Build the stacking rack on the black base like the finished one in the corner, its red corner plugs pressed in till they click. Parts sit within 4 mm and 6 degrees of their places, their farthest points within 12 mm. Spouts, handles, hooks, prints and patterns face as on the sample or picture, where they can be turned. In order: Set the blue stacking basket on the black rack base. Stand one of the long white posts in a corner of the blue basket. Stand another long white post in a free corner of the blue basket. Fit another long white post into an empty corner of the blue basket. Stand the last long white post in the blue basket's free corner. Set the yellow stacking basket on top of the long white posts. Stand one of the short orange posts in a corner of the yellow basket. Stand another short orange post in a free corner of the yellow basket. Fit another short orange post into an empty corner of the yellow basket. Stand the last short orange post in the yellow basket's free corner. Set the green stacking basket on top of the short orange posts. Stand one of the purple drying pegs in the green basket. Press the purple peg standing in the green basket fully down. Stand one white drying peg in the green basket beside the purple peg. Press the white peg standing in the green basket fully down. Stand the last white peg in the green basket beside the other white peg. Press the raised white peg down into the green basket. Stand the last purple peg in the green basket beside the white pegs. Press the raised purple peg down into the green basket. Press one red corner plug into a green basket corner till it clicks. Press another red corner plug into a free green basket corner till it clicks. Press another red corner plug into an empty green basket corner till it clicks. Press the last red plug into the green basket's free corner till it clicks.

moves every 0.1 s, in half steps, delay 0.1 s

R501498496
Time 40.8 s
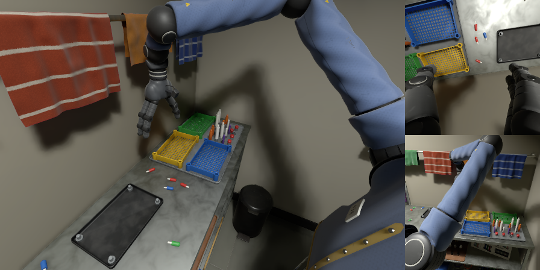C535 R466597402500600500441500419152t500408677i515590678m485590678e574487422

B498505500
B495517500
B490531500
B486542500
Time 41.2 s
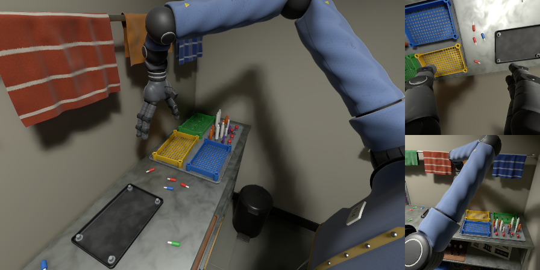C535 R464597398500600500441500419152t500408677i515590678m485590678e572487419

B485547500
B486545500
B489536500
R504500509 B493522500
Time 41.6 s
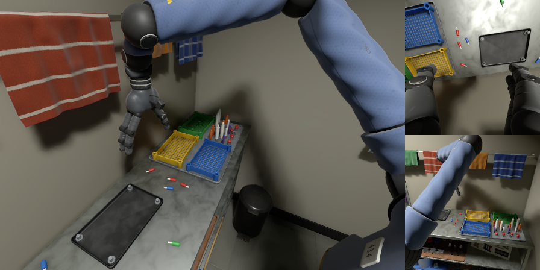C535 R457597377500600501442501419152t500408677i515590678m485590678e566487399

hold
hold
hold
hold
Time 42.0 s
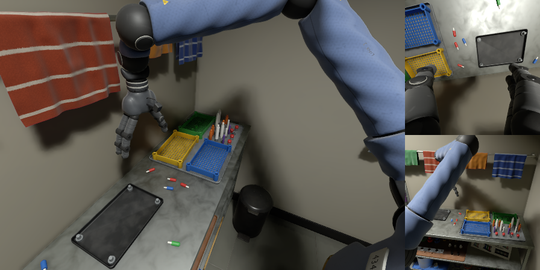C535 R457597375500600500441500419152t500408677i515590678m485590678e564487395

hold
hold
hold
hold
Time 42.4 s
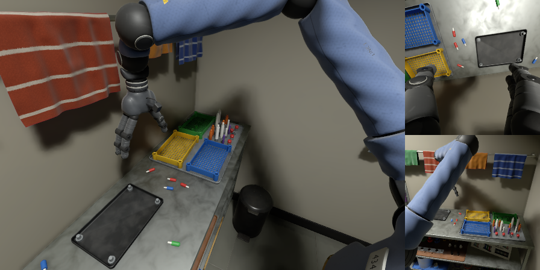C535 R456597374500600500442500419152t500408677i515590678m485590678e564487394

hold
hold
hold
hold
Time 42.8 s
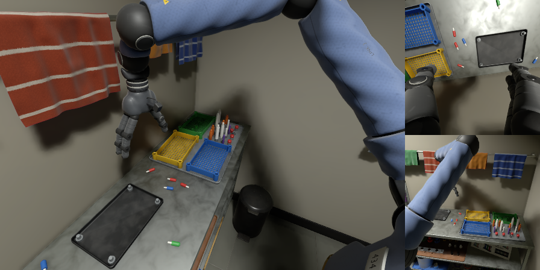C535 R456597375500600500441500419152t500408677i515590678m485590678e565487394

Re493500505
R502500498e491496508
Re491494508
Re490494510
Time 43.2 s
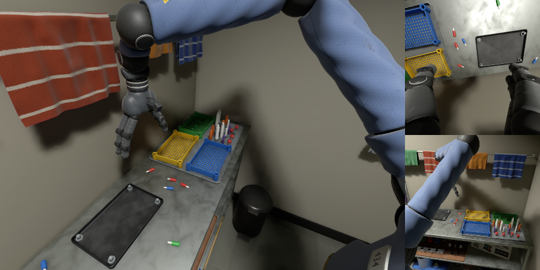C535 R457597375500600500441500419152t500408677i515590678m485590678e564486395

Re490492510
Re488490511
Re488488513
Re486486513
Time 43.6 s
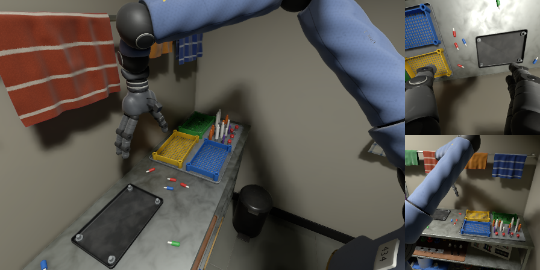C535 R457597375500600500441500419152t500408677i515590678m485590678e563483397

Re486486513
Re486486513
Re486486513
Re486486513
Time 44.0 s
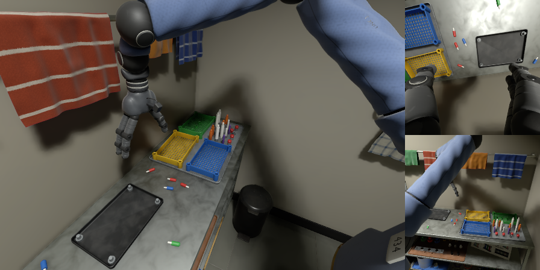C535 R457597375500600500442500419152t500408677i515590678m485590678e561479399

Re486486511
Re486488511
Re486488511
Re486486511
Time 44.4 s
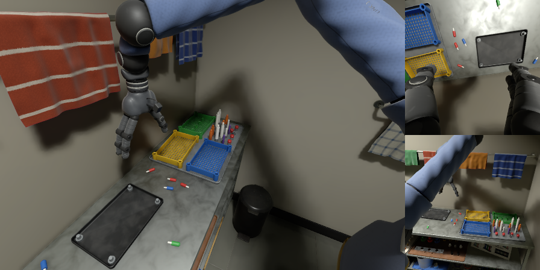C535 R456597375500600500441500419152t500408677i515590678m485590678e559475401

Re485486509
Re487488509
Re489490506
Re489494506
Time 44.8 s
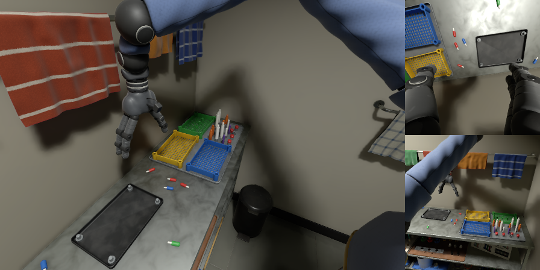C535 R456597375500600500442500419152t500408677i515590678m485590678e556471403

Re491496506
R500494498
Re494500501
hold
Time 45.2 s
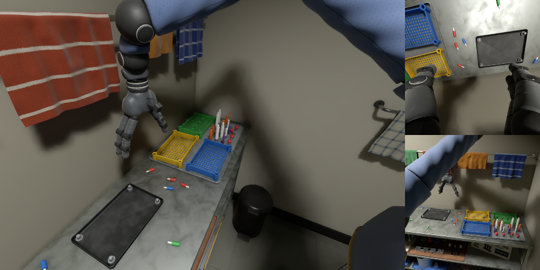C535 R456597375500600500441500419152t500408677i515590678m485590678e555468404

hold
hold
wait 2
Rt500495498i500505498m500505498
Rt500486491i500514492m500514492
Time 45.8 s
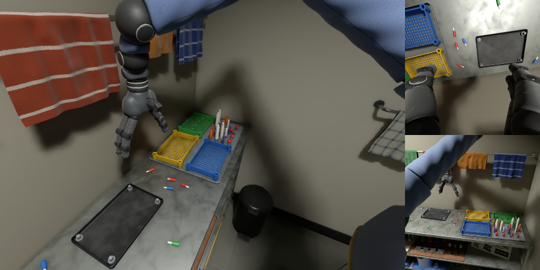C535 R456597375500600500442500419152t500408677i515590678m485590678e555468404

Rt500478484i500522486m500522486
Rt500477483i500521486m500521486
Rt500484487i500516488m500516488
Ri500509493m500509493
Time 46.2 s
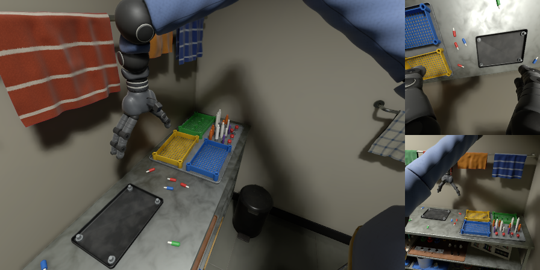C535 R456597375500600500442500419152t500388663i515610667m485610667e555468404

Rt500499498
hold
R502498498t500507506i500495503m500495503
R511502504500496500500t500513511i500487509m500487509
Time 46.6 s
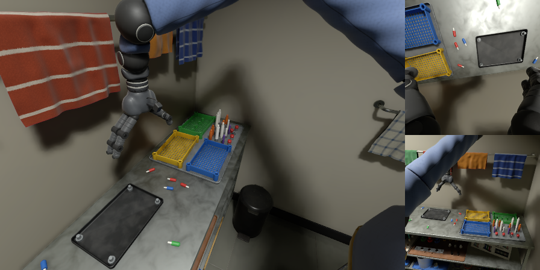C535 R456597375500600500442500419152t500381657i515617661m485617661e555468404

R523506512500490500500t500512511
R537510521500482500500t500513510i500490507m500490507
R547516530500476500500t500514509i500488508m500488508
R554518534500470500500i500487508m500487508e539524545
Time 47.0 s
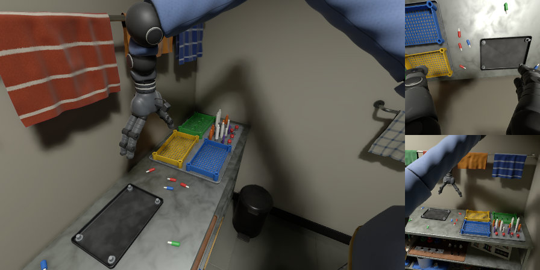C535 R462599379500600500450500413152t500396670i515604670m485604670e559468407

R556520536500466500500t500506503i500488507m500488507e544528548
R552520537500464500500t500503501i500494503m500494503e541528543
R549518531502464500500t500501501i500497502m500497502e539540545
R546516528502464500500
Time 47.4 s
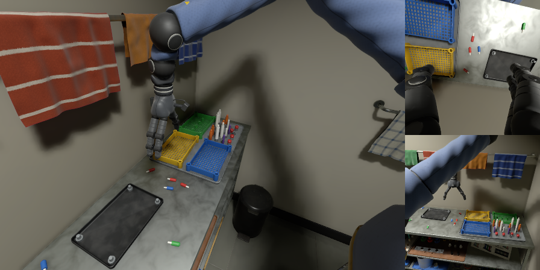C535 R474604387500600500474500403152t500405675i515592677m485592677e569472417

R544516528500464498500t500502502
R542514526500464498500t500503501i500497501m500497501e536522530
R542514526500464500500t500502501i500499500m500499500e540536537
R542516528500464500500e539528531
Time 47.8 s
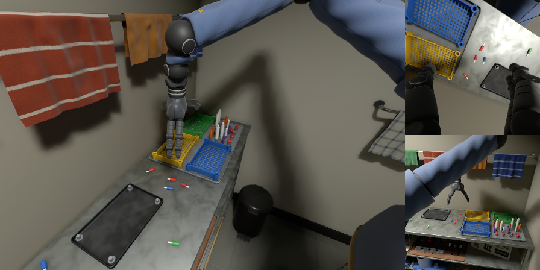C535 R483608394500600500502500400152t500407676i515590678m485590678e578477424

R542516526500464500500i500501499m500501499e535516522
R540518525502464500500e535524524
R538520525502464500500i500501500m500501500e536540530
R538522525500464500500e536536528
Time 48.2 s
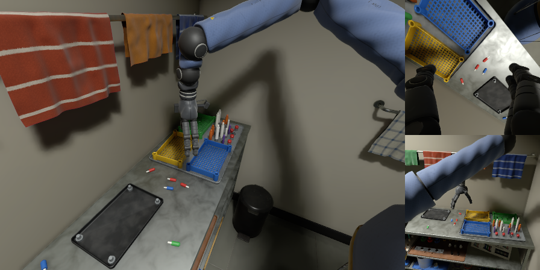C535 R492612401500600500530500405152t500407676i515590678m485590678e587481430

R538522525500464500500
R538524525500464500500
R538526525500466500500e535532522
R538526527502466500500e540544527
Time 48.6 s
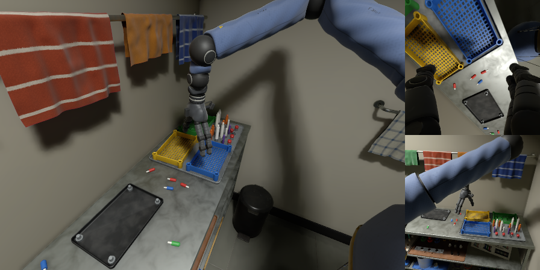C535 R500618407500600500555500416152t500407676i515591678m485591678e595486435

R540526529502464500500e539538523
R540528529500464500500e536522515
R540530529500464500500e538522515
R545532530500464500500e545546522
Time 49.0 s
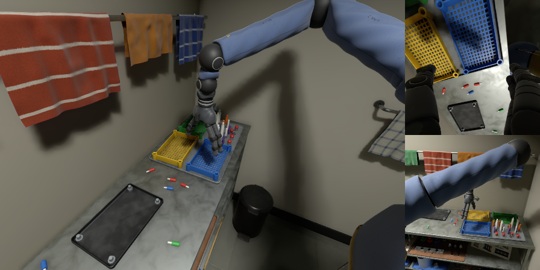C535 R509625414500600500576500434152t500407676i515591678m485591678e604493439

R547538534500466500500e547556523
R548546536500470500500
R545552534502474500500e538552517
R533550524502480500500e534562518
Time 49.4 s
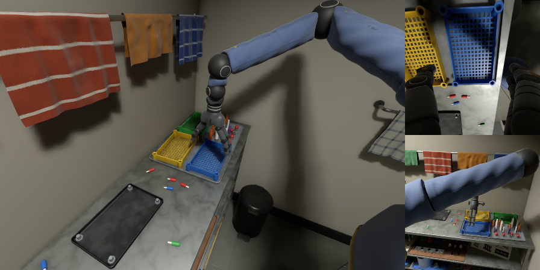C535 R519634422500600500589500455152t500407676i515591678m485591678e614502443

R521546514500488500500
R511532504
R504520499
hold
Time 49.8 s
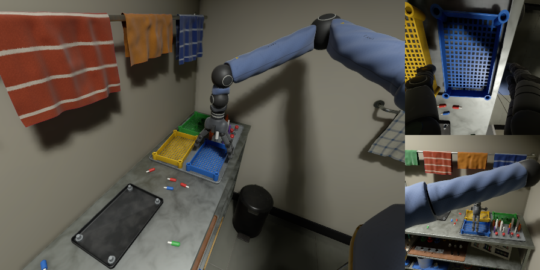C535 R523644425500600499593499462152t500407676i515591678m485591678e619511446

hold
hold
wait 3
R499496496
R499494494
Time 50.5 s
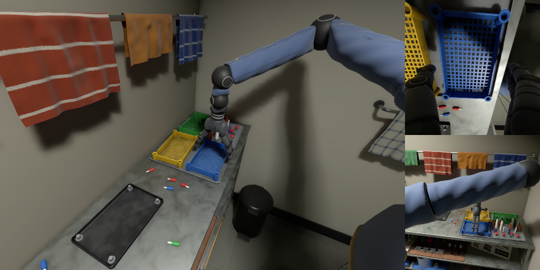C535 R523644425500600500593500462152t500407676i515591678m485591678e619512446

hold
hold
hold
R498500500
R494502503
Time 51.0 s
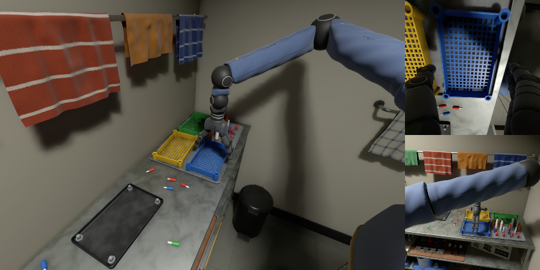C535 R522644425500600500593500462152t500407676i515591678m485591678e618511446

R494502503502500502500
R495502505
R498512502
R500524498
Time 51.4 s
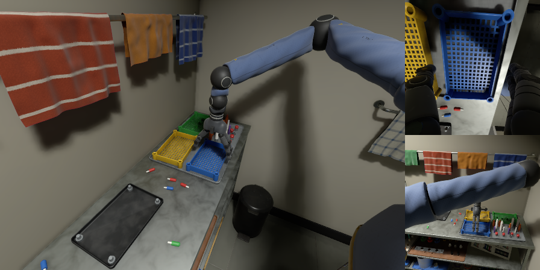C535 R521645426500600500593500462152t500407676i515591678m485591678e618512446

R502530498
R500528498
R500528498
R502526498e490514500
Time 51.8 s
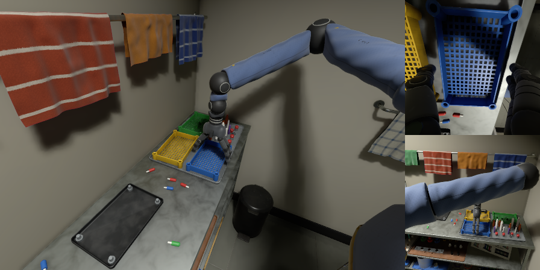C535 R521651426500600500593500462152t500407676i515591678m485591678e616516446

R502514498
hold
hold
R498496498
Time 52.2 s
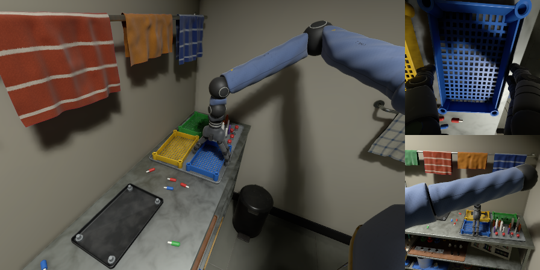C535 R521656426500600500593500462152t500407676i515591678m485591678e615517446

R496496501
hold
R500496498
hold
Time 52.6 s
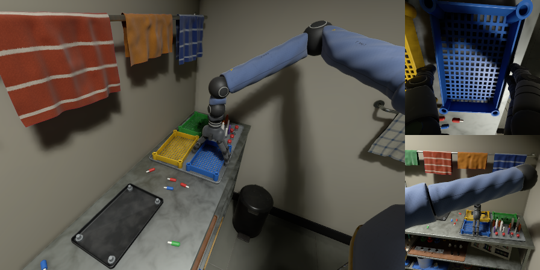C535 R520655427500600500593501462152t500407676i515591678m485591678e614517446

hold
Rt500506500i500494500m500494500
hold
Rt500505500i500495500m500495500
Rt500504500i500496500m500496500
Rt500504500i500495500m500495500
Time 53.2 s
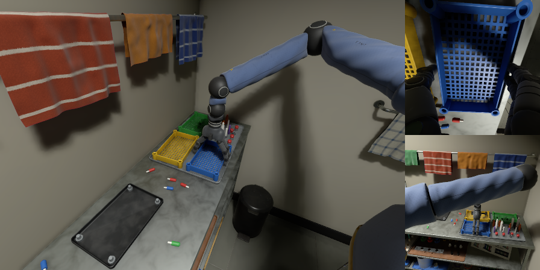C535 R520655427500600500593501462147t500414676i515584678m485584678e614517446

Rt500499500i500499500m500499500
Rt500507503i500495502m500495502
Rt500518505i500488503m500488503
Rt500526505i500482504m500482504
Rt500524505i500482504m500482504
Rt500524504i500481504m500481504
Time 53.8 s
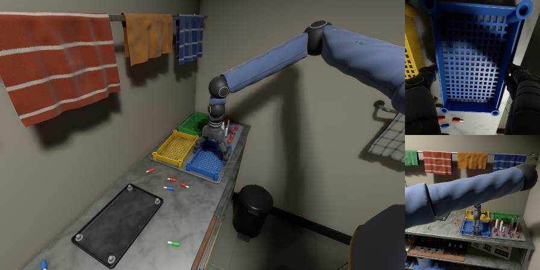C535 R520655427499600501593501462143t500416678i515582679m485582678e615517446

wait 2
R499484496
R499470496
R492456489
R486448480
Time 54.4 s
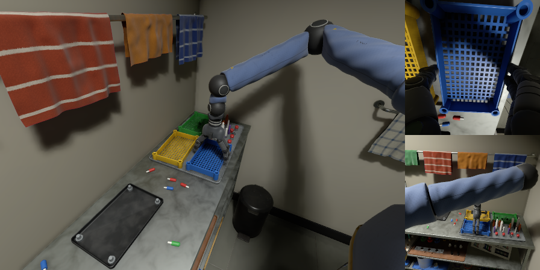C535 R520652427499600501593501462143t500416677i515582678m485582678e615516446

R468442463
R453444448e455470488
R441452436e436472484
R433460430e427480482
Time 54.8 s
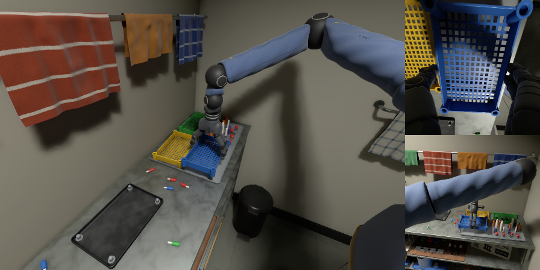C535 R514641420499600501593501462143t500416677i515582678m485582678e610510444

R432468426e422488478
R432474424500502500500e422490477
R432476424e419492473
R430480424e419494471
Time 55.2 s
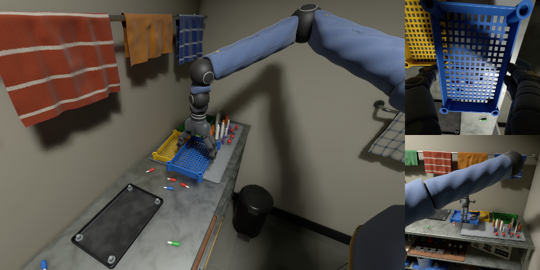C535 R499635404500600501592501462143t500416677i515582678m485582678e593505439

R430482422e418498467
R429486420500502500500e418502465
R430488422e419500461
R430488422
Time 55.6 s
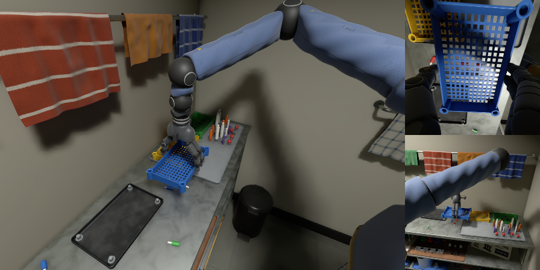C535 R484631388500600501592500461143t500416677i515582678m485582678e574504432

R430490422
R429492420500502502500
R432494424
R430496424e424506446
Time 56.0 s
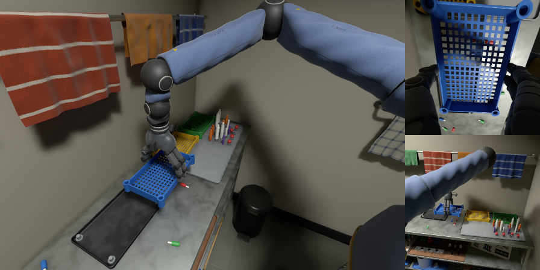C535 R468630371500600501592500460143t500416677i515582678m485582678e556504421

R430502422e423506440
R432506422
R437514427500502502500
R440520432
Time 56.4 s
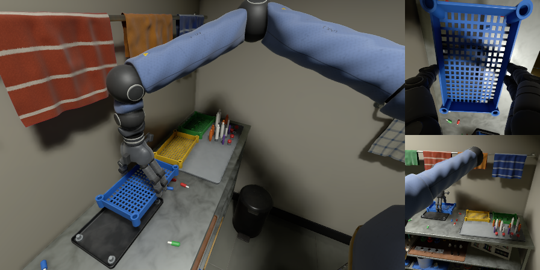C535 R453631355500600501591500459143t500416677i515582678m485582678e539505408

R446532441
R455542450
R471544465
R484540479
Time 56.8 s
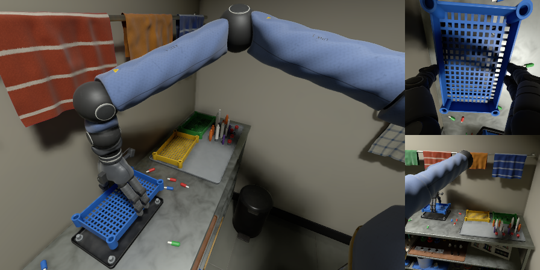C535 R441638342500600501591501459143t500416677i515582678m485582678e526512397

R494528491
R499518496e495514497
R502508498e495506495
hold
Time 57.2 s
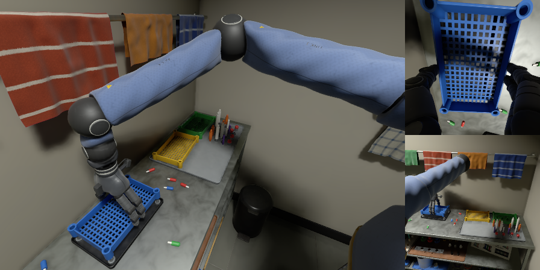C535 R438645340499600501591501459143t500416677i515582678m485582678e523517394

hold
hold
hold
R502498498
hold
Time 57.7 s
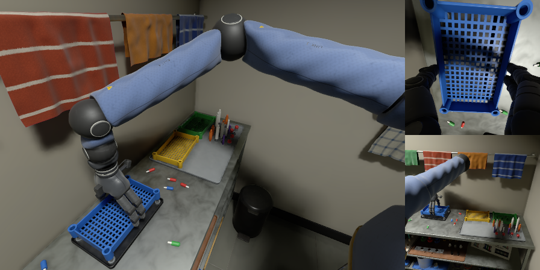C535 R438646340499600501591501459143t500416677i515582678m485582678e523517394

R502498498
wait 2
R498500500500502500500
R494506501
R496510501500502498500
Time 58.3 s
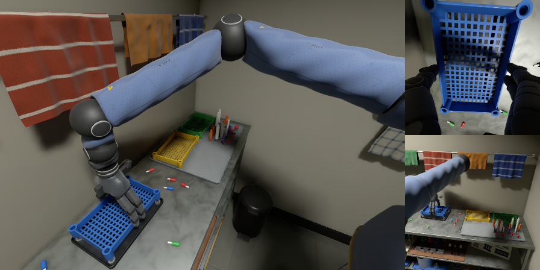C535 R438646340499600501591501458143t500416677i515582678m485582678e523517394

R500514498
R500514498
R499514496500500502500
R501516496
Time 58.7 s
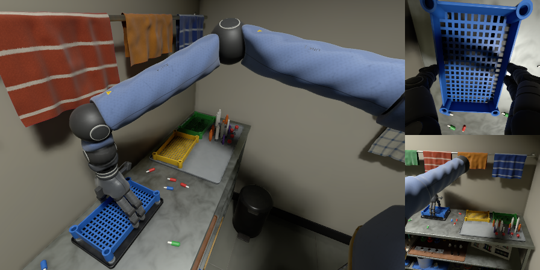C535 R438649340500600501590500457143t500416677i515582678m485582678e522520394

R502518498t500522504i500480504m500479504
R499520496
R499514496
R500508498
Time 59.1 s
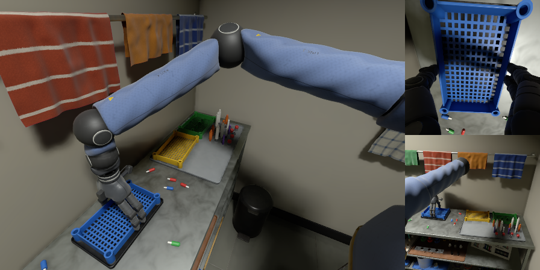C535 R438653340499600500591501458143t500417677i515582678m485582678e522522394

hold
hold
R500504498t500511503i500490503m500490503
R500500498t500499500i500499500m500499500
Rt500498500i500501500m500501500
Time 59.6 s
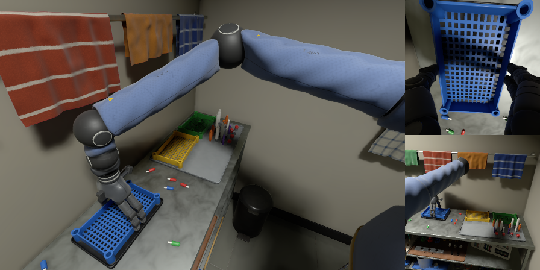C535 R438653340499600500591501458144t500416677i515582678m485583678e522523394

Rt500497500i500502500m500502500
Rt500497501i500503501m500503501
Rt500493499i500506500m500505500
Rt500491497i500511496m500511496
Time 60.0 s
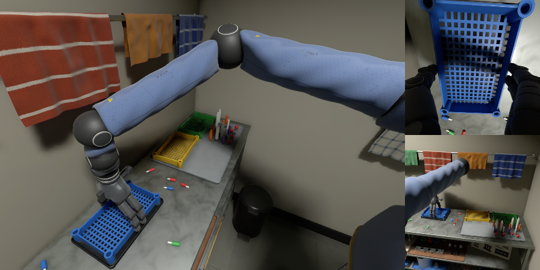C535 R437654340499600500590501457151t500412677i515586678m485586678e522523394

Rt500491496
hold
hold
hold
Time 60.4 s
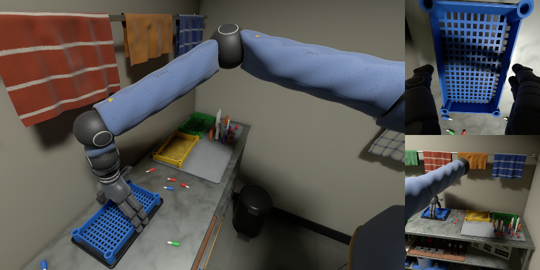C535 R438654340499600501590501457152t500403674i515596675m485596675e522523394

Rt500499499i500501500
hold
Rt500508503i500497501m500498501
R501484496t500514504i500488504m500490504
R502468498t500511504i500488504
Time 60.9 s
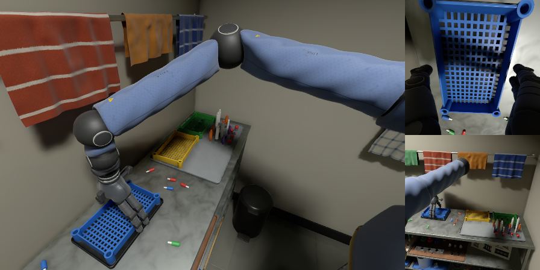C535 R438654340499600501590501457152t500403673i515597674m485597674e522523394

R502448500t500505502i500493503m500492503
R505434505500502500500t500499500i500489501m500488501
R521428524500506500500t500502500i500488500m500487500e527454523
R535428544500508500500t500507500i500489500m500489500
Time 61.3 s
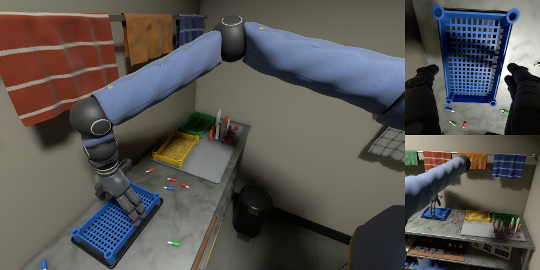C535 R438644341499600501590501457149t500413677i515585678m485585678e524517396

R547436562500512500500t500511500i500489500m500489500
R555448575498514500500t500510500i500489500m500488500
R560458580498516502500t500508500i500489500m500488500
R563464581500518502500t500507500i500489500m500489500e578484564
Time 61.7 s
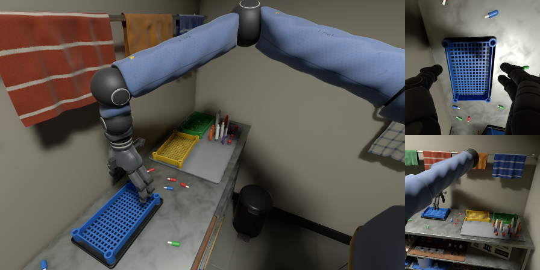C535 R448630354498600500586502449123t500423677i515569678m485569678e537507408

R562468579500520500500t500508499i500489500m500488500e579486560
R560470580498520500500t500508499i500489500m500488500e583488557
R563472581498522502500t500509500i500489500m500488500e586490554
R565474583500522502500t500510500i500488500m500488500
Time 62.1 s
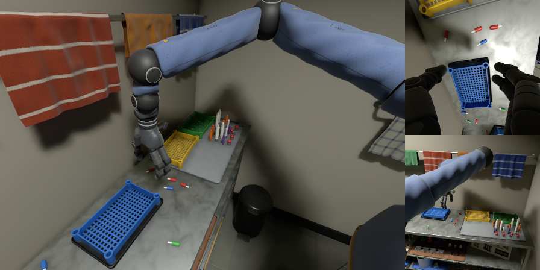C535 R461623373496600500578503437100t500433677i515556678m485554678e556503422

R566476585498522502500t500510500i500488500m500488500
R564478585498522500500t500510500i500488500m500488500
R566478585498524500500t500510500i500488500m500488500e592500541
R563480583498524502500t500511500i500488500m500488500e593500537
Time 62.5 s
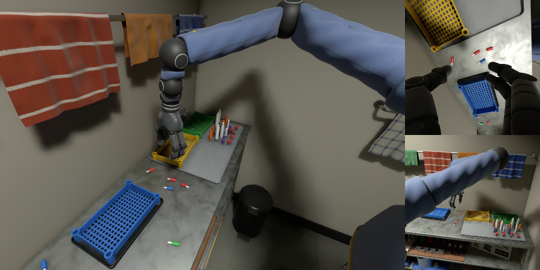C535 R475618392493600500566504425074t500445677i515542678m485540678e577503433

R565480583498524502500t500512500i500488500m500494500e596502534
R565482583498524502500t500512500i500494500m500495500
R566484585498524502500t500512500i500496500m500496500
R564486585498522502500t500512500
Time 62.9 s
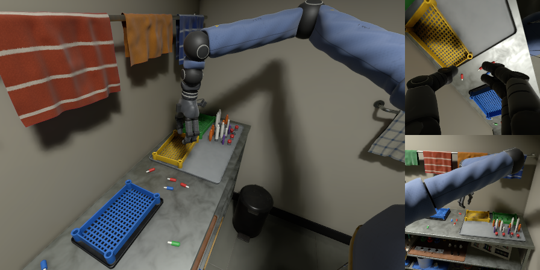C535 R489615411491600499551504414048t500458677i515528678m485530678e599503441

R564486585498522502500t500502499i500497499m500497499e587512518
R564488585498522502500t500507498i500493498m500493498e586508514
R564492585498522502500t500501500i500499500m500499500e582512511
R566496585498522500500t500507499i500497499m500497499
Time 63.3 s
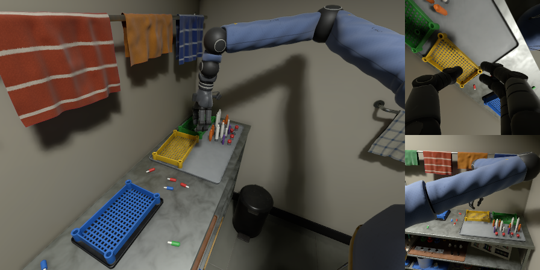C535 R503612431488599499535503407035t500467676i515525678m485525677e619505445

R566498587498520500500t500511497i500494498m500494498
R564502587498518502500t500499500i500502500m500502500
R564510585498518502500t500498502m500504502e562520502
R561516584500516502500i500506502e557520501
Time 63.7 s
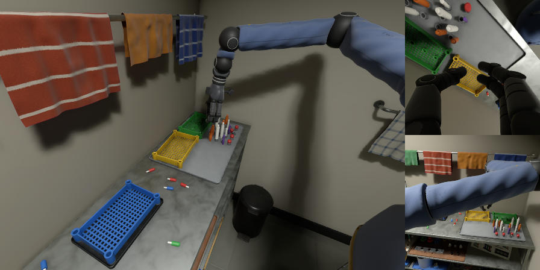C535 R518613450487599498521501402022t500476674i515521676m485521676e636509446

R555524575500514502500m500503501e547524501
R549536564500512500500e535526501
R533540544500508500500e521526502
R519542525e509522502
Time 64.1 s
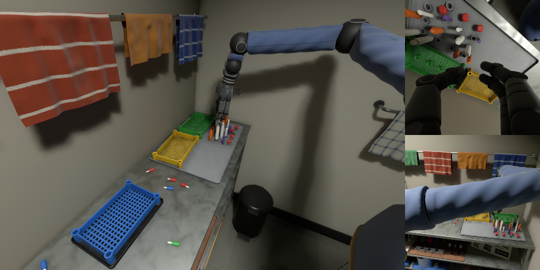C535 R530619468485599498510500400032t500472677i515526678m485526678e647513446

R510534510502502500500
R502520500
R501508496
hold
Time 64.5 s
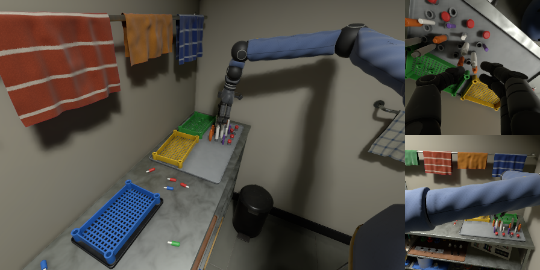C535 R532627472485599499508500400032t500472677i515526678m485527678e648517446

hold
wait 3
R499496496
hold
R499496496
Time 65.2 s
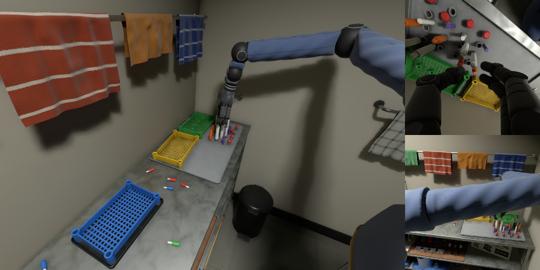C535 R532627471485599499508500400032t500472677i515526678m485527678e648517446

R499496496
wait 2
R500500498
R498506500
R498514500
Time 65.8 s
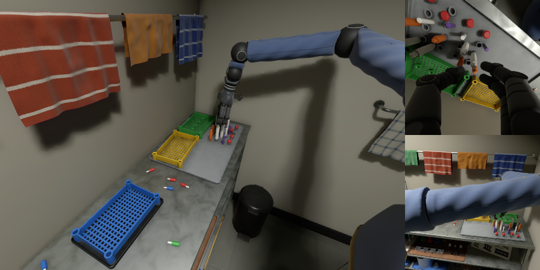C535 R532628471485599499508500400032t500472677i515526678m485527678e648517447

R500520498
R500524498
R502526498
R501526496
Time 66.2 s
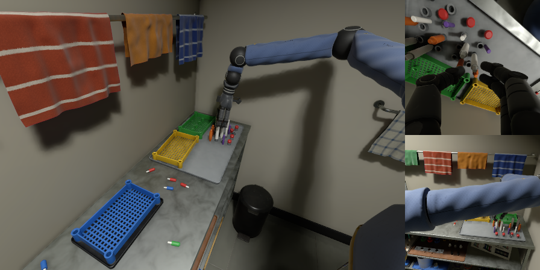C535 R531633472485599499508500400032t500472677i515526678m485527678e647519447

R501524496
R499524496
R502524498
R502512498
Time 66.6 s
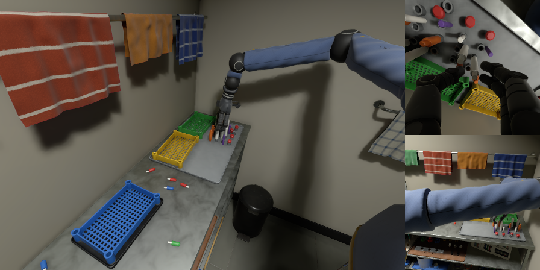C535 R531639472485599499508500400032t500472677i515526678m485527678e646522447

hold
hold
hold
hold
Rt500509500i500491500m500491500
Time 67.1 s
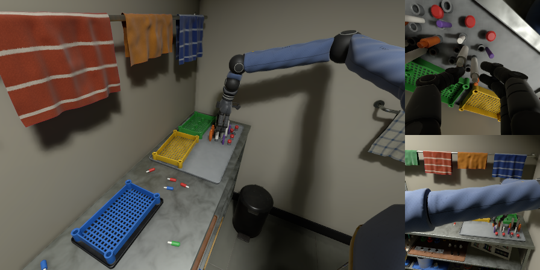C535 R532641472485599499508500400032t500472677i515526678m485527678e646522447

Rt500513500i500488500m500488500
Ri500488500m500488500
Rt500506498i500495499m500495499
Rt500502500i500497500m500497500
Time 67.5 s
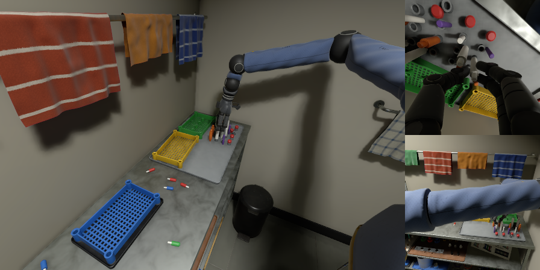C535 R532641472485599499508500400010t500483677i515516678m485516678e646522447

Rt500505499i500497499m500497499
Rt500509497i500494498m500494498
Rt500511496i500493497m500492497
Rt500507497i500495498m500494498
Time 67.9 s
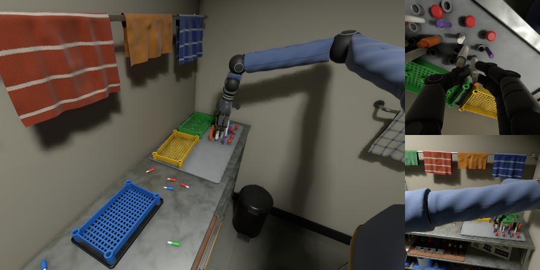C535 R532641472485599499508500400007t500486677i515514678m485515678e646522447

Rt500506498
Rt500504498i500497499m500495498
hold
Rt500503499i500498500m500496499
R499490496
R499478496t500504499e502492500
R501460496e500482498
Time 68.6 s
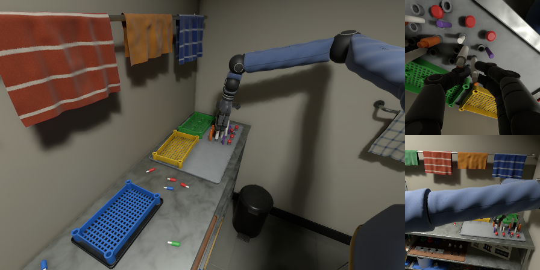C535 R532640472485599499508500400007t500485677i515513678m485515678e646522447

R501444496t500503499i500499500
R497430484m500497499
R490416469500502500500t500502499
R484418450500504500500i500500499m500498499
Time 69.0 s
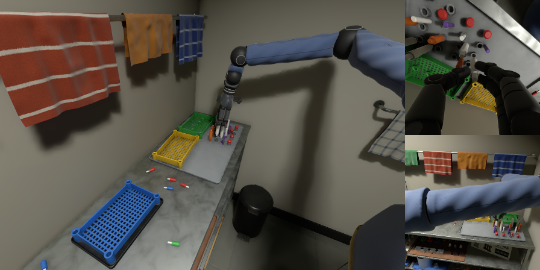C535 R532630471485599499508500400007t500485677i515514678m485515678e648518447

R479436433500504498500t500501499e487476498
R466454421500504498500e471476499
R454470411498506498500t500503499i500499500m500497499e455482501
R447480406498508498500t500505498i500497499m500495498e449490502
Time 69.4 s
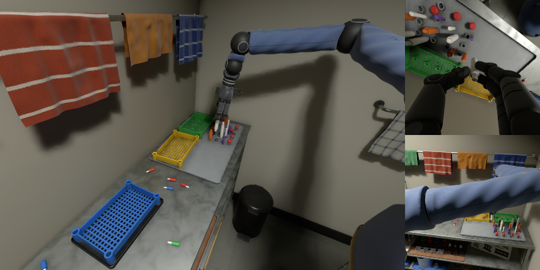C535 R527615457485599500505501400008t500485677i515514678m485515678e646512446

R440484404500508500500t500506498m500494498e441490501
R438486404500508500500e433486499
R439490406498508498500e428488498
R439490408498508500500e424492495
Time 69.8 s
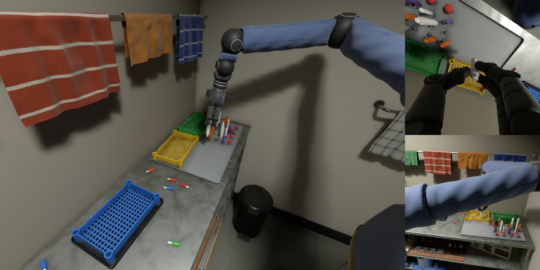C535 R514613437485599501499501400007t500485676i515514678m485515678e633508446

R437492408498508500500e421494493
R437492406498508500500e416476486
R435492407500510500500e412458478
R435492409500510500500e412470476
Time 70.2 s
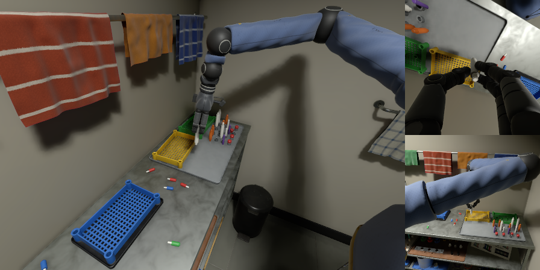C535 R500612418486599501492500400007t500485676i515514678m485515678e615504444

R437492408498508500500e414490478
R437494408498508500500e412498476
R436494411500510500500e407498471
R434496411500510500500t500504498e408498467
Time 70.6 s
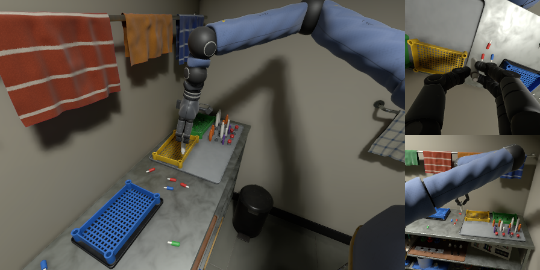C535 R486611398487599502485500401007t500485676i515514678m485515678e594498438

R433496407498510500500e409498463
R435496409498510500500
R436496411500510500500t500505498
R434498411500510500500t500506498m500494498
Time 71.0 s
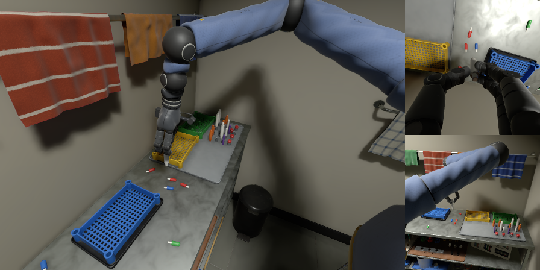C535 R472610379487599502477499403007t500485676i515514678m485515678e573497430

R431498409500508502500i500497499e411482440
R432500411500508502500e415464429
R430498414500508502500e417482431
R431502416500508500500e418506435
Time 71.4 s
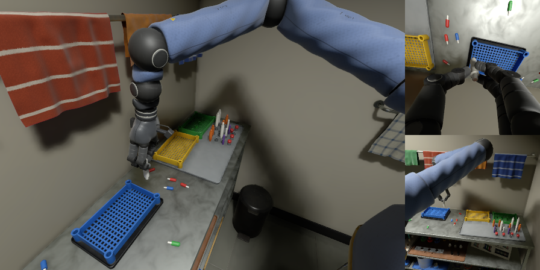C535 R457611360488599503470500404006t500485676i515514678m485515678e553493416

R427502417500508500500e420514434
R425506421500508502500e423518431
R423510421500508502500e425522427
R420516426500508502500e426528425
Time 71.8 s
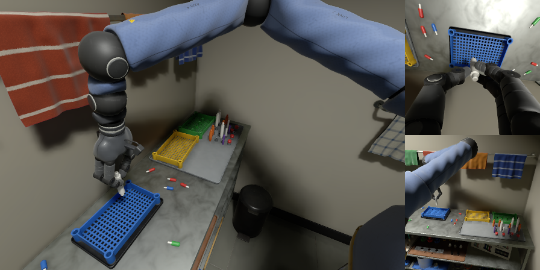C535 R440612342488599504464500407006t500485676i515514678m485515678e535494400

R418522435500508502500e430532424
R418526445500506502500e437536427
R422530454500504502500e441540428
R434532464500504502500e451538436
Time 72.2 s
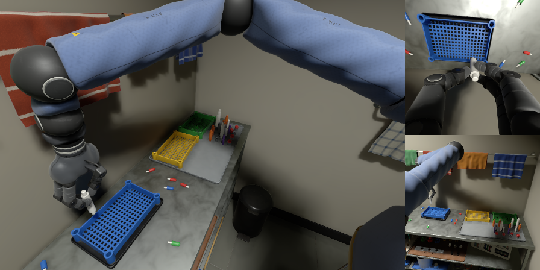C535 R422617328489599505459500409006t500485676i515514678m485515678e519500383

R450530473
R468526484500502502500
R486520492
R498512498
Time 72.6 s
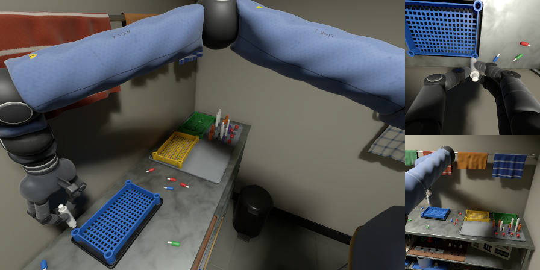C535 R411624322489599505457500410006t500485676i515514678m485515678e510507371

hold
R502498498
hold
hold
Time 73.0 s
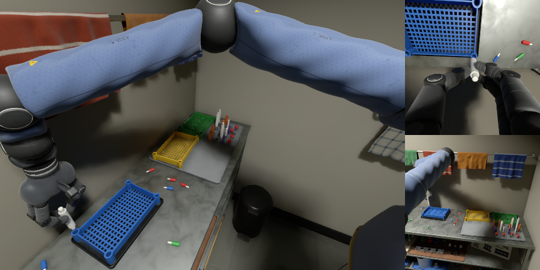C535 R410626322488599505457499410006t500485676i515514678m485515678e510508371

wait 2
R502498500
Rt500505499i500498500
hold
R502498498
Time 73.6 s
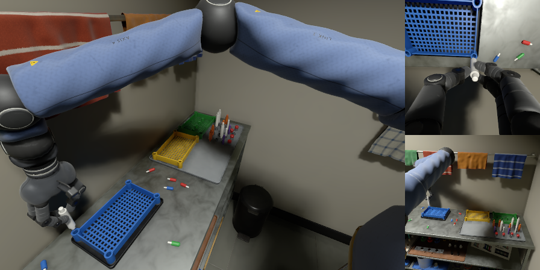C535 R410626322488599505457499410007t500485677i515514678m485515678e510508371

Rt500504498m500495498
Rt500503499i500499500m500496499
R504502497497500496500t500502499m500497499
R505506495497500493500
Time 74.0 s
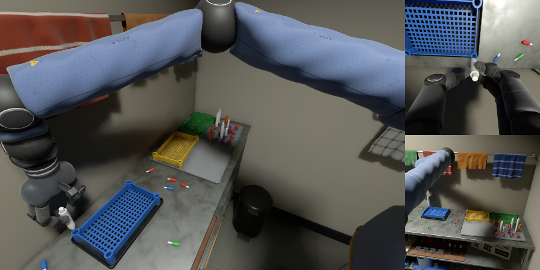C535 R410626322489599505457499410007t500485677i515514678m485515678e510508371

R503512495t500502499m500497499
R501516496t500502499i500500499m500498499
R502518498
R502518500
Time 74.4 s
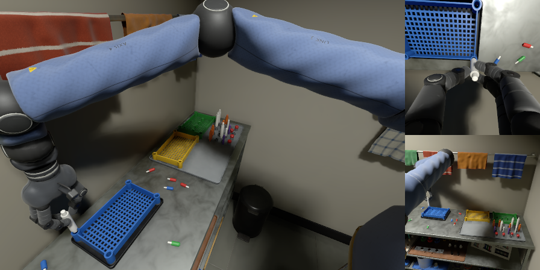C535 R411630322492600503457499410008t500485677i515514678m485515678e509510370

R502518500t500503499i500499500m500496499
R502518498t500504499i500497500m500495499
R502520498t500505498i500496499m500495498
R500518498
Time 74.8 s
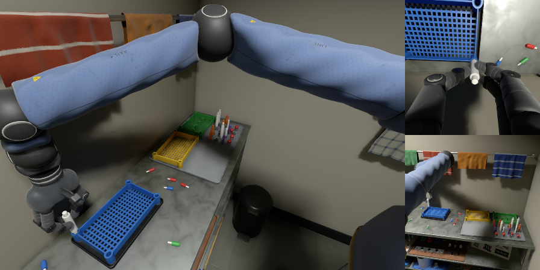C535 R411634322492600503457499410007t500485677i515514678m485515678e509513371

R500512498i500498499
Rt500504499m500497499
hold
Rt500505498m500496499
Rt500504499m500497500
R502500498t500501500i500499500m500499500
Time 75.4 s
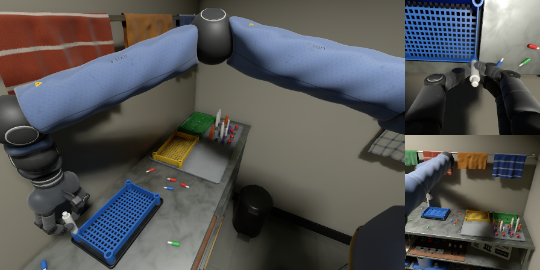C535 R411636322491600503457499410006t500485677i515514678m485515678e508515370

Rt500499500i500501500m500501500
Rt500498500i500502500m500502500
R502498498t500496500i500504500m500503500
Rt500496500i500505500m500504500
Rt500489499i500512500m500511499
Rt500491500i500510501m500509500
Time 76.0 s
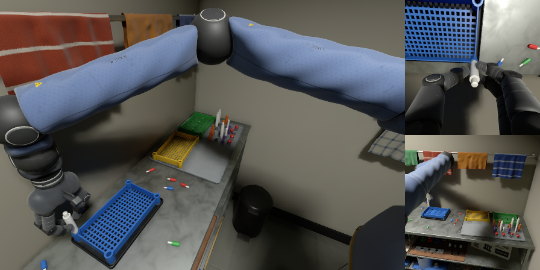C535 R411636322492600503457499410014t500481677i515517678m485518678e508515370

Rt500493500i500507500m500506500
Ri500502500
R502496498
R502488498500500498500
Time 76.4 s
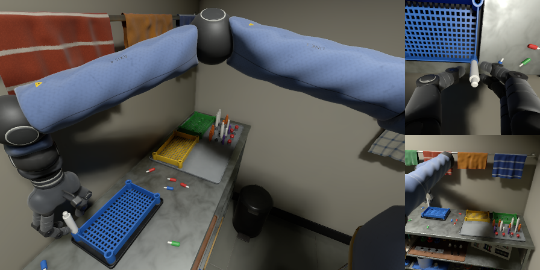C535 R411636322492600503457499410032t500472677i515526678m485526678e508515371

R504476497499500494500e495490487
R504472497497500494500e495486487
R502470498497500494500
R502472498499500494500
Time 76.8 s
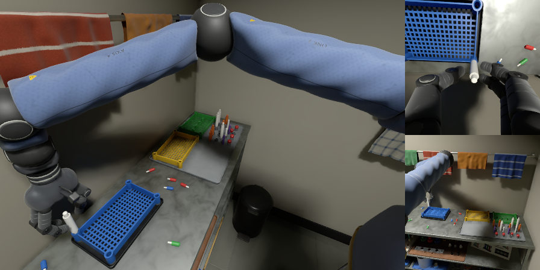C535 R411632322494600502457499410032t500472677i515526678m485526678e508512369

R504472497499500494500
R504474497497500494500
R502474498499500494500
R502482498499500496500
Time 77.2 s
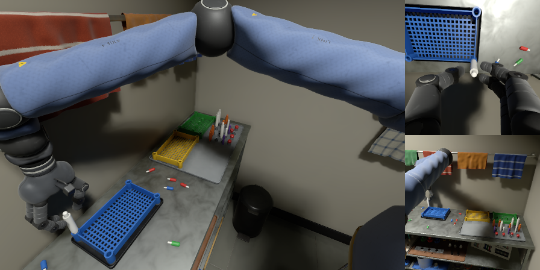C535 R412626322498600500457499410032t500472677i515526678m485526678e508509368

hold
hold
hold
Rt500505500i500496500m500496500
Rt500513500i500488500m500489500
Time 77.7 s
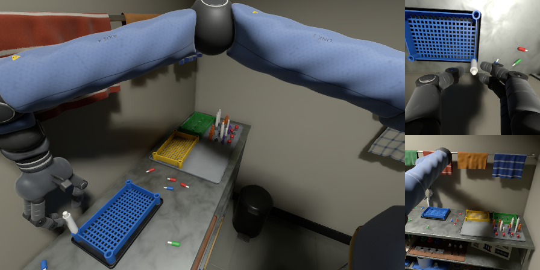C535 R412624322500600500457500410032t500472677i515526678m485526678e508509367

R502500498m500489500
Rt500503499i500499500m500499500
Rt500509497i500494498m500493498
Rt500502500i500499500m500499500
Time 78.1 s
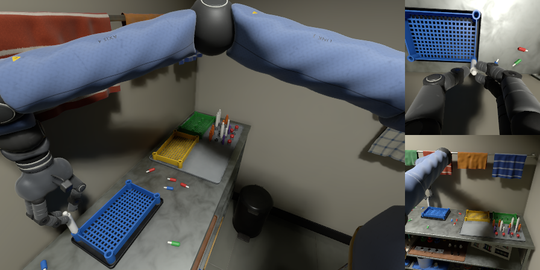C535 R412625322500600500457500410011t500483677i515517678m485517678e508509367

Rt500509497i500493498m500493498
Rt500512495i500490497m500490497
Rt500513494i500489496m500489496
Rt500504499i500496499m500496499
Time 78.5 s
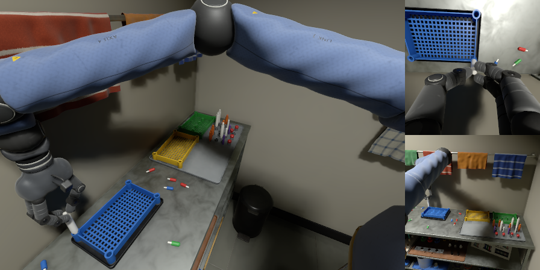C535 R412625322500600500457500410000t500491674i515511676m485512676e508509367

Rt500495503i500503502m500503502
Rt500493503i500504502m500504502
Rt500491504i500505503m500504503
Rm500504502
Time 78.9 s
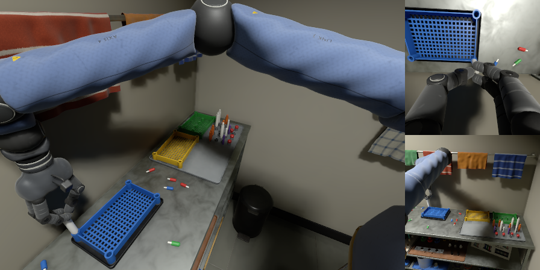C535 R412625322500600500457500410000t500492674i515510676m485510676e508509367

Ri500503502
Ri500502501m500502501
hold
Ri500502500
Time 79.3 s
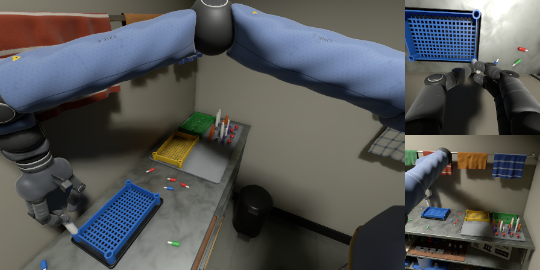C535 R412625322500600500457500410005t500486677i515513679m485513678e508509367

Rm500501500
R500500498i500501500
R498500498
R498502498
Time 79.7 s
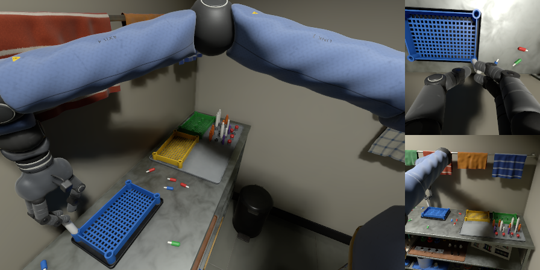C535 R411625322500600500457500410006t500485677i515514678m485514679e508509367

R498502498
R500508498m500499500
R500514498i500499500
R502520500
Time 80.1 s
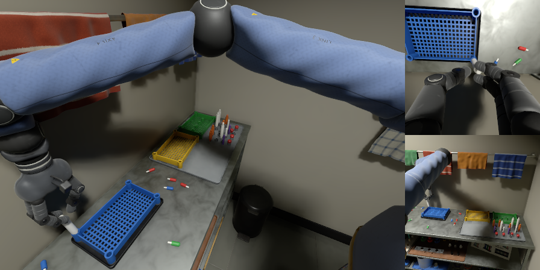C535 R411626322500600500457500410005t500485677i515514678m485512678e507510366

R502522500m500502501
R502522498
R502522498m500508504
R504520497m500511506
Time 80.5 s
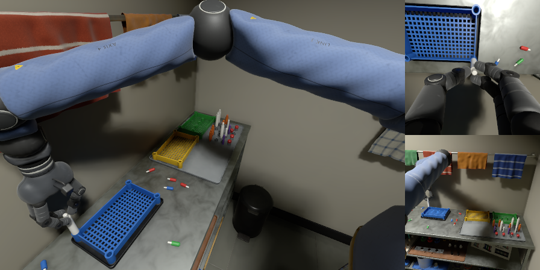C535 R410628322499600500457499410001t500485677i515513678m485505673e507512366

Rm500513508
Rm500515509
Rm500517509
Rt500496499i500504499m500524509
R504514499t500487500i500513500m500536509
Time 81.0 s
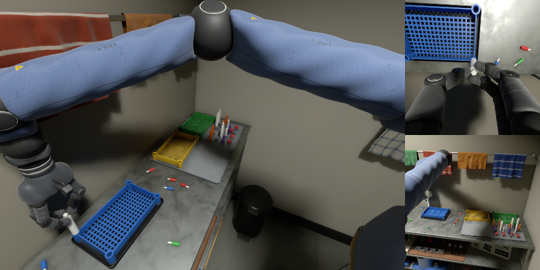C535 R410628322499600500457499410001t500485677i515513678m485505673e507512366

R504508497i500513500m500540508
R503504495t500491500m500541507
R503504495m500535505
R504506497m500523503
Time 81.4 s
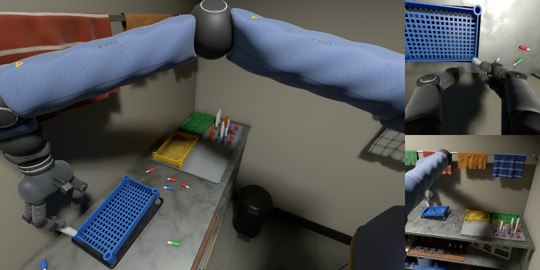C535 R411627322499600499457499410037t500473677i515526678m485538680e507511367

Rm500500501
Rm500482498
Rm500478497
Rm500483497
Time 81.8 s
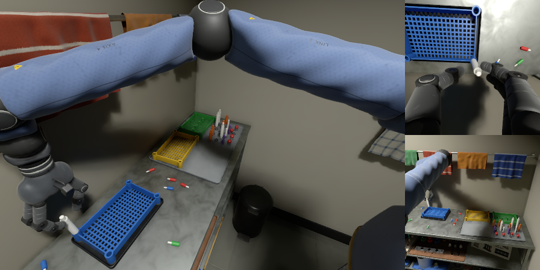C535 R411628322500600500457500410039t500472676i515526678m485539680e507512366

hold
R500502498
R501510496m500498500
R501516494
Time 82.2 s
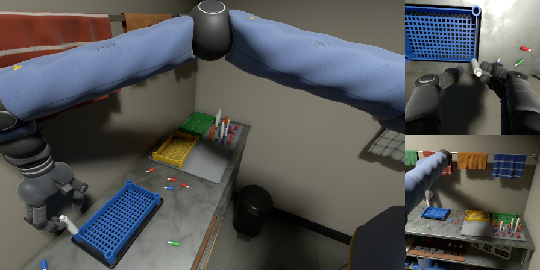C535 R411629322500600500457500410033t500472676i515526678m485528678e507512366

R501518494
R501514494
hold
hold
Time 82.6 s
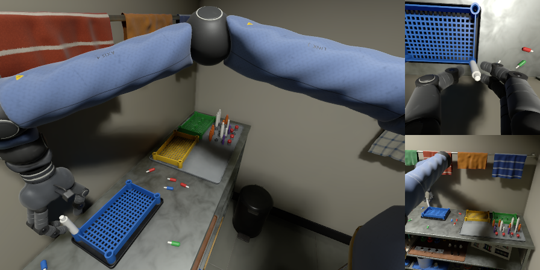C535 R411633321500600500457500410032t500472676i515526678m485527678e506514365

hold
Rt500505500i500495500m500495500
hold
Rt500505500i500495500m500495500
Rt500505500i500495500m500495500
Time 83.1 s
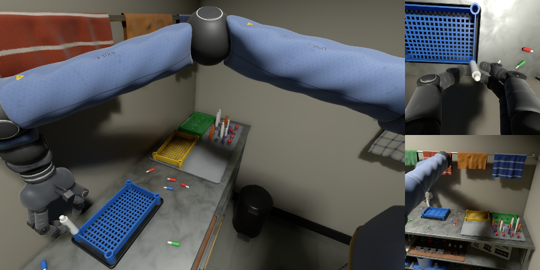C535 R411632321500600500457500410026t500475676i515523678m485523678e506514366

Rt500505500i500495500m500495500
Rt500505500i500495500m500495500
Rt500505500i500495500m500494500
Rt500505500i500495500m500494500
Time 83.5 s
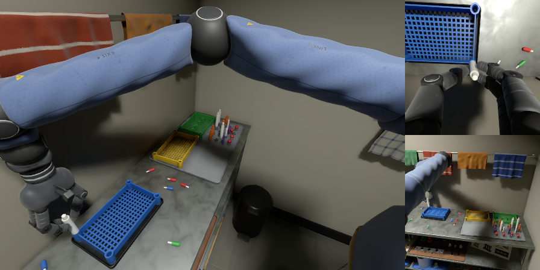C535 R411632321500600500457500410014t500481676i515518678m485518678e506514366

Rt500499500i500495500m500499500
Rt500499500i500495500
Ri500494500
Ri500494500
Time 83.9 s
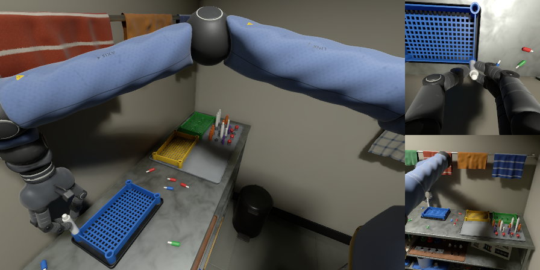C535 R411632321500600500457500410010t500482677i515513678m485516679e506514366

Rt500505498i500497498m500495498
Rt500512495i500494496m500490496
Rt500518492i500489494m500485494
Rt500516493i500490495m500487495
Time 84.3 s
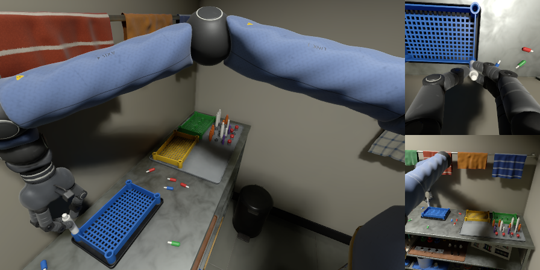C535 R411632321500600500457500410005t500484676i515509677m485514678e506514366

Rt500513495i500492497
Ri500496498
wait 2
R502498500
R503498504
R503498504
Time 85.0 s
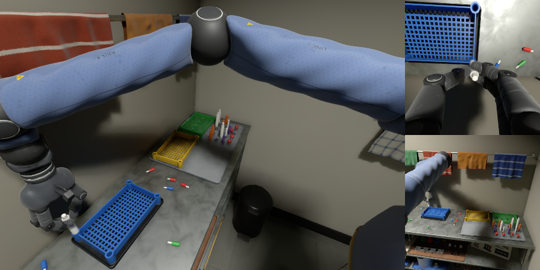C535 R411632321500600500457500410002t500485676i515506676m485515678e506514366

R503500504
R504504501
R504506499i500497499
R502510498t500514494i500496499m500484494
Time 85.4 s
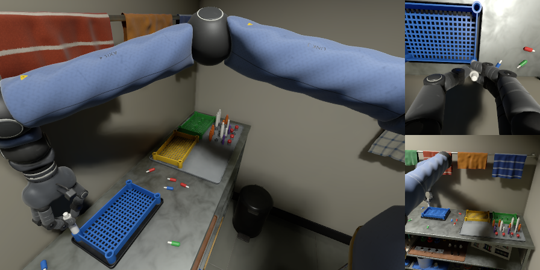C535 R411633322500600500457499410002t500485676i515506676m485515678e506515367

R502512498t500516492i500494498m500483493
R502510498t500518491i500493497m500481492
hold
hold
R504504497t500513494i500495498m500485494
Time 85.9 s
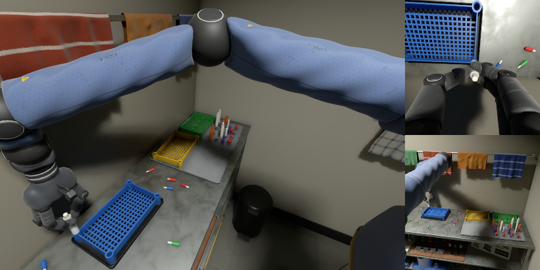C535 R411634322500600499457499410001t500487675i515505676m485515678e506515367

R504502497t500504498i500498499m500495498e496498491
R502502498t500499500i500501500m500501500e493500487
Rt500498500i500502500m500502500
Rt500497500i500504500m500503500
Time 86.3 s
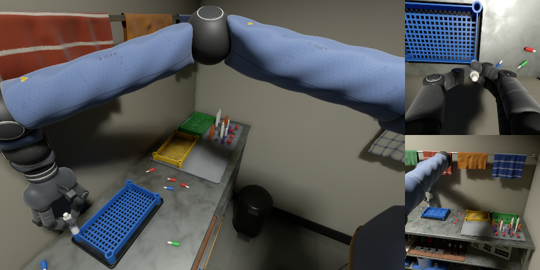C535 R411634322500600500457500410004t500485675i515505676m485517678e506514366

Rt500496500i500505501m500503500
R502498498t500487501i500517502m500510500
Rt500489501i500520502m500511500
Rt500493501i500518502m500507500
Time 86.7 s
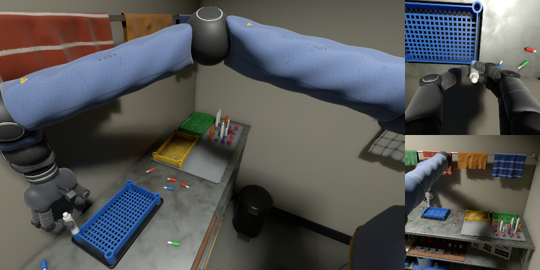C535 R411634322500600500457500410021t500476676i515516677m485524678e506515366

Ri500508501m500501500
Ri500502500
Ri500499500
R502490498
R502476498
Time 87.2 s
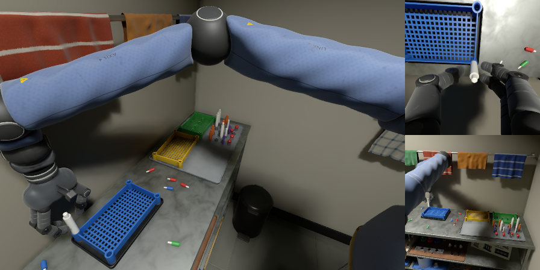C535 R411634322500600500457500410033t500472677i515527678m485527678e506514366

R502458498
R502442498e500470490
R509442496e506448489
R523452491e512448500
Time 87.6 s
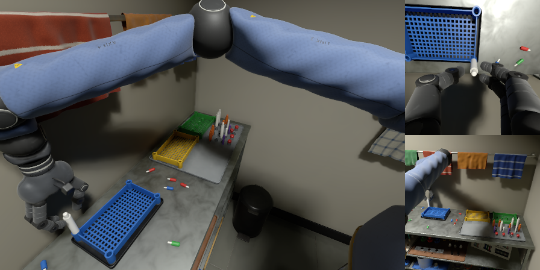C535 R411626322500600500457500410032t500472677i515527678m485527678e507509366

R545460489e518462519
R562466486
R573470496
R576476514
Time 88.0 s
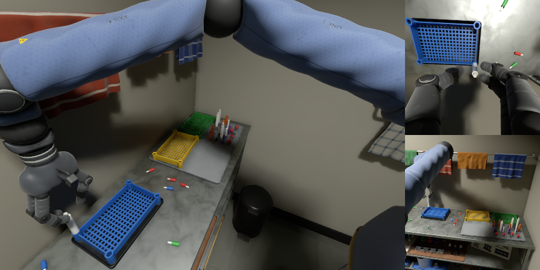C535 R420617320500600500457500410032t500472677i515527678m485527678e512499371

R577480538
R579484558e555482575
R579488572e562484578
R577490579e564490577
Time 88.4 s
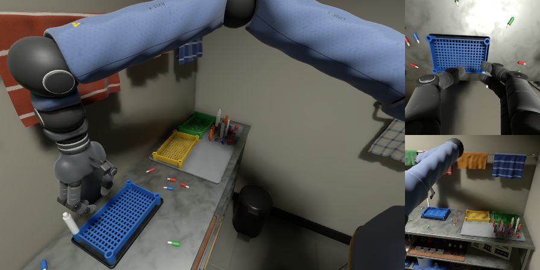C535 R436613328499600500457500410032t500472677i515527678m485527678e523494386

R571490582e565494573
R567490583e566494569
R567492583e568496564
R565492583e571494561
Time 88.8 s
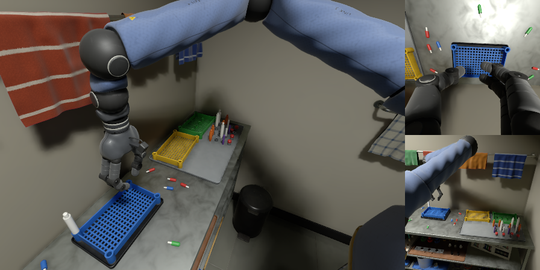C535 R452611346499600500457499410032t500472677i515527678m485527678e539491403

R566494585e573498559
R564494585e574498555
R562494586
R564494587
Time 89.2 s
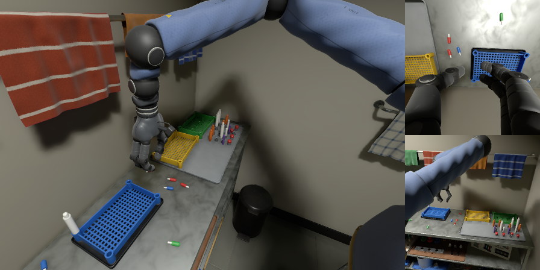C535 R466610365499600500457499410032t500472677i515527678m485527678e557489417

R562494588e576502546
R562494586e575498540
R560494588e577500538
R562496588e578506536
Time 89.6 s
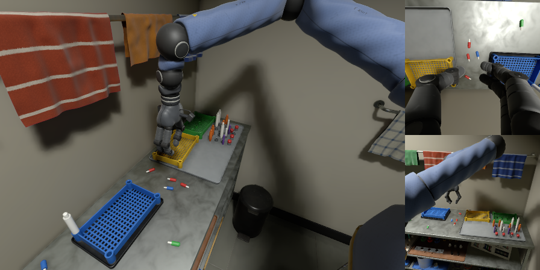C535 R480609385500600500457499410032t500472677i515527678m485527678e575488427

R562496586e578508534
R562496588e577508530
R560496588e574508526
R560498588e574512524
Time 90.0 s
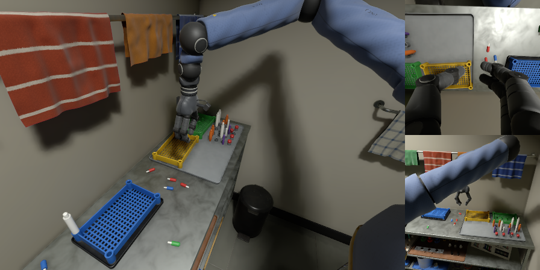C535 R493609405500600499457499410032t500472677i515527678m485527678e593489435

R560496588e571510521
R562498586e571512519
R560498586e569514517
R560502588e564516514
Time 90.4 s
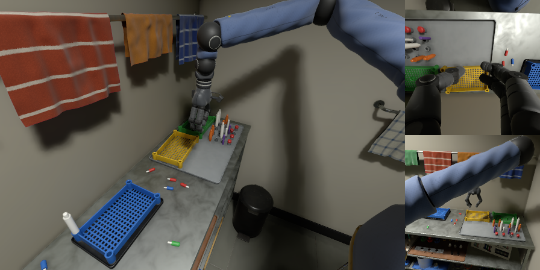C535 R506609425500600499457499410032t500472677i515527678m485527678e610491440

R560502588e562516512
R560504588e559518511
R558506588e553516508
R558510588e546518507
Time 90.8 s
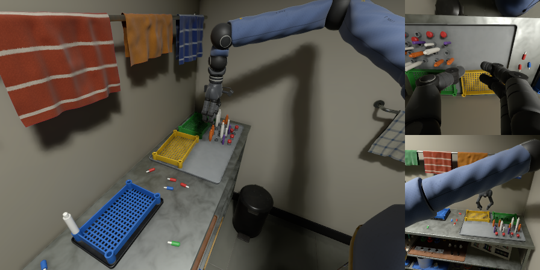C535 R519610445500600499457499410032t500472677i515527678m485527678e625494442

R556514589e545530510
R556522587e539538511
R552530579e530534508
R546536570e522528506
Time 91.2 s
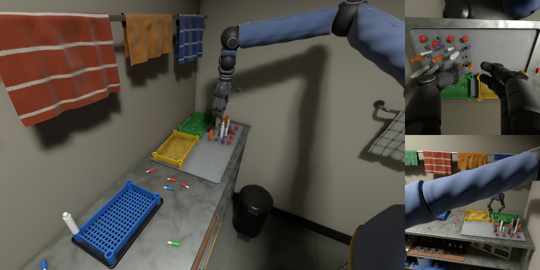C535 R532614465500600499457499410032t500472677i515527678m485527678e635499444

R535540552e511526506
R523542532e503524506
R511536516
R505524505
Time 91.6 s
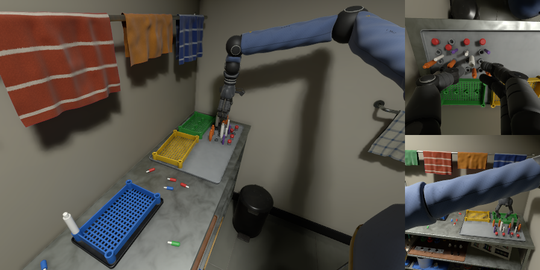C535 R540623478500600499457499410032t500472677i515527678m485527678e639504445

R502512498
R501504496
hold
hold
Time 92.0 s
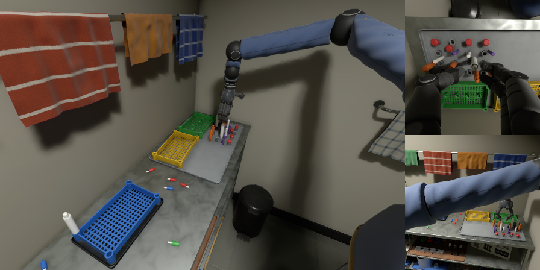C535 R540628479500600500457500410032t500472677i515527678m485527678e639506445

hold
hold
R499494496
R497494496
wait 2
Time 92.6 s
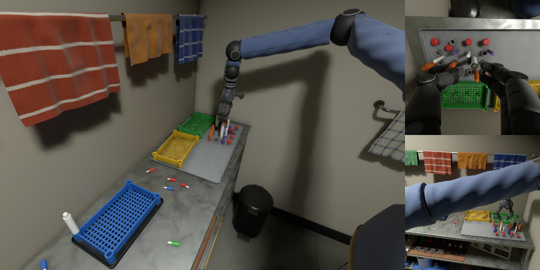C535 R540627479500600500457500410032t500472677i515527678m485527678e638506445

R501496496
hold
R501500496
R501506496
R501516496502500500500
R500524498
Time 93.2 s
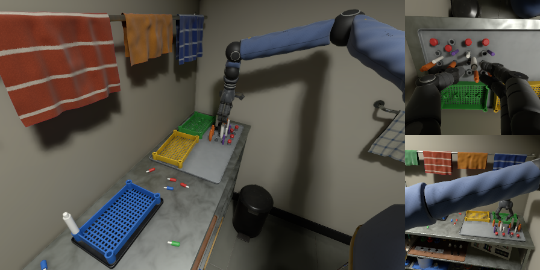C535 R540629479500600500457500410032t500472677i515527678m485527678e638506446

R499530496
R501532496
R502532498e499536506
R502532498e497540507
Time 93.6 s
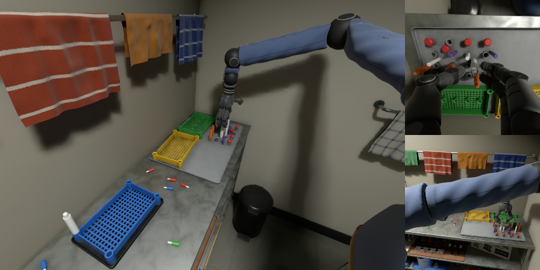C535 R540636479500600501457501410032t500472677i515527678m485527678e637510446

R502524498e497530505
R500508498e500514502
hold
hold
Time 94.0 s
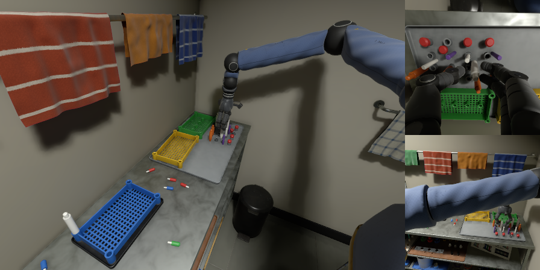C535 R540641479500600501457501410032t500472677i515527678m485527678e637515447

hold
Rt500505500i500496500m500495500
hold
Rt500505500i500495500m500495500
Rt500505500i500495500m500495500
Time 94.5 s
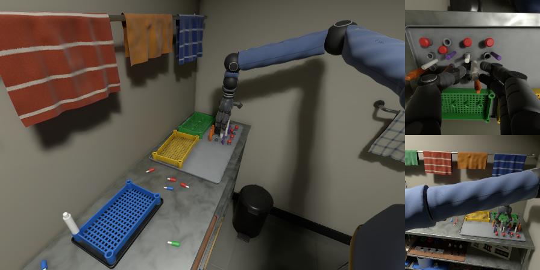C535 R540641479500600501457501410026t500476677i515524678m485524678e637515447

Rt500505500i500496500m500495500
Rt500505500i500495500m500495500
Rt500505500i500495500m500495500
Rt500505500i500495500m500495500
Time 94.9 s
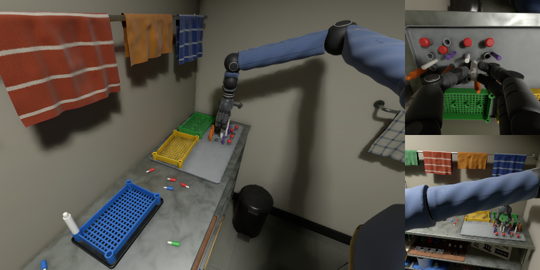C535 R540641479500600501457501410015t500481677i515519678m485518678e637515447

Rt500505500i500495500m500495500
Rt500501500i500499500m500499500
Rt500508496i500494497m500494497
Rt500515493i500489495m500488495
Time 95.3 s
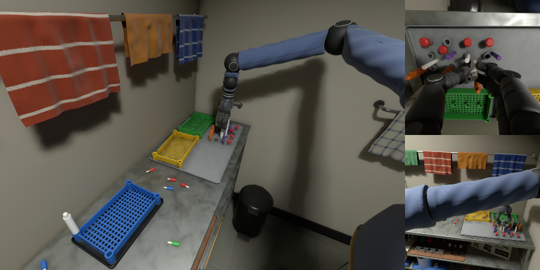C535 R540641479500600501457501410008t500484677i515516679m485515679e637515447

Rt500521489i500485493m500484492
Rt500519491m500484493
Rm500483493
hold
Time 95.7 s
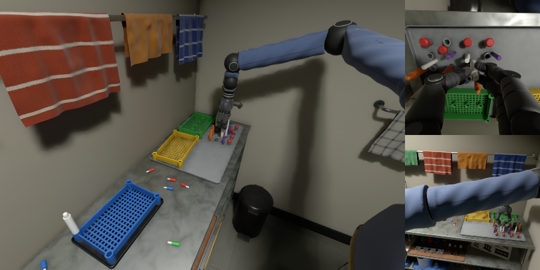C535 R540641479500600501457501410004t500487675i515513677m485514678e637515447

hold
R502484498
R501468496
R498452492
R493442485
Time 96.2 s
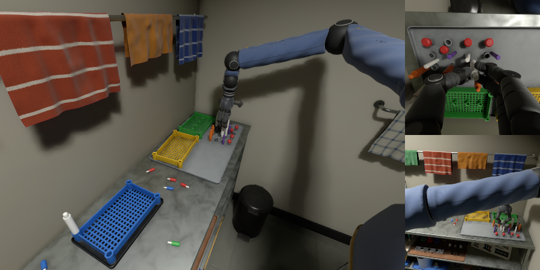C535 R540638479500600501457501410004t500487675i515513677m485514678e638514447

R481432465e493472495
R468432443e485470495
R457440425498500500500e477476496
R451452414e467478496
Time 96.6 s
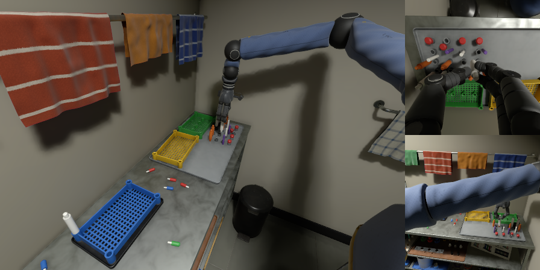C535 R536625472500600501457501410004t500487675i515513677m485514678e638508446

R449464408
R449470406
R447474404
R446478403e448488496
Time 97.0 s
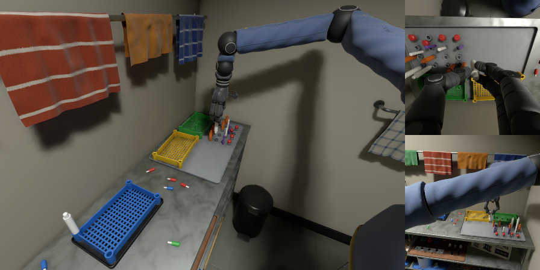C535 R525617453500600501457500410004t500487675i515513677m485514678e631503445

R446482403e442486493
R446482403496500501500e444490493
R446484403e438474486
R446486403e433462481
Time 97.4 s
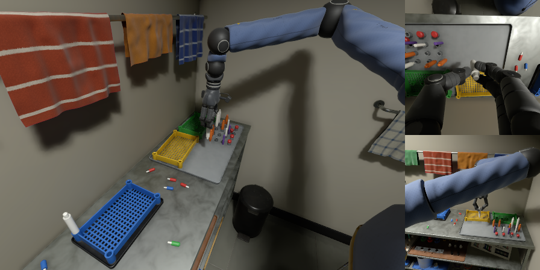C535 R514613432500600500457500410004t500487675i515513677m485514678e619500443

R448486402e433470481
R448486402e433486482
R447488404e433494482
R447488404496500503500e433496481
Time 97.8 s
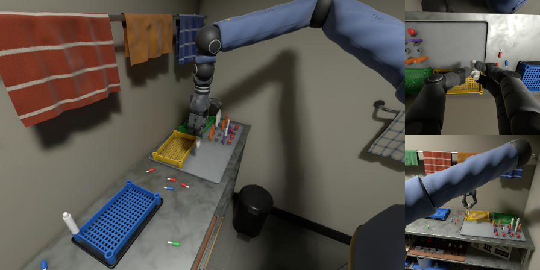C535 R502611411500600499457499410004t500487675i515513677m485514678e603493439

R446488403e433496479
R448488402e428498475
R448490402e425500472
R446490403498500500500e424500468
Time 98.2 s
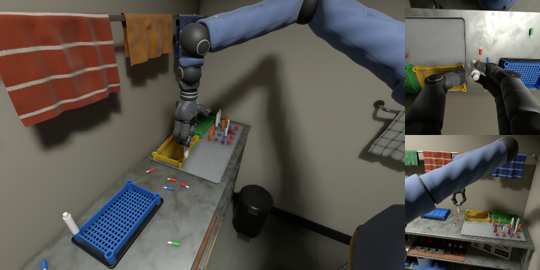C535 R490609391499600498457498410004t500487675i515513677m485514678e587490433

R448492400e424500466
R446492401e423500462
R447494404498500502500e425504460
R447494404e426506457
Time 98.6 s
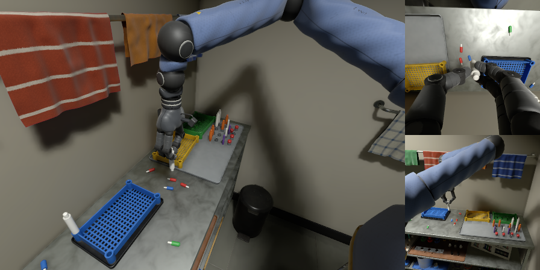C535 R478608370499600498457497410004t500487675i515513677m485514678e569489425

R448496402e426506453
R448498400498500500500e425508449
R446500403e426510447
R446502403i500487495m500482492e428512445
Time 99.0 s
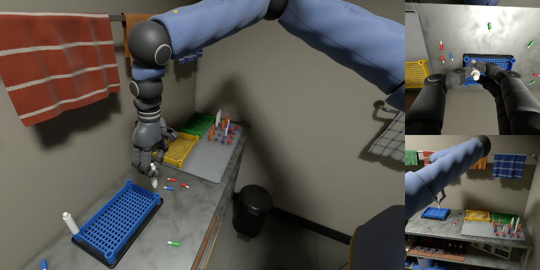C535 R467607349498600497457496410004t500487675i515513677m485514678e552489413

R447506404498500502500e430516442
R447510404e431518440
R449518404e430524436
R449526408e432528436
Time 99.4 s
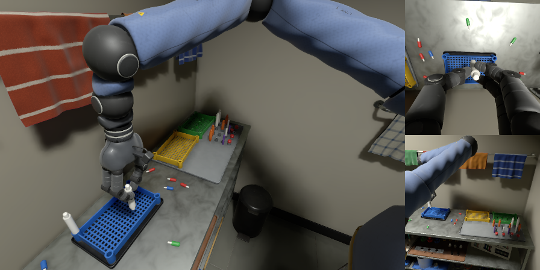C535 R455609328498600496457496410004t500487675i515513677m485514678e535491400

R455536417e440536442
R462544432498500502500e450538451
R475546454
R487542474
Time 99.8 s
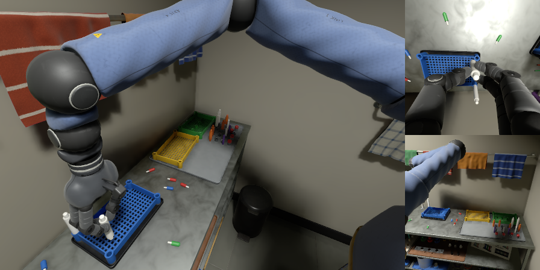C535 R445617311498600496457495410004t500487675i515513677m485514678e522498386

R498534488
R501522496
R502510498
hold
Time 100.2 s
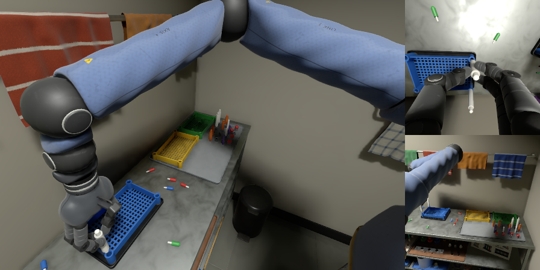C535 R443625307497600495457495410004t500487675i515513677m485514678e518503384

hold
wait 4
R502500498
hold
hold
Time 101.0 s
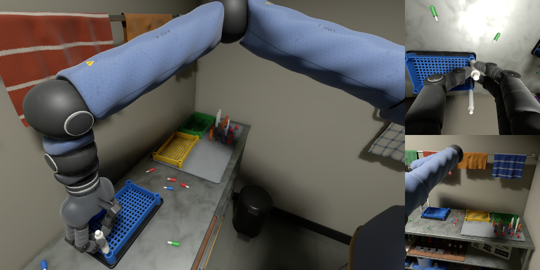C535 R443626307497600495457494410004t500487675i515513677m485514678e519504384

hold
R502500500
R502506502502500498500
R502512500
R501516496
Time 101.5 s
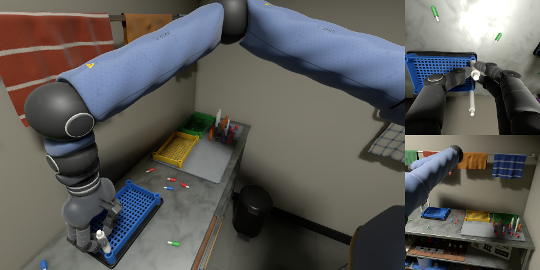C535 R443627308498600495457495410004t500487675i515513677m485514678e518504384

R502518498
R502518498
R502518498
R502518498
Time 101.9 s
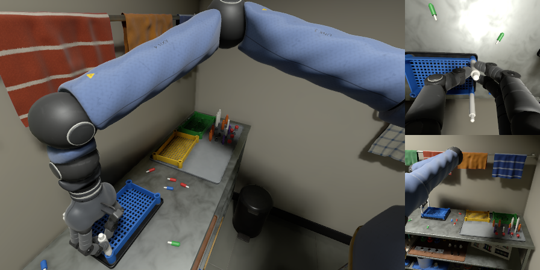C535 R443631308498600495456495410004t500487675i515513677m485514677e517507384

R502520498
R502522498
hold
R502512498i500486495m500485494
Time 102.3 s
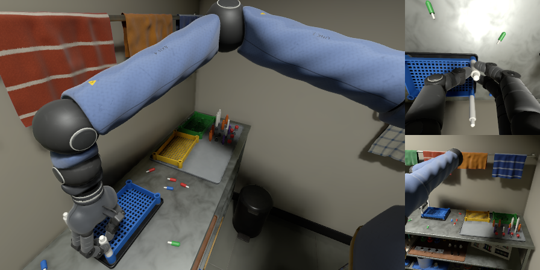C535 R443634308498600495456495410003t500488675i515513677m485513677e517509384

hold
hold
R504506497i500487495e497500494
R504502497t500510495i500493497m500491496
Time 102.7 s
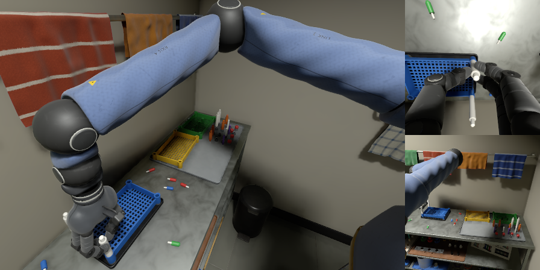C535 R443634308498600495456495410003t500488675i515513677m485513677e517510384

R501502496t500496499i500504500m500504499
Rt500486501i500512501m500512500
R502500498t500484502i500514502m500513501
Rt500487502i500512501m500512501
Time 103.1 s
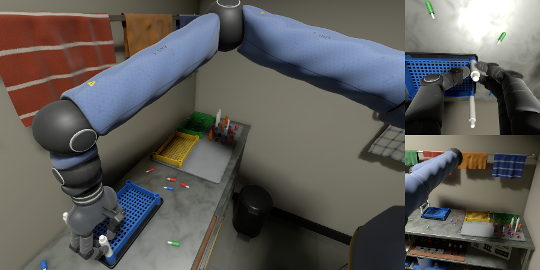C535 R443634308498600495456495410018t500479675i515520677m485520677e517509383

Rt500495501i500505501m500505501
Ri500501500m500501500
R502496498t500501500m500499500
R502484498
R501470496
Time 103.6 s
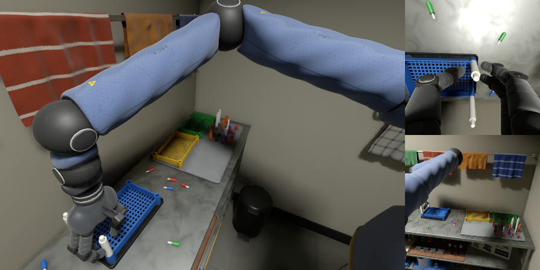C535 R443634308498600496457495410034t500471677i515527678m485528678e517508383

R499448496
R502432500
R509424513e521454512
R516426531500502500500e531452524
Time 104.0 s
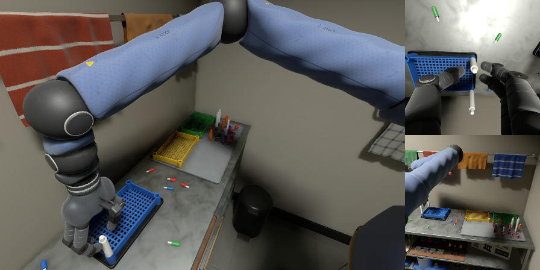C535 R443624308498600496457495410033t500472677i515527678m485527678e519503384

R525436554500504500500e543462541
R535448575502506500500e553468553
R541462586502506500500e559476560
R542474592502506500500e561486563
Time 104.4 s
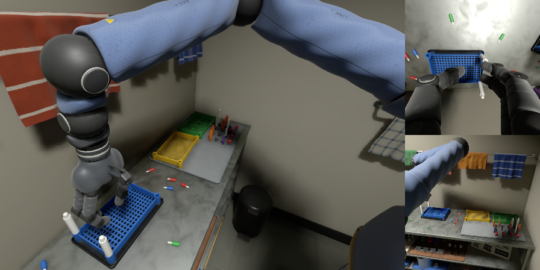C535 R448610320497600496454495411033t500472677i515527678m485527678e529493393

R542484592502506500500e563492561
R544490591502506500500e564494559
R544492591504506499500
R544494591504508499500
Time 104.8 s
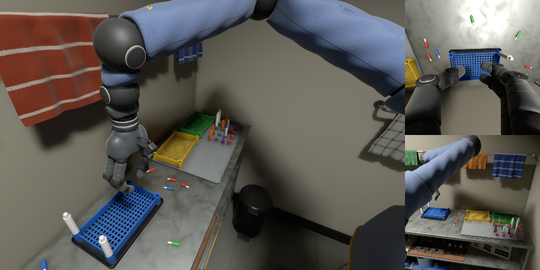C535 R458606340496600497450496413033t500472677i515527678m485527678e544489407

R545494593504508499500
R547496593502508500500e569500550
R545496593502508500500e570498545
R544496591504508499500e568502544
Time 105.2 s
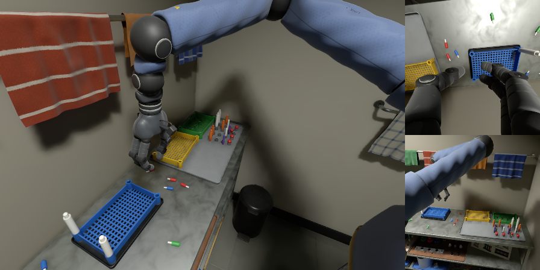C535 R468606362496600499445497416033t500472677i515527678m485527678e559489419

R546498591504508501500e567506540
R544500591504508501500e571506539
R545500593504508501500e568508536
R545498593504508499500e568508534
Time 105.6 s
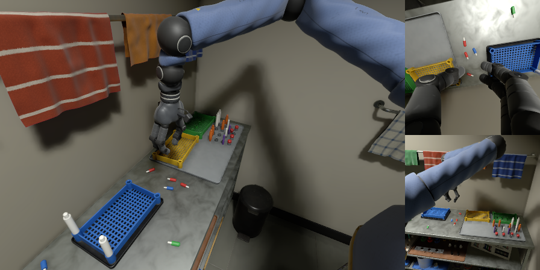C535 R477606382495600501440498420033t500472677i515527678m485527678e575489428

R545498593502508500500e567512532
R544500591502510502500e569512529
R544500591504510501500e566510526
R544500591504508501500e563512522
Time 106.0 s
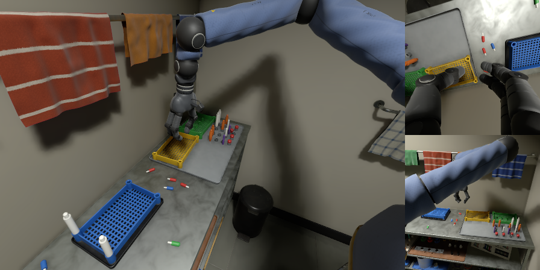C535 R487606404495600503435499424033t500472677i515527678m485527678e591491435

R544498591504508501500e561514521
R547500593504508501500e561514519
R544500591504508501500e558514517
R544502591504508501500e556516516
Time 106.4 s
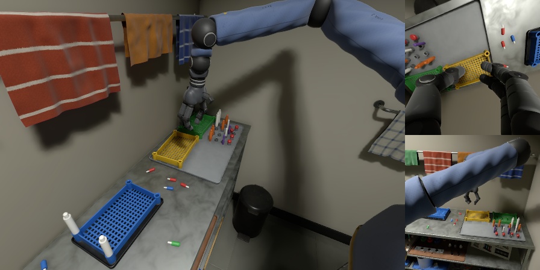C535 R497606425494600505431500428033t500472677i515527678m485527678e606493439

R545502593504510501500e554516514
R544502591502508502500e551518512
R544502591502508502500e545518510
R546502591504508501500e542516508
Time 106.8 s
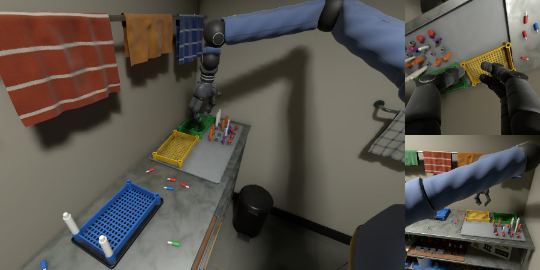C535 R506608446493599507426500433033t500472677i515527678m485527678e618495442

R547502593504508501500e542518508
R545502593504508501500e536518507
R544506591504508501500e530520506
R544506589504506501500e525518505
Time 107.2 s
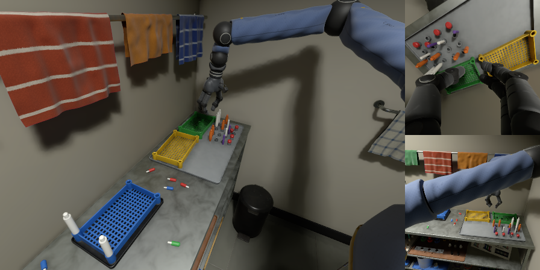C535 R516609467493599509422500437033t500472677i515527678m485527678e628499444

R544508591502506502500e521516504
R544510591502506502500
R544518589504506501500
R543528585504506501500
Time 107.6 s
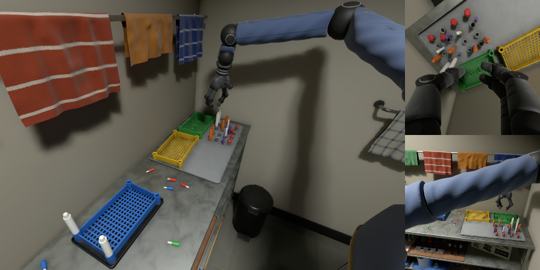C535 R526611488492599510419499441033t500472677i515527678m485527678e634502444

R537536576e499526506
R530542561502504502500e491524506
R518542539e491528506
R512542520e493538507
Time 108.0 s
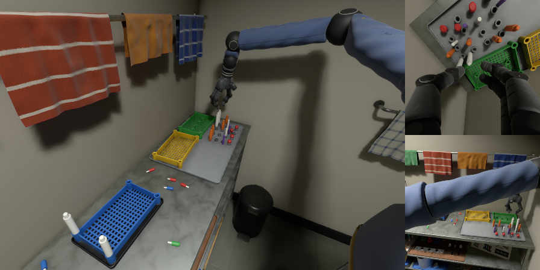C535 R534620506492599511417499444033t500472677i515527678m485527678e635506446

R505530507e495538507
R502518500e495532505
R502506498502500500500e494520503
hold
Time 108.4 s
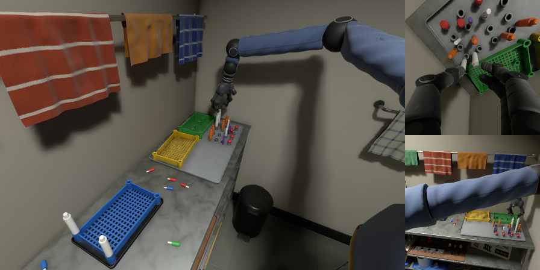C535 R535627509491599512417499444033t500472677i515527678m485527678e636513447

hold
hold
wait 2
R499496496
hold
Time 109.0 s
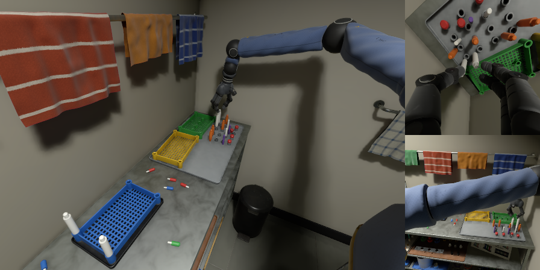C535 R535628509492599512417500444033t500472677i515527678m485527678e636513447

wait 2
R499498494
R497504493502502500500
R497514494
R499522496
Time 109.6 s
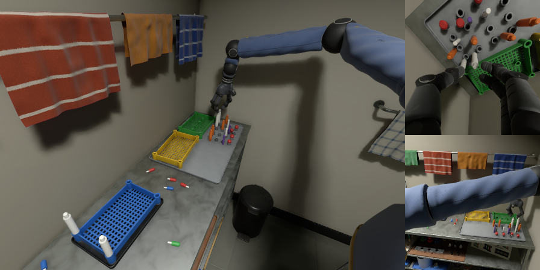C535 R535628508492599513417500444033t500472677i515527678m485527678e635513447

R501524496
R500522498
R500522498
R501524496
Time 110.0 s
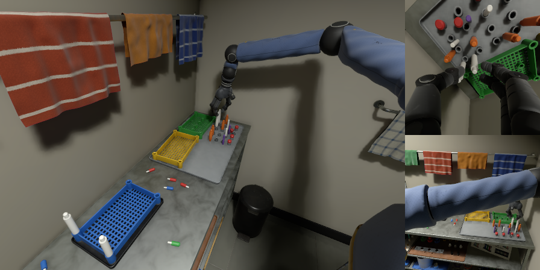C535 R535634508492599513417501445033t500472677i515527678m485527678e634516447

R501524496
R502522498
R502512498
R501502496
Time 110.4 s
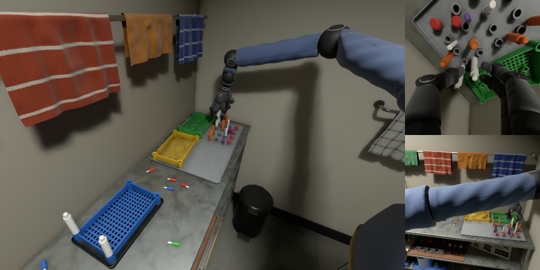C535 R535640508492599513417500445033t500472677i515527678m485527678e633519448

hold
hold
Rt500504500i500496500m500496500
Rt500505500i500495500
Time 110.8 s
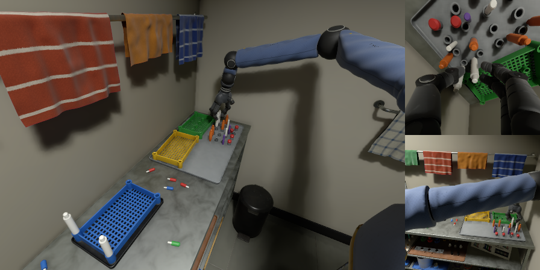C535 R535641508492599513417500445033t500472677i515527678m485527678e634519448

Rt500505500i500495500m500496500
Rt500505500i500495500m500496500
Rt500505500i500495500m500496500
Rt500505500i500495500m500496500
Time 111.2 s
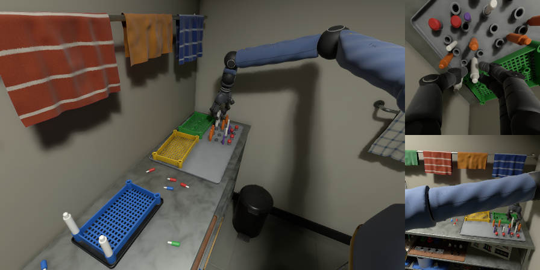C535 R535641508492599513417500445020t500479677i515521678m485522678e634519448

Rt500505500i500495500m500496500
Rt500505500i500495500m500496500
Rt500505500i500495500m500496500
Rt500500499i500495500m500501500
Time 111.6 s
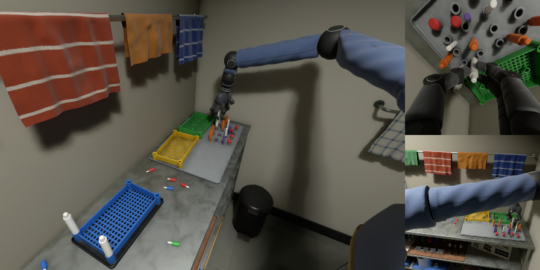C535 R535641508492599513417500445010t500484677i515515678m485518678e634519448

Rt500499500i500495500
Ri500495500
Rt500501500i500499500m500498500
Rt500509497i500495498m500493498
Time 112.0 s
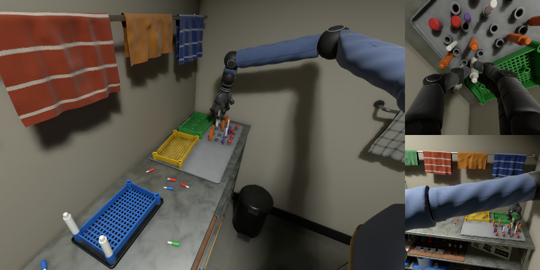C535 R535641508492599513417500445009t500483677i515510678m485520678e634519448

Rt500513495i500492496m500489497
Rt500510496i500494497m500492497
Rt500510496i500496498m500489496
Rt500511495m500486495
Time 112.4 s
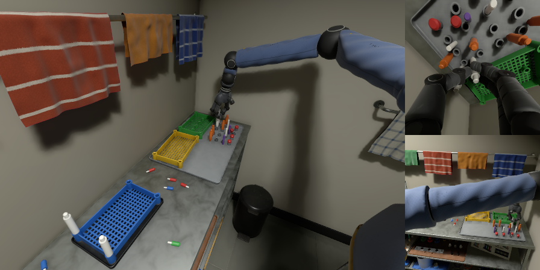C535 R535641508492599513417500445002t500487676i515504675m485519678e634519448

Rt500512494i500498499m500485494
Rt500513494i500497499m500483494
hold
R500494498t500512495i500495498m500484494
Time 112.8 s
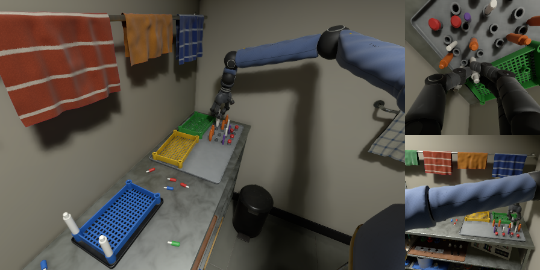C535 R535641508492599513417500445000t500488675i515503675m485519678e634519448

R500482498
R499468496e498490498
R498454492e497480496
R493442485
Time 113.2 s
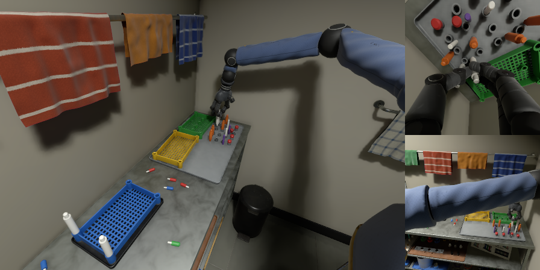C535 R535637508492599513417500445000t500488675i515501675m485519678e634518448

R477436468
R464440450498498500500
R452448434t500514494i500495498m500481493
R444456423500498500500t500516493i500494497m500480492e471482498
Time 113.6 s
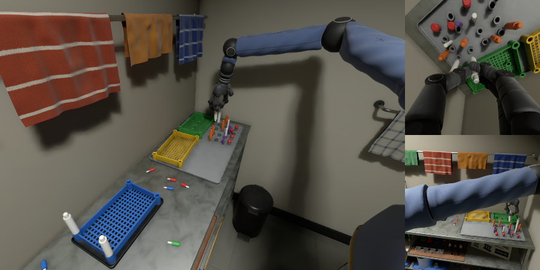C535 R529624501491599513417500444000t500488675i515501675m485519678e634512447

R439466416500498500500t500517492i500493497m500479492e463482497
R436470415498496500500e456484496
R438476414498496500500m500478491e454486495
R438478414
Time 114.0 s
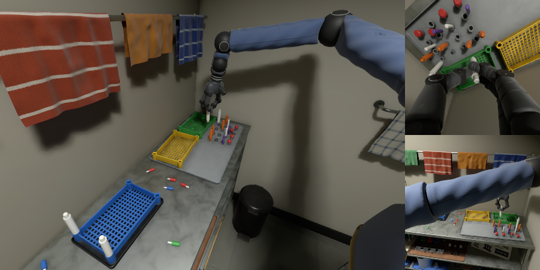C535 R515618483490599513418499442000t500489675i515500674m485519678e628508446

R438480414498496500500
R438480412
R440482412498496502500e447492492
R438484412e445490490
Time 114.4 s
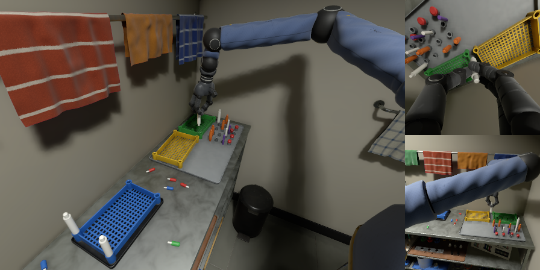C535 R502614464490599512420499440000t500489675i515500674m485519678e618505444

R438484412498496500500e441492489
R440486412498496500500e440494487
R440488412500496502500e438496486
R438488412500496502500e436498484
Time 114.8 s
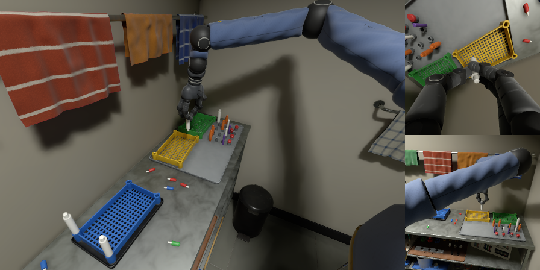C535 R489612446489599511421498438000t500489675i515500674m485519678e605502442

R438488412498496502500e435498482
R440492412498496500500e435498480
R440490412498496500500e435498478
R440490410498496502500e430500475
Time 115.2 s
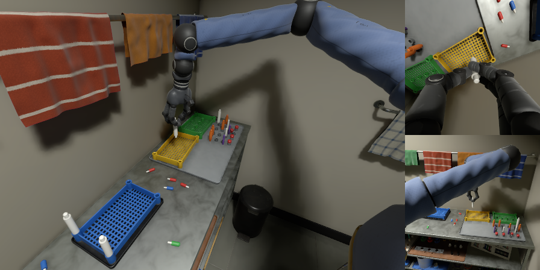C535 R475610427488599510423498436000t500489675i515500674m485519678e591500438

R440494412500496502500e431502473
R438496412500496502500e425482462
R438496412498496502500e424472456
R440496412e426484457
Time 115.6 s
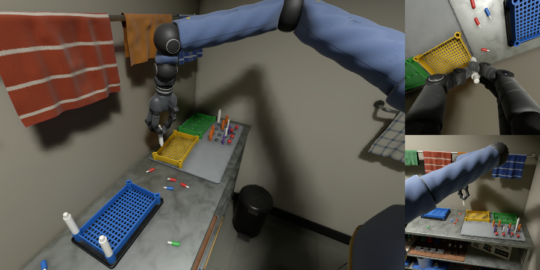C535 R461610408487599510425497434000t500489675i515500674m485519678e575497430

R440504410498496500500e427504459
R440510412e427514459
R441514416500498502500e426518457
R443520417500498502500e431524459
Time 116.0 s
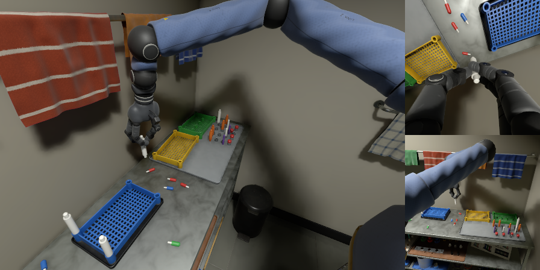C535 R448612389487599509426496432000t500489675i515500674m485519678e559495421

R449530426500498502500e437528461
R459540437500498502500e444532466
R471542457t500516493m500477491
R485540474
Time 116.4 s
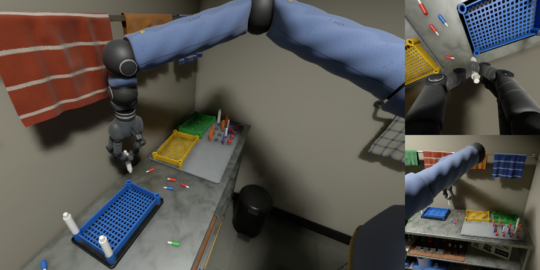C535 R437619375486599509427496431000t500489675i515500674m485519678e544499412

R494530489
R499518496
R502508498
hold
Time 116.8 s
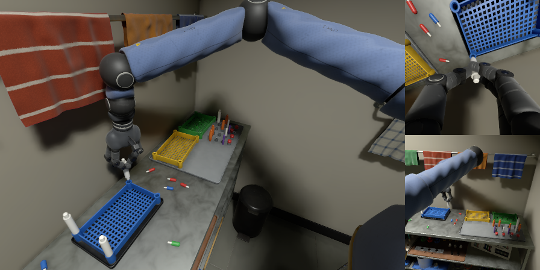C535 R436626373486599509427496431000t500488676i515500674m485519678e541504410

hold
R502504498
R502512498498500502500
R502514500
R502514500
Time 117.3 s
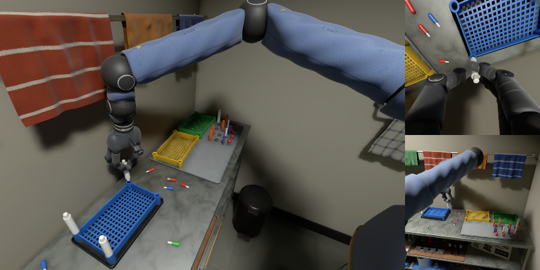C535 R436627373485599508427495431000t500488676i515500674m485519678e541506411

R501514496
R501514496
R499514496
R502516498i500493497m500477490e493508495
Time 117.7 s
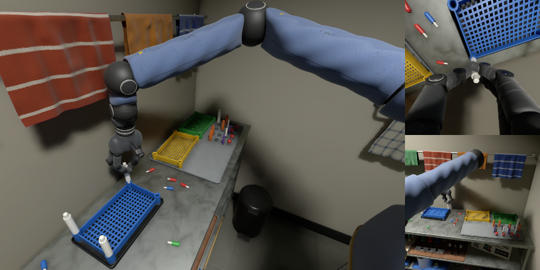C535 R436631373484598508427494431000t500488676i515500674m485519678e541508411

R502518498e493508495
R502516498e493514497
R502512498e494518499
hold
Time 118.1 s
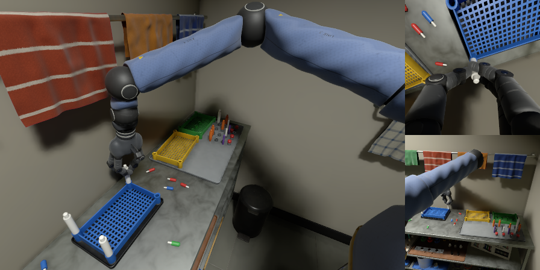C535 R436634373484598508427494431000t500488676i515499675m485518678e540509411

hold
hold
R501502496t500508497i500497498m500488496
R501500496t500501500i500500501m500500501
R501500496t500499500i500502500m500501500
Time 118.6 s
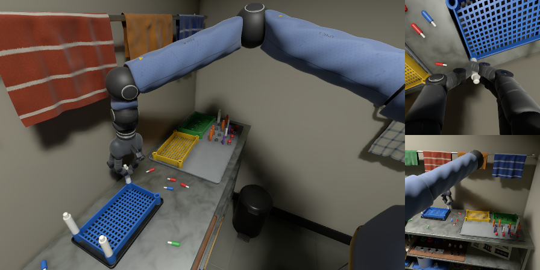C535 R436634373484598508427494431000t500488676i515499675m485518678e541510411

Rt500497500i500503500m500502500
Rt500496499i500504499m500503499
Rt500491500i500513501m500507499
Rt500488500i500525502m500513499
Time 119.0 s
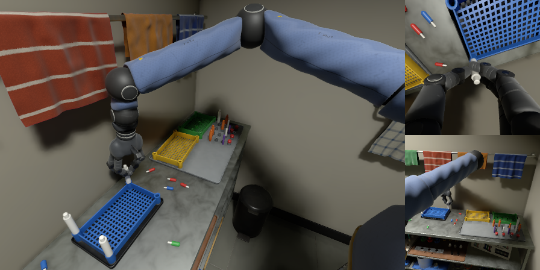C535 R436634373485598508427494431004t500485676i515502674m485522678e540510411

R500494498t500490501i500525503m500511500
Ri500515502m500504500
Rt500497500m500497500
R502490498i500500501m500494500
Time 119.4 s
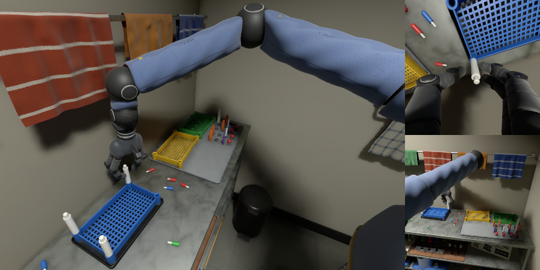C535 R436634373485598508427494431034t500473677i515526677m485533678e541510411

R502476498t500499500
R499456496
R501436496
R507424505500498498500e514456499
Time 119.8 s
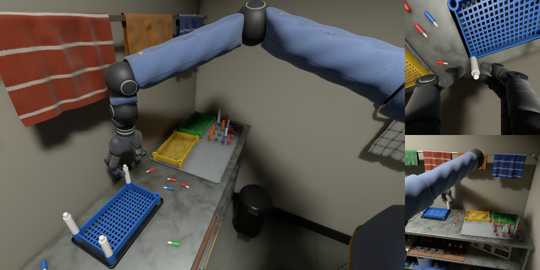C535 R436629373484598508427494431033t500472676i515526678m485527678e542507411

R516424519
R530434539
R544446561500500498500
R554456577499498496500
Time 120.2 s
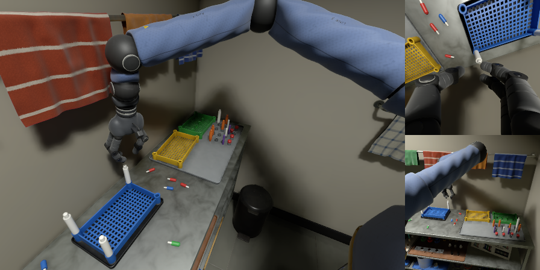C535 R440614378485599508428494431032t500472677i515526678m485527678e548497414

R559466582e567482540
R561474584499498496500e569486540
R561478584499498496500e568490538
R563484583499496496500e566496536
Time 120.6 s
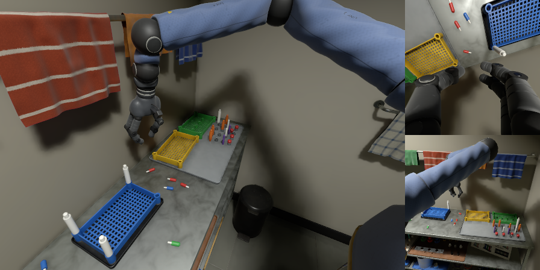C535 R452606396486599507429495430032t500472677i515526678m485527678e564493423

R561486584499496496500e563500532
R564490585499498496500e563502530
R564494585499498496500e561506529
R564494585499498496500e560506527
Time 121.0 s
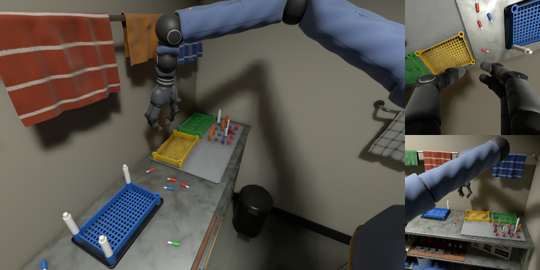C535 R466604415489599505431496428032t500472677i515526678m485527678e580491431

R564498585501498496500e556510524
R564500585501496496500e555510522
R561502584499496496500e551510519
R562504586499498496500e548510517
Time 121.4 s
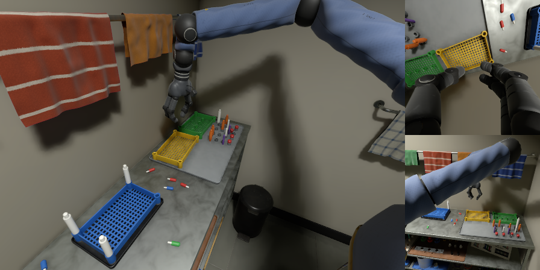C535 R480604435491599504432497426032t500472677i515526678m485527678e594492436

R564504585499498496500e546512515
R564502587501496496500e543508512
R562504586e537512511
R562504586499498496500e533512510
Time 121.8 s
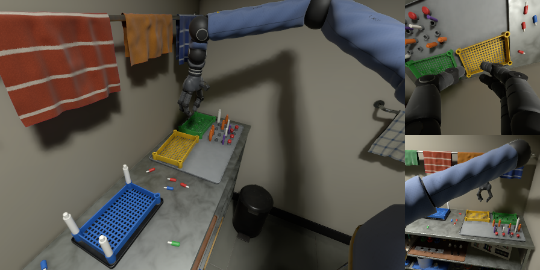C535 R493606455493600503434498425032t500472677i515526678m485527678e605493440

R561506584499498496500e528512509
R560506586500496498500
R560504586500496498500
R562506586501498496500
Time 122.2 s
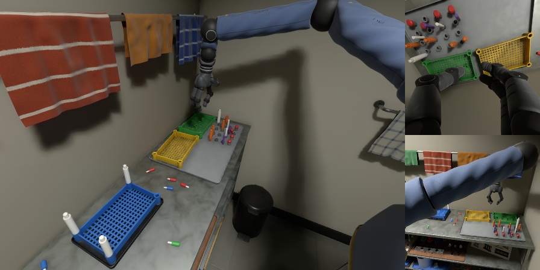C535 R507607474495600502436498423032t500472677i515526678m485527678e614496442

R562506586501498496500e505510503
R562508586501498496500e500508502
R562510586502498498500
R559516584502498498500
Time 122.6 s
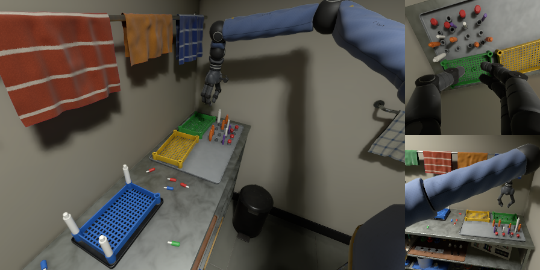C535 R520610494498600501438499422032t500472677i515526678m485527678e617497443

R559522584502498498500
R553530575502498498500
R545538565502498498500e473536505
R534542546
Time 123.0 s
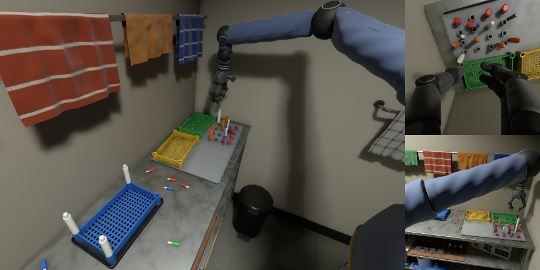C535 R533615513499600500439499421032t500472677i515526678m485527678e617502444

R521544526e481546508
R513538512502500500500e483548507
R507526503e485536505
R502512498
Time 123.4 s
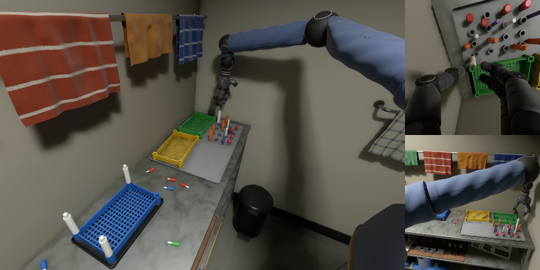C535 R538625521500600500439500420032t500472677i515526678m485527678e615510445

hold
hold
hold
hold
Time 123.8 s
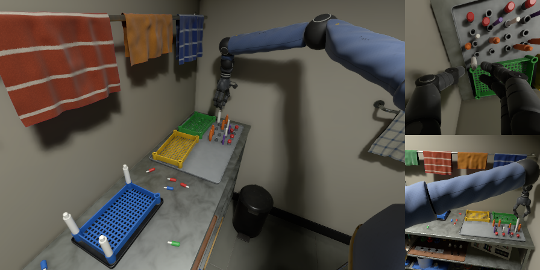C535 R538627521500600500439500420032t500472677i515526678m485527678e616511446

R500504498
R500512498
R500520498
R500526498
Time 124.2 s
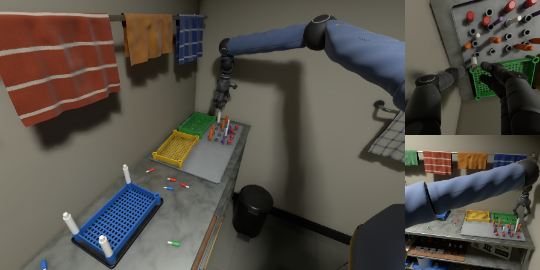C535 R538629521500600500439500421032t500472677i515526678m485527678e615512446

R501532496
R501532496e484540503
R501532496e484544503
R503530495e486540503
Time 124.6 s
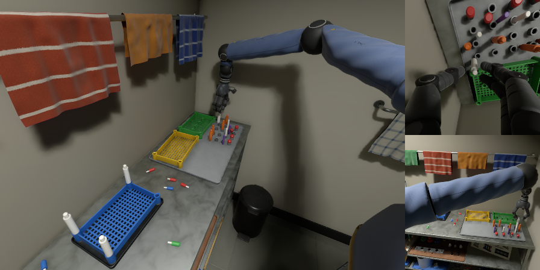C535 R538636521500600500439500420032t500472677i515526678m485527678e614517446

R501516496
hold
hold
hold
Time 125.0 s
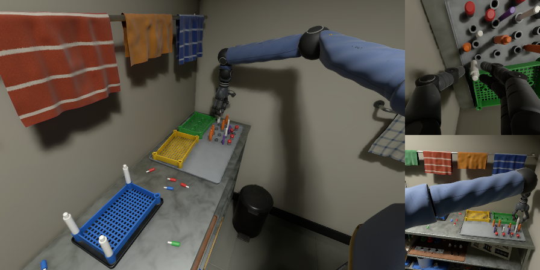C535 R538641521500600500439500420032t500472677i515526678m485527678e614521447

hold
hold
R504496497
hold
hold
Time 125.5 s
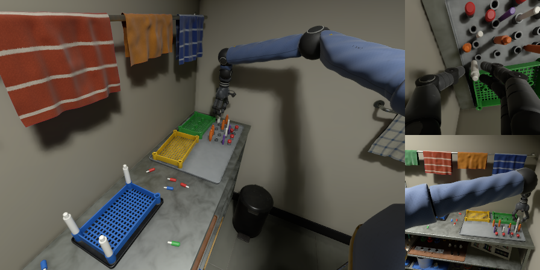C535 R538641521499600500439500420032t500472677i515526678m485527678e615521447

hold
Rt500505500i500495500m500496500
hold
Rt500505500i500495500m500496500
Rt500505500i500495500m500496500
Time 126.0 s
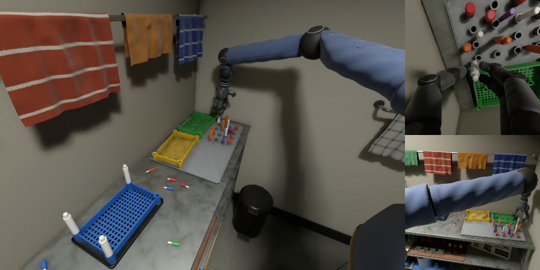C535 R538641521499600500439500420025t500476677i515522678m485524678e615521447

Rt500505500i500495500m500496500
Rt500505500i500495500m500496500
Rt500505500i500495500m500496500
Rt500505500i500495500m500496500
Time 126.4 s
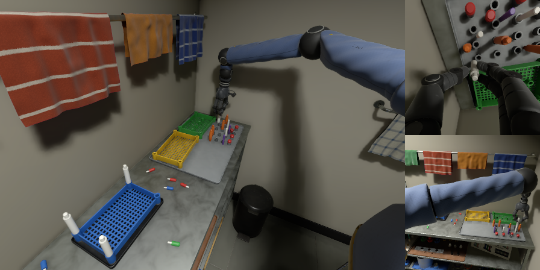C535 R538641521499600500439500420014t500482677i515517678m485519678e615521447

Rt500505500i500495500m500496500
Rt500499500i500495500m500501500
Rt500499500i500495500m500501500
Ri500494500
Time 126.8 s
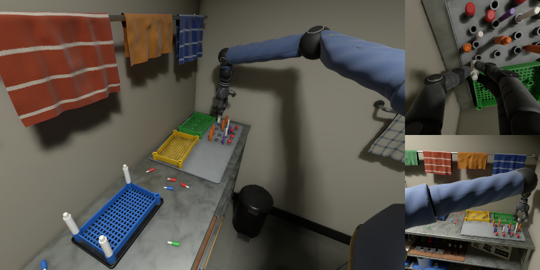C535 R538641521499600500439500420009t500484677i515512679m485518678e615521447

Rt500505498i500497498m500497499
Rt500511496i500494497m500493498
Rt500515494i500492496m500488496
Rt500514494i500492496m500487495
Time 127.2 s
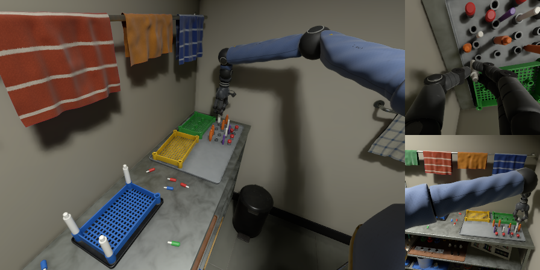C535 R538641521499600500439500420004t500486676i515508677m485518678e615521447

Rm500485495
Rt500512495i500498499m500484494
Ri500499500
Ri500500501m500483494
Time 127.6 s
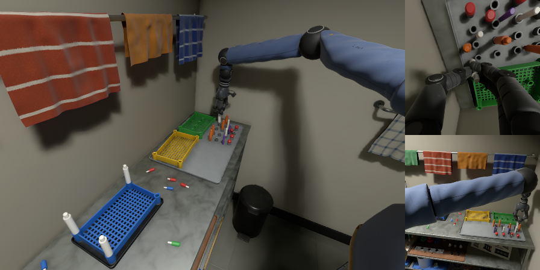C535 R538641521499600500439500420000t500488675i515503675m485519678e615521447

hold
R501488496
R501476496
R499460494
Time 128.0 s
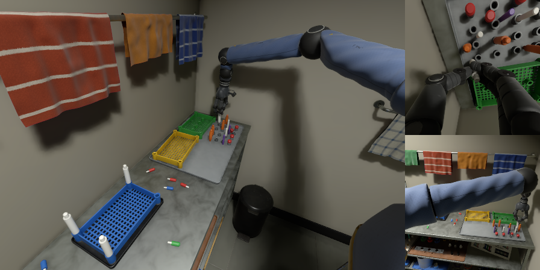C535 R538640521499600500439500420000t500488676i515504676m485519678e615520447

R496444489
R488434472
R475432446
R463438426t500513494m500481492
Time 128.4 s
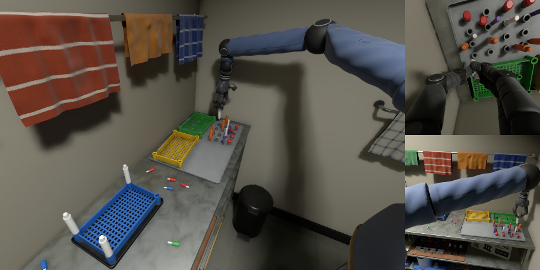C535 R536628517499600501439500421000t500488676i515504676m485519678e618515446

R454446413498500500500e497472494
R453458405t500515493i500498499m500480491
R452466401498500500500t500517492i500497499m500478491
R454474401t500517491i500496498m500478490
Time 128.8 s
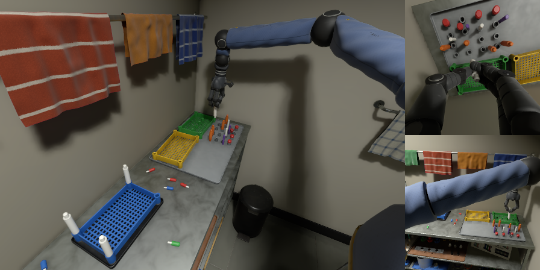C535 R526618499499600501439500421000t500489675i515503676m485518678e621508445

R456478399498500502500t500518491m500477490e493490497
R457480396
R457480396
R457484396498500502500e476482494
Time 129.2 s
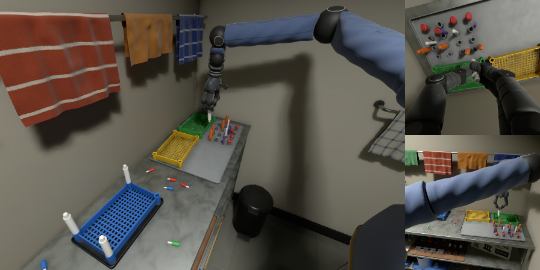C535 R517614477498600501439500421000t500489675i515503675m485519678e622505445

R457486396i500498500m500476490e474470491
R457486394e470480492
R457488396498500502500t500515493i500500501m500478490e470492494
R459490396t500516492i500499500m500477490e471498496
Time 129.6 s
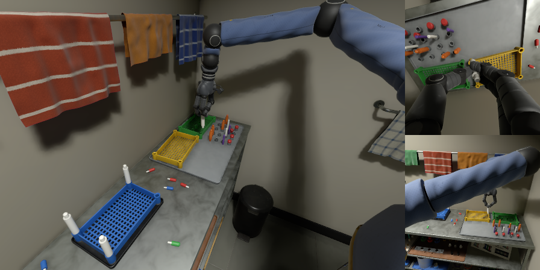C535 R507611455497600502439499421000t500489675i515503676m485518678e617500443

R460490398496500503500t500517491i500498499m500476489e464498495
R459490396t500515493i500499500m500477490e460498494
R459490394498500502500t500516492e455496490
R459492394t500511495i500503501m500480491
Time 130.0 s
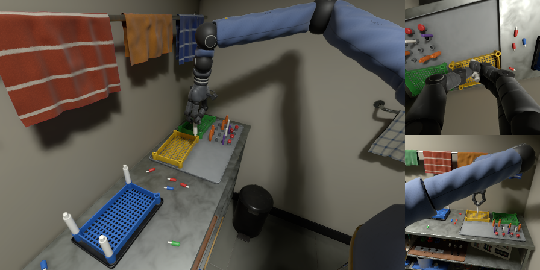C535 R499610433495600501439498421000t500489675i515503676m485518678e609498442

R459492396498498502500t500512495m500479491
R459494396t500511495i500503501m500480491
R460494398498500502500e442496483
R459498396e439492479
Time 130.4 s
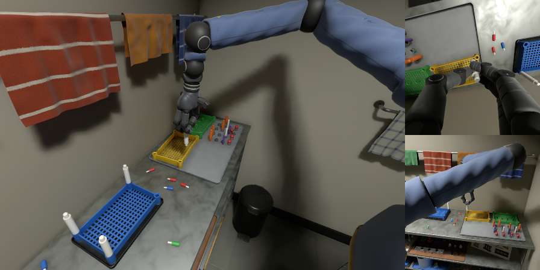C535 R489609410494600501440497420000t500489675i515504676m485518678e598497439

R459498396500500502500t500513494i500502501m500479491
R459504396t500512495i500503502m500480492
R459508396498500502500
R460512398m500480491e431510473
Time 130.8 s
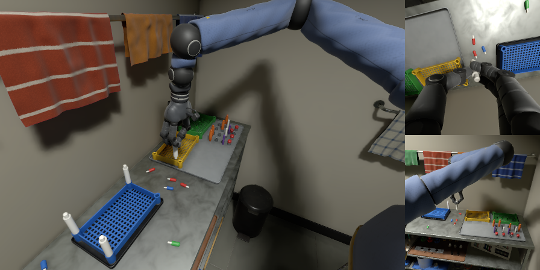C535 R480610388493600501439497420000t500489676i515504676m485518678e583495433

R462520399e426510468
R463528403500500502500e429518469
R467536415i500502500e435526472
R475542436
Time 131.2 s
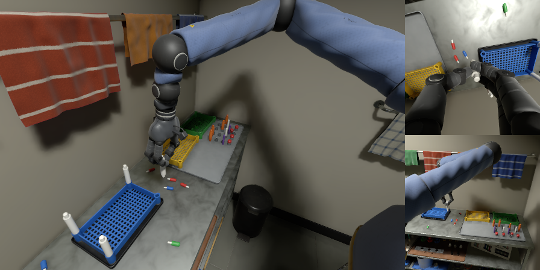C535 R472615367492600501439496421000t500489676i515504677m485518678e566497426

R484544458
R493538477
R500526488t500511495
R501512494
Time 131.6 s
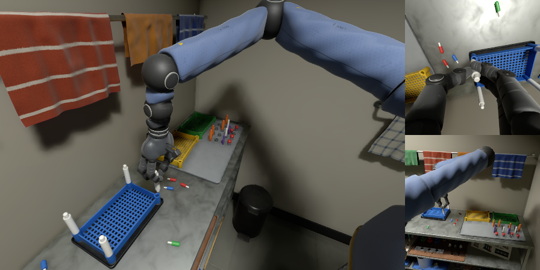C535 R469625359492600501439496421000t500489676i515505676m485518678e557503422

R499504496
hold
hold
hold
R498500500498500500500
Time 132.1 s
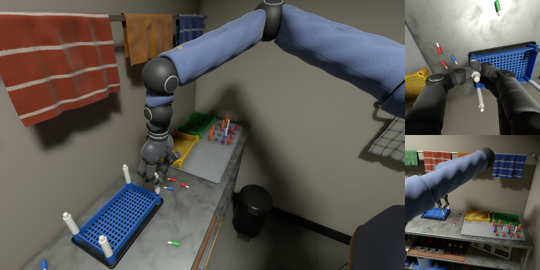C535 R468626359492600501439495421000t500489676i515505676m485518678e556505422

R496506501496500501500
R498512500
R500514498
R499514496
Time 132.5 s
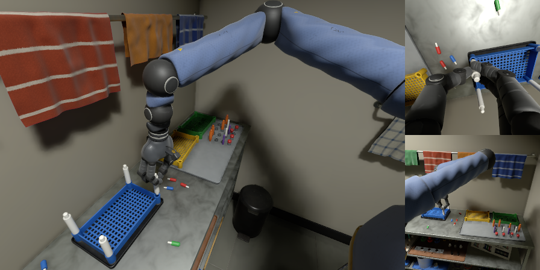C535 R468628359491600499439494421000t500489676i515505676m485518678e557507423

R499514496e493510497
R502516498e496508499
R502516498
R502520498t500513494i500501501m500478491
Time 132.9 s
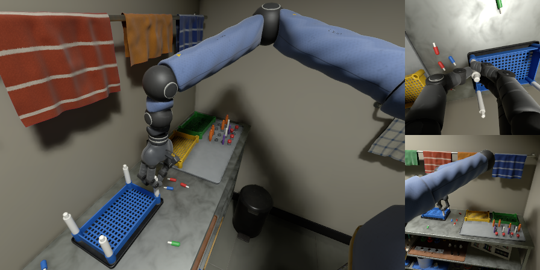C535 R468631359491600499439494421000t500489676i515505676m485518678e556508423

R502520498t500515493i500499500m500477490
R502514498t500517492i500497500m500475489
Rm500478490
Ri500499500
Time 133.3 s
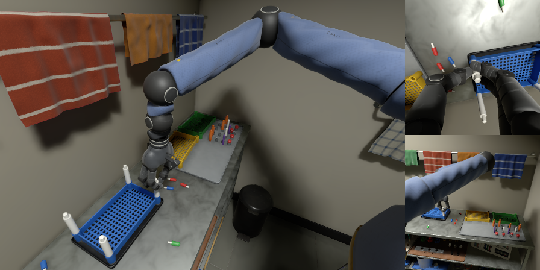C535 R468634360491600499439494421000t500490675i515503676m485517677e555510423

hold
Rt500512494m500483493
Rt500504498m500494498
R502500498t500499500i500501500m500501500
Rt500498500i500502500m500502500
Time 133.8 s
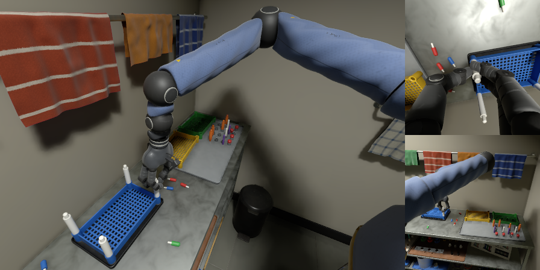C535 R468634359491600499439494421000t500489675i515503676m485518677e555510423

Rt500497500i500504500m500503500
Rt500496500i500506501m500503500
Rt500486501i500524502m500511500
Rt500487501i500525502m500513500
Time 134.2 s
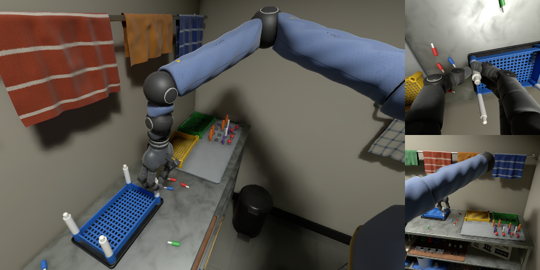C535 R468635360491600499439494421008t500485675i515507676m485523678e555510423

Rt500490501i500522501
Ri500507500m500501500
R501494496t500494500i500504500m500501500
R501482496t500486500i500510500m500508500
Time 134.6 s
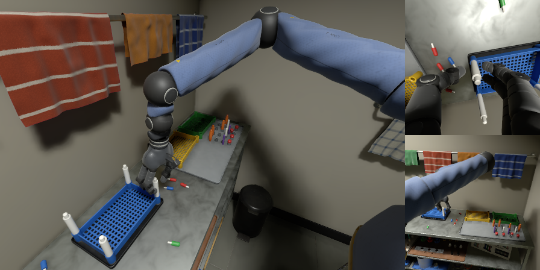C535 R468635360491600499439494421036t500473677i515530678m485533678e555510423

R500468498t500479500i500518500m500518500
R500446498500498500500t500475500i500524500m500524500
R502430498500496498500t500473500i500527500m500527500
R502430508500492498500t500472500i500527500m500527500e516456499
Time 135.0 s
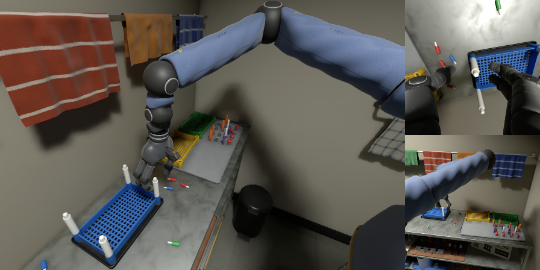C535 R468626360491600499440494420080t500449677i515550678m485553678e557507423

R502440520502486500500t500473500i500528500m500527500
R503452538502476500500t500473499i500527499m500522499
R506464552502470498500t500483500i500519499m500514499
R506474562504466497500t500490499i500511499m500509499
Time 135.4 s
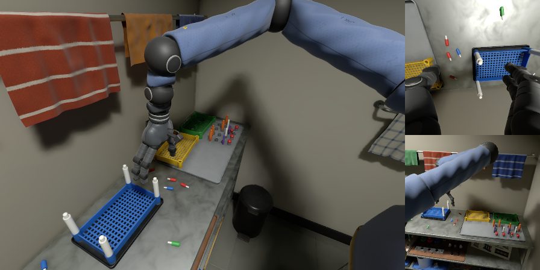C535 R468615366492600498452495412149t500414677i515585678m485585678e562498424

R506482560504464499500t500498500
R507488558504464499500t500497499
R507494556504464499500t500498499e522488508
R506500554504464499500e517488505
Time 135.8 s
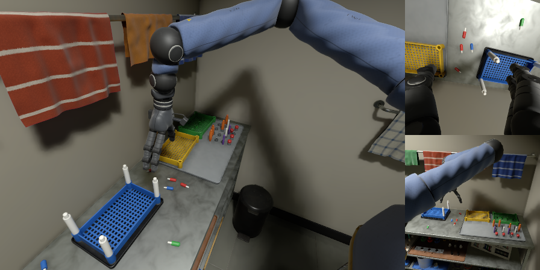C535 R470612380493600498478497403152t500407676i515592677m485592677e569494427

R506502552504464499500
R504504550504462499500
R506506550504464499500
R506508550504464499500
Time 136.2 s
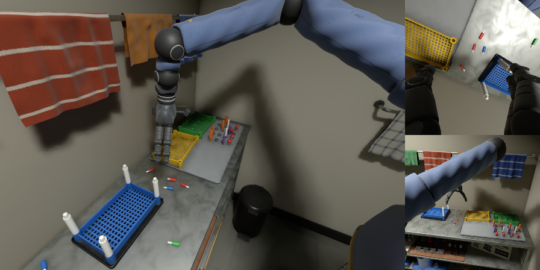C535 R471613392495600499506499400152t500407676i515592677m485592677e573492428

R507510547504464499500
R505512546504464499500
R505514546502464500500e502502502
R503514546502464500500
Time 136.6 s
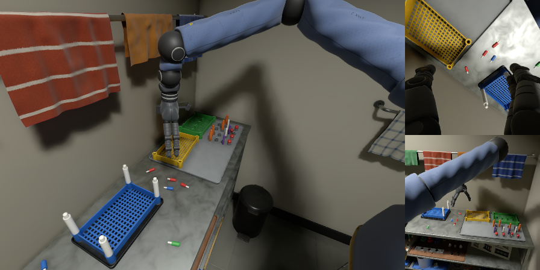C535 R472616403496600499533501406152t500407676i515592677m485592678e576492429

R505514548504462499500
R505514546504462499500
R505516546502464498500
R505518548502464498500e502528510
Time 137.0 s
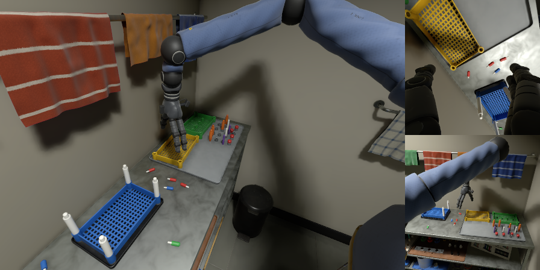C535 R473620414497600499559501419152t500407676i515592677m485592678e577492429

R505522548504464499500e505536513
R506524550504464499500
R506526552502464500500e500532510
R506528554502464500500e501544514
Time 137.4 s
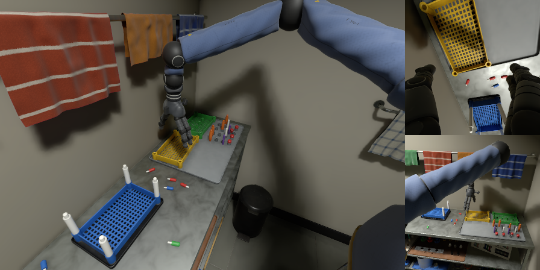C535 R474625426498600500579501438152t500407676i515592677m485592678e577496431

R507536556502464500500e496538509
R507546556502468500500e491538506
R506554552502474500500e494560511
R506554540502482500500e496560511
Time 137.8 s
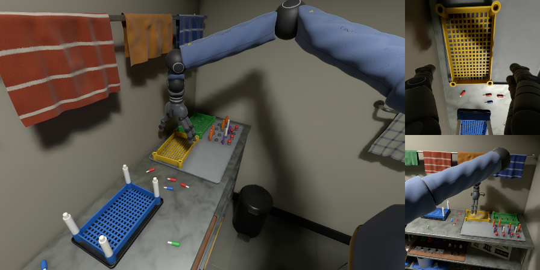C535 R475635438499600500592500461152t500407676i515592677m485592678e577503433

R505548524502490500500
R502532508502496500500
R500518500
R501506496
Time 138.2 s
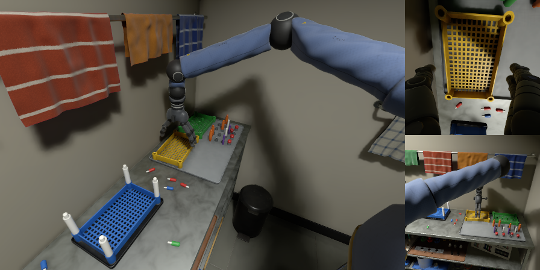C535 R475644443500600500594500467152t500407676i515592677m485592678e576512435

hold
hold
hold
R498500498
R498506498500498502500
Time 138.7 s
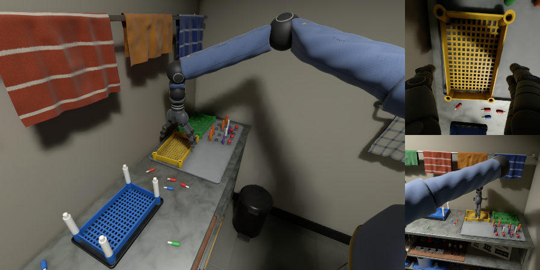C535 R476645443500600500594500467152t500407676i515592677m485592678e576513435

R497516496
R500524498500500500500
R500526498
R501528496
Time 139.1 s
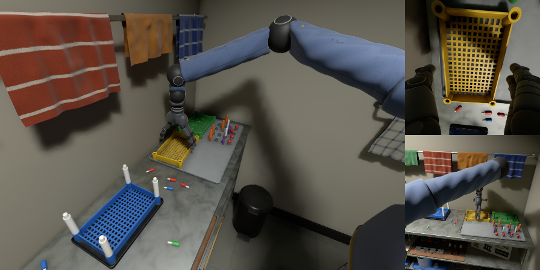C535 R475649444499600500595501468152t500407676i515592677m485592678e575516435

R501528496
R502524498
R500512498
R502502498
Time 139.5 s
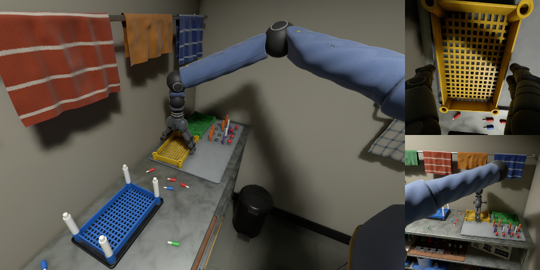C535 R475656443499600500595500468152t500407676i515592677m485592678e574520435

R502498498
hold
Rt500506501i500495501m500496501
Rt500507501m500495501
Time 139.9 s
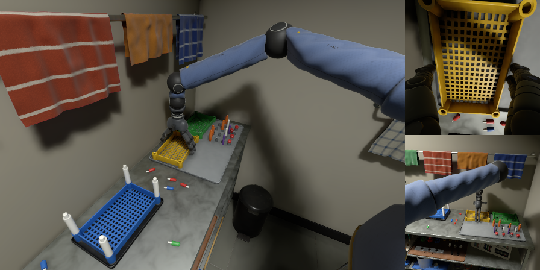C535 R475657444499600500595501468152t500407676i515592678m485592678e574520435

Ri500494500m500495500
Rt500504500i500496500m500496500
Rt500504500i500496500m500496500
Rt500499500i500501500m500495500
Rt500502501i500497501m500498501
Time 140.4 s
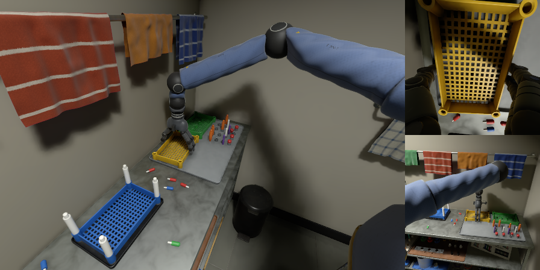C535 R475657444499600500595501468147t500415676i515584678m485584678e574520435

Rt500512504i500490503m500492503
Rt500523505i500483504m500486504
Rt500525505i500481504m500482504
Ri500481504m500482504
Rm500481504
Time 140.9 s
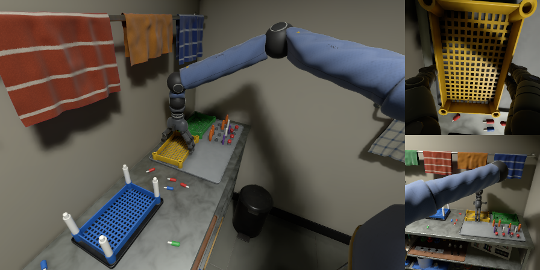C535 R475657444499600500595501468144t500417678i515583679m485583679e574520435

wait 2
R499484496
R499470496
R498454488
R496444478
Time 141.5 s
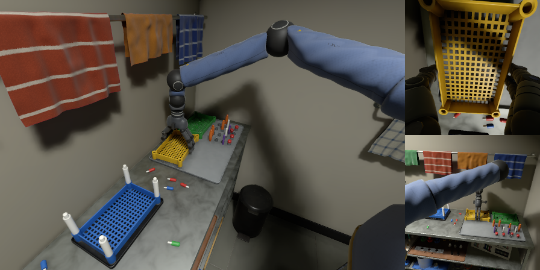C535 R475653443499600500595501467144t500417678i515583679m485583679e575519435

R490434461
R485428446e487464488
R480426430500502500500e483460485
R478432421e480466483
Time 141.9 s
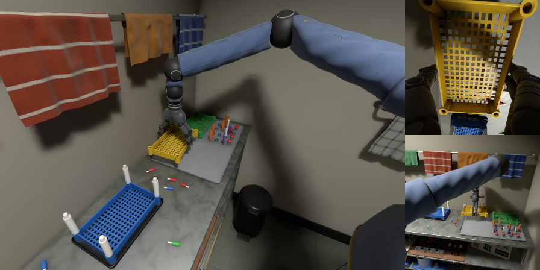C535 R472639434499600501594501467144t500417678i515583679m485583679e575511434

R478438419500502498500e474472481
R476440417500502498500e471474479
R475442413498502500500e467478478
R474444411498504500500e469478478
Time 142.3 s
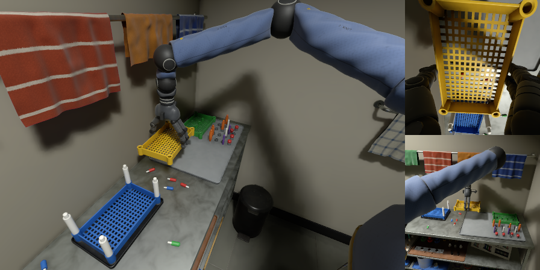C535 R467626417499600501594501466144t500417678i515583679m485583679e571502430

R473446412
R472448410500502498500
R472452410500502498500
R470456408500502500500
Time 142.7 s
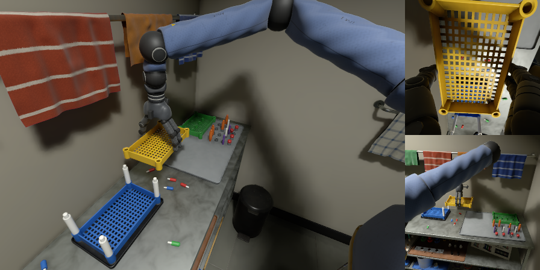C535 R461615398499600501593501463144t500417678i515583679m485583679e564497425

R467460407500502500500e452462454
R465462407500504500500e448448443
R463466403e447468447
R465474403500502500500e446490453
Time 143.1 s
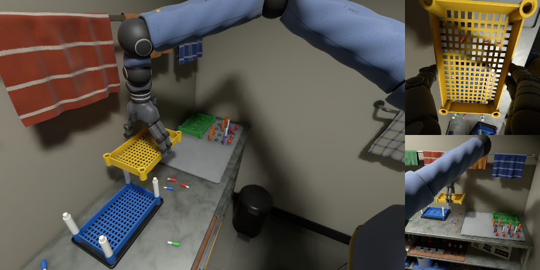C535 R454607378499600501592501461144t500417678i515583679m485583679e554488415

R463484405e444502454
R461492406498502500500e444506452
R459504404498504500500e441512448
R460514408
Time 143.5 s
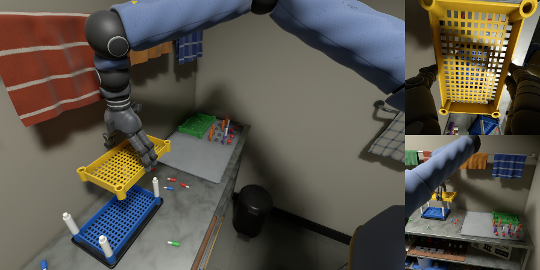C535 R446604357499600501592501460144t500417678i515583679m485583679e542486404

R466528419t500522504i500480504
R471536434
R481542457
R491542475
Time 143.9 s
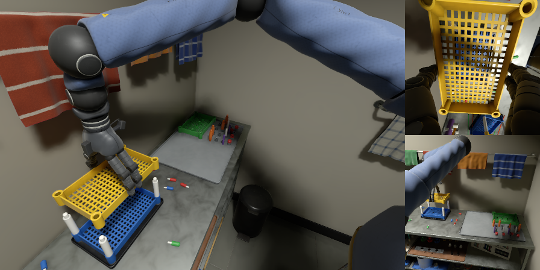C535 R438611342500600501591501459144t500417678i515583679m485583679e531491394

R498530490
R501518496
hold
hold
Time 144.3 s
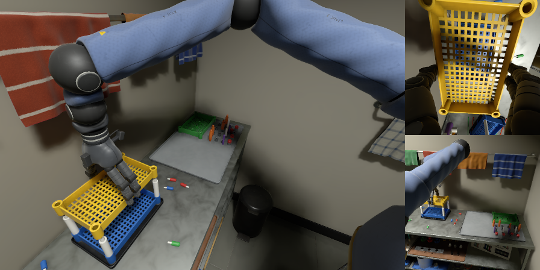C535 R438618340499600500591501459144t500417677i515583679m485583679e528496393

hold
R502502498
R504506499
R504512499502500502500
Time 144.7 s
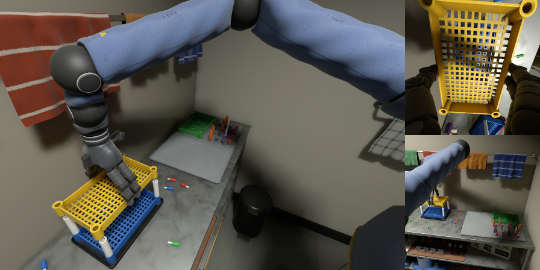C535 R438618340499600500591501459144t500417677i515583679m485583679e527496393

R502516498
R501518496
R502518498
R502518498
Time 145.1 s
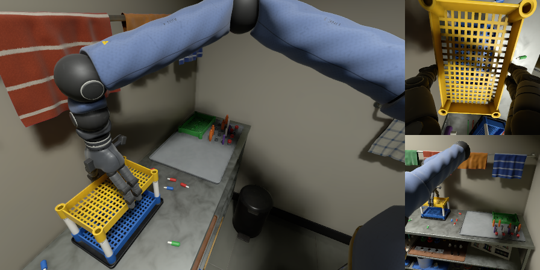C535 R438622340498600501591502459144t500417677i515583679m485583679e527498393

R500518498
hold
R502504498
hold
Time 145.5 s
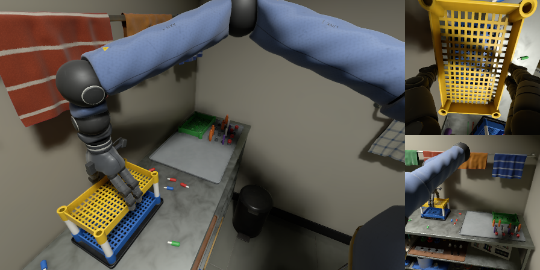C535 R438625340499600501591502459144t500417677i515583679m485583679e526500393

hold
R502502498t500517503i500485503m500486503
R502500498t500506501i500495501m500495501
Rt500499500i500501500m500501500
Rt500498500i500502500m500502500
Rt500497501i500503501m500503501
Ri500503501m500503501
Rt500489497i500511496m500511496
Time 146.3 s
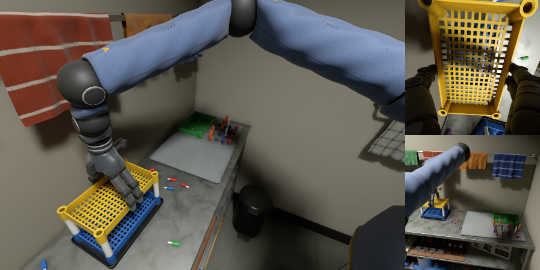C535 R438625340499600501591502459150t500413677i515586678m485586678e527501393

R499496496t500491496
Rt500492496i500508496m500508496
Rt500496498
hold
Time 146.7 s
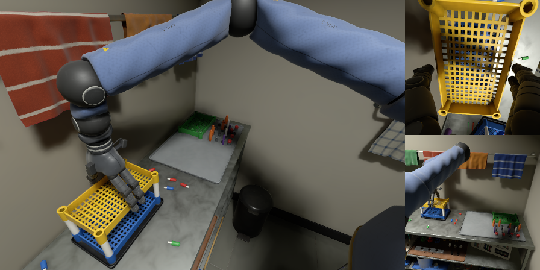C535 R438625340498600501591502459152t500403674i515596675m485596675e526500393

hold
hold
R502484498t500507503i500498501m500498501e497490493
R502468498t500517504i500490504m500489504
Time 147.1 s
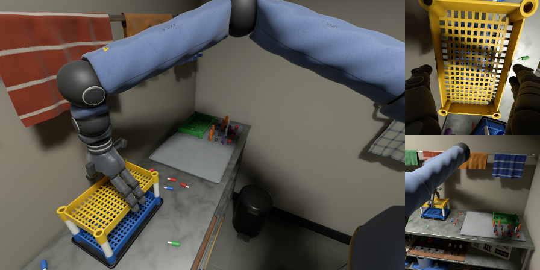C535 R438625340498600501591502459152t500401673i515597674m485597675e526500393

R502448498500502500500i500489503m500488503
R507438503t500507501
R514436518500502500500t500495500i500489501m500489501
R525446534500504500500t500493500i500487500m500487500
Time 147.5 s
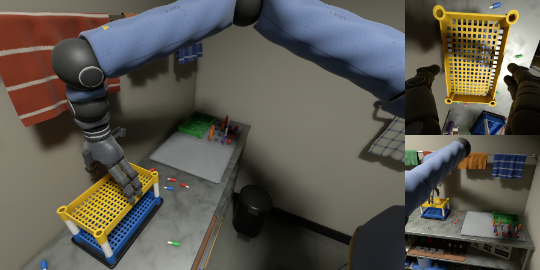C535 R439613341498600501591502458147t500416677i515586678m485585678e529494394

R537456552498506500500t500501500i500487500m500488500
R546468568498508500500t500511500i500488500m500488500e559484554
R554480579498510500500t500512500i500488500m500488500e567490560
R557486585498512502500t500511499i500487500m500488500e574498565
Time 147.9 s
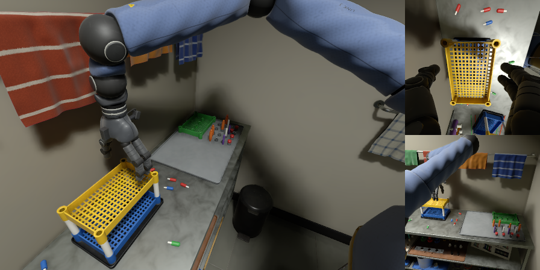C535 R447605355497600500588503453128t500419677i515569678m485569678e540488403

R558492587498514502500t500509499i500488500m500488500e576504565
R558496587498514502500t500509500i500488500m500488500e575510561
R558498588498514502500t500510500i500488500m500488500e579512560
R560500588498514500500t500511500i500488500m500488500e580514556
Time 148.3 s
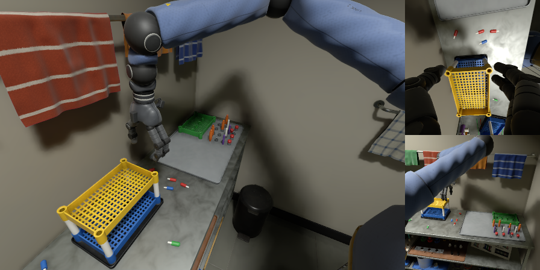C535 R460604374495600499583504445101t500430677i515554678m485554678e558488417

R560502586498516500500t500511500i500488500m500488500e581514551
R558504587498516502500t500511500i500488500m500488500e583516549
R558504587498516502500t500511500i500488500m500488500e585518547
R558508587496516503500t500510500i500488500m500488500e582524543
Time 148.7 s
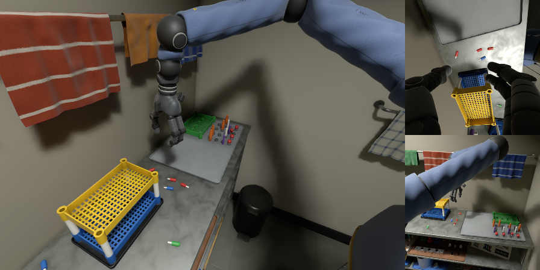C535 R473605394493600498576504435073t500444677i515540678m485540678e577490429

R560512586496516503500t500512500i500488500m500489500e581526539
R560516586498516502500t500512500i500495500m500495500e580526535
R558516587498516502500t500512500i500496500m500496500e577526530
R557516585498516502500t500512500i500498500e574528526
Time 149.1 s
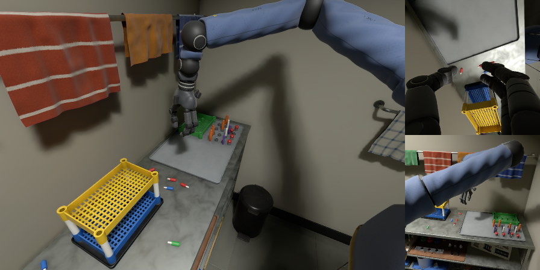C535 R485609414490599496567504426048t500458677i515529678m485529678e595494437

R557516585496516503500t500512500m500498500e576528524
R560516586496516503500t500504499i500495499m500495499e573526520
R560516586498516502500t500502500i500499500m500499500
R557518585498514500500t500504499i500498499m500497499
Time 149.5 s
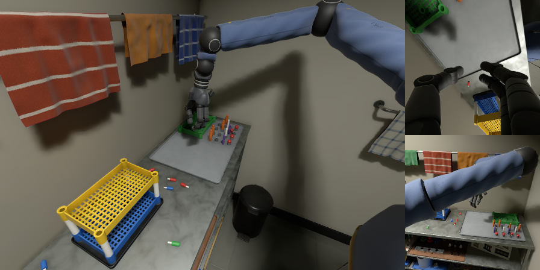C535 R498613434487599494558503418034t500469676i515525678m485525678e613500443

R557522585498514500500t500510498i500495499m500495499
R557524585498514502500t500501500i500501500m500501500e555526510
R557530583498512502500t500499501i500503501m500503501
R554534577498510502500
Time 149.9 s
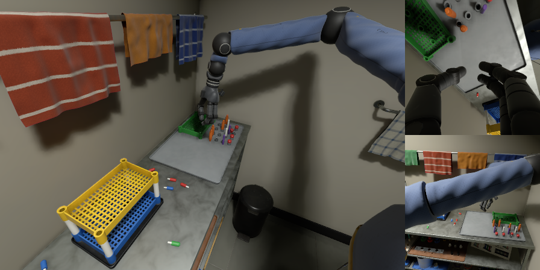C535 R510618453486599493549501413027t500474676i515523677m485523677e627505445

R548546568498508500500
R537550554500506500500
R525548534e509526504
R516544517502502502500e503522504
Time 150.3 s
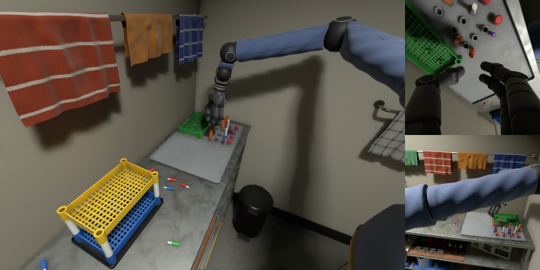C535 R520629467485599492544500410032t500472677i515526678m485526678e635512447

R507530507e498516502
R504520499500502500500
hold
hold
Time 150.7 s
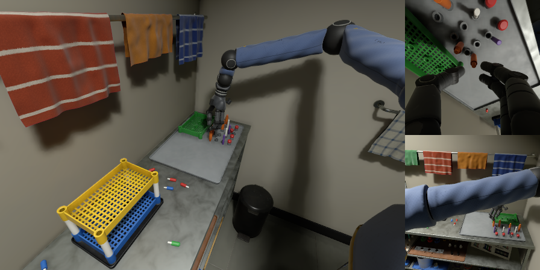C535 R521636469484598493543500410032t500472677i515526678m485526678e635515447

R500496498
hold
hold
hold
R499496496
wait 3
R502502498502500500500
R502510500
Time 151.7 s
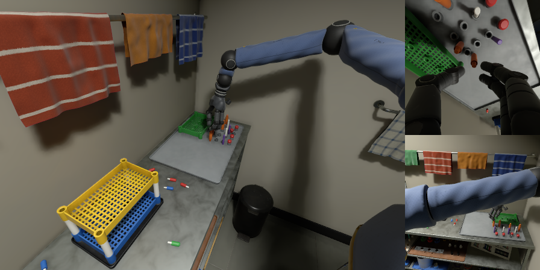C535 R521636469484598493543500410032t500472677i515526678m485526678e635515447

R502520498
R502528498
R502532498
R502532498
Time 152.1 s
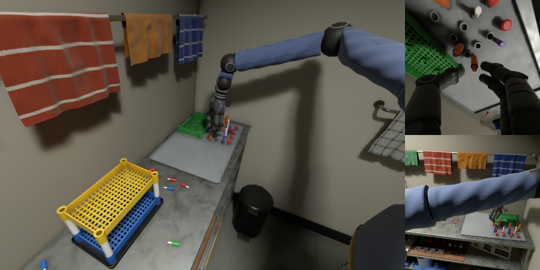C535 R521641469485599493543501410032t500472677i515526678m485526678e634517447

R501532496
R501530496
R500516498
hold
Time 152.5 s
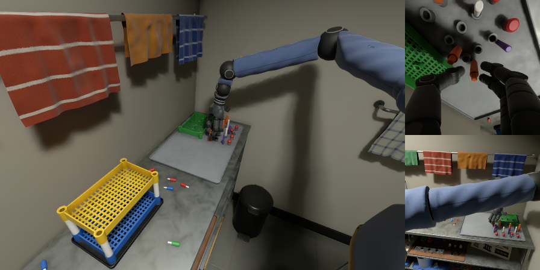C535 R521649469485599493543501410032t500472677i515527678m485526678e633521448

R502496498
hold
hold
hold
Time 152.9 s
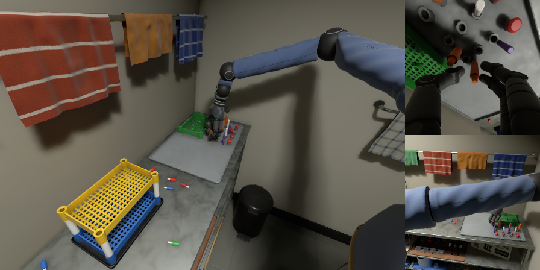C535 R521649469484599493543501410032t500472677i515527678m485526678e633521448

Rt500505500i500495500m500495500
hold
Rt500505500i500495500m500495500
Rt500505500i500495500m500495500
Rt500505500i500495500m500495500
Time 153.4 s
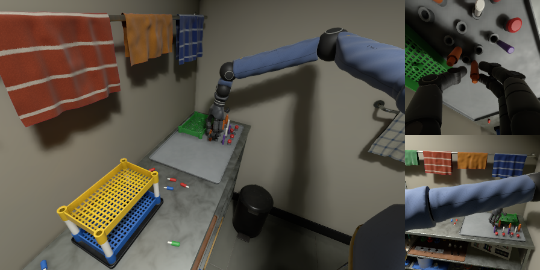C535 R521649469484599493543501410022t500477677i515522678m485521678e633521448

Rt500505500i500495500m500495500
Rt500505500i500495500m500495500
Rt500505500i500495500m500495500
Rt500505500i500495500m500495500
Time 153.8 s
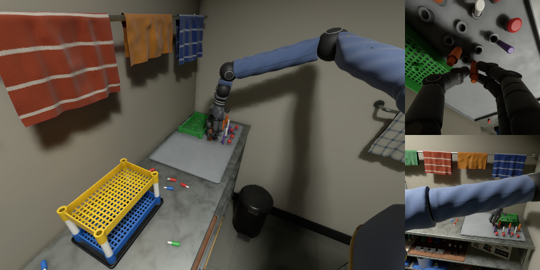C535 R521649469484599493543501410010t500483677i515516678m485516678e633521448

Rt500503499i500497499m500497499
Rt500511495i500492496m500491496
Rt500518491i500486494m500486494
Rt500520490i500485494m500484493
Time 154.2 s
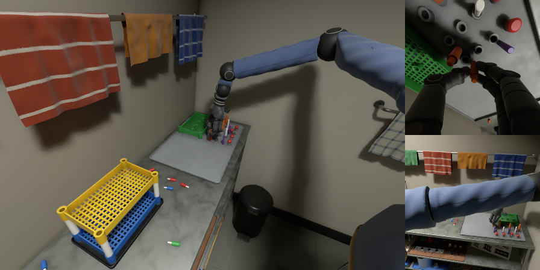C535 R521649469484599493543501410006t500485676i515513677m485514678e633521448

Rt500520491m500483493
Rt500519491
hold
Rm500483492
R502490498
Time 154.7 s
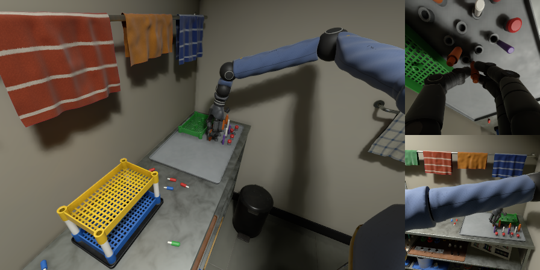C535 R521649469484599493543501410004t500487676i515512677m485514678e633521448

R502478498
R499462494e498484498
R496448491e502478498
R490436480500502500500e495476497
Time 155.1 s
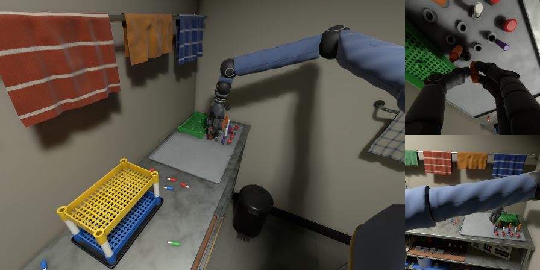C535 R521644469484599494543501410004t500487676i515512677m485514678e634519448

R481432463500504498500
R469430445500506498500
R461436428500510498500
R456442419500512498500
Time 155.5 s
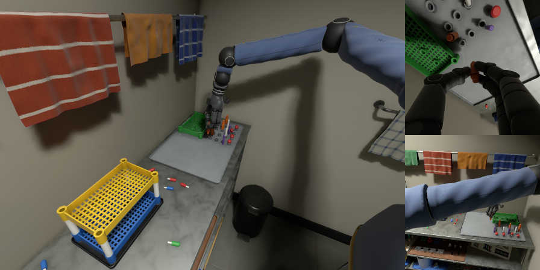C535 R516630460484599494540501408004t500487676i515512677m485514678e633513447

R451450416498514498500e460478496
R450456412498514500500e456478494
R450460410500514500500e452480493
R452462410498516498500
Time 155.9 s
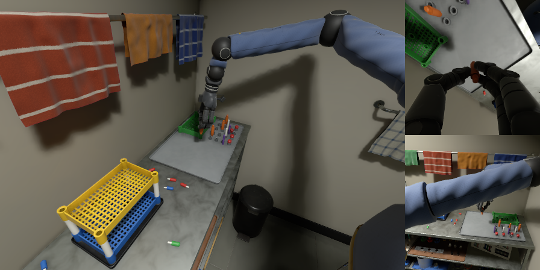C535 R506620442484599496530501405004t500487676i515512677m485514678e626508446

R449464408498516498500
R452468410498516498500
R451468408498518500500e436484486
R451468408500518500500e436480484
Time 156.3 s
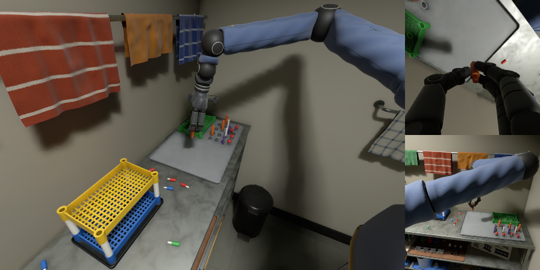C535 R495613423485599497517499401004t500487676i515512677m485514678e614504444

R451468406500518500500e433484482
R453472405498518500500e433486481
R453474405498518500500
R453474405498518498500
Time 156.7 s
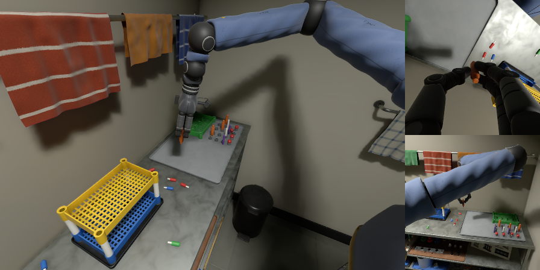C535 R484607403484599499503499400004t500487676i515512677m485514678e599499440

R453476405498518498500
R455478403500520500500e424486468
R455478403500520500500e424464458
R455480403498518500500e425452449
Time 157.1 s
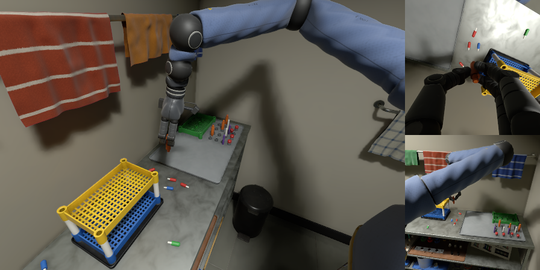C535 R474603382485599501488499401004t500487676i515512677m485514678e582496433

R455480403498518500500e425466449
R455484403498518500500e423488452
R451484406498518500500e423496452
R447486406498518502500e423498448
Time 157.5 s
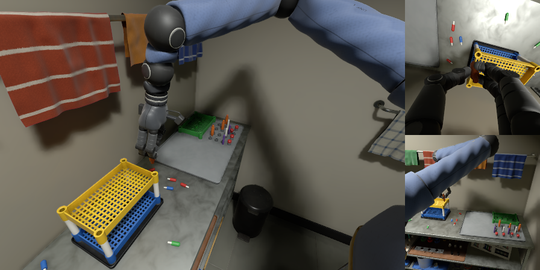C535 R464600361485599502474498403004t500487676i515512677m485514678e565487421

R443488407500518502500e421494440
R438490412500516502500e422472424
R433490417498516500500e425472419
R426494425498516500500e426494425
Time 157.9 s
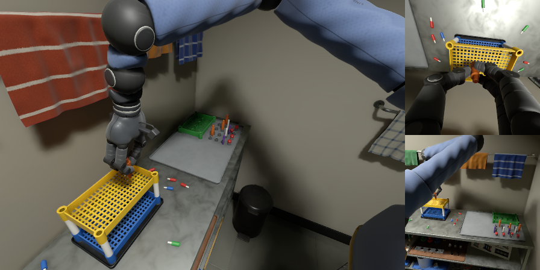C535 R450597343485599504462498408004t500487676i515512677m485514678e547483407

R419502432498516502500i500488495m500482492
R412504444500514502500
R408508455500514502500
R409510463500512502500e437524429
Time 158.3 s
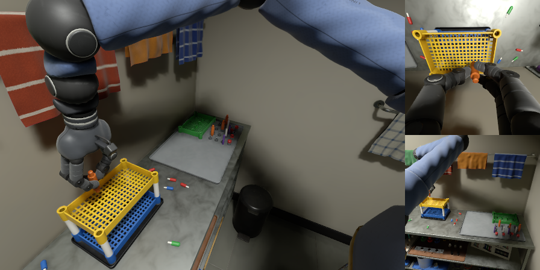C535 R432598329486599504451497413004t500487676i515512677m485514678e531484390

R417512469501510504500
R430510473501508504500
R445512480500506502500
R463512487500504502500
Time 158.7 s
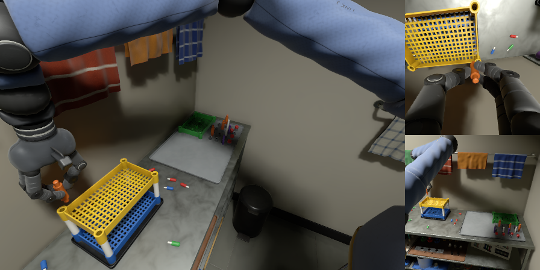C535 R415601323486599505445497417004t500487676i515512677m485514678e518489375

R482514491
R495508497
R500502498
R502498498500500502500
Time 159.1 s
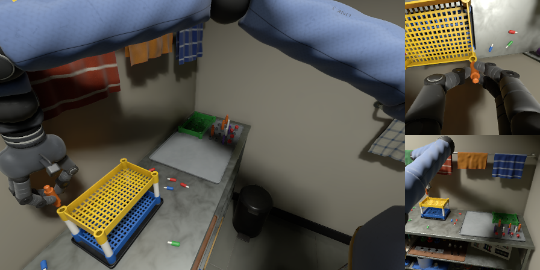C535 R411604322486599506444496417004t500487676i515512677m485514678e515492371

hold
hold
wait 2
R504498499
hold
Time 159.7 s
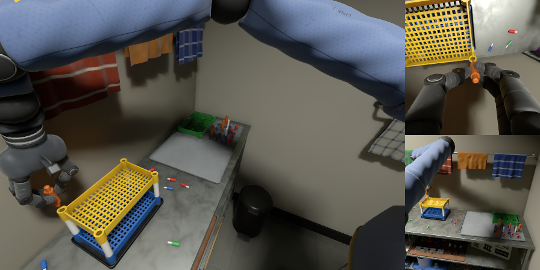C535 R411604322485599506444496417004t500487676i515512677m485514678e515492371

R502498498
hold
hold
R502506498500500498500
R503512495499500496500
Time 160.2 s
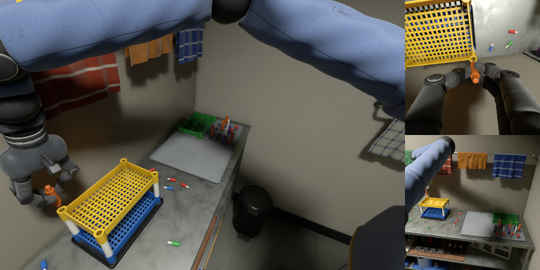C535 R411604322485599506444496417004t500487676i515512677m485514678e515492372

R503516495
R502516498
R502518498
R502518498
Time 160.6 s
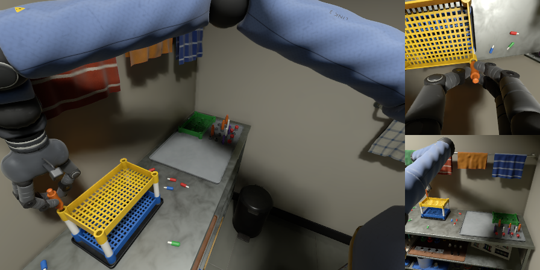C535 R411608322487599505444497417004t500487676i515512677m485514678e514494371

R502518498e495508495
R502518498e493510493
R502520498
R502520498
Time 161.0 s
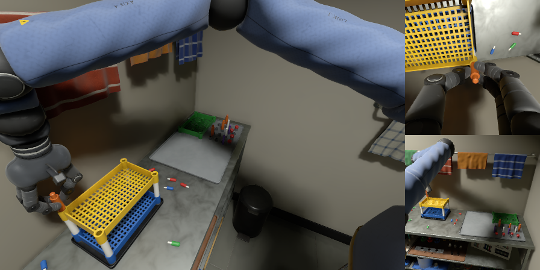C535 R411611322487599505444497417004t500487676i515512677m485514678e513496371

R502516500
Ri500486494m500484493
R500516498
hold
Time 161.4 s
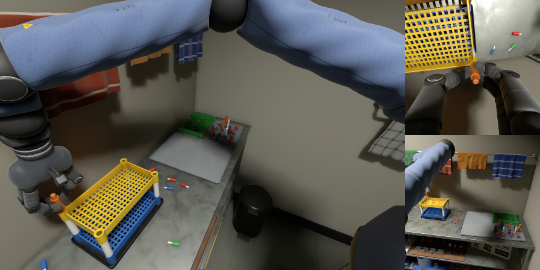C535 R411612322486599505444496417003t500487675i515512677m485514678e513497372

R502514498t500514494i500490496m500488495
R502508498t500505498i500497499m500496499
R502502498t500499500i500501500m500501500
R502502498502500500500t500498500i500502500m500502500
Rt500497500i500503500m500503500
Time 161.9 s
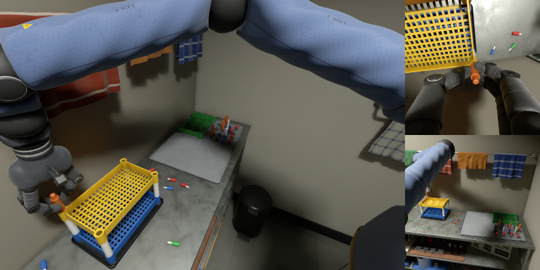C535 R411612322487599505444496417005t500486675i515512677m485515678e513497372

Rt500496500i500504500m500503500
Rt500488500i500512501m500510500
Rt500489501i500514501m500511500
Ri500509501m500507500
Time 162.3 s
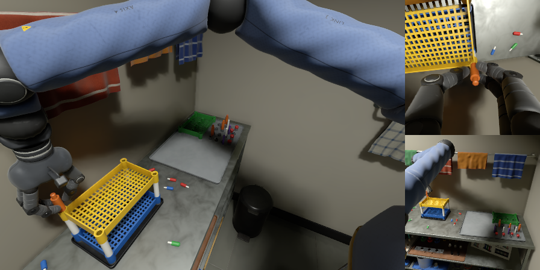C535 R411613322487599505444497417017t500480676i515518677m485520678e513497371

Rm500502500
R500494498
R500482498
R501468496
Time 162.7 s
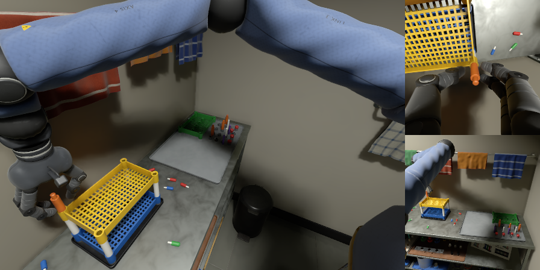C535 R411613322487599505444497417032t500472676i515527678m485527678e513497371

R501452496
R504440497
R516442499
R531450500e519468513
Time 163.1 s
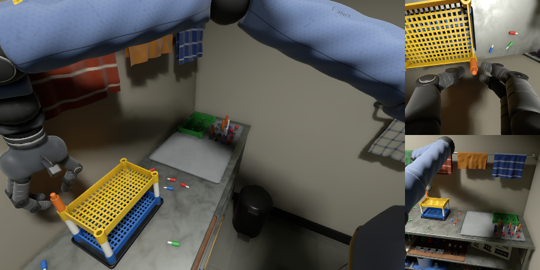C535 R411603322487599505444497417032t500472676i515527678m485527678e515491371

R550454505e529460523
R567454507500498498500e541440524
R572464516e547446532
R569474531e548468546
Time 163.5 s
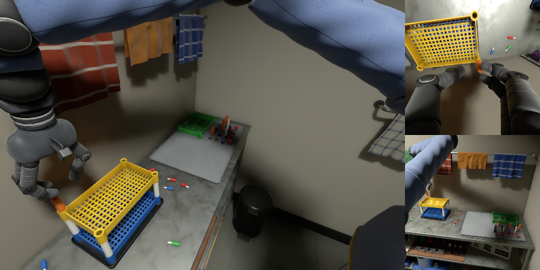C535 R421593323487599505444497417032t500472676i515527678m485527678e522481376

R569488552499498496500e551488561
R568496568e554494569
R568502578499498496500e559500572
R567506583499498496500e561504572
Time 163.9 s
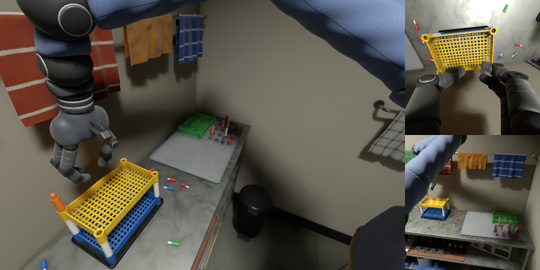C535 R437590334487599505445497416032t500472676i515527678m485527678e535475389

R563510581499498496500e560508566
R559510582499498496500e561508561
R557512585499496496500e560510558
R558514587e562512557
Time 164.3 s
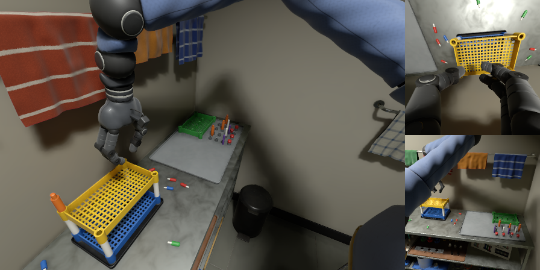C535 R451592353489599504447498415032t500472676i515527678m485527678e549475404

R556516587501498496500e561514553
R556516587501498496500e561514549
R554514587499498496500e563516549
R554516587499498496500e562516545
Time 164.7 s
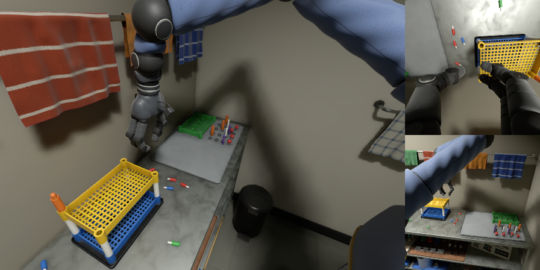C535 R463596373491600504449498414032t500472676i515527678m485527678e564477416

R554518587500496498500e561518541
R552516590502496498500e561526543
R552516590502498498500e561534543
R554518587499498496500
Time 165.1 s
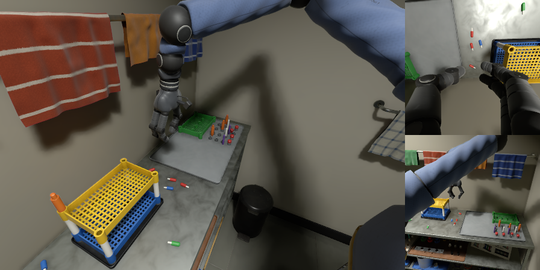C535 R474600393492600502451498413032t500472676i515527678m485527678e579480426

R554518587499496496500
R552518588
R552518588502498498500e554516524
R552518588502498498500e551514521
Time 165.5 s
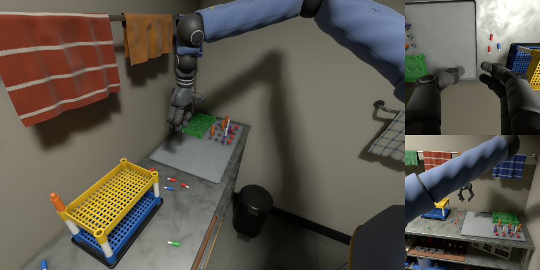C535 R486604413494600501453499412032t500472676i515527678m485527678e593486434

R551518586502498498500e547518519
R552520588502498498500e544520518
R552520590500496498500e544520516
R552520588500496498500e540522515
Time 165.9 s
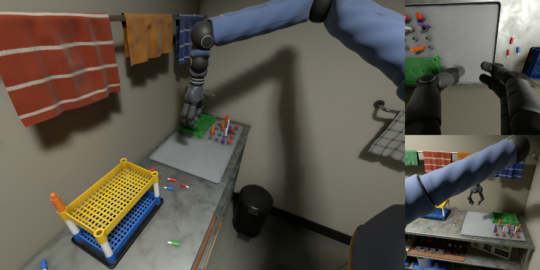C535 R497609433496600501454499411032t500472676i515527678m485527678e605489438

R553522585502498498500e535522513
R551522586502498498500e531522512
R551524586e527522511
R549528586502498498500e527536515
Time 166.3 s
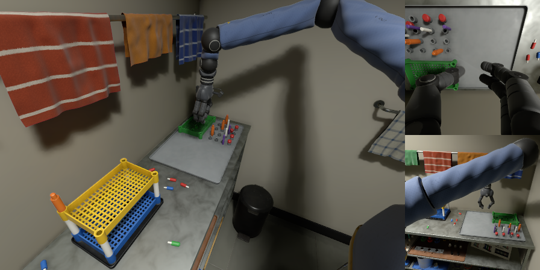C535 R509615453498600500457499410032t500472676i515527678m485527678e614493441

R549534584502498498500
R549540582
R542542569e517554515
R535546556502498500500e511558514
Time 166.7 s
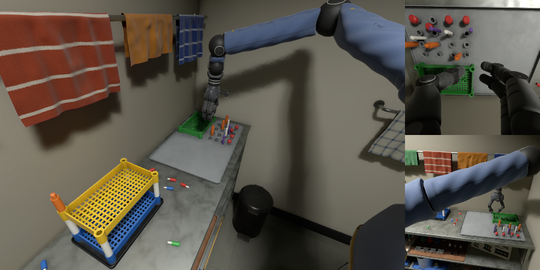C535 R519623472499600500458499409032t500472676i515527678m485527678e620500444

R526548538
R514542522502500500500
R505528507
R502518500
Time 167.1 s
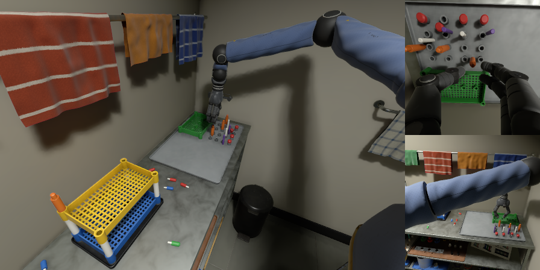C535 R525633482499600500459500409032t500472676i515527678m485527678e622509446

R502506498
hold
hold
hold
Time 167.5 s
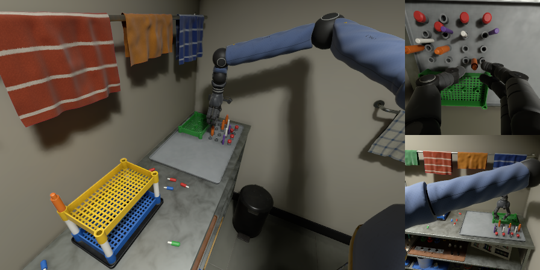C535 R525636482499600500458500409032t500472676i515527678m485527678e622510446

hold
hold
R499496496
R499496494
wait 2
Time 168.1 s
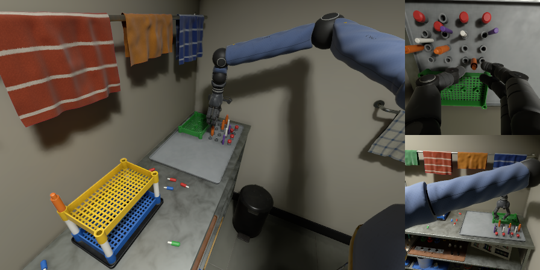C535 R525636482499600500458500409032t500472676i515527678m485527678e622510446

hold
R502502498
R502510498500500498500e488522502
R502520498e493540505
R500528498e495538505
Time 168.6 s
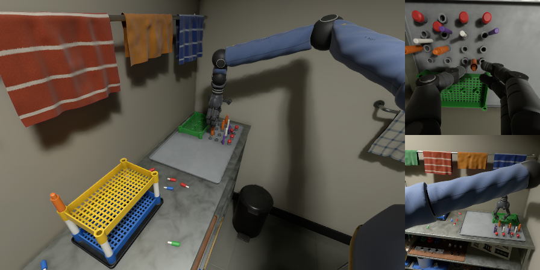C535 R525638482500600500458500409032t500472676i515527678m485527678e622512446

R502532498e488524502
R499530496e486518501
R499530496e490524502
R501526496e490524502
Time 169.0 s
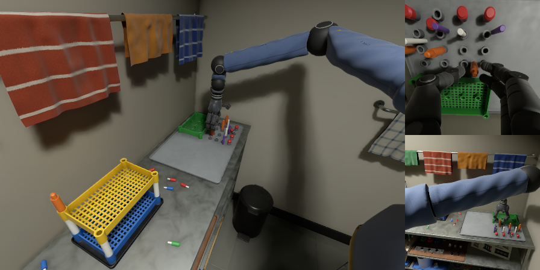C535 R525646482500600500458500409032t500472676i515527678m485527678e620517447

R502516498
hold
hold
hold
Rt500505500i500496500m500495500
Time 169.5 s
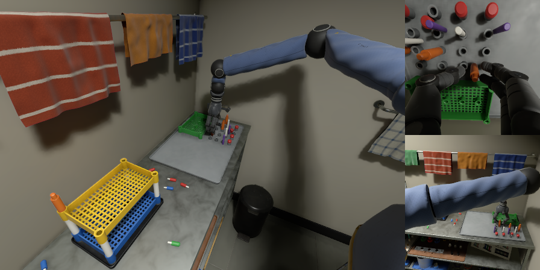C535 R525649482500600500458500409032t500472676i515527678m485527678e620519447

hold
Rt500505500i500496500m500495500
Rt500505500i500496500m500495500
Rt500505500i500496500m500495500
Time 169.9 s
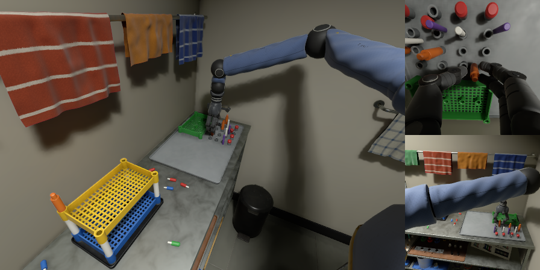C535 R525649482500600500458500409023t500478676i515523678m485522678e620519447

Rt500505500i500496500m500495500
Rt500505500i500496500m500495500
Rt500505500i500496500m500495500
Rt500505500i500496500m500495500
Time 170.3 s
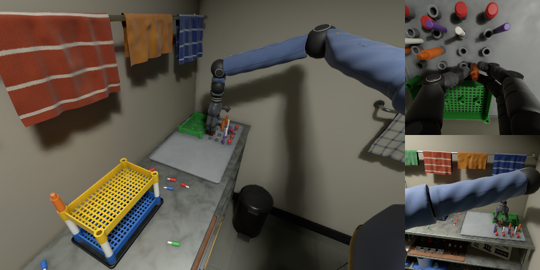C535 R525649482500600500458500409011t500484676i515518678m485516678e620519447

Rt500499500i500501500m500495500
Rt500507497i500495498m500495498
Rt500515493i500489495m500490495
Rt500516493i500488496
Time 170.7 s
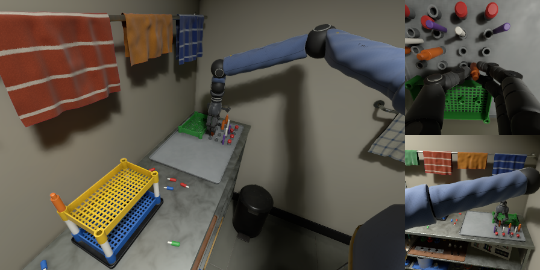C535 R525649482500600500458500409006t500486676i515517678m485512678e620519447

Rt500513494i500488496m500493497
Rt500513494i500487495
Ri500486495m500493498
Rt500513494
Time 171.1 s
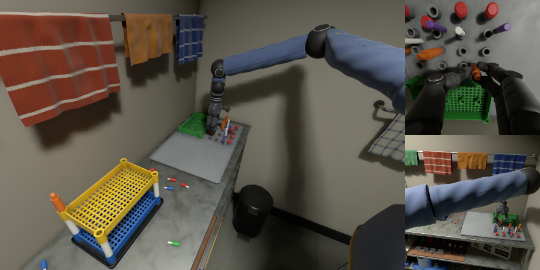C535 R525649482500600500458500409003t500488675i515517678m485510676e620519447

Rt500514494i500485495
Ri500484494m500494497
R501490496t500515493m500494497
R501476496t500515493i500482493m500493497
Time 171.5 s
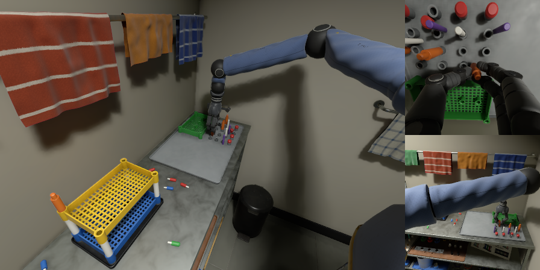C535 R525649482500600500458500409002t500489675i515518678m485509676e620519447

R499460496
R498446492t500516493
R491436477t500516492i500481492
R481428457e495468495
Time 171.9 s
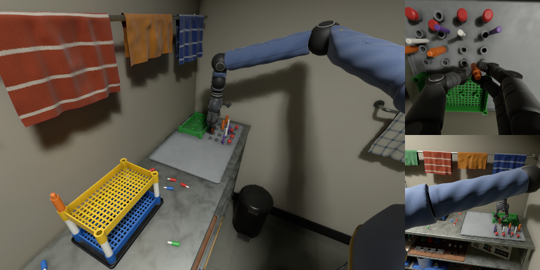C535 R525640481500600500458500409002t500489675i515518678m485508676e622516447

R469428437t500518491i500480492m500493497e484464493
R462436422
R458446412
R458454408
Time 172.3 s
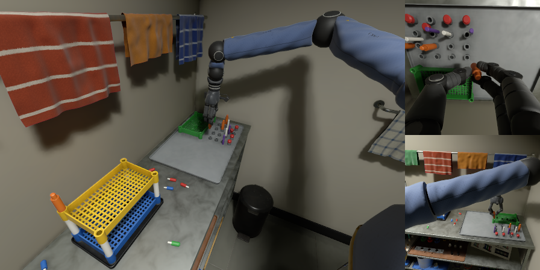C535 R518626467500600501458501409001t500489675i515518678m485508676e621509446

R457460405498500498500e464484493
R455464403e460484492
R455464403e455478488
R455466403496500501500i500479491m500494498e449458481
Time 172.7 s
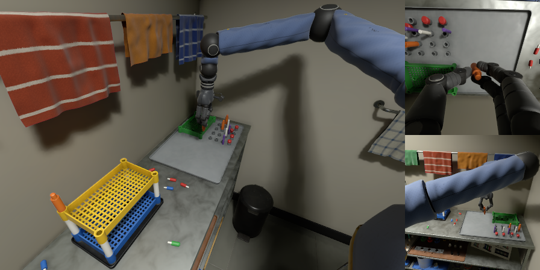C535 R508619447500600500458500409001t500489675i515518678m485508676e614504444

R455466403e449456479
R455466403e450476483
R456468403e448486484
R456468403498500498500e446486482
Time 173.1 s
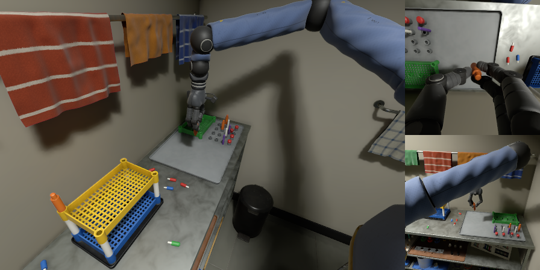C535 R498612426500600499458499409001t500489675i515518678m485507676e604496440

R454468401e443482479
R454468401496500501500e441458467
R454468401e440454463
R456466403e441474469
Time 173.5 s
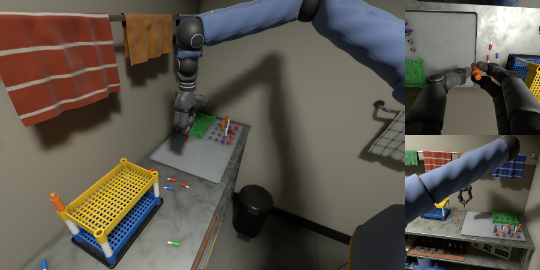C535 R488606405500600498458498409001t500489675i515518678m485507676e591489434

R456470403e439488471
R455472405498500500500e439490469
R455470403e438490465
R456470399e438490463
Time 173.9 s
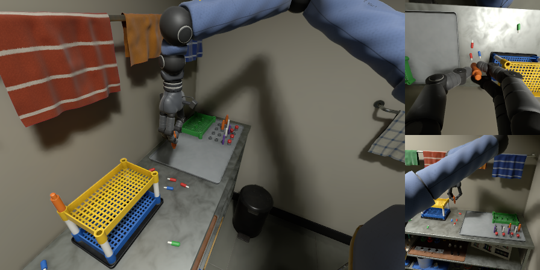C535 R479600384500600497458498409001t500489675i515518678m485507676e577483426

R456472401498500500500e437492461
R454474401i500478490m500495498e437494459
R454478401496500501500e434496456
R454480399e436496453
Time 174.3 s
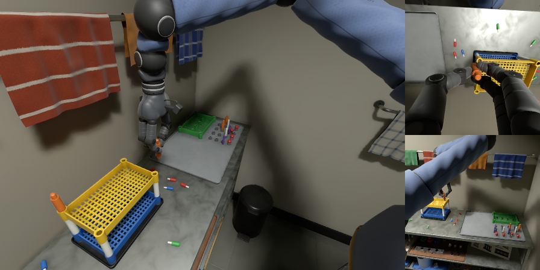C535 R469594363500600497458497409001t500489675i515518678m485507676e563480417

R454482401e435498450
R454486399e434496444
R456490399498500500500e437474429
R454494399e438474424
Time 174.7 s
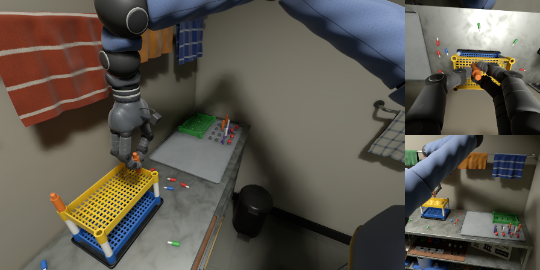C535 R458591341501600495458496409001t500489675i515517678m485507676e549478405

R454498399498500500500e438496431
R454508399e435518437
R458522408e438526443
R462532420m500496499e443532450
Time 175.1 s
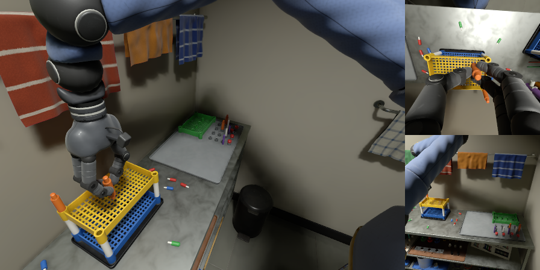C535 R448593320501600495458496409001t500489675i515517678m485507676e534475389

R471538436e453534460
R484544458e465536476
R494538479e478532492
R498528490e488524500
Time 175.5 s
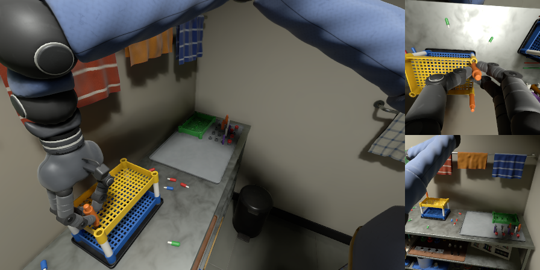C535 R443602308501600495458496409001t500489675i515517678m485507676e524481379

R501516496t500512494i500481492m500501500
R502504498t500511495i500482492
hold
Rm500501501
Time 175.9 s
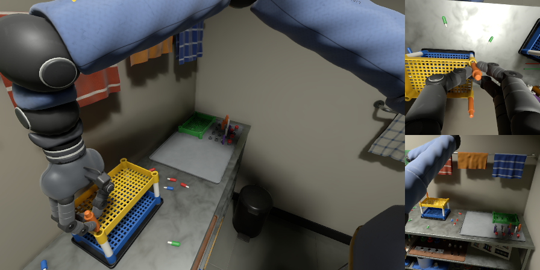C535 R442605308501600494458495409002t500489675i515518678m485508676e523484379

hold
hold
hold
R502500498
hold
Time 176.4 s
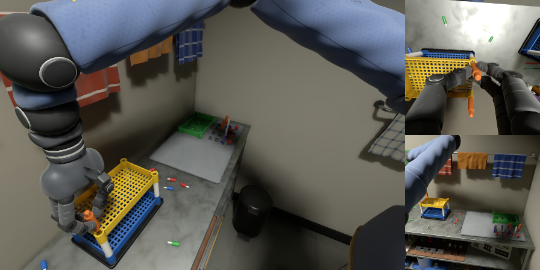C535 R442605308501600494458495409002t500489675i515518678m485508677e523484379

hold
hold
R504502499498500502500
R504506501
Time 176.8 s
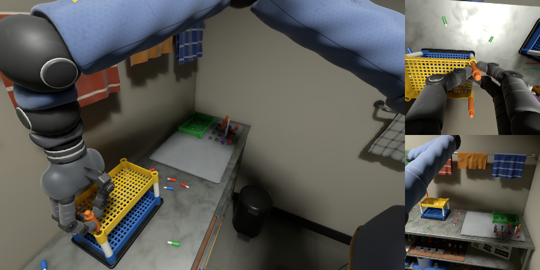C535 R443605308500600494458495409002t500489675i515518678m485508677e523484379

R504512501
R502516498
R501518496
R501518496
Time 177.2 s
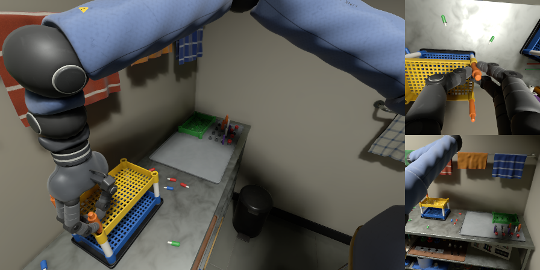C535 R443608309500600493458494409002t500489675i515518678m485508677e523486381

R501518496
R502520498t500512494i500480491
R502520498t500514494i500479491m500499500
R500520498t500516492i500477490m500497499
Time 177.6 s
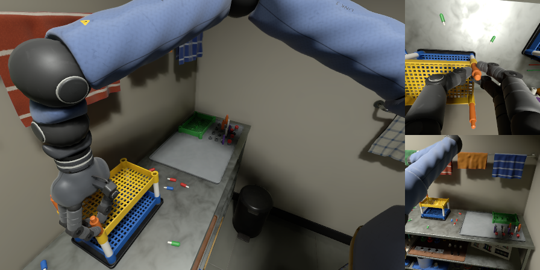C535 R443612308500600493458494409001t500489675i515517677m485508677e522489382

R502518498t500517492i500477490m500496499
Rt500517491i500483494m500489494
hold
hold
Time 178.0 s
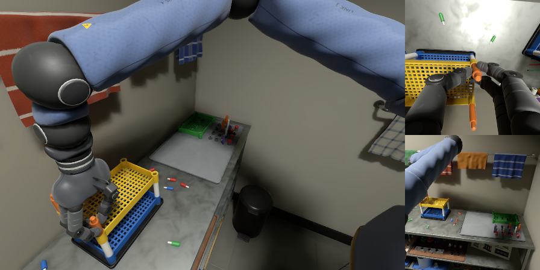C535 R443613309499600493458493409000t500490674i515518677m485507676e522490382

Rt500515493m500493497
R501510496t500511495i500486496m500495498
R501504496t500504499i500495499m500498500
R501500496t500499500i500501500m500501500
R501500496t500498500i500502500m500502500
Rt500497500i500502500m500504500
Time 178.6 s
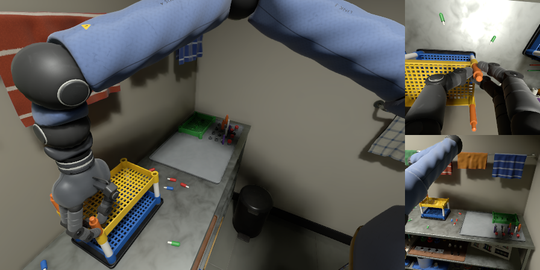C535 R443613309500600493458493409000t500490674i515520678m485506675e522490382

Rt500496499i500503499m500506500
Rt500486501i500509499m500517502
Rt500486502i500510499m500522503
Ri500506500m500522503
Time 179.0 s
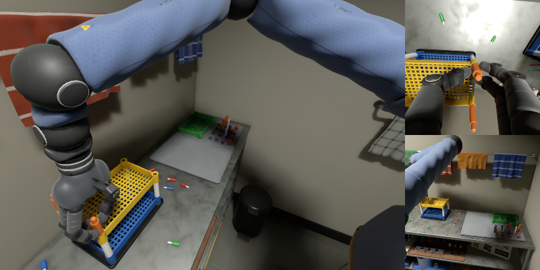C535 R443613308500600493458494409012t500484674i515525678m485512675e522490382

Ri500499501m500510502
R499494496t500498501i500495501m500501501
R501482496m500496500e504490497
R502468498e507480497
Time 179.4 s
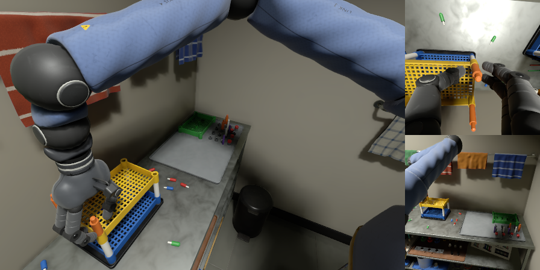C535 R443613308500600493458494409034t500473676i515529678m485530678e522490382

R502446498m500498500e512470498
R502426500e516460499
R511424514500498500500e526458509
R521432533e537462523
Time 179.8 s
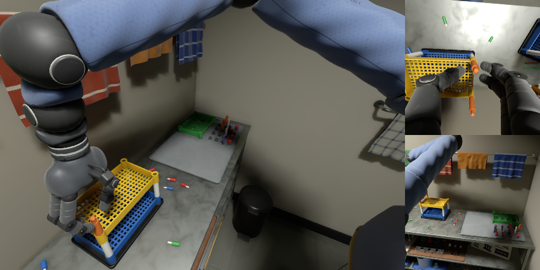C535 R443602309499600493458494409032t500472677i515526678m485527678e525482382

R532444561e552468545
R542458581500498502500e560474558
R550474590502498502500e568482566
R551484592502498502500e568490564
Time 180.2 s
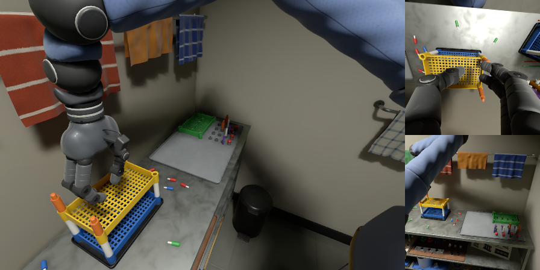C535 R450590321498600493460493409032t500472677i515526678m485527678e537474391

R551494592e567496562
R551500592502498502500e567500560
R551506592e569504560
R551508592502498502500e568508556
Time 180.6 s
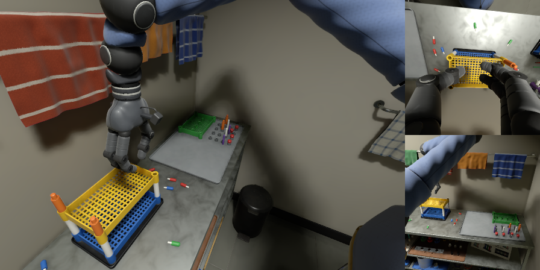C535 R461589342497600494461493408032t500472677i515526678m485527678e553472405

R551510592504498501500e568510554
R551510592504498501500e569510552
R551512592502498502500e573512549
R551514592502496502500e574514547
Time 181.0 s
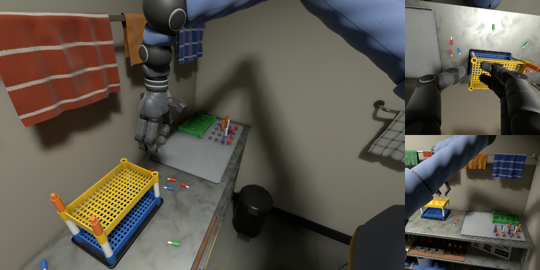C535 R472591364495600496463494407032t500472677i515526678m485527678e569473417

R551514592504496501500e572516543
R551514592505498503500e573516541
R551516592e575518538
R551514592502498502500e574518534
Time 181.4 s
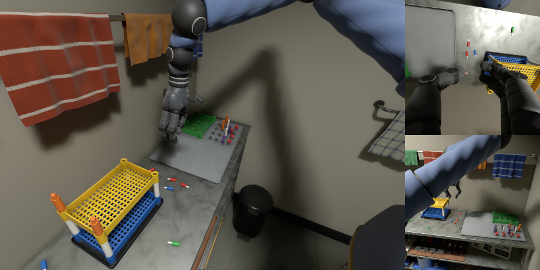C535 R483595385493600497465495407032t500472677i515526678m485527678e586476427

R551516592502496502500
R550516590505498503500
R551516592505498503500e570524527
R551518592504498501500e568522523
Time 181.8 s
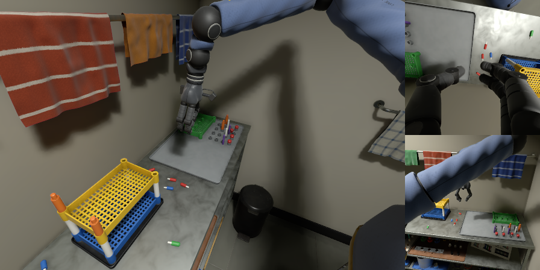C535 R494599406491600498467495406032t500472677i515526678m485527678e603481434

R550516590504498501500e565524522
R550518590505496503500e570544527
R551518592e573558529
R553520592502498502500e565550522
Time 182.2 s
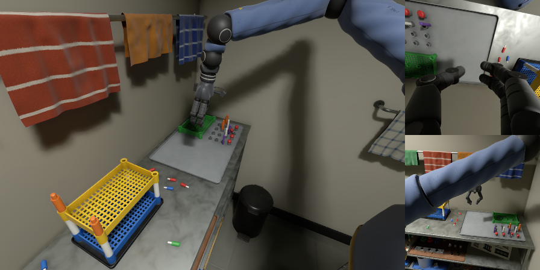C535 R505603426489599500469497405032t500472677i515526678m485527678e619486439

R551518592504498501500e560534515
R550518590505498503500e555526510
R548518588505498503500e553528508
R550520590
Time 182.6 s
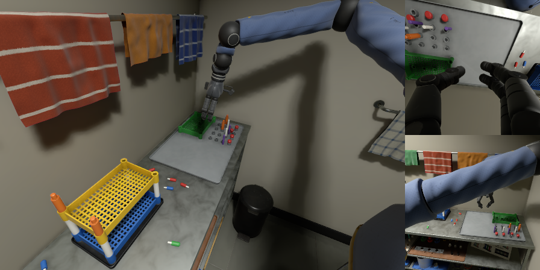C535 R516608447487599501471497404032t500472677i515526678m485527678e633494443

R550522590502498502500e547550511
R551524592504498501500
R553528592504498501500
R550528588505498503500
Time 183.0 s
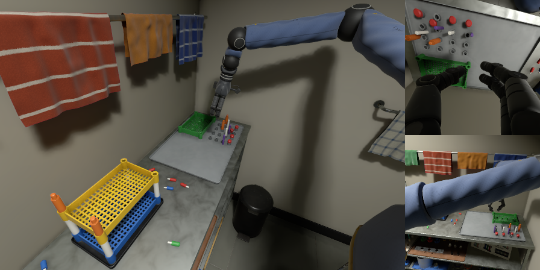C535 R527614468486599502473498404032t500472677i515526678m485527678e643503444

R547532585
R546538581502500502500e520546506
R541546574502498502500
R537552562
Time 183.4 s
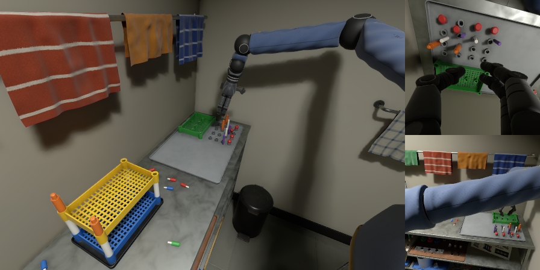C535 R537621488484599503474499403032t500472677i515526678m485527678e650510445

R524548540504500501500
R514542520
R505530505
R502518500
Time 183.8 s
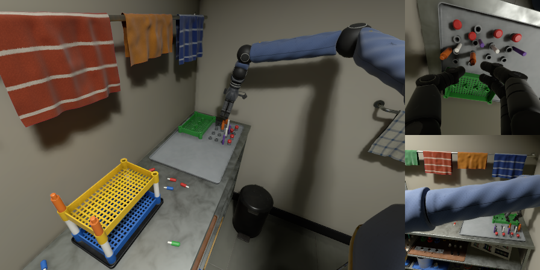C535 R543633498483599504474500403032t500472677i515526678m485527678e651516446

R502508498
hold
hold
hold
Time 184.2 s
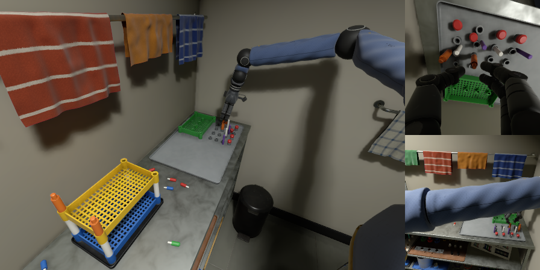C535 R543636499483598505474500403032t500472677i515526678m485527678e651518446

hold
hold
R499494496
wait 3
R500502498
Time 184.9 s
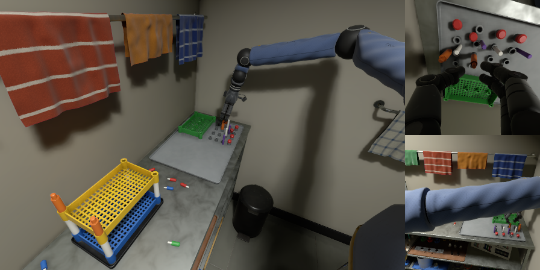C535 R543636499483598505474500403032t500472677i515526678m485527678e651518446

R500510498
R500520498
R500528498
R502532498
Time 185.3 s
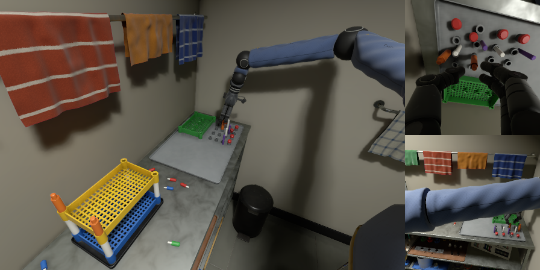C535 R542640499483599505474500403032t500472677i515526678m485527678e650519447

R501530496e489530504
R501530496e491532504
R501528496500500500500
R500516498
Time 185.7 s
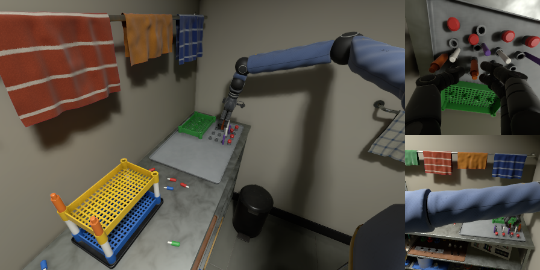C535 R543647499484599504474500403032t500472677i515526678m485527678e649524447

hold
hold
R501494496
Rt500504500i500495500m500496500
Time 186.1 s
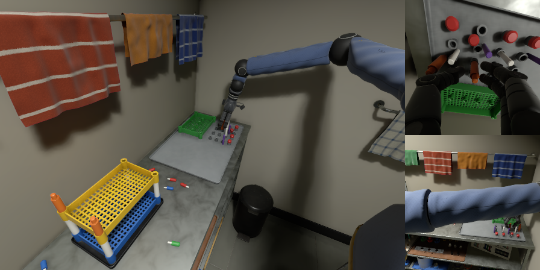C535 R542649499484599504474500403032t500472677i515526678m485527678e648525447

Rt500505500i500494500m500495500
Rt500505500i500494500
Rt500505500i500494500m500495500
Rt500505500i500494500m500495500
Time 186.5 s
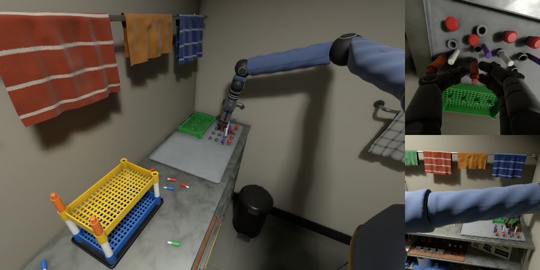C535 R543649499484599504474500403021t500477677i515521678m485522678e648525447

Rt500505500i500494500m500495500
Rt500505500i500494500m500495500
Rt500505500i500494500m500495500
Rt500501500i500494500m500495500
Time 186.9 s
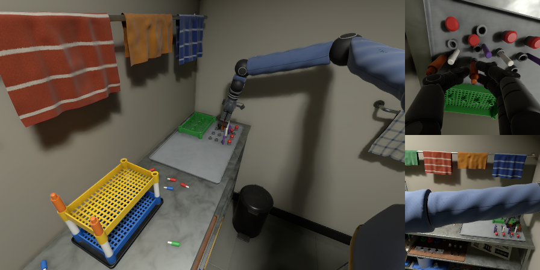C535 R543649499484599504474500403010t500483677i515514679m485517678e648525447

Rt500504498i500496498m500497499
Rt500512494i500491495m500492496
Rt500520490i500487493m500487494
Rt500521490i500487494m500485493
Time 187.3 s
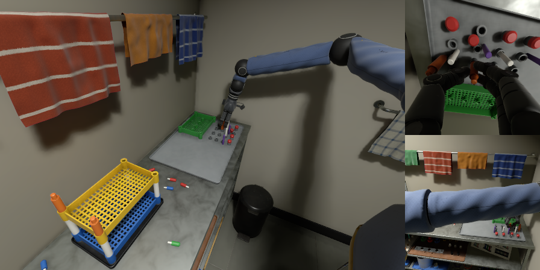C535 R543649499484599504474500403005t500485676i515510677m485515678e648525447

hold
Rt500518491m500484493
hold
hold
R500482498
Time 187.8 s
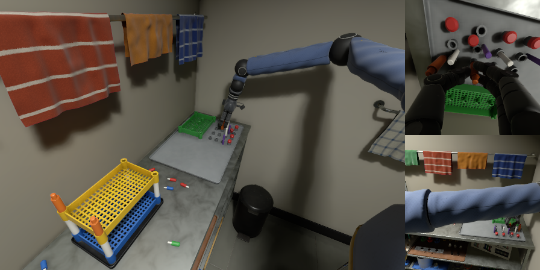C535 R543649499484599504474500403004t500486675i515510677m485515678e648525447

R500466498
R497450494
R493440487
R485430474t500517492i500493497m500482492
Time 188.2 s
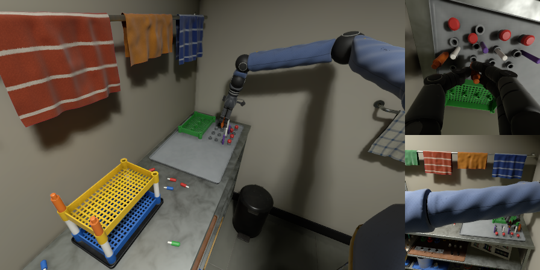C535 R542642498483599505474500403001t500487675i515505675m485516678e650523447

R472428461i500496499
R458432443500502500500i500500501m500480492e482474500
R449440428e471470499
R442446422500502500500t500514494i500502501m500481492
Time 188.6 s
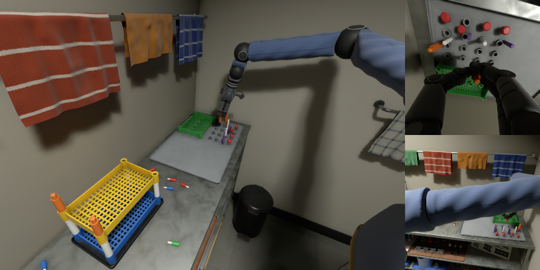C535 R535627489483598505473501404000t500488675i515502674m485516678e650518446

R439452418t500512495i500504502m500483493
R439456416498504500500t500510496i500505502m500484493
R438462414e449480500
R438466414498502500500t500511495m500482492
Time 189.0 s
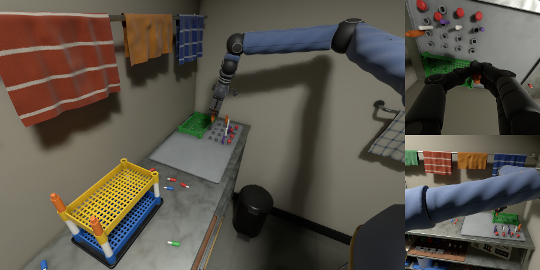C535 R522618471483598506471501404000t500488675i515503675m485517678e643513446

R436464415498502500500t500510496m500483493
R438466414498504500500i500505503
R438468414500504500500e440480495
R436468413500504500500e435476492
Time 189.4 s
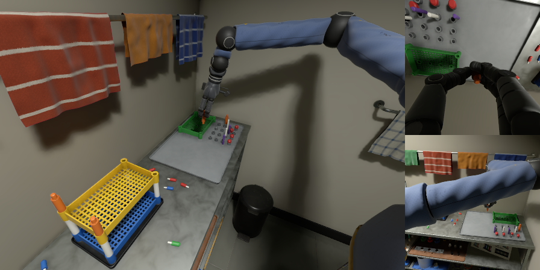C535 R508611453483598506469500405000t500488675i515503675m485517678e631508446

R436466415e437480492
R438466414498502500500e435484490
R438466414498504500500t500510495i500506502m500482492e431466483
R438468412498504502500e428452475
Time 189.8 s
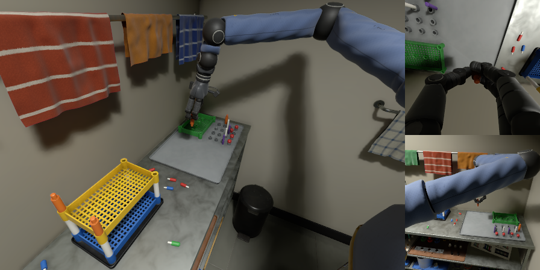C535 R494604435483598506466500406000t500488675i515503675m485517678e617503444

R438468412500504502500e428460475
R438468414e426478478
R438470414498502500500i500507503e426484476
R438472414498504500500e425482472
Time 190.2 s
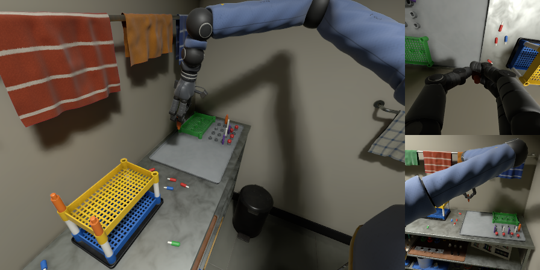C535 R480598416483598506464500407000t500488675i515504675m485517678e601493438

R436470413e422482468
R434474413500504502500e420460455
R431478416m500481491e419458451
R429482418500502502500t500511495m500480491e417478453
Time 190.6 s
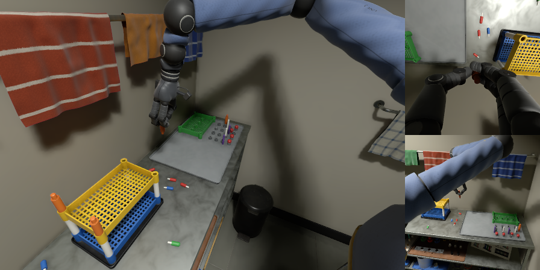C535 R466593398483598507461500408000t500489675i515504675m485517678e583486430

R425492421498502500500t500510495i500508504e416498455
R423504429498502500500e416510455
R421512438500502502500m500481491e416516455
R425524449500502502500t500511495i500507503e423524458
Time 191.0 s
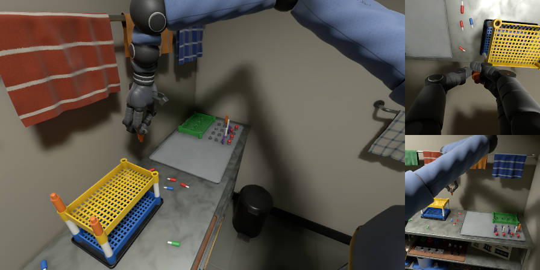C535 R449593382483598506460499409000t500489675i515504675m485517678e564483419

R433534458500502502500m500480491
R451540471t500513494i500506503m500478490
R468536480t500515493i500504503m500477489
R486528489t500515492i500504502
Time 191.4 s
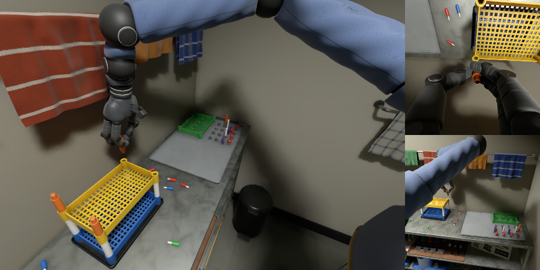C535 R436601374483598507458499409000t500489675i515504675m485517678e549488411

R497518494t500510495i500506503m500481492
R502508498t500509496i500507503m500483493
Rm500481492
Rm500480491
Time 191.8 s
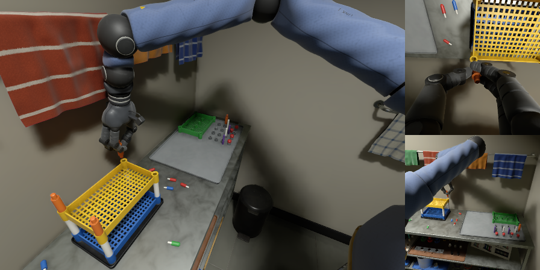C535 R435605374482598507459499409000t500489675i515504675m485517678e547491410

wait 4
R502498498
hold
hold
hold
R504500497494514499500
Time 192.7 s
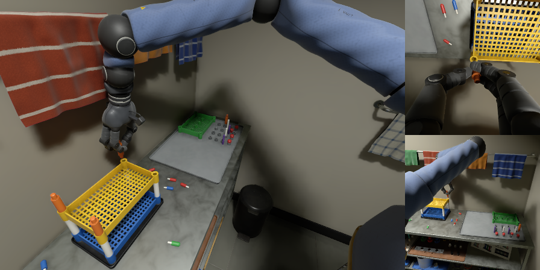C535 R435605374482598507459499409000t500489675i515504675m485517678e547491410

R504502499489528498500
R504504501487534496500e500522508
R504502499487532496500
R502500498492518500500
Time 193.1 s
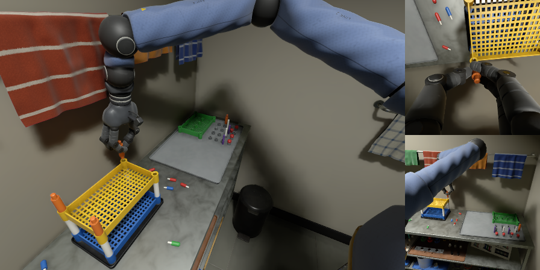C535 R436606374484599503444494418000t500489675i515504675m485517678e547494412

R501498496498506500500
hold
hold
R499504496
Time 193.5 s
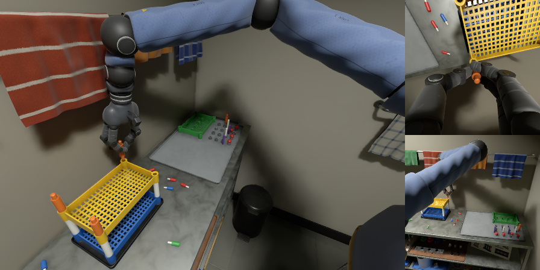C535 R436606374485599501437491423000t500489675i515504675m485517678e548496413

R499512494500500498500
R501516494
R501516496
R502514498
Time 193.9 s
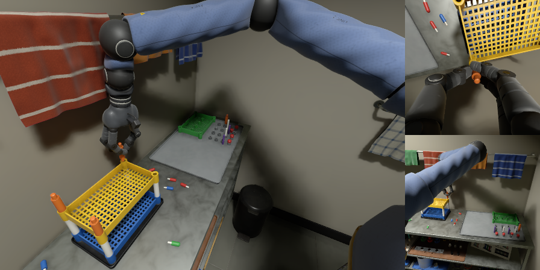C535 R436609374486599500437491423000t500489675i515504675m485517678e547497412

R502516498t500512494m500479490
R500520498t500514493i500505503m500478490
R499520496t500516492i500504502
R501514496
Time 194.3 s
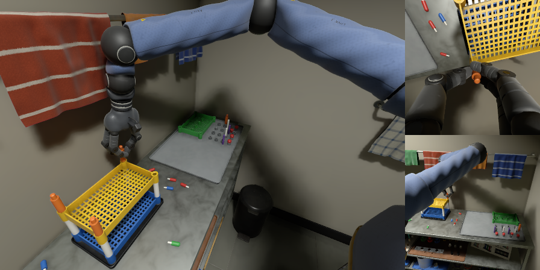C535 R436612374486599500437491423000t500489675i515504675m485517677e546500413

hold
hold
R501506496t500511495i500503502m500483493
R501502496t500504498i500501500m500494498
R501500496t500499500m500501500
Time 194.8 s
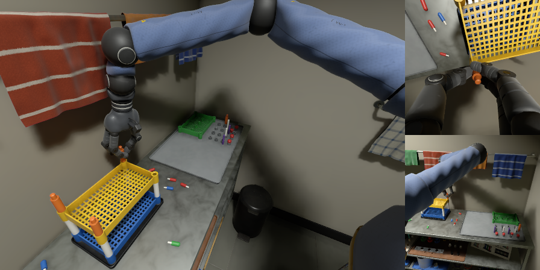C535 R436612374485599500437491423000t500490674i515504676m485517677e546500413

Rt500498500i500502500m500502500
Rt500497500i500504501m500502500
Rt500496500i500506501m500503500
Rt500487501i500516502m500510500
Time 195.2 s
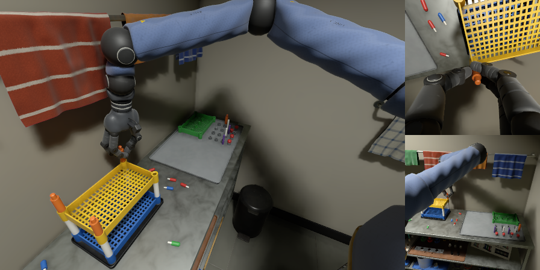C535 R436612374486599500437491423004t500487675i515504675m485521678e546500413

Rt500487502i500520502m500511500
Ri500522502m500508500
Ri500511502m500500499
R501496496t500498500i500503501m500495500
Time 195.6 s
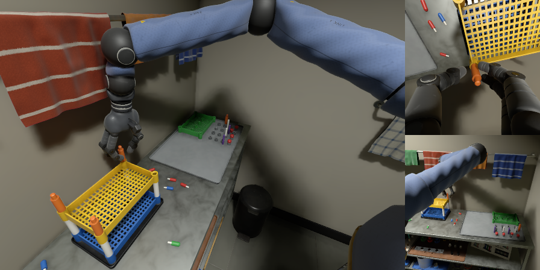C535 R436613374486599500437491423031t500474676i515524677m485531678e546500413

R501484496
R502468498t500499500e501482496
R500450498e503472493
R501440496e505472493
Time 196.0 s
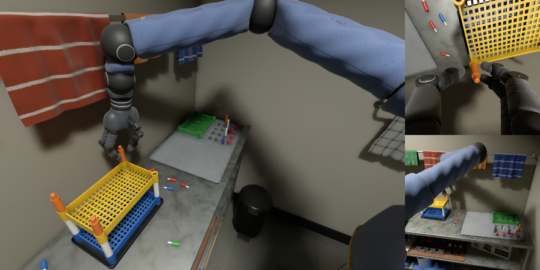C535 R436610374486599500437491423032t500472676i515527678m485527678e547498413

R515442495e515474501
R533450500500500498500e524476510
R551450502500502498500e540470519
R568454505500504498500e554450518
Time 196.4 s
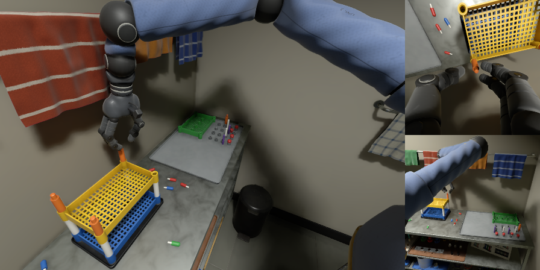C535 R439598374486599501437491423032t500472676i515527678m485527678e551490413

R575462518500504498500e563452522
R576476534500504498500e565476532
R574490553497504496500e569498541
R572500567497504496500e572506543
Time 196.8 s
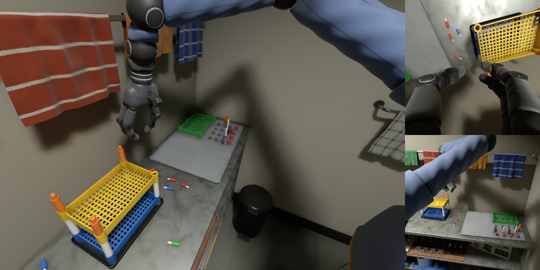C535 R455590378486599501435492425032t500472676i515527678m485527678e565481419

R572508576499506496500e572512543
R568510576499506496500e569516540
R564512577499506496500e566518536
R562514579499506496500e563520532
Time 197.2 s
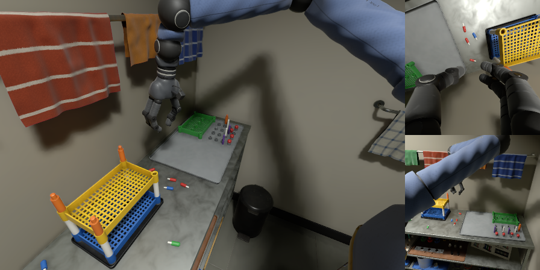C535 R470592395488599500431492428032t500472676i515527678m485527678e582483428

R561516582502506498500e563520530
R559518582502506498500e560520527
R558518580499506496500e558520523
R559518582499506496500e555522522
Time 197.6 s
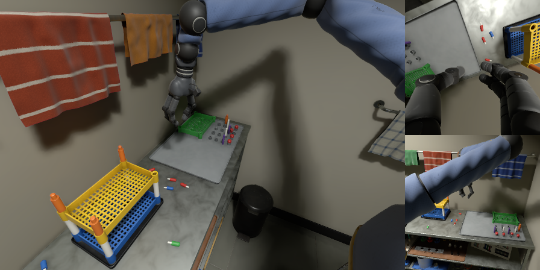C535 R483596414490599500428493431032t500472676i515527678m485527678e597486435

R557518583501506496500e553522520
R557518583502508498500e551522519
R559520582502508498500e550522517
R557518583502506498500e545520514
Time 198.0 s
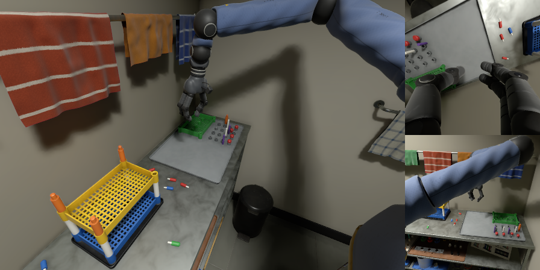C535 R496601433492600500425494435032t500472676i515527678m485527678e610490439

R557518585501506496500e541520512
R557516583501508496500e539520511
R557516583502508498500e536520509
R557516583502506498500e534518508
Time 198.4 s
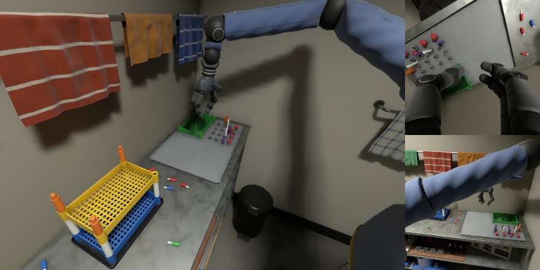C535 R509605452494600500421495439032t500472676i515527678m485527678e620494442

R559516584502506498500
R557516585501506496500
R557516585501506496500
R555516583502506498500
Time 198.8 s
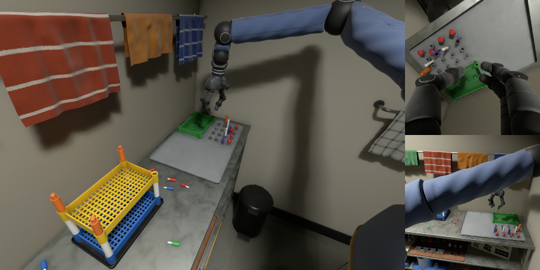C535 R521609471496600500418497442032t500472676i515527678m485527678e628498443

R557518583502506498500
R557518585502506498500
R555518583502506498500
R555522581
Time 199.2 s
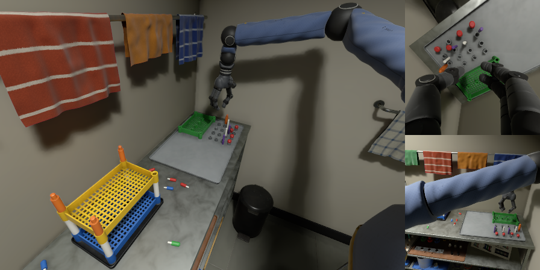C535 R534614490498600499416498446032t500472676i515527678m485527678e632503445

R554530579504504497500e491524506
R551538576504506497500e485524505
R545546565e481530506
R537550552502502500500e479534506
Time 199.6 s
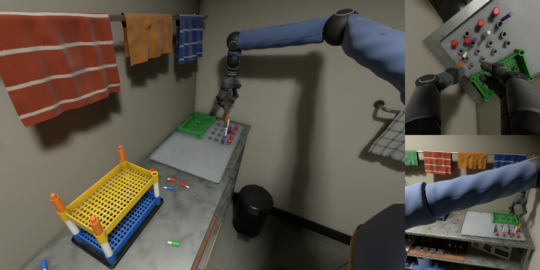C535 R545621508499600499414499449032t500472676i515527678m485527678e632507446

R523548532
R511544516
R507532505
R502516500
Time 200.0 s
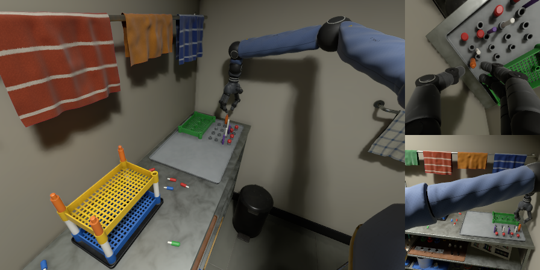C535 R551633517500600499413499450032t500472676i515527678m485527678e630513447

R501506496e488520502
Re490516502
hold
hold
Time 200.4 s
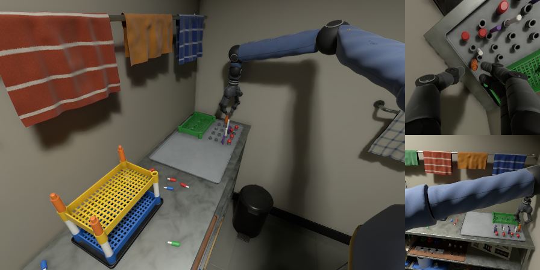C535 R551636517500600500413500450032t500472676i515527678m485527678e631515447

hold
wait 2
R499494496
hold
hold
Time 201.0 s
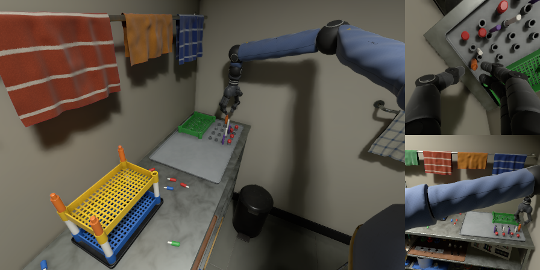C535 R551636517500600500413500450032t500472676i515527678m485527678e631515447

hold
R500504498
R500512498
R500522498502502498500
R499528496
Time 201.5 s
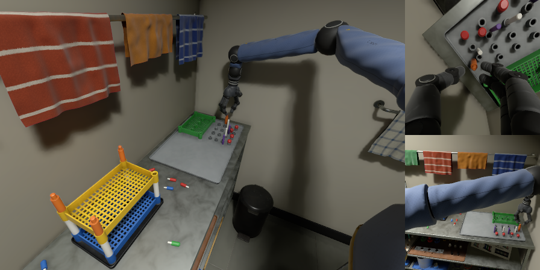C535 R551637518499600500413500450032t500472676i515527678m485527678e630516447

R501532496500500500500e489540504
R502530498e491542504
R504532497e486538503
R501528496
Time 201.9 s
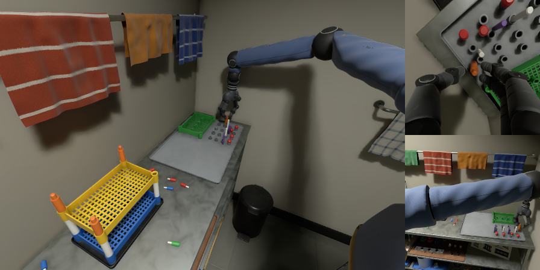C535 R551645518500600500413500450032t500472676i515527678m485527678e629521448

R499516496
hold
hold
hold
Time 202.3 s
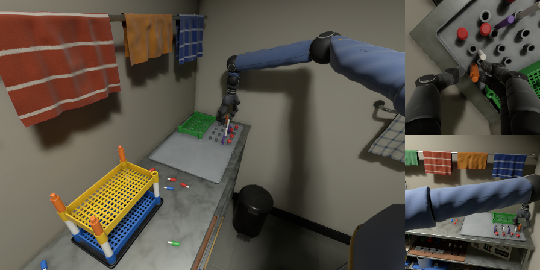C535 R550650518500600500413500450032t500472676i515527678m485527678e628525448

Rt500504500i500496500m500496500
R502496498i500495500m500495500
Rt500504500i500495500m500495500
Rt500504500i500495500m500495500
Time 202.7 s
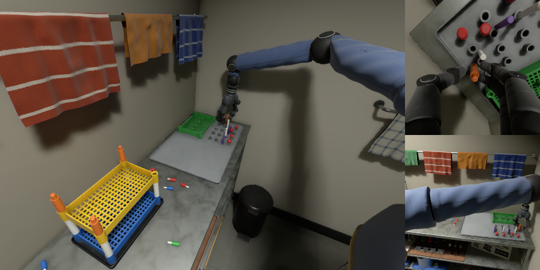C535 R551649518500600500413500450027t500475676i515524678m485524678e628524448

Rt500504500i500495500m500495500
Rt500504500i500495500m500495500
Rt500504500i500495500m500495500
Rt500504500i500495500m500495500
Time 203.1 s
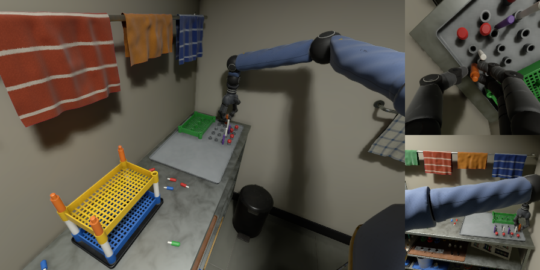C535 R551649518500600500413500450016t500480676i515518678m485518678e628524448

Rt500504500i500495500m500495500
Rt500504500i500495500m500495500
Rt500503499i500497499m500497499
Rt500510495i500492496m500492496
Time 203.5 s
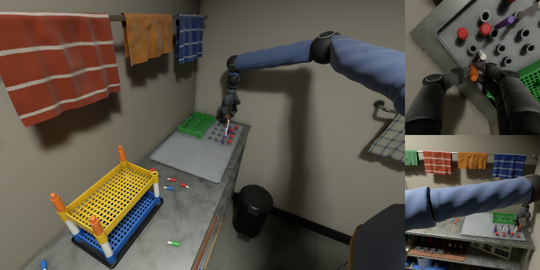C535 R551649518500600500413500450009t500483677i515514679m485514679e628524448

Rt500518491i500486493m500486493
Rt500520490i500485493m500484492
Rm500484493
Rt500518492
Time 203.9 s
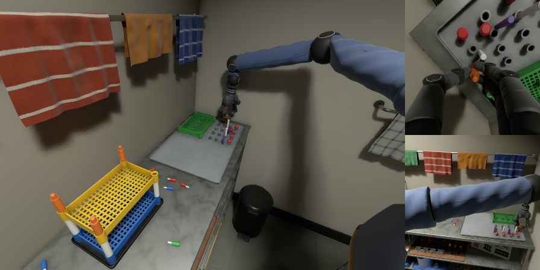C535 R551649518500600500413500450004t500485675i515511677m485513678e628524448

hold
Ri500487495
hold
R501494496
R501482496
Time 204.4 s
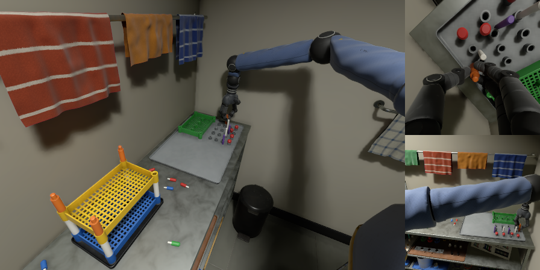C535 R551649518500600500413500450004t500486675i515511677m485512678e628524448

R499468496
R499450496
R498436490
R490420480
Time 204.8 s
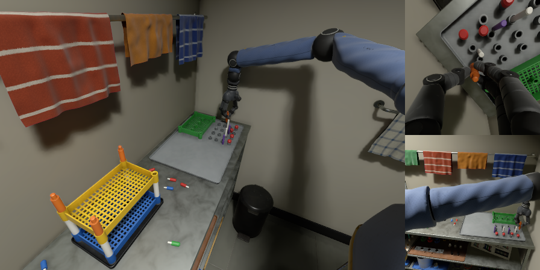C535 R550642517500600500413500450004t500486675i515511677m485512678e630522448

R481414465e497462494
R469418447
R460430430
R454444419
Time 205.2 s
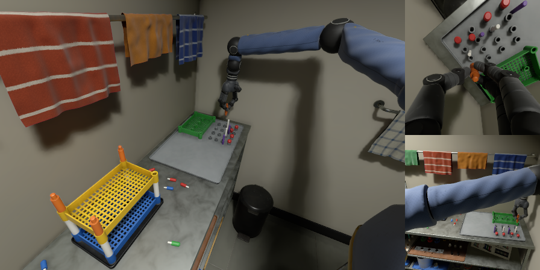C535 R545625509500600501413500450004t500486675i515511677m485512678e633513447

R448458412
R447466406e481484498
R447466404498500500500e478468494
R448466402e476464492
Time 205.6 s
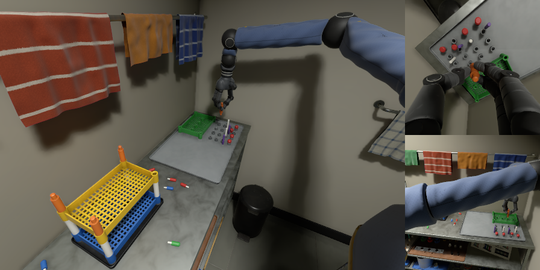C535 R534616490500600501413501450004t500486675i515511677m485512678e633509446

R450468402e472474493
R451468404496500501500e471484496
R448468402e468482494
R450470402e463464489
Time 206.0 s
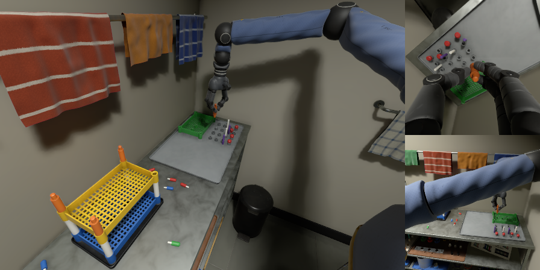C535 R523610469500600500413500450004t500486675i515511677m485512678e629501444

R452472401e459464488
R450468402e459474490
R452470401e457482490
R453470403e457484490
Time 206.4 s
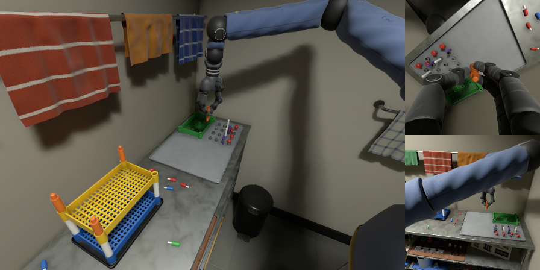C535 R512604448499600500413500450004t500486675i515511677m485512678e620494442

R452472401e450470483
R450472402e446456476
R450472400498500502500e446464476
R452474399e448480482
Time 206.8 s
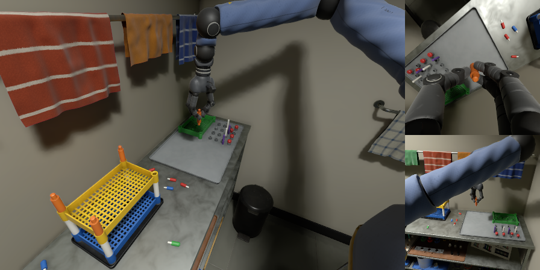C535 R502598427499600500413500450004t500486675i515511677m485512678e609486438

R453476403e444488483
R452480401e439490479
R452482399e437492478
R450482400e436492476
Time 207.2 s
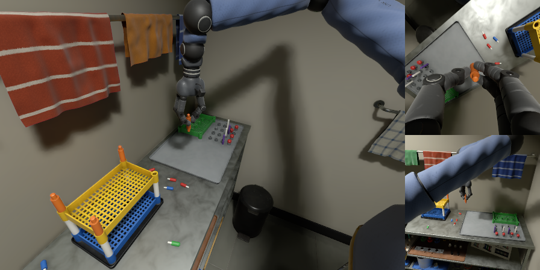C535 R491594406499600500413499451004t500486675i515511677m485512678e597481433

R450484400498500500500e433494472
R451490397e431498471
R452494399e431500469
R450500400e428504467
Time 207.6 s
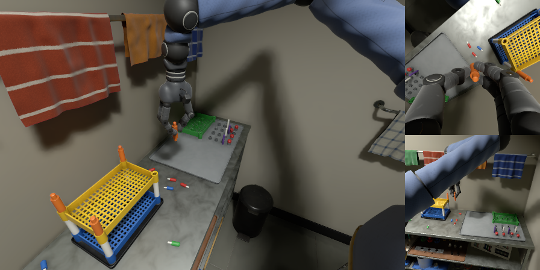C535 R480592385499600499413499451004t500486675i515511677m485512678e581478426

R450508402e426508466
R456520411e431514469
R463532424e438524473
R475540446e457530486
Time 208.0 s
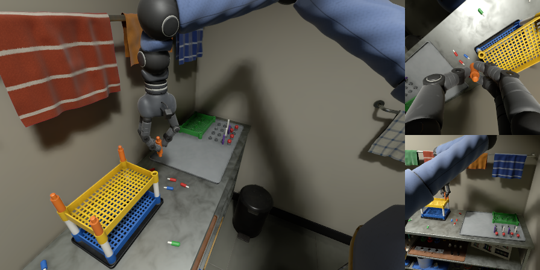C535 R470596365499600499413499451004t500486675i515511677m485512678e565478417

R486540468m500483492e473530495
R495532485e486526503
R499520494e495518505
hold
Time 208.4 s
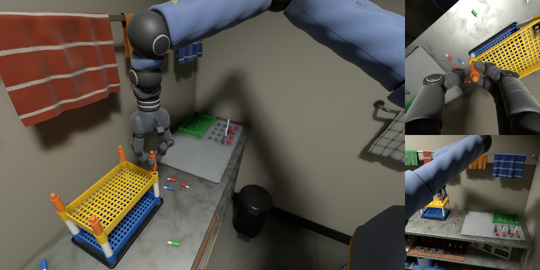C535 R467604359499600499413498451004t500486675i515511677m485512677e557484415

R501500496
hold
hold
hold
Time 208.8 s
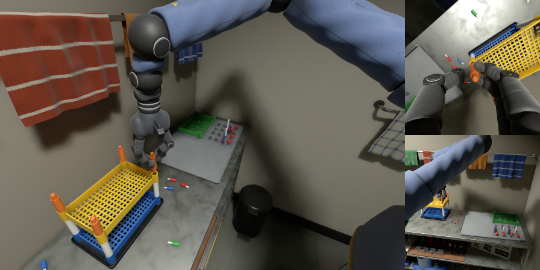C535 R467605359499600499413498450004t500486675i515511677m485512677e556484415

hold
R502498498
R502500500
hold
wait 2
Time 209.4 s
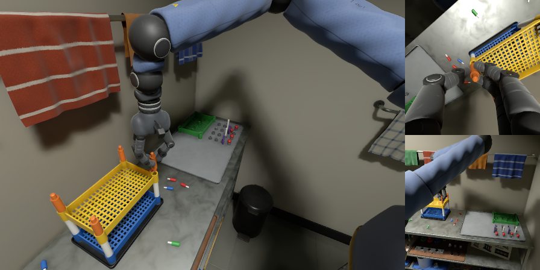C535 R467605359499600499413498450004t500486675i515511677m485512677e557485415

R501504496498500502500
R502510498
R502514498500500502500
R499516496
R499516496
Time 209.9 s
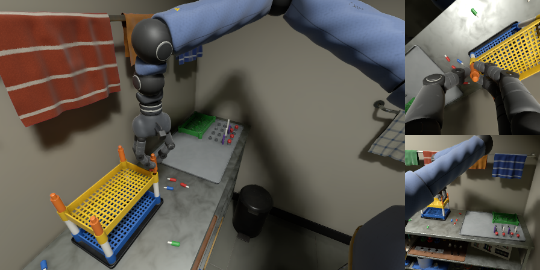C535 R467607359497600498413497451004t500486675i515511677m485512677e557486416

R499516496
R502516498
R502518498
R502520498
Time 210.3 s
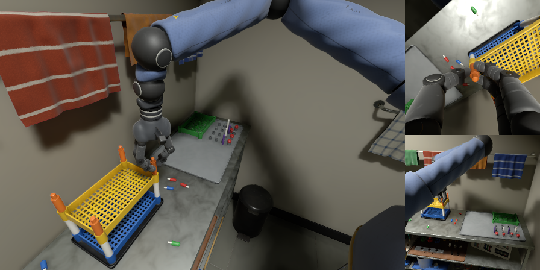C535 R467611359497600498413497450004t500486675i515511677m485512677e556489417

R502520498
R502518498
R502516498m500486495
hold
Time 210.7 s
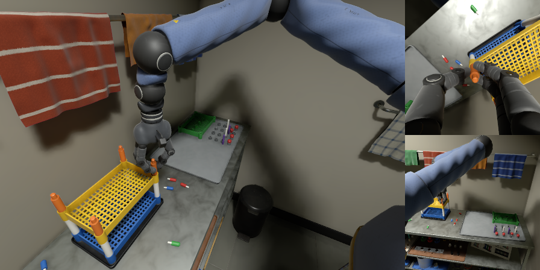C535 R467613359497600498413496451003t500486675i515510677m485511676e556490417

hold
R502508498t500515493i500490495m500488495
R502502498t500504498i500500499m500499499
R502500498t500491501i500512501m500511501e500498500
Rt500487501i500515501m500514501
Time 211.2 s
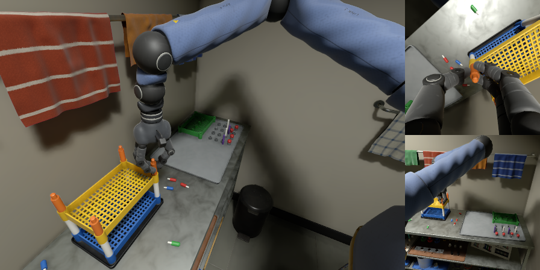C535 R467613359497600498413496451005t500485675i515512676m485513677e556491417

Rt500486502i500516502m500514501
Rt500492501i500509501m500508501
Rt500498500i500503500m500503500
hold
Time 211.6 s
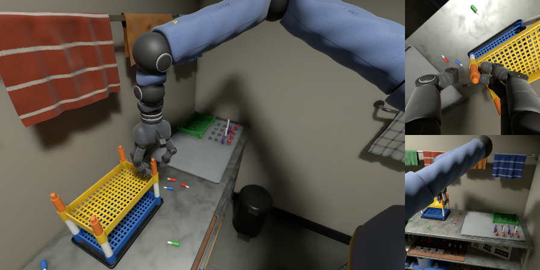C535 R467613359497600498413497451034t500471677i515528678m485527678e556490417

R501496496t500496500i500504500m500504500
R501484496t500487500i500513500m500513500
R501466496t500479500i500520500m500520500
R502444498500498500500t500475500i500525500m500525500
R500430500t500474500i500527500m500527500e517462495
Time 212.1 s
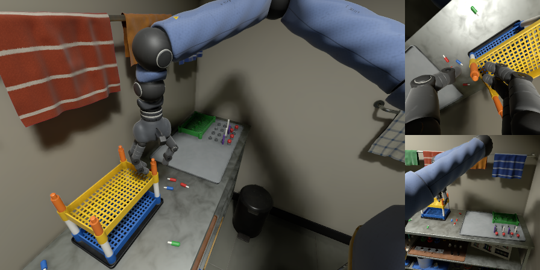C535 R467610359497600498413497451056t500460677i515538678m485538678e557488417

R502428508500494500500t500476500i500527500m500528500e522458496
R507436523500488500500t500473500i500527500m500528500
R513452546500482500500t500472499i500527499m500527499
R518468570502478500500t500481500i500519499m500519499
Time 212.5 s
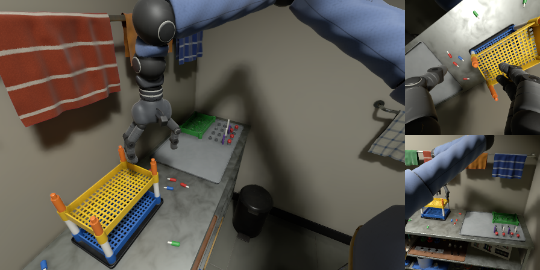C535 R468595362497600498416496446121t500428677i515572679m485572679e562479416

R523484587502472500500t500490499m500510499e549490523
R525496595502466500500t500499501i500503500e550494525
R524504593502464500500t500498499i500501500e545500524
R524508589502464500500e541504523
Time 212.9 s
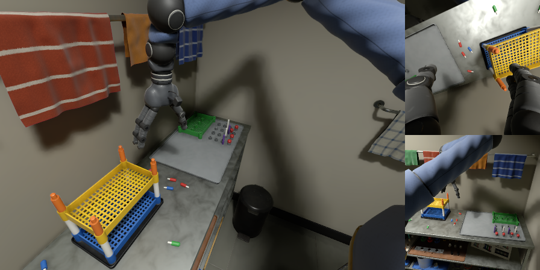C535 R472592380497600498429496429152t500409677i515591678m485591678e573476421

R523512585502464500500e536506519
R522512583504462501500e532506518
R522512581504462501500e530506517
R521512577502464502500e525506513
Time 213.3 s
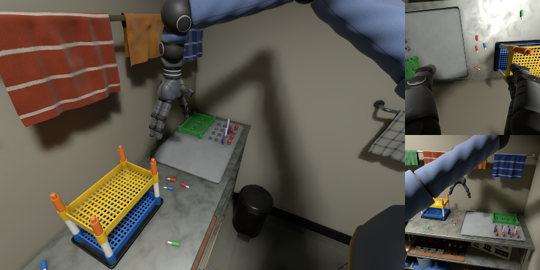C535 R477594400498600498452497412152t500407676i515591678m485592678e582477426

R519514576502464500500
R520514573504464499500
R518516572504464501500
R518518572502462502500e518524517
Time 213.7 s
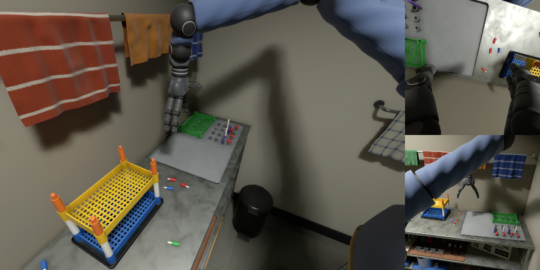C535 R482598418498600498478498402152t500407676i515591678m485592678e588477428

R520520571502462500500e514536522
R520524570502464500500
R518524570504464499500e509528515
R517524568504464501500e510540518
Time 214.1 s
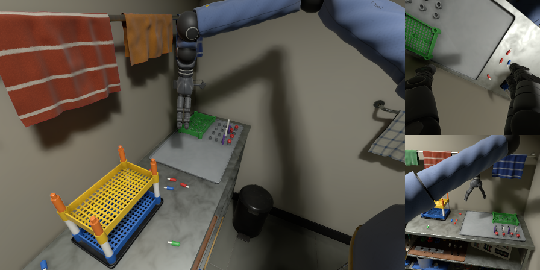C535 R486603434498600498507498400152t500407676i515591678m485592678e592482432

R517524568502464502500e507538517
R518524572502464500500e502528512
R518526570504462499500e501538514
R516526570504462501500e501542514
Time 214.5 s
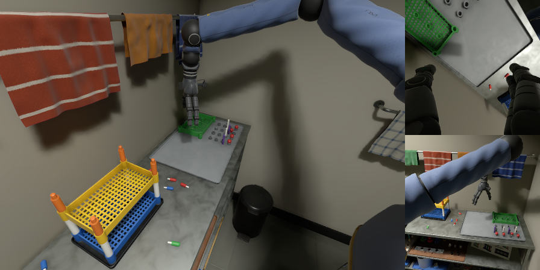C535 R489609451499600499534499406152t500407676i515591678m485592678e595488435

R519528574502464502500
R519526576502464500500e493532507
R519526578502464500500e490542510
R520530580502464500500e487544509
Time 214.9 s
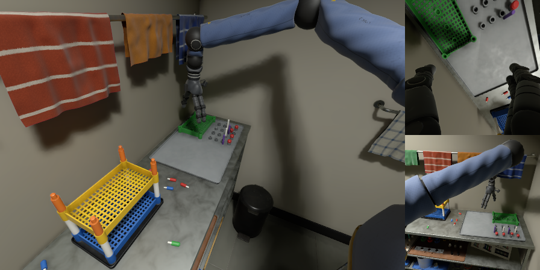C535 R493616467499600499559500420152t500407676i515591678m485592678e595495437

R520534584504462501500e483550509
R521538586504462499500e481554506
R523544587502466500500e472558503
R521550586502468500500e465564501
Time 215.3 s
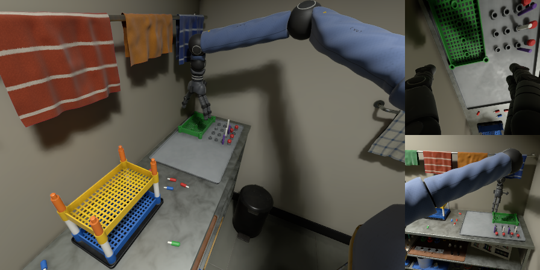C535 R497624487499600499580500440152t500407676i515591678m485592678e593504439

R519554578504472501500e461564499
R516556562504480501500e465570499
R512552540504488499500e469570498
R508548521502494500500e471556496
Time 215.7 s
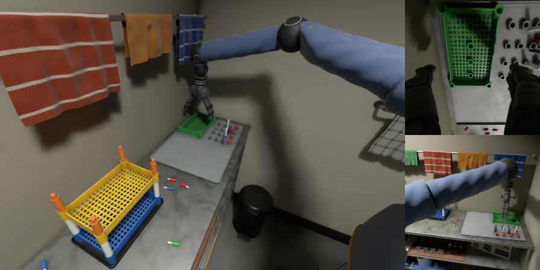C535 R501636504499600500590500457152t500407676i515591678m485592678e587517440

R503534506
R502520500
R501506496
hold
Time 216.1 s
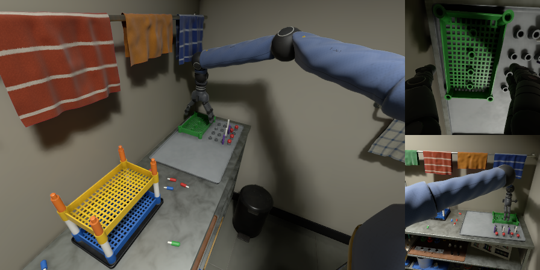C535 R502645507500600500592500460152t500407676i515591678m485592678e585523440

hold
hold
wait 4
R497498496500498500500
R494504499
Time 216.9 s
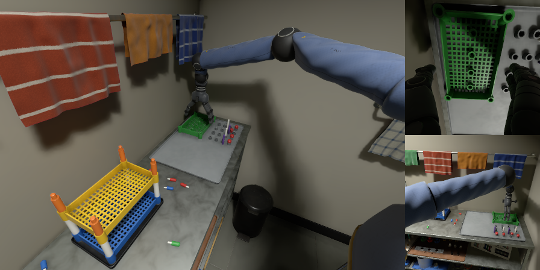C535 R502645507500600500592500460152t500407676i515591678m485592678e585523440

R496516499
R500524498
R501528496e481540496
R501528496e483550497
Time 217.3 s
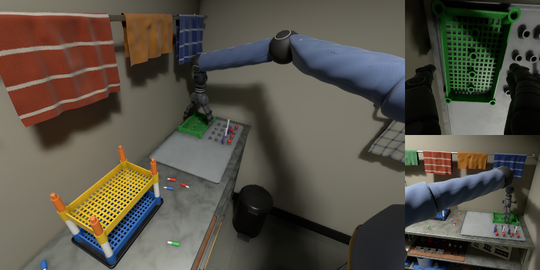C535 R501649508500600500592500461152t500407676i515591678m485592678e582526439

R504528497
R503526495
R499510496
R501502496
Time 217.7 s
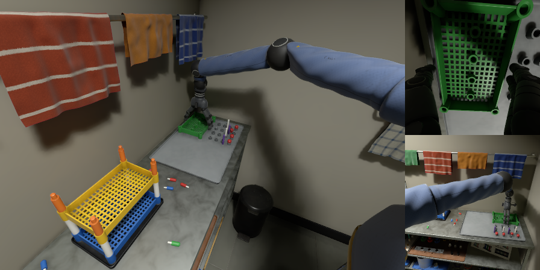C535 R501656508500600500592500461152t500407676i515591678m485592678e582533439

hold
hold
Rt500506501i500496501m500495501
Rt500507501
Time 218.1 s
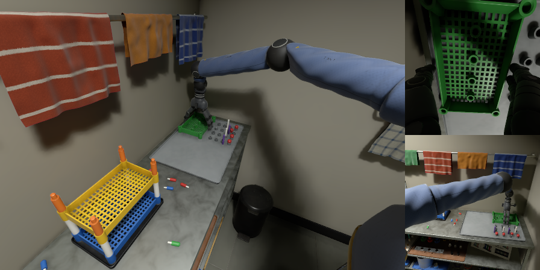C535 R501656508500600500592500461152t500407676i515591678m485591678e582533439

Ri500494500m500495500
Rt500504500m500496500
R501496496t500503500i500496500m500496500
Rt500498500i500501500m500496500
Rt500506503i500494502m500495502
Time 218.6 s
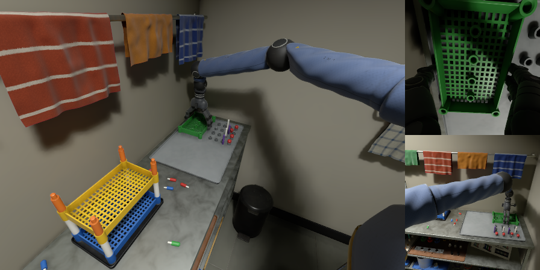C535 R501656508500600500592500461147t500415676i515585678m485584678e582533439

Rt500517505i500487504m500489504
Rt500526505i500481504m500483504
hold
Ri500481504m500482504
Rt500522504
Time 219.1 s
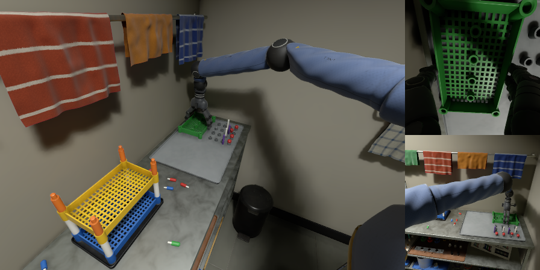C535 R501656508499600500592501461144t500417678i515583679m485583679e582533439

hold
R501494496
R501484496
R501468494
R497452486
R495440474
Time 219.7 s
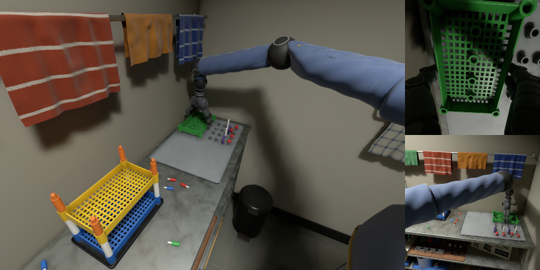C535 R501652507499600500592501461144t500417678i515583679m485583679e583531439

R487430456
R482428438
R474430421
R471436412
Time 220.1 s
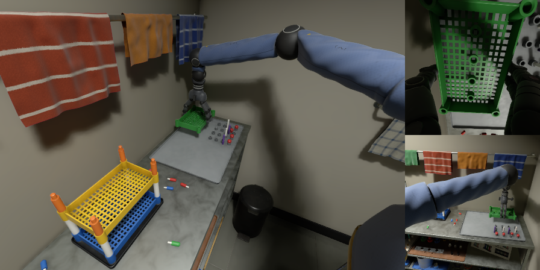C535 R497638497499600501592501461144t500417678i515583679m485583679e588522441

R469442406
R469446404
R467448403
R466452401e481462487
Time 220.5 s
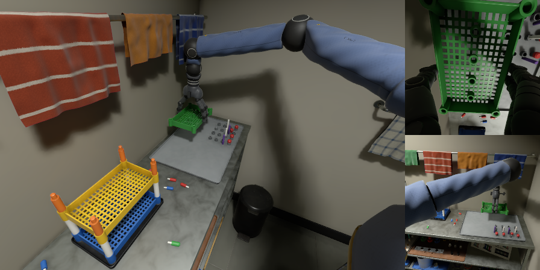C535 R491626477499600501592501461144t500417678i515583679m485583679e592514441

R464454401e474452483
R466454401e477462484
R468456400e477476486
R466454401e472466481
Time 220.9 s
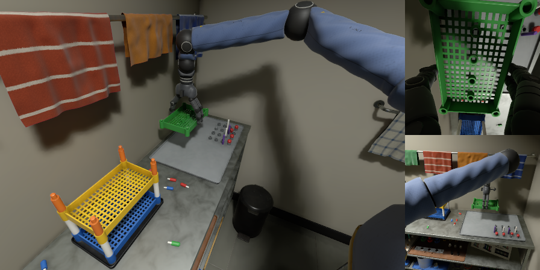C535 R484617456499600501592501460144t500417678i515583679m485583679e590504438

R467456403e464456474
R465454403e464460474
R464456399
R466456401e462466473
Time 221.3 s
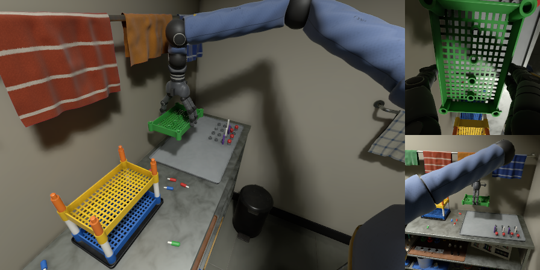C535 R476608435499600501592501461144t500417678i515583679m485583679e584494433

R466458401e459454465
R465454403e459460465
R467456403500502500500e459476469
R464458401e459476467
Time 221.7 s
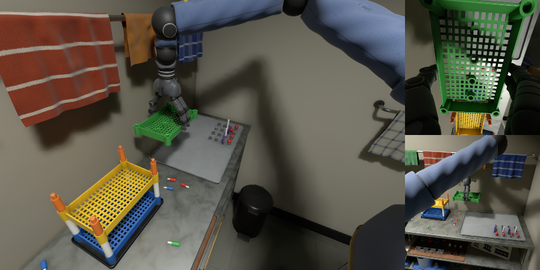C535 R468599414499600501592501460144t500417678i515583679m485583679e576485427

R464458399498500500500e454456454
R464458401e452456450
R464460399e453472456
R462464399e451484459
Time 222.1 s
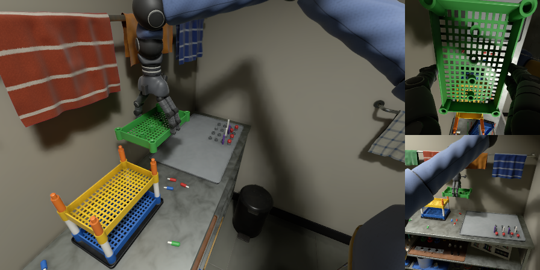C535 R461590393499600501592501460144t500417678i515583679m485583679e566476417

R462468401
R462472397
R460478398e445490450
R457482396e444470432
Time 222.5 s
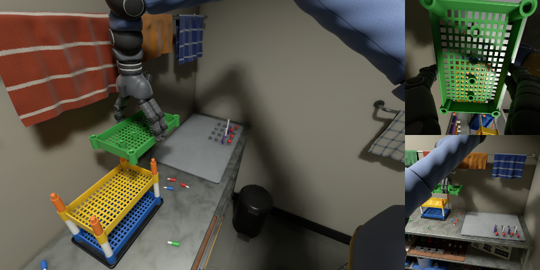C535 R452584371499600501592501460144t500417678i515583679m485583679e555472407

R457490396e444476432
R458500398e442498442
R462518410e442520452
R467528423e448528461
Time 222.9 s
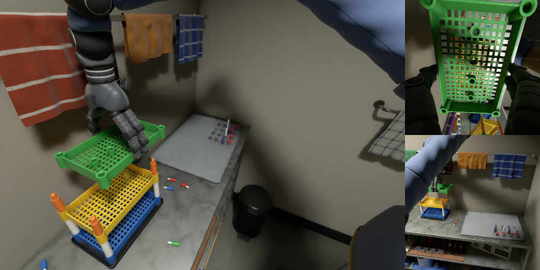C535 R443584350500600501592501460144t500417678i515583679m485583679e543467393

R477536445e459532476
R487540466e469532490
R495534485e481526498
R499520494t500521504i500480504m500481504e490518502
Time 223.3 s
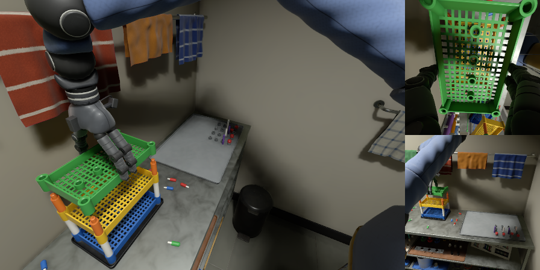C535 R438593340500600500592500460144t500417678i515583679m485583679e534473386

R501508496
hold
R501498496
hold
hold
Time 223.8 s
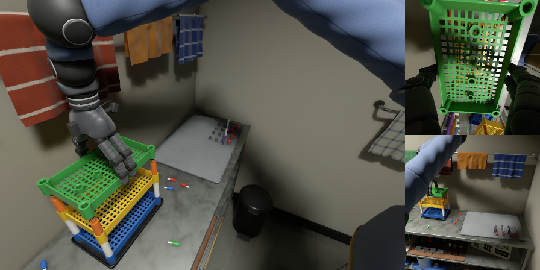C535 R438595339499600500592501460144t500416678i515583679m485583679e533474387

hold
R502498498
hold
R502498498
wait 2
R502502500502502500500
R504506501
R502510500
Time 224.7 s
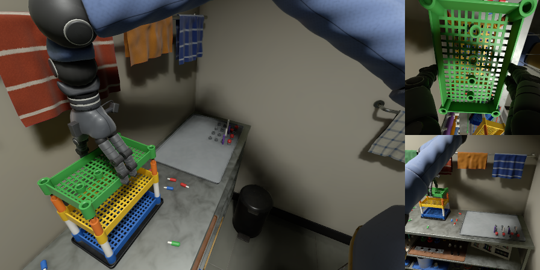C535 R438595340499600501591501459144t500416678i515583679m485583679e533475387

R502512498
R501514496
R501514496
R501514496
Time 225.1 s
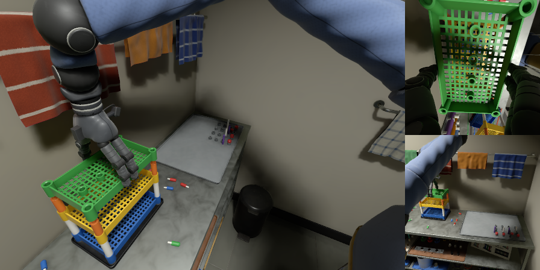C535 R439598340500600501591501459144t500416678i515583679m485583679e532476387

R502514498
R500514498
R500512498
R501506496
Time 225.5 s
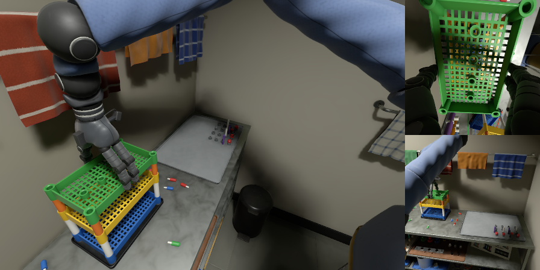C535 R438602340500600501591501459144t500416678i515583679m485583679e531479388

R501506496
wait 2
R502504498t500511503i500490503m500491503
R502502498t500499500i500500501m500500501
Rt500499500i500502500m500501500
Rt500498500i500502500m500502500
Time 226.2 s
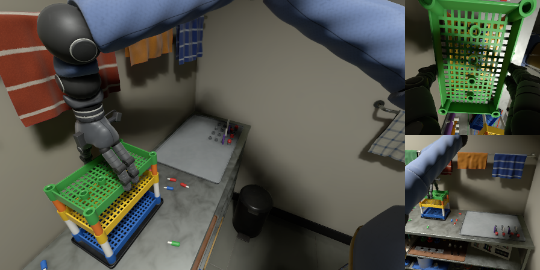C535 R438602340500600501591501459146t500415677i515583679m485583679e531479388

Rt500497500i500503500m500503500
R501496496t500496500i500508498m500508498
Rt500489496i500511496m500511496
Ri500509496m500509496
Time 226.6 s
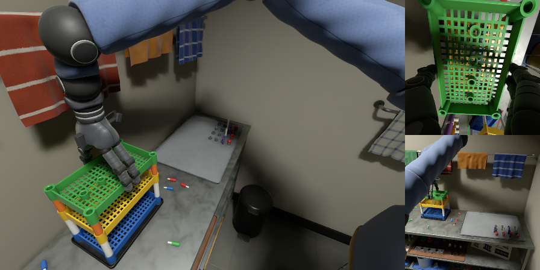C535 R439603340500600501591501459152t500411677i515588678m485588678e531479388

hold
hold
Rm500501499
hold
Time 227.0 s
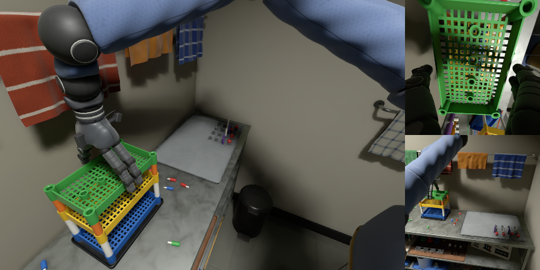C535 R439602340499600501591501459152t500401673i515597675m485597675e531479388

Rt500503502i500499501m500500501
R500488498t500514504i500490504m500491504
R500476498i500487504m500488504
R502456498i500488503m500487503
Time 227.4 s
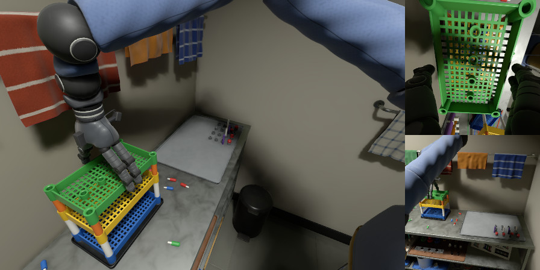C535 R438601340499600501591501459152t500409676i515592677m485593677e531479388

R506440499500502500500t500500501i500489501m500488501
R517434513500504500500t500498500i500488500m500488500
R529440533500504500500t500502500i500489500m500489500e538466519
R543452553500508498500t500510499i500490499m500489499e550472535
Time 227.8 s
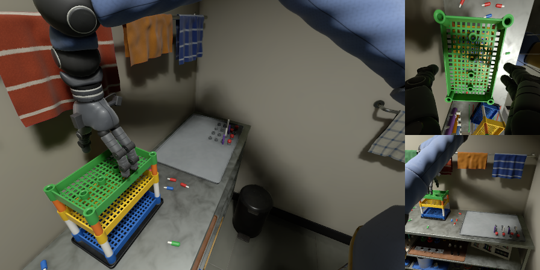C535 R441589343499600501590501457141t500413677i515576679m485576678e536472389

R556466568500512498500t500511500i500489500m500489500e559484550
R564484575500512498500t500511500i500489500m500489500e564496559
R566498577500512498500t500509500i500488500m500488500e565504561
R566508577500514498500t500509500i500489500m500488500e563510561
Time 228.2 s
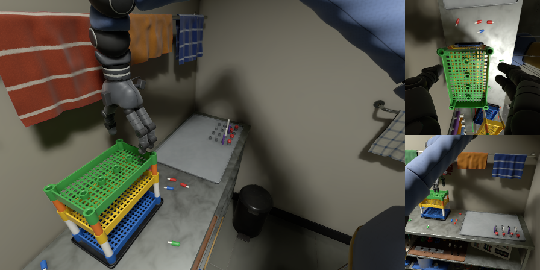C535 R453583358499600500587501450114t500426677i515563678m485563678e550467399

R568514574499516496500t500509500i500489500m500488500e563514559
R567518572499518496500t500509500i500488500m500488500e562520557
R565524573500518498500t500510500i500488500m500488500e562524555
R565528573500518498500t500510500i500488500m500488500e563524553
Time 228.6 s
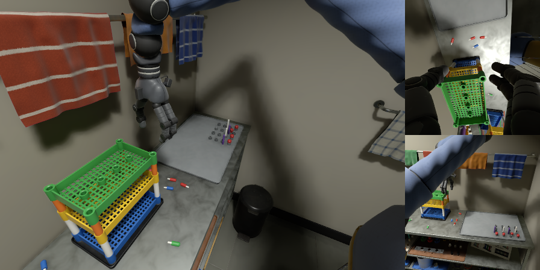C535 R468587376500600499580499440089t500437677i515549678m485548678e565470412

R567530572499516496500t500510500i500488500m500488500e563526549
R565530571499518496500t500510500i500488500m500488500e560528545
R563530571500518498500t500511500i500488500m500488500e561530543
R563530571500518498500t500511500i500487500m500488500e561530541
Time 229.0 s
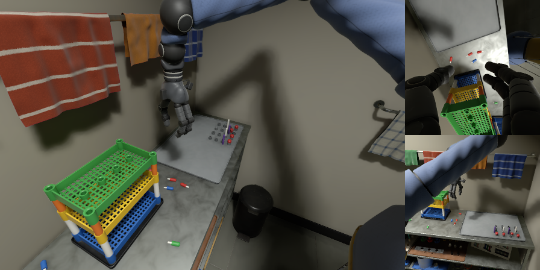C535 R482594392502600498571497429062t500449677i515535678m485534678e579475423

R565532573500518498500t500512500i500494500m500495500e560530537
R563532573500520498500t500513500i500494500m500495500e562530535
R563530573500520498500t500513500i500496500m500496500
R563530573502518498500t500513500
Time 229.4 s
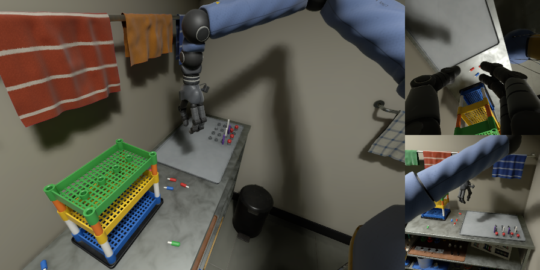C535 R496602409503600497560496420038t500464677i515525678m485525678e594481432

R561532574501518496500t500503499i500496499m500497499
R563532573501518496500t500505498i500495499m500495499e553528522
R563532571502516498500t500503499i500499500m500499500e555526520
R561532572500516498500t500506499i500498499m500498499e555528520
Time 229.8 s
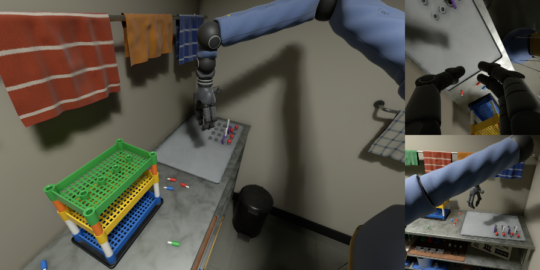C535 R510609426504600496548495413025t500473676i515520678m485520677e608487438

R561532574500516498500t500508499i500497499m500496499e552532518
R561536574502516498500t500499500i500501500m500501500e550532517
R561540572502514498500t500498501i500503501m500503501e546536515
R559542570502514498500i500504501e539534513
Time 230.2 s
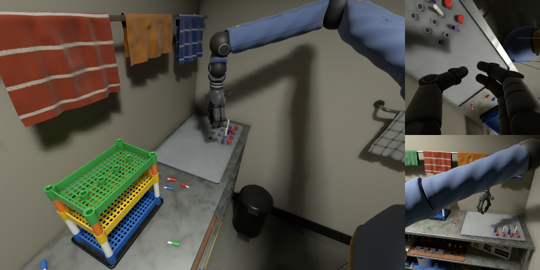C535 R523618443505600495538493408019t500478676i515519677m485519677e621493442

R558548568502512498500e535534512
R548552560502510498500e527536511
R540556547502508500500e521546512
R529554533502506500500e517556513
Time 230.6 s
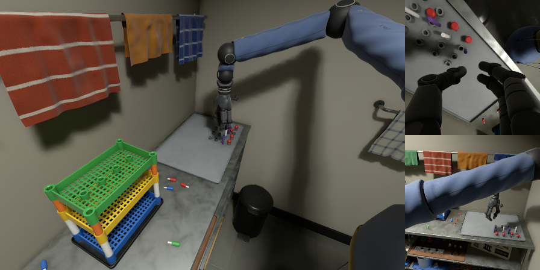C535 R534629457506600494529493405024t500476676i515522678m485522678e629500444

R518546519e508550511
R510536508
R504522499
R502510498
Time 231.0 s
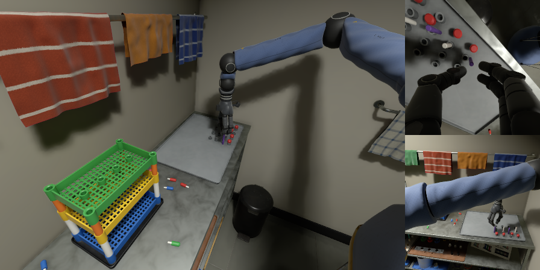C535 R538639462506600494528493404024t500476676i515522678m485522678e631509446

hold
hold
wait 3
R499496496
hold
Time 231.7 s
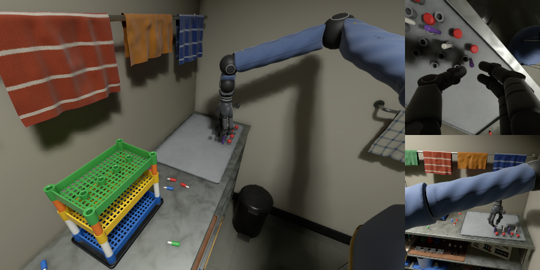C535 R538640462506600495528493404024t500476676i515522678m485522678e631510446

hold
hold
R500500500
R500504502
R502514500
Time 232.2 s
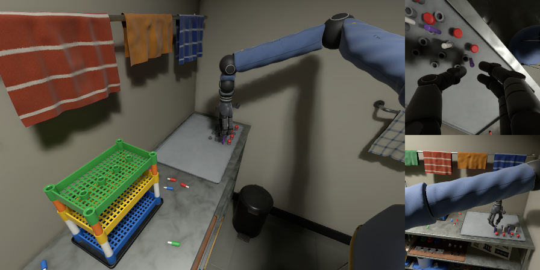C535 R538641462506600495528493404024t500476676i515522678m485522678e631510446

R502520498502502500500
R502522498
R501522496500500500500e491528504
R499524496e495534505
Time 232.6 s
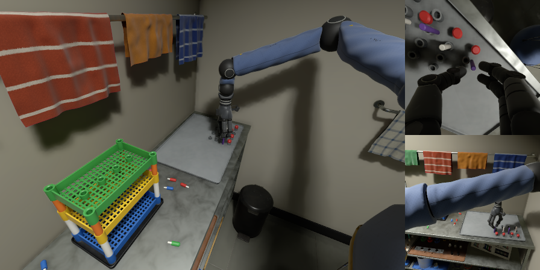C535 R538646462506600495527493404024t500476676i515522678m485522678e630512447

R502522498e497534505
R502512498e496522503
Re496510501
hold
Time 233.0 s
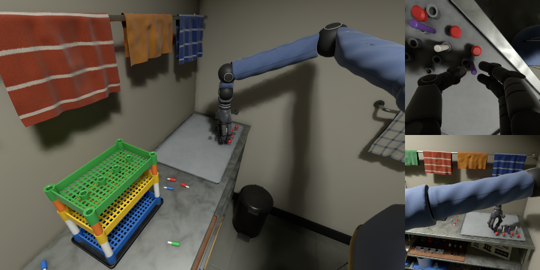C535 R538650462506600495527493404024t500476676i515522678m485522678e630517447

hold
Rt500504500i500496500m500496500
Rt500505500i500495500
Rt500505500i500495500m500495500
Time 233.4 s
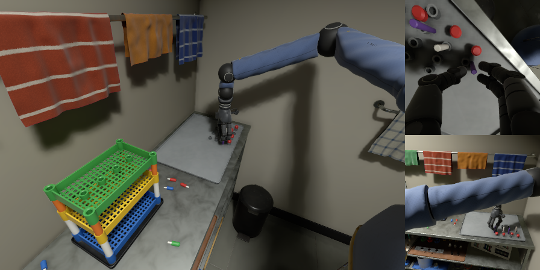C535 R538650462506600495527493404021t500478676i515521678m485520678e630517447

Rt500505500i500495500m500495500
Rt500505500i500495500m500495500
Rt500505500i500495500m500495500
Rt500505500i500495500m500495500
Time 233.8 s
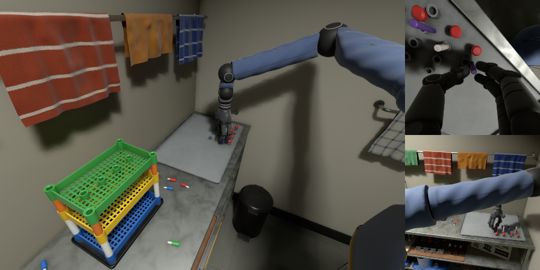C535 R538650462506600495527493404008t500484676i515515678m485515678e630517447

Rt500505500i500495500m500495500
Rt500499500i500500499m500495500
Rt500501499i500498499m500499500
Rt500505498i500495498m500498499
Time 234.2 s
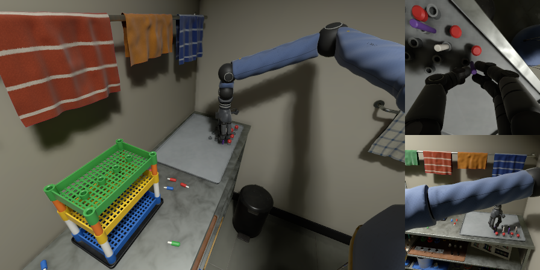C535 R538650462506600495527493404003t500486677i515513678m485509678e630517447

Rt500509497i500492498m500496498
Rt500510496i500491497m500495497
hold
Ri500489496m500497499
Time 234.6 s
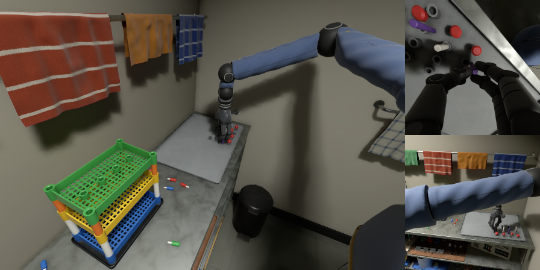C535 R538650462506600495527493404000t500489676i515513679m485505676e630517447

hold
hold
R500482498
R500468498
R497452493
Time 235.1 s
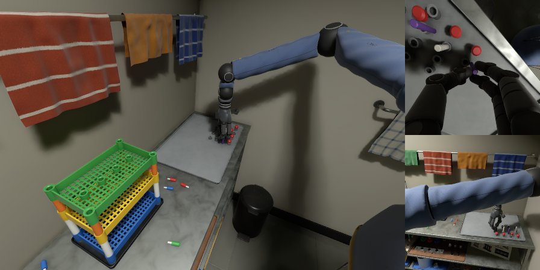C535 R538649462506600495527493404000t500489676i515513679m485504676e631517447

R493442483500502500500
R477432466500508500500
R464426450500512500500
R453428436500516500500e468470494
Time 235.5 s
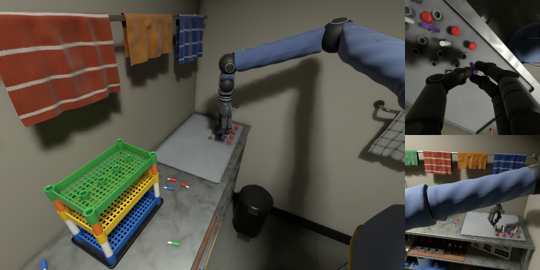C535 R536637459505600495524494403000t500489676i515513679m485504676e632513447

R447434427500520500500
R446440423500520500500
R444444423498522500500e456476492
R442446422498524500500e448454486
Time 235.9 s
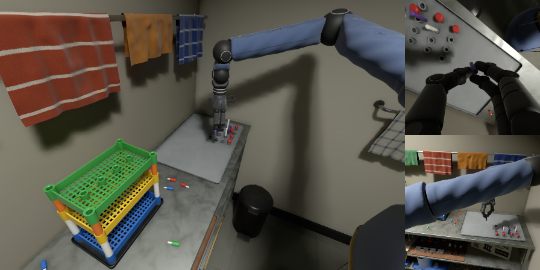C535 R525623444504600495511495401000t500489676i515513679m485504676e626506445

R443450417498526500500e446456484
R443450417500528500500e453470487
R443450417498528500500e448476486
R442450420498528500500e447456478
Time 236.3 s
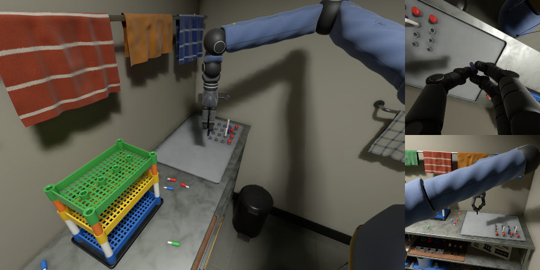C535 R512612427503600494491494401000t500489676i515513679m485504676e614497442

R441450418498528502500e446456476
R441450416498530502500e447474480
R441452418498530500500e448484482
R442454420498530500500e445486480
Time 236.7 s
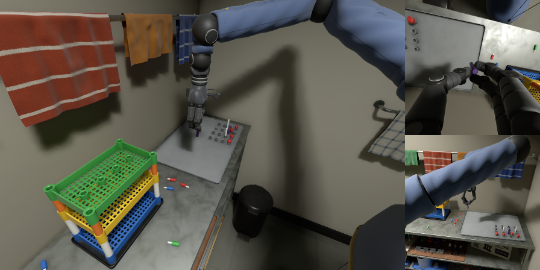C535 R499602410500600493469494405000t500489676i515513679m485504676e602488437

R442452420496530501500e446468472
R441452418496530501500t500507497i500488495e446456464
R439452416498530502500e444466464
R441454418498530502500e443484470
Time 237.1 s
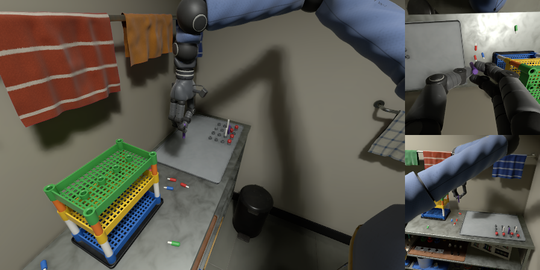C535 R486592392498600492449492415000t500489676i515513679m485504676e589480430

R439456418496530501500e444490472
R439460418496530501500e439494469
R437464417496530501500e438496465
R436466415496530501500e436498464
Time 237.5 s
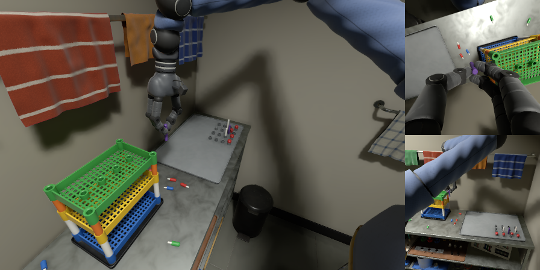C535 R472583375496600491430491429000t500489676i515513679m485504676e576476422

R436470415498528500500e433502462
R434476415498526502500e431504459
R434480415496526503500e432504454
R432484413496526501500e429506451
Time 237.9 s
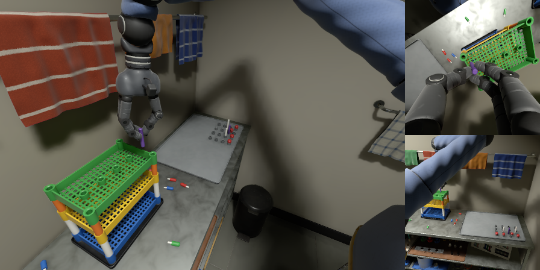C535 R458578357494599490417489446000t500489676i515513678m485504676e561475413

R434490413498524500500e426512447
R432498413498522500500e428516447
R432506415496520503500e430520446
R440516424496516503500e437524451
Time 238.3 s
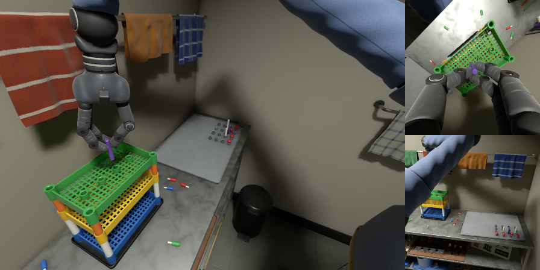C535 R443576338492599490408489462000t500489676i515513678m485504676e545476400

R450528434498512502500
R464536454498510502500
R480540471
R493532487
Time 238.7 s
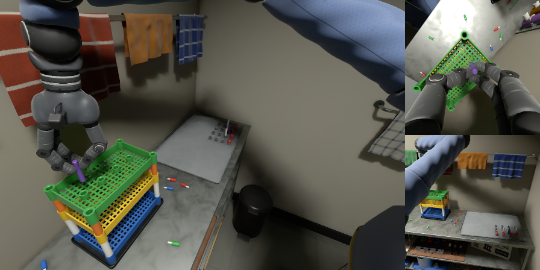C535 R431582325491599489405488472000t500489676i515513678m485504676e533481391

R499520494500500500500
R500508498
hold
R501498496t500506498i500488495
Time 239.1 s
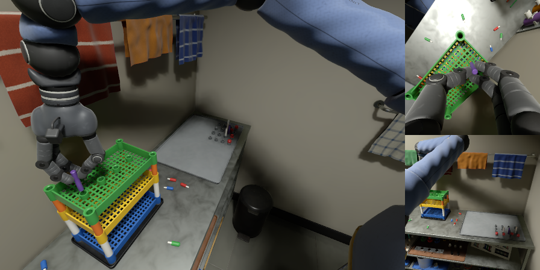C535 R430587323491599489404488473000t500489676i515513678m485504676e531485391

hold
hold
hold
hold
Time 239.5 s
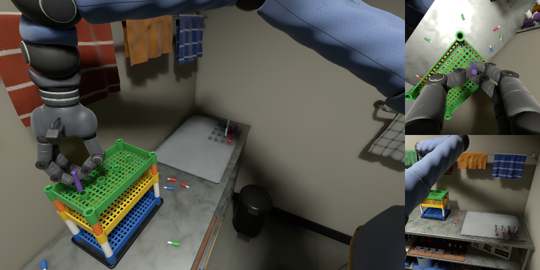C535 R430587323490599489405488473000t500488676i515513678m485504676e531485391

R502500498
hold
hold
hold
R499504496506500499500
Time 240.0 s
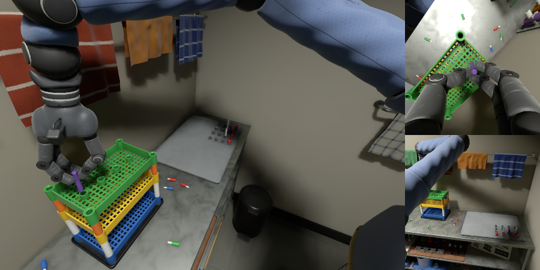C535 R430587323490599489405488473000t500488676i515513678m485504676e531485391

R499510496511500496500
R499516494
R501516496504500499500
R502510500
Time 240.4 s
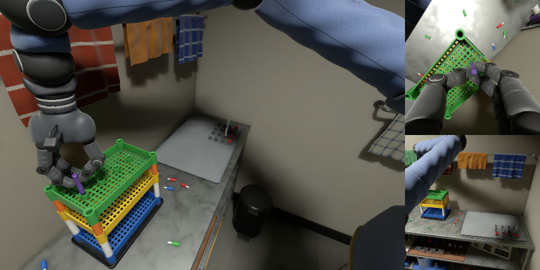C535 R430590323492600494404491472000t500488676i515513678m485504676e528484387

hold
hold
hold
R501498496t500505498i500491497
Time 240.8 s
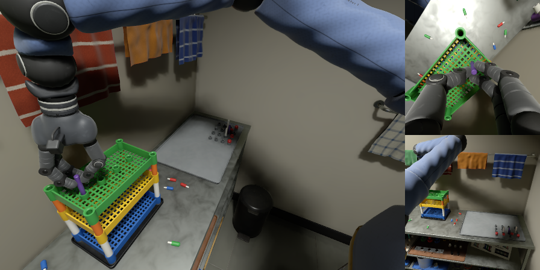C535 R430591324492599494404491472000t500488676i515512678m485504676e528485387

Rt500502499i500497499
Rt500499500i500501500m500501500
Rt500498500i500502500m500503500
Rt500497500i500503500m500504500
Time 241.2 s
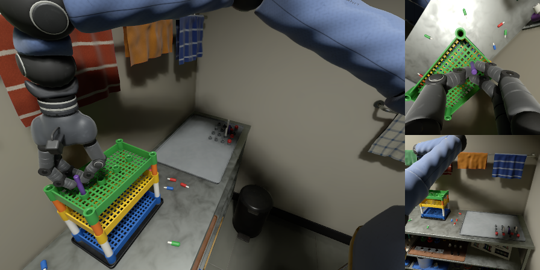C535 R430591324492599494404491472000t500487676i515514679m485504676e528485387

Rt500496500i500504500m500505501
Rt500490500i500510500m500514502
Ri500507500m500514502
hold
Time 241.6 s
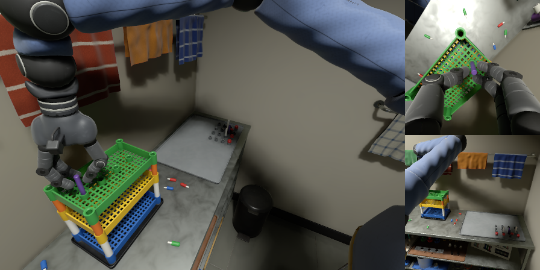C535 R430591324492599494404491472015t500480676i515520679m485513677e528485387

Rm500506501
R499494496
R499486496e499492494
R501476496e503484493
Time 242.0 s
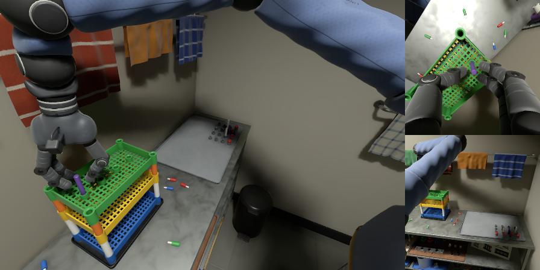C535 R430591323492599494404491472024t500476676i515523679m485522678e528485387

R501466496e505468485
R497460494e508454476
R490462490e499464472
R483470485e491484475
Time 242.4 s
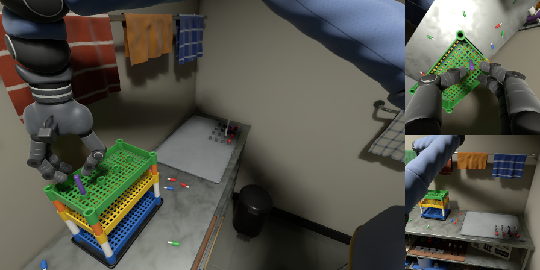C535 R430584323492600494404491472024t500476676i515523679m485522678e530477384

R478484484e483500477
R479496486e484506481
R487504488
R497506493
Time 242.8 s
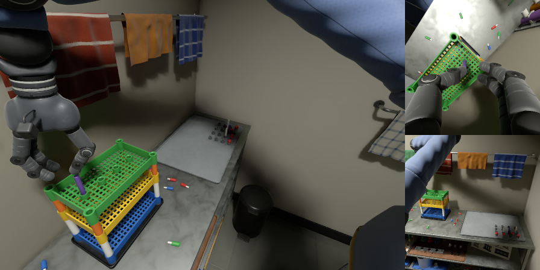C535 R425581321492600494404491472024t500476676i515523679m485522678e527475379

R501508496
R502510498
R502512498
R500514498
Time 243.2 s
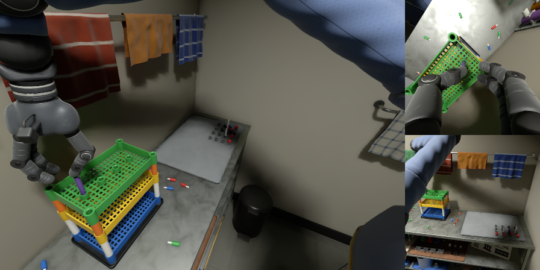C535 R425583320492600494404491472023t500477676i515523679m485522678e527476379

R499516496t500499501
R499516496
Rt500498501
R502506498t500497501
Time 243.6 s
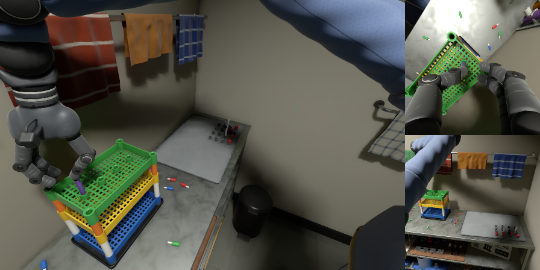C535 R425586320492600494404491472022t500478676i515523679m485522678e526477379

hold
Rt500496502
R501502496
R501492496t500496502
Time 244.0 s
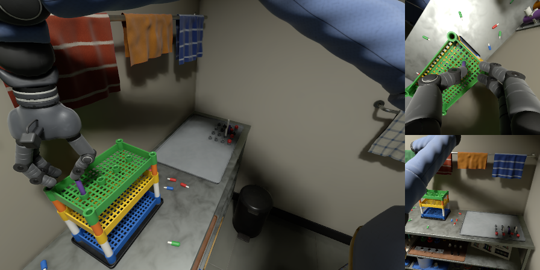C535 R425586320492600494404491472023t500477676i515523679m485522678e526478379

R506480497
R527470501t500499500
R552468504500498500500t500501499e534478530
R573470510500496500500t500502499e547476544
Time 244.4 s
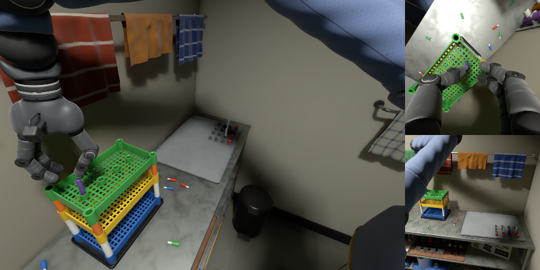C535 R429582321492600494404491472026t500474678i515523679m485522678e528476381

R586474514500496500500e553480553
R587482526500496498500e556488558
R581492539500496498500e559494560
R576500556500494498500e564500565
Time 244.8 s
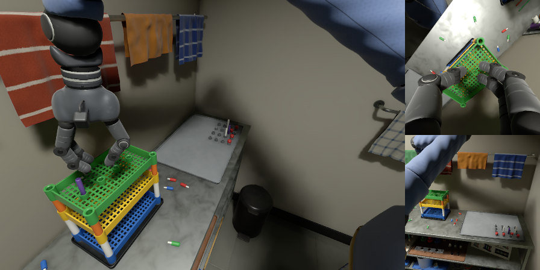C535 R447577326492599494405490469024t500476677i515523679m485522678e540470392

R575506571500494498500e568506566
R571510580500494498500e570510566
R567514583502494498500e571510561
R563514583502494498500e570512558
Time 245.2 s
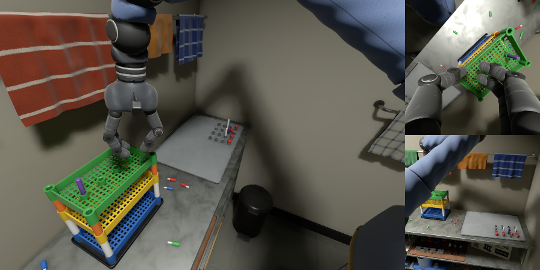C535 R463579343492599493407490465024t500476677i515523679m485522678e557470407

R561516584500492498500e572516555
R560516588500492498500e574516553
R558518588502492498500e573518549
R556518589502492498500e572520545
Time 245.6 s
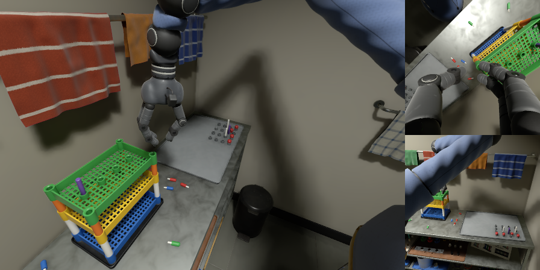C535 R476583362493599493409491460024t500476677i515523679m485522678e573473419

R554518589502494500500e571520541
R553518592502492500500e571522539
R552520590502492498500e570520535
R552520590502492498500e567520530
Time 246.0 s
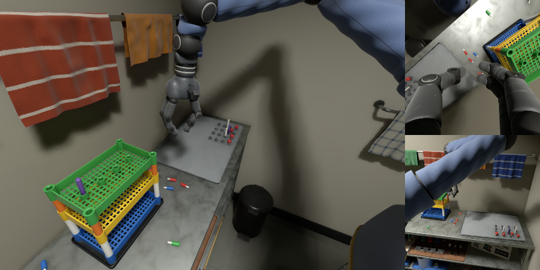C535 R488588383494600493412491454024t500476677i515523679m485522678e590477429

R552518590502492500500e567522528
R552520590502492500500e564524526
R553522592502492500500e561522523
R550520590502492500500e561522521
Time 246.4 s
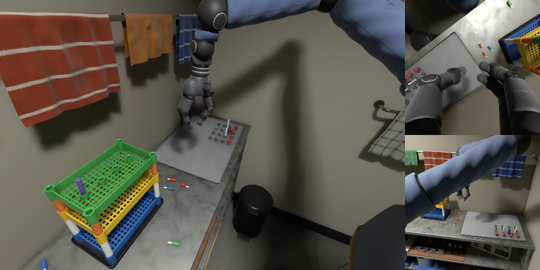C535 R499593403495600493415492449024t500476677i515523679m485522678e606481435

R551520592502492500500e556522517
R551522592502492498500e552524516
R548522590502492498500e550524515
R548522590502492500500e543524512
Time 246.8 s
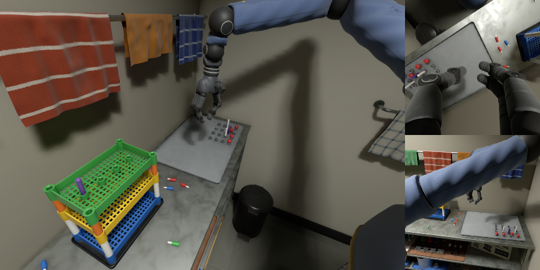C535 R510598424496600492418492443024t500476677i515523679m485522678e619485439

R551522592502492500500e545524512
R550524590502494500500e539526511
R548524590502494500500e532522508
R546524591502492500500e526520507
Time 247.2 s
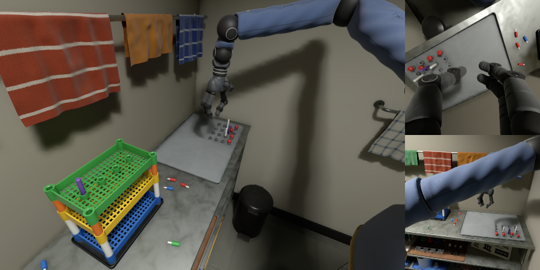C535 R521604445496600492421492439024t500476677i515523679m485522678e629490441

R546526591502492500500e522520506
R548528590502494500500e518522507
R546528591502494500500e511522506
R544530591502494500500e503524507
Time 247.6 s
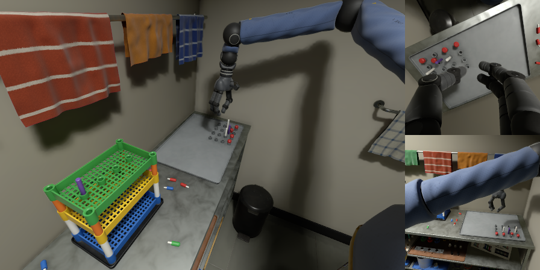C535 R531610466497600491425492435024t500476677i515523679m485522678e636494442

R542530590504494499500e502536510
R542534590504494499500e498546513
R542540590502494500500
R542544588502494500500
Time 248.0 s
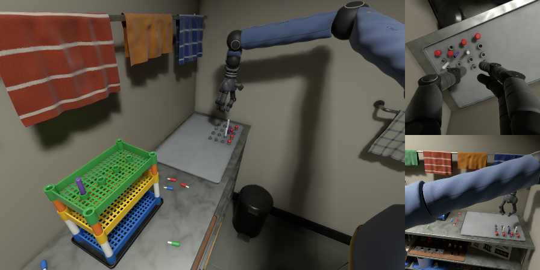C535 R541618487497600491428492431024t500476677i515523679m485522678e637501444

R538548582
R532552571502496500500e478554510
R528554558
R520554539504498499500
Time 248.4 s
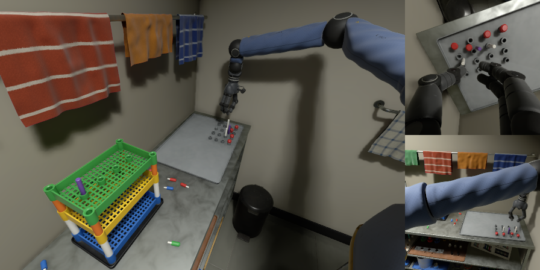C535 R549630505498600491431492429024t500476677i515523679m485522678e634509446

R508546521
R503532506e487538505
R502520498e491536504
R502508498e494526503
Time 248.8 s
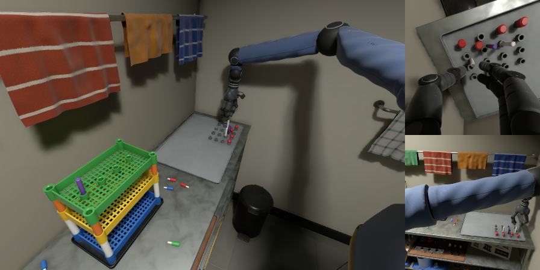C535 R551640509498600492431493428024t500476677i515523679m485522678e632516447

Re490514502
hold
hold
hold
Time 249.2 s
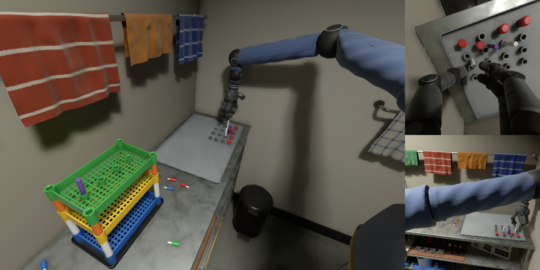C535 R551641509498600492431493428024t500476677i515523679m485522678e632519448

hold
R501494496
hold
hold
R499496496
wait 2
R501502496
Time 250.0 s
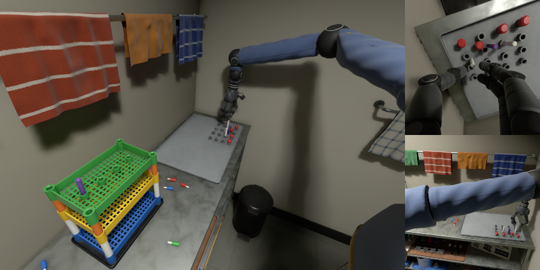C535 R550640509498600492431493428024t500476677i515523679m485522678e632518448

R501510496498500502500
R501522496
R501528496500500500500
R499530496
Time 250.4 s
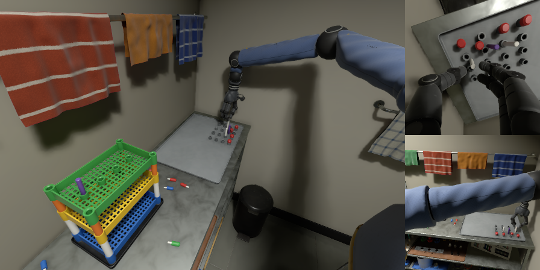C535 R551644509497600491431492428024t500476677i515523679m485522678e632520448

R499528496
R501516496
R502502498
hold
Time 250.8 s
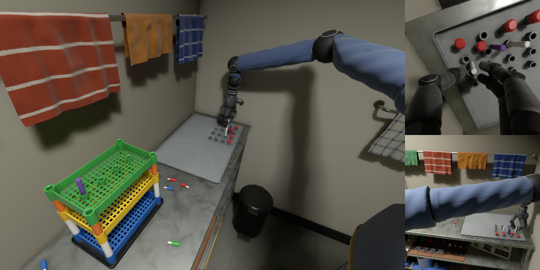C535 R550650509498600491431492428024t500476677i515523679m485522678e631523448

hold
Rt500505500i500494500m500496500
Rm500495500
Rt500505500i500494500m500495500
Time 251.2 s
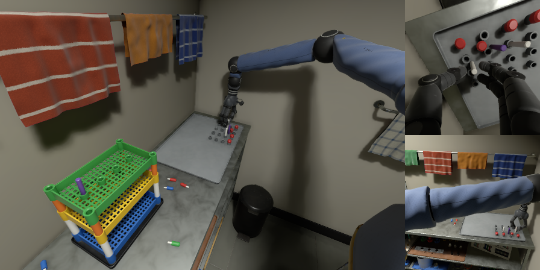C535 R550650509498600492431492428023t500477677i515522679m485521678e631523448

Rt500506500i500493499m500495500
Rt500505500i500494500m500495500
Rt500505500i500494500m500495500
Rt500505500i500495500m500495500
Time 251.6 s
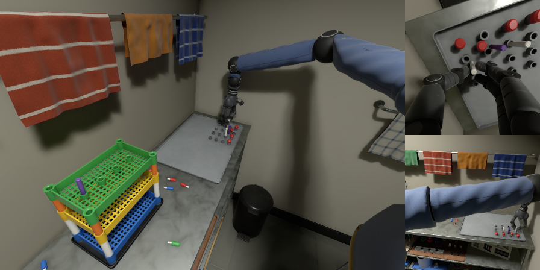C535 R550650509498600492431492428008t500484677i515514678m485515678e631523448

Rt500501500i500499500m500495500
Rm500495500
Rt500504498i500495498m500499499
Rt500508497i500492497m500497498
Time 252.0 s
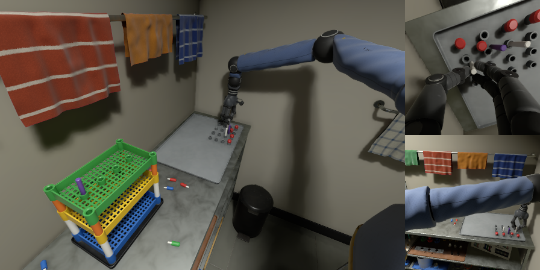C535 R550650509498600492431492428003t500485677i515513679m485509678e631523448

Rt500511495i500490496m500496497
Ri500490496m500496498
Ri500489496
Rt500508497
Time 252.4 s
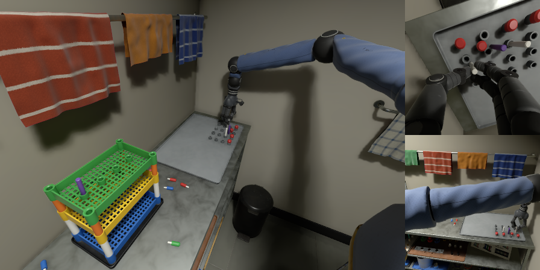C535 R550650509498600492431492428000t500488676i515512679m485505676e631523448

hold
hold
R499484496
R499468496
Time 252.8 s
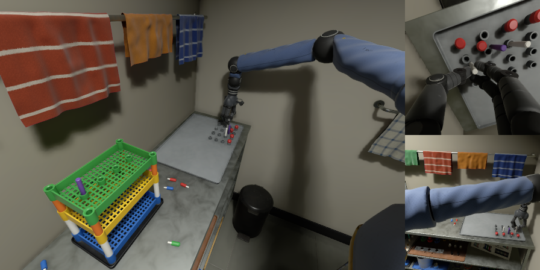C535 R550650509498600492431492428000t500489676i515513679m485505675e631523448

R498448492
R495434485e495470497
R484426469500502500500
R468422453
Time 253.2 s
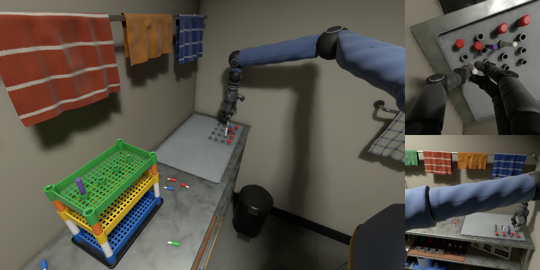C535 R550641508498600492431492428000t500489676i515513679m485505675e633518448

R459428437498504500500
R453436428498506500500
R450444420498506498500
R447450417498506498500e477478496
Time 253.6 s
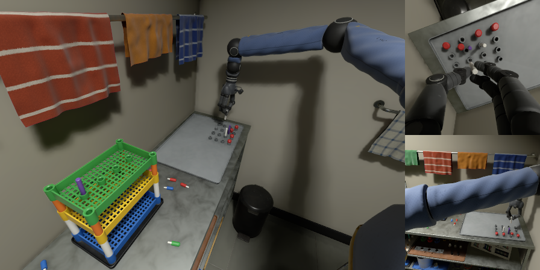C535 R542626496497600492429492430000t500489676i515513679m485505675e636512447

R443456415498506500500i500488495e477480496
R445458415498506500500e479488498
R446462413498508500500e471488498
R444464411498508500500e466476494
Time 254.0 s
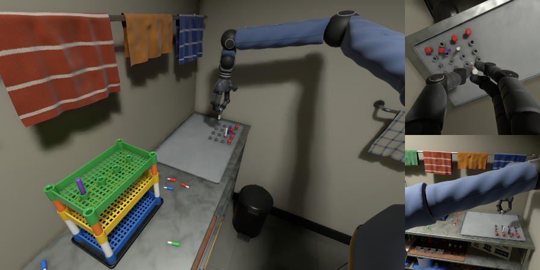C535 R530616478497600492426492434000t500489676i515513679m485505675e633507446

R442466413498508500500e460468492
R442466413498508500500e460470492
R444466411498508500500e460482494
R444464413498508500500e460488494
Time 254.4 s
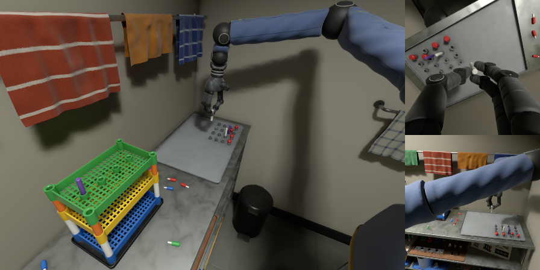C535 R517609459496600492422492439000t500489676i515513679m485505675e626500444

R447466415498508500500e456488492
R444466413498508500500e453472487
R444464413498508502500e451458481
R444464411498508500500e449466481
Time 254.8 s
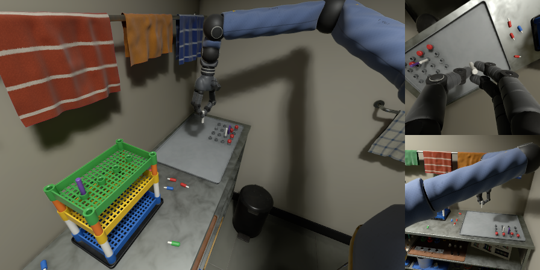C535 R505602441495600492418491444000t500489676i515513679m485505675e616495442

R444462411498508500500e448482486
R444464413498508500500e448488486
R447466415498508500500e450490485
R446464413498508500500e446488482
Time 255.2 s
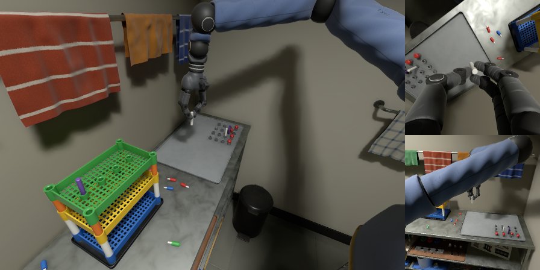C535 R493595422495599491414491449000t500489676i515513679m485505675e605488438

R446462413498510500500e445484480
R444462413498510502500e445466470
R444464413498508502500e444456462
R444462411498508500500e442466462
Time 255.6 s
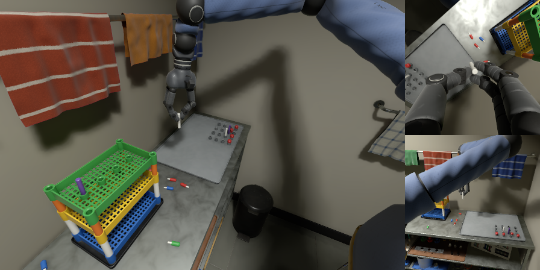C535 R481588404493599491411490455000t500489676i515513679m485505675e592482432

R446464413498508500500e441482467
R444466413498508500500t500507498i500487495e441488469
R444468413498506502500e438490465
R444472413498506502500e436492464
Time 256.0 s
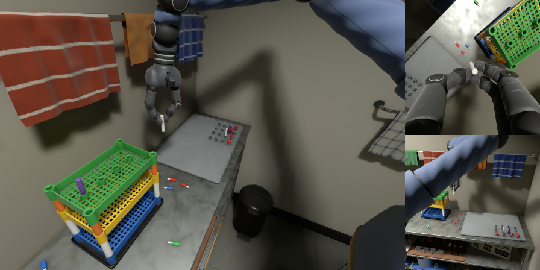C535 R468581385493599491408490461000t500488676i515512679m485505675e579475423

R444474411498508500500e435494460
R444478409498508500500e432496456
R443484407498506500500e432502456
R444488409498506502500e432504454
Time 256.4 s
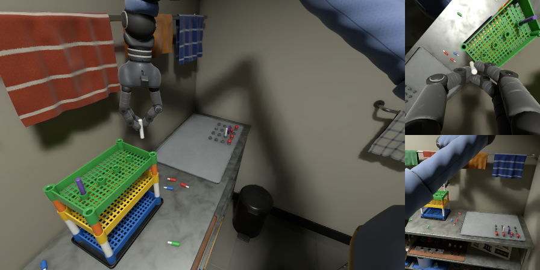C535 R456576366492599490406489466000t500488677i515512679m485505675e564473414

R444498409500506502500e430510453
R446508411500506502500e429514451
R450520420e434522456
R458530433498502500500e444528464
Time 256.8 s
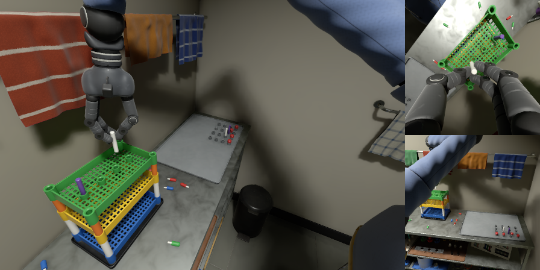C535 R443576347491599490405489471000t500488677i515512679m485505675e549473402

R473538454498502500500e459530479
R484540472
R493530487500502502500
R499520494
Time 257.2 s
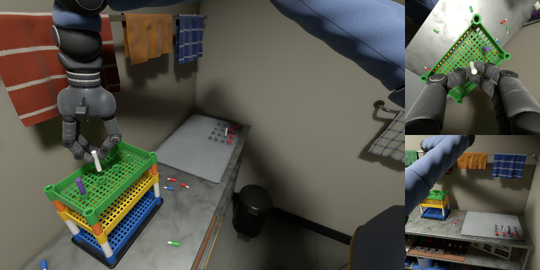C535 R436584336492599490405489472000t500488677i515512679m485505675e539478397

R501506496
R501500496
hold
hold
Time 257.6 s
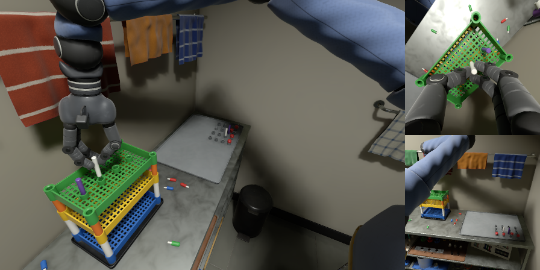C535 R436587336491599490405488473000t500488677i515512679m485505675e538480397

hold
hold
R502500498
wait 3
R501504496
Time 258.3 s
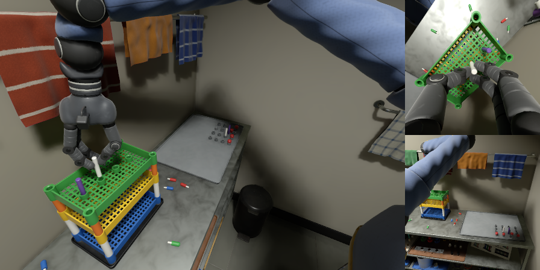C535 R436587336491599490405488473000t500488677i515512679m485505675e539480397

R499510496502500498500
R499512496
R499510496
R502510498
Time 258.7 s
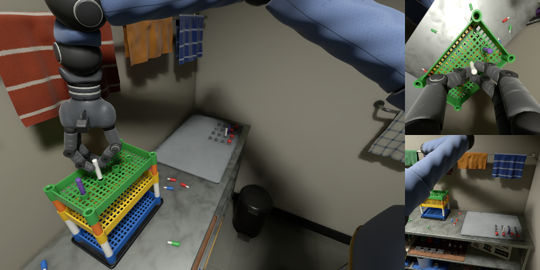C535 R436589336492599490404490473000t500488677i515512679m485505675e537481396

R502508498
hold
R500500498
hold
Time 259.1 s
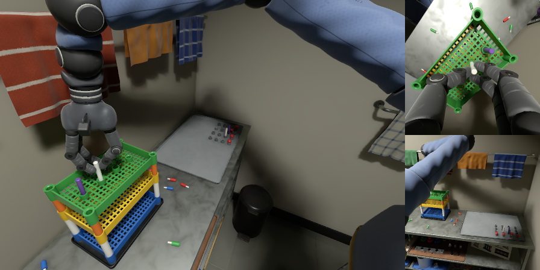C535 R436591336492599490404490473000t500488677i515512679m485505675e537483397

hold
R502498498t500505498i500490496
Rt500502499i500497499
Rt500499500i500501500m500501500
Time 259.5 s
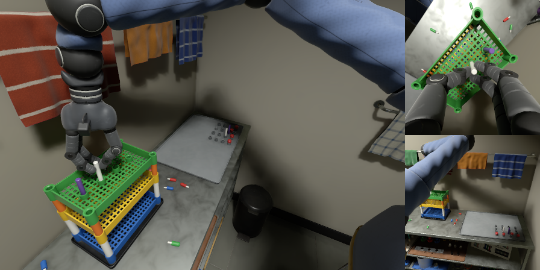C535 R436591336492599490404490473000t500488677i515512679m485505675e537483397

R499496496t500498500i500502500m500503500
Rt500497500i500503500m500504500
R501498496t500496500i500504500m500505501
Rt500489499i500509499m500513501
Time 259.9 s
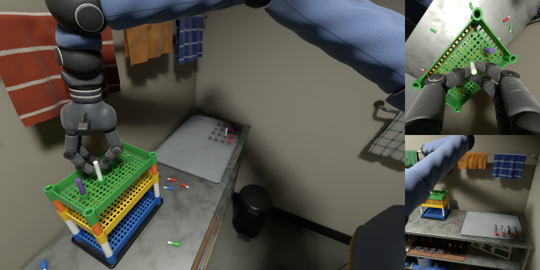C535 R436591336492599490404490473004t500485677i515515679m485507675e537483397

Rt500491500i500507499m500513502
hold
Rm500506502
R499496496m500503501
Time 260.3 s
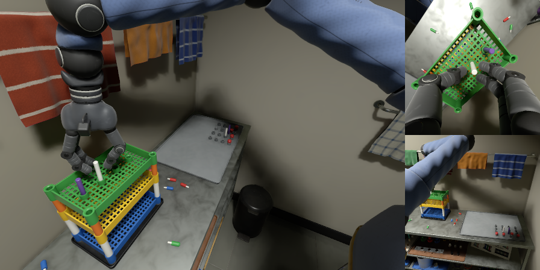C535 R436591336492599490404490473023t500476677i515522678m485520677e537483397

R499488496
R501478496
R499466496e502480489
R497460494
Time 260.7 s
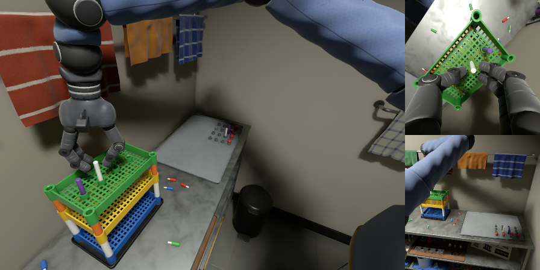C535 R436588336492599490404490473024t500476677i515523678m485522678e537482397

R490464490
R483472487
R478484484
R478494484
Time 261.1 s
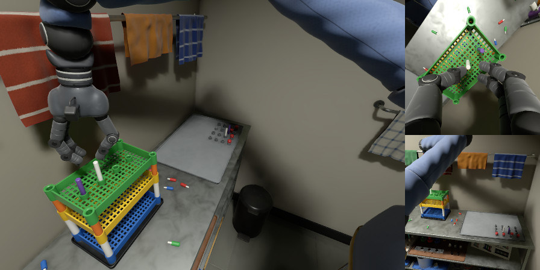C535 R433581334492599490404490473024t500476677i515523678m485522678e537477393

R487504488
R497508494
R501510496
R501510496
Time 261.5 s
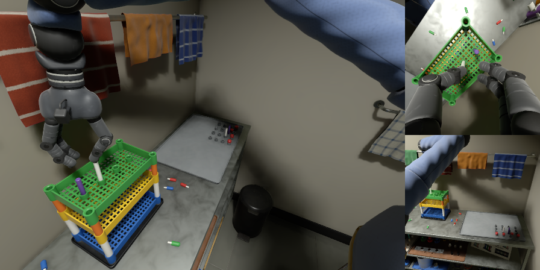C535 R430582333492599490404490473024t500476677i515523678m485522678e534478391

R501514496
R499516496t500499500
R499518496
R501518496t500497501
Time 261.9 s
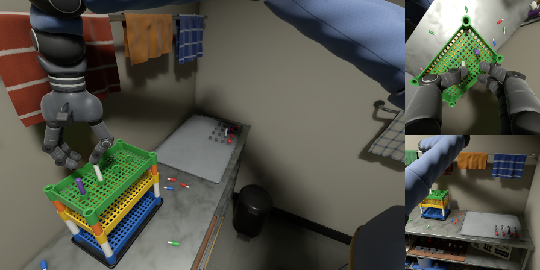C535 R430584333492599491404490473021t500479675i515523678m485522678e534479391

R501514496
Rt500495502
Rt500494503
hold
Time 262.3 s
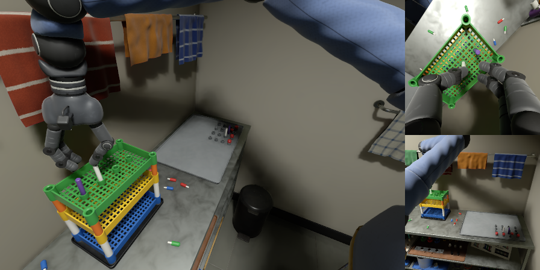C535 R430586333492599491404490473021t500479675i515523678m485522678e533480391

Rt500494503
Rt500494502
R503506495t500494502
R503494495t500494502
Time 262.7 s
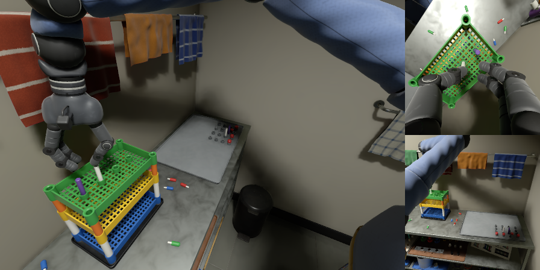C535 R430585333492599491404490473023t500477676i515523678m485522678e533480391

R506482497t500494502
R522476498500496502500t500498501e518484511
R545474501500494502500t500503499e531478521
R568476505500492500500
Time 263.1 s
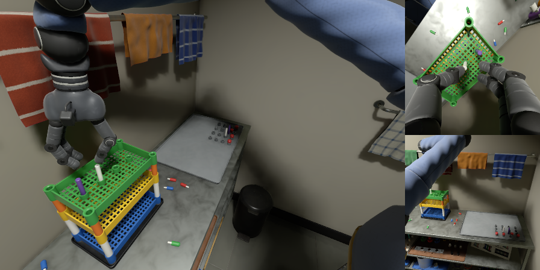C535 R434582333492599491405490471028t500472678i515523678m485522678e535478392

R584482512500490500500t500504499
R587494528502488500500t500502499
R584502543502486498500e561496553
R579510558502484498500e566498554
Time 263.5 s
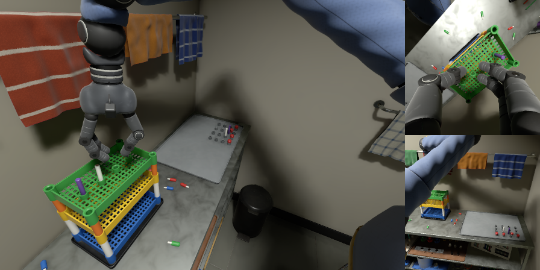C535 R451580338492599491408489463024t500476677i515523678m485522678e548474402

R573516569502482498500e568504556
R568520578502482498500e568510554
R563520581502482498500e567512550
R559522582502480498500e566514546
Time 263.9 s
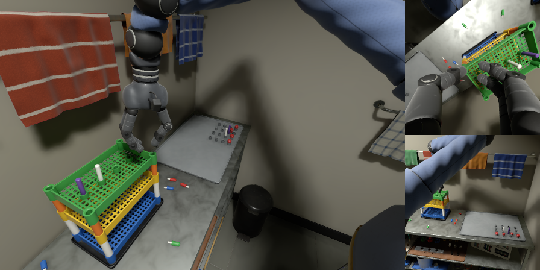C535 R467584354493599491413490451024t500476676i515523678m485522678e564474414

R555524583502480500500e563516543
R553526585502480500500e563516539
R552526588502478498500e560514535
R551524586502478498500e558518534
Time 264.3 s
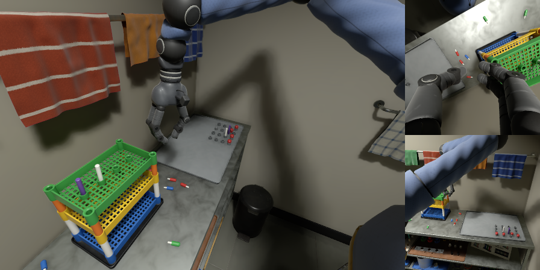C535 R479590374495599491422490438024t500476676i515523678m485522678e579477424

R551524586504478499500e559516531
R552526588504478499500e558514527
R551526586502478500500e558516525
R551526586502478500500e558518525
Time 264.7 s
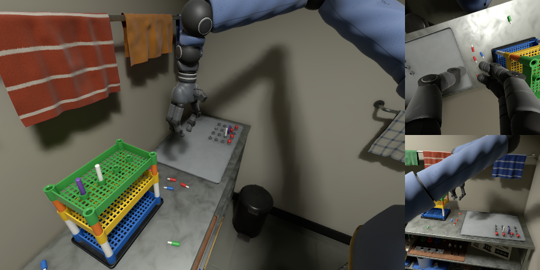C535 R490596394497600491434491426024t500476676i515523678m485522678e593480431

R554524587504478499500e553518522
R553524585504478499500e553516520
R553526585502478500500e548518517
R553526585502478500500e548518515
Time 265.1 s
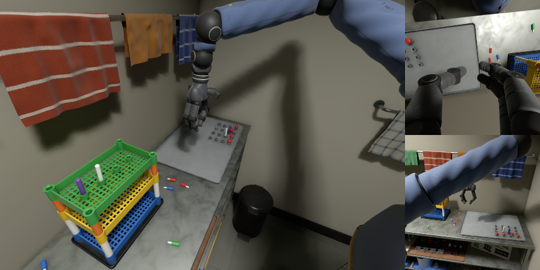C535 R502602413499600492447492415024t500476676i515523678m485522678e606483436

R553526585502478500500e543518514
R553524585502480500500e539518513
R555524585502480500500e541518512
R555526585502480500500e537520511
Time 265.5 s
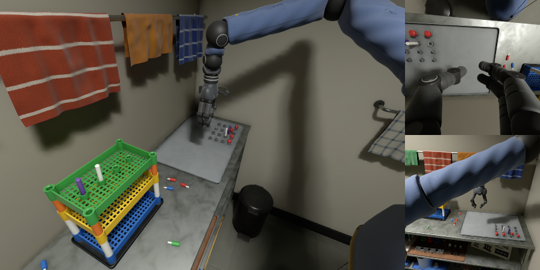C535 R514608433500600491462492408024t500476676i515523678m485522678e617486439

R555526583502480500500e536536515
R555526583502480500500e536546517
R555530583502482500500e531540514
R555534583502484500500
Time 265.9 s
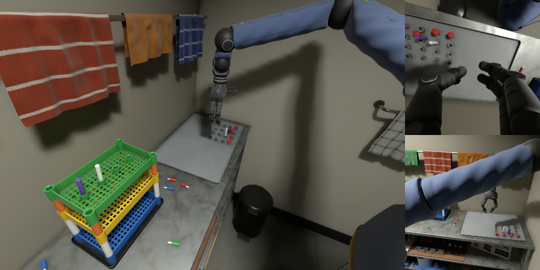C535 R526615452501600491476492403024t500476676i515523678m485522678e627493442

R554536579504484499500
R551542576504484499500e519548513
R549548574502486498500e515554513
R543554563502490500500e504540509
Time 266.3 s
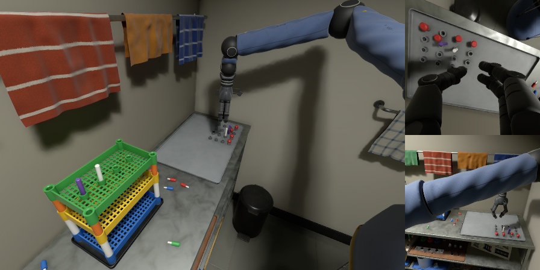C535 R537624470503600492488493401024t500476676i515523678m485522678e633500444

R532556549502492500500e502540508
R522552528e500554510
R513544516502498500500
R505532505
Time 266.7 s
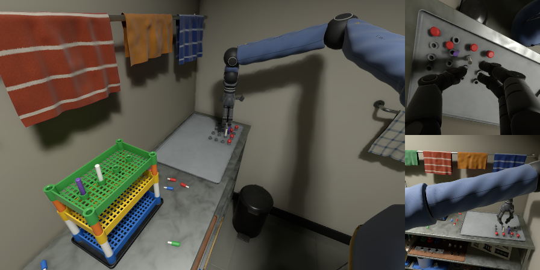C535 R544637480504600492493492401024t500476676i515523678m485522678e635510446

R502518500
R501506496
R501500496
hold
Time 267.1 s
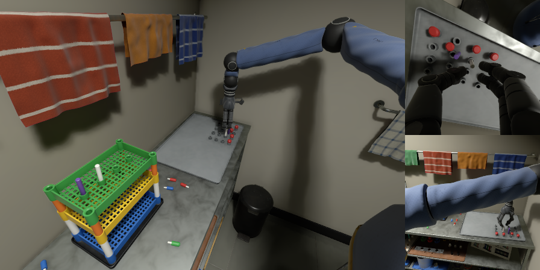C535 R544641481504600493494493400024t500476676i515523678m485522678e634513447

hold
R500496498
hold
R499494496
R499494496
hold
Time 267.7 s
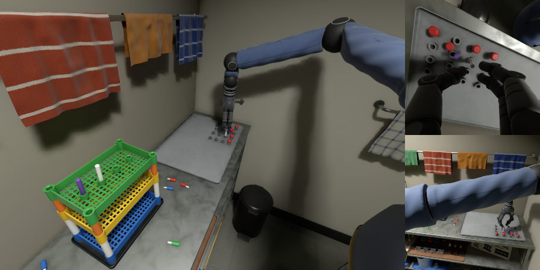C535 R544641481504600493494493400024t500476676i515523678m485522678e634513447

R500496498
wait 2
R502504498
R502512498
R500520498
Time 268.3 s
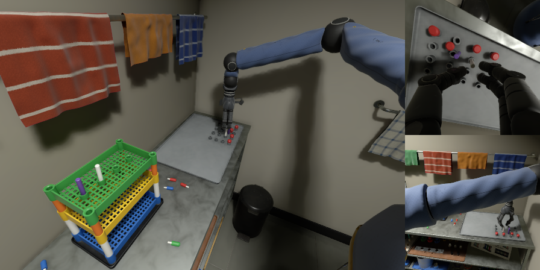C535 R544642481504600493494493400024t500476676i515523678m485522678e634513447

R500526498e491528504
R502530498e499544506
R502530498
R502518498
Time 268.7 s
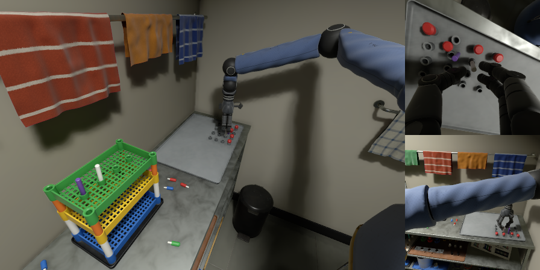C535 R544648482504600493493493400024t500476676i515523678m485522678e634518448

hold
hold
hold
hold
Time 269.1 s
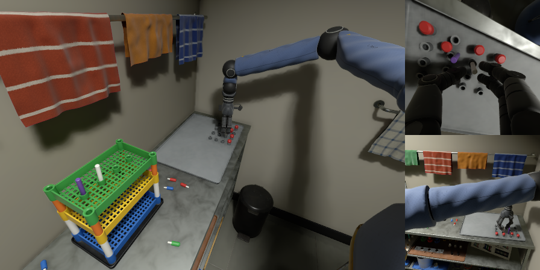C535 R544650481504600493494493400024t500476676i515523678m485522678e633520448

Rt500505500i500495500m500495500
hold
Rt500505500i500495500m500495500
Rt500505500i500494500m500495500
Rt500505500i500495500m500495500
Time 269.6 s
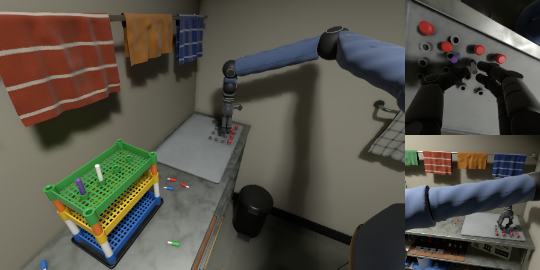C535 R544650482504600493494493400015t500481676i515518678m485518678e633520448

Rt500505500i500494500m500495500
Rt500505500i500494500m500495500
Rt500502500i500498500m500495500
Rt500499500i500500499m500495500
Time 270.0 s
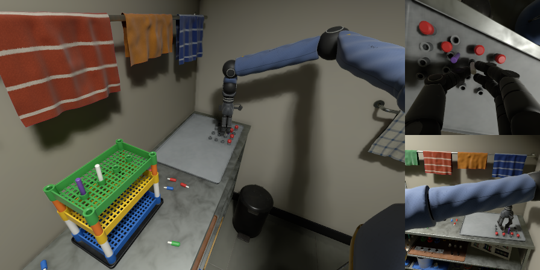C535 R544650481504600493494493400004t500486677i515513679m485512678e633520448

Rt500503499i500496498m500499499
Rt500507497i500493497m500497498
Rt500511496i500490497m500495497
hold
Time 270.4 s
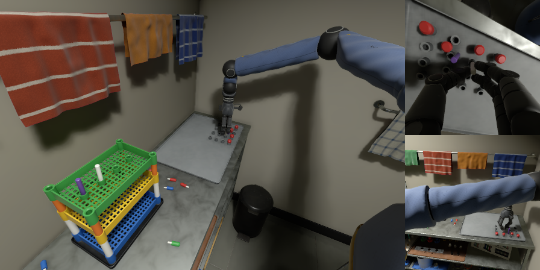C535 R544650482504600493494493400001t500487677i515513678m485508677e633520448

hold
Rt500507497i500488496
hold
hold
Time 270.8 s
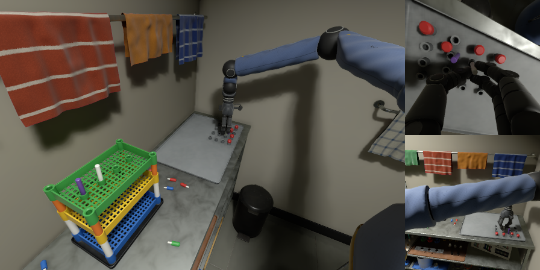C535 R544650481504600493494493400000t500489676i515513679m485504676e633520448

R502484498
R499468496
R497452493
R493442487
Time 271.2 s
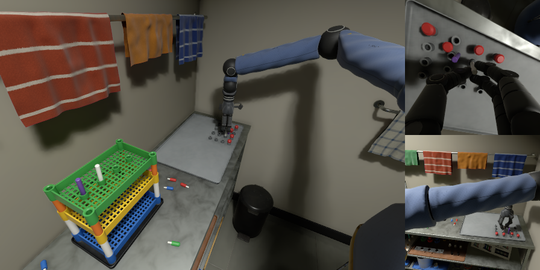C535 R544647482504600493494493400000t500489676i515513679m485504676e634519448

R482432473500504500500
R469426457500508500500e489474496
R460430441500510500500e481472496
R452432430500512500500e473472495
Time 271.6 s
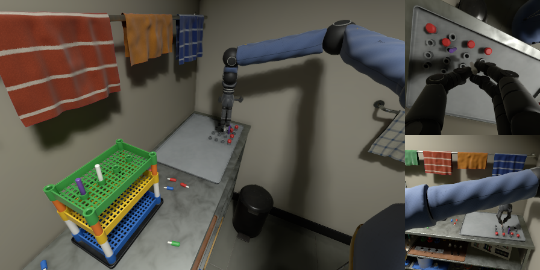C535 R540634476503600493491493401000t500489676i515513679m485504676e636514447

R447438425500514500500
R446446423498516500500e462476495
R446450423498516500500e455458490
R444450421498516500500e453458489
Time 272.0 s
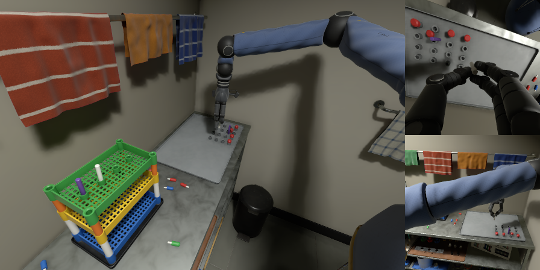C535 R529621461502600493480494402000t500489676i515513679m485504676e631507446

R443450419498518500500
R443452419498518500500e458480492
R443452419498518500500e448458484
R443452419500520500500e448456482
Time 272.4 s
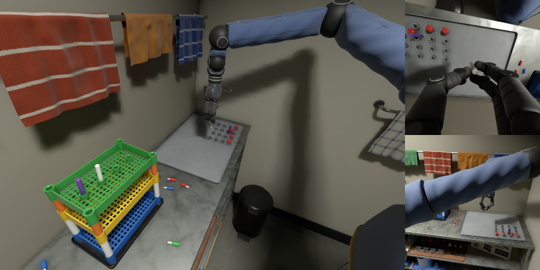C535 R516611444501600493468493406000t500489676i515513679m485504676e622499443

R443452419500520500500e450472485
R443456419498520500500e451484487
R442454420498520500500e448480484
R442454422498520500500e446458474
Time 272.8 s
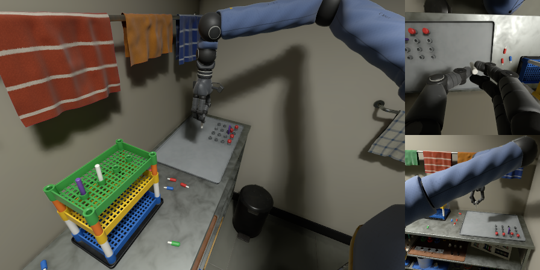C535 R504601427500600493454493412000t500489676i515513679m485504676e611490439

R440454422498522500500e443456470
R440452420498522500500e446472476
R442456420498520500500e447484478
R440456422498520502500e444486476
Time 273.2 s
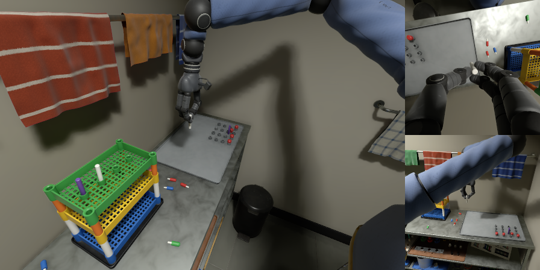C535 R491592410499600492440493421000t500489676i515513679m485504676e598482433

R440456420498520502500e442470466
R440458420498520500500e441456457
R437460419498520500500e439468459
R439466418498518500500e438488465
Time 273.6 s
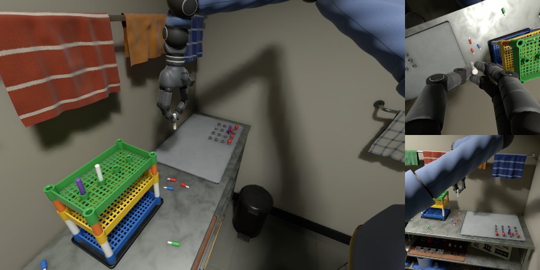C535 R477583393497600492428492431000t500489676i515513679m485504676e585474425

R437470419498518500500e436496466
R435474419498518500500i500488495e434498464
R437482417498516500500e433502462
R436488415498516502500e431508460
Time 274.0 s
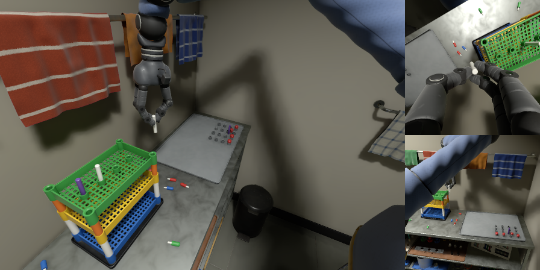C535 R463577376496600491419491442000t500489676i515513679m485504676e570470416

R436498413498514502500e429514459
R437506417498514500500e428516457
R443520426498512500500e432524462
R451530438498508502500e443528470
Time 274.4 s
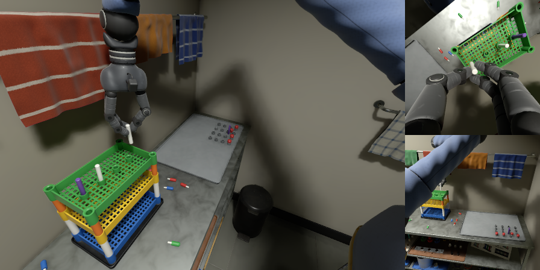C535 R449576358495599491413491451000t500489676i515513679m485504676e555472406

R469536457500506502500e458532482
R485538474e472532493
R493530487e484526501
R499518494e493518503
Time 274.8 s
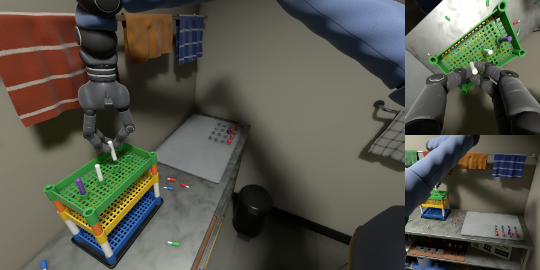C535 R441584348494599491411491456000t500489676i515513679m485504676e545477401

R501508496e497512505
Re498508502
hold
hold
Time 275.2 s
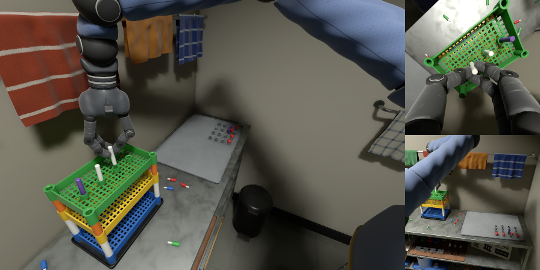C535 R441587348494599491411490456000t500489676i515513679m485504676e544479402

hold
hold
R502500498t500506498i500487495
hold
hold
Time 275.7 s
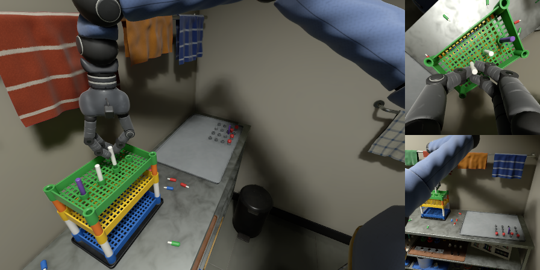C535 R441587348494599491411490456000t500489676i515513679m485504675e544479402

R501498496
hold
hold
R502504498
R502510498
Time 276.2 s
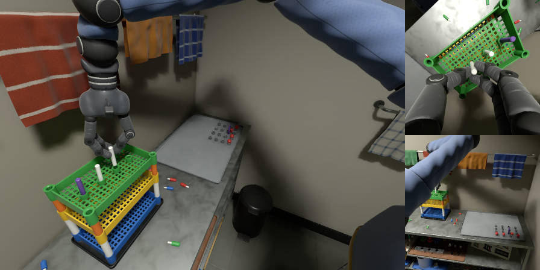C535 R441588348494599491411490456000t500488677i515512679m485504675e544479402

R501516496
R501514496
R502508498
hold
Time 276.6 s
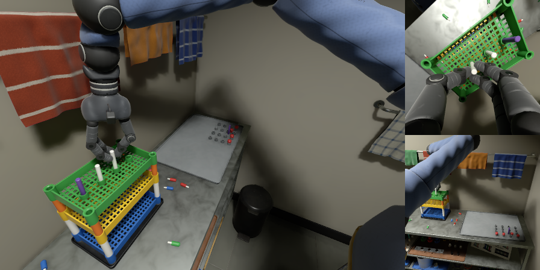C535 R441591348494599490411490456000t500488677i515512679m485504675e544481403

hold
hold
R499498496t500505498i500491496
Rt500502499i500497499
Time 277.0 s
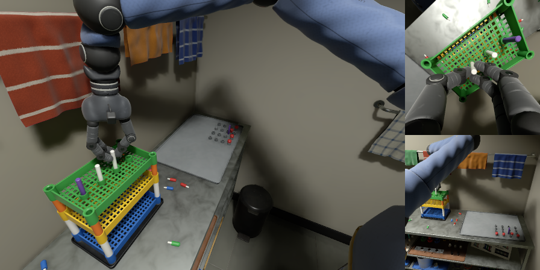C535 R441591348494599490411490456000t500488677i515512679m485504675e544481403

Rt500499500i500501500m500501500
Rt500498500i500502500m500503500
Rt500497500i500503500m500504500
Rt500496500i500504500m500505501
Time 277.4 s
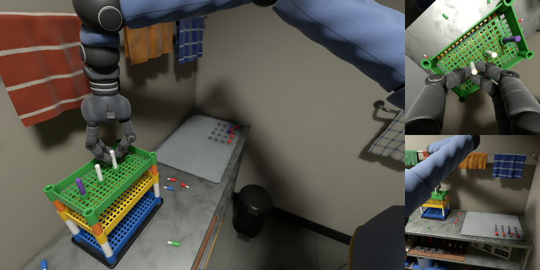C535 R441591348494599491411490456001t500486677i515514679m485506675e544481403

Rt500489500i500509499m500513502
Rt500491500i500507499m500513502
Rm500511502
R502496498m500506501
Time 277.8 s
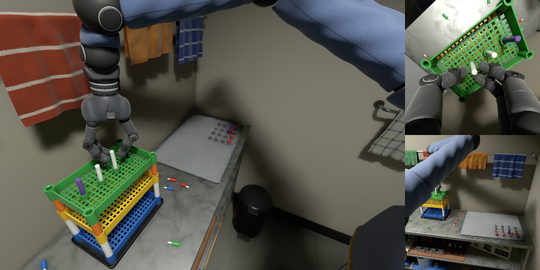C535 R441591348494599491411490456021t500477677i515522678m485518677e544481403

R502494498
R501486496m500502500
R499478496
R499466496
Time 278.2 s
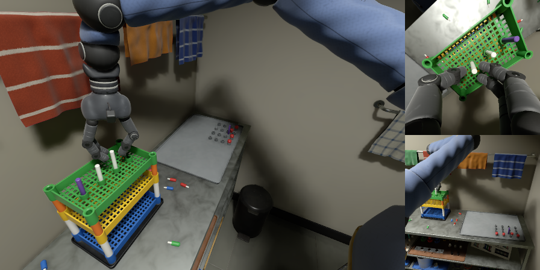C535 R441589348494599491411490456024t500476677i515523678m485522678e544481403

R497460493e500480490
R491462487e495480483
R486472482e486490480
R482484479e482500481
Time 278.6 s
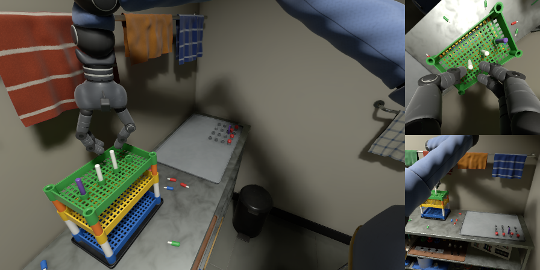C535 R440582347494599491411490456024t500476677i515523678m485522678e544476400

R482494479e480504483
R489504486e486508491
R495506493e491510498
R499508496e494512501
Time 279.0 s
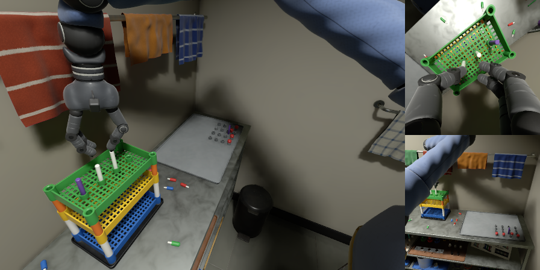C535 R436582344494599491411490456024t500476677i515523678m485522678e541476397

R502510498e494512503
R502514498e494512503
R501516496
R501516496
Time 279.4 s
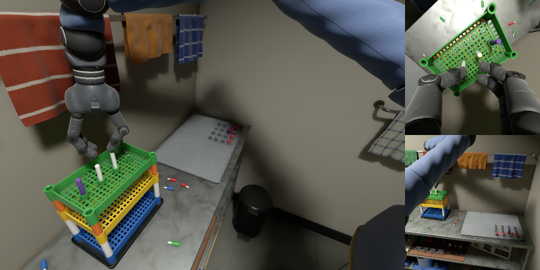C535 R437584344494599491411490456023t500477676i515523678m485522678e541477397

R502516498
R502512498t500498501
R501508496t500497501
hold
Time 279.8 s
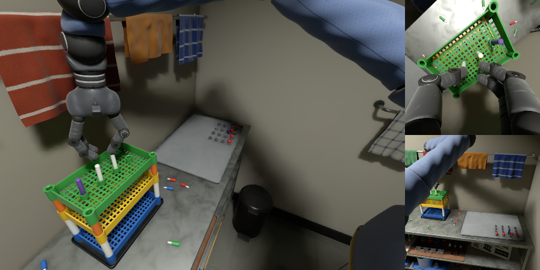C535 R437586344494599491411491456022t500478676i515523678m485522678e540478397

Rt500496502
R501504496
R502492498t500496502
R506478499t500496502
R523462504t500499500
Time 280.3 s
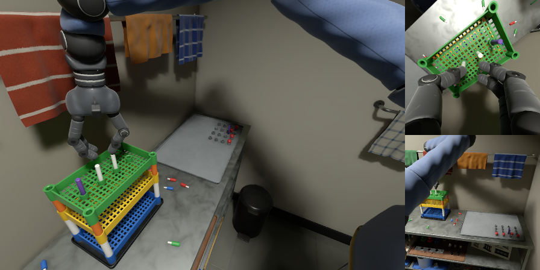C535 R437585344494599491411491456026t500475677i515523678m485522678e540478397

R541452510500498500500t500501499
R557452519t500502499e550472529
R562460527500496500500e556476534
R567474542500494500500e561486541
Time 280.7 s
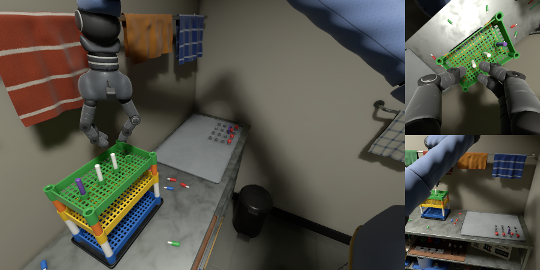C535 R446575348493599491411490455025t500475677i515523678m485522678e549472402

R568490556500494498500e565498549
R568504568500494498500e567504550
R568510576500492498500e571508551
R568514578502492498500e569512550
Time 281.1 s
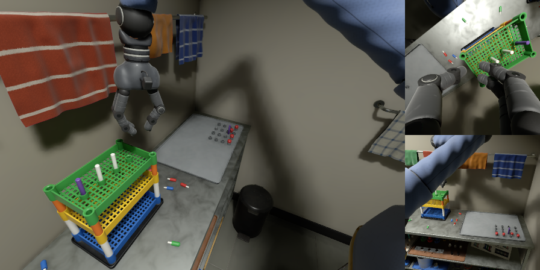C535 R461574362494599490414490450025t500476677i515523678m485522678e564470412

R566518579502492500500e566516546
R562522578502492500500e565516542
R560526580502492498500e563520539
R558526580502490498500e562520537
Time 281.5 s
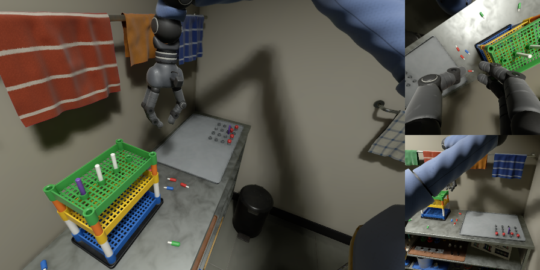C535 R475579380495599491417490445025t500476677i515523678m485522678e580473423

R558528580502490500500e564520534
R559528582502492500500e563522532
R559528582502492500500e561524529
R558528580502490500500e558522525
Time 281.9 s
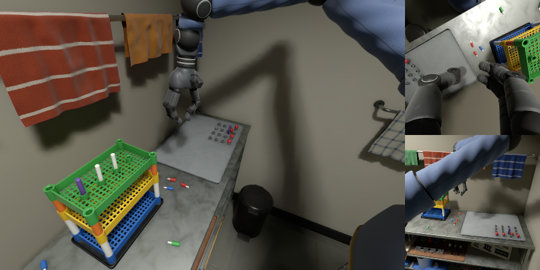C535 R488586399495599491421491439024t500476677i515523678m485522678e595477430

R558528580502490500500e558522523
R558528580502490498500e553524522
R557530583502490498500e551526521
R557530581502490500500e551526519
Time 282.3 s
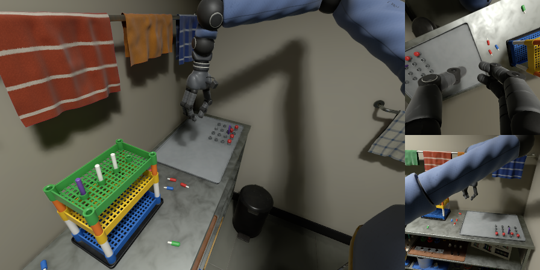C535 R501593417497599490426491433024t500476677i515523678m485522678e609481436

R558532580502490500500e552524516
R558530580502492500500e548524515
R558532580502492500500e543526514
R557534581504490499500e541526512
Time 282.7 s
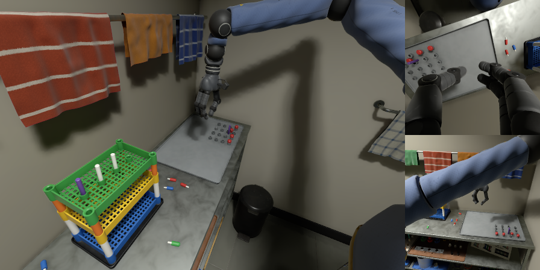C535 R514600436497599490431491428024t500476677i515523678m485522678e621486439

R555534581504490499500e537526511
R557532581502492500500e534524510
R557534581502492500500e532524508
R557536581502492500500e526526507
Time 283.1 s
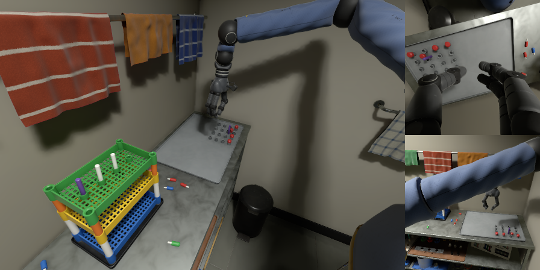C535 R526608455498600491436492423024t500476677i515523678m485522678e631491442

R556536579502492500500e524532510
R554538577502492500500e525548513
R554544577504494499500e521554514
R553552573502494500500e512542510
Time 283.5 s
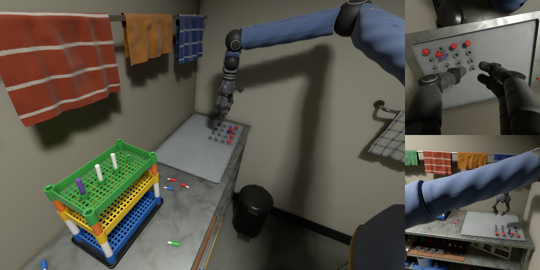C535 R538617473499600491441492420024t500476677i515523678m485522678e637498444

R550554570502494500500e503534507
R542556559e506554511
R536558546504496499500
R525554532
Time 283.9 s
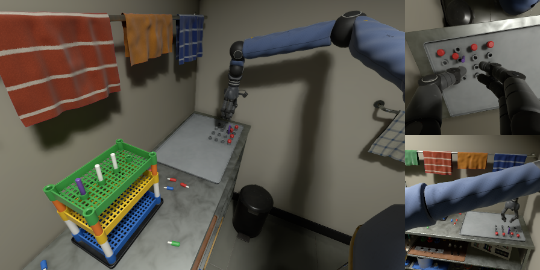C535 R548630488499600491444492417024t500476677i515523678m485522678e641507446

R513544516e495540507
R507532505e497540507
R504520499e497532505
R500506498
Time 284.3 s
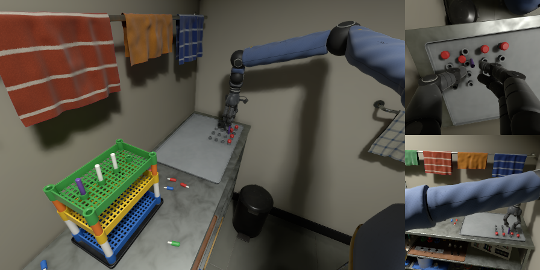C535 R551640492500600492445493417024t500476677i515523678m485522678e641515447

hold
hold
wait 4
R499494496
hold
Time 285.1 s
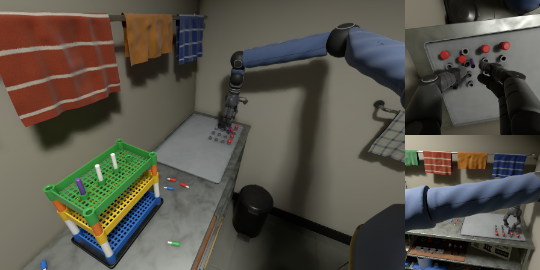C535 R551641492499600492445493417024t500476677i515523678m485522678e641517447

hold
hold
R502504498
R500512498
R499520496
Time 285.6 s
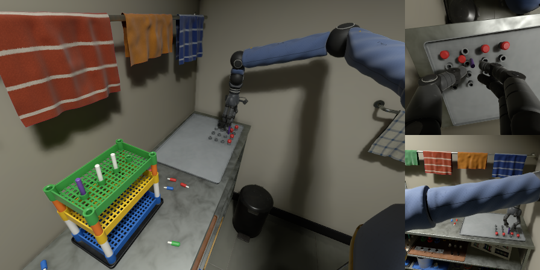C535 R550641492499600492445493417024t500476677i515523678m485522678e641517447

R499528496
R502532498
R502528498
R501514496
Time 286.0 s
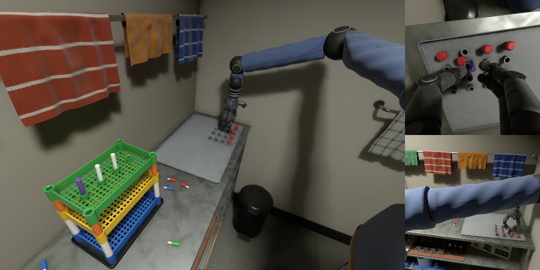C535 R550648492500600492445493417024t500476677i515523678m485522678e640520448

R501502496500500500500
hold
hold
Rt500505500i500496500m500496500
Ri500495500
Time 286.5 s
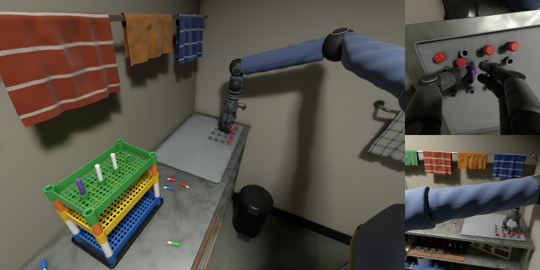C535 R550650492500600492445493417024t500476677i515523678m485522678e639521448

Rt500505500i500495500m500496500
Rt500505500i500495500m500495500
Rt500505500i500495500
Rt500505500i500495500m500495500
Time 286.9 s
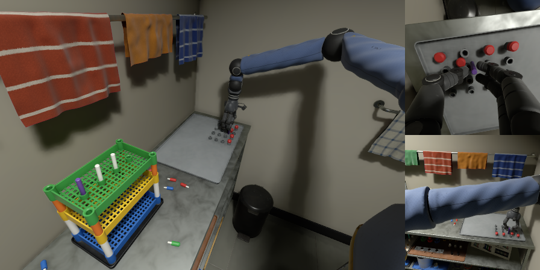C535 R550650492500600492445493417012t500483677i515517678m485517678e639521448

Rt500505500i500495500m500495500
Rt500505500i500495500m500495500
Rt500500499i500499500m500495500
Rt500499499i500500499m500495500
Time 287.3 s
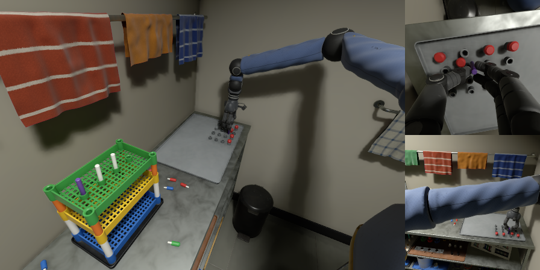C535 R550650492500600492445493417003t500487677i515513679m485511678e639521448

Rt500503499i500496499m500499500
Rt500508498i500494498m500498499
Rt500511496i500491497m500496497
Rt500511496i500490496m500495497
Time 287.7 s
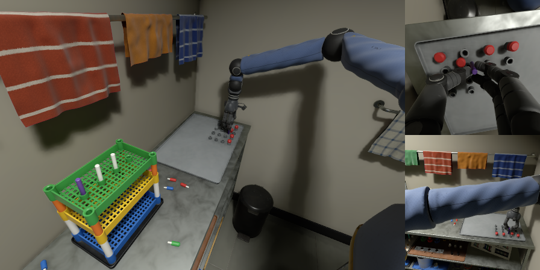C535 R550650492500600492445493417000t500488676i515513679m485508678e639521448

Ri500489496
Rt500508497
hold
hold
R500484498
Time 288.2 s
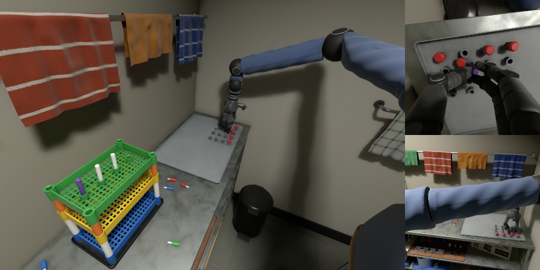C535 R550650492500600492445493417000t500490676i515514679m485505675e639521448

R499468496
R496450491e502482498
R493438483e495474497
R479428467500504500500
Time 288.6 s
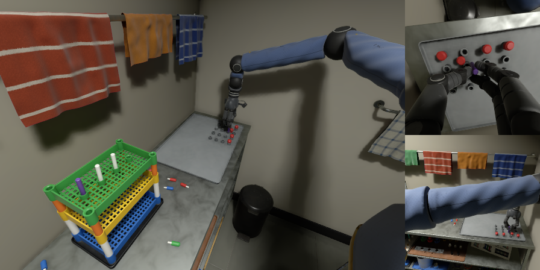C535 R550644491499600492445493417000t500490676i515514679m485505675e641519447

R464426450498506500500
R453430436498508500500
R447434427498508498500e473474497
R442438422498510498500e471476498
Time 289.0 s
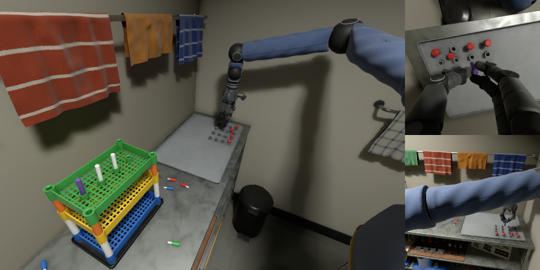C535 R543629482498600492442492419000t500490676i515514679m485505675e641513446

R442442420498512500500e469480498
R441448418498512500500e469484498
R441450416498512500500e463484497
R441450418498512500500e456466492
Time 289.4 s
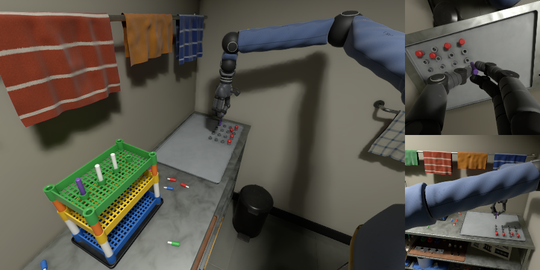C535 R530617465498600492435492424000t500490676i515514679m485505675e636507446

R439450418496512501500e455454488
R439450416496514501500e451464489
R439452416498514500500e451478491
R441454418498514500500e449478490
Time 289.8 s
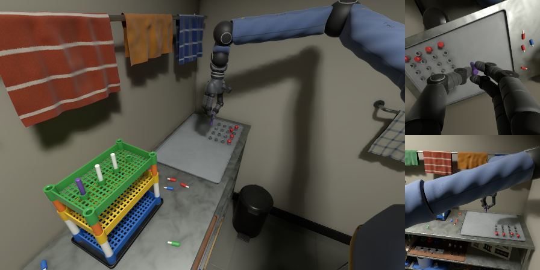C535 R517607447497600491428491431000t500490676i515514679m485505675e626498444

R439454418496514501500e446458482
R439452416496514501500e445456480
R438452414498514500500e446470482
R439454416498514500500e444482484
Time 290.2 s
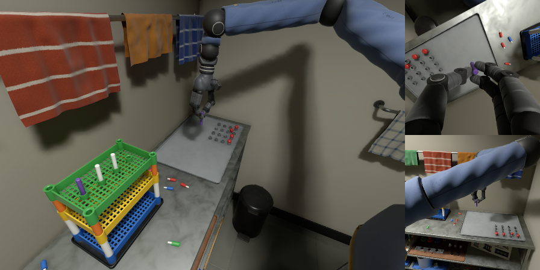C535 R504598430496599490421490440000t500490676i515514679m485505675e615489440

R437456419498514500500e442484483
R437456419496514501500e441484481
R437456417496514501500e439468471
R437456417498514500500i500488495e440454463
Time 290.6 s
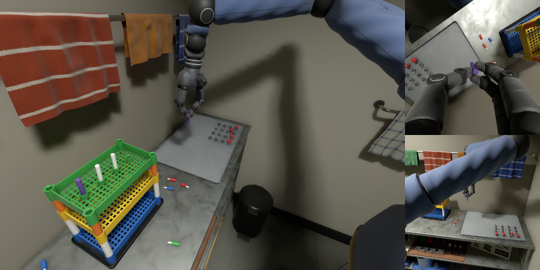C535 R490588412495599489415490449000t500490676i515514679m485505675e602484435

R436458415498514500500e436464464
R436462415498514500500e437482470
R434466415498512502500e435490470
R432472415498512502500e433494468
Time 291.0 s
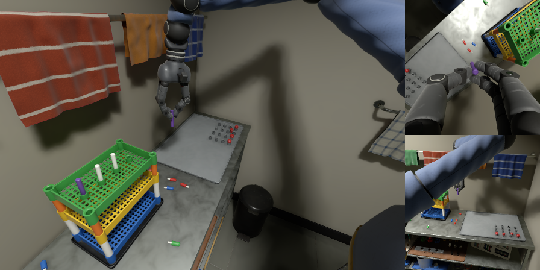C535 R476580394494599489410489458000t500490676i515513679m485505675e588475427

R432476413496512501500e428498465
R432488413498510500500e426504464
R432500415498508502500e424510464
R438516422498508500500e428518467
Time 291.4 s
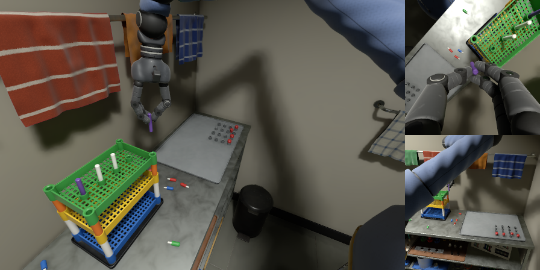C535 R460576376492599488406489467000t500490676i515513679m485505675e571474419

R446528433498508500500e435526472
R462538452
R478538470500502502500
R491530485
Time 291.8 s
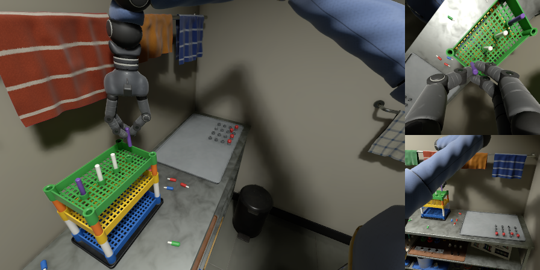C535 R449582362492599487405489471000t500490676i515513679m485505675e557477412

R498520492
R501510496
hold
hold
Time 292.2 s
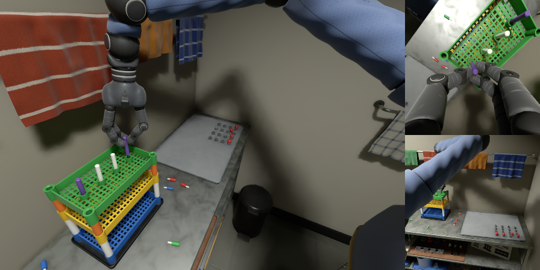C535 R447587360491599487405488472000t500490676i515513679m485505675e555481412

R500504498
R500510498502500498500
R500512498
R500510498
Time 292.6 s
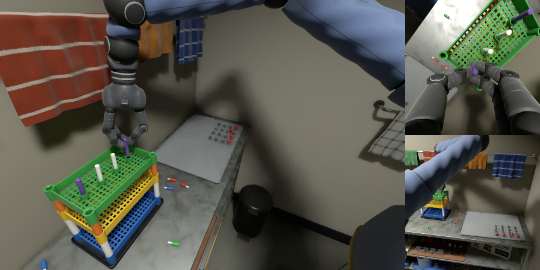C535 R447589360492599488405489472000t500490676i515513679m485505675e554482412

R502508498
R504508497
hold
hold
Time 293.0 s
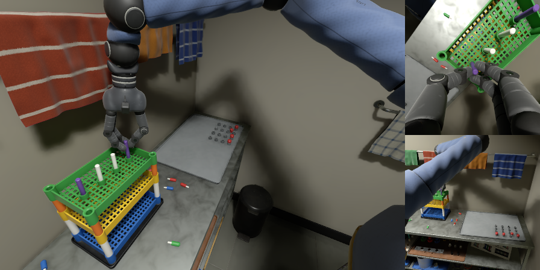C535 R447591360492599488405489472000t500490676i515513679m485505675e554483412

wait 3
Rt500503499i500494498m500499500
R499496496t500499500i500499500m500499500
Rt500498500i500501500m500502500
Rt500498500i500503500m500504500
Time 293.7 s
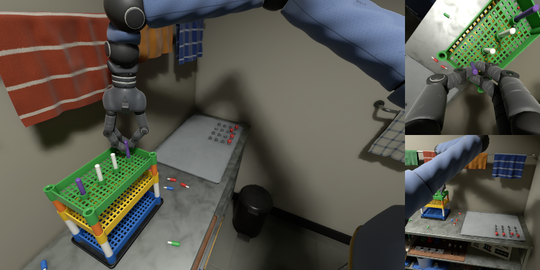C535 R447591360492599488405489472000t500488677i515514679m485504676e554483412

R502498498t500497499i500504499m500505500
Rt500492500i500508499m500510501
Rt500489500i500509500m500513502
Ri500505500m500511502
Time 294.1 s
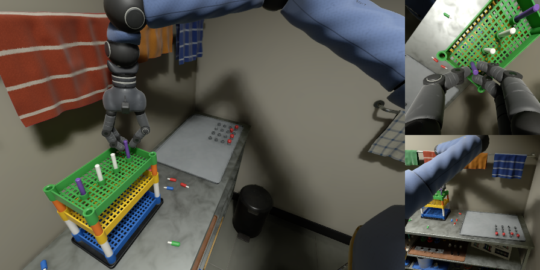C535 R447591360492599488405489472011t500483676i515520678m485512676e554483412

Rm500508502
R501496496t500496500i500502500m500506501
R501486496t500496500i500503499m500506500
R499476496i500503500m500505500e501488496
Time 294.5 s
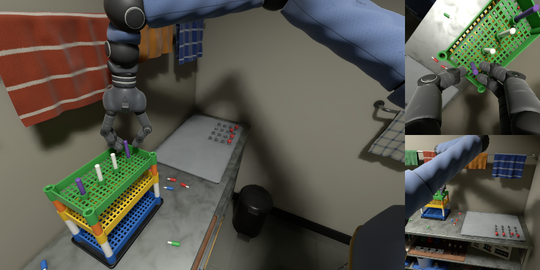C535 R447591360492599488405489472026t500475676i515524678m485523678e554483412

R497466496i500502500e502480491
R495460493
R487464488
R478472484
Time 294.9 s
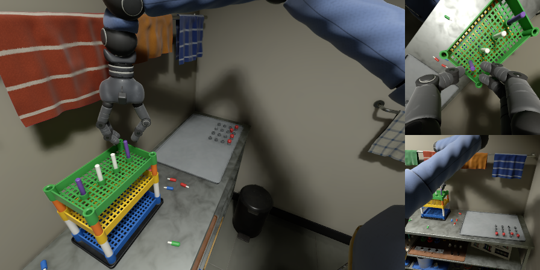C535 R446584360492599488405489472031t500472676i515526678m485526678e554479410

R472484483
R472494483
R484502489
R495506493
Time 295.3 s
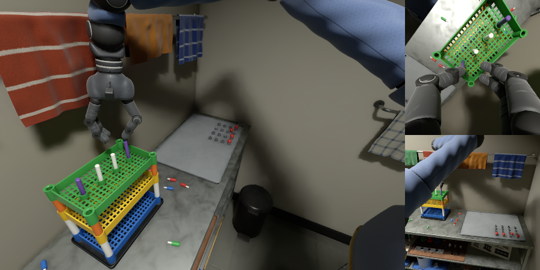C535 R441581357493599488405489472031t500472676i515526678m485526678e550478406

R501508496
R503510495
R503514495
R503516495
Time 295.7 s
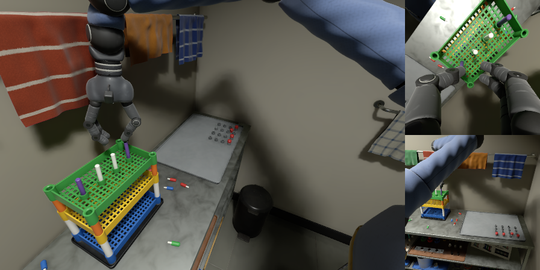C535 R441583357492599488405489472031t500473676i515526678m485526678e549479406

R501516496t500498501
R501516496
Rt500497501
Rt500496502
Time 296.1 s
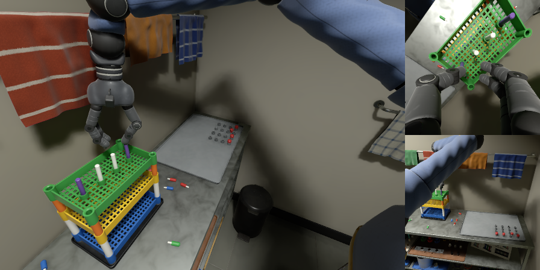C535 R441585357493599488405490472029t500474676i515526678m485526678e548480406

hold
Rt500495502
R501506496
R503494495t500494502e505498503
R507482497e511490504
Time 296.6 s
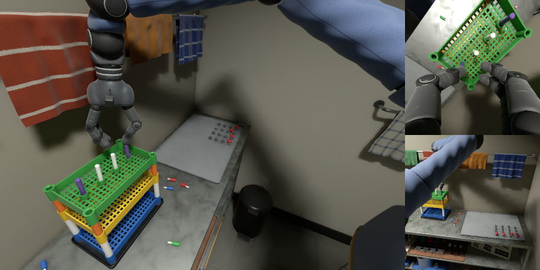C535 R441585357493599488405490472030t500473676i515526678m485526678e548480406

R524472497t500497501
R544468495500498502500t500502499
R571466496502496502500t500503499
R589466497504494501500e566476536
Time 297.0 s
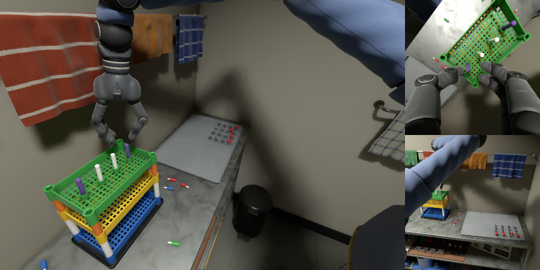C535 R448580357492599489405489471034t500470677i515526678m485526678e553477408

R596470500504494501500e572478537
R597478506504494501500e572484537
R595490518504492499500e575494540
R590498533504492499500e579500542
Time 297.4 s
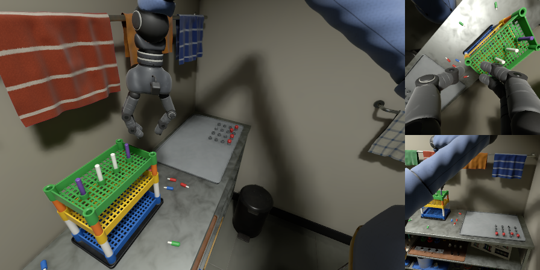C535 R469575358490599492407488466032t500471677i515526678m485526678e570471417

R587512550504492499500e582508543
R585520561506490501500e584514543
R579526568506490501500e581520541
R571532572506490501500e577526538
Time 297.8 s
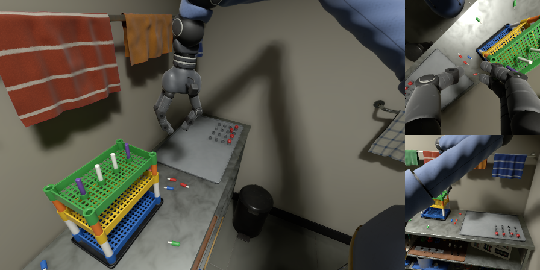C535 R487578370489599495410488459032t500472677i515526678m485526678e588472426

R564536575508490500500e574530536
R562540576508490500500e572532533
R560540576508490500500e573532531
R558540580508488500500e573536529
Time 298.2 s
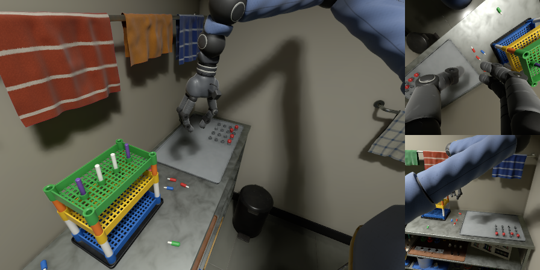C535 R501587388488599499413489452032t500472677i515526678m485526678e606478433

R558542580508488500500e574538526
R558542578508490500500e574538524
R556542579508490500500e571540521
R556544577508490500500e571542519
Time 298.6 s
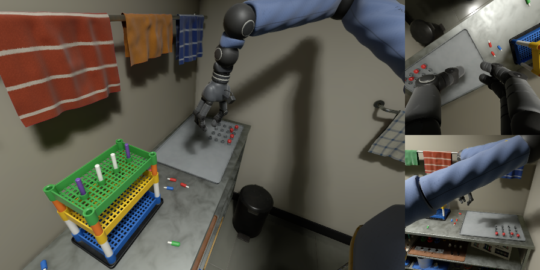C535 R514596406487599503418491444032t500472677i515526678m485526678e622485439

R556546579508490500500e572544516
R554544579508490500500e572546514
R554544579508490500500e569544511
R554546579510492500500e569544509
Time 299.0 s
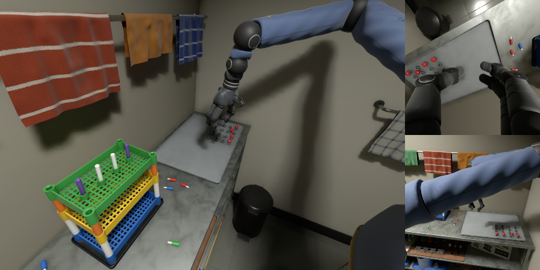C535 R526607424486599507423493437032t500472677i515526678m485526678e638494442

R552548577511492502500e566544505
R551550576508492500500e564544504
R551552576506492501500e564558504
R551556574506492501500e564572504
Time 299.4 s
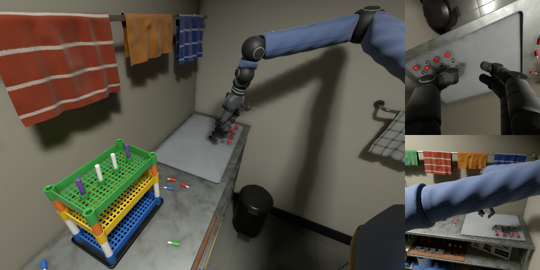C535 R537618442485598511427496432032t500472677i515526678m485526678e652503444

R548562570508492500500e555564501
R543568565508494500500e538542499
R535570552506496501500
R528570537
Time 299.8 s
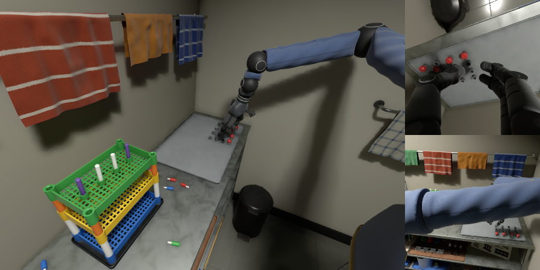C535 R547633458484598514431499428032t500472677i515526678m485526678e663515444

R517562523502498502500e511540502
R511552512e509544502
R505536503502500500500e500532502
R502520500e502526502
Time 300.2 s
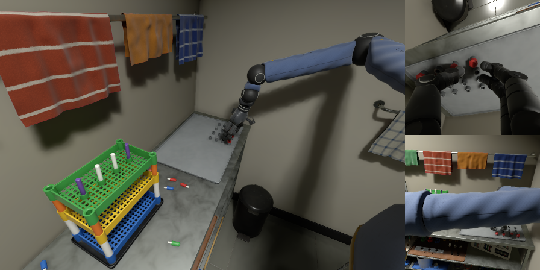C535 R551647463484598514432500427032t500472677i515526678m485526678e666523444

R499504496e504518501
Re500504500
hold
hold
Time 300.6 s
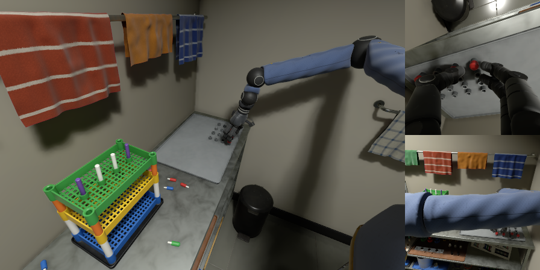C535 R551649463484598515432500427032t500472677i515526678m485526678e666526444

R498502498
R498512498500500502500
R498518498
R500520498
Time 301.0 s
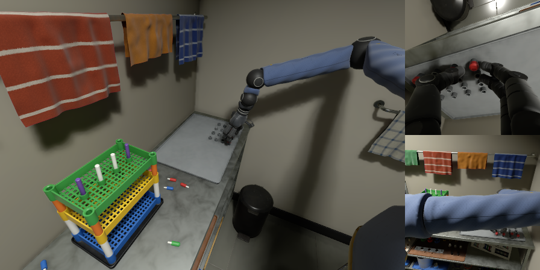C535 R550651463484597515432500427032t500472677i515526678m485526678e665526444

R502522498
R502520498
R499510496
hold
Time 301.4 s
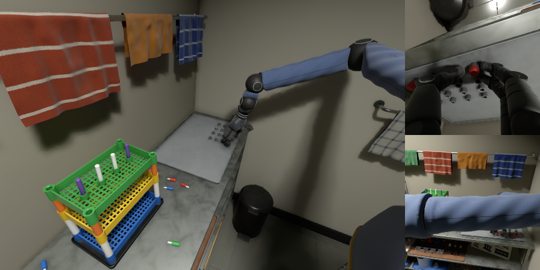C535 R550656463484597515432500427032t500472677i515526678m485526678e664528445

hold
R502496498
Rt500504500i500496500m500496500
Rt500505500i500495500
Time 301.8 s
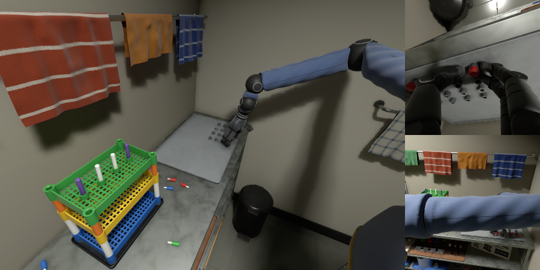C535 R550656463483597515432500427032t500472677i515526678m485526678e664529445

Rt500505500i500495500m500495500
Rt500505500i500495500m500495500
Rt500505500i500495500m500495500
Rt500505500i500495500m500495500
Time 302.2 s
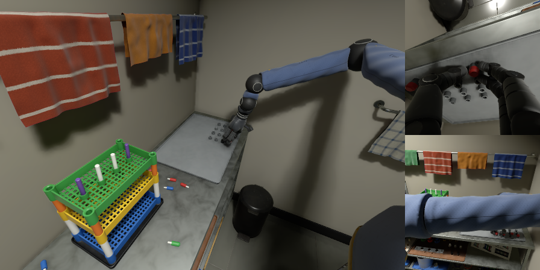C535 R550656463483597515432500427020t500478677i515520678m485521678e664529445

Rt500505500i500495500m500495500
Rt500501500i500499500m500499500
Rt500504498i500497499m500497499
Rt500508496i500495497m500495497
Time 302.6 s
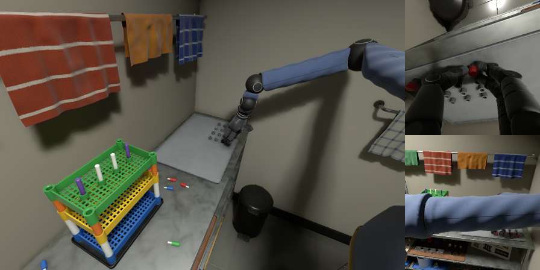C535 R550656463483597515432500427015t500480677i515517679m485518679e664529445

Rt500510496i500493497m500493497
Rm500493497
Rt500509497m500492498
hold
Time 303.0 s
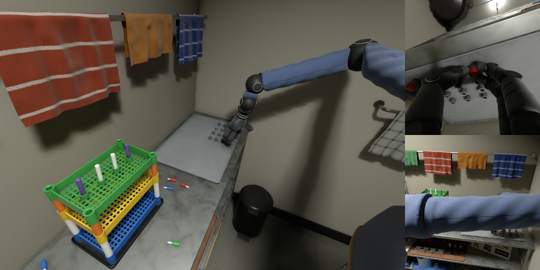C535 R550656463483597515432500427013t500482676i515516678m485518678e664529445

hold
R500484498
R499468496
R496452491
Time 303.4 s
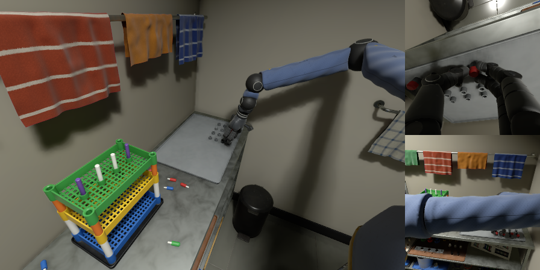C535 R550654463483597515432500427012t500482676i515516678m485518678e665528445

R491440483e498478498
R477430466
R464428450
R452432434500502498500
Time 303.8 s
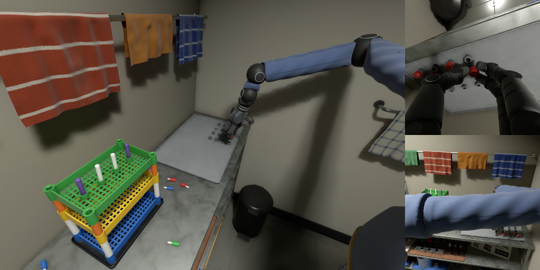C535 R547641458483597515432500427012t500482676i515516678m485518678e665524444

R447440427
R444444423e442468507
R444448421500502500500e434464505
R443450419e431466503
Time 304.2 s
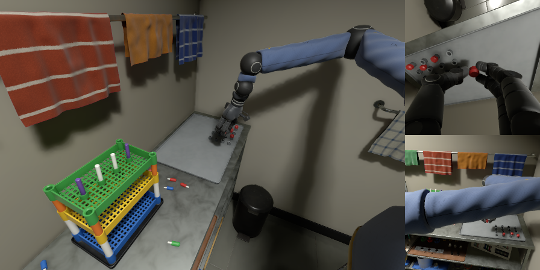C535 R535629443484597516431500428012t500482676i515516678m485518678e654518446

R443452419498502500500e427468500
R443452419498504498500
R443454419
R443456419500502500500
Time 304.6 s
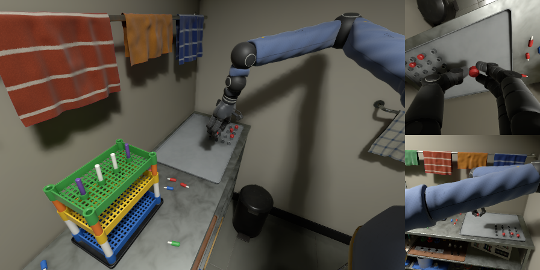C535 R523619426484597516429500429012t500482676i515516678m485518678e637509446

R443454419e422458487
R443454417500502500500e416430476
R443452417500504500500e415430472
R442452420e419444471
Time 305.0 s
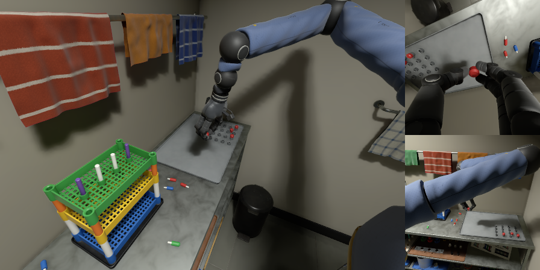C535 R510610409484597517428500431012t500482676i515516678m485518678e618498442

R443454419498502500500e421432460
R444454421498502500500e422434456
R444452421500502500500e425452460
R443452419500504500500e425466460
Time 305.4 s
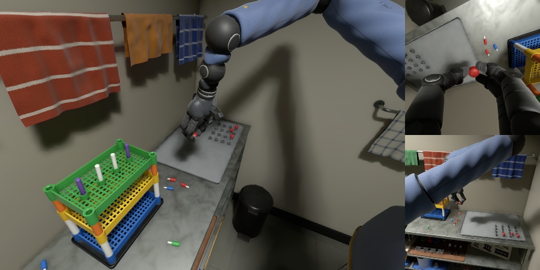C535 R498600392485597517427500432012t500482676i515516678m485518678e599482433

R442452420m500491497e428464457
R442454420498502500500e431440440
R442454420498502500500e434436433
R443452419500502500500e436456441
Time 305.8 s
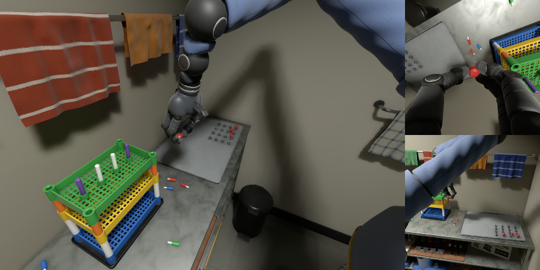C535 R485591375486598517425500434012t500482676i515516678m485518678e582471422

R443452419500502500500e437474447
R440456422e437480447
R438460422498502502500e438482445
R436460421500504502500e436484441
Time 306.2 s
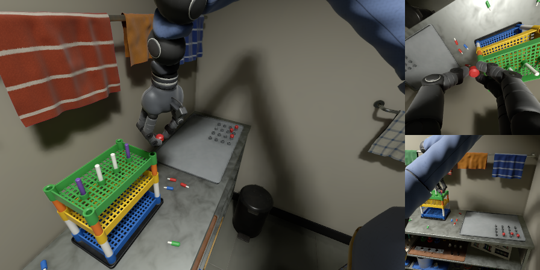C535 R472581358486598517424500435012t500482676i515516678m485518678e567462408

R434464421500504500500e438468422
R428470424e442458412
R425474427500502502500e442476420
R421482432500502502500e435500429
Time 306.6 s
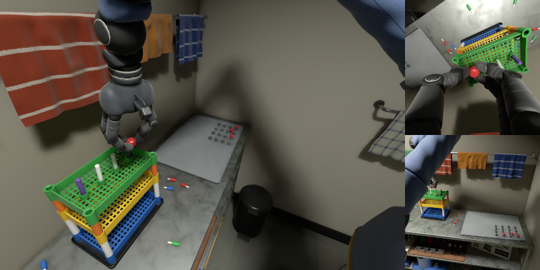C535 R457575342487598517422501437012t500482676i515516678m485518678e553454390

R417494439e432514434
R412508446500502502500e428524435
R409520453500502502500e427536437
R409532461500502502500e429544440
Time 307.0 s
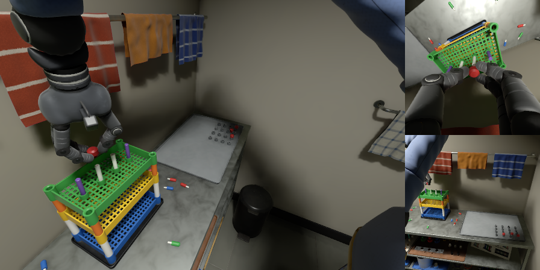C535 R438575329487598518421501439012t500482676i515516678m485518678e538455374

R411540471500502502500e432550444
R420540477e439550451
R431538479e448548455
R446536484e458544463
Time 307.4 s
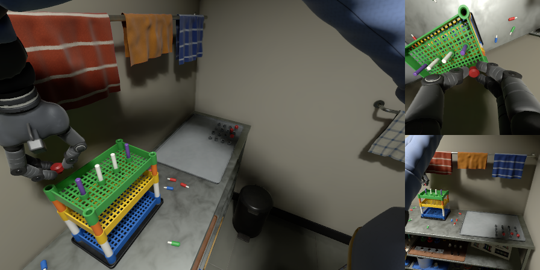C535 R419583323488598517420501440012t500482676i515516678m485518678e523465361

R459530488e466538474
R478522494e477528488
R493516497500502502500e487520496
R500508500
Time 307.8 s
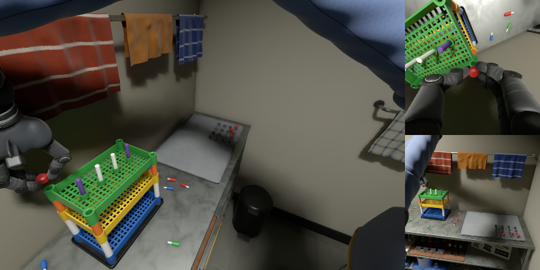C535 R411590321487598518420501440012t500482676i515516678m485518678e516472354

R502502500500500502500
hold
hold
hold
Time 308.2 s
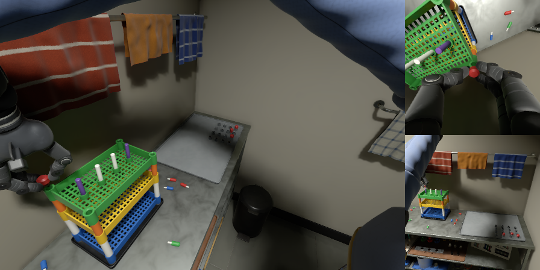C535 R411591321486597518420500440012t500482676i515516678m485518678e516472355

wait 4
R504506499t500514495i500490497m500486494
R506512499t500519492i500486495m500482492
R504516499t500519491
R502514498t500520491m500482492
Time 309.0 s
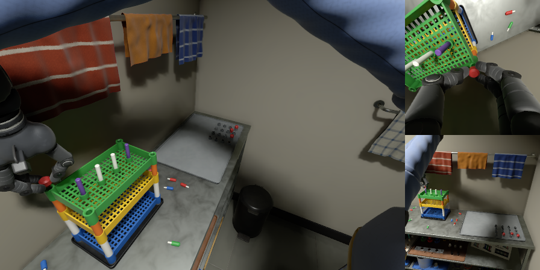C535 R412593321486597518420500440011t500483676i515515677m485517677e516473355

R502514498
R502514498
R502514498
R502514498
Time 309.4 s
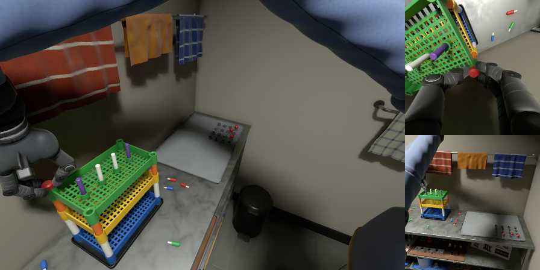C535 R412596321486597518420500440011t500483676i515515677m485517677e515476356

R502518498
R502522498
hold
R502520498i500486494m500484494
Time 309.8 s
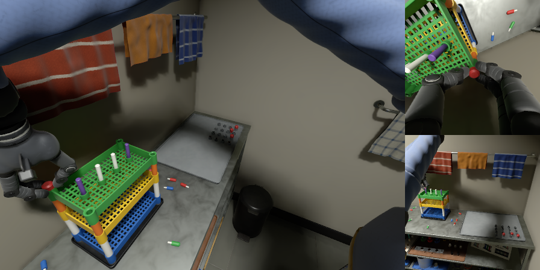C535 R412597321486597518420499440010t500483676i515515677m485517677e515477356

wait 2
R504508497
R504500497e498498492
R502494498
R504490497
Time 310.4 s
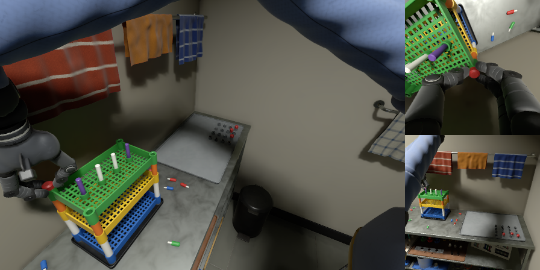C535 R412597321486598517420499440010t500483676i515515676m485517677e515476356

R504490497
hold
hold
hold
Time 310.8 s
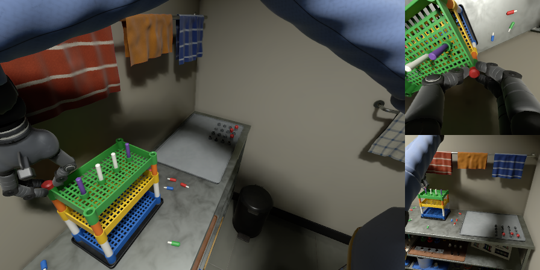C535 R412596321486598517420500440011t500483676i515515677m485517677e515475356

R502502498
R502508498
hold
hold
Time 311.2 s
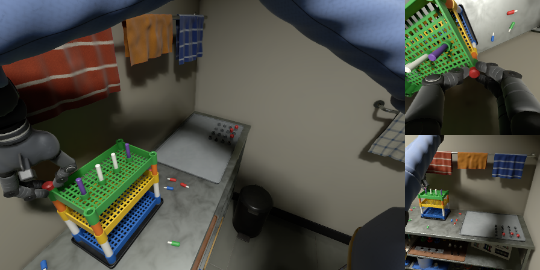C535 R412597321486598517420500440011t500483676i515515677m485517677e515476356

hold
Rt500510496i500493498m500492498
Rt500499500i500499500m500499500
Rt500498500i500501500m500501500
Rt500498500i500503500m500503500
Rt500497500i500504500m500503500
Rt500495500i500506501m500504500
Rt500495500i500507501m500505500
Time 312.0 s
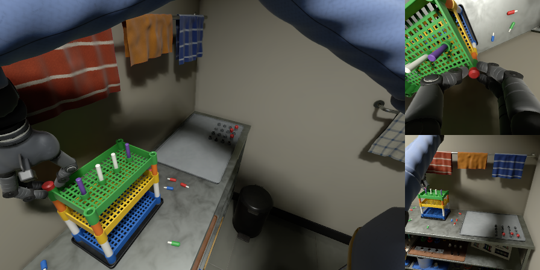C535 R412597321486598518420500440017t500480676i515518677m485521678e515476356

Ri500504501m500502500
hold
Ri500501500
R500490498
R500478498
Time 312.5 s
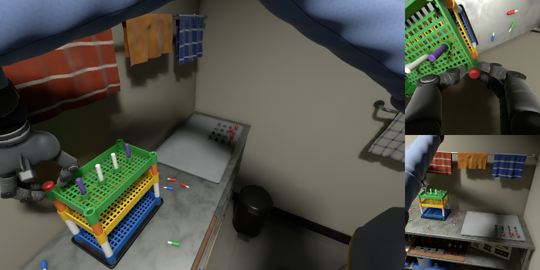C535 R412597321486597518420500440026t500475676i515523678m485524678e515476356

R508460498500498500500
R518446500500496500500
R540440504502490498500e531456514
R567444509503480495500e545448530
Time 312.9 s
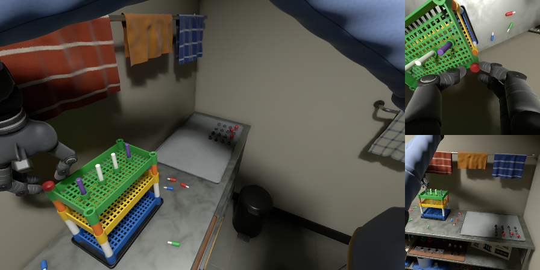C535 R413590322486597518421500439026t500475676i515524678m485524678e518471357

R586448514503474493500e556446544
R595454518502470491500e563448551
R597462518502466491500e565452550
R597468518502464491500e565458549
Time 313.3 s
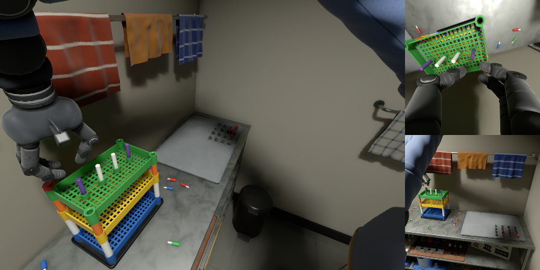C535 R430579325486598517434504425027t500475676i515524678m485524678e530458365

R594474520502464491500e564462547
R589480525502466489500
R584486533502464489500
R579492540502464491500
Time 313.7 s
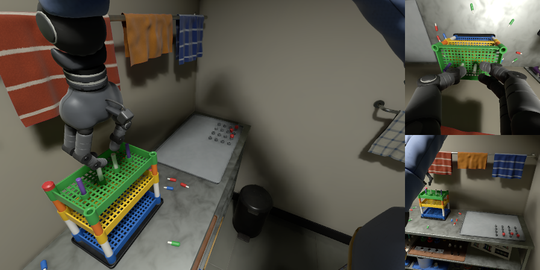C535 R451573330487598516456509410027t500475676i515524678m485524678e546449376

R572498545502464491500e560486545
R566504548502464491500e555488542
R561508551502464491500e554496545
R555510554502466491500e550500545
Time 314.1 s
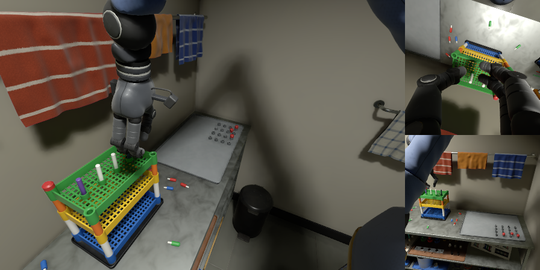C535 R467573340488598514483512402027t500475676i515524678m485524678e560445386

R552514557503464493500e549504543
R548516556503464493500e547506542
R546518556503464493500e545510540
R540518557503466493500e542512539
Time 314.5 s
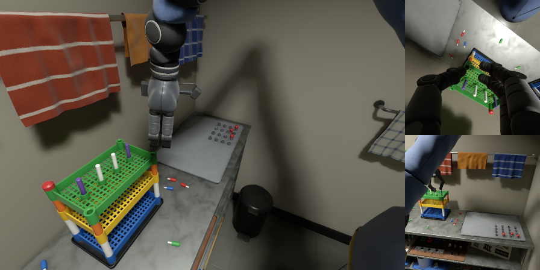C535 R478576353489599513511514402027t500475676i515524678m485524678e572445396

R538520558503464493500e542512537
R536522558503464493500e539514535
R534522559503464493500e540528547
R534522559503466495500e539548562
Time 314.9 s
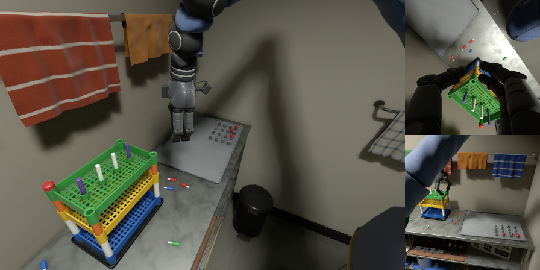C535 R487581367491599511538514409027t500475676i515524678m485524678e581447404

R532524559503466495500e538546558
R530526559503464493500e535552556
R530524557501464494500e539554554
R530524557501464496500e542548549
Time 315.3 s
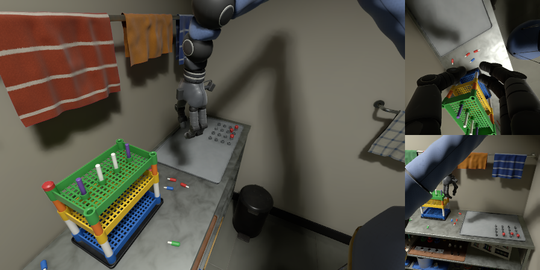C535 R494587380492599510562513422027t500475676i515524678m485524678e590456416

R530524557503464495500e543556551
R530524557503464495500e539554545
R530526557503464495500e539538533
R530524557501464496500e540532529
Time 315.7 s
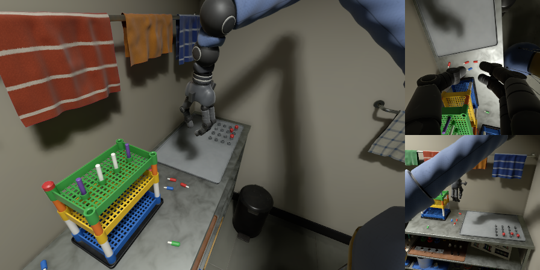C535 R500593394493599508581511442027t500475676i515524678m485524678e600467426

R530524557501464496500e544552538
R530524559501464496500e544552536
R532524559501464496500
R532524559504464497500
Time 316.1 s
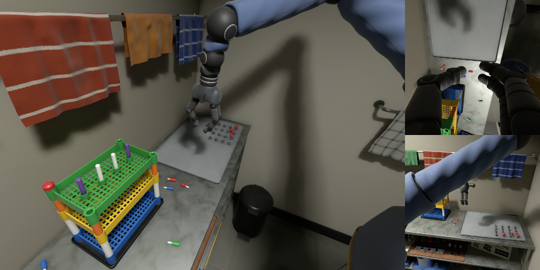C535 R506599407494600507594508467027t500475676i515524678m485524678e609476433

R532522557504464497500
R532524557501464496500e539542523
R532524559501464496500e544552526
R534526561502464498500
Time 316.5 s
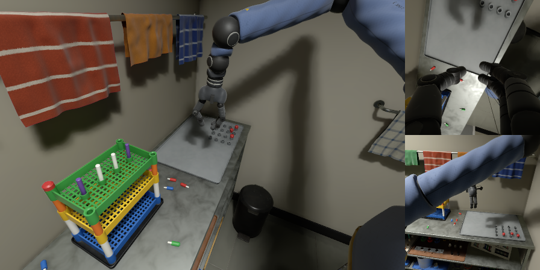C535 R513604421495600506600505494027t500475676i515524678m485524678e618482437

R534526561502464498500
R536524560502464498500
R536524560501464496500
R537526562501464496500e536546517
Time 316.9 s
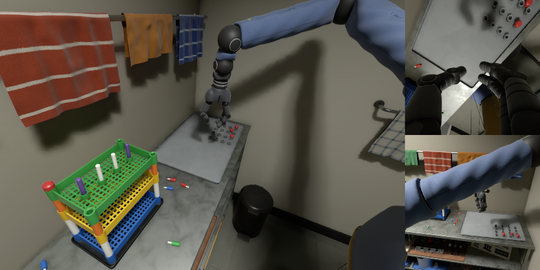C535 R521611435496600505598503521027t500475676i515524678m485524678e627489440

R537526564500464498500
R541528565500464498500
R541528565502462498500
R541528565502462498500e533542510
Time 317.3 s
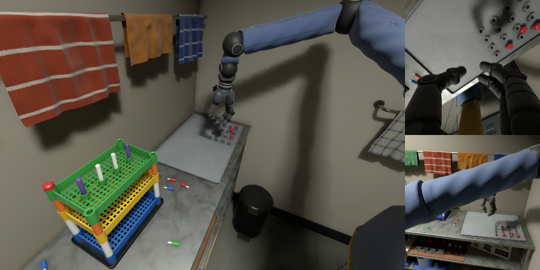C535 R529617449497600503588502547027t500475676i515524678m485524678e635497443

R544528569502464498500e533546510
R547532572500464498500e528534507
R549534572500464498500e521522504
R549536574502464498500e522534506
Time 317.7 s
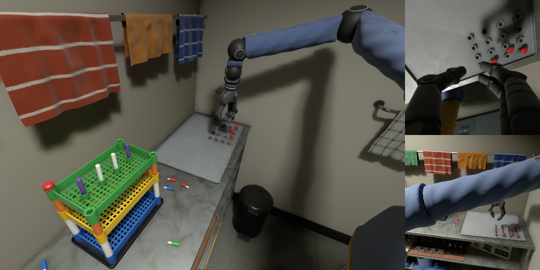C535 R539625465498600501571501570027t500475676i515524678m485524678e642504444

R550540578502464498500e522546508
R552546577500466500500e516542507
R546548570500470500500e507530505
R541548561502476500500
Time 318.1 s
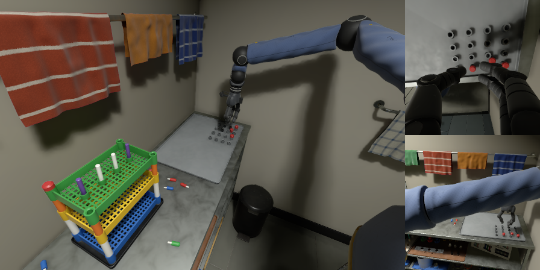C535 R549634483499600500550501587027t500475676i515524678m485524678e647511446

R528538541502484500500
R514516518e494518503
Re498516502
hold
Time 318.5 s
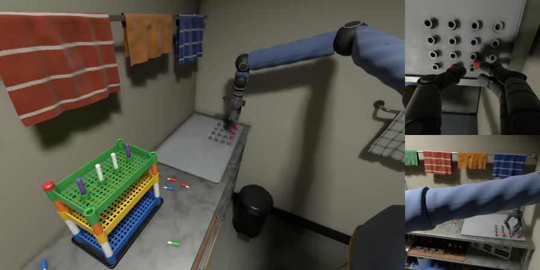C535 R556643493499600499539501592027t500475676i515524678m485524678e647515446

hold
hold
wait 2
R499494496
hold
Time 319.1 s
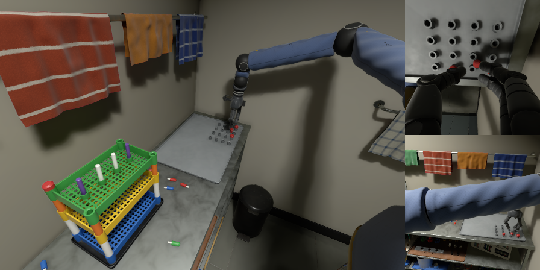C535 R556643493499600500539500592027t500475676i515524678m485524678e648516446

hold
R500496498
hold
R502500498
R507516505500498500500
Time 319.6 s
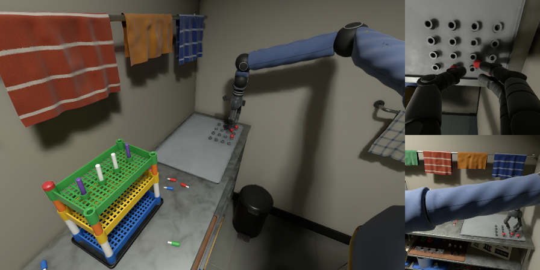C535 R555642493499600500539500592027t500475676i515524678m485524678e648516446

R511532512500496500500e476500503
R508530511502496500500e472492501
R503516504502498500500
R502506498
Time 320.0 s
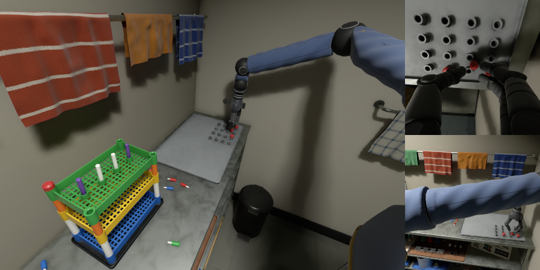C535 R557648495499600500537500593027t500475676i515524678m485524678e645515446

hold
hold
R504496501500514500500e500518502
R509496504500528500500e511536504
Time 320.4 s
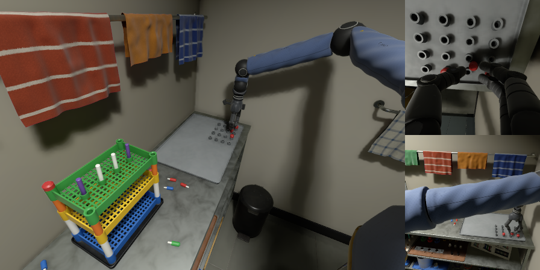C535 R557650495499600500537500593027t500475676i515524678m485524678e645515446

R514498508500534500500
R512498508500534500500
R511496506500534500500
R509494506500534500500
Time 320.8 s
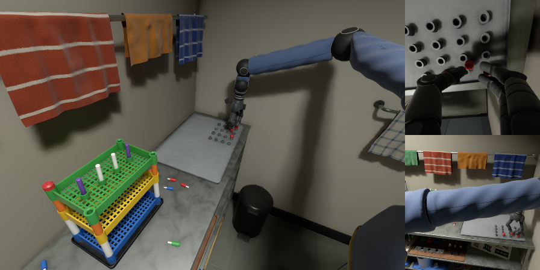C535 R559650497499600500557500582027t500475676i515524678m485524678e648520447

R509496506500534500500
R509496506502534500500
R511496506502534500500
R511496506500534500500
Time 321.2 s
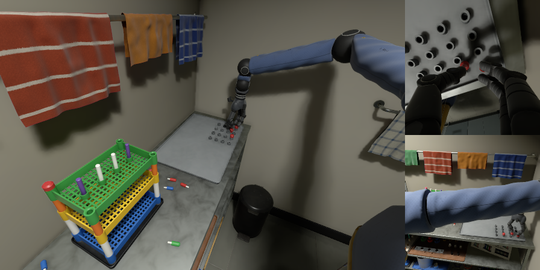C535 R561650499499600501577500564027t500475676i515524678m485524678e650522447

R512496508500534500500
R512496508500534500500
R511496506500534500500e494504501
R509496506502532500500
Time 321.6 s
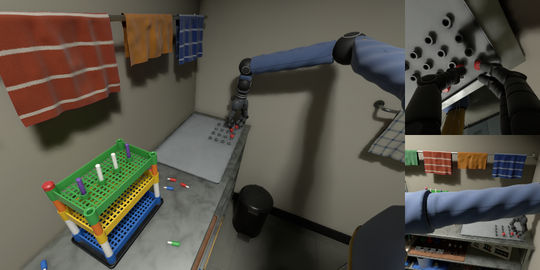C535 R563650501499600500591500542027t500475676i515524678m485524678e651524447

R505496503502520500500
hold
hold
R502500502500500500500
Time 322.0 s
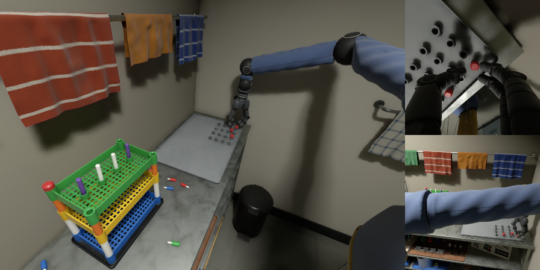C535 R565650503500600501596500527027t500475676i515524678m485524678e652524447

R503504507498502500500
R503512506
R500518500
R502522498
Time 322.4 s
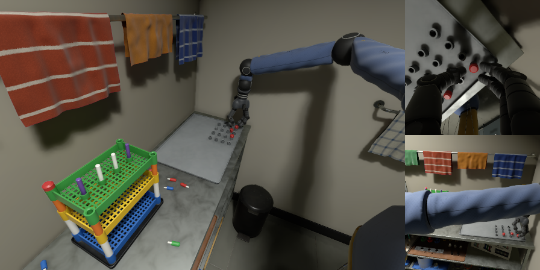C535 R565652504499600500596501527027t500475676i515524678m485524678e651525447

R501518496
R501510496
hold
hold
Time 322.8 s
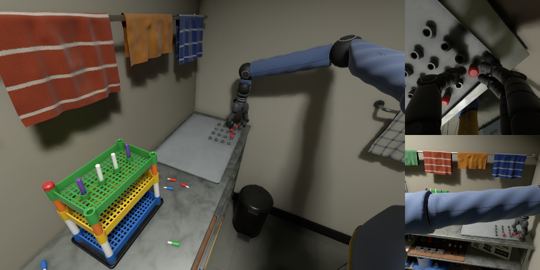C535 R565656504500600500596500527027t500475676i515524678m485524678e650526447

hold
Rt500504500i500496500m500496500
hold
Rt500504500i500496500m500495500
Rt500504500i500496500m500495500
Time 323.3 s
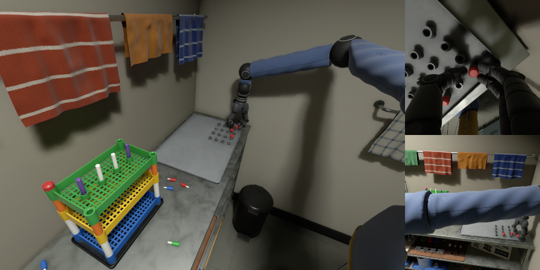C535 R565656504499600500596501527020t500478676i515521678m485521678e650526447

Rt500504500i500496500m500495500
Rt500504500i500496500m500495500
Rt500501500i500499500m500499500
Rt500503499i500498499m500497499
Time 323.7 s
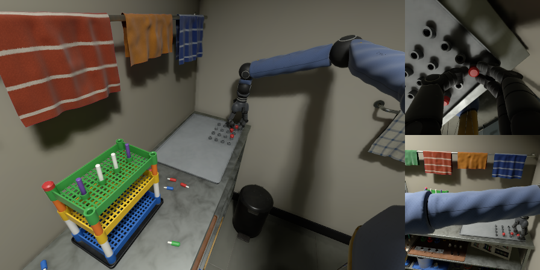C535 R565656504499600500596501527014t500481677i515518678m485517679e650526447

Rt500507497i500495498m500495498
Rt500509496i500493497m500493497
hold
Rt500509497i500493498m500493498
hold
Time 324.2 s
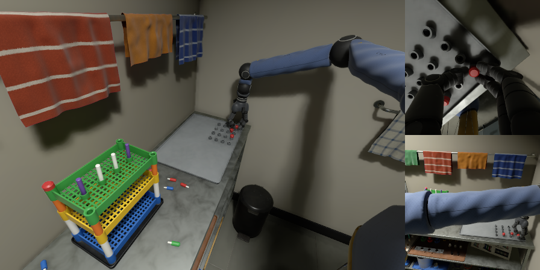C535 R565656504499600500596501527012t500482676i515517677m485516678e650526447

hold
R502484498
R499468496
R496450491
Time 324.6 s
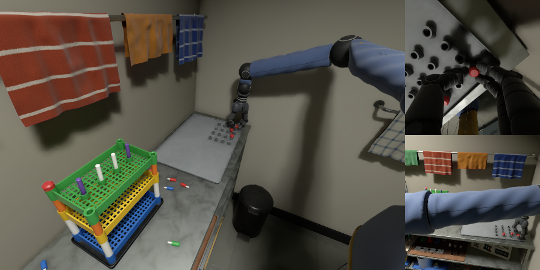C535 R565655504499600500596501527012t500482676i515518678m485516678e650526447

R493440483500502500500
R481432467500504500500
R469432447500506498500
R458434431500510498500e489472498
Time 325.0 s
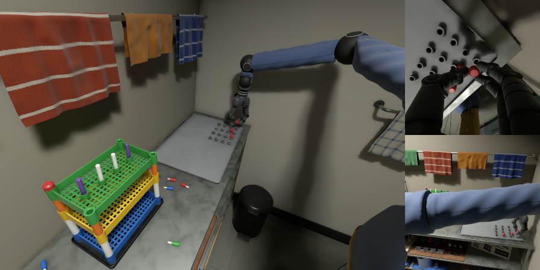C535 R563644501499600500597501525012t500482676i515518678m485516678e653522446

R450442420500510500500
R449448416498512500500
R449454414498514498500
R449458414498514498500
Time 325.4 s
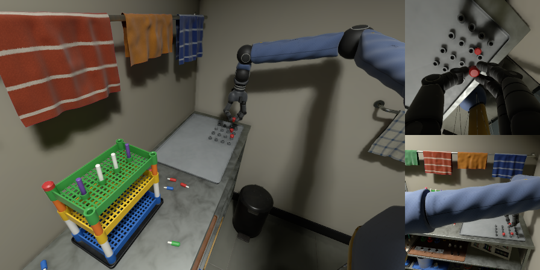C535 R553631485499600501598501518012t500482676i515518678m485516678e653517446

R446460413498514500500e470484502
R446462411498514500500e463466499
R445462409498514500500e455456497
R448464410498514500500e455468497
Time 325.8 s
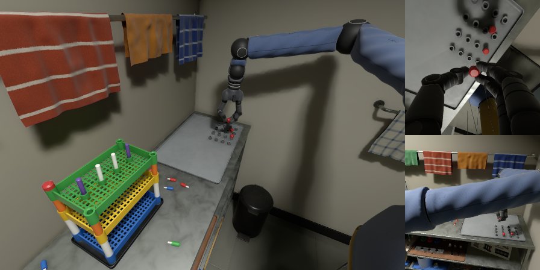C535 R542623466499600501600501507012t500482676i515518678m485516678e646512446

R448464412498516500500e457482498
R448464412498516500500e448468494
R446464413498516500500e441452489
R446462411500518500500e441458489
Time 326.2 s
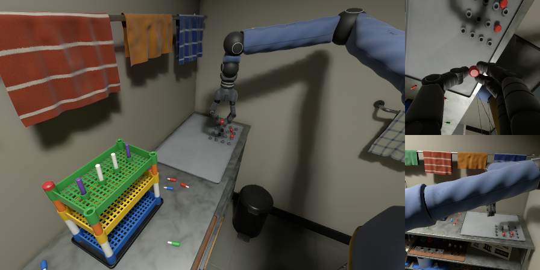C535 R530616448499600501600501495012t500482676i515518678m485516678e636504445

R448464410500518500500
R448464410498518500500
R448464412498518500500e438464484
R448464412498518500500e432446475
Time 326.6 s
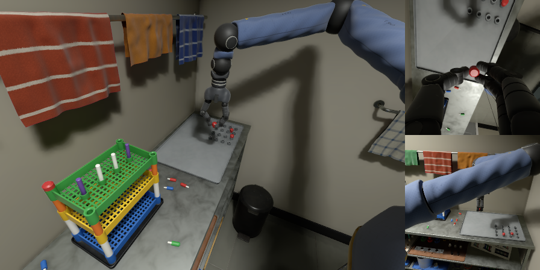C535 R518608428499600501598501481012t500482676i515518678m485516678e623496442

R446462411498518500500e434458476
R446464411498518500500e435476480
R448464412498518500500e435482480
R448464412498518500500t500508497m500492497e433464470
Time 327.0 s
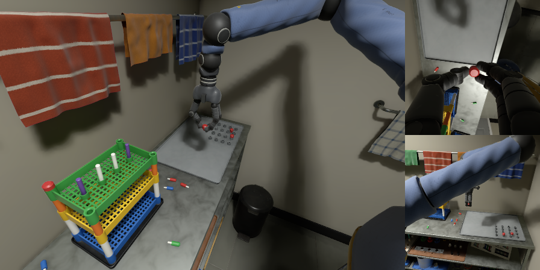C535 R507601409499600501595501468012t500482676i515518678m485516678e608486437

R446464413500518500500e431450460
R448464410500518500500e431460460
R448464410498518500500e434476466
R448464412498516500500e435484468
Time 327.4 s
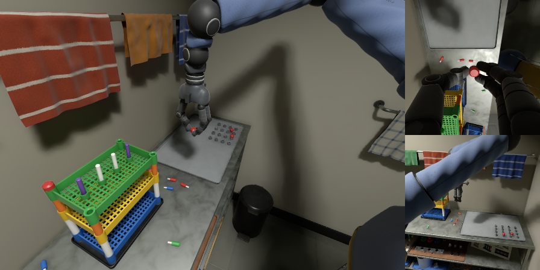C535 R495594391500600501589501455012t500482676i515518678m485516678e593476429

R447466415500516500500e434488466
R446468413500518500500e432488462
R445468409498518500500e435468448
R445468409498516502500e437454437
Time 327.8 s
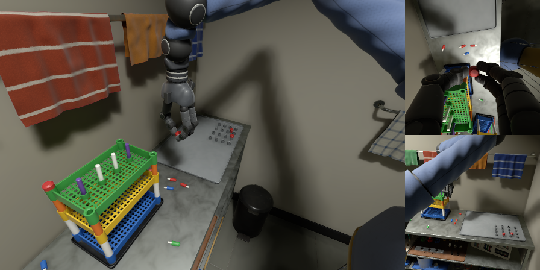C535 R484587372500600501582500443012t500482676i515518678m485516678e577472420

R447470408500516502500e437470441
R448474410500516500500e435488448
R446478411498516500500e431498448
R444480411498514500500e433500448
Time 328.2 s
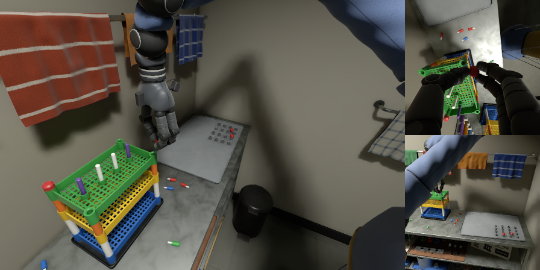C535 R471581353500600501575500433012t500482676i515518678m485516678e562464406

R444484409500514500500e432504444
R443490407500514502500e431508440
R443494407500512502500e433510440
R445504409500512500500e431516438
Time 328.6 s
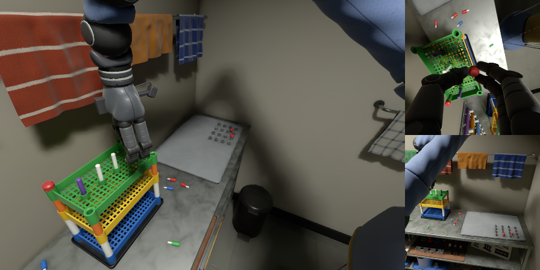C535 R459578333500600500567500425012t500482676i515518678m485516678e547463393

R446512411498512500500e431522438
R449522418498510502500
R458530431500508502500
R472536450
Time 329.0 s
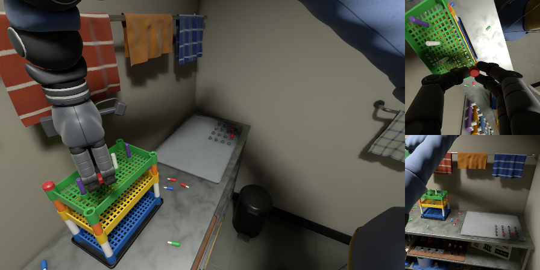C535 R447581315500600500560500420012t500482676i515518678m485516678e533467379

R482536469500502502500
R493530485
R499520494
R502508498
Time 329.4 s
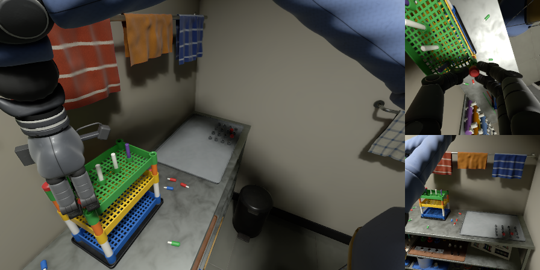C535 R442589307500600500558500418012t500482676i515518678m485516678e525473373

hold
hold
hold
hold
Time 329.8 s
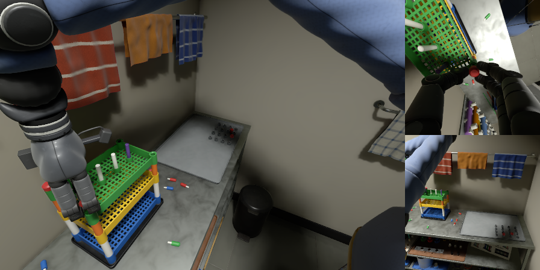C535 R442590307500600500558500419012t500482676i515518678m485516678e525473374

hold
R502500498
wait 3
R504504497t500513495i500488496m500488495
R504512497t500518492i500484494m500484493
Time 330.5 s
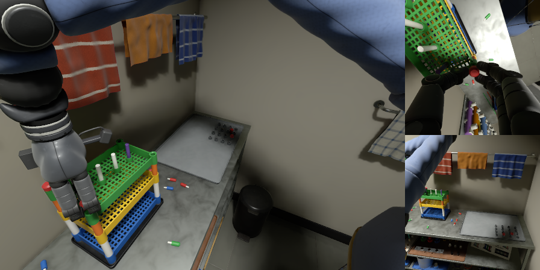C535 R442591307500600500558500419012t500482676i515517678m485516678e525474374

R504516497t500519492m500484493
R501514496
R501512496500500502500i500484494
R502512498
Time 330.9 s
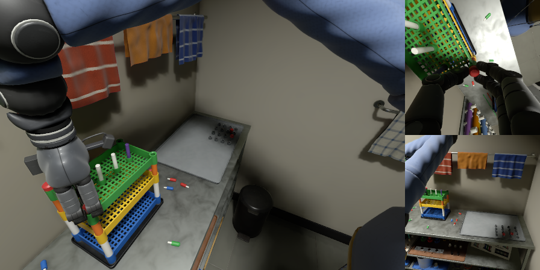C535 R443594307499600500558500419010t500483676i515517678m485514677e524476375

R502514498
R500516498e494512499
R500516498e494512499
R502520498e494514501
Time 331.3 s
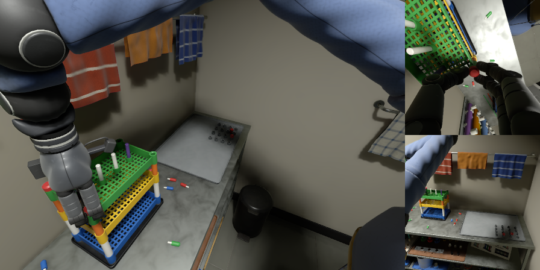C535 R443597307499600500558501419010t500483676i515516677m485514677e524477375

Rt500519491i500485494e494514501
hold
hold
R502508498
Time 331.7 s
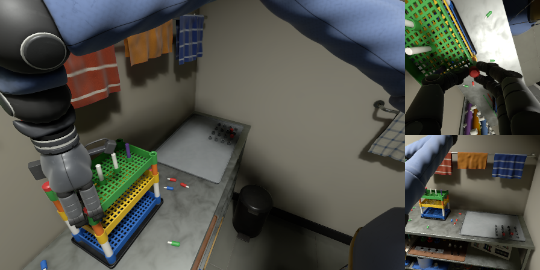C535 R443597307499600500558501419010t500483675i515516677m485514676e524477375

R502498498
R502494498500500500500
R502490498
hold
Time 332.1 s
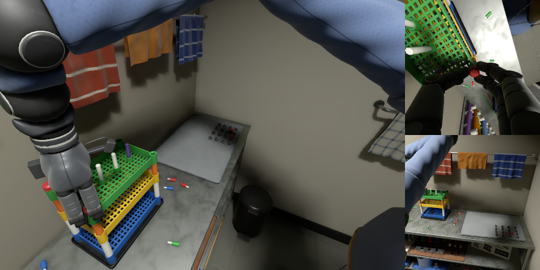C535 R442597308499600500558500418010t500483675i515517677m485514677e524477375

hold
hold
hold
R501502496
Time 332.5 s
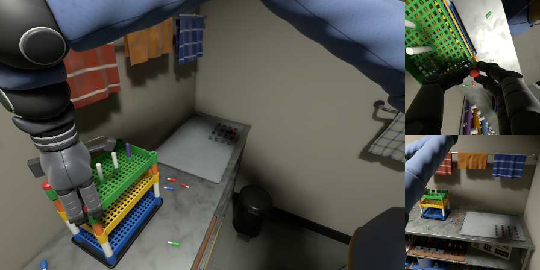C535 R443596308499600500558500418010t500483675i515517677m485514677e524477375

R502506498
R500506498
hold
hold
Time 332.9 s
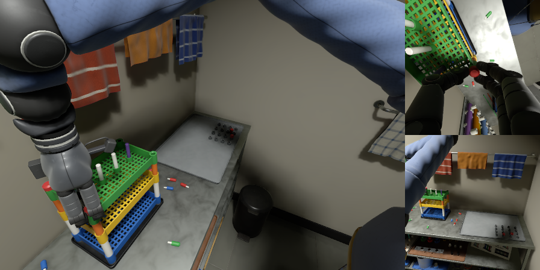C535 R443597308499600500558500419010t500483675i515517677m485514677e524477375

Rt500515494i500488496m500489496
Rt500505498i500496499m500496499
Rt500499500i500501500m500501500
Rt500498500i500502500m500502500
Rt500497500i500503500m500503500
Rt500496500i500504500m500504500
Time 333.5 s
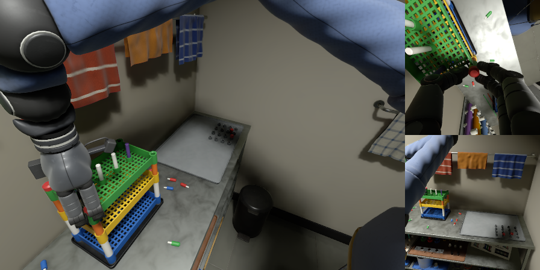C535 R442597308499600500558501419015t500480676i515519678m485517677e524477375

hold
Rm500503500
Rm500503500
Rt500499500i500501500
R501496496t500498500i500501500m500503500
R501484496t500498501m500502501
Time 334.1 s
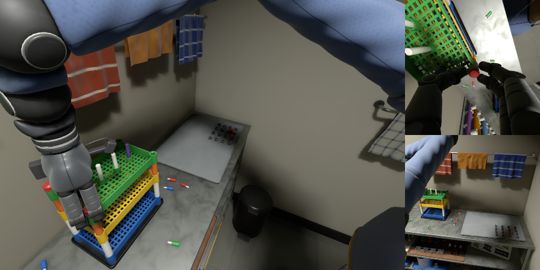C535 R443597308499600500558501419023t500477676i515522678m485522677e524477375

R502468498i500501501
R505450505
R513438514500502500500i500501500e526464507
R530444537e540464529
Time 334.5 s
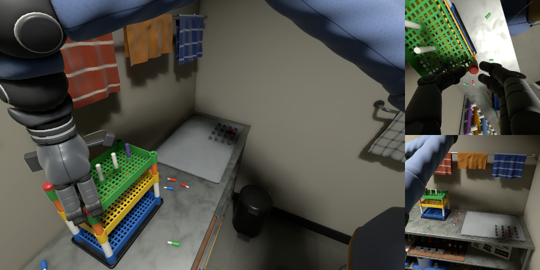C535 R443591308499600500558501418027t500475677i515524678m485524678e526474376

R542456561500504502500
R554474577500506502500
R560486586500506500500
R562498588500506500500e570500578
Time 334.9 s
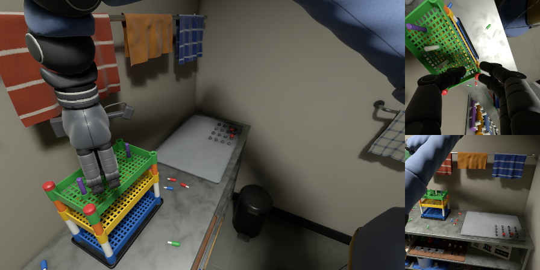C535 R451582320497600500555502417027t500475677i515524678m485524678e538468386

R562504586500506502500e574502575
R562508586500506502500e575508573
R562512586500508502500e575516571
R562516586500508502500e577520571
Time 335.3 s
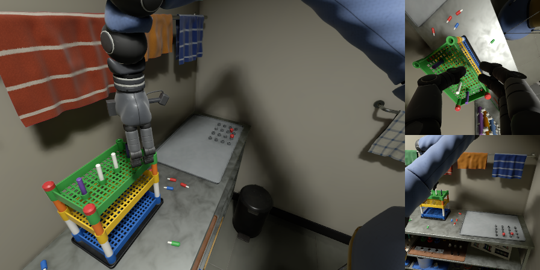C535 R465582340495600500552502414027t500475677i515524678m485524678e555468403

R562520588500508502500e578522566
R562524586500508502500e580524564
R559526584500508502500e579528560
R559528584498510502500e583532557
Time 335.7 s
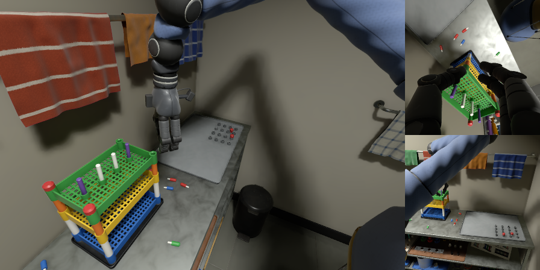C535 R478587360493600500546503411027t500475677i515524678m485524678e573472418

R557530583498510502500e582534553
R559534582500508502500e583536549
R559534582500508502500e585538547
R559534584500510502500e588540544
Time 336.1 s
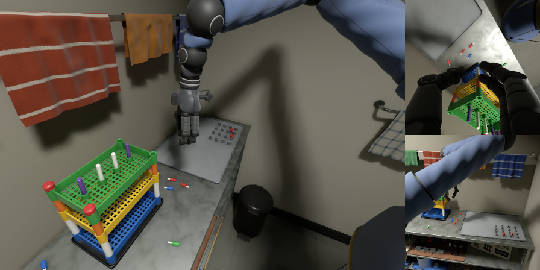C535 R491594379490600499540503408027t500475677i515524678m485524678e591478429

R557532583501510504500e589540540
R559534582501510504500e590542535
R557530583500510502500e590542531
R557530585498510502500e589542525
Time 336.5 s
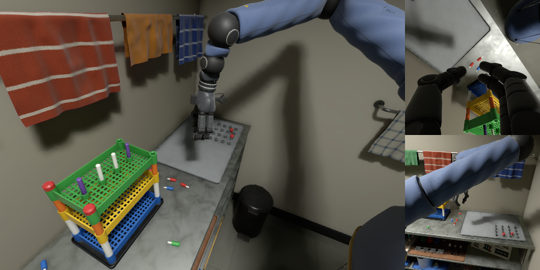C535 R503602398487599499533503406027t500475677i515524678m485524678e611487438

R557530585499508504500e590542521
R559530584501508504500e589540517
R559530582501510504500
R559530582500510502500
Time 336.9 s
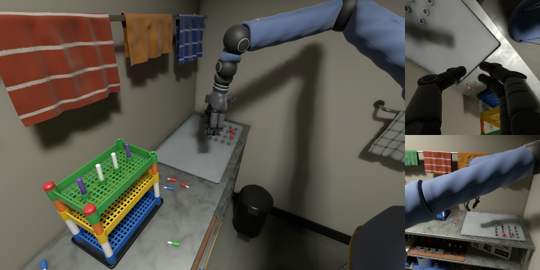C535 R516609418485599498527503404027t500475677i515524678m485524678e631495442

R557530585500508502500e579542507
R557530585500508502500e576538503
R559530584499508504500e578556503
R559532582499508504500e574564502
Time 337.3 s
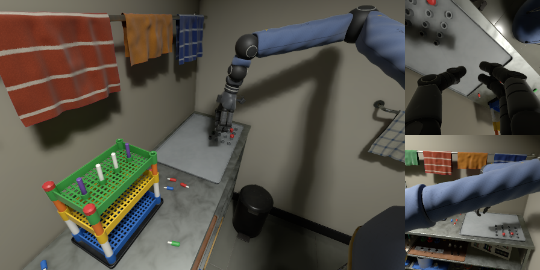C535 R529617437483598498520502402027t500475677i515524678m485524678e649504444

R559536584500508502500
R557536581500508502500
R554538579500506502500
R554546577500506502500
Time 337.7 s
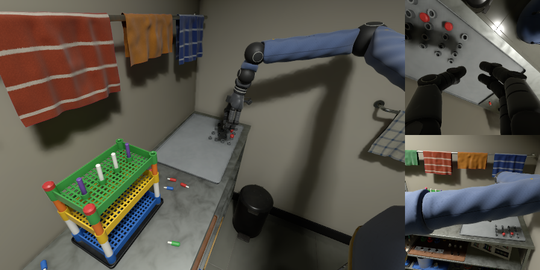C535 R541625456480598498514501401027t500475677i515524678m485524678e663515444

R553554573500506502500e534528495
R545560563500506502500e522524498
R536562550e510524500
R523556532502502502500e502530502
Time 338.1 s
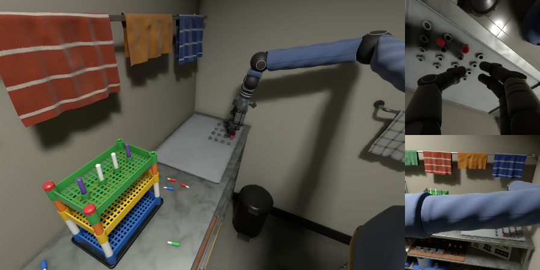C535 R552637472479598497510500401027t500475677i515524678m485524678e670521443

R513548516e500532502
R507532505e500526502
R504518499
R502508498
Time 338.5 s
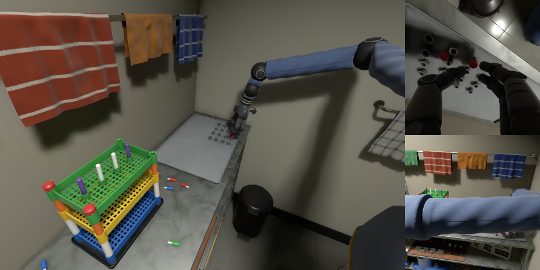C535 R555648478478598498510500400027t500475677i515524678m485524678e671527443

hold
hold
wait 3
R499494496
hold
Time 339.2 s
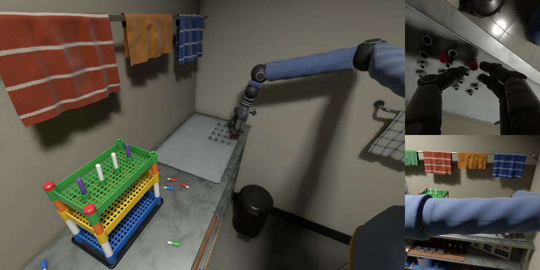C535 R556650478478598498510500400027t500475677i515524678m485524678e671528443

hold
hold
R500502500
R500510500
R502516500
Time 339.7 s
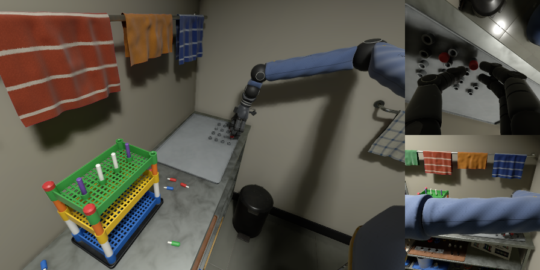C535 R555650478478598498510500400027t500475677i515524678m485524678e671528443

R502518498
R502518498
R500516498
R500508498
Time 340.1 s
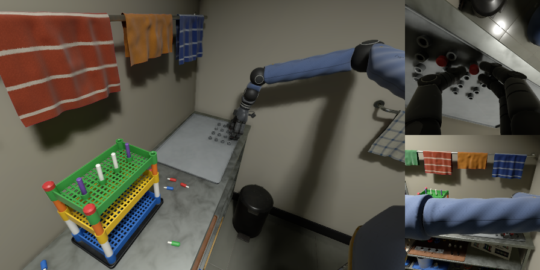C535 R556654478478598498509500400027t500475677i515524678m485524678e670529443

hold
hold
hold
Rt500505500i500495500m500495500
hold
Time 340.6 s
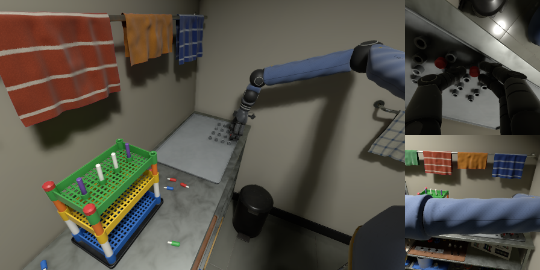C535 R555656478478598498509500400027t500475677i515524678m485524678e670529443

Rt500506500m500495500
Rt500506500i500495500m500495500
Rt500506500m500499500
Rt500500499i500495500
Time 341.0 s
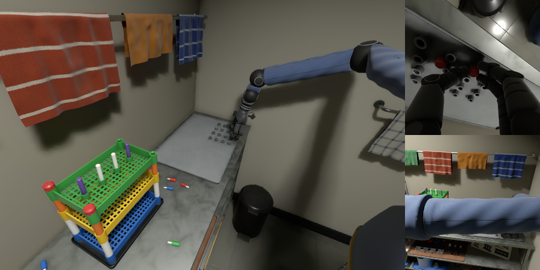C535 R555656478478598498509500400016t500481677i515519678m485519679e669529443

Rt500503499i500499500m500496499
Rt500507497i500496498m500492497
Rt500509497
Ri500496498
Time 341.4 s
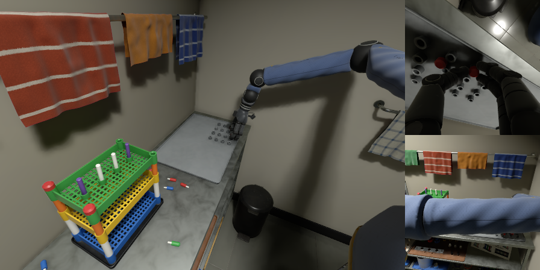C535 R555656478478598498509500400014t500482677i515517678m485519679e670529443

Rm500493498
hold
Rt500508497i500496498
Rm500492497
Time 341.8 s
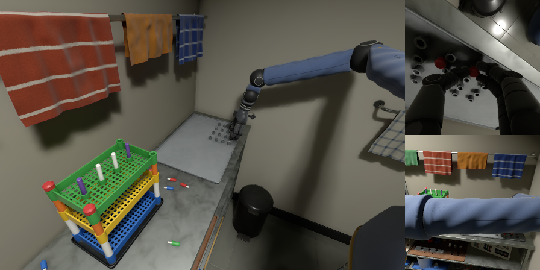C535 R555656478478598498509500400013t500483677i515517678m485519678e669529443

Ri500495498
R499490496
R499478496t500509497
R499462496
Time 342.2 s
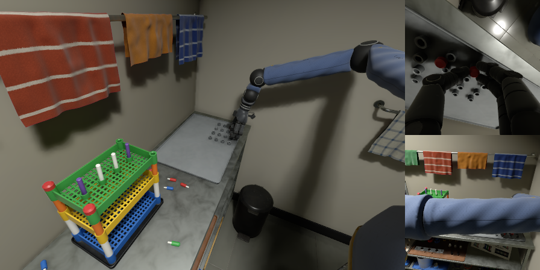C535 R555655478478598498510500400013t500483677i515517677m485519678e670529443

R499446494
R491432485500502500500m500491497e500478498
R478422472t500509496i500494498m500490497
R465416458500504498500t500510496
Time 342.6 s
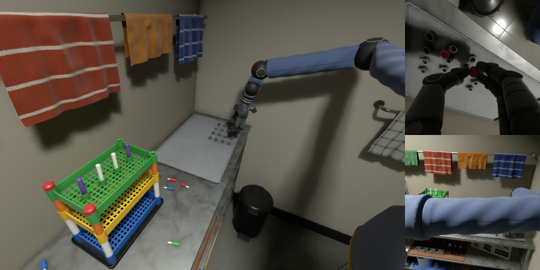C535 R554643476478597499509501400012t500483677i515517677m485519678e672526443

R457422447500506498500
R450426441500506498500
R446434433500506498500e465474507
R441438430498508500500e458470506
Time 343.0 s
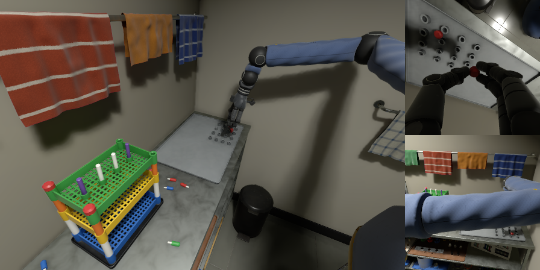C535 R544627465478598500505501400012t500483676i515517677m485519678e669521443

R443442428498508500500e452470505
R443444428500508498500
R441446426500508498500
R440448424498510500500
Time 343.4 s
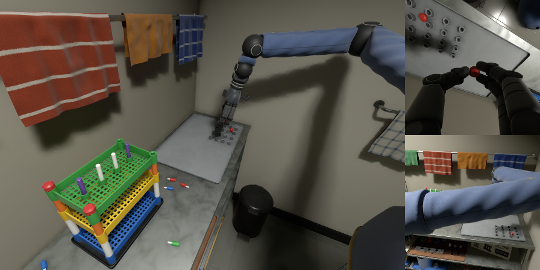C535 R532615450479598501498501400012t500483676i515517677m485519678e659514444

R440452424498510500500e442470503
R440452424500510500500e435464501
R440452422500508500500e433468499
R440454422498510500500e432472497
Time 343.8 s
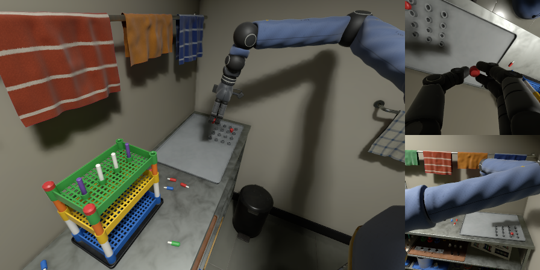C535 R519605434479598503490501400012t500483676i515517677m485518678e645507445

R440456422498510500500e429468493
R440458422500510500500e425464490
R440458422500510500500e423442480
R440458420500510500500e424438476
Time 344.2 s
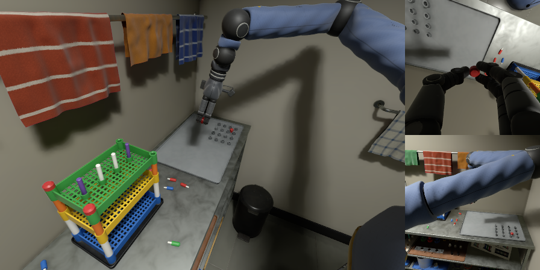C535 R505596417479598504482501402012t500483676i515517677m485518678e628498443

R439458418498510500500e424454476
R438462421498510500500e422468477
R436464423500508500500e418472475
R434466423500508500500e414468468
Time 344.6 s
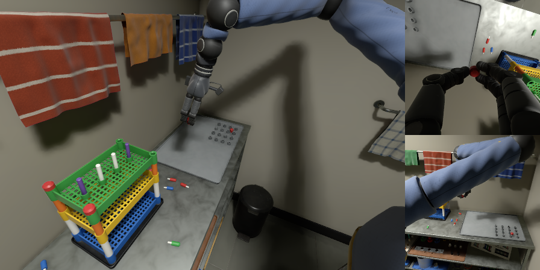C535 R492588400480598506475500403012t500483676i515517677m485518678e610486437

R428468424500510502500e415446453
R425472429500510502500e417450449
R421474432500508502500e414472456
R416484443498508502500e412490458
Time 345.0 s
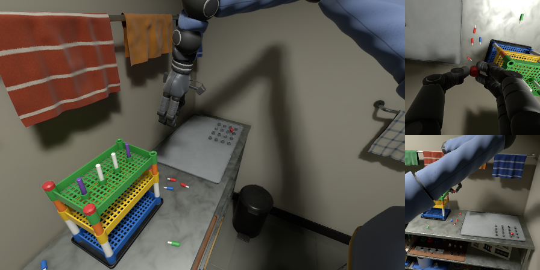C535 R476582385480598507468501405012t500483676i515517677m485518678e590475427

R411494452498508500500
R407504463500508500500
R406512476500506502500
R409518485500506502500
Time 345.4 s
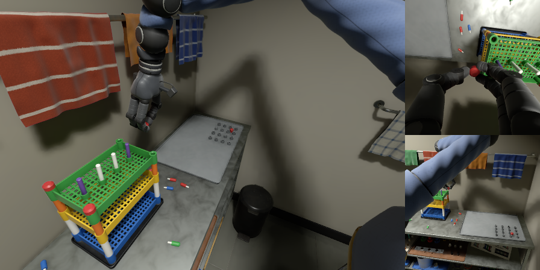C535 R456582376481598508462500407012t500483676i515517677m485518678e570474417

R419522491500506502500e430522465
R431522493
R446522494503502504500
R467520496
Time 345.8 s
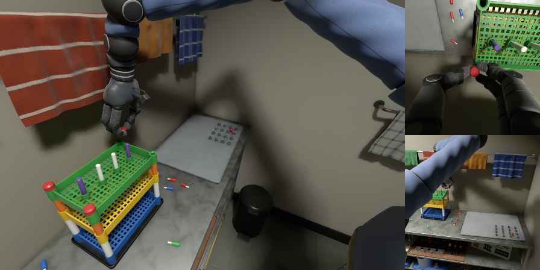C535 R438587374481598508459500409012t500483676i515517677m485518678e554477409

R483516497
R496510499
hold
R501498496
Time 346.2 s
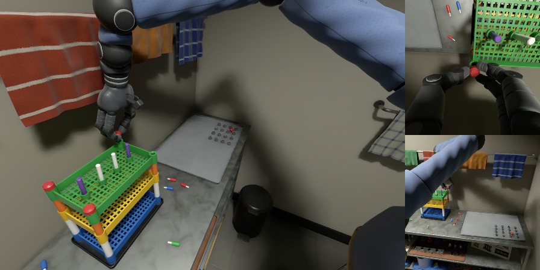C535 R435591374480598509459500409012t500483676i515517677m485518678e550481407

hold
hold
R502498498500502500500
R502500498t500511495i500491497m500490496
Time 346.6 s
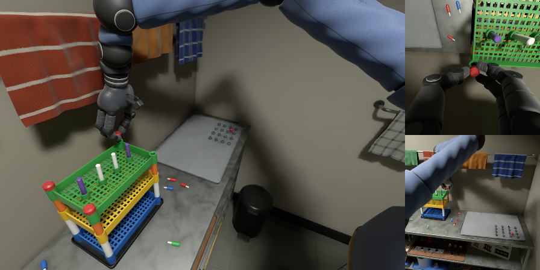C535 R435591374480598509459500409012t500483676i515517677m485518678e550481407

R502504498t500518492i500486495m500485494
R500510498t500520491i500485494m500483493
R500512498i500484494
R500512498i500485494
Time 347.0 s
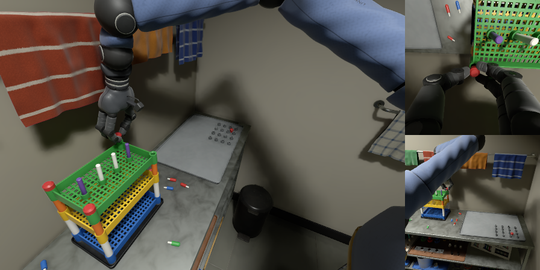C535 R435593374480598509458500409010t500484676i515516677m485517678e550482408

R502512498m500483493
R502514498
R502514498t500517493i500487495m500484494
R501514496t500513495i500492498m500486495
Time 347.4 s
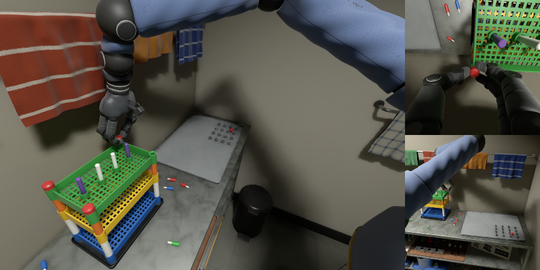C535 R435596374480598509458500409010t500484676i515515677m485518678e549484408

R502518498t500515494i500490497m500485494
R502518498t500518492i500489496m500483493e496510501
Rt500520491i500486495m500482493
R501510496t500519491
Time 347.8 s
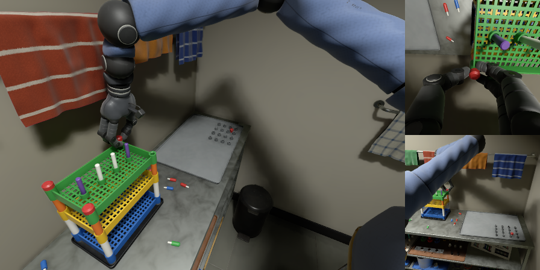C535 R435598374480598509458500409010t500484676i515516677m485517678e549485409

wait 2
R502504498
R502496498
R501492496
R501490496
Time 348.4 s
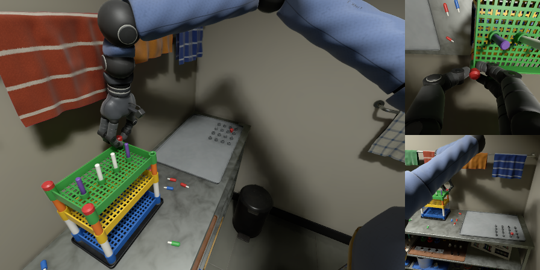C535 R435598374480598509458500409010t500485676i515516678m485518678e549485408

R501490496
hold
hold
hold
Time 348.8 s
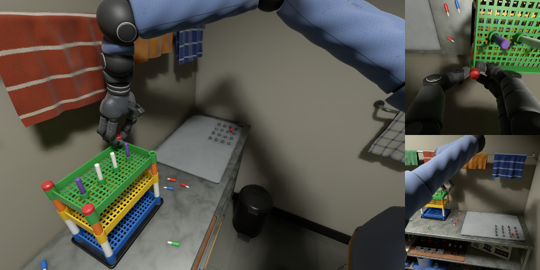C535 R435596374480598509458500409010t500485676i515516678m485518678e549484408

hold
hold
R501498496
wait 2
R502504498
R502508498
R501506496
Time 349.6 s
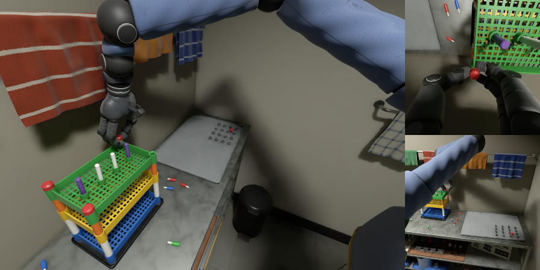C535 R435597374480598509458500409010t500484676i515516678m485518678e549484408

hold
hold
Rt500509497i500492497m500491497
R500500498t500500501i500499500m500499500
Rt500499500i500502500m500501500
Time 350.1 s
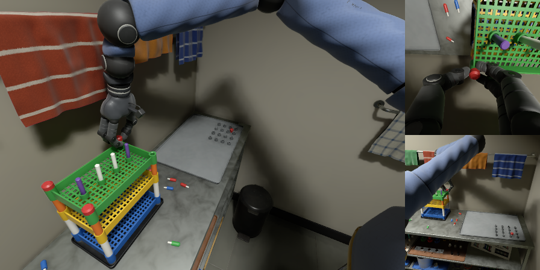C535 R435598374480598509458500409010t500484676i515516678m485518678e549485409

R501498496t500498499i500503500m500502500
R501490496t500497499i500505500m500503499
R501478496t500495499i500506500m500504499
R501460494t500495500i500505500
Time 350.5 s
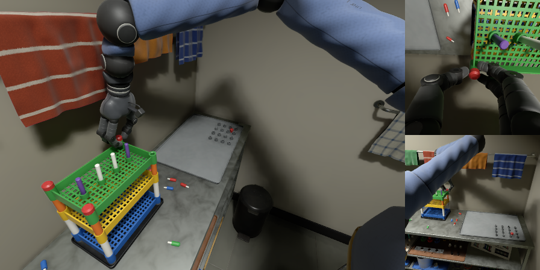C535 R435597374480598509458500409018t500480676i515519678m485521678e549484408

R500450492i500503500m500501500
R499462494i500501500e503484493
Re499494496
hold
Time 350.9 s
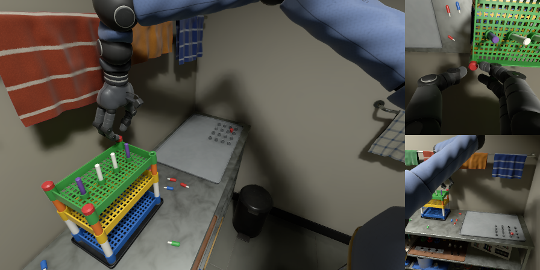C535 R435589374480598509458500409024t500476676i515523678m485523678e550480407

R499500496
hold
hold
Rt500504500i500496500m500496500
R501500496
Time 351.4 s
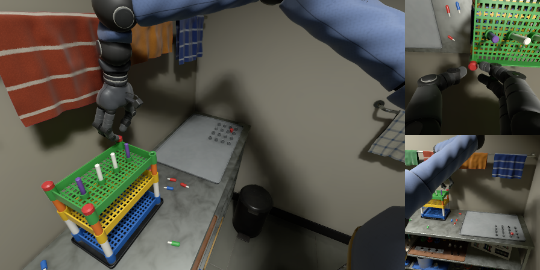C535 R435589374480598509458500409024t500476676i515523678m485523678e550480407

Ri500496500m500496500
R502502498t500504500i500496500m500496500
Ri500496500m500496500
R501502496t500503500i500496500m500496500
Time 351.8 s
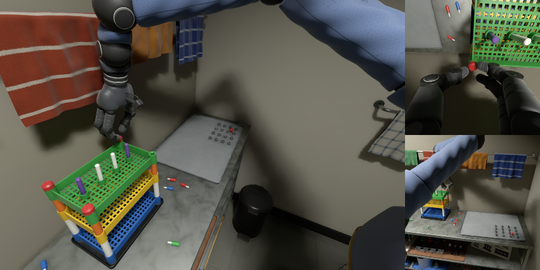C535 R435590373480598509458500409016t500481676i515519678m485519678e550480407

Rt500503500i500496500m500495500
R501500496t500503500i500496500m500495500
R502500498t500503500i500496500m500495500
R502502498t500503501i500496500m500495500
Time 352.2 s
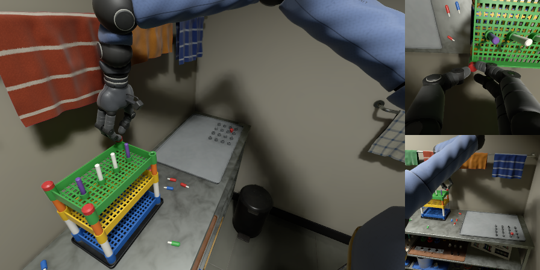C535 R435591373480598509458500409007t500485676i515514678m485513678e550480407

R501506496t500503501i500496500m500495500
R501510496t500504500i500496500
R501512496t500502500i500499500m500499500
R502518498t500505498i500497499m500497499
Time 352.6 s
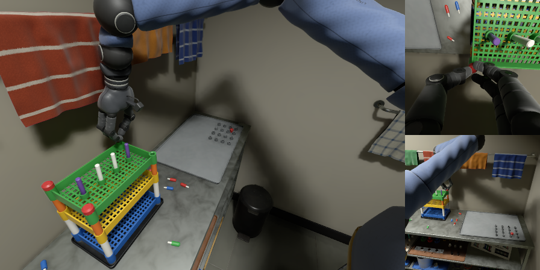C535 R435592373480598509458500409000t500487677i515510678m485508678e550481407

R502524498
R502526498m500497499
R502530498
R502532498
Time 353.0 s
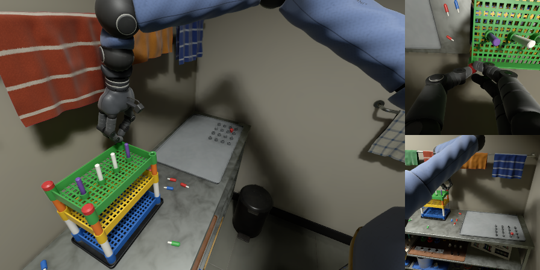C535 R435592373479597509458500409000t500488676i515510678m485508677e550482408

hold
hold
R502520500
R502510500
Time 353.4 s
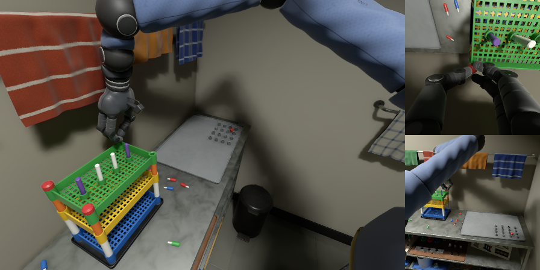C535 R435593373479597509458500409000t500487676i515510678m485508677e549483408

R502502498
R504496497500500498500e500496498
R503494495
Ri500496498m500496499
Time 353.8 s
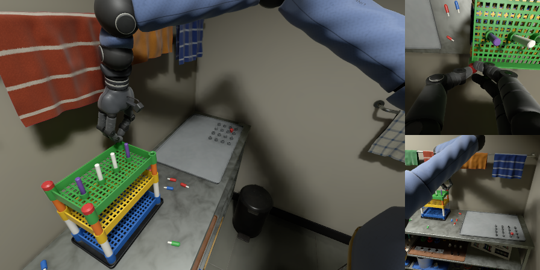C535 R435592373480598509458500409000t500489676i515510679m485509678e550482408

Rt500504498m500496498
Rt500504498i500495498
R502496498i500496498
R504486499500498500500t500499500i500500499m500502500
R510474500500496500500t500490501i500509500m500511501
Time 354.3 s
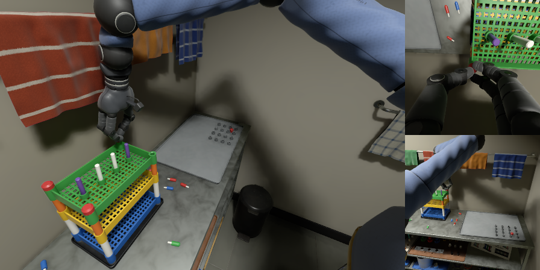C535 R435592373480598509458500409000t500492675i515508677m485506676e550481407

R531462504502490500500t500484502i500515501m500514501
R551458512504484497500i500514501m500515501
R561462521504478497500t500492501i500508501m500509501
R565474528503474495500e556480528
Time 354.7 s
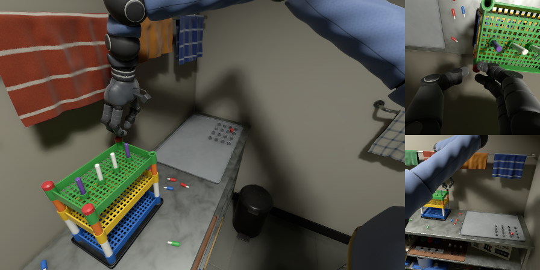C535 R441585375480598509465501406018t500479676i515520677m485518677e557476410

R567488540505470495500e559484529
R566500546505466493500e561492533
R565508550505464493500e559500533
R563512551507464493500e557504532
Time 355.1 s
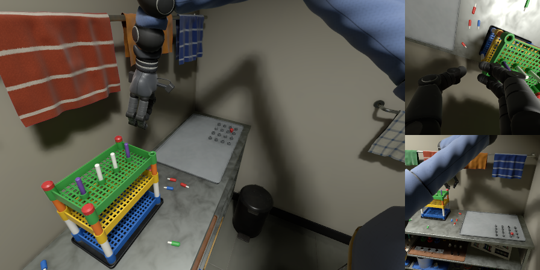C535 R456582384481598508487505401024t500476677i515523678m485522678e571472417

R557514550507464495500e552506528
R552514549505464495500e550506527
R550516547505464495500
R550518545505464495500
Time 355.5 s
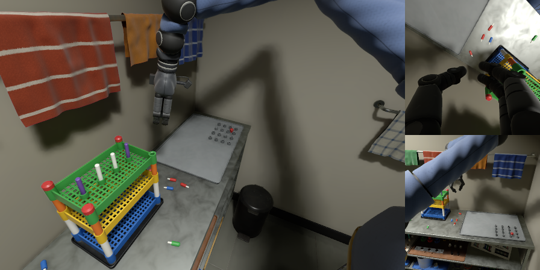C535 R469586396483598507515509402024t500476677i515523678m485522678e584472423

R548518546505464495500
R546516546505464495500e538506517
R545516544505464495500
R543516543505464495500
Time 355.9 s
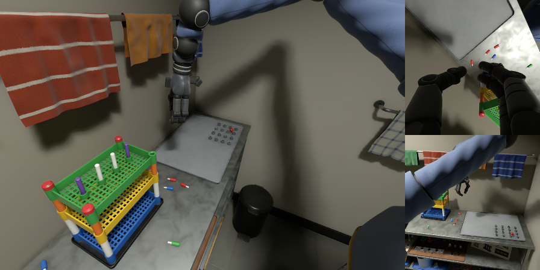C535 R479590407485599506542512410024t500476677i515523678m485522678e594474428

R543518543505464495500
R543518543505464495500e538538527
R543518541505464495500e538542527
R543520543505464495500e536526519
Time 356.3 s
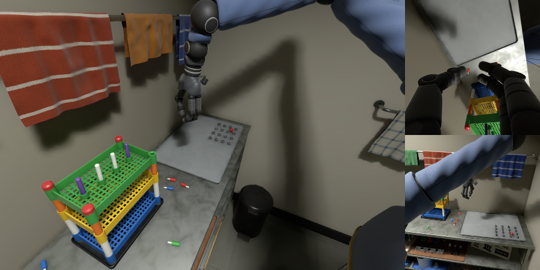C535 R489594417487599505566513426024t500476677i515523678m485522678e603477432

R541516541505464495500e531512512
R538516539503464495500
R540518539503464495500e537536521
R541518543503462495500e537544523
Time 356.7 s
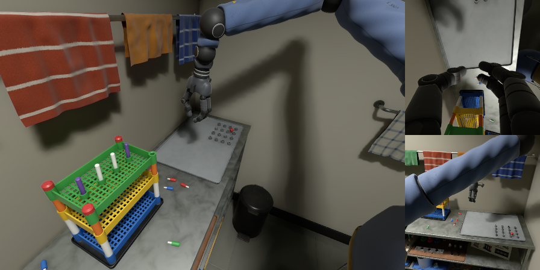C535 R498599426489599504584512447024t500476677i515523678m485522678e611481436

R541520543504464497500e534530516
R539520541504464497500
R539518541503464495500
R539518541503464495500e529528513
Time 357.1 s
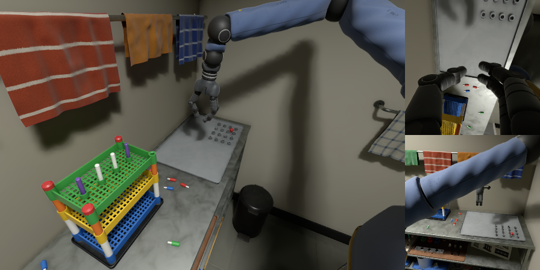C535 R506604436490599503596510473024t500476677i515523678m485522678e620487439

R541520541504462497500e536542517
R541522543504462497500
R541522545503464495500
R541520541503464495500
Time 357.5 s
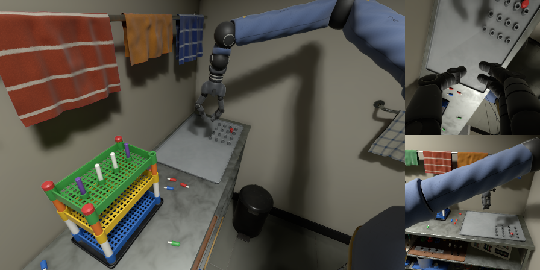C535 R515609446492600503600508501024t500476677i515523678m485522678e627493442

R541522541502464498500
R541522543502464498500e530528508
R544524546502462498500e529540511
R544524546503462495500e526534509
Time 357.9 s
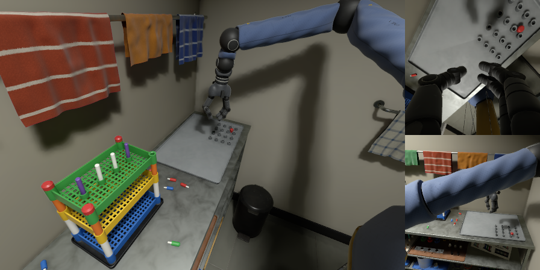C535 R524614456494600502596505528024t500476677i515523678m485522678e633496443

R544524548504464497500e522524506
R544526546502464498500
R546528550502462498500e524536508
R546530550502462498500e522540508
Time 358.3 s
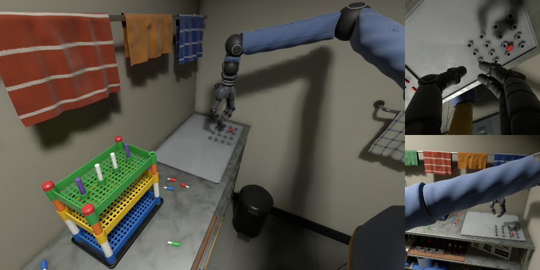C535 R534621468496600501584503554024t500476677i515523678m485522678e640502444

R549534554501464496500
R552538555501464496500
R552544557502462498500
R552550555502464498500e513536506
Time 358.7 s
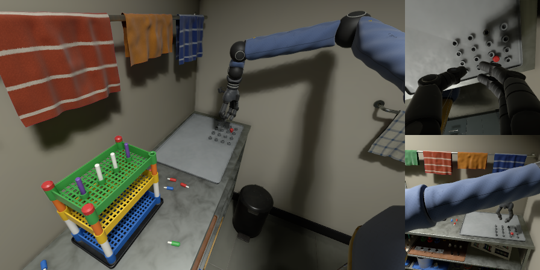C535 R544629480498600500565501576024t500476677i515523678m485522678e644508445

R551556551502470498500e512550508
R543560545502478500500e501540506
R529554531502486500500e495530505
R515544515502492500500e487524505
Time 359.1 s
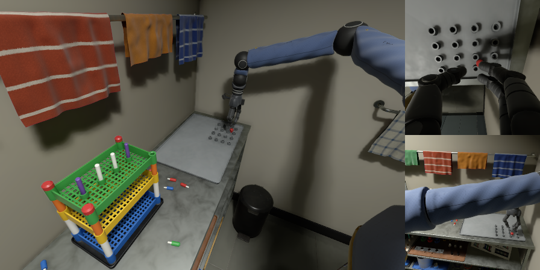C535 R555642492499600500546501589024t500476677i515523678m485522678e647515446

R507532505
R504520499
R502506498
hold
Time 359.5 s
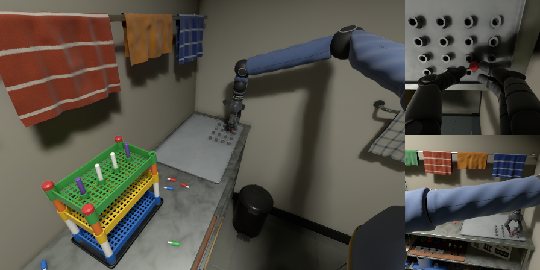C535 R557650495500600500543500590024t500476677i515523678m485522678e646519447

hold
hold
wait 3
R499494496
hold
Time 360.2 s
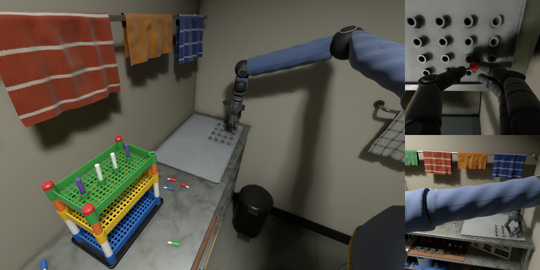C535 R557651495499600500543500590024t500476677i515523678m485522678e646519447

hold
hold
R500504500500494500500
R500510500500490500500
R500516498
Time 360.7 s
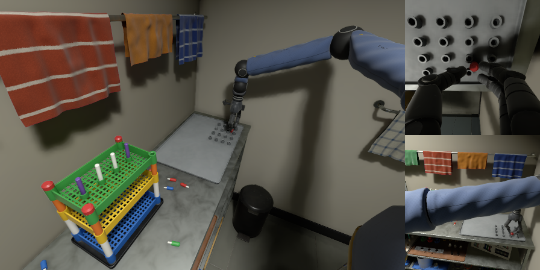C535 R557651495499600500542500591024t500476677i515523678m485522678e646519447

R500516498500498500500
R500516498
R501516496
R501510496
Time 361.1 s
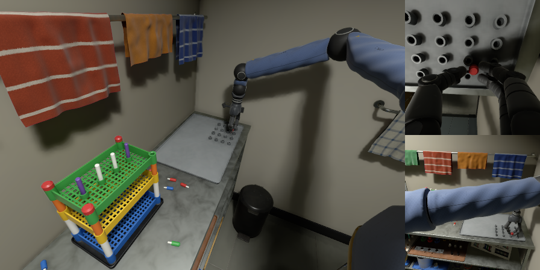C535 R556655495500600500539500592024t500476677i515523678m485522678e644521447

hold
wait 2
Rt500505500i500495500m500495500
hold
Rt500505500i500495500m500495500
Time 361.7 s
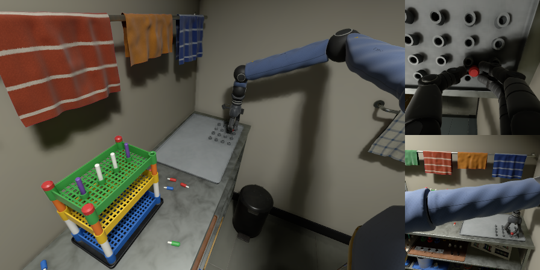C535 R556657495500600500539500592023t500477677i515522678m485522678e644521447

Rt500505500i500495500m500495500
Rt500501500i500495500m500499500
Rt500503499i500498499m500498499
Rt500506497i500496498m500496498
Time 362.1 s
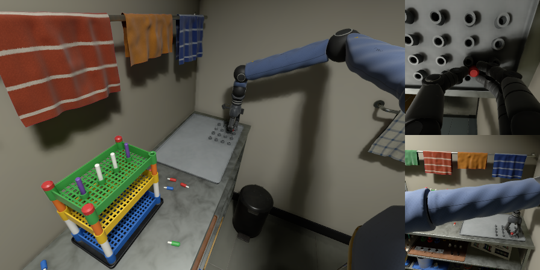C535 R556657495500600500539500592014t500481677i515517679m485518679e644521447

Rt500511496i500494497m500493497
Rt500510496
Ri500493497m500492497
hold
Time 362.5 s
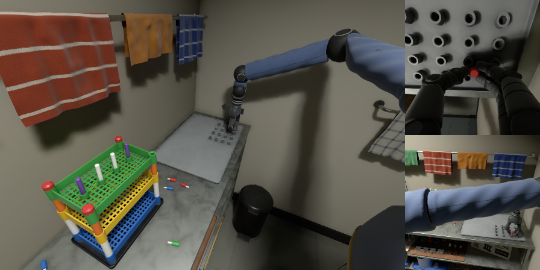C535 R556657495500600500539500592012t500482676i515516678m485517678e644521447

hold
R502482498i500494498
R499466496
R497450493
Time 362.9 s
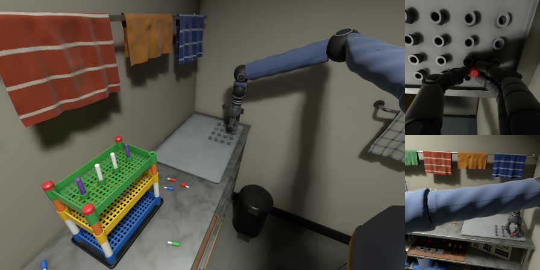C535 R557656495500600500539500592012t500482676i515516677m485517678e644521447

R493440487500504500500
R484430472500512500500
R473428456500520500500
R463430444498528498500e489478498
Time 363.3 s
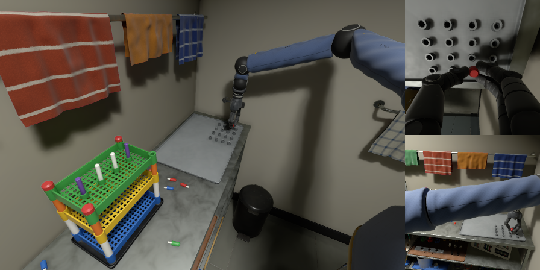C535 R555644492499600500543500590012t500482676i515516678m485517678e647517446

R459436437498534498500e479474498
R457444435500538498500
R459452435500538498500
R459456437498538500500
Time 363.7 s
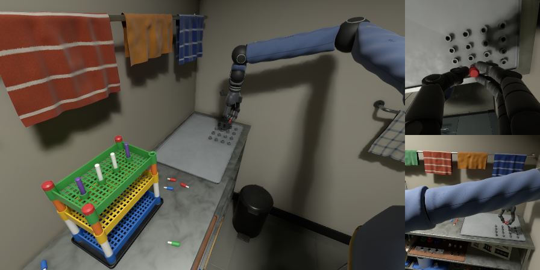C535 R546631480499600501564500577012t500482676i515516678m485517678e646511446

R462460440498538500500
R462464442498536500500
R462466442498536500500
R462466442500538500500e467484498
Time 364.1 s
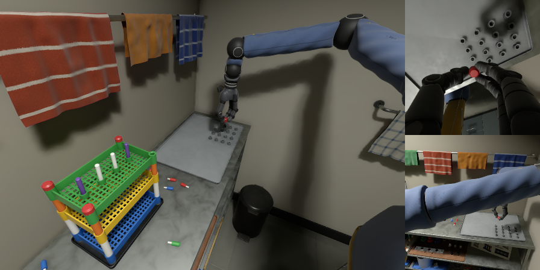C535 R538623467499600500583500556012t500482676i515516678m485517678e642509446

R465468444500538498500
R467466445498538500500e467482496
R467468445498536500500e470470494
R467468447500536500500e466468492
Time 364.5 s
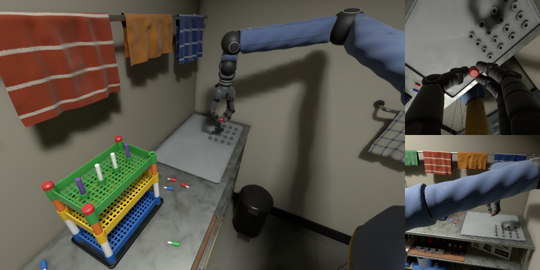C535 R530616455500600500595500530012t500482676i515516678m485517678e636505445

R468470449500538500500
R468470449498538500500
R470470449498536500500e466478492
R470470449500536500500e463462487
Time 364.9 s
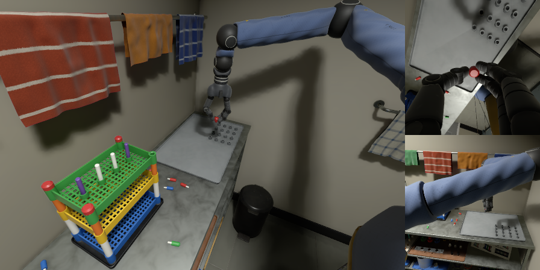C535 R523610444499600500600501502012t500482676i515516678m485517678e629499444

R468470449500538500500e465470488
R470470449500538500500
R470470451500536500500
R468472451498536500500e465470487
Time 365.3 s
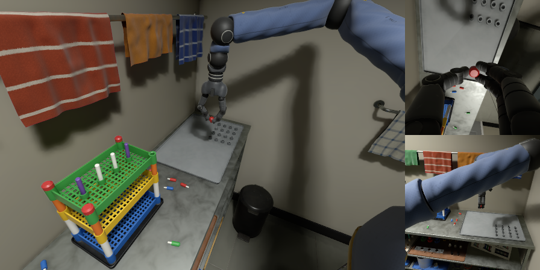C535 R516604434499600501597501474012t500482676i515516678m485517678e622492441

R468472449498538500500e462460481
R470468449500538500500e465474487
R470470449500538500500e466490490
R470470451498536500500e465482487
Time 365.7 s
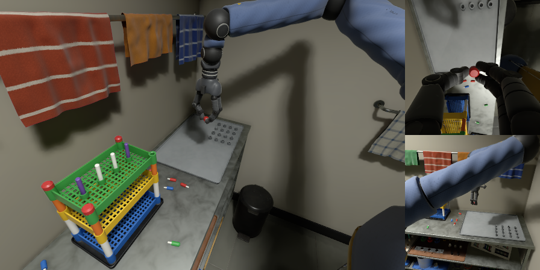C535 R509598423500600501585501448012t500482676i515516678m485517678e614485438

R470472449498536500500e463464479
R468468449500538500500e463466479
R469470447500538500500e462482483
R469470447500536500500
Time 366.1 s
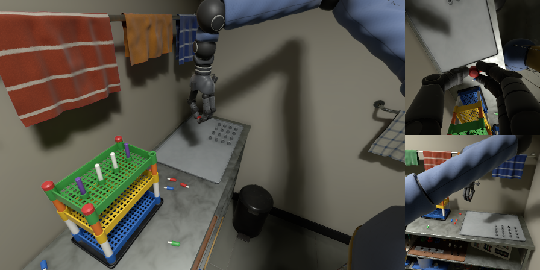C535 R502593413500600500567501426012t500482676i515516678m485517678e606478433

R467470447500536500500
R465472446498536500500e460470473
R465472444498538500500e459460467
R464470440500538500500e458474474
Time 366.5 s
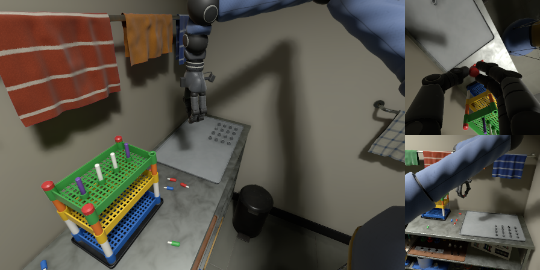C535 R495587402500600500544500410012t500482676i515516678m485517678e598474429

R464474440500536500500e458492482
R462476440500536500500e453498481
R459478437500538500500e453482470
R458482431500538500500e449468459
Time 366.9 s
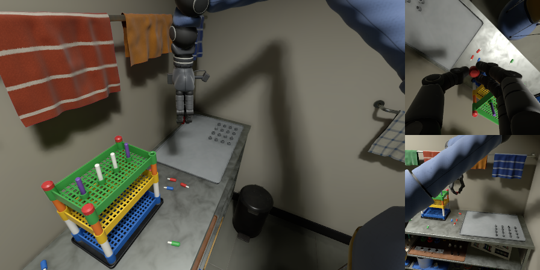C535 R486582390500600501517501401012t500482676i515516678m485517678e588469423

R455484427500538500500e446478462
R453492426500538500500e441500471
R450502422498536500500e436514474
R453514426498532500500e436520476
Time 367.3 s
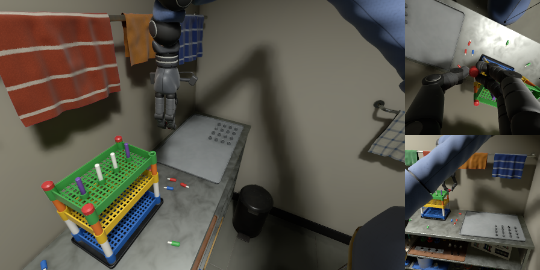C535 R477579375500600501488501401012t500482676i515516678m485517678e575464414

R458526431500528502500
R470536449500520502500
R482540469500510500500
R493534485498504500500
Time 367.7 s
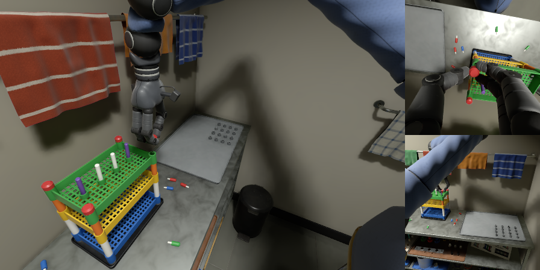C535 R467585361500600501467501405012t500482676i515516678m485517678e562468409

R498522492
R502508498500500502500
hold
hold
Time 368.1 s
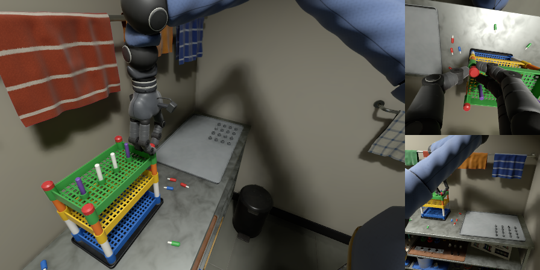C535 R466591359500600500466500406012t500482676i515516678m485517678e559472409

hold
hold
hold
R502498498
R504500497
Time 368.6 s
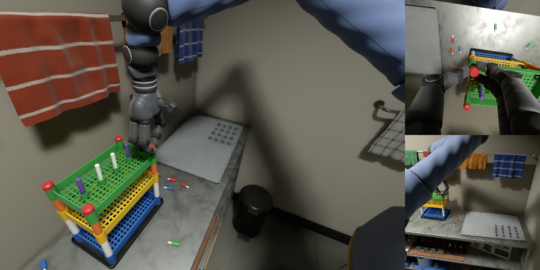C535 R466591359500600500466500406012t500482676i515516678m485517678e559472409

hold
hold
hold
R500504498t500514494i500490496m500487495
R500510498t500519491i500486494m500483493
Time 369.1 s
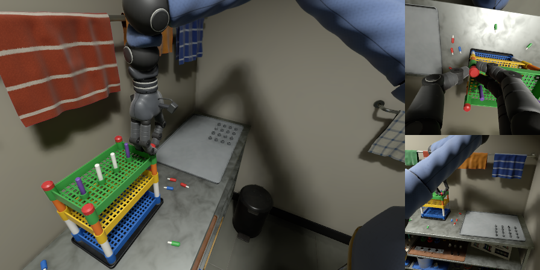C535 R467591359500600500466500406012t500482676i515516678m485517678e559472410

R500514498t500520491i500485494
R502514498
R502514498t500519492m500483493e496508501
R501512496
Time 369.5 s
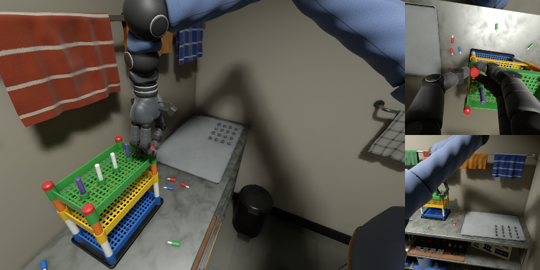C535 R466594360500600500466500406010t500483676i515516677m485517678e558474410

R501512496
R501514496
R500518498
R500522498
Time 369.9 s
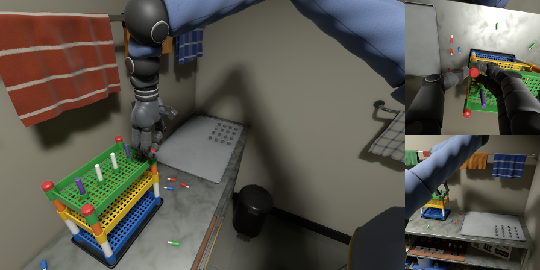C535 R467596359499600500466500406010t500483676i515515677m485516677e558475410

Rt500519491m500485494
R502520498
hold
hold
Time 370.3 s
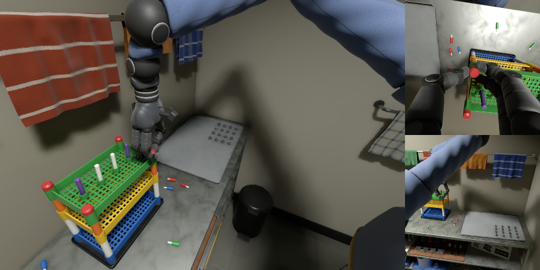C535 R466597359499600500466500406010t500483675i515515676m485516676e558476410

R502508498
R502498498
R502492498
R502488498
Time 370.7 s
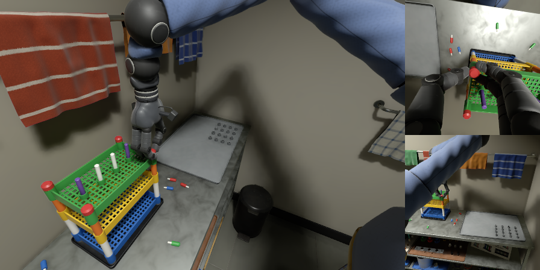C535 R466597360500600500466500406010t500483675i515515677m485516677e558476410

hold
hold
hold
hold
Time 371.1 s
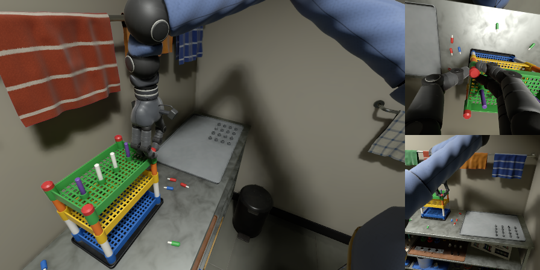C535 R467596360500600500466500406010t500483675i515515677m485516677e558475410

R499502496
R499508496
hold
hold
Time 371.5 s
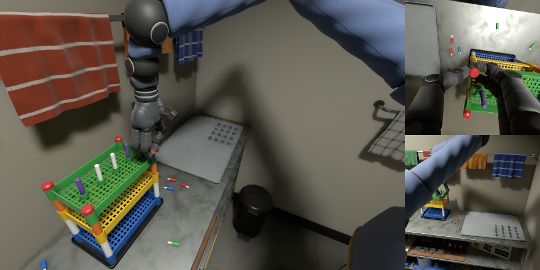C535 R466597360500600500466500406010t500483675i515515677m485516677e558476410

Rt500515494i500489496m500488496
Rt500505498i500496499m500496499
Rt500499500i500501500m500501500
R502500498t500498500i500502500m500502500
Rt500497500i500503500m500503500
Rt500496500i500504500m500504500
Rt500488500i500513500m500512500
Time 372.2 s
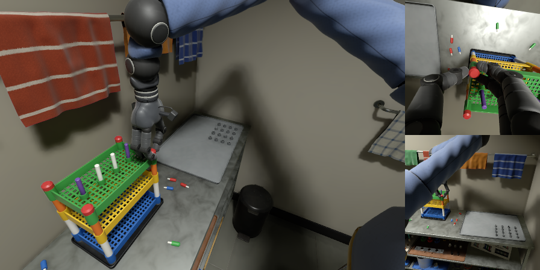C535 R466597360500600500466500406016t500480676i515518677m485519677e558476411

Rm500512500
Ri500509501m500508501
Rt500497501
R501494496
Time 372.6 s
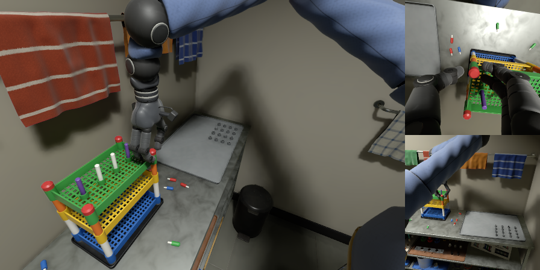C535 R467597360500600500466500406038t500469676i515529677m485530677e558476411

R501484496
R499472496e505484495
R501456496
R505444495
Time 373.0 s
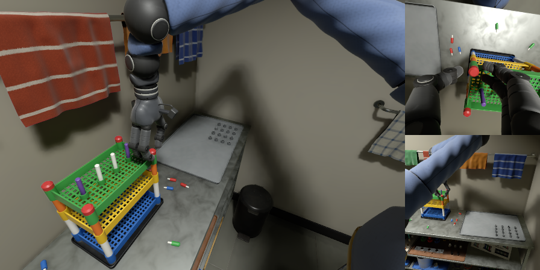C535 R466594360500600500466500406040t500468677i515531678m485531678e558474410

R509440494
R515442491
R520448488e522472496
R526452485e524470495
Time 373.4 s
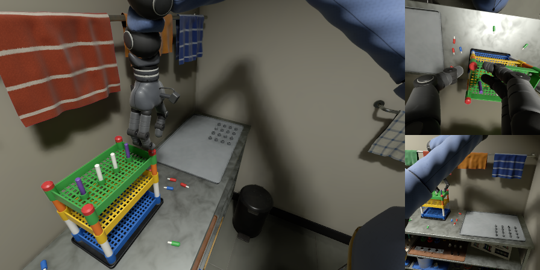C535 R468582359499600500466500406040t500468677i515531678m485531678e563467409

R529460482e527462491
R531468484e528456484
R524478487e520470490
R516486489e512490500
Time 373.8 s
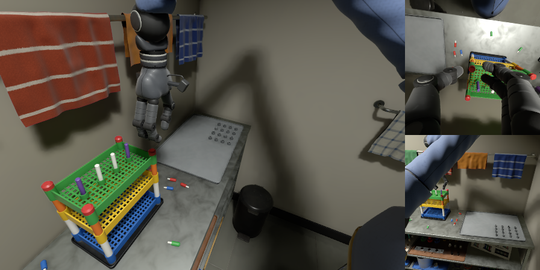C535 R474574356499600501466500406040t500468677i515531678m485531678e569458406

R507494495e505500503
hold
hold
hold
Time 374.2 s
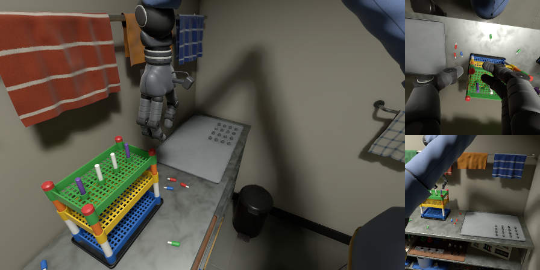C535 R477572355500600500466500406040t500468677i515531678m485531678e571456406

hold
hold
R501498494
hold
hold
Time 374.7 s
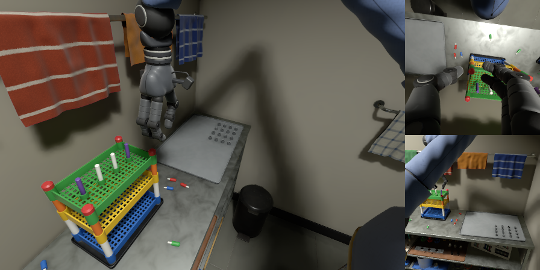C535 R477572355500600500466500406040t500468677i515531678m485531678e571456406

R499496496
hold
hold
hold
hold
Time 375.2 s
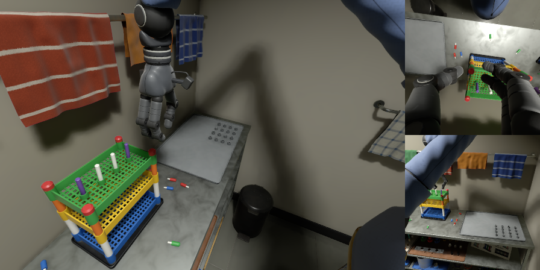C535 R476572355500600500466500406040t500468677i515531678m485531678e570456406

hold
hold
hold
hold
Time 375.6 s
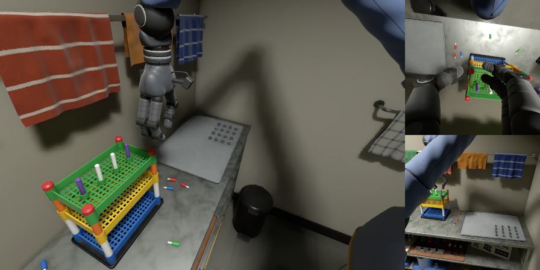C535 R476572355500600500466500406040t500468677i515531678m485531678e570456406

done
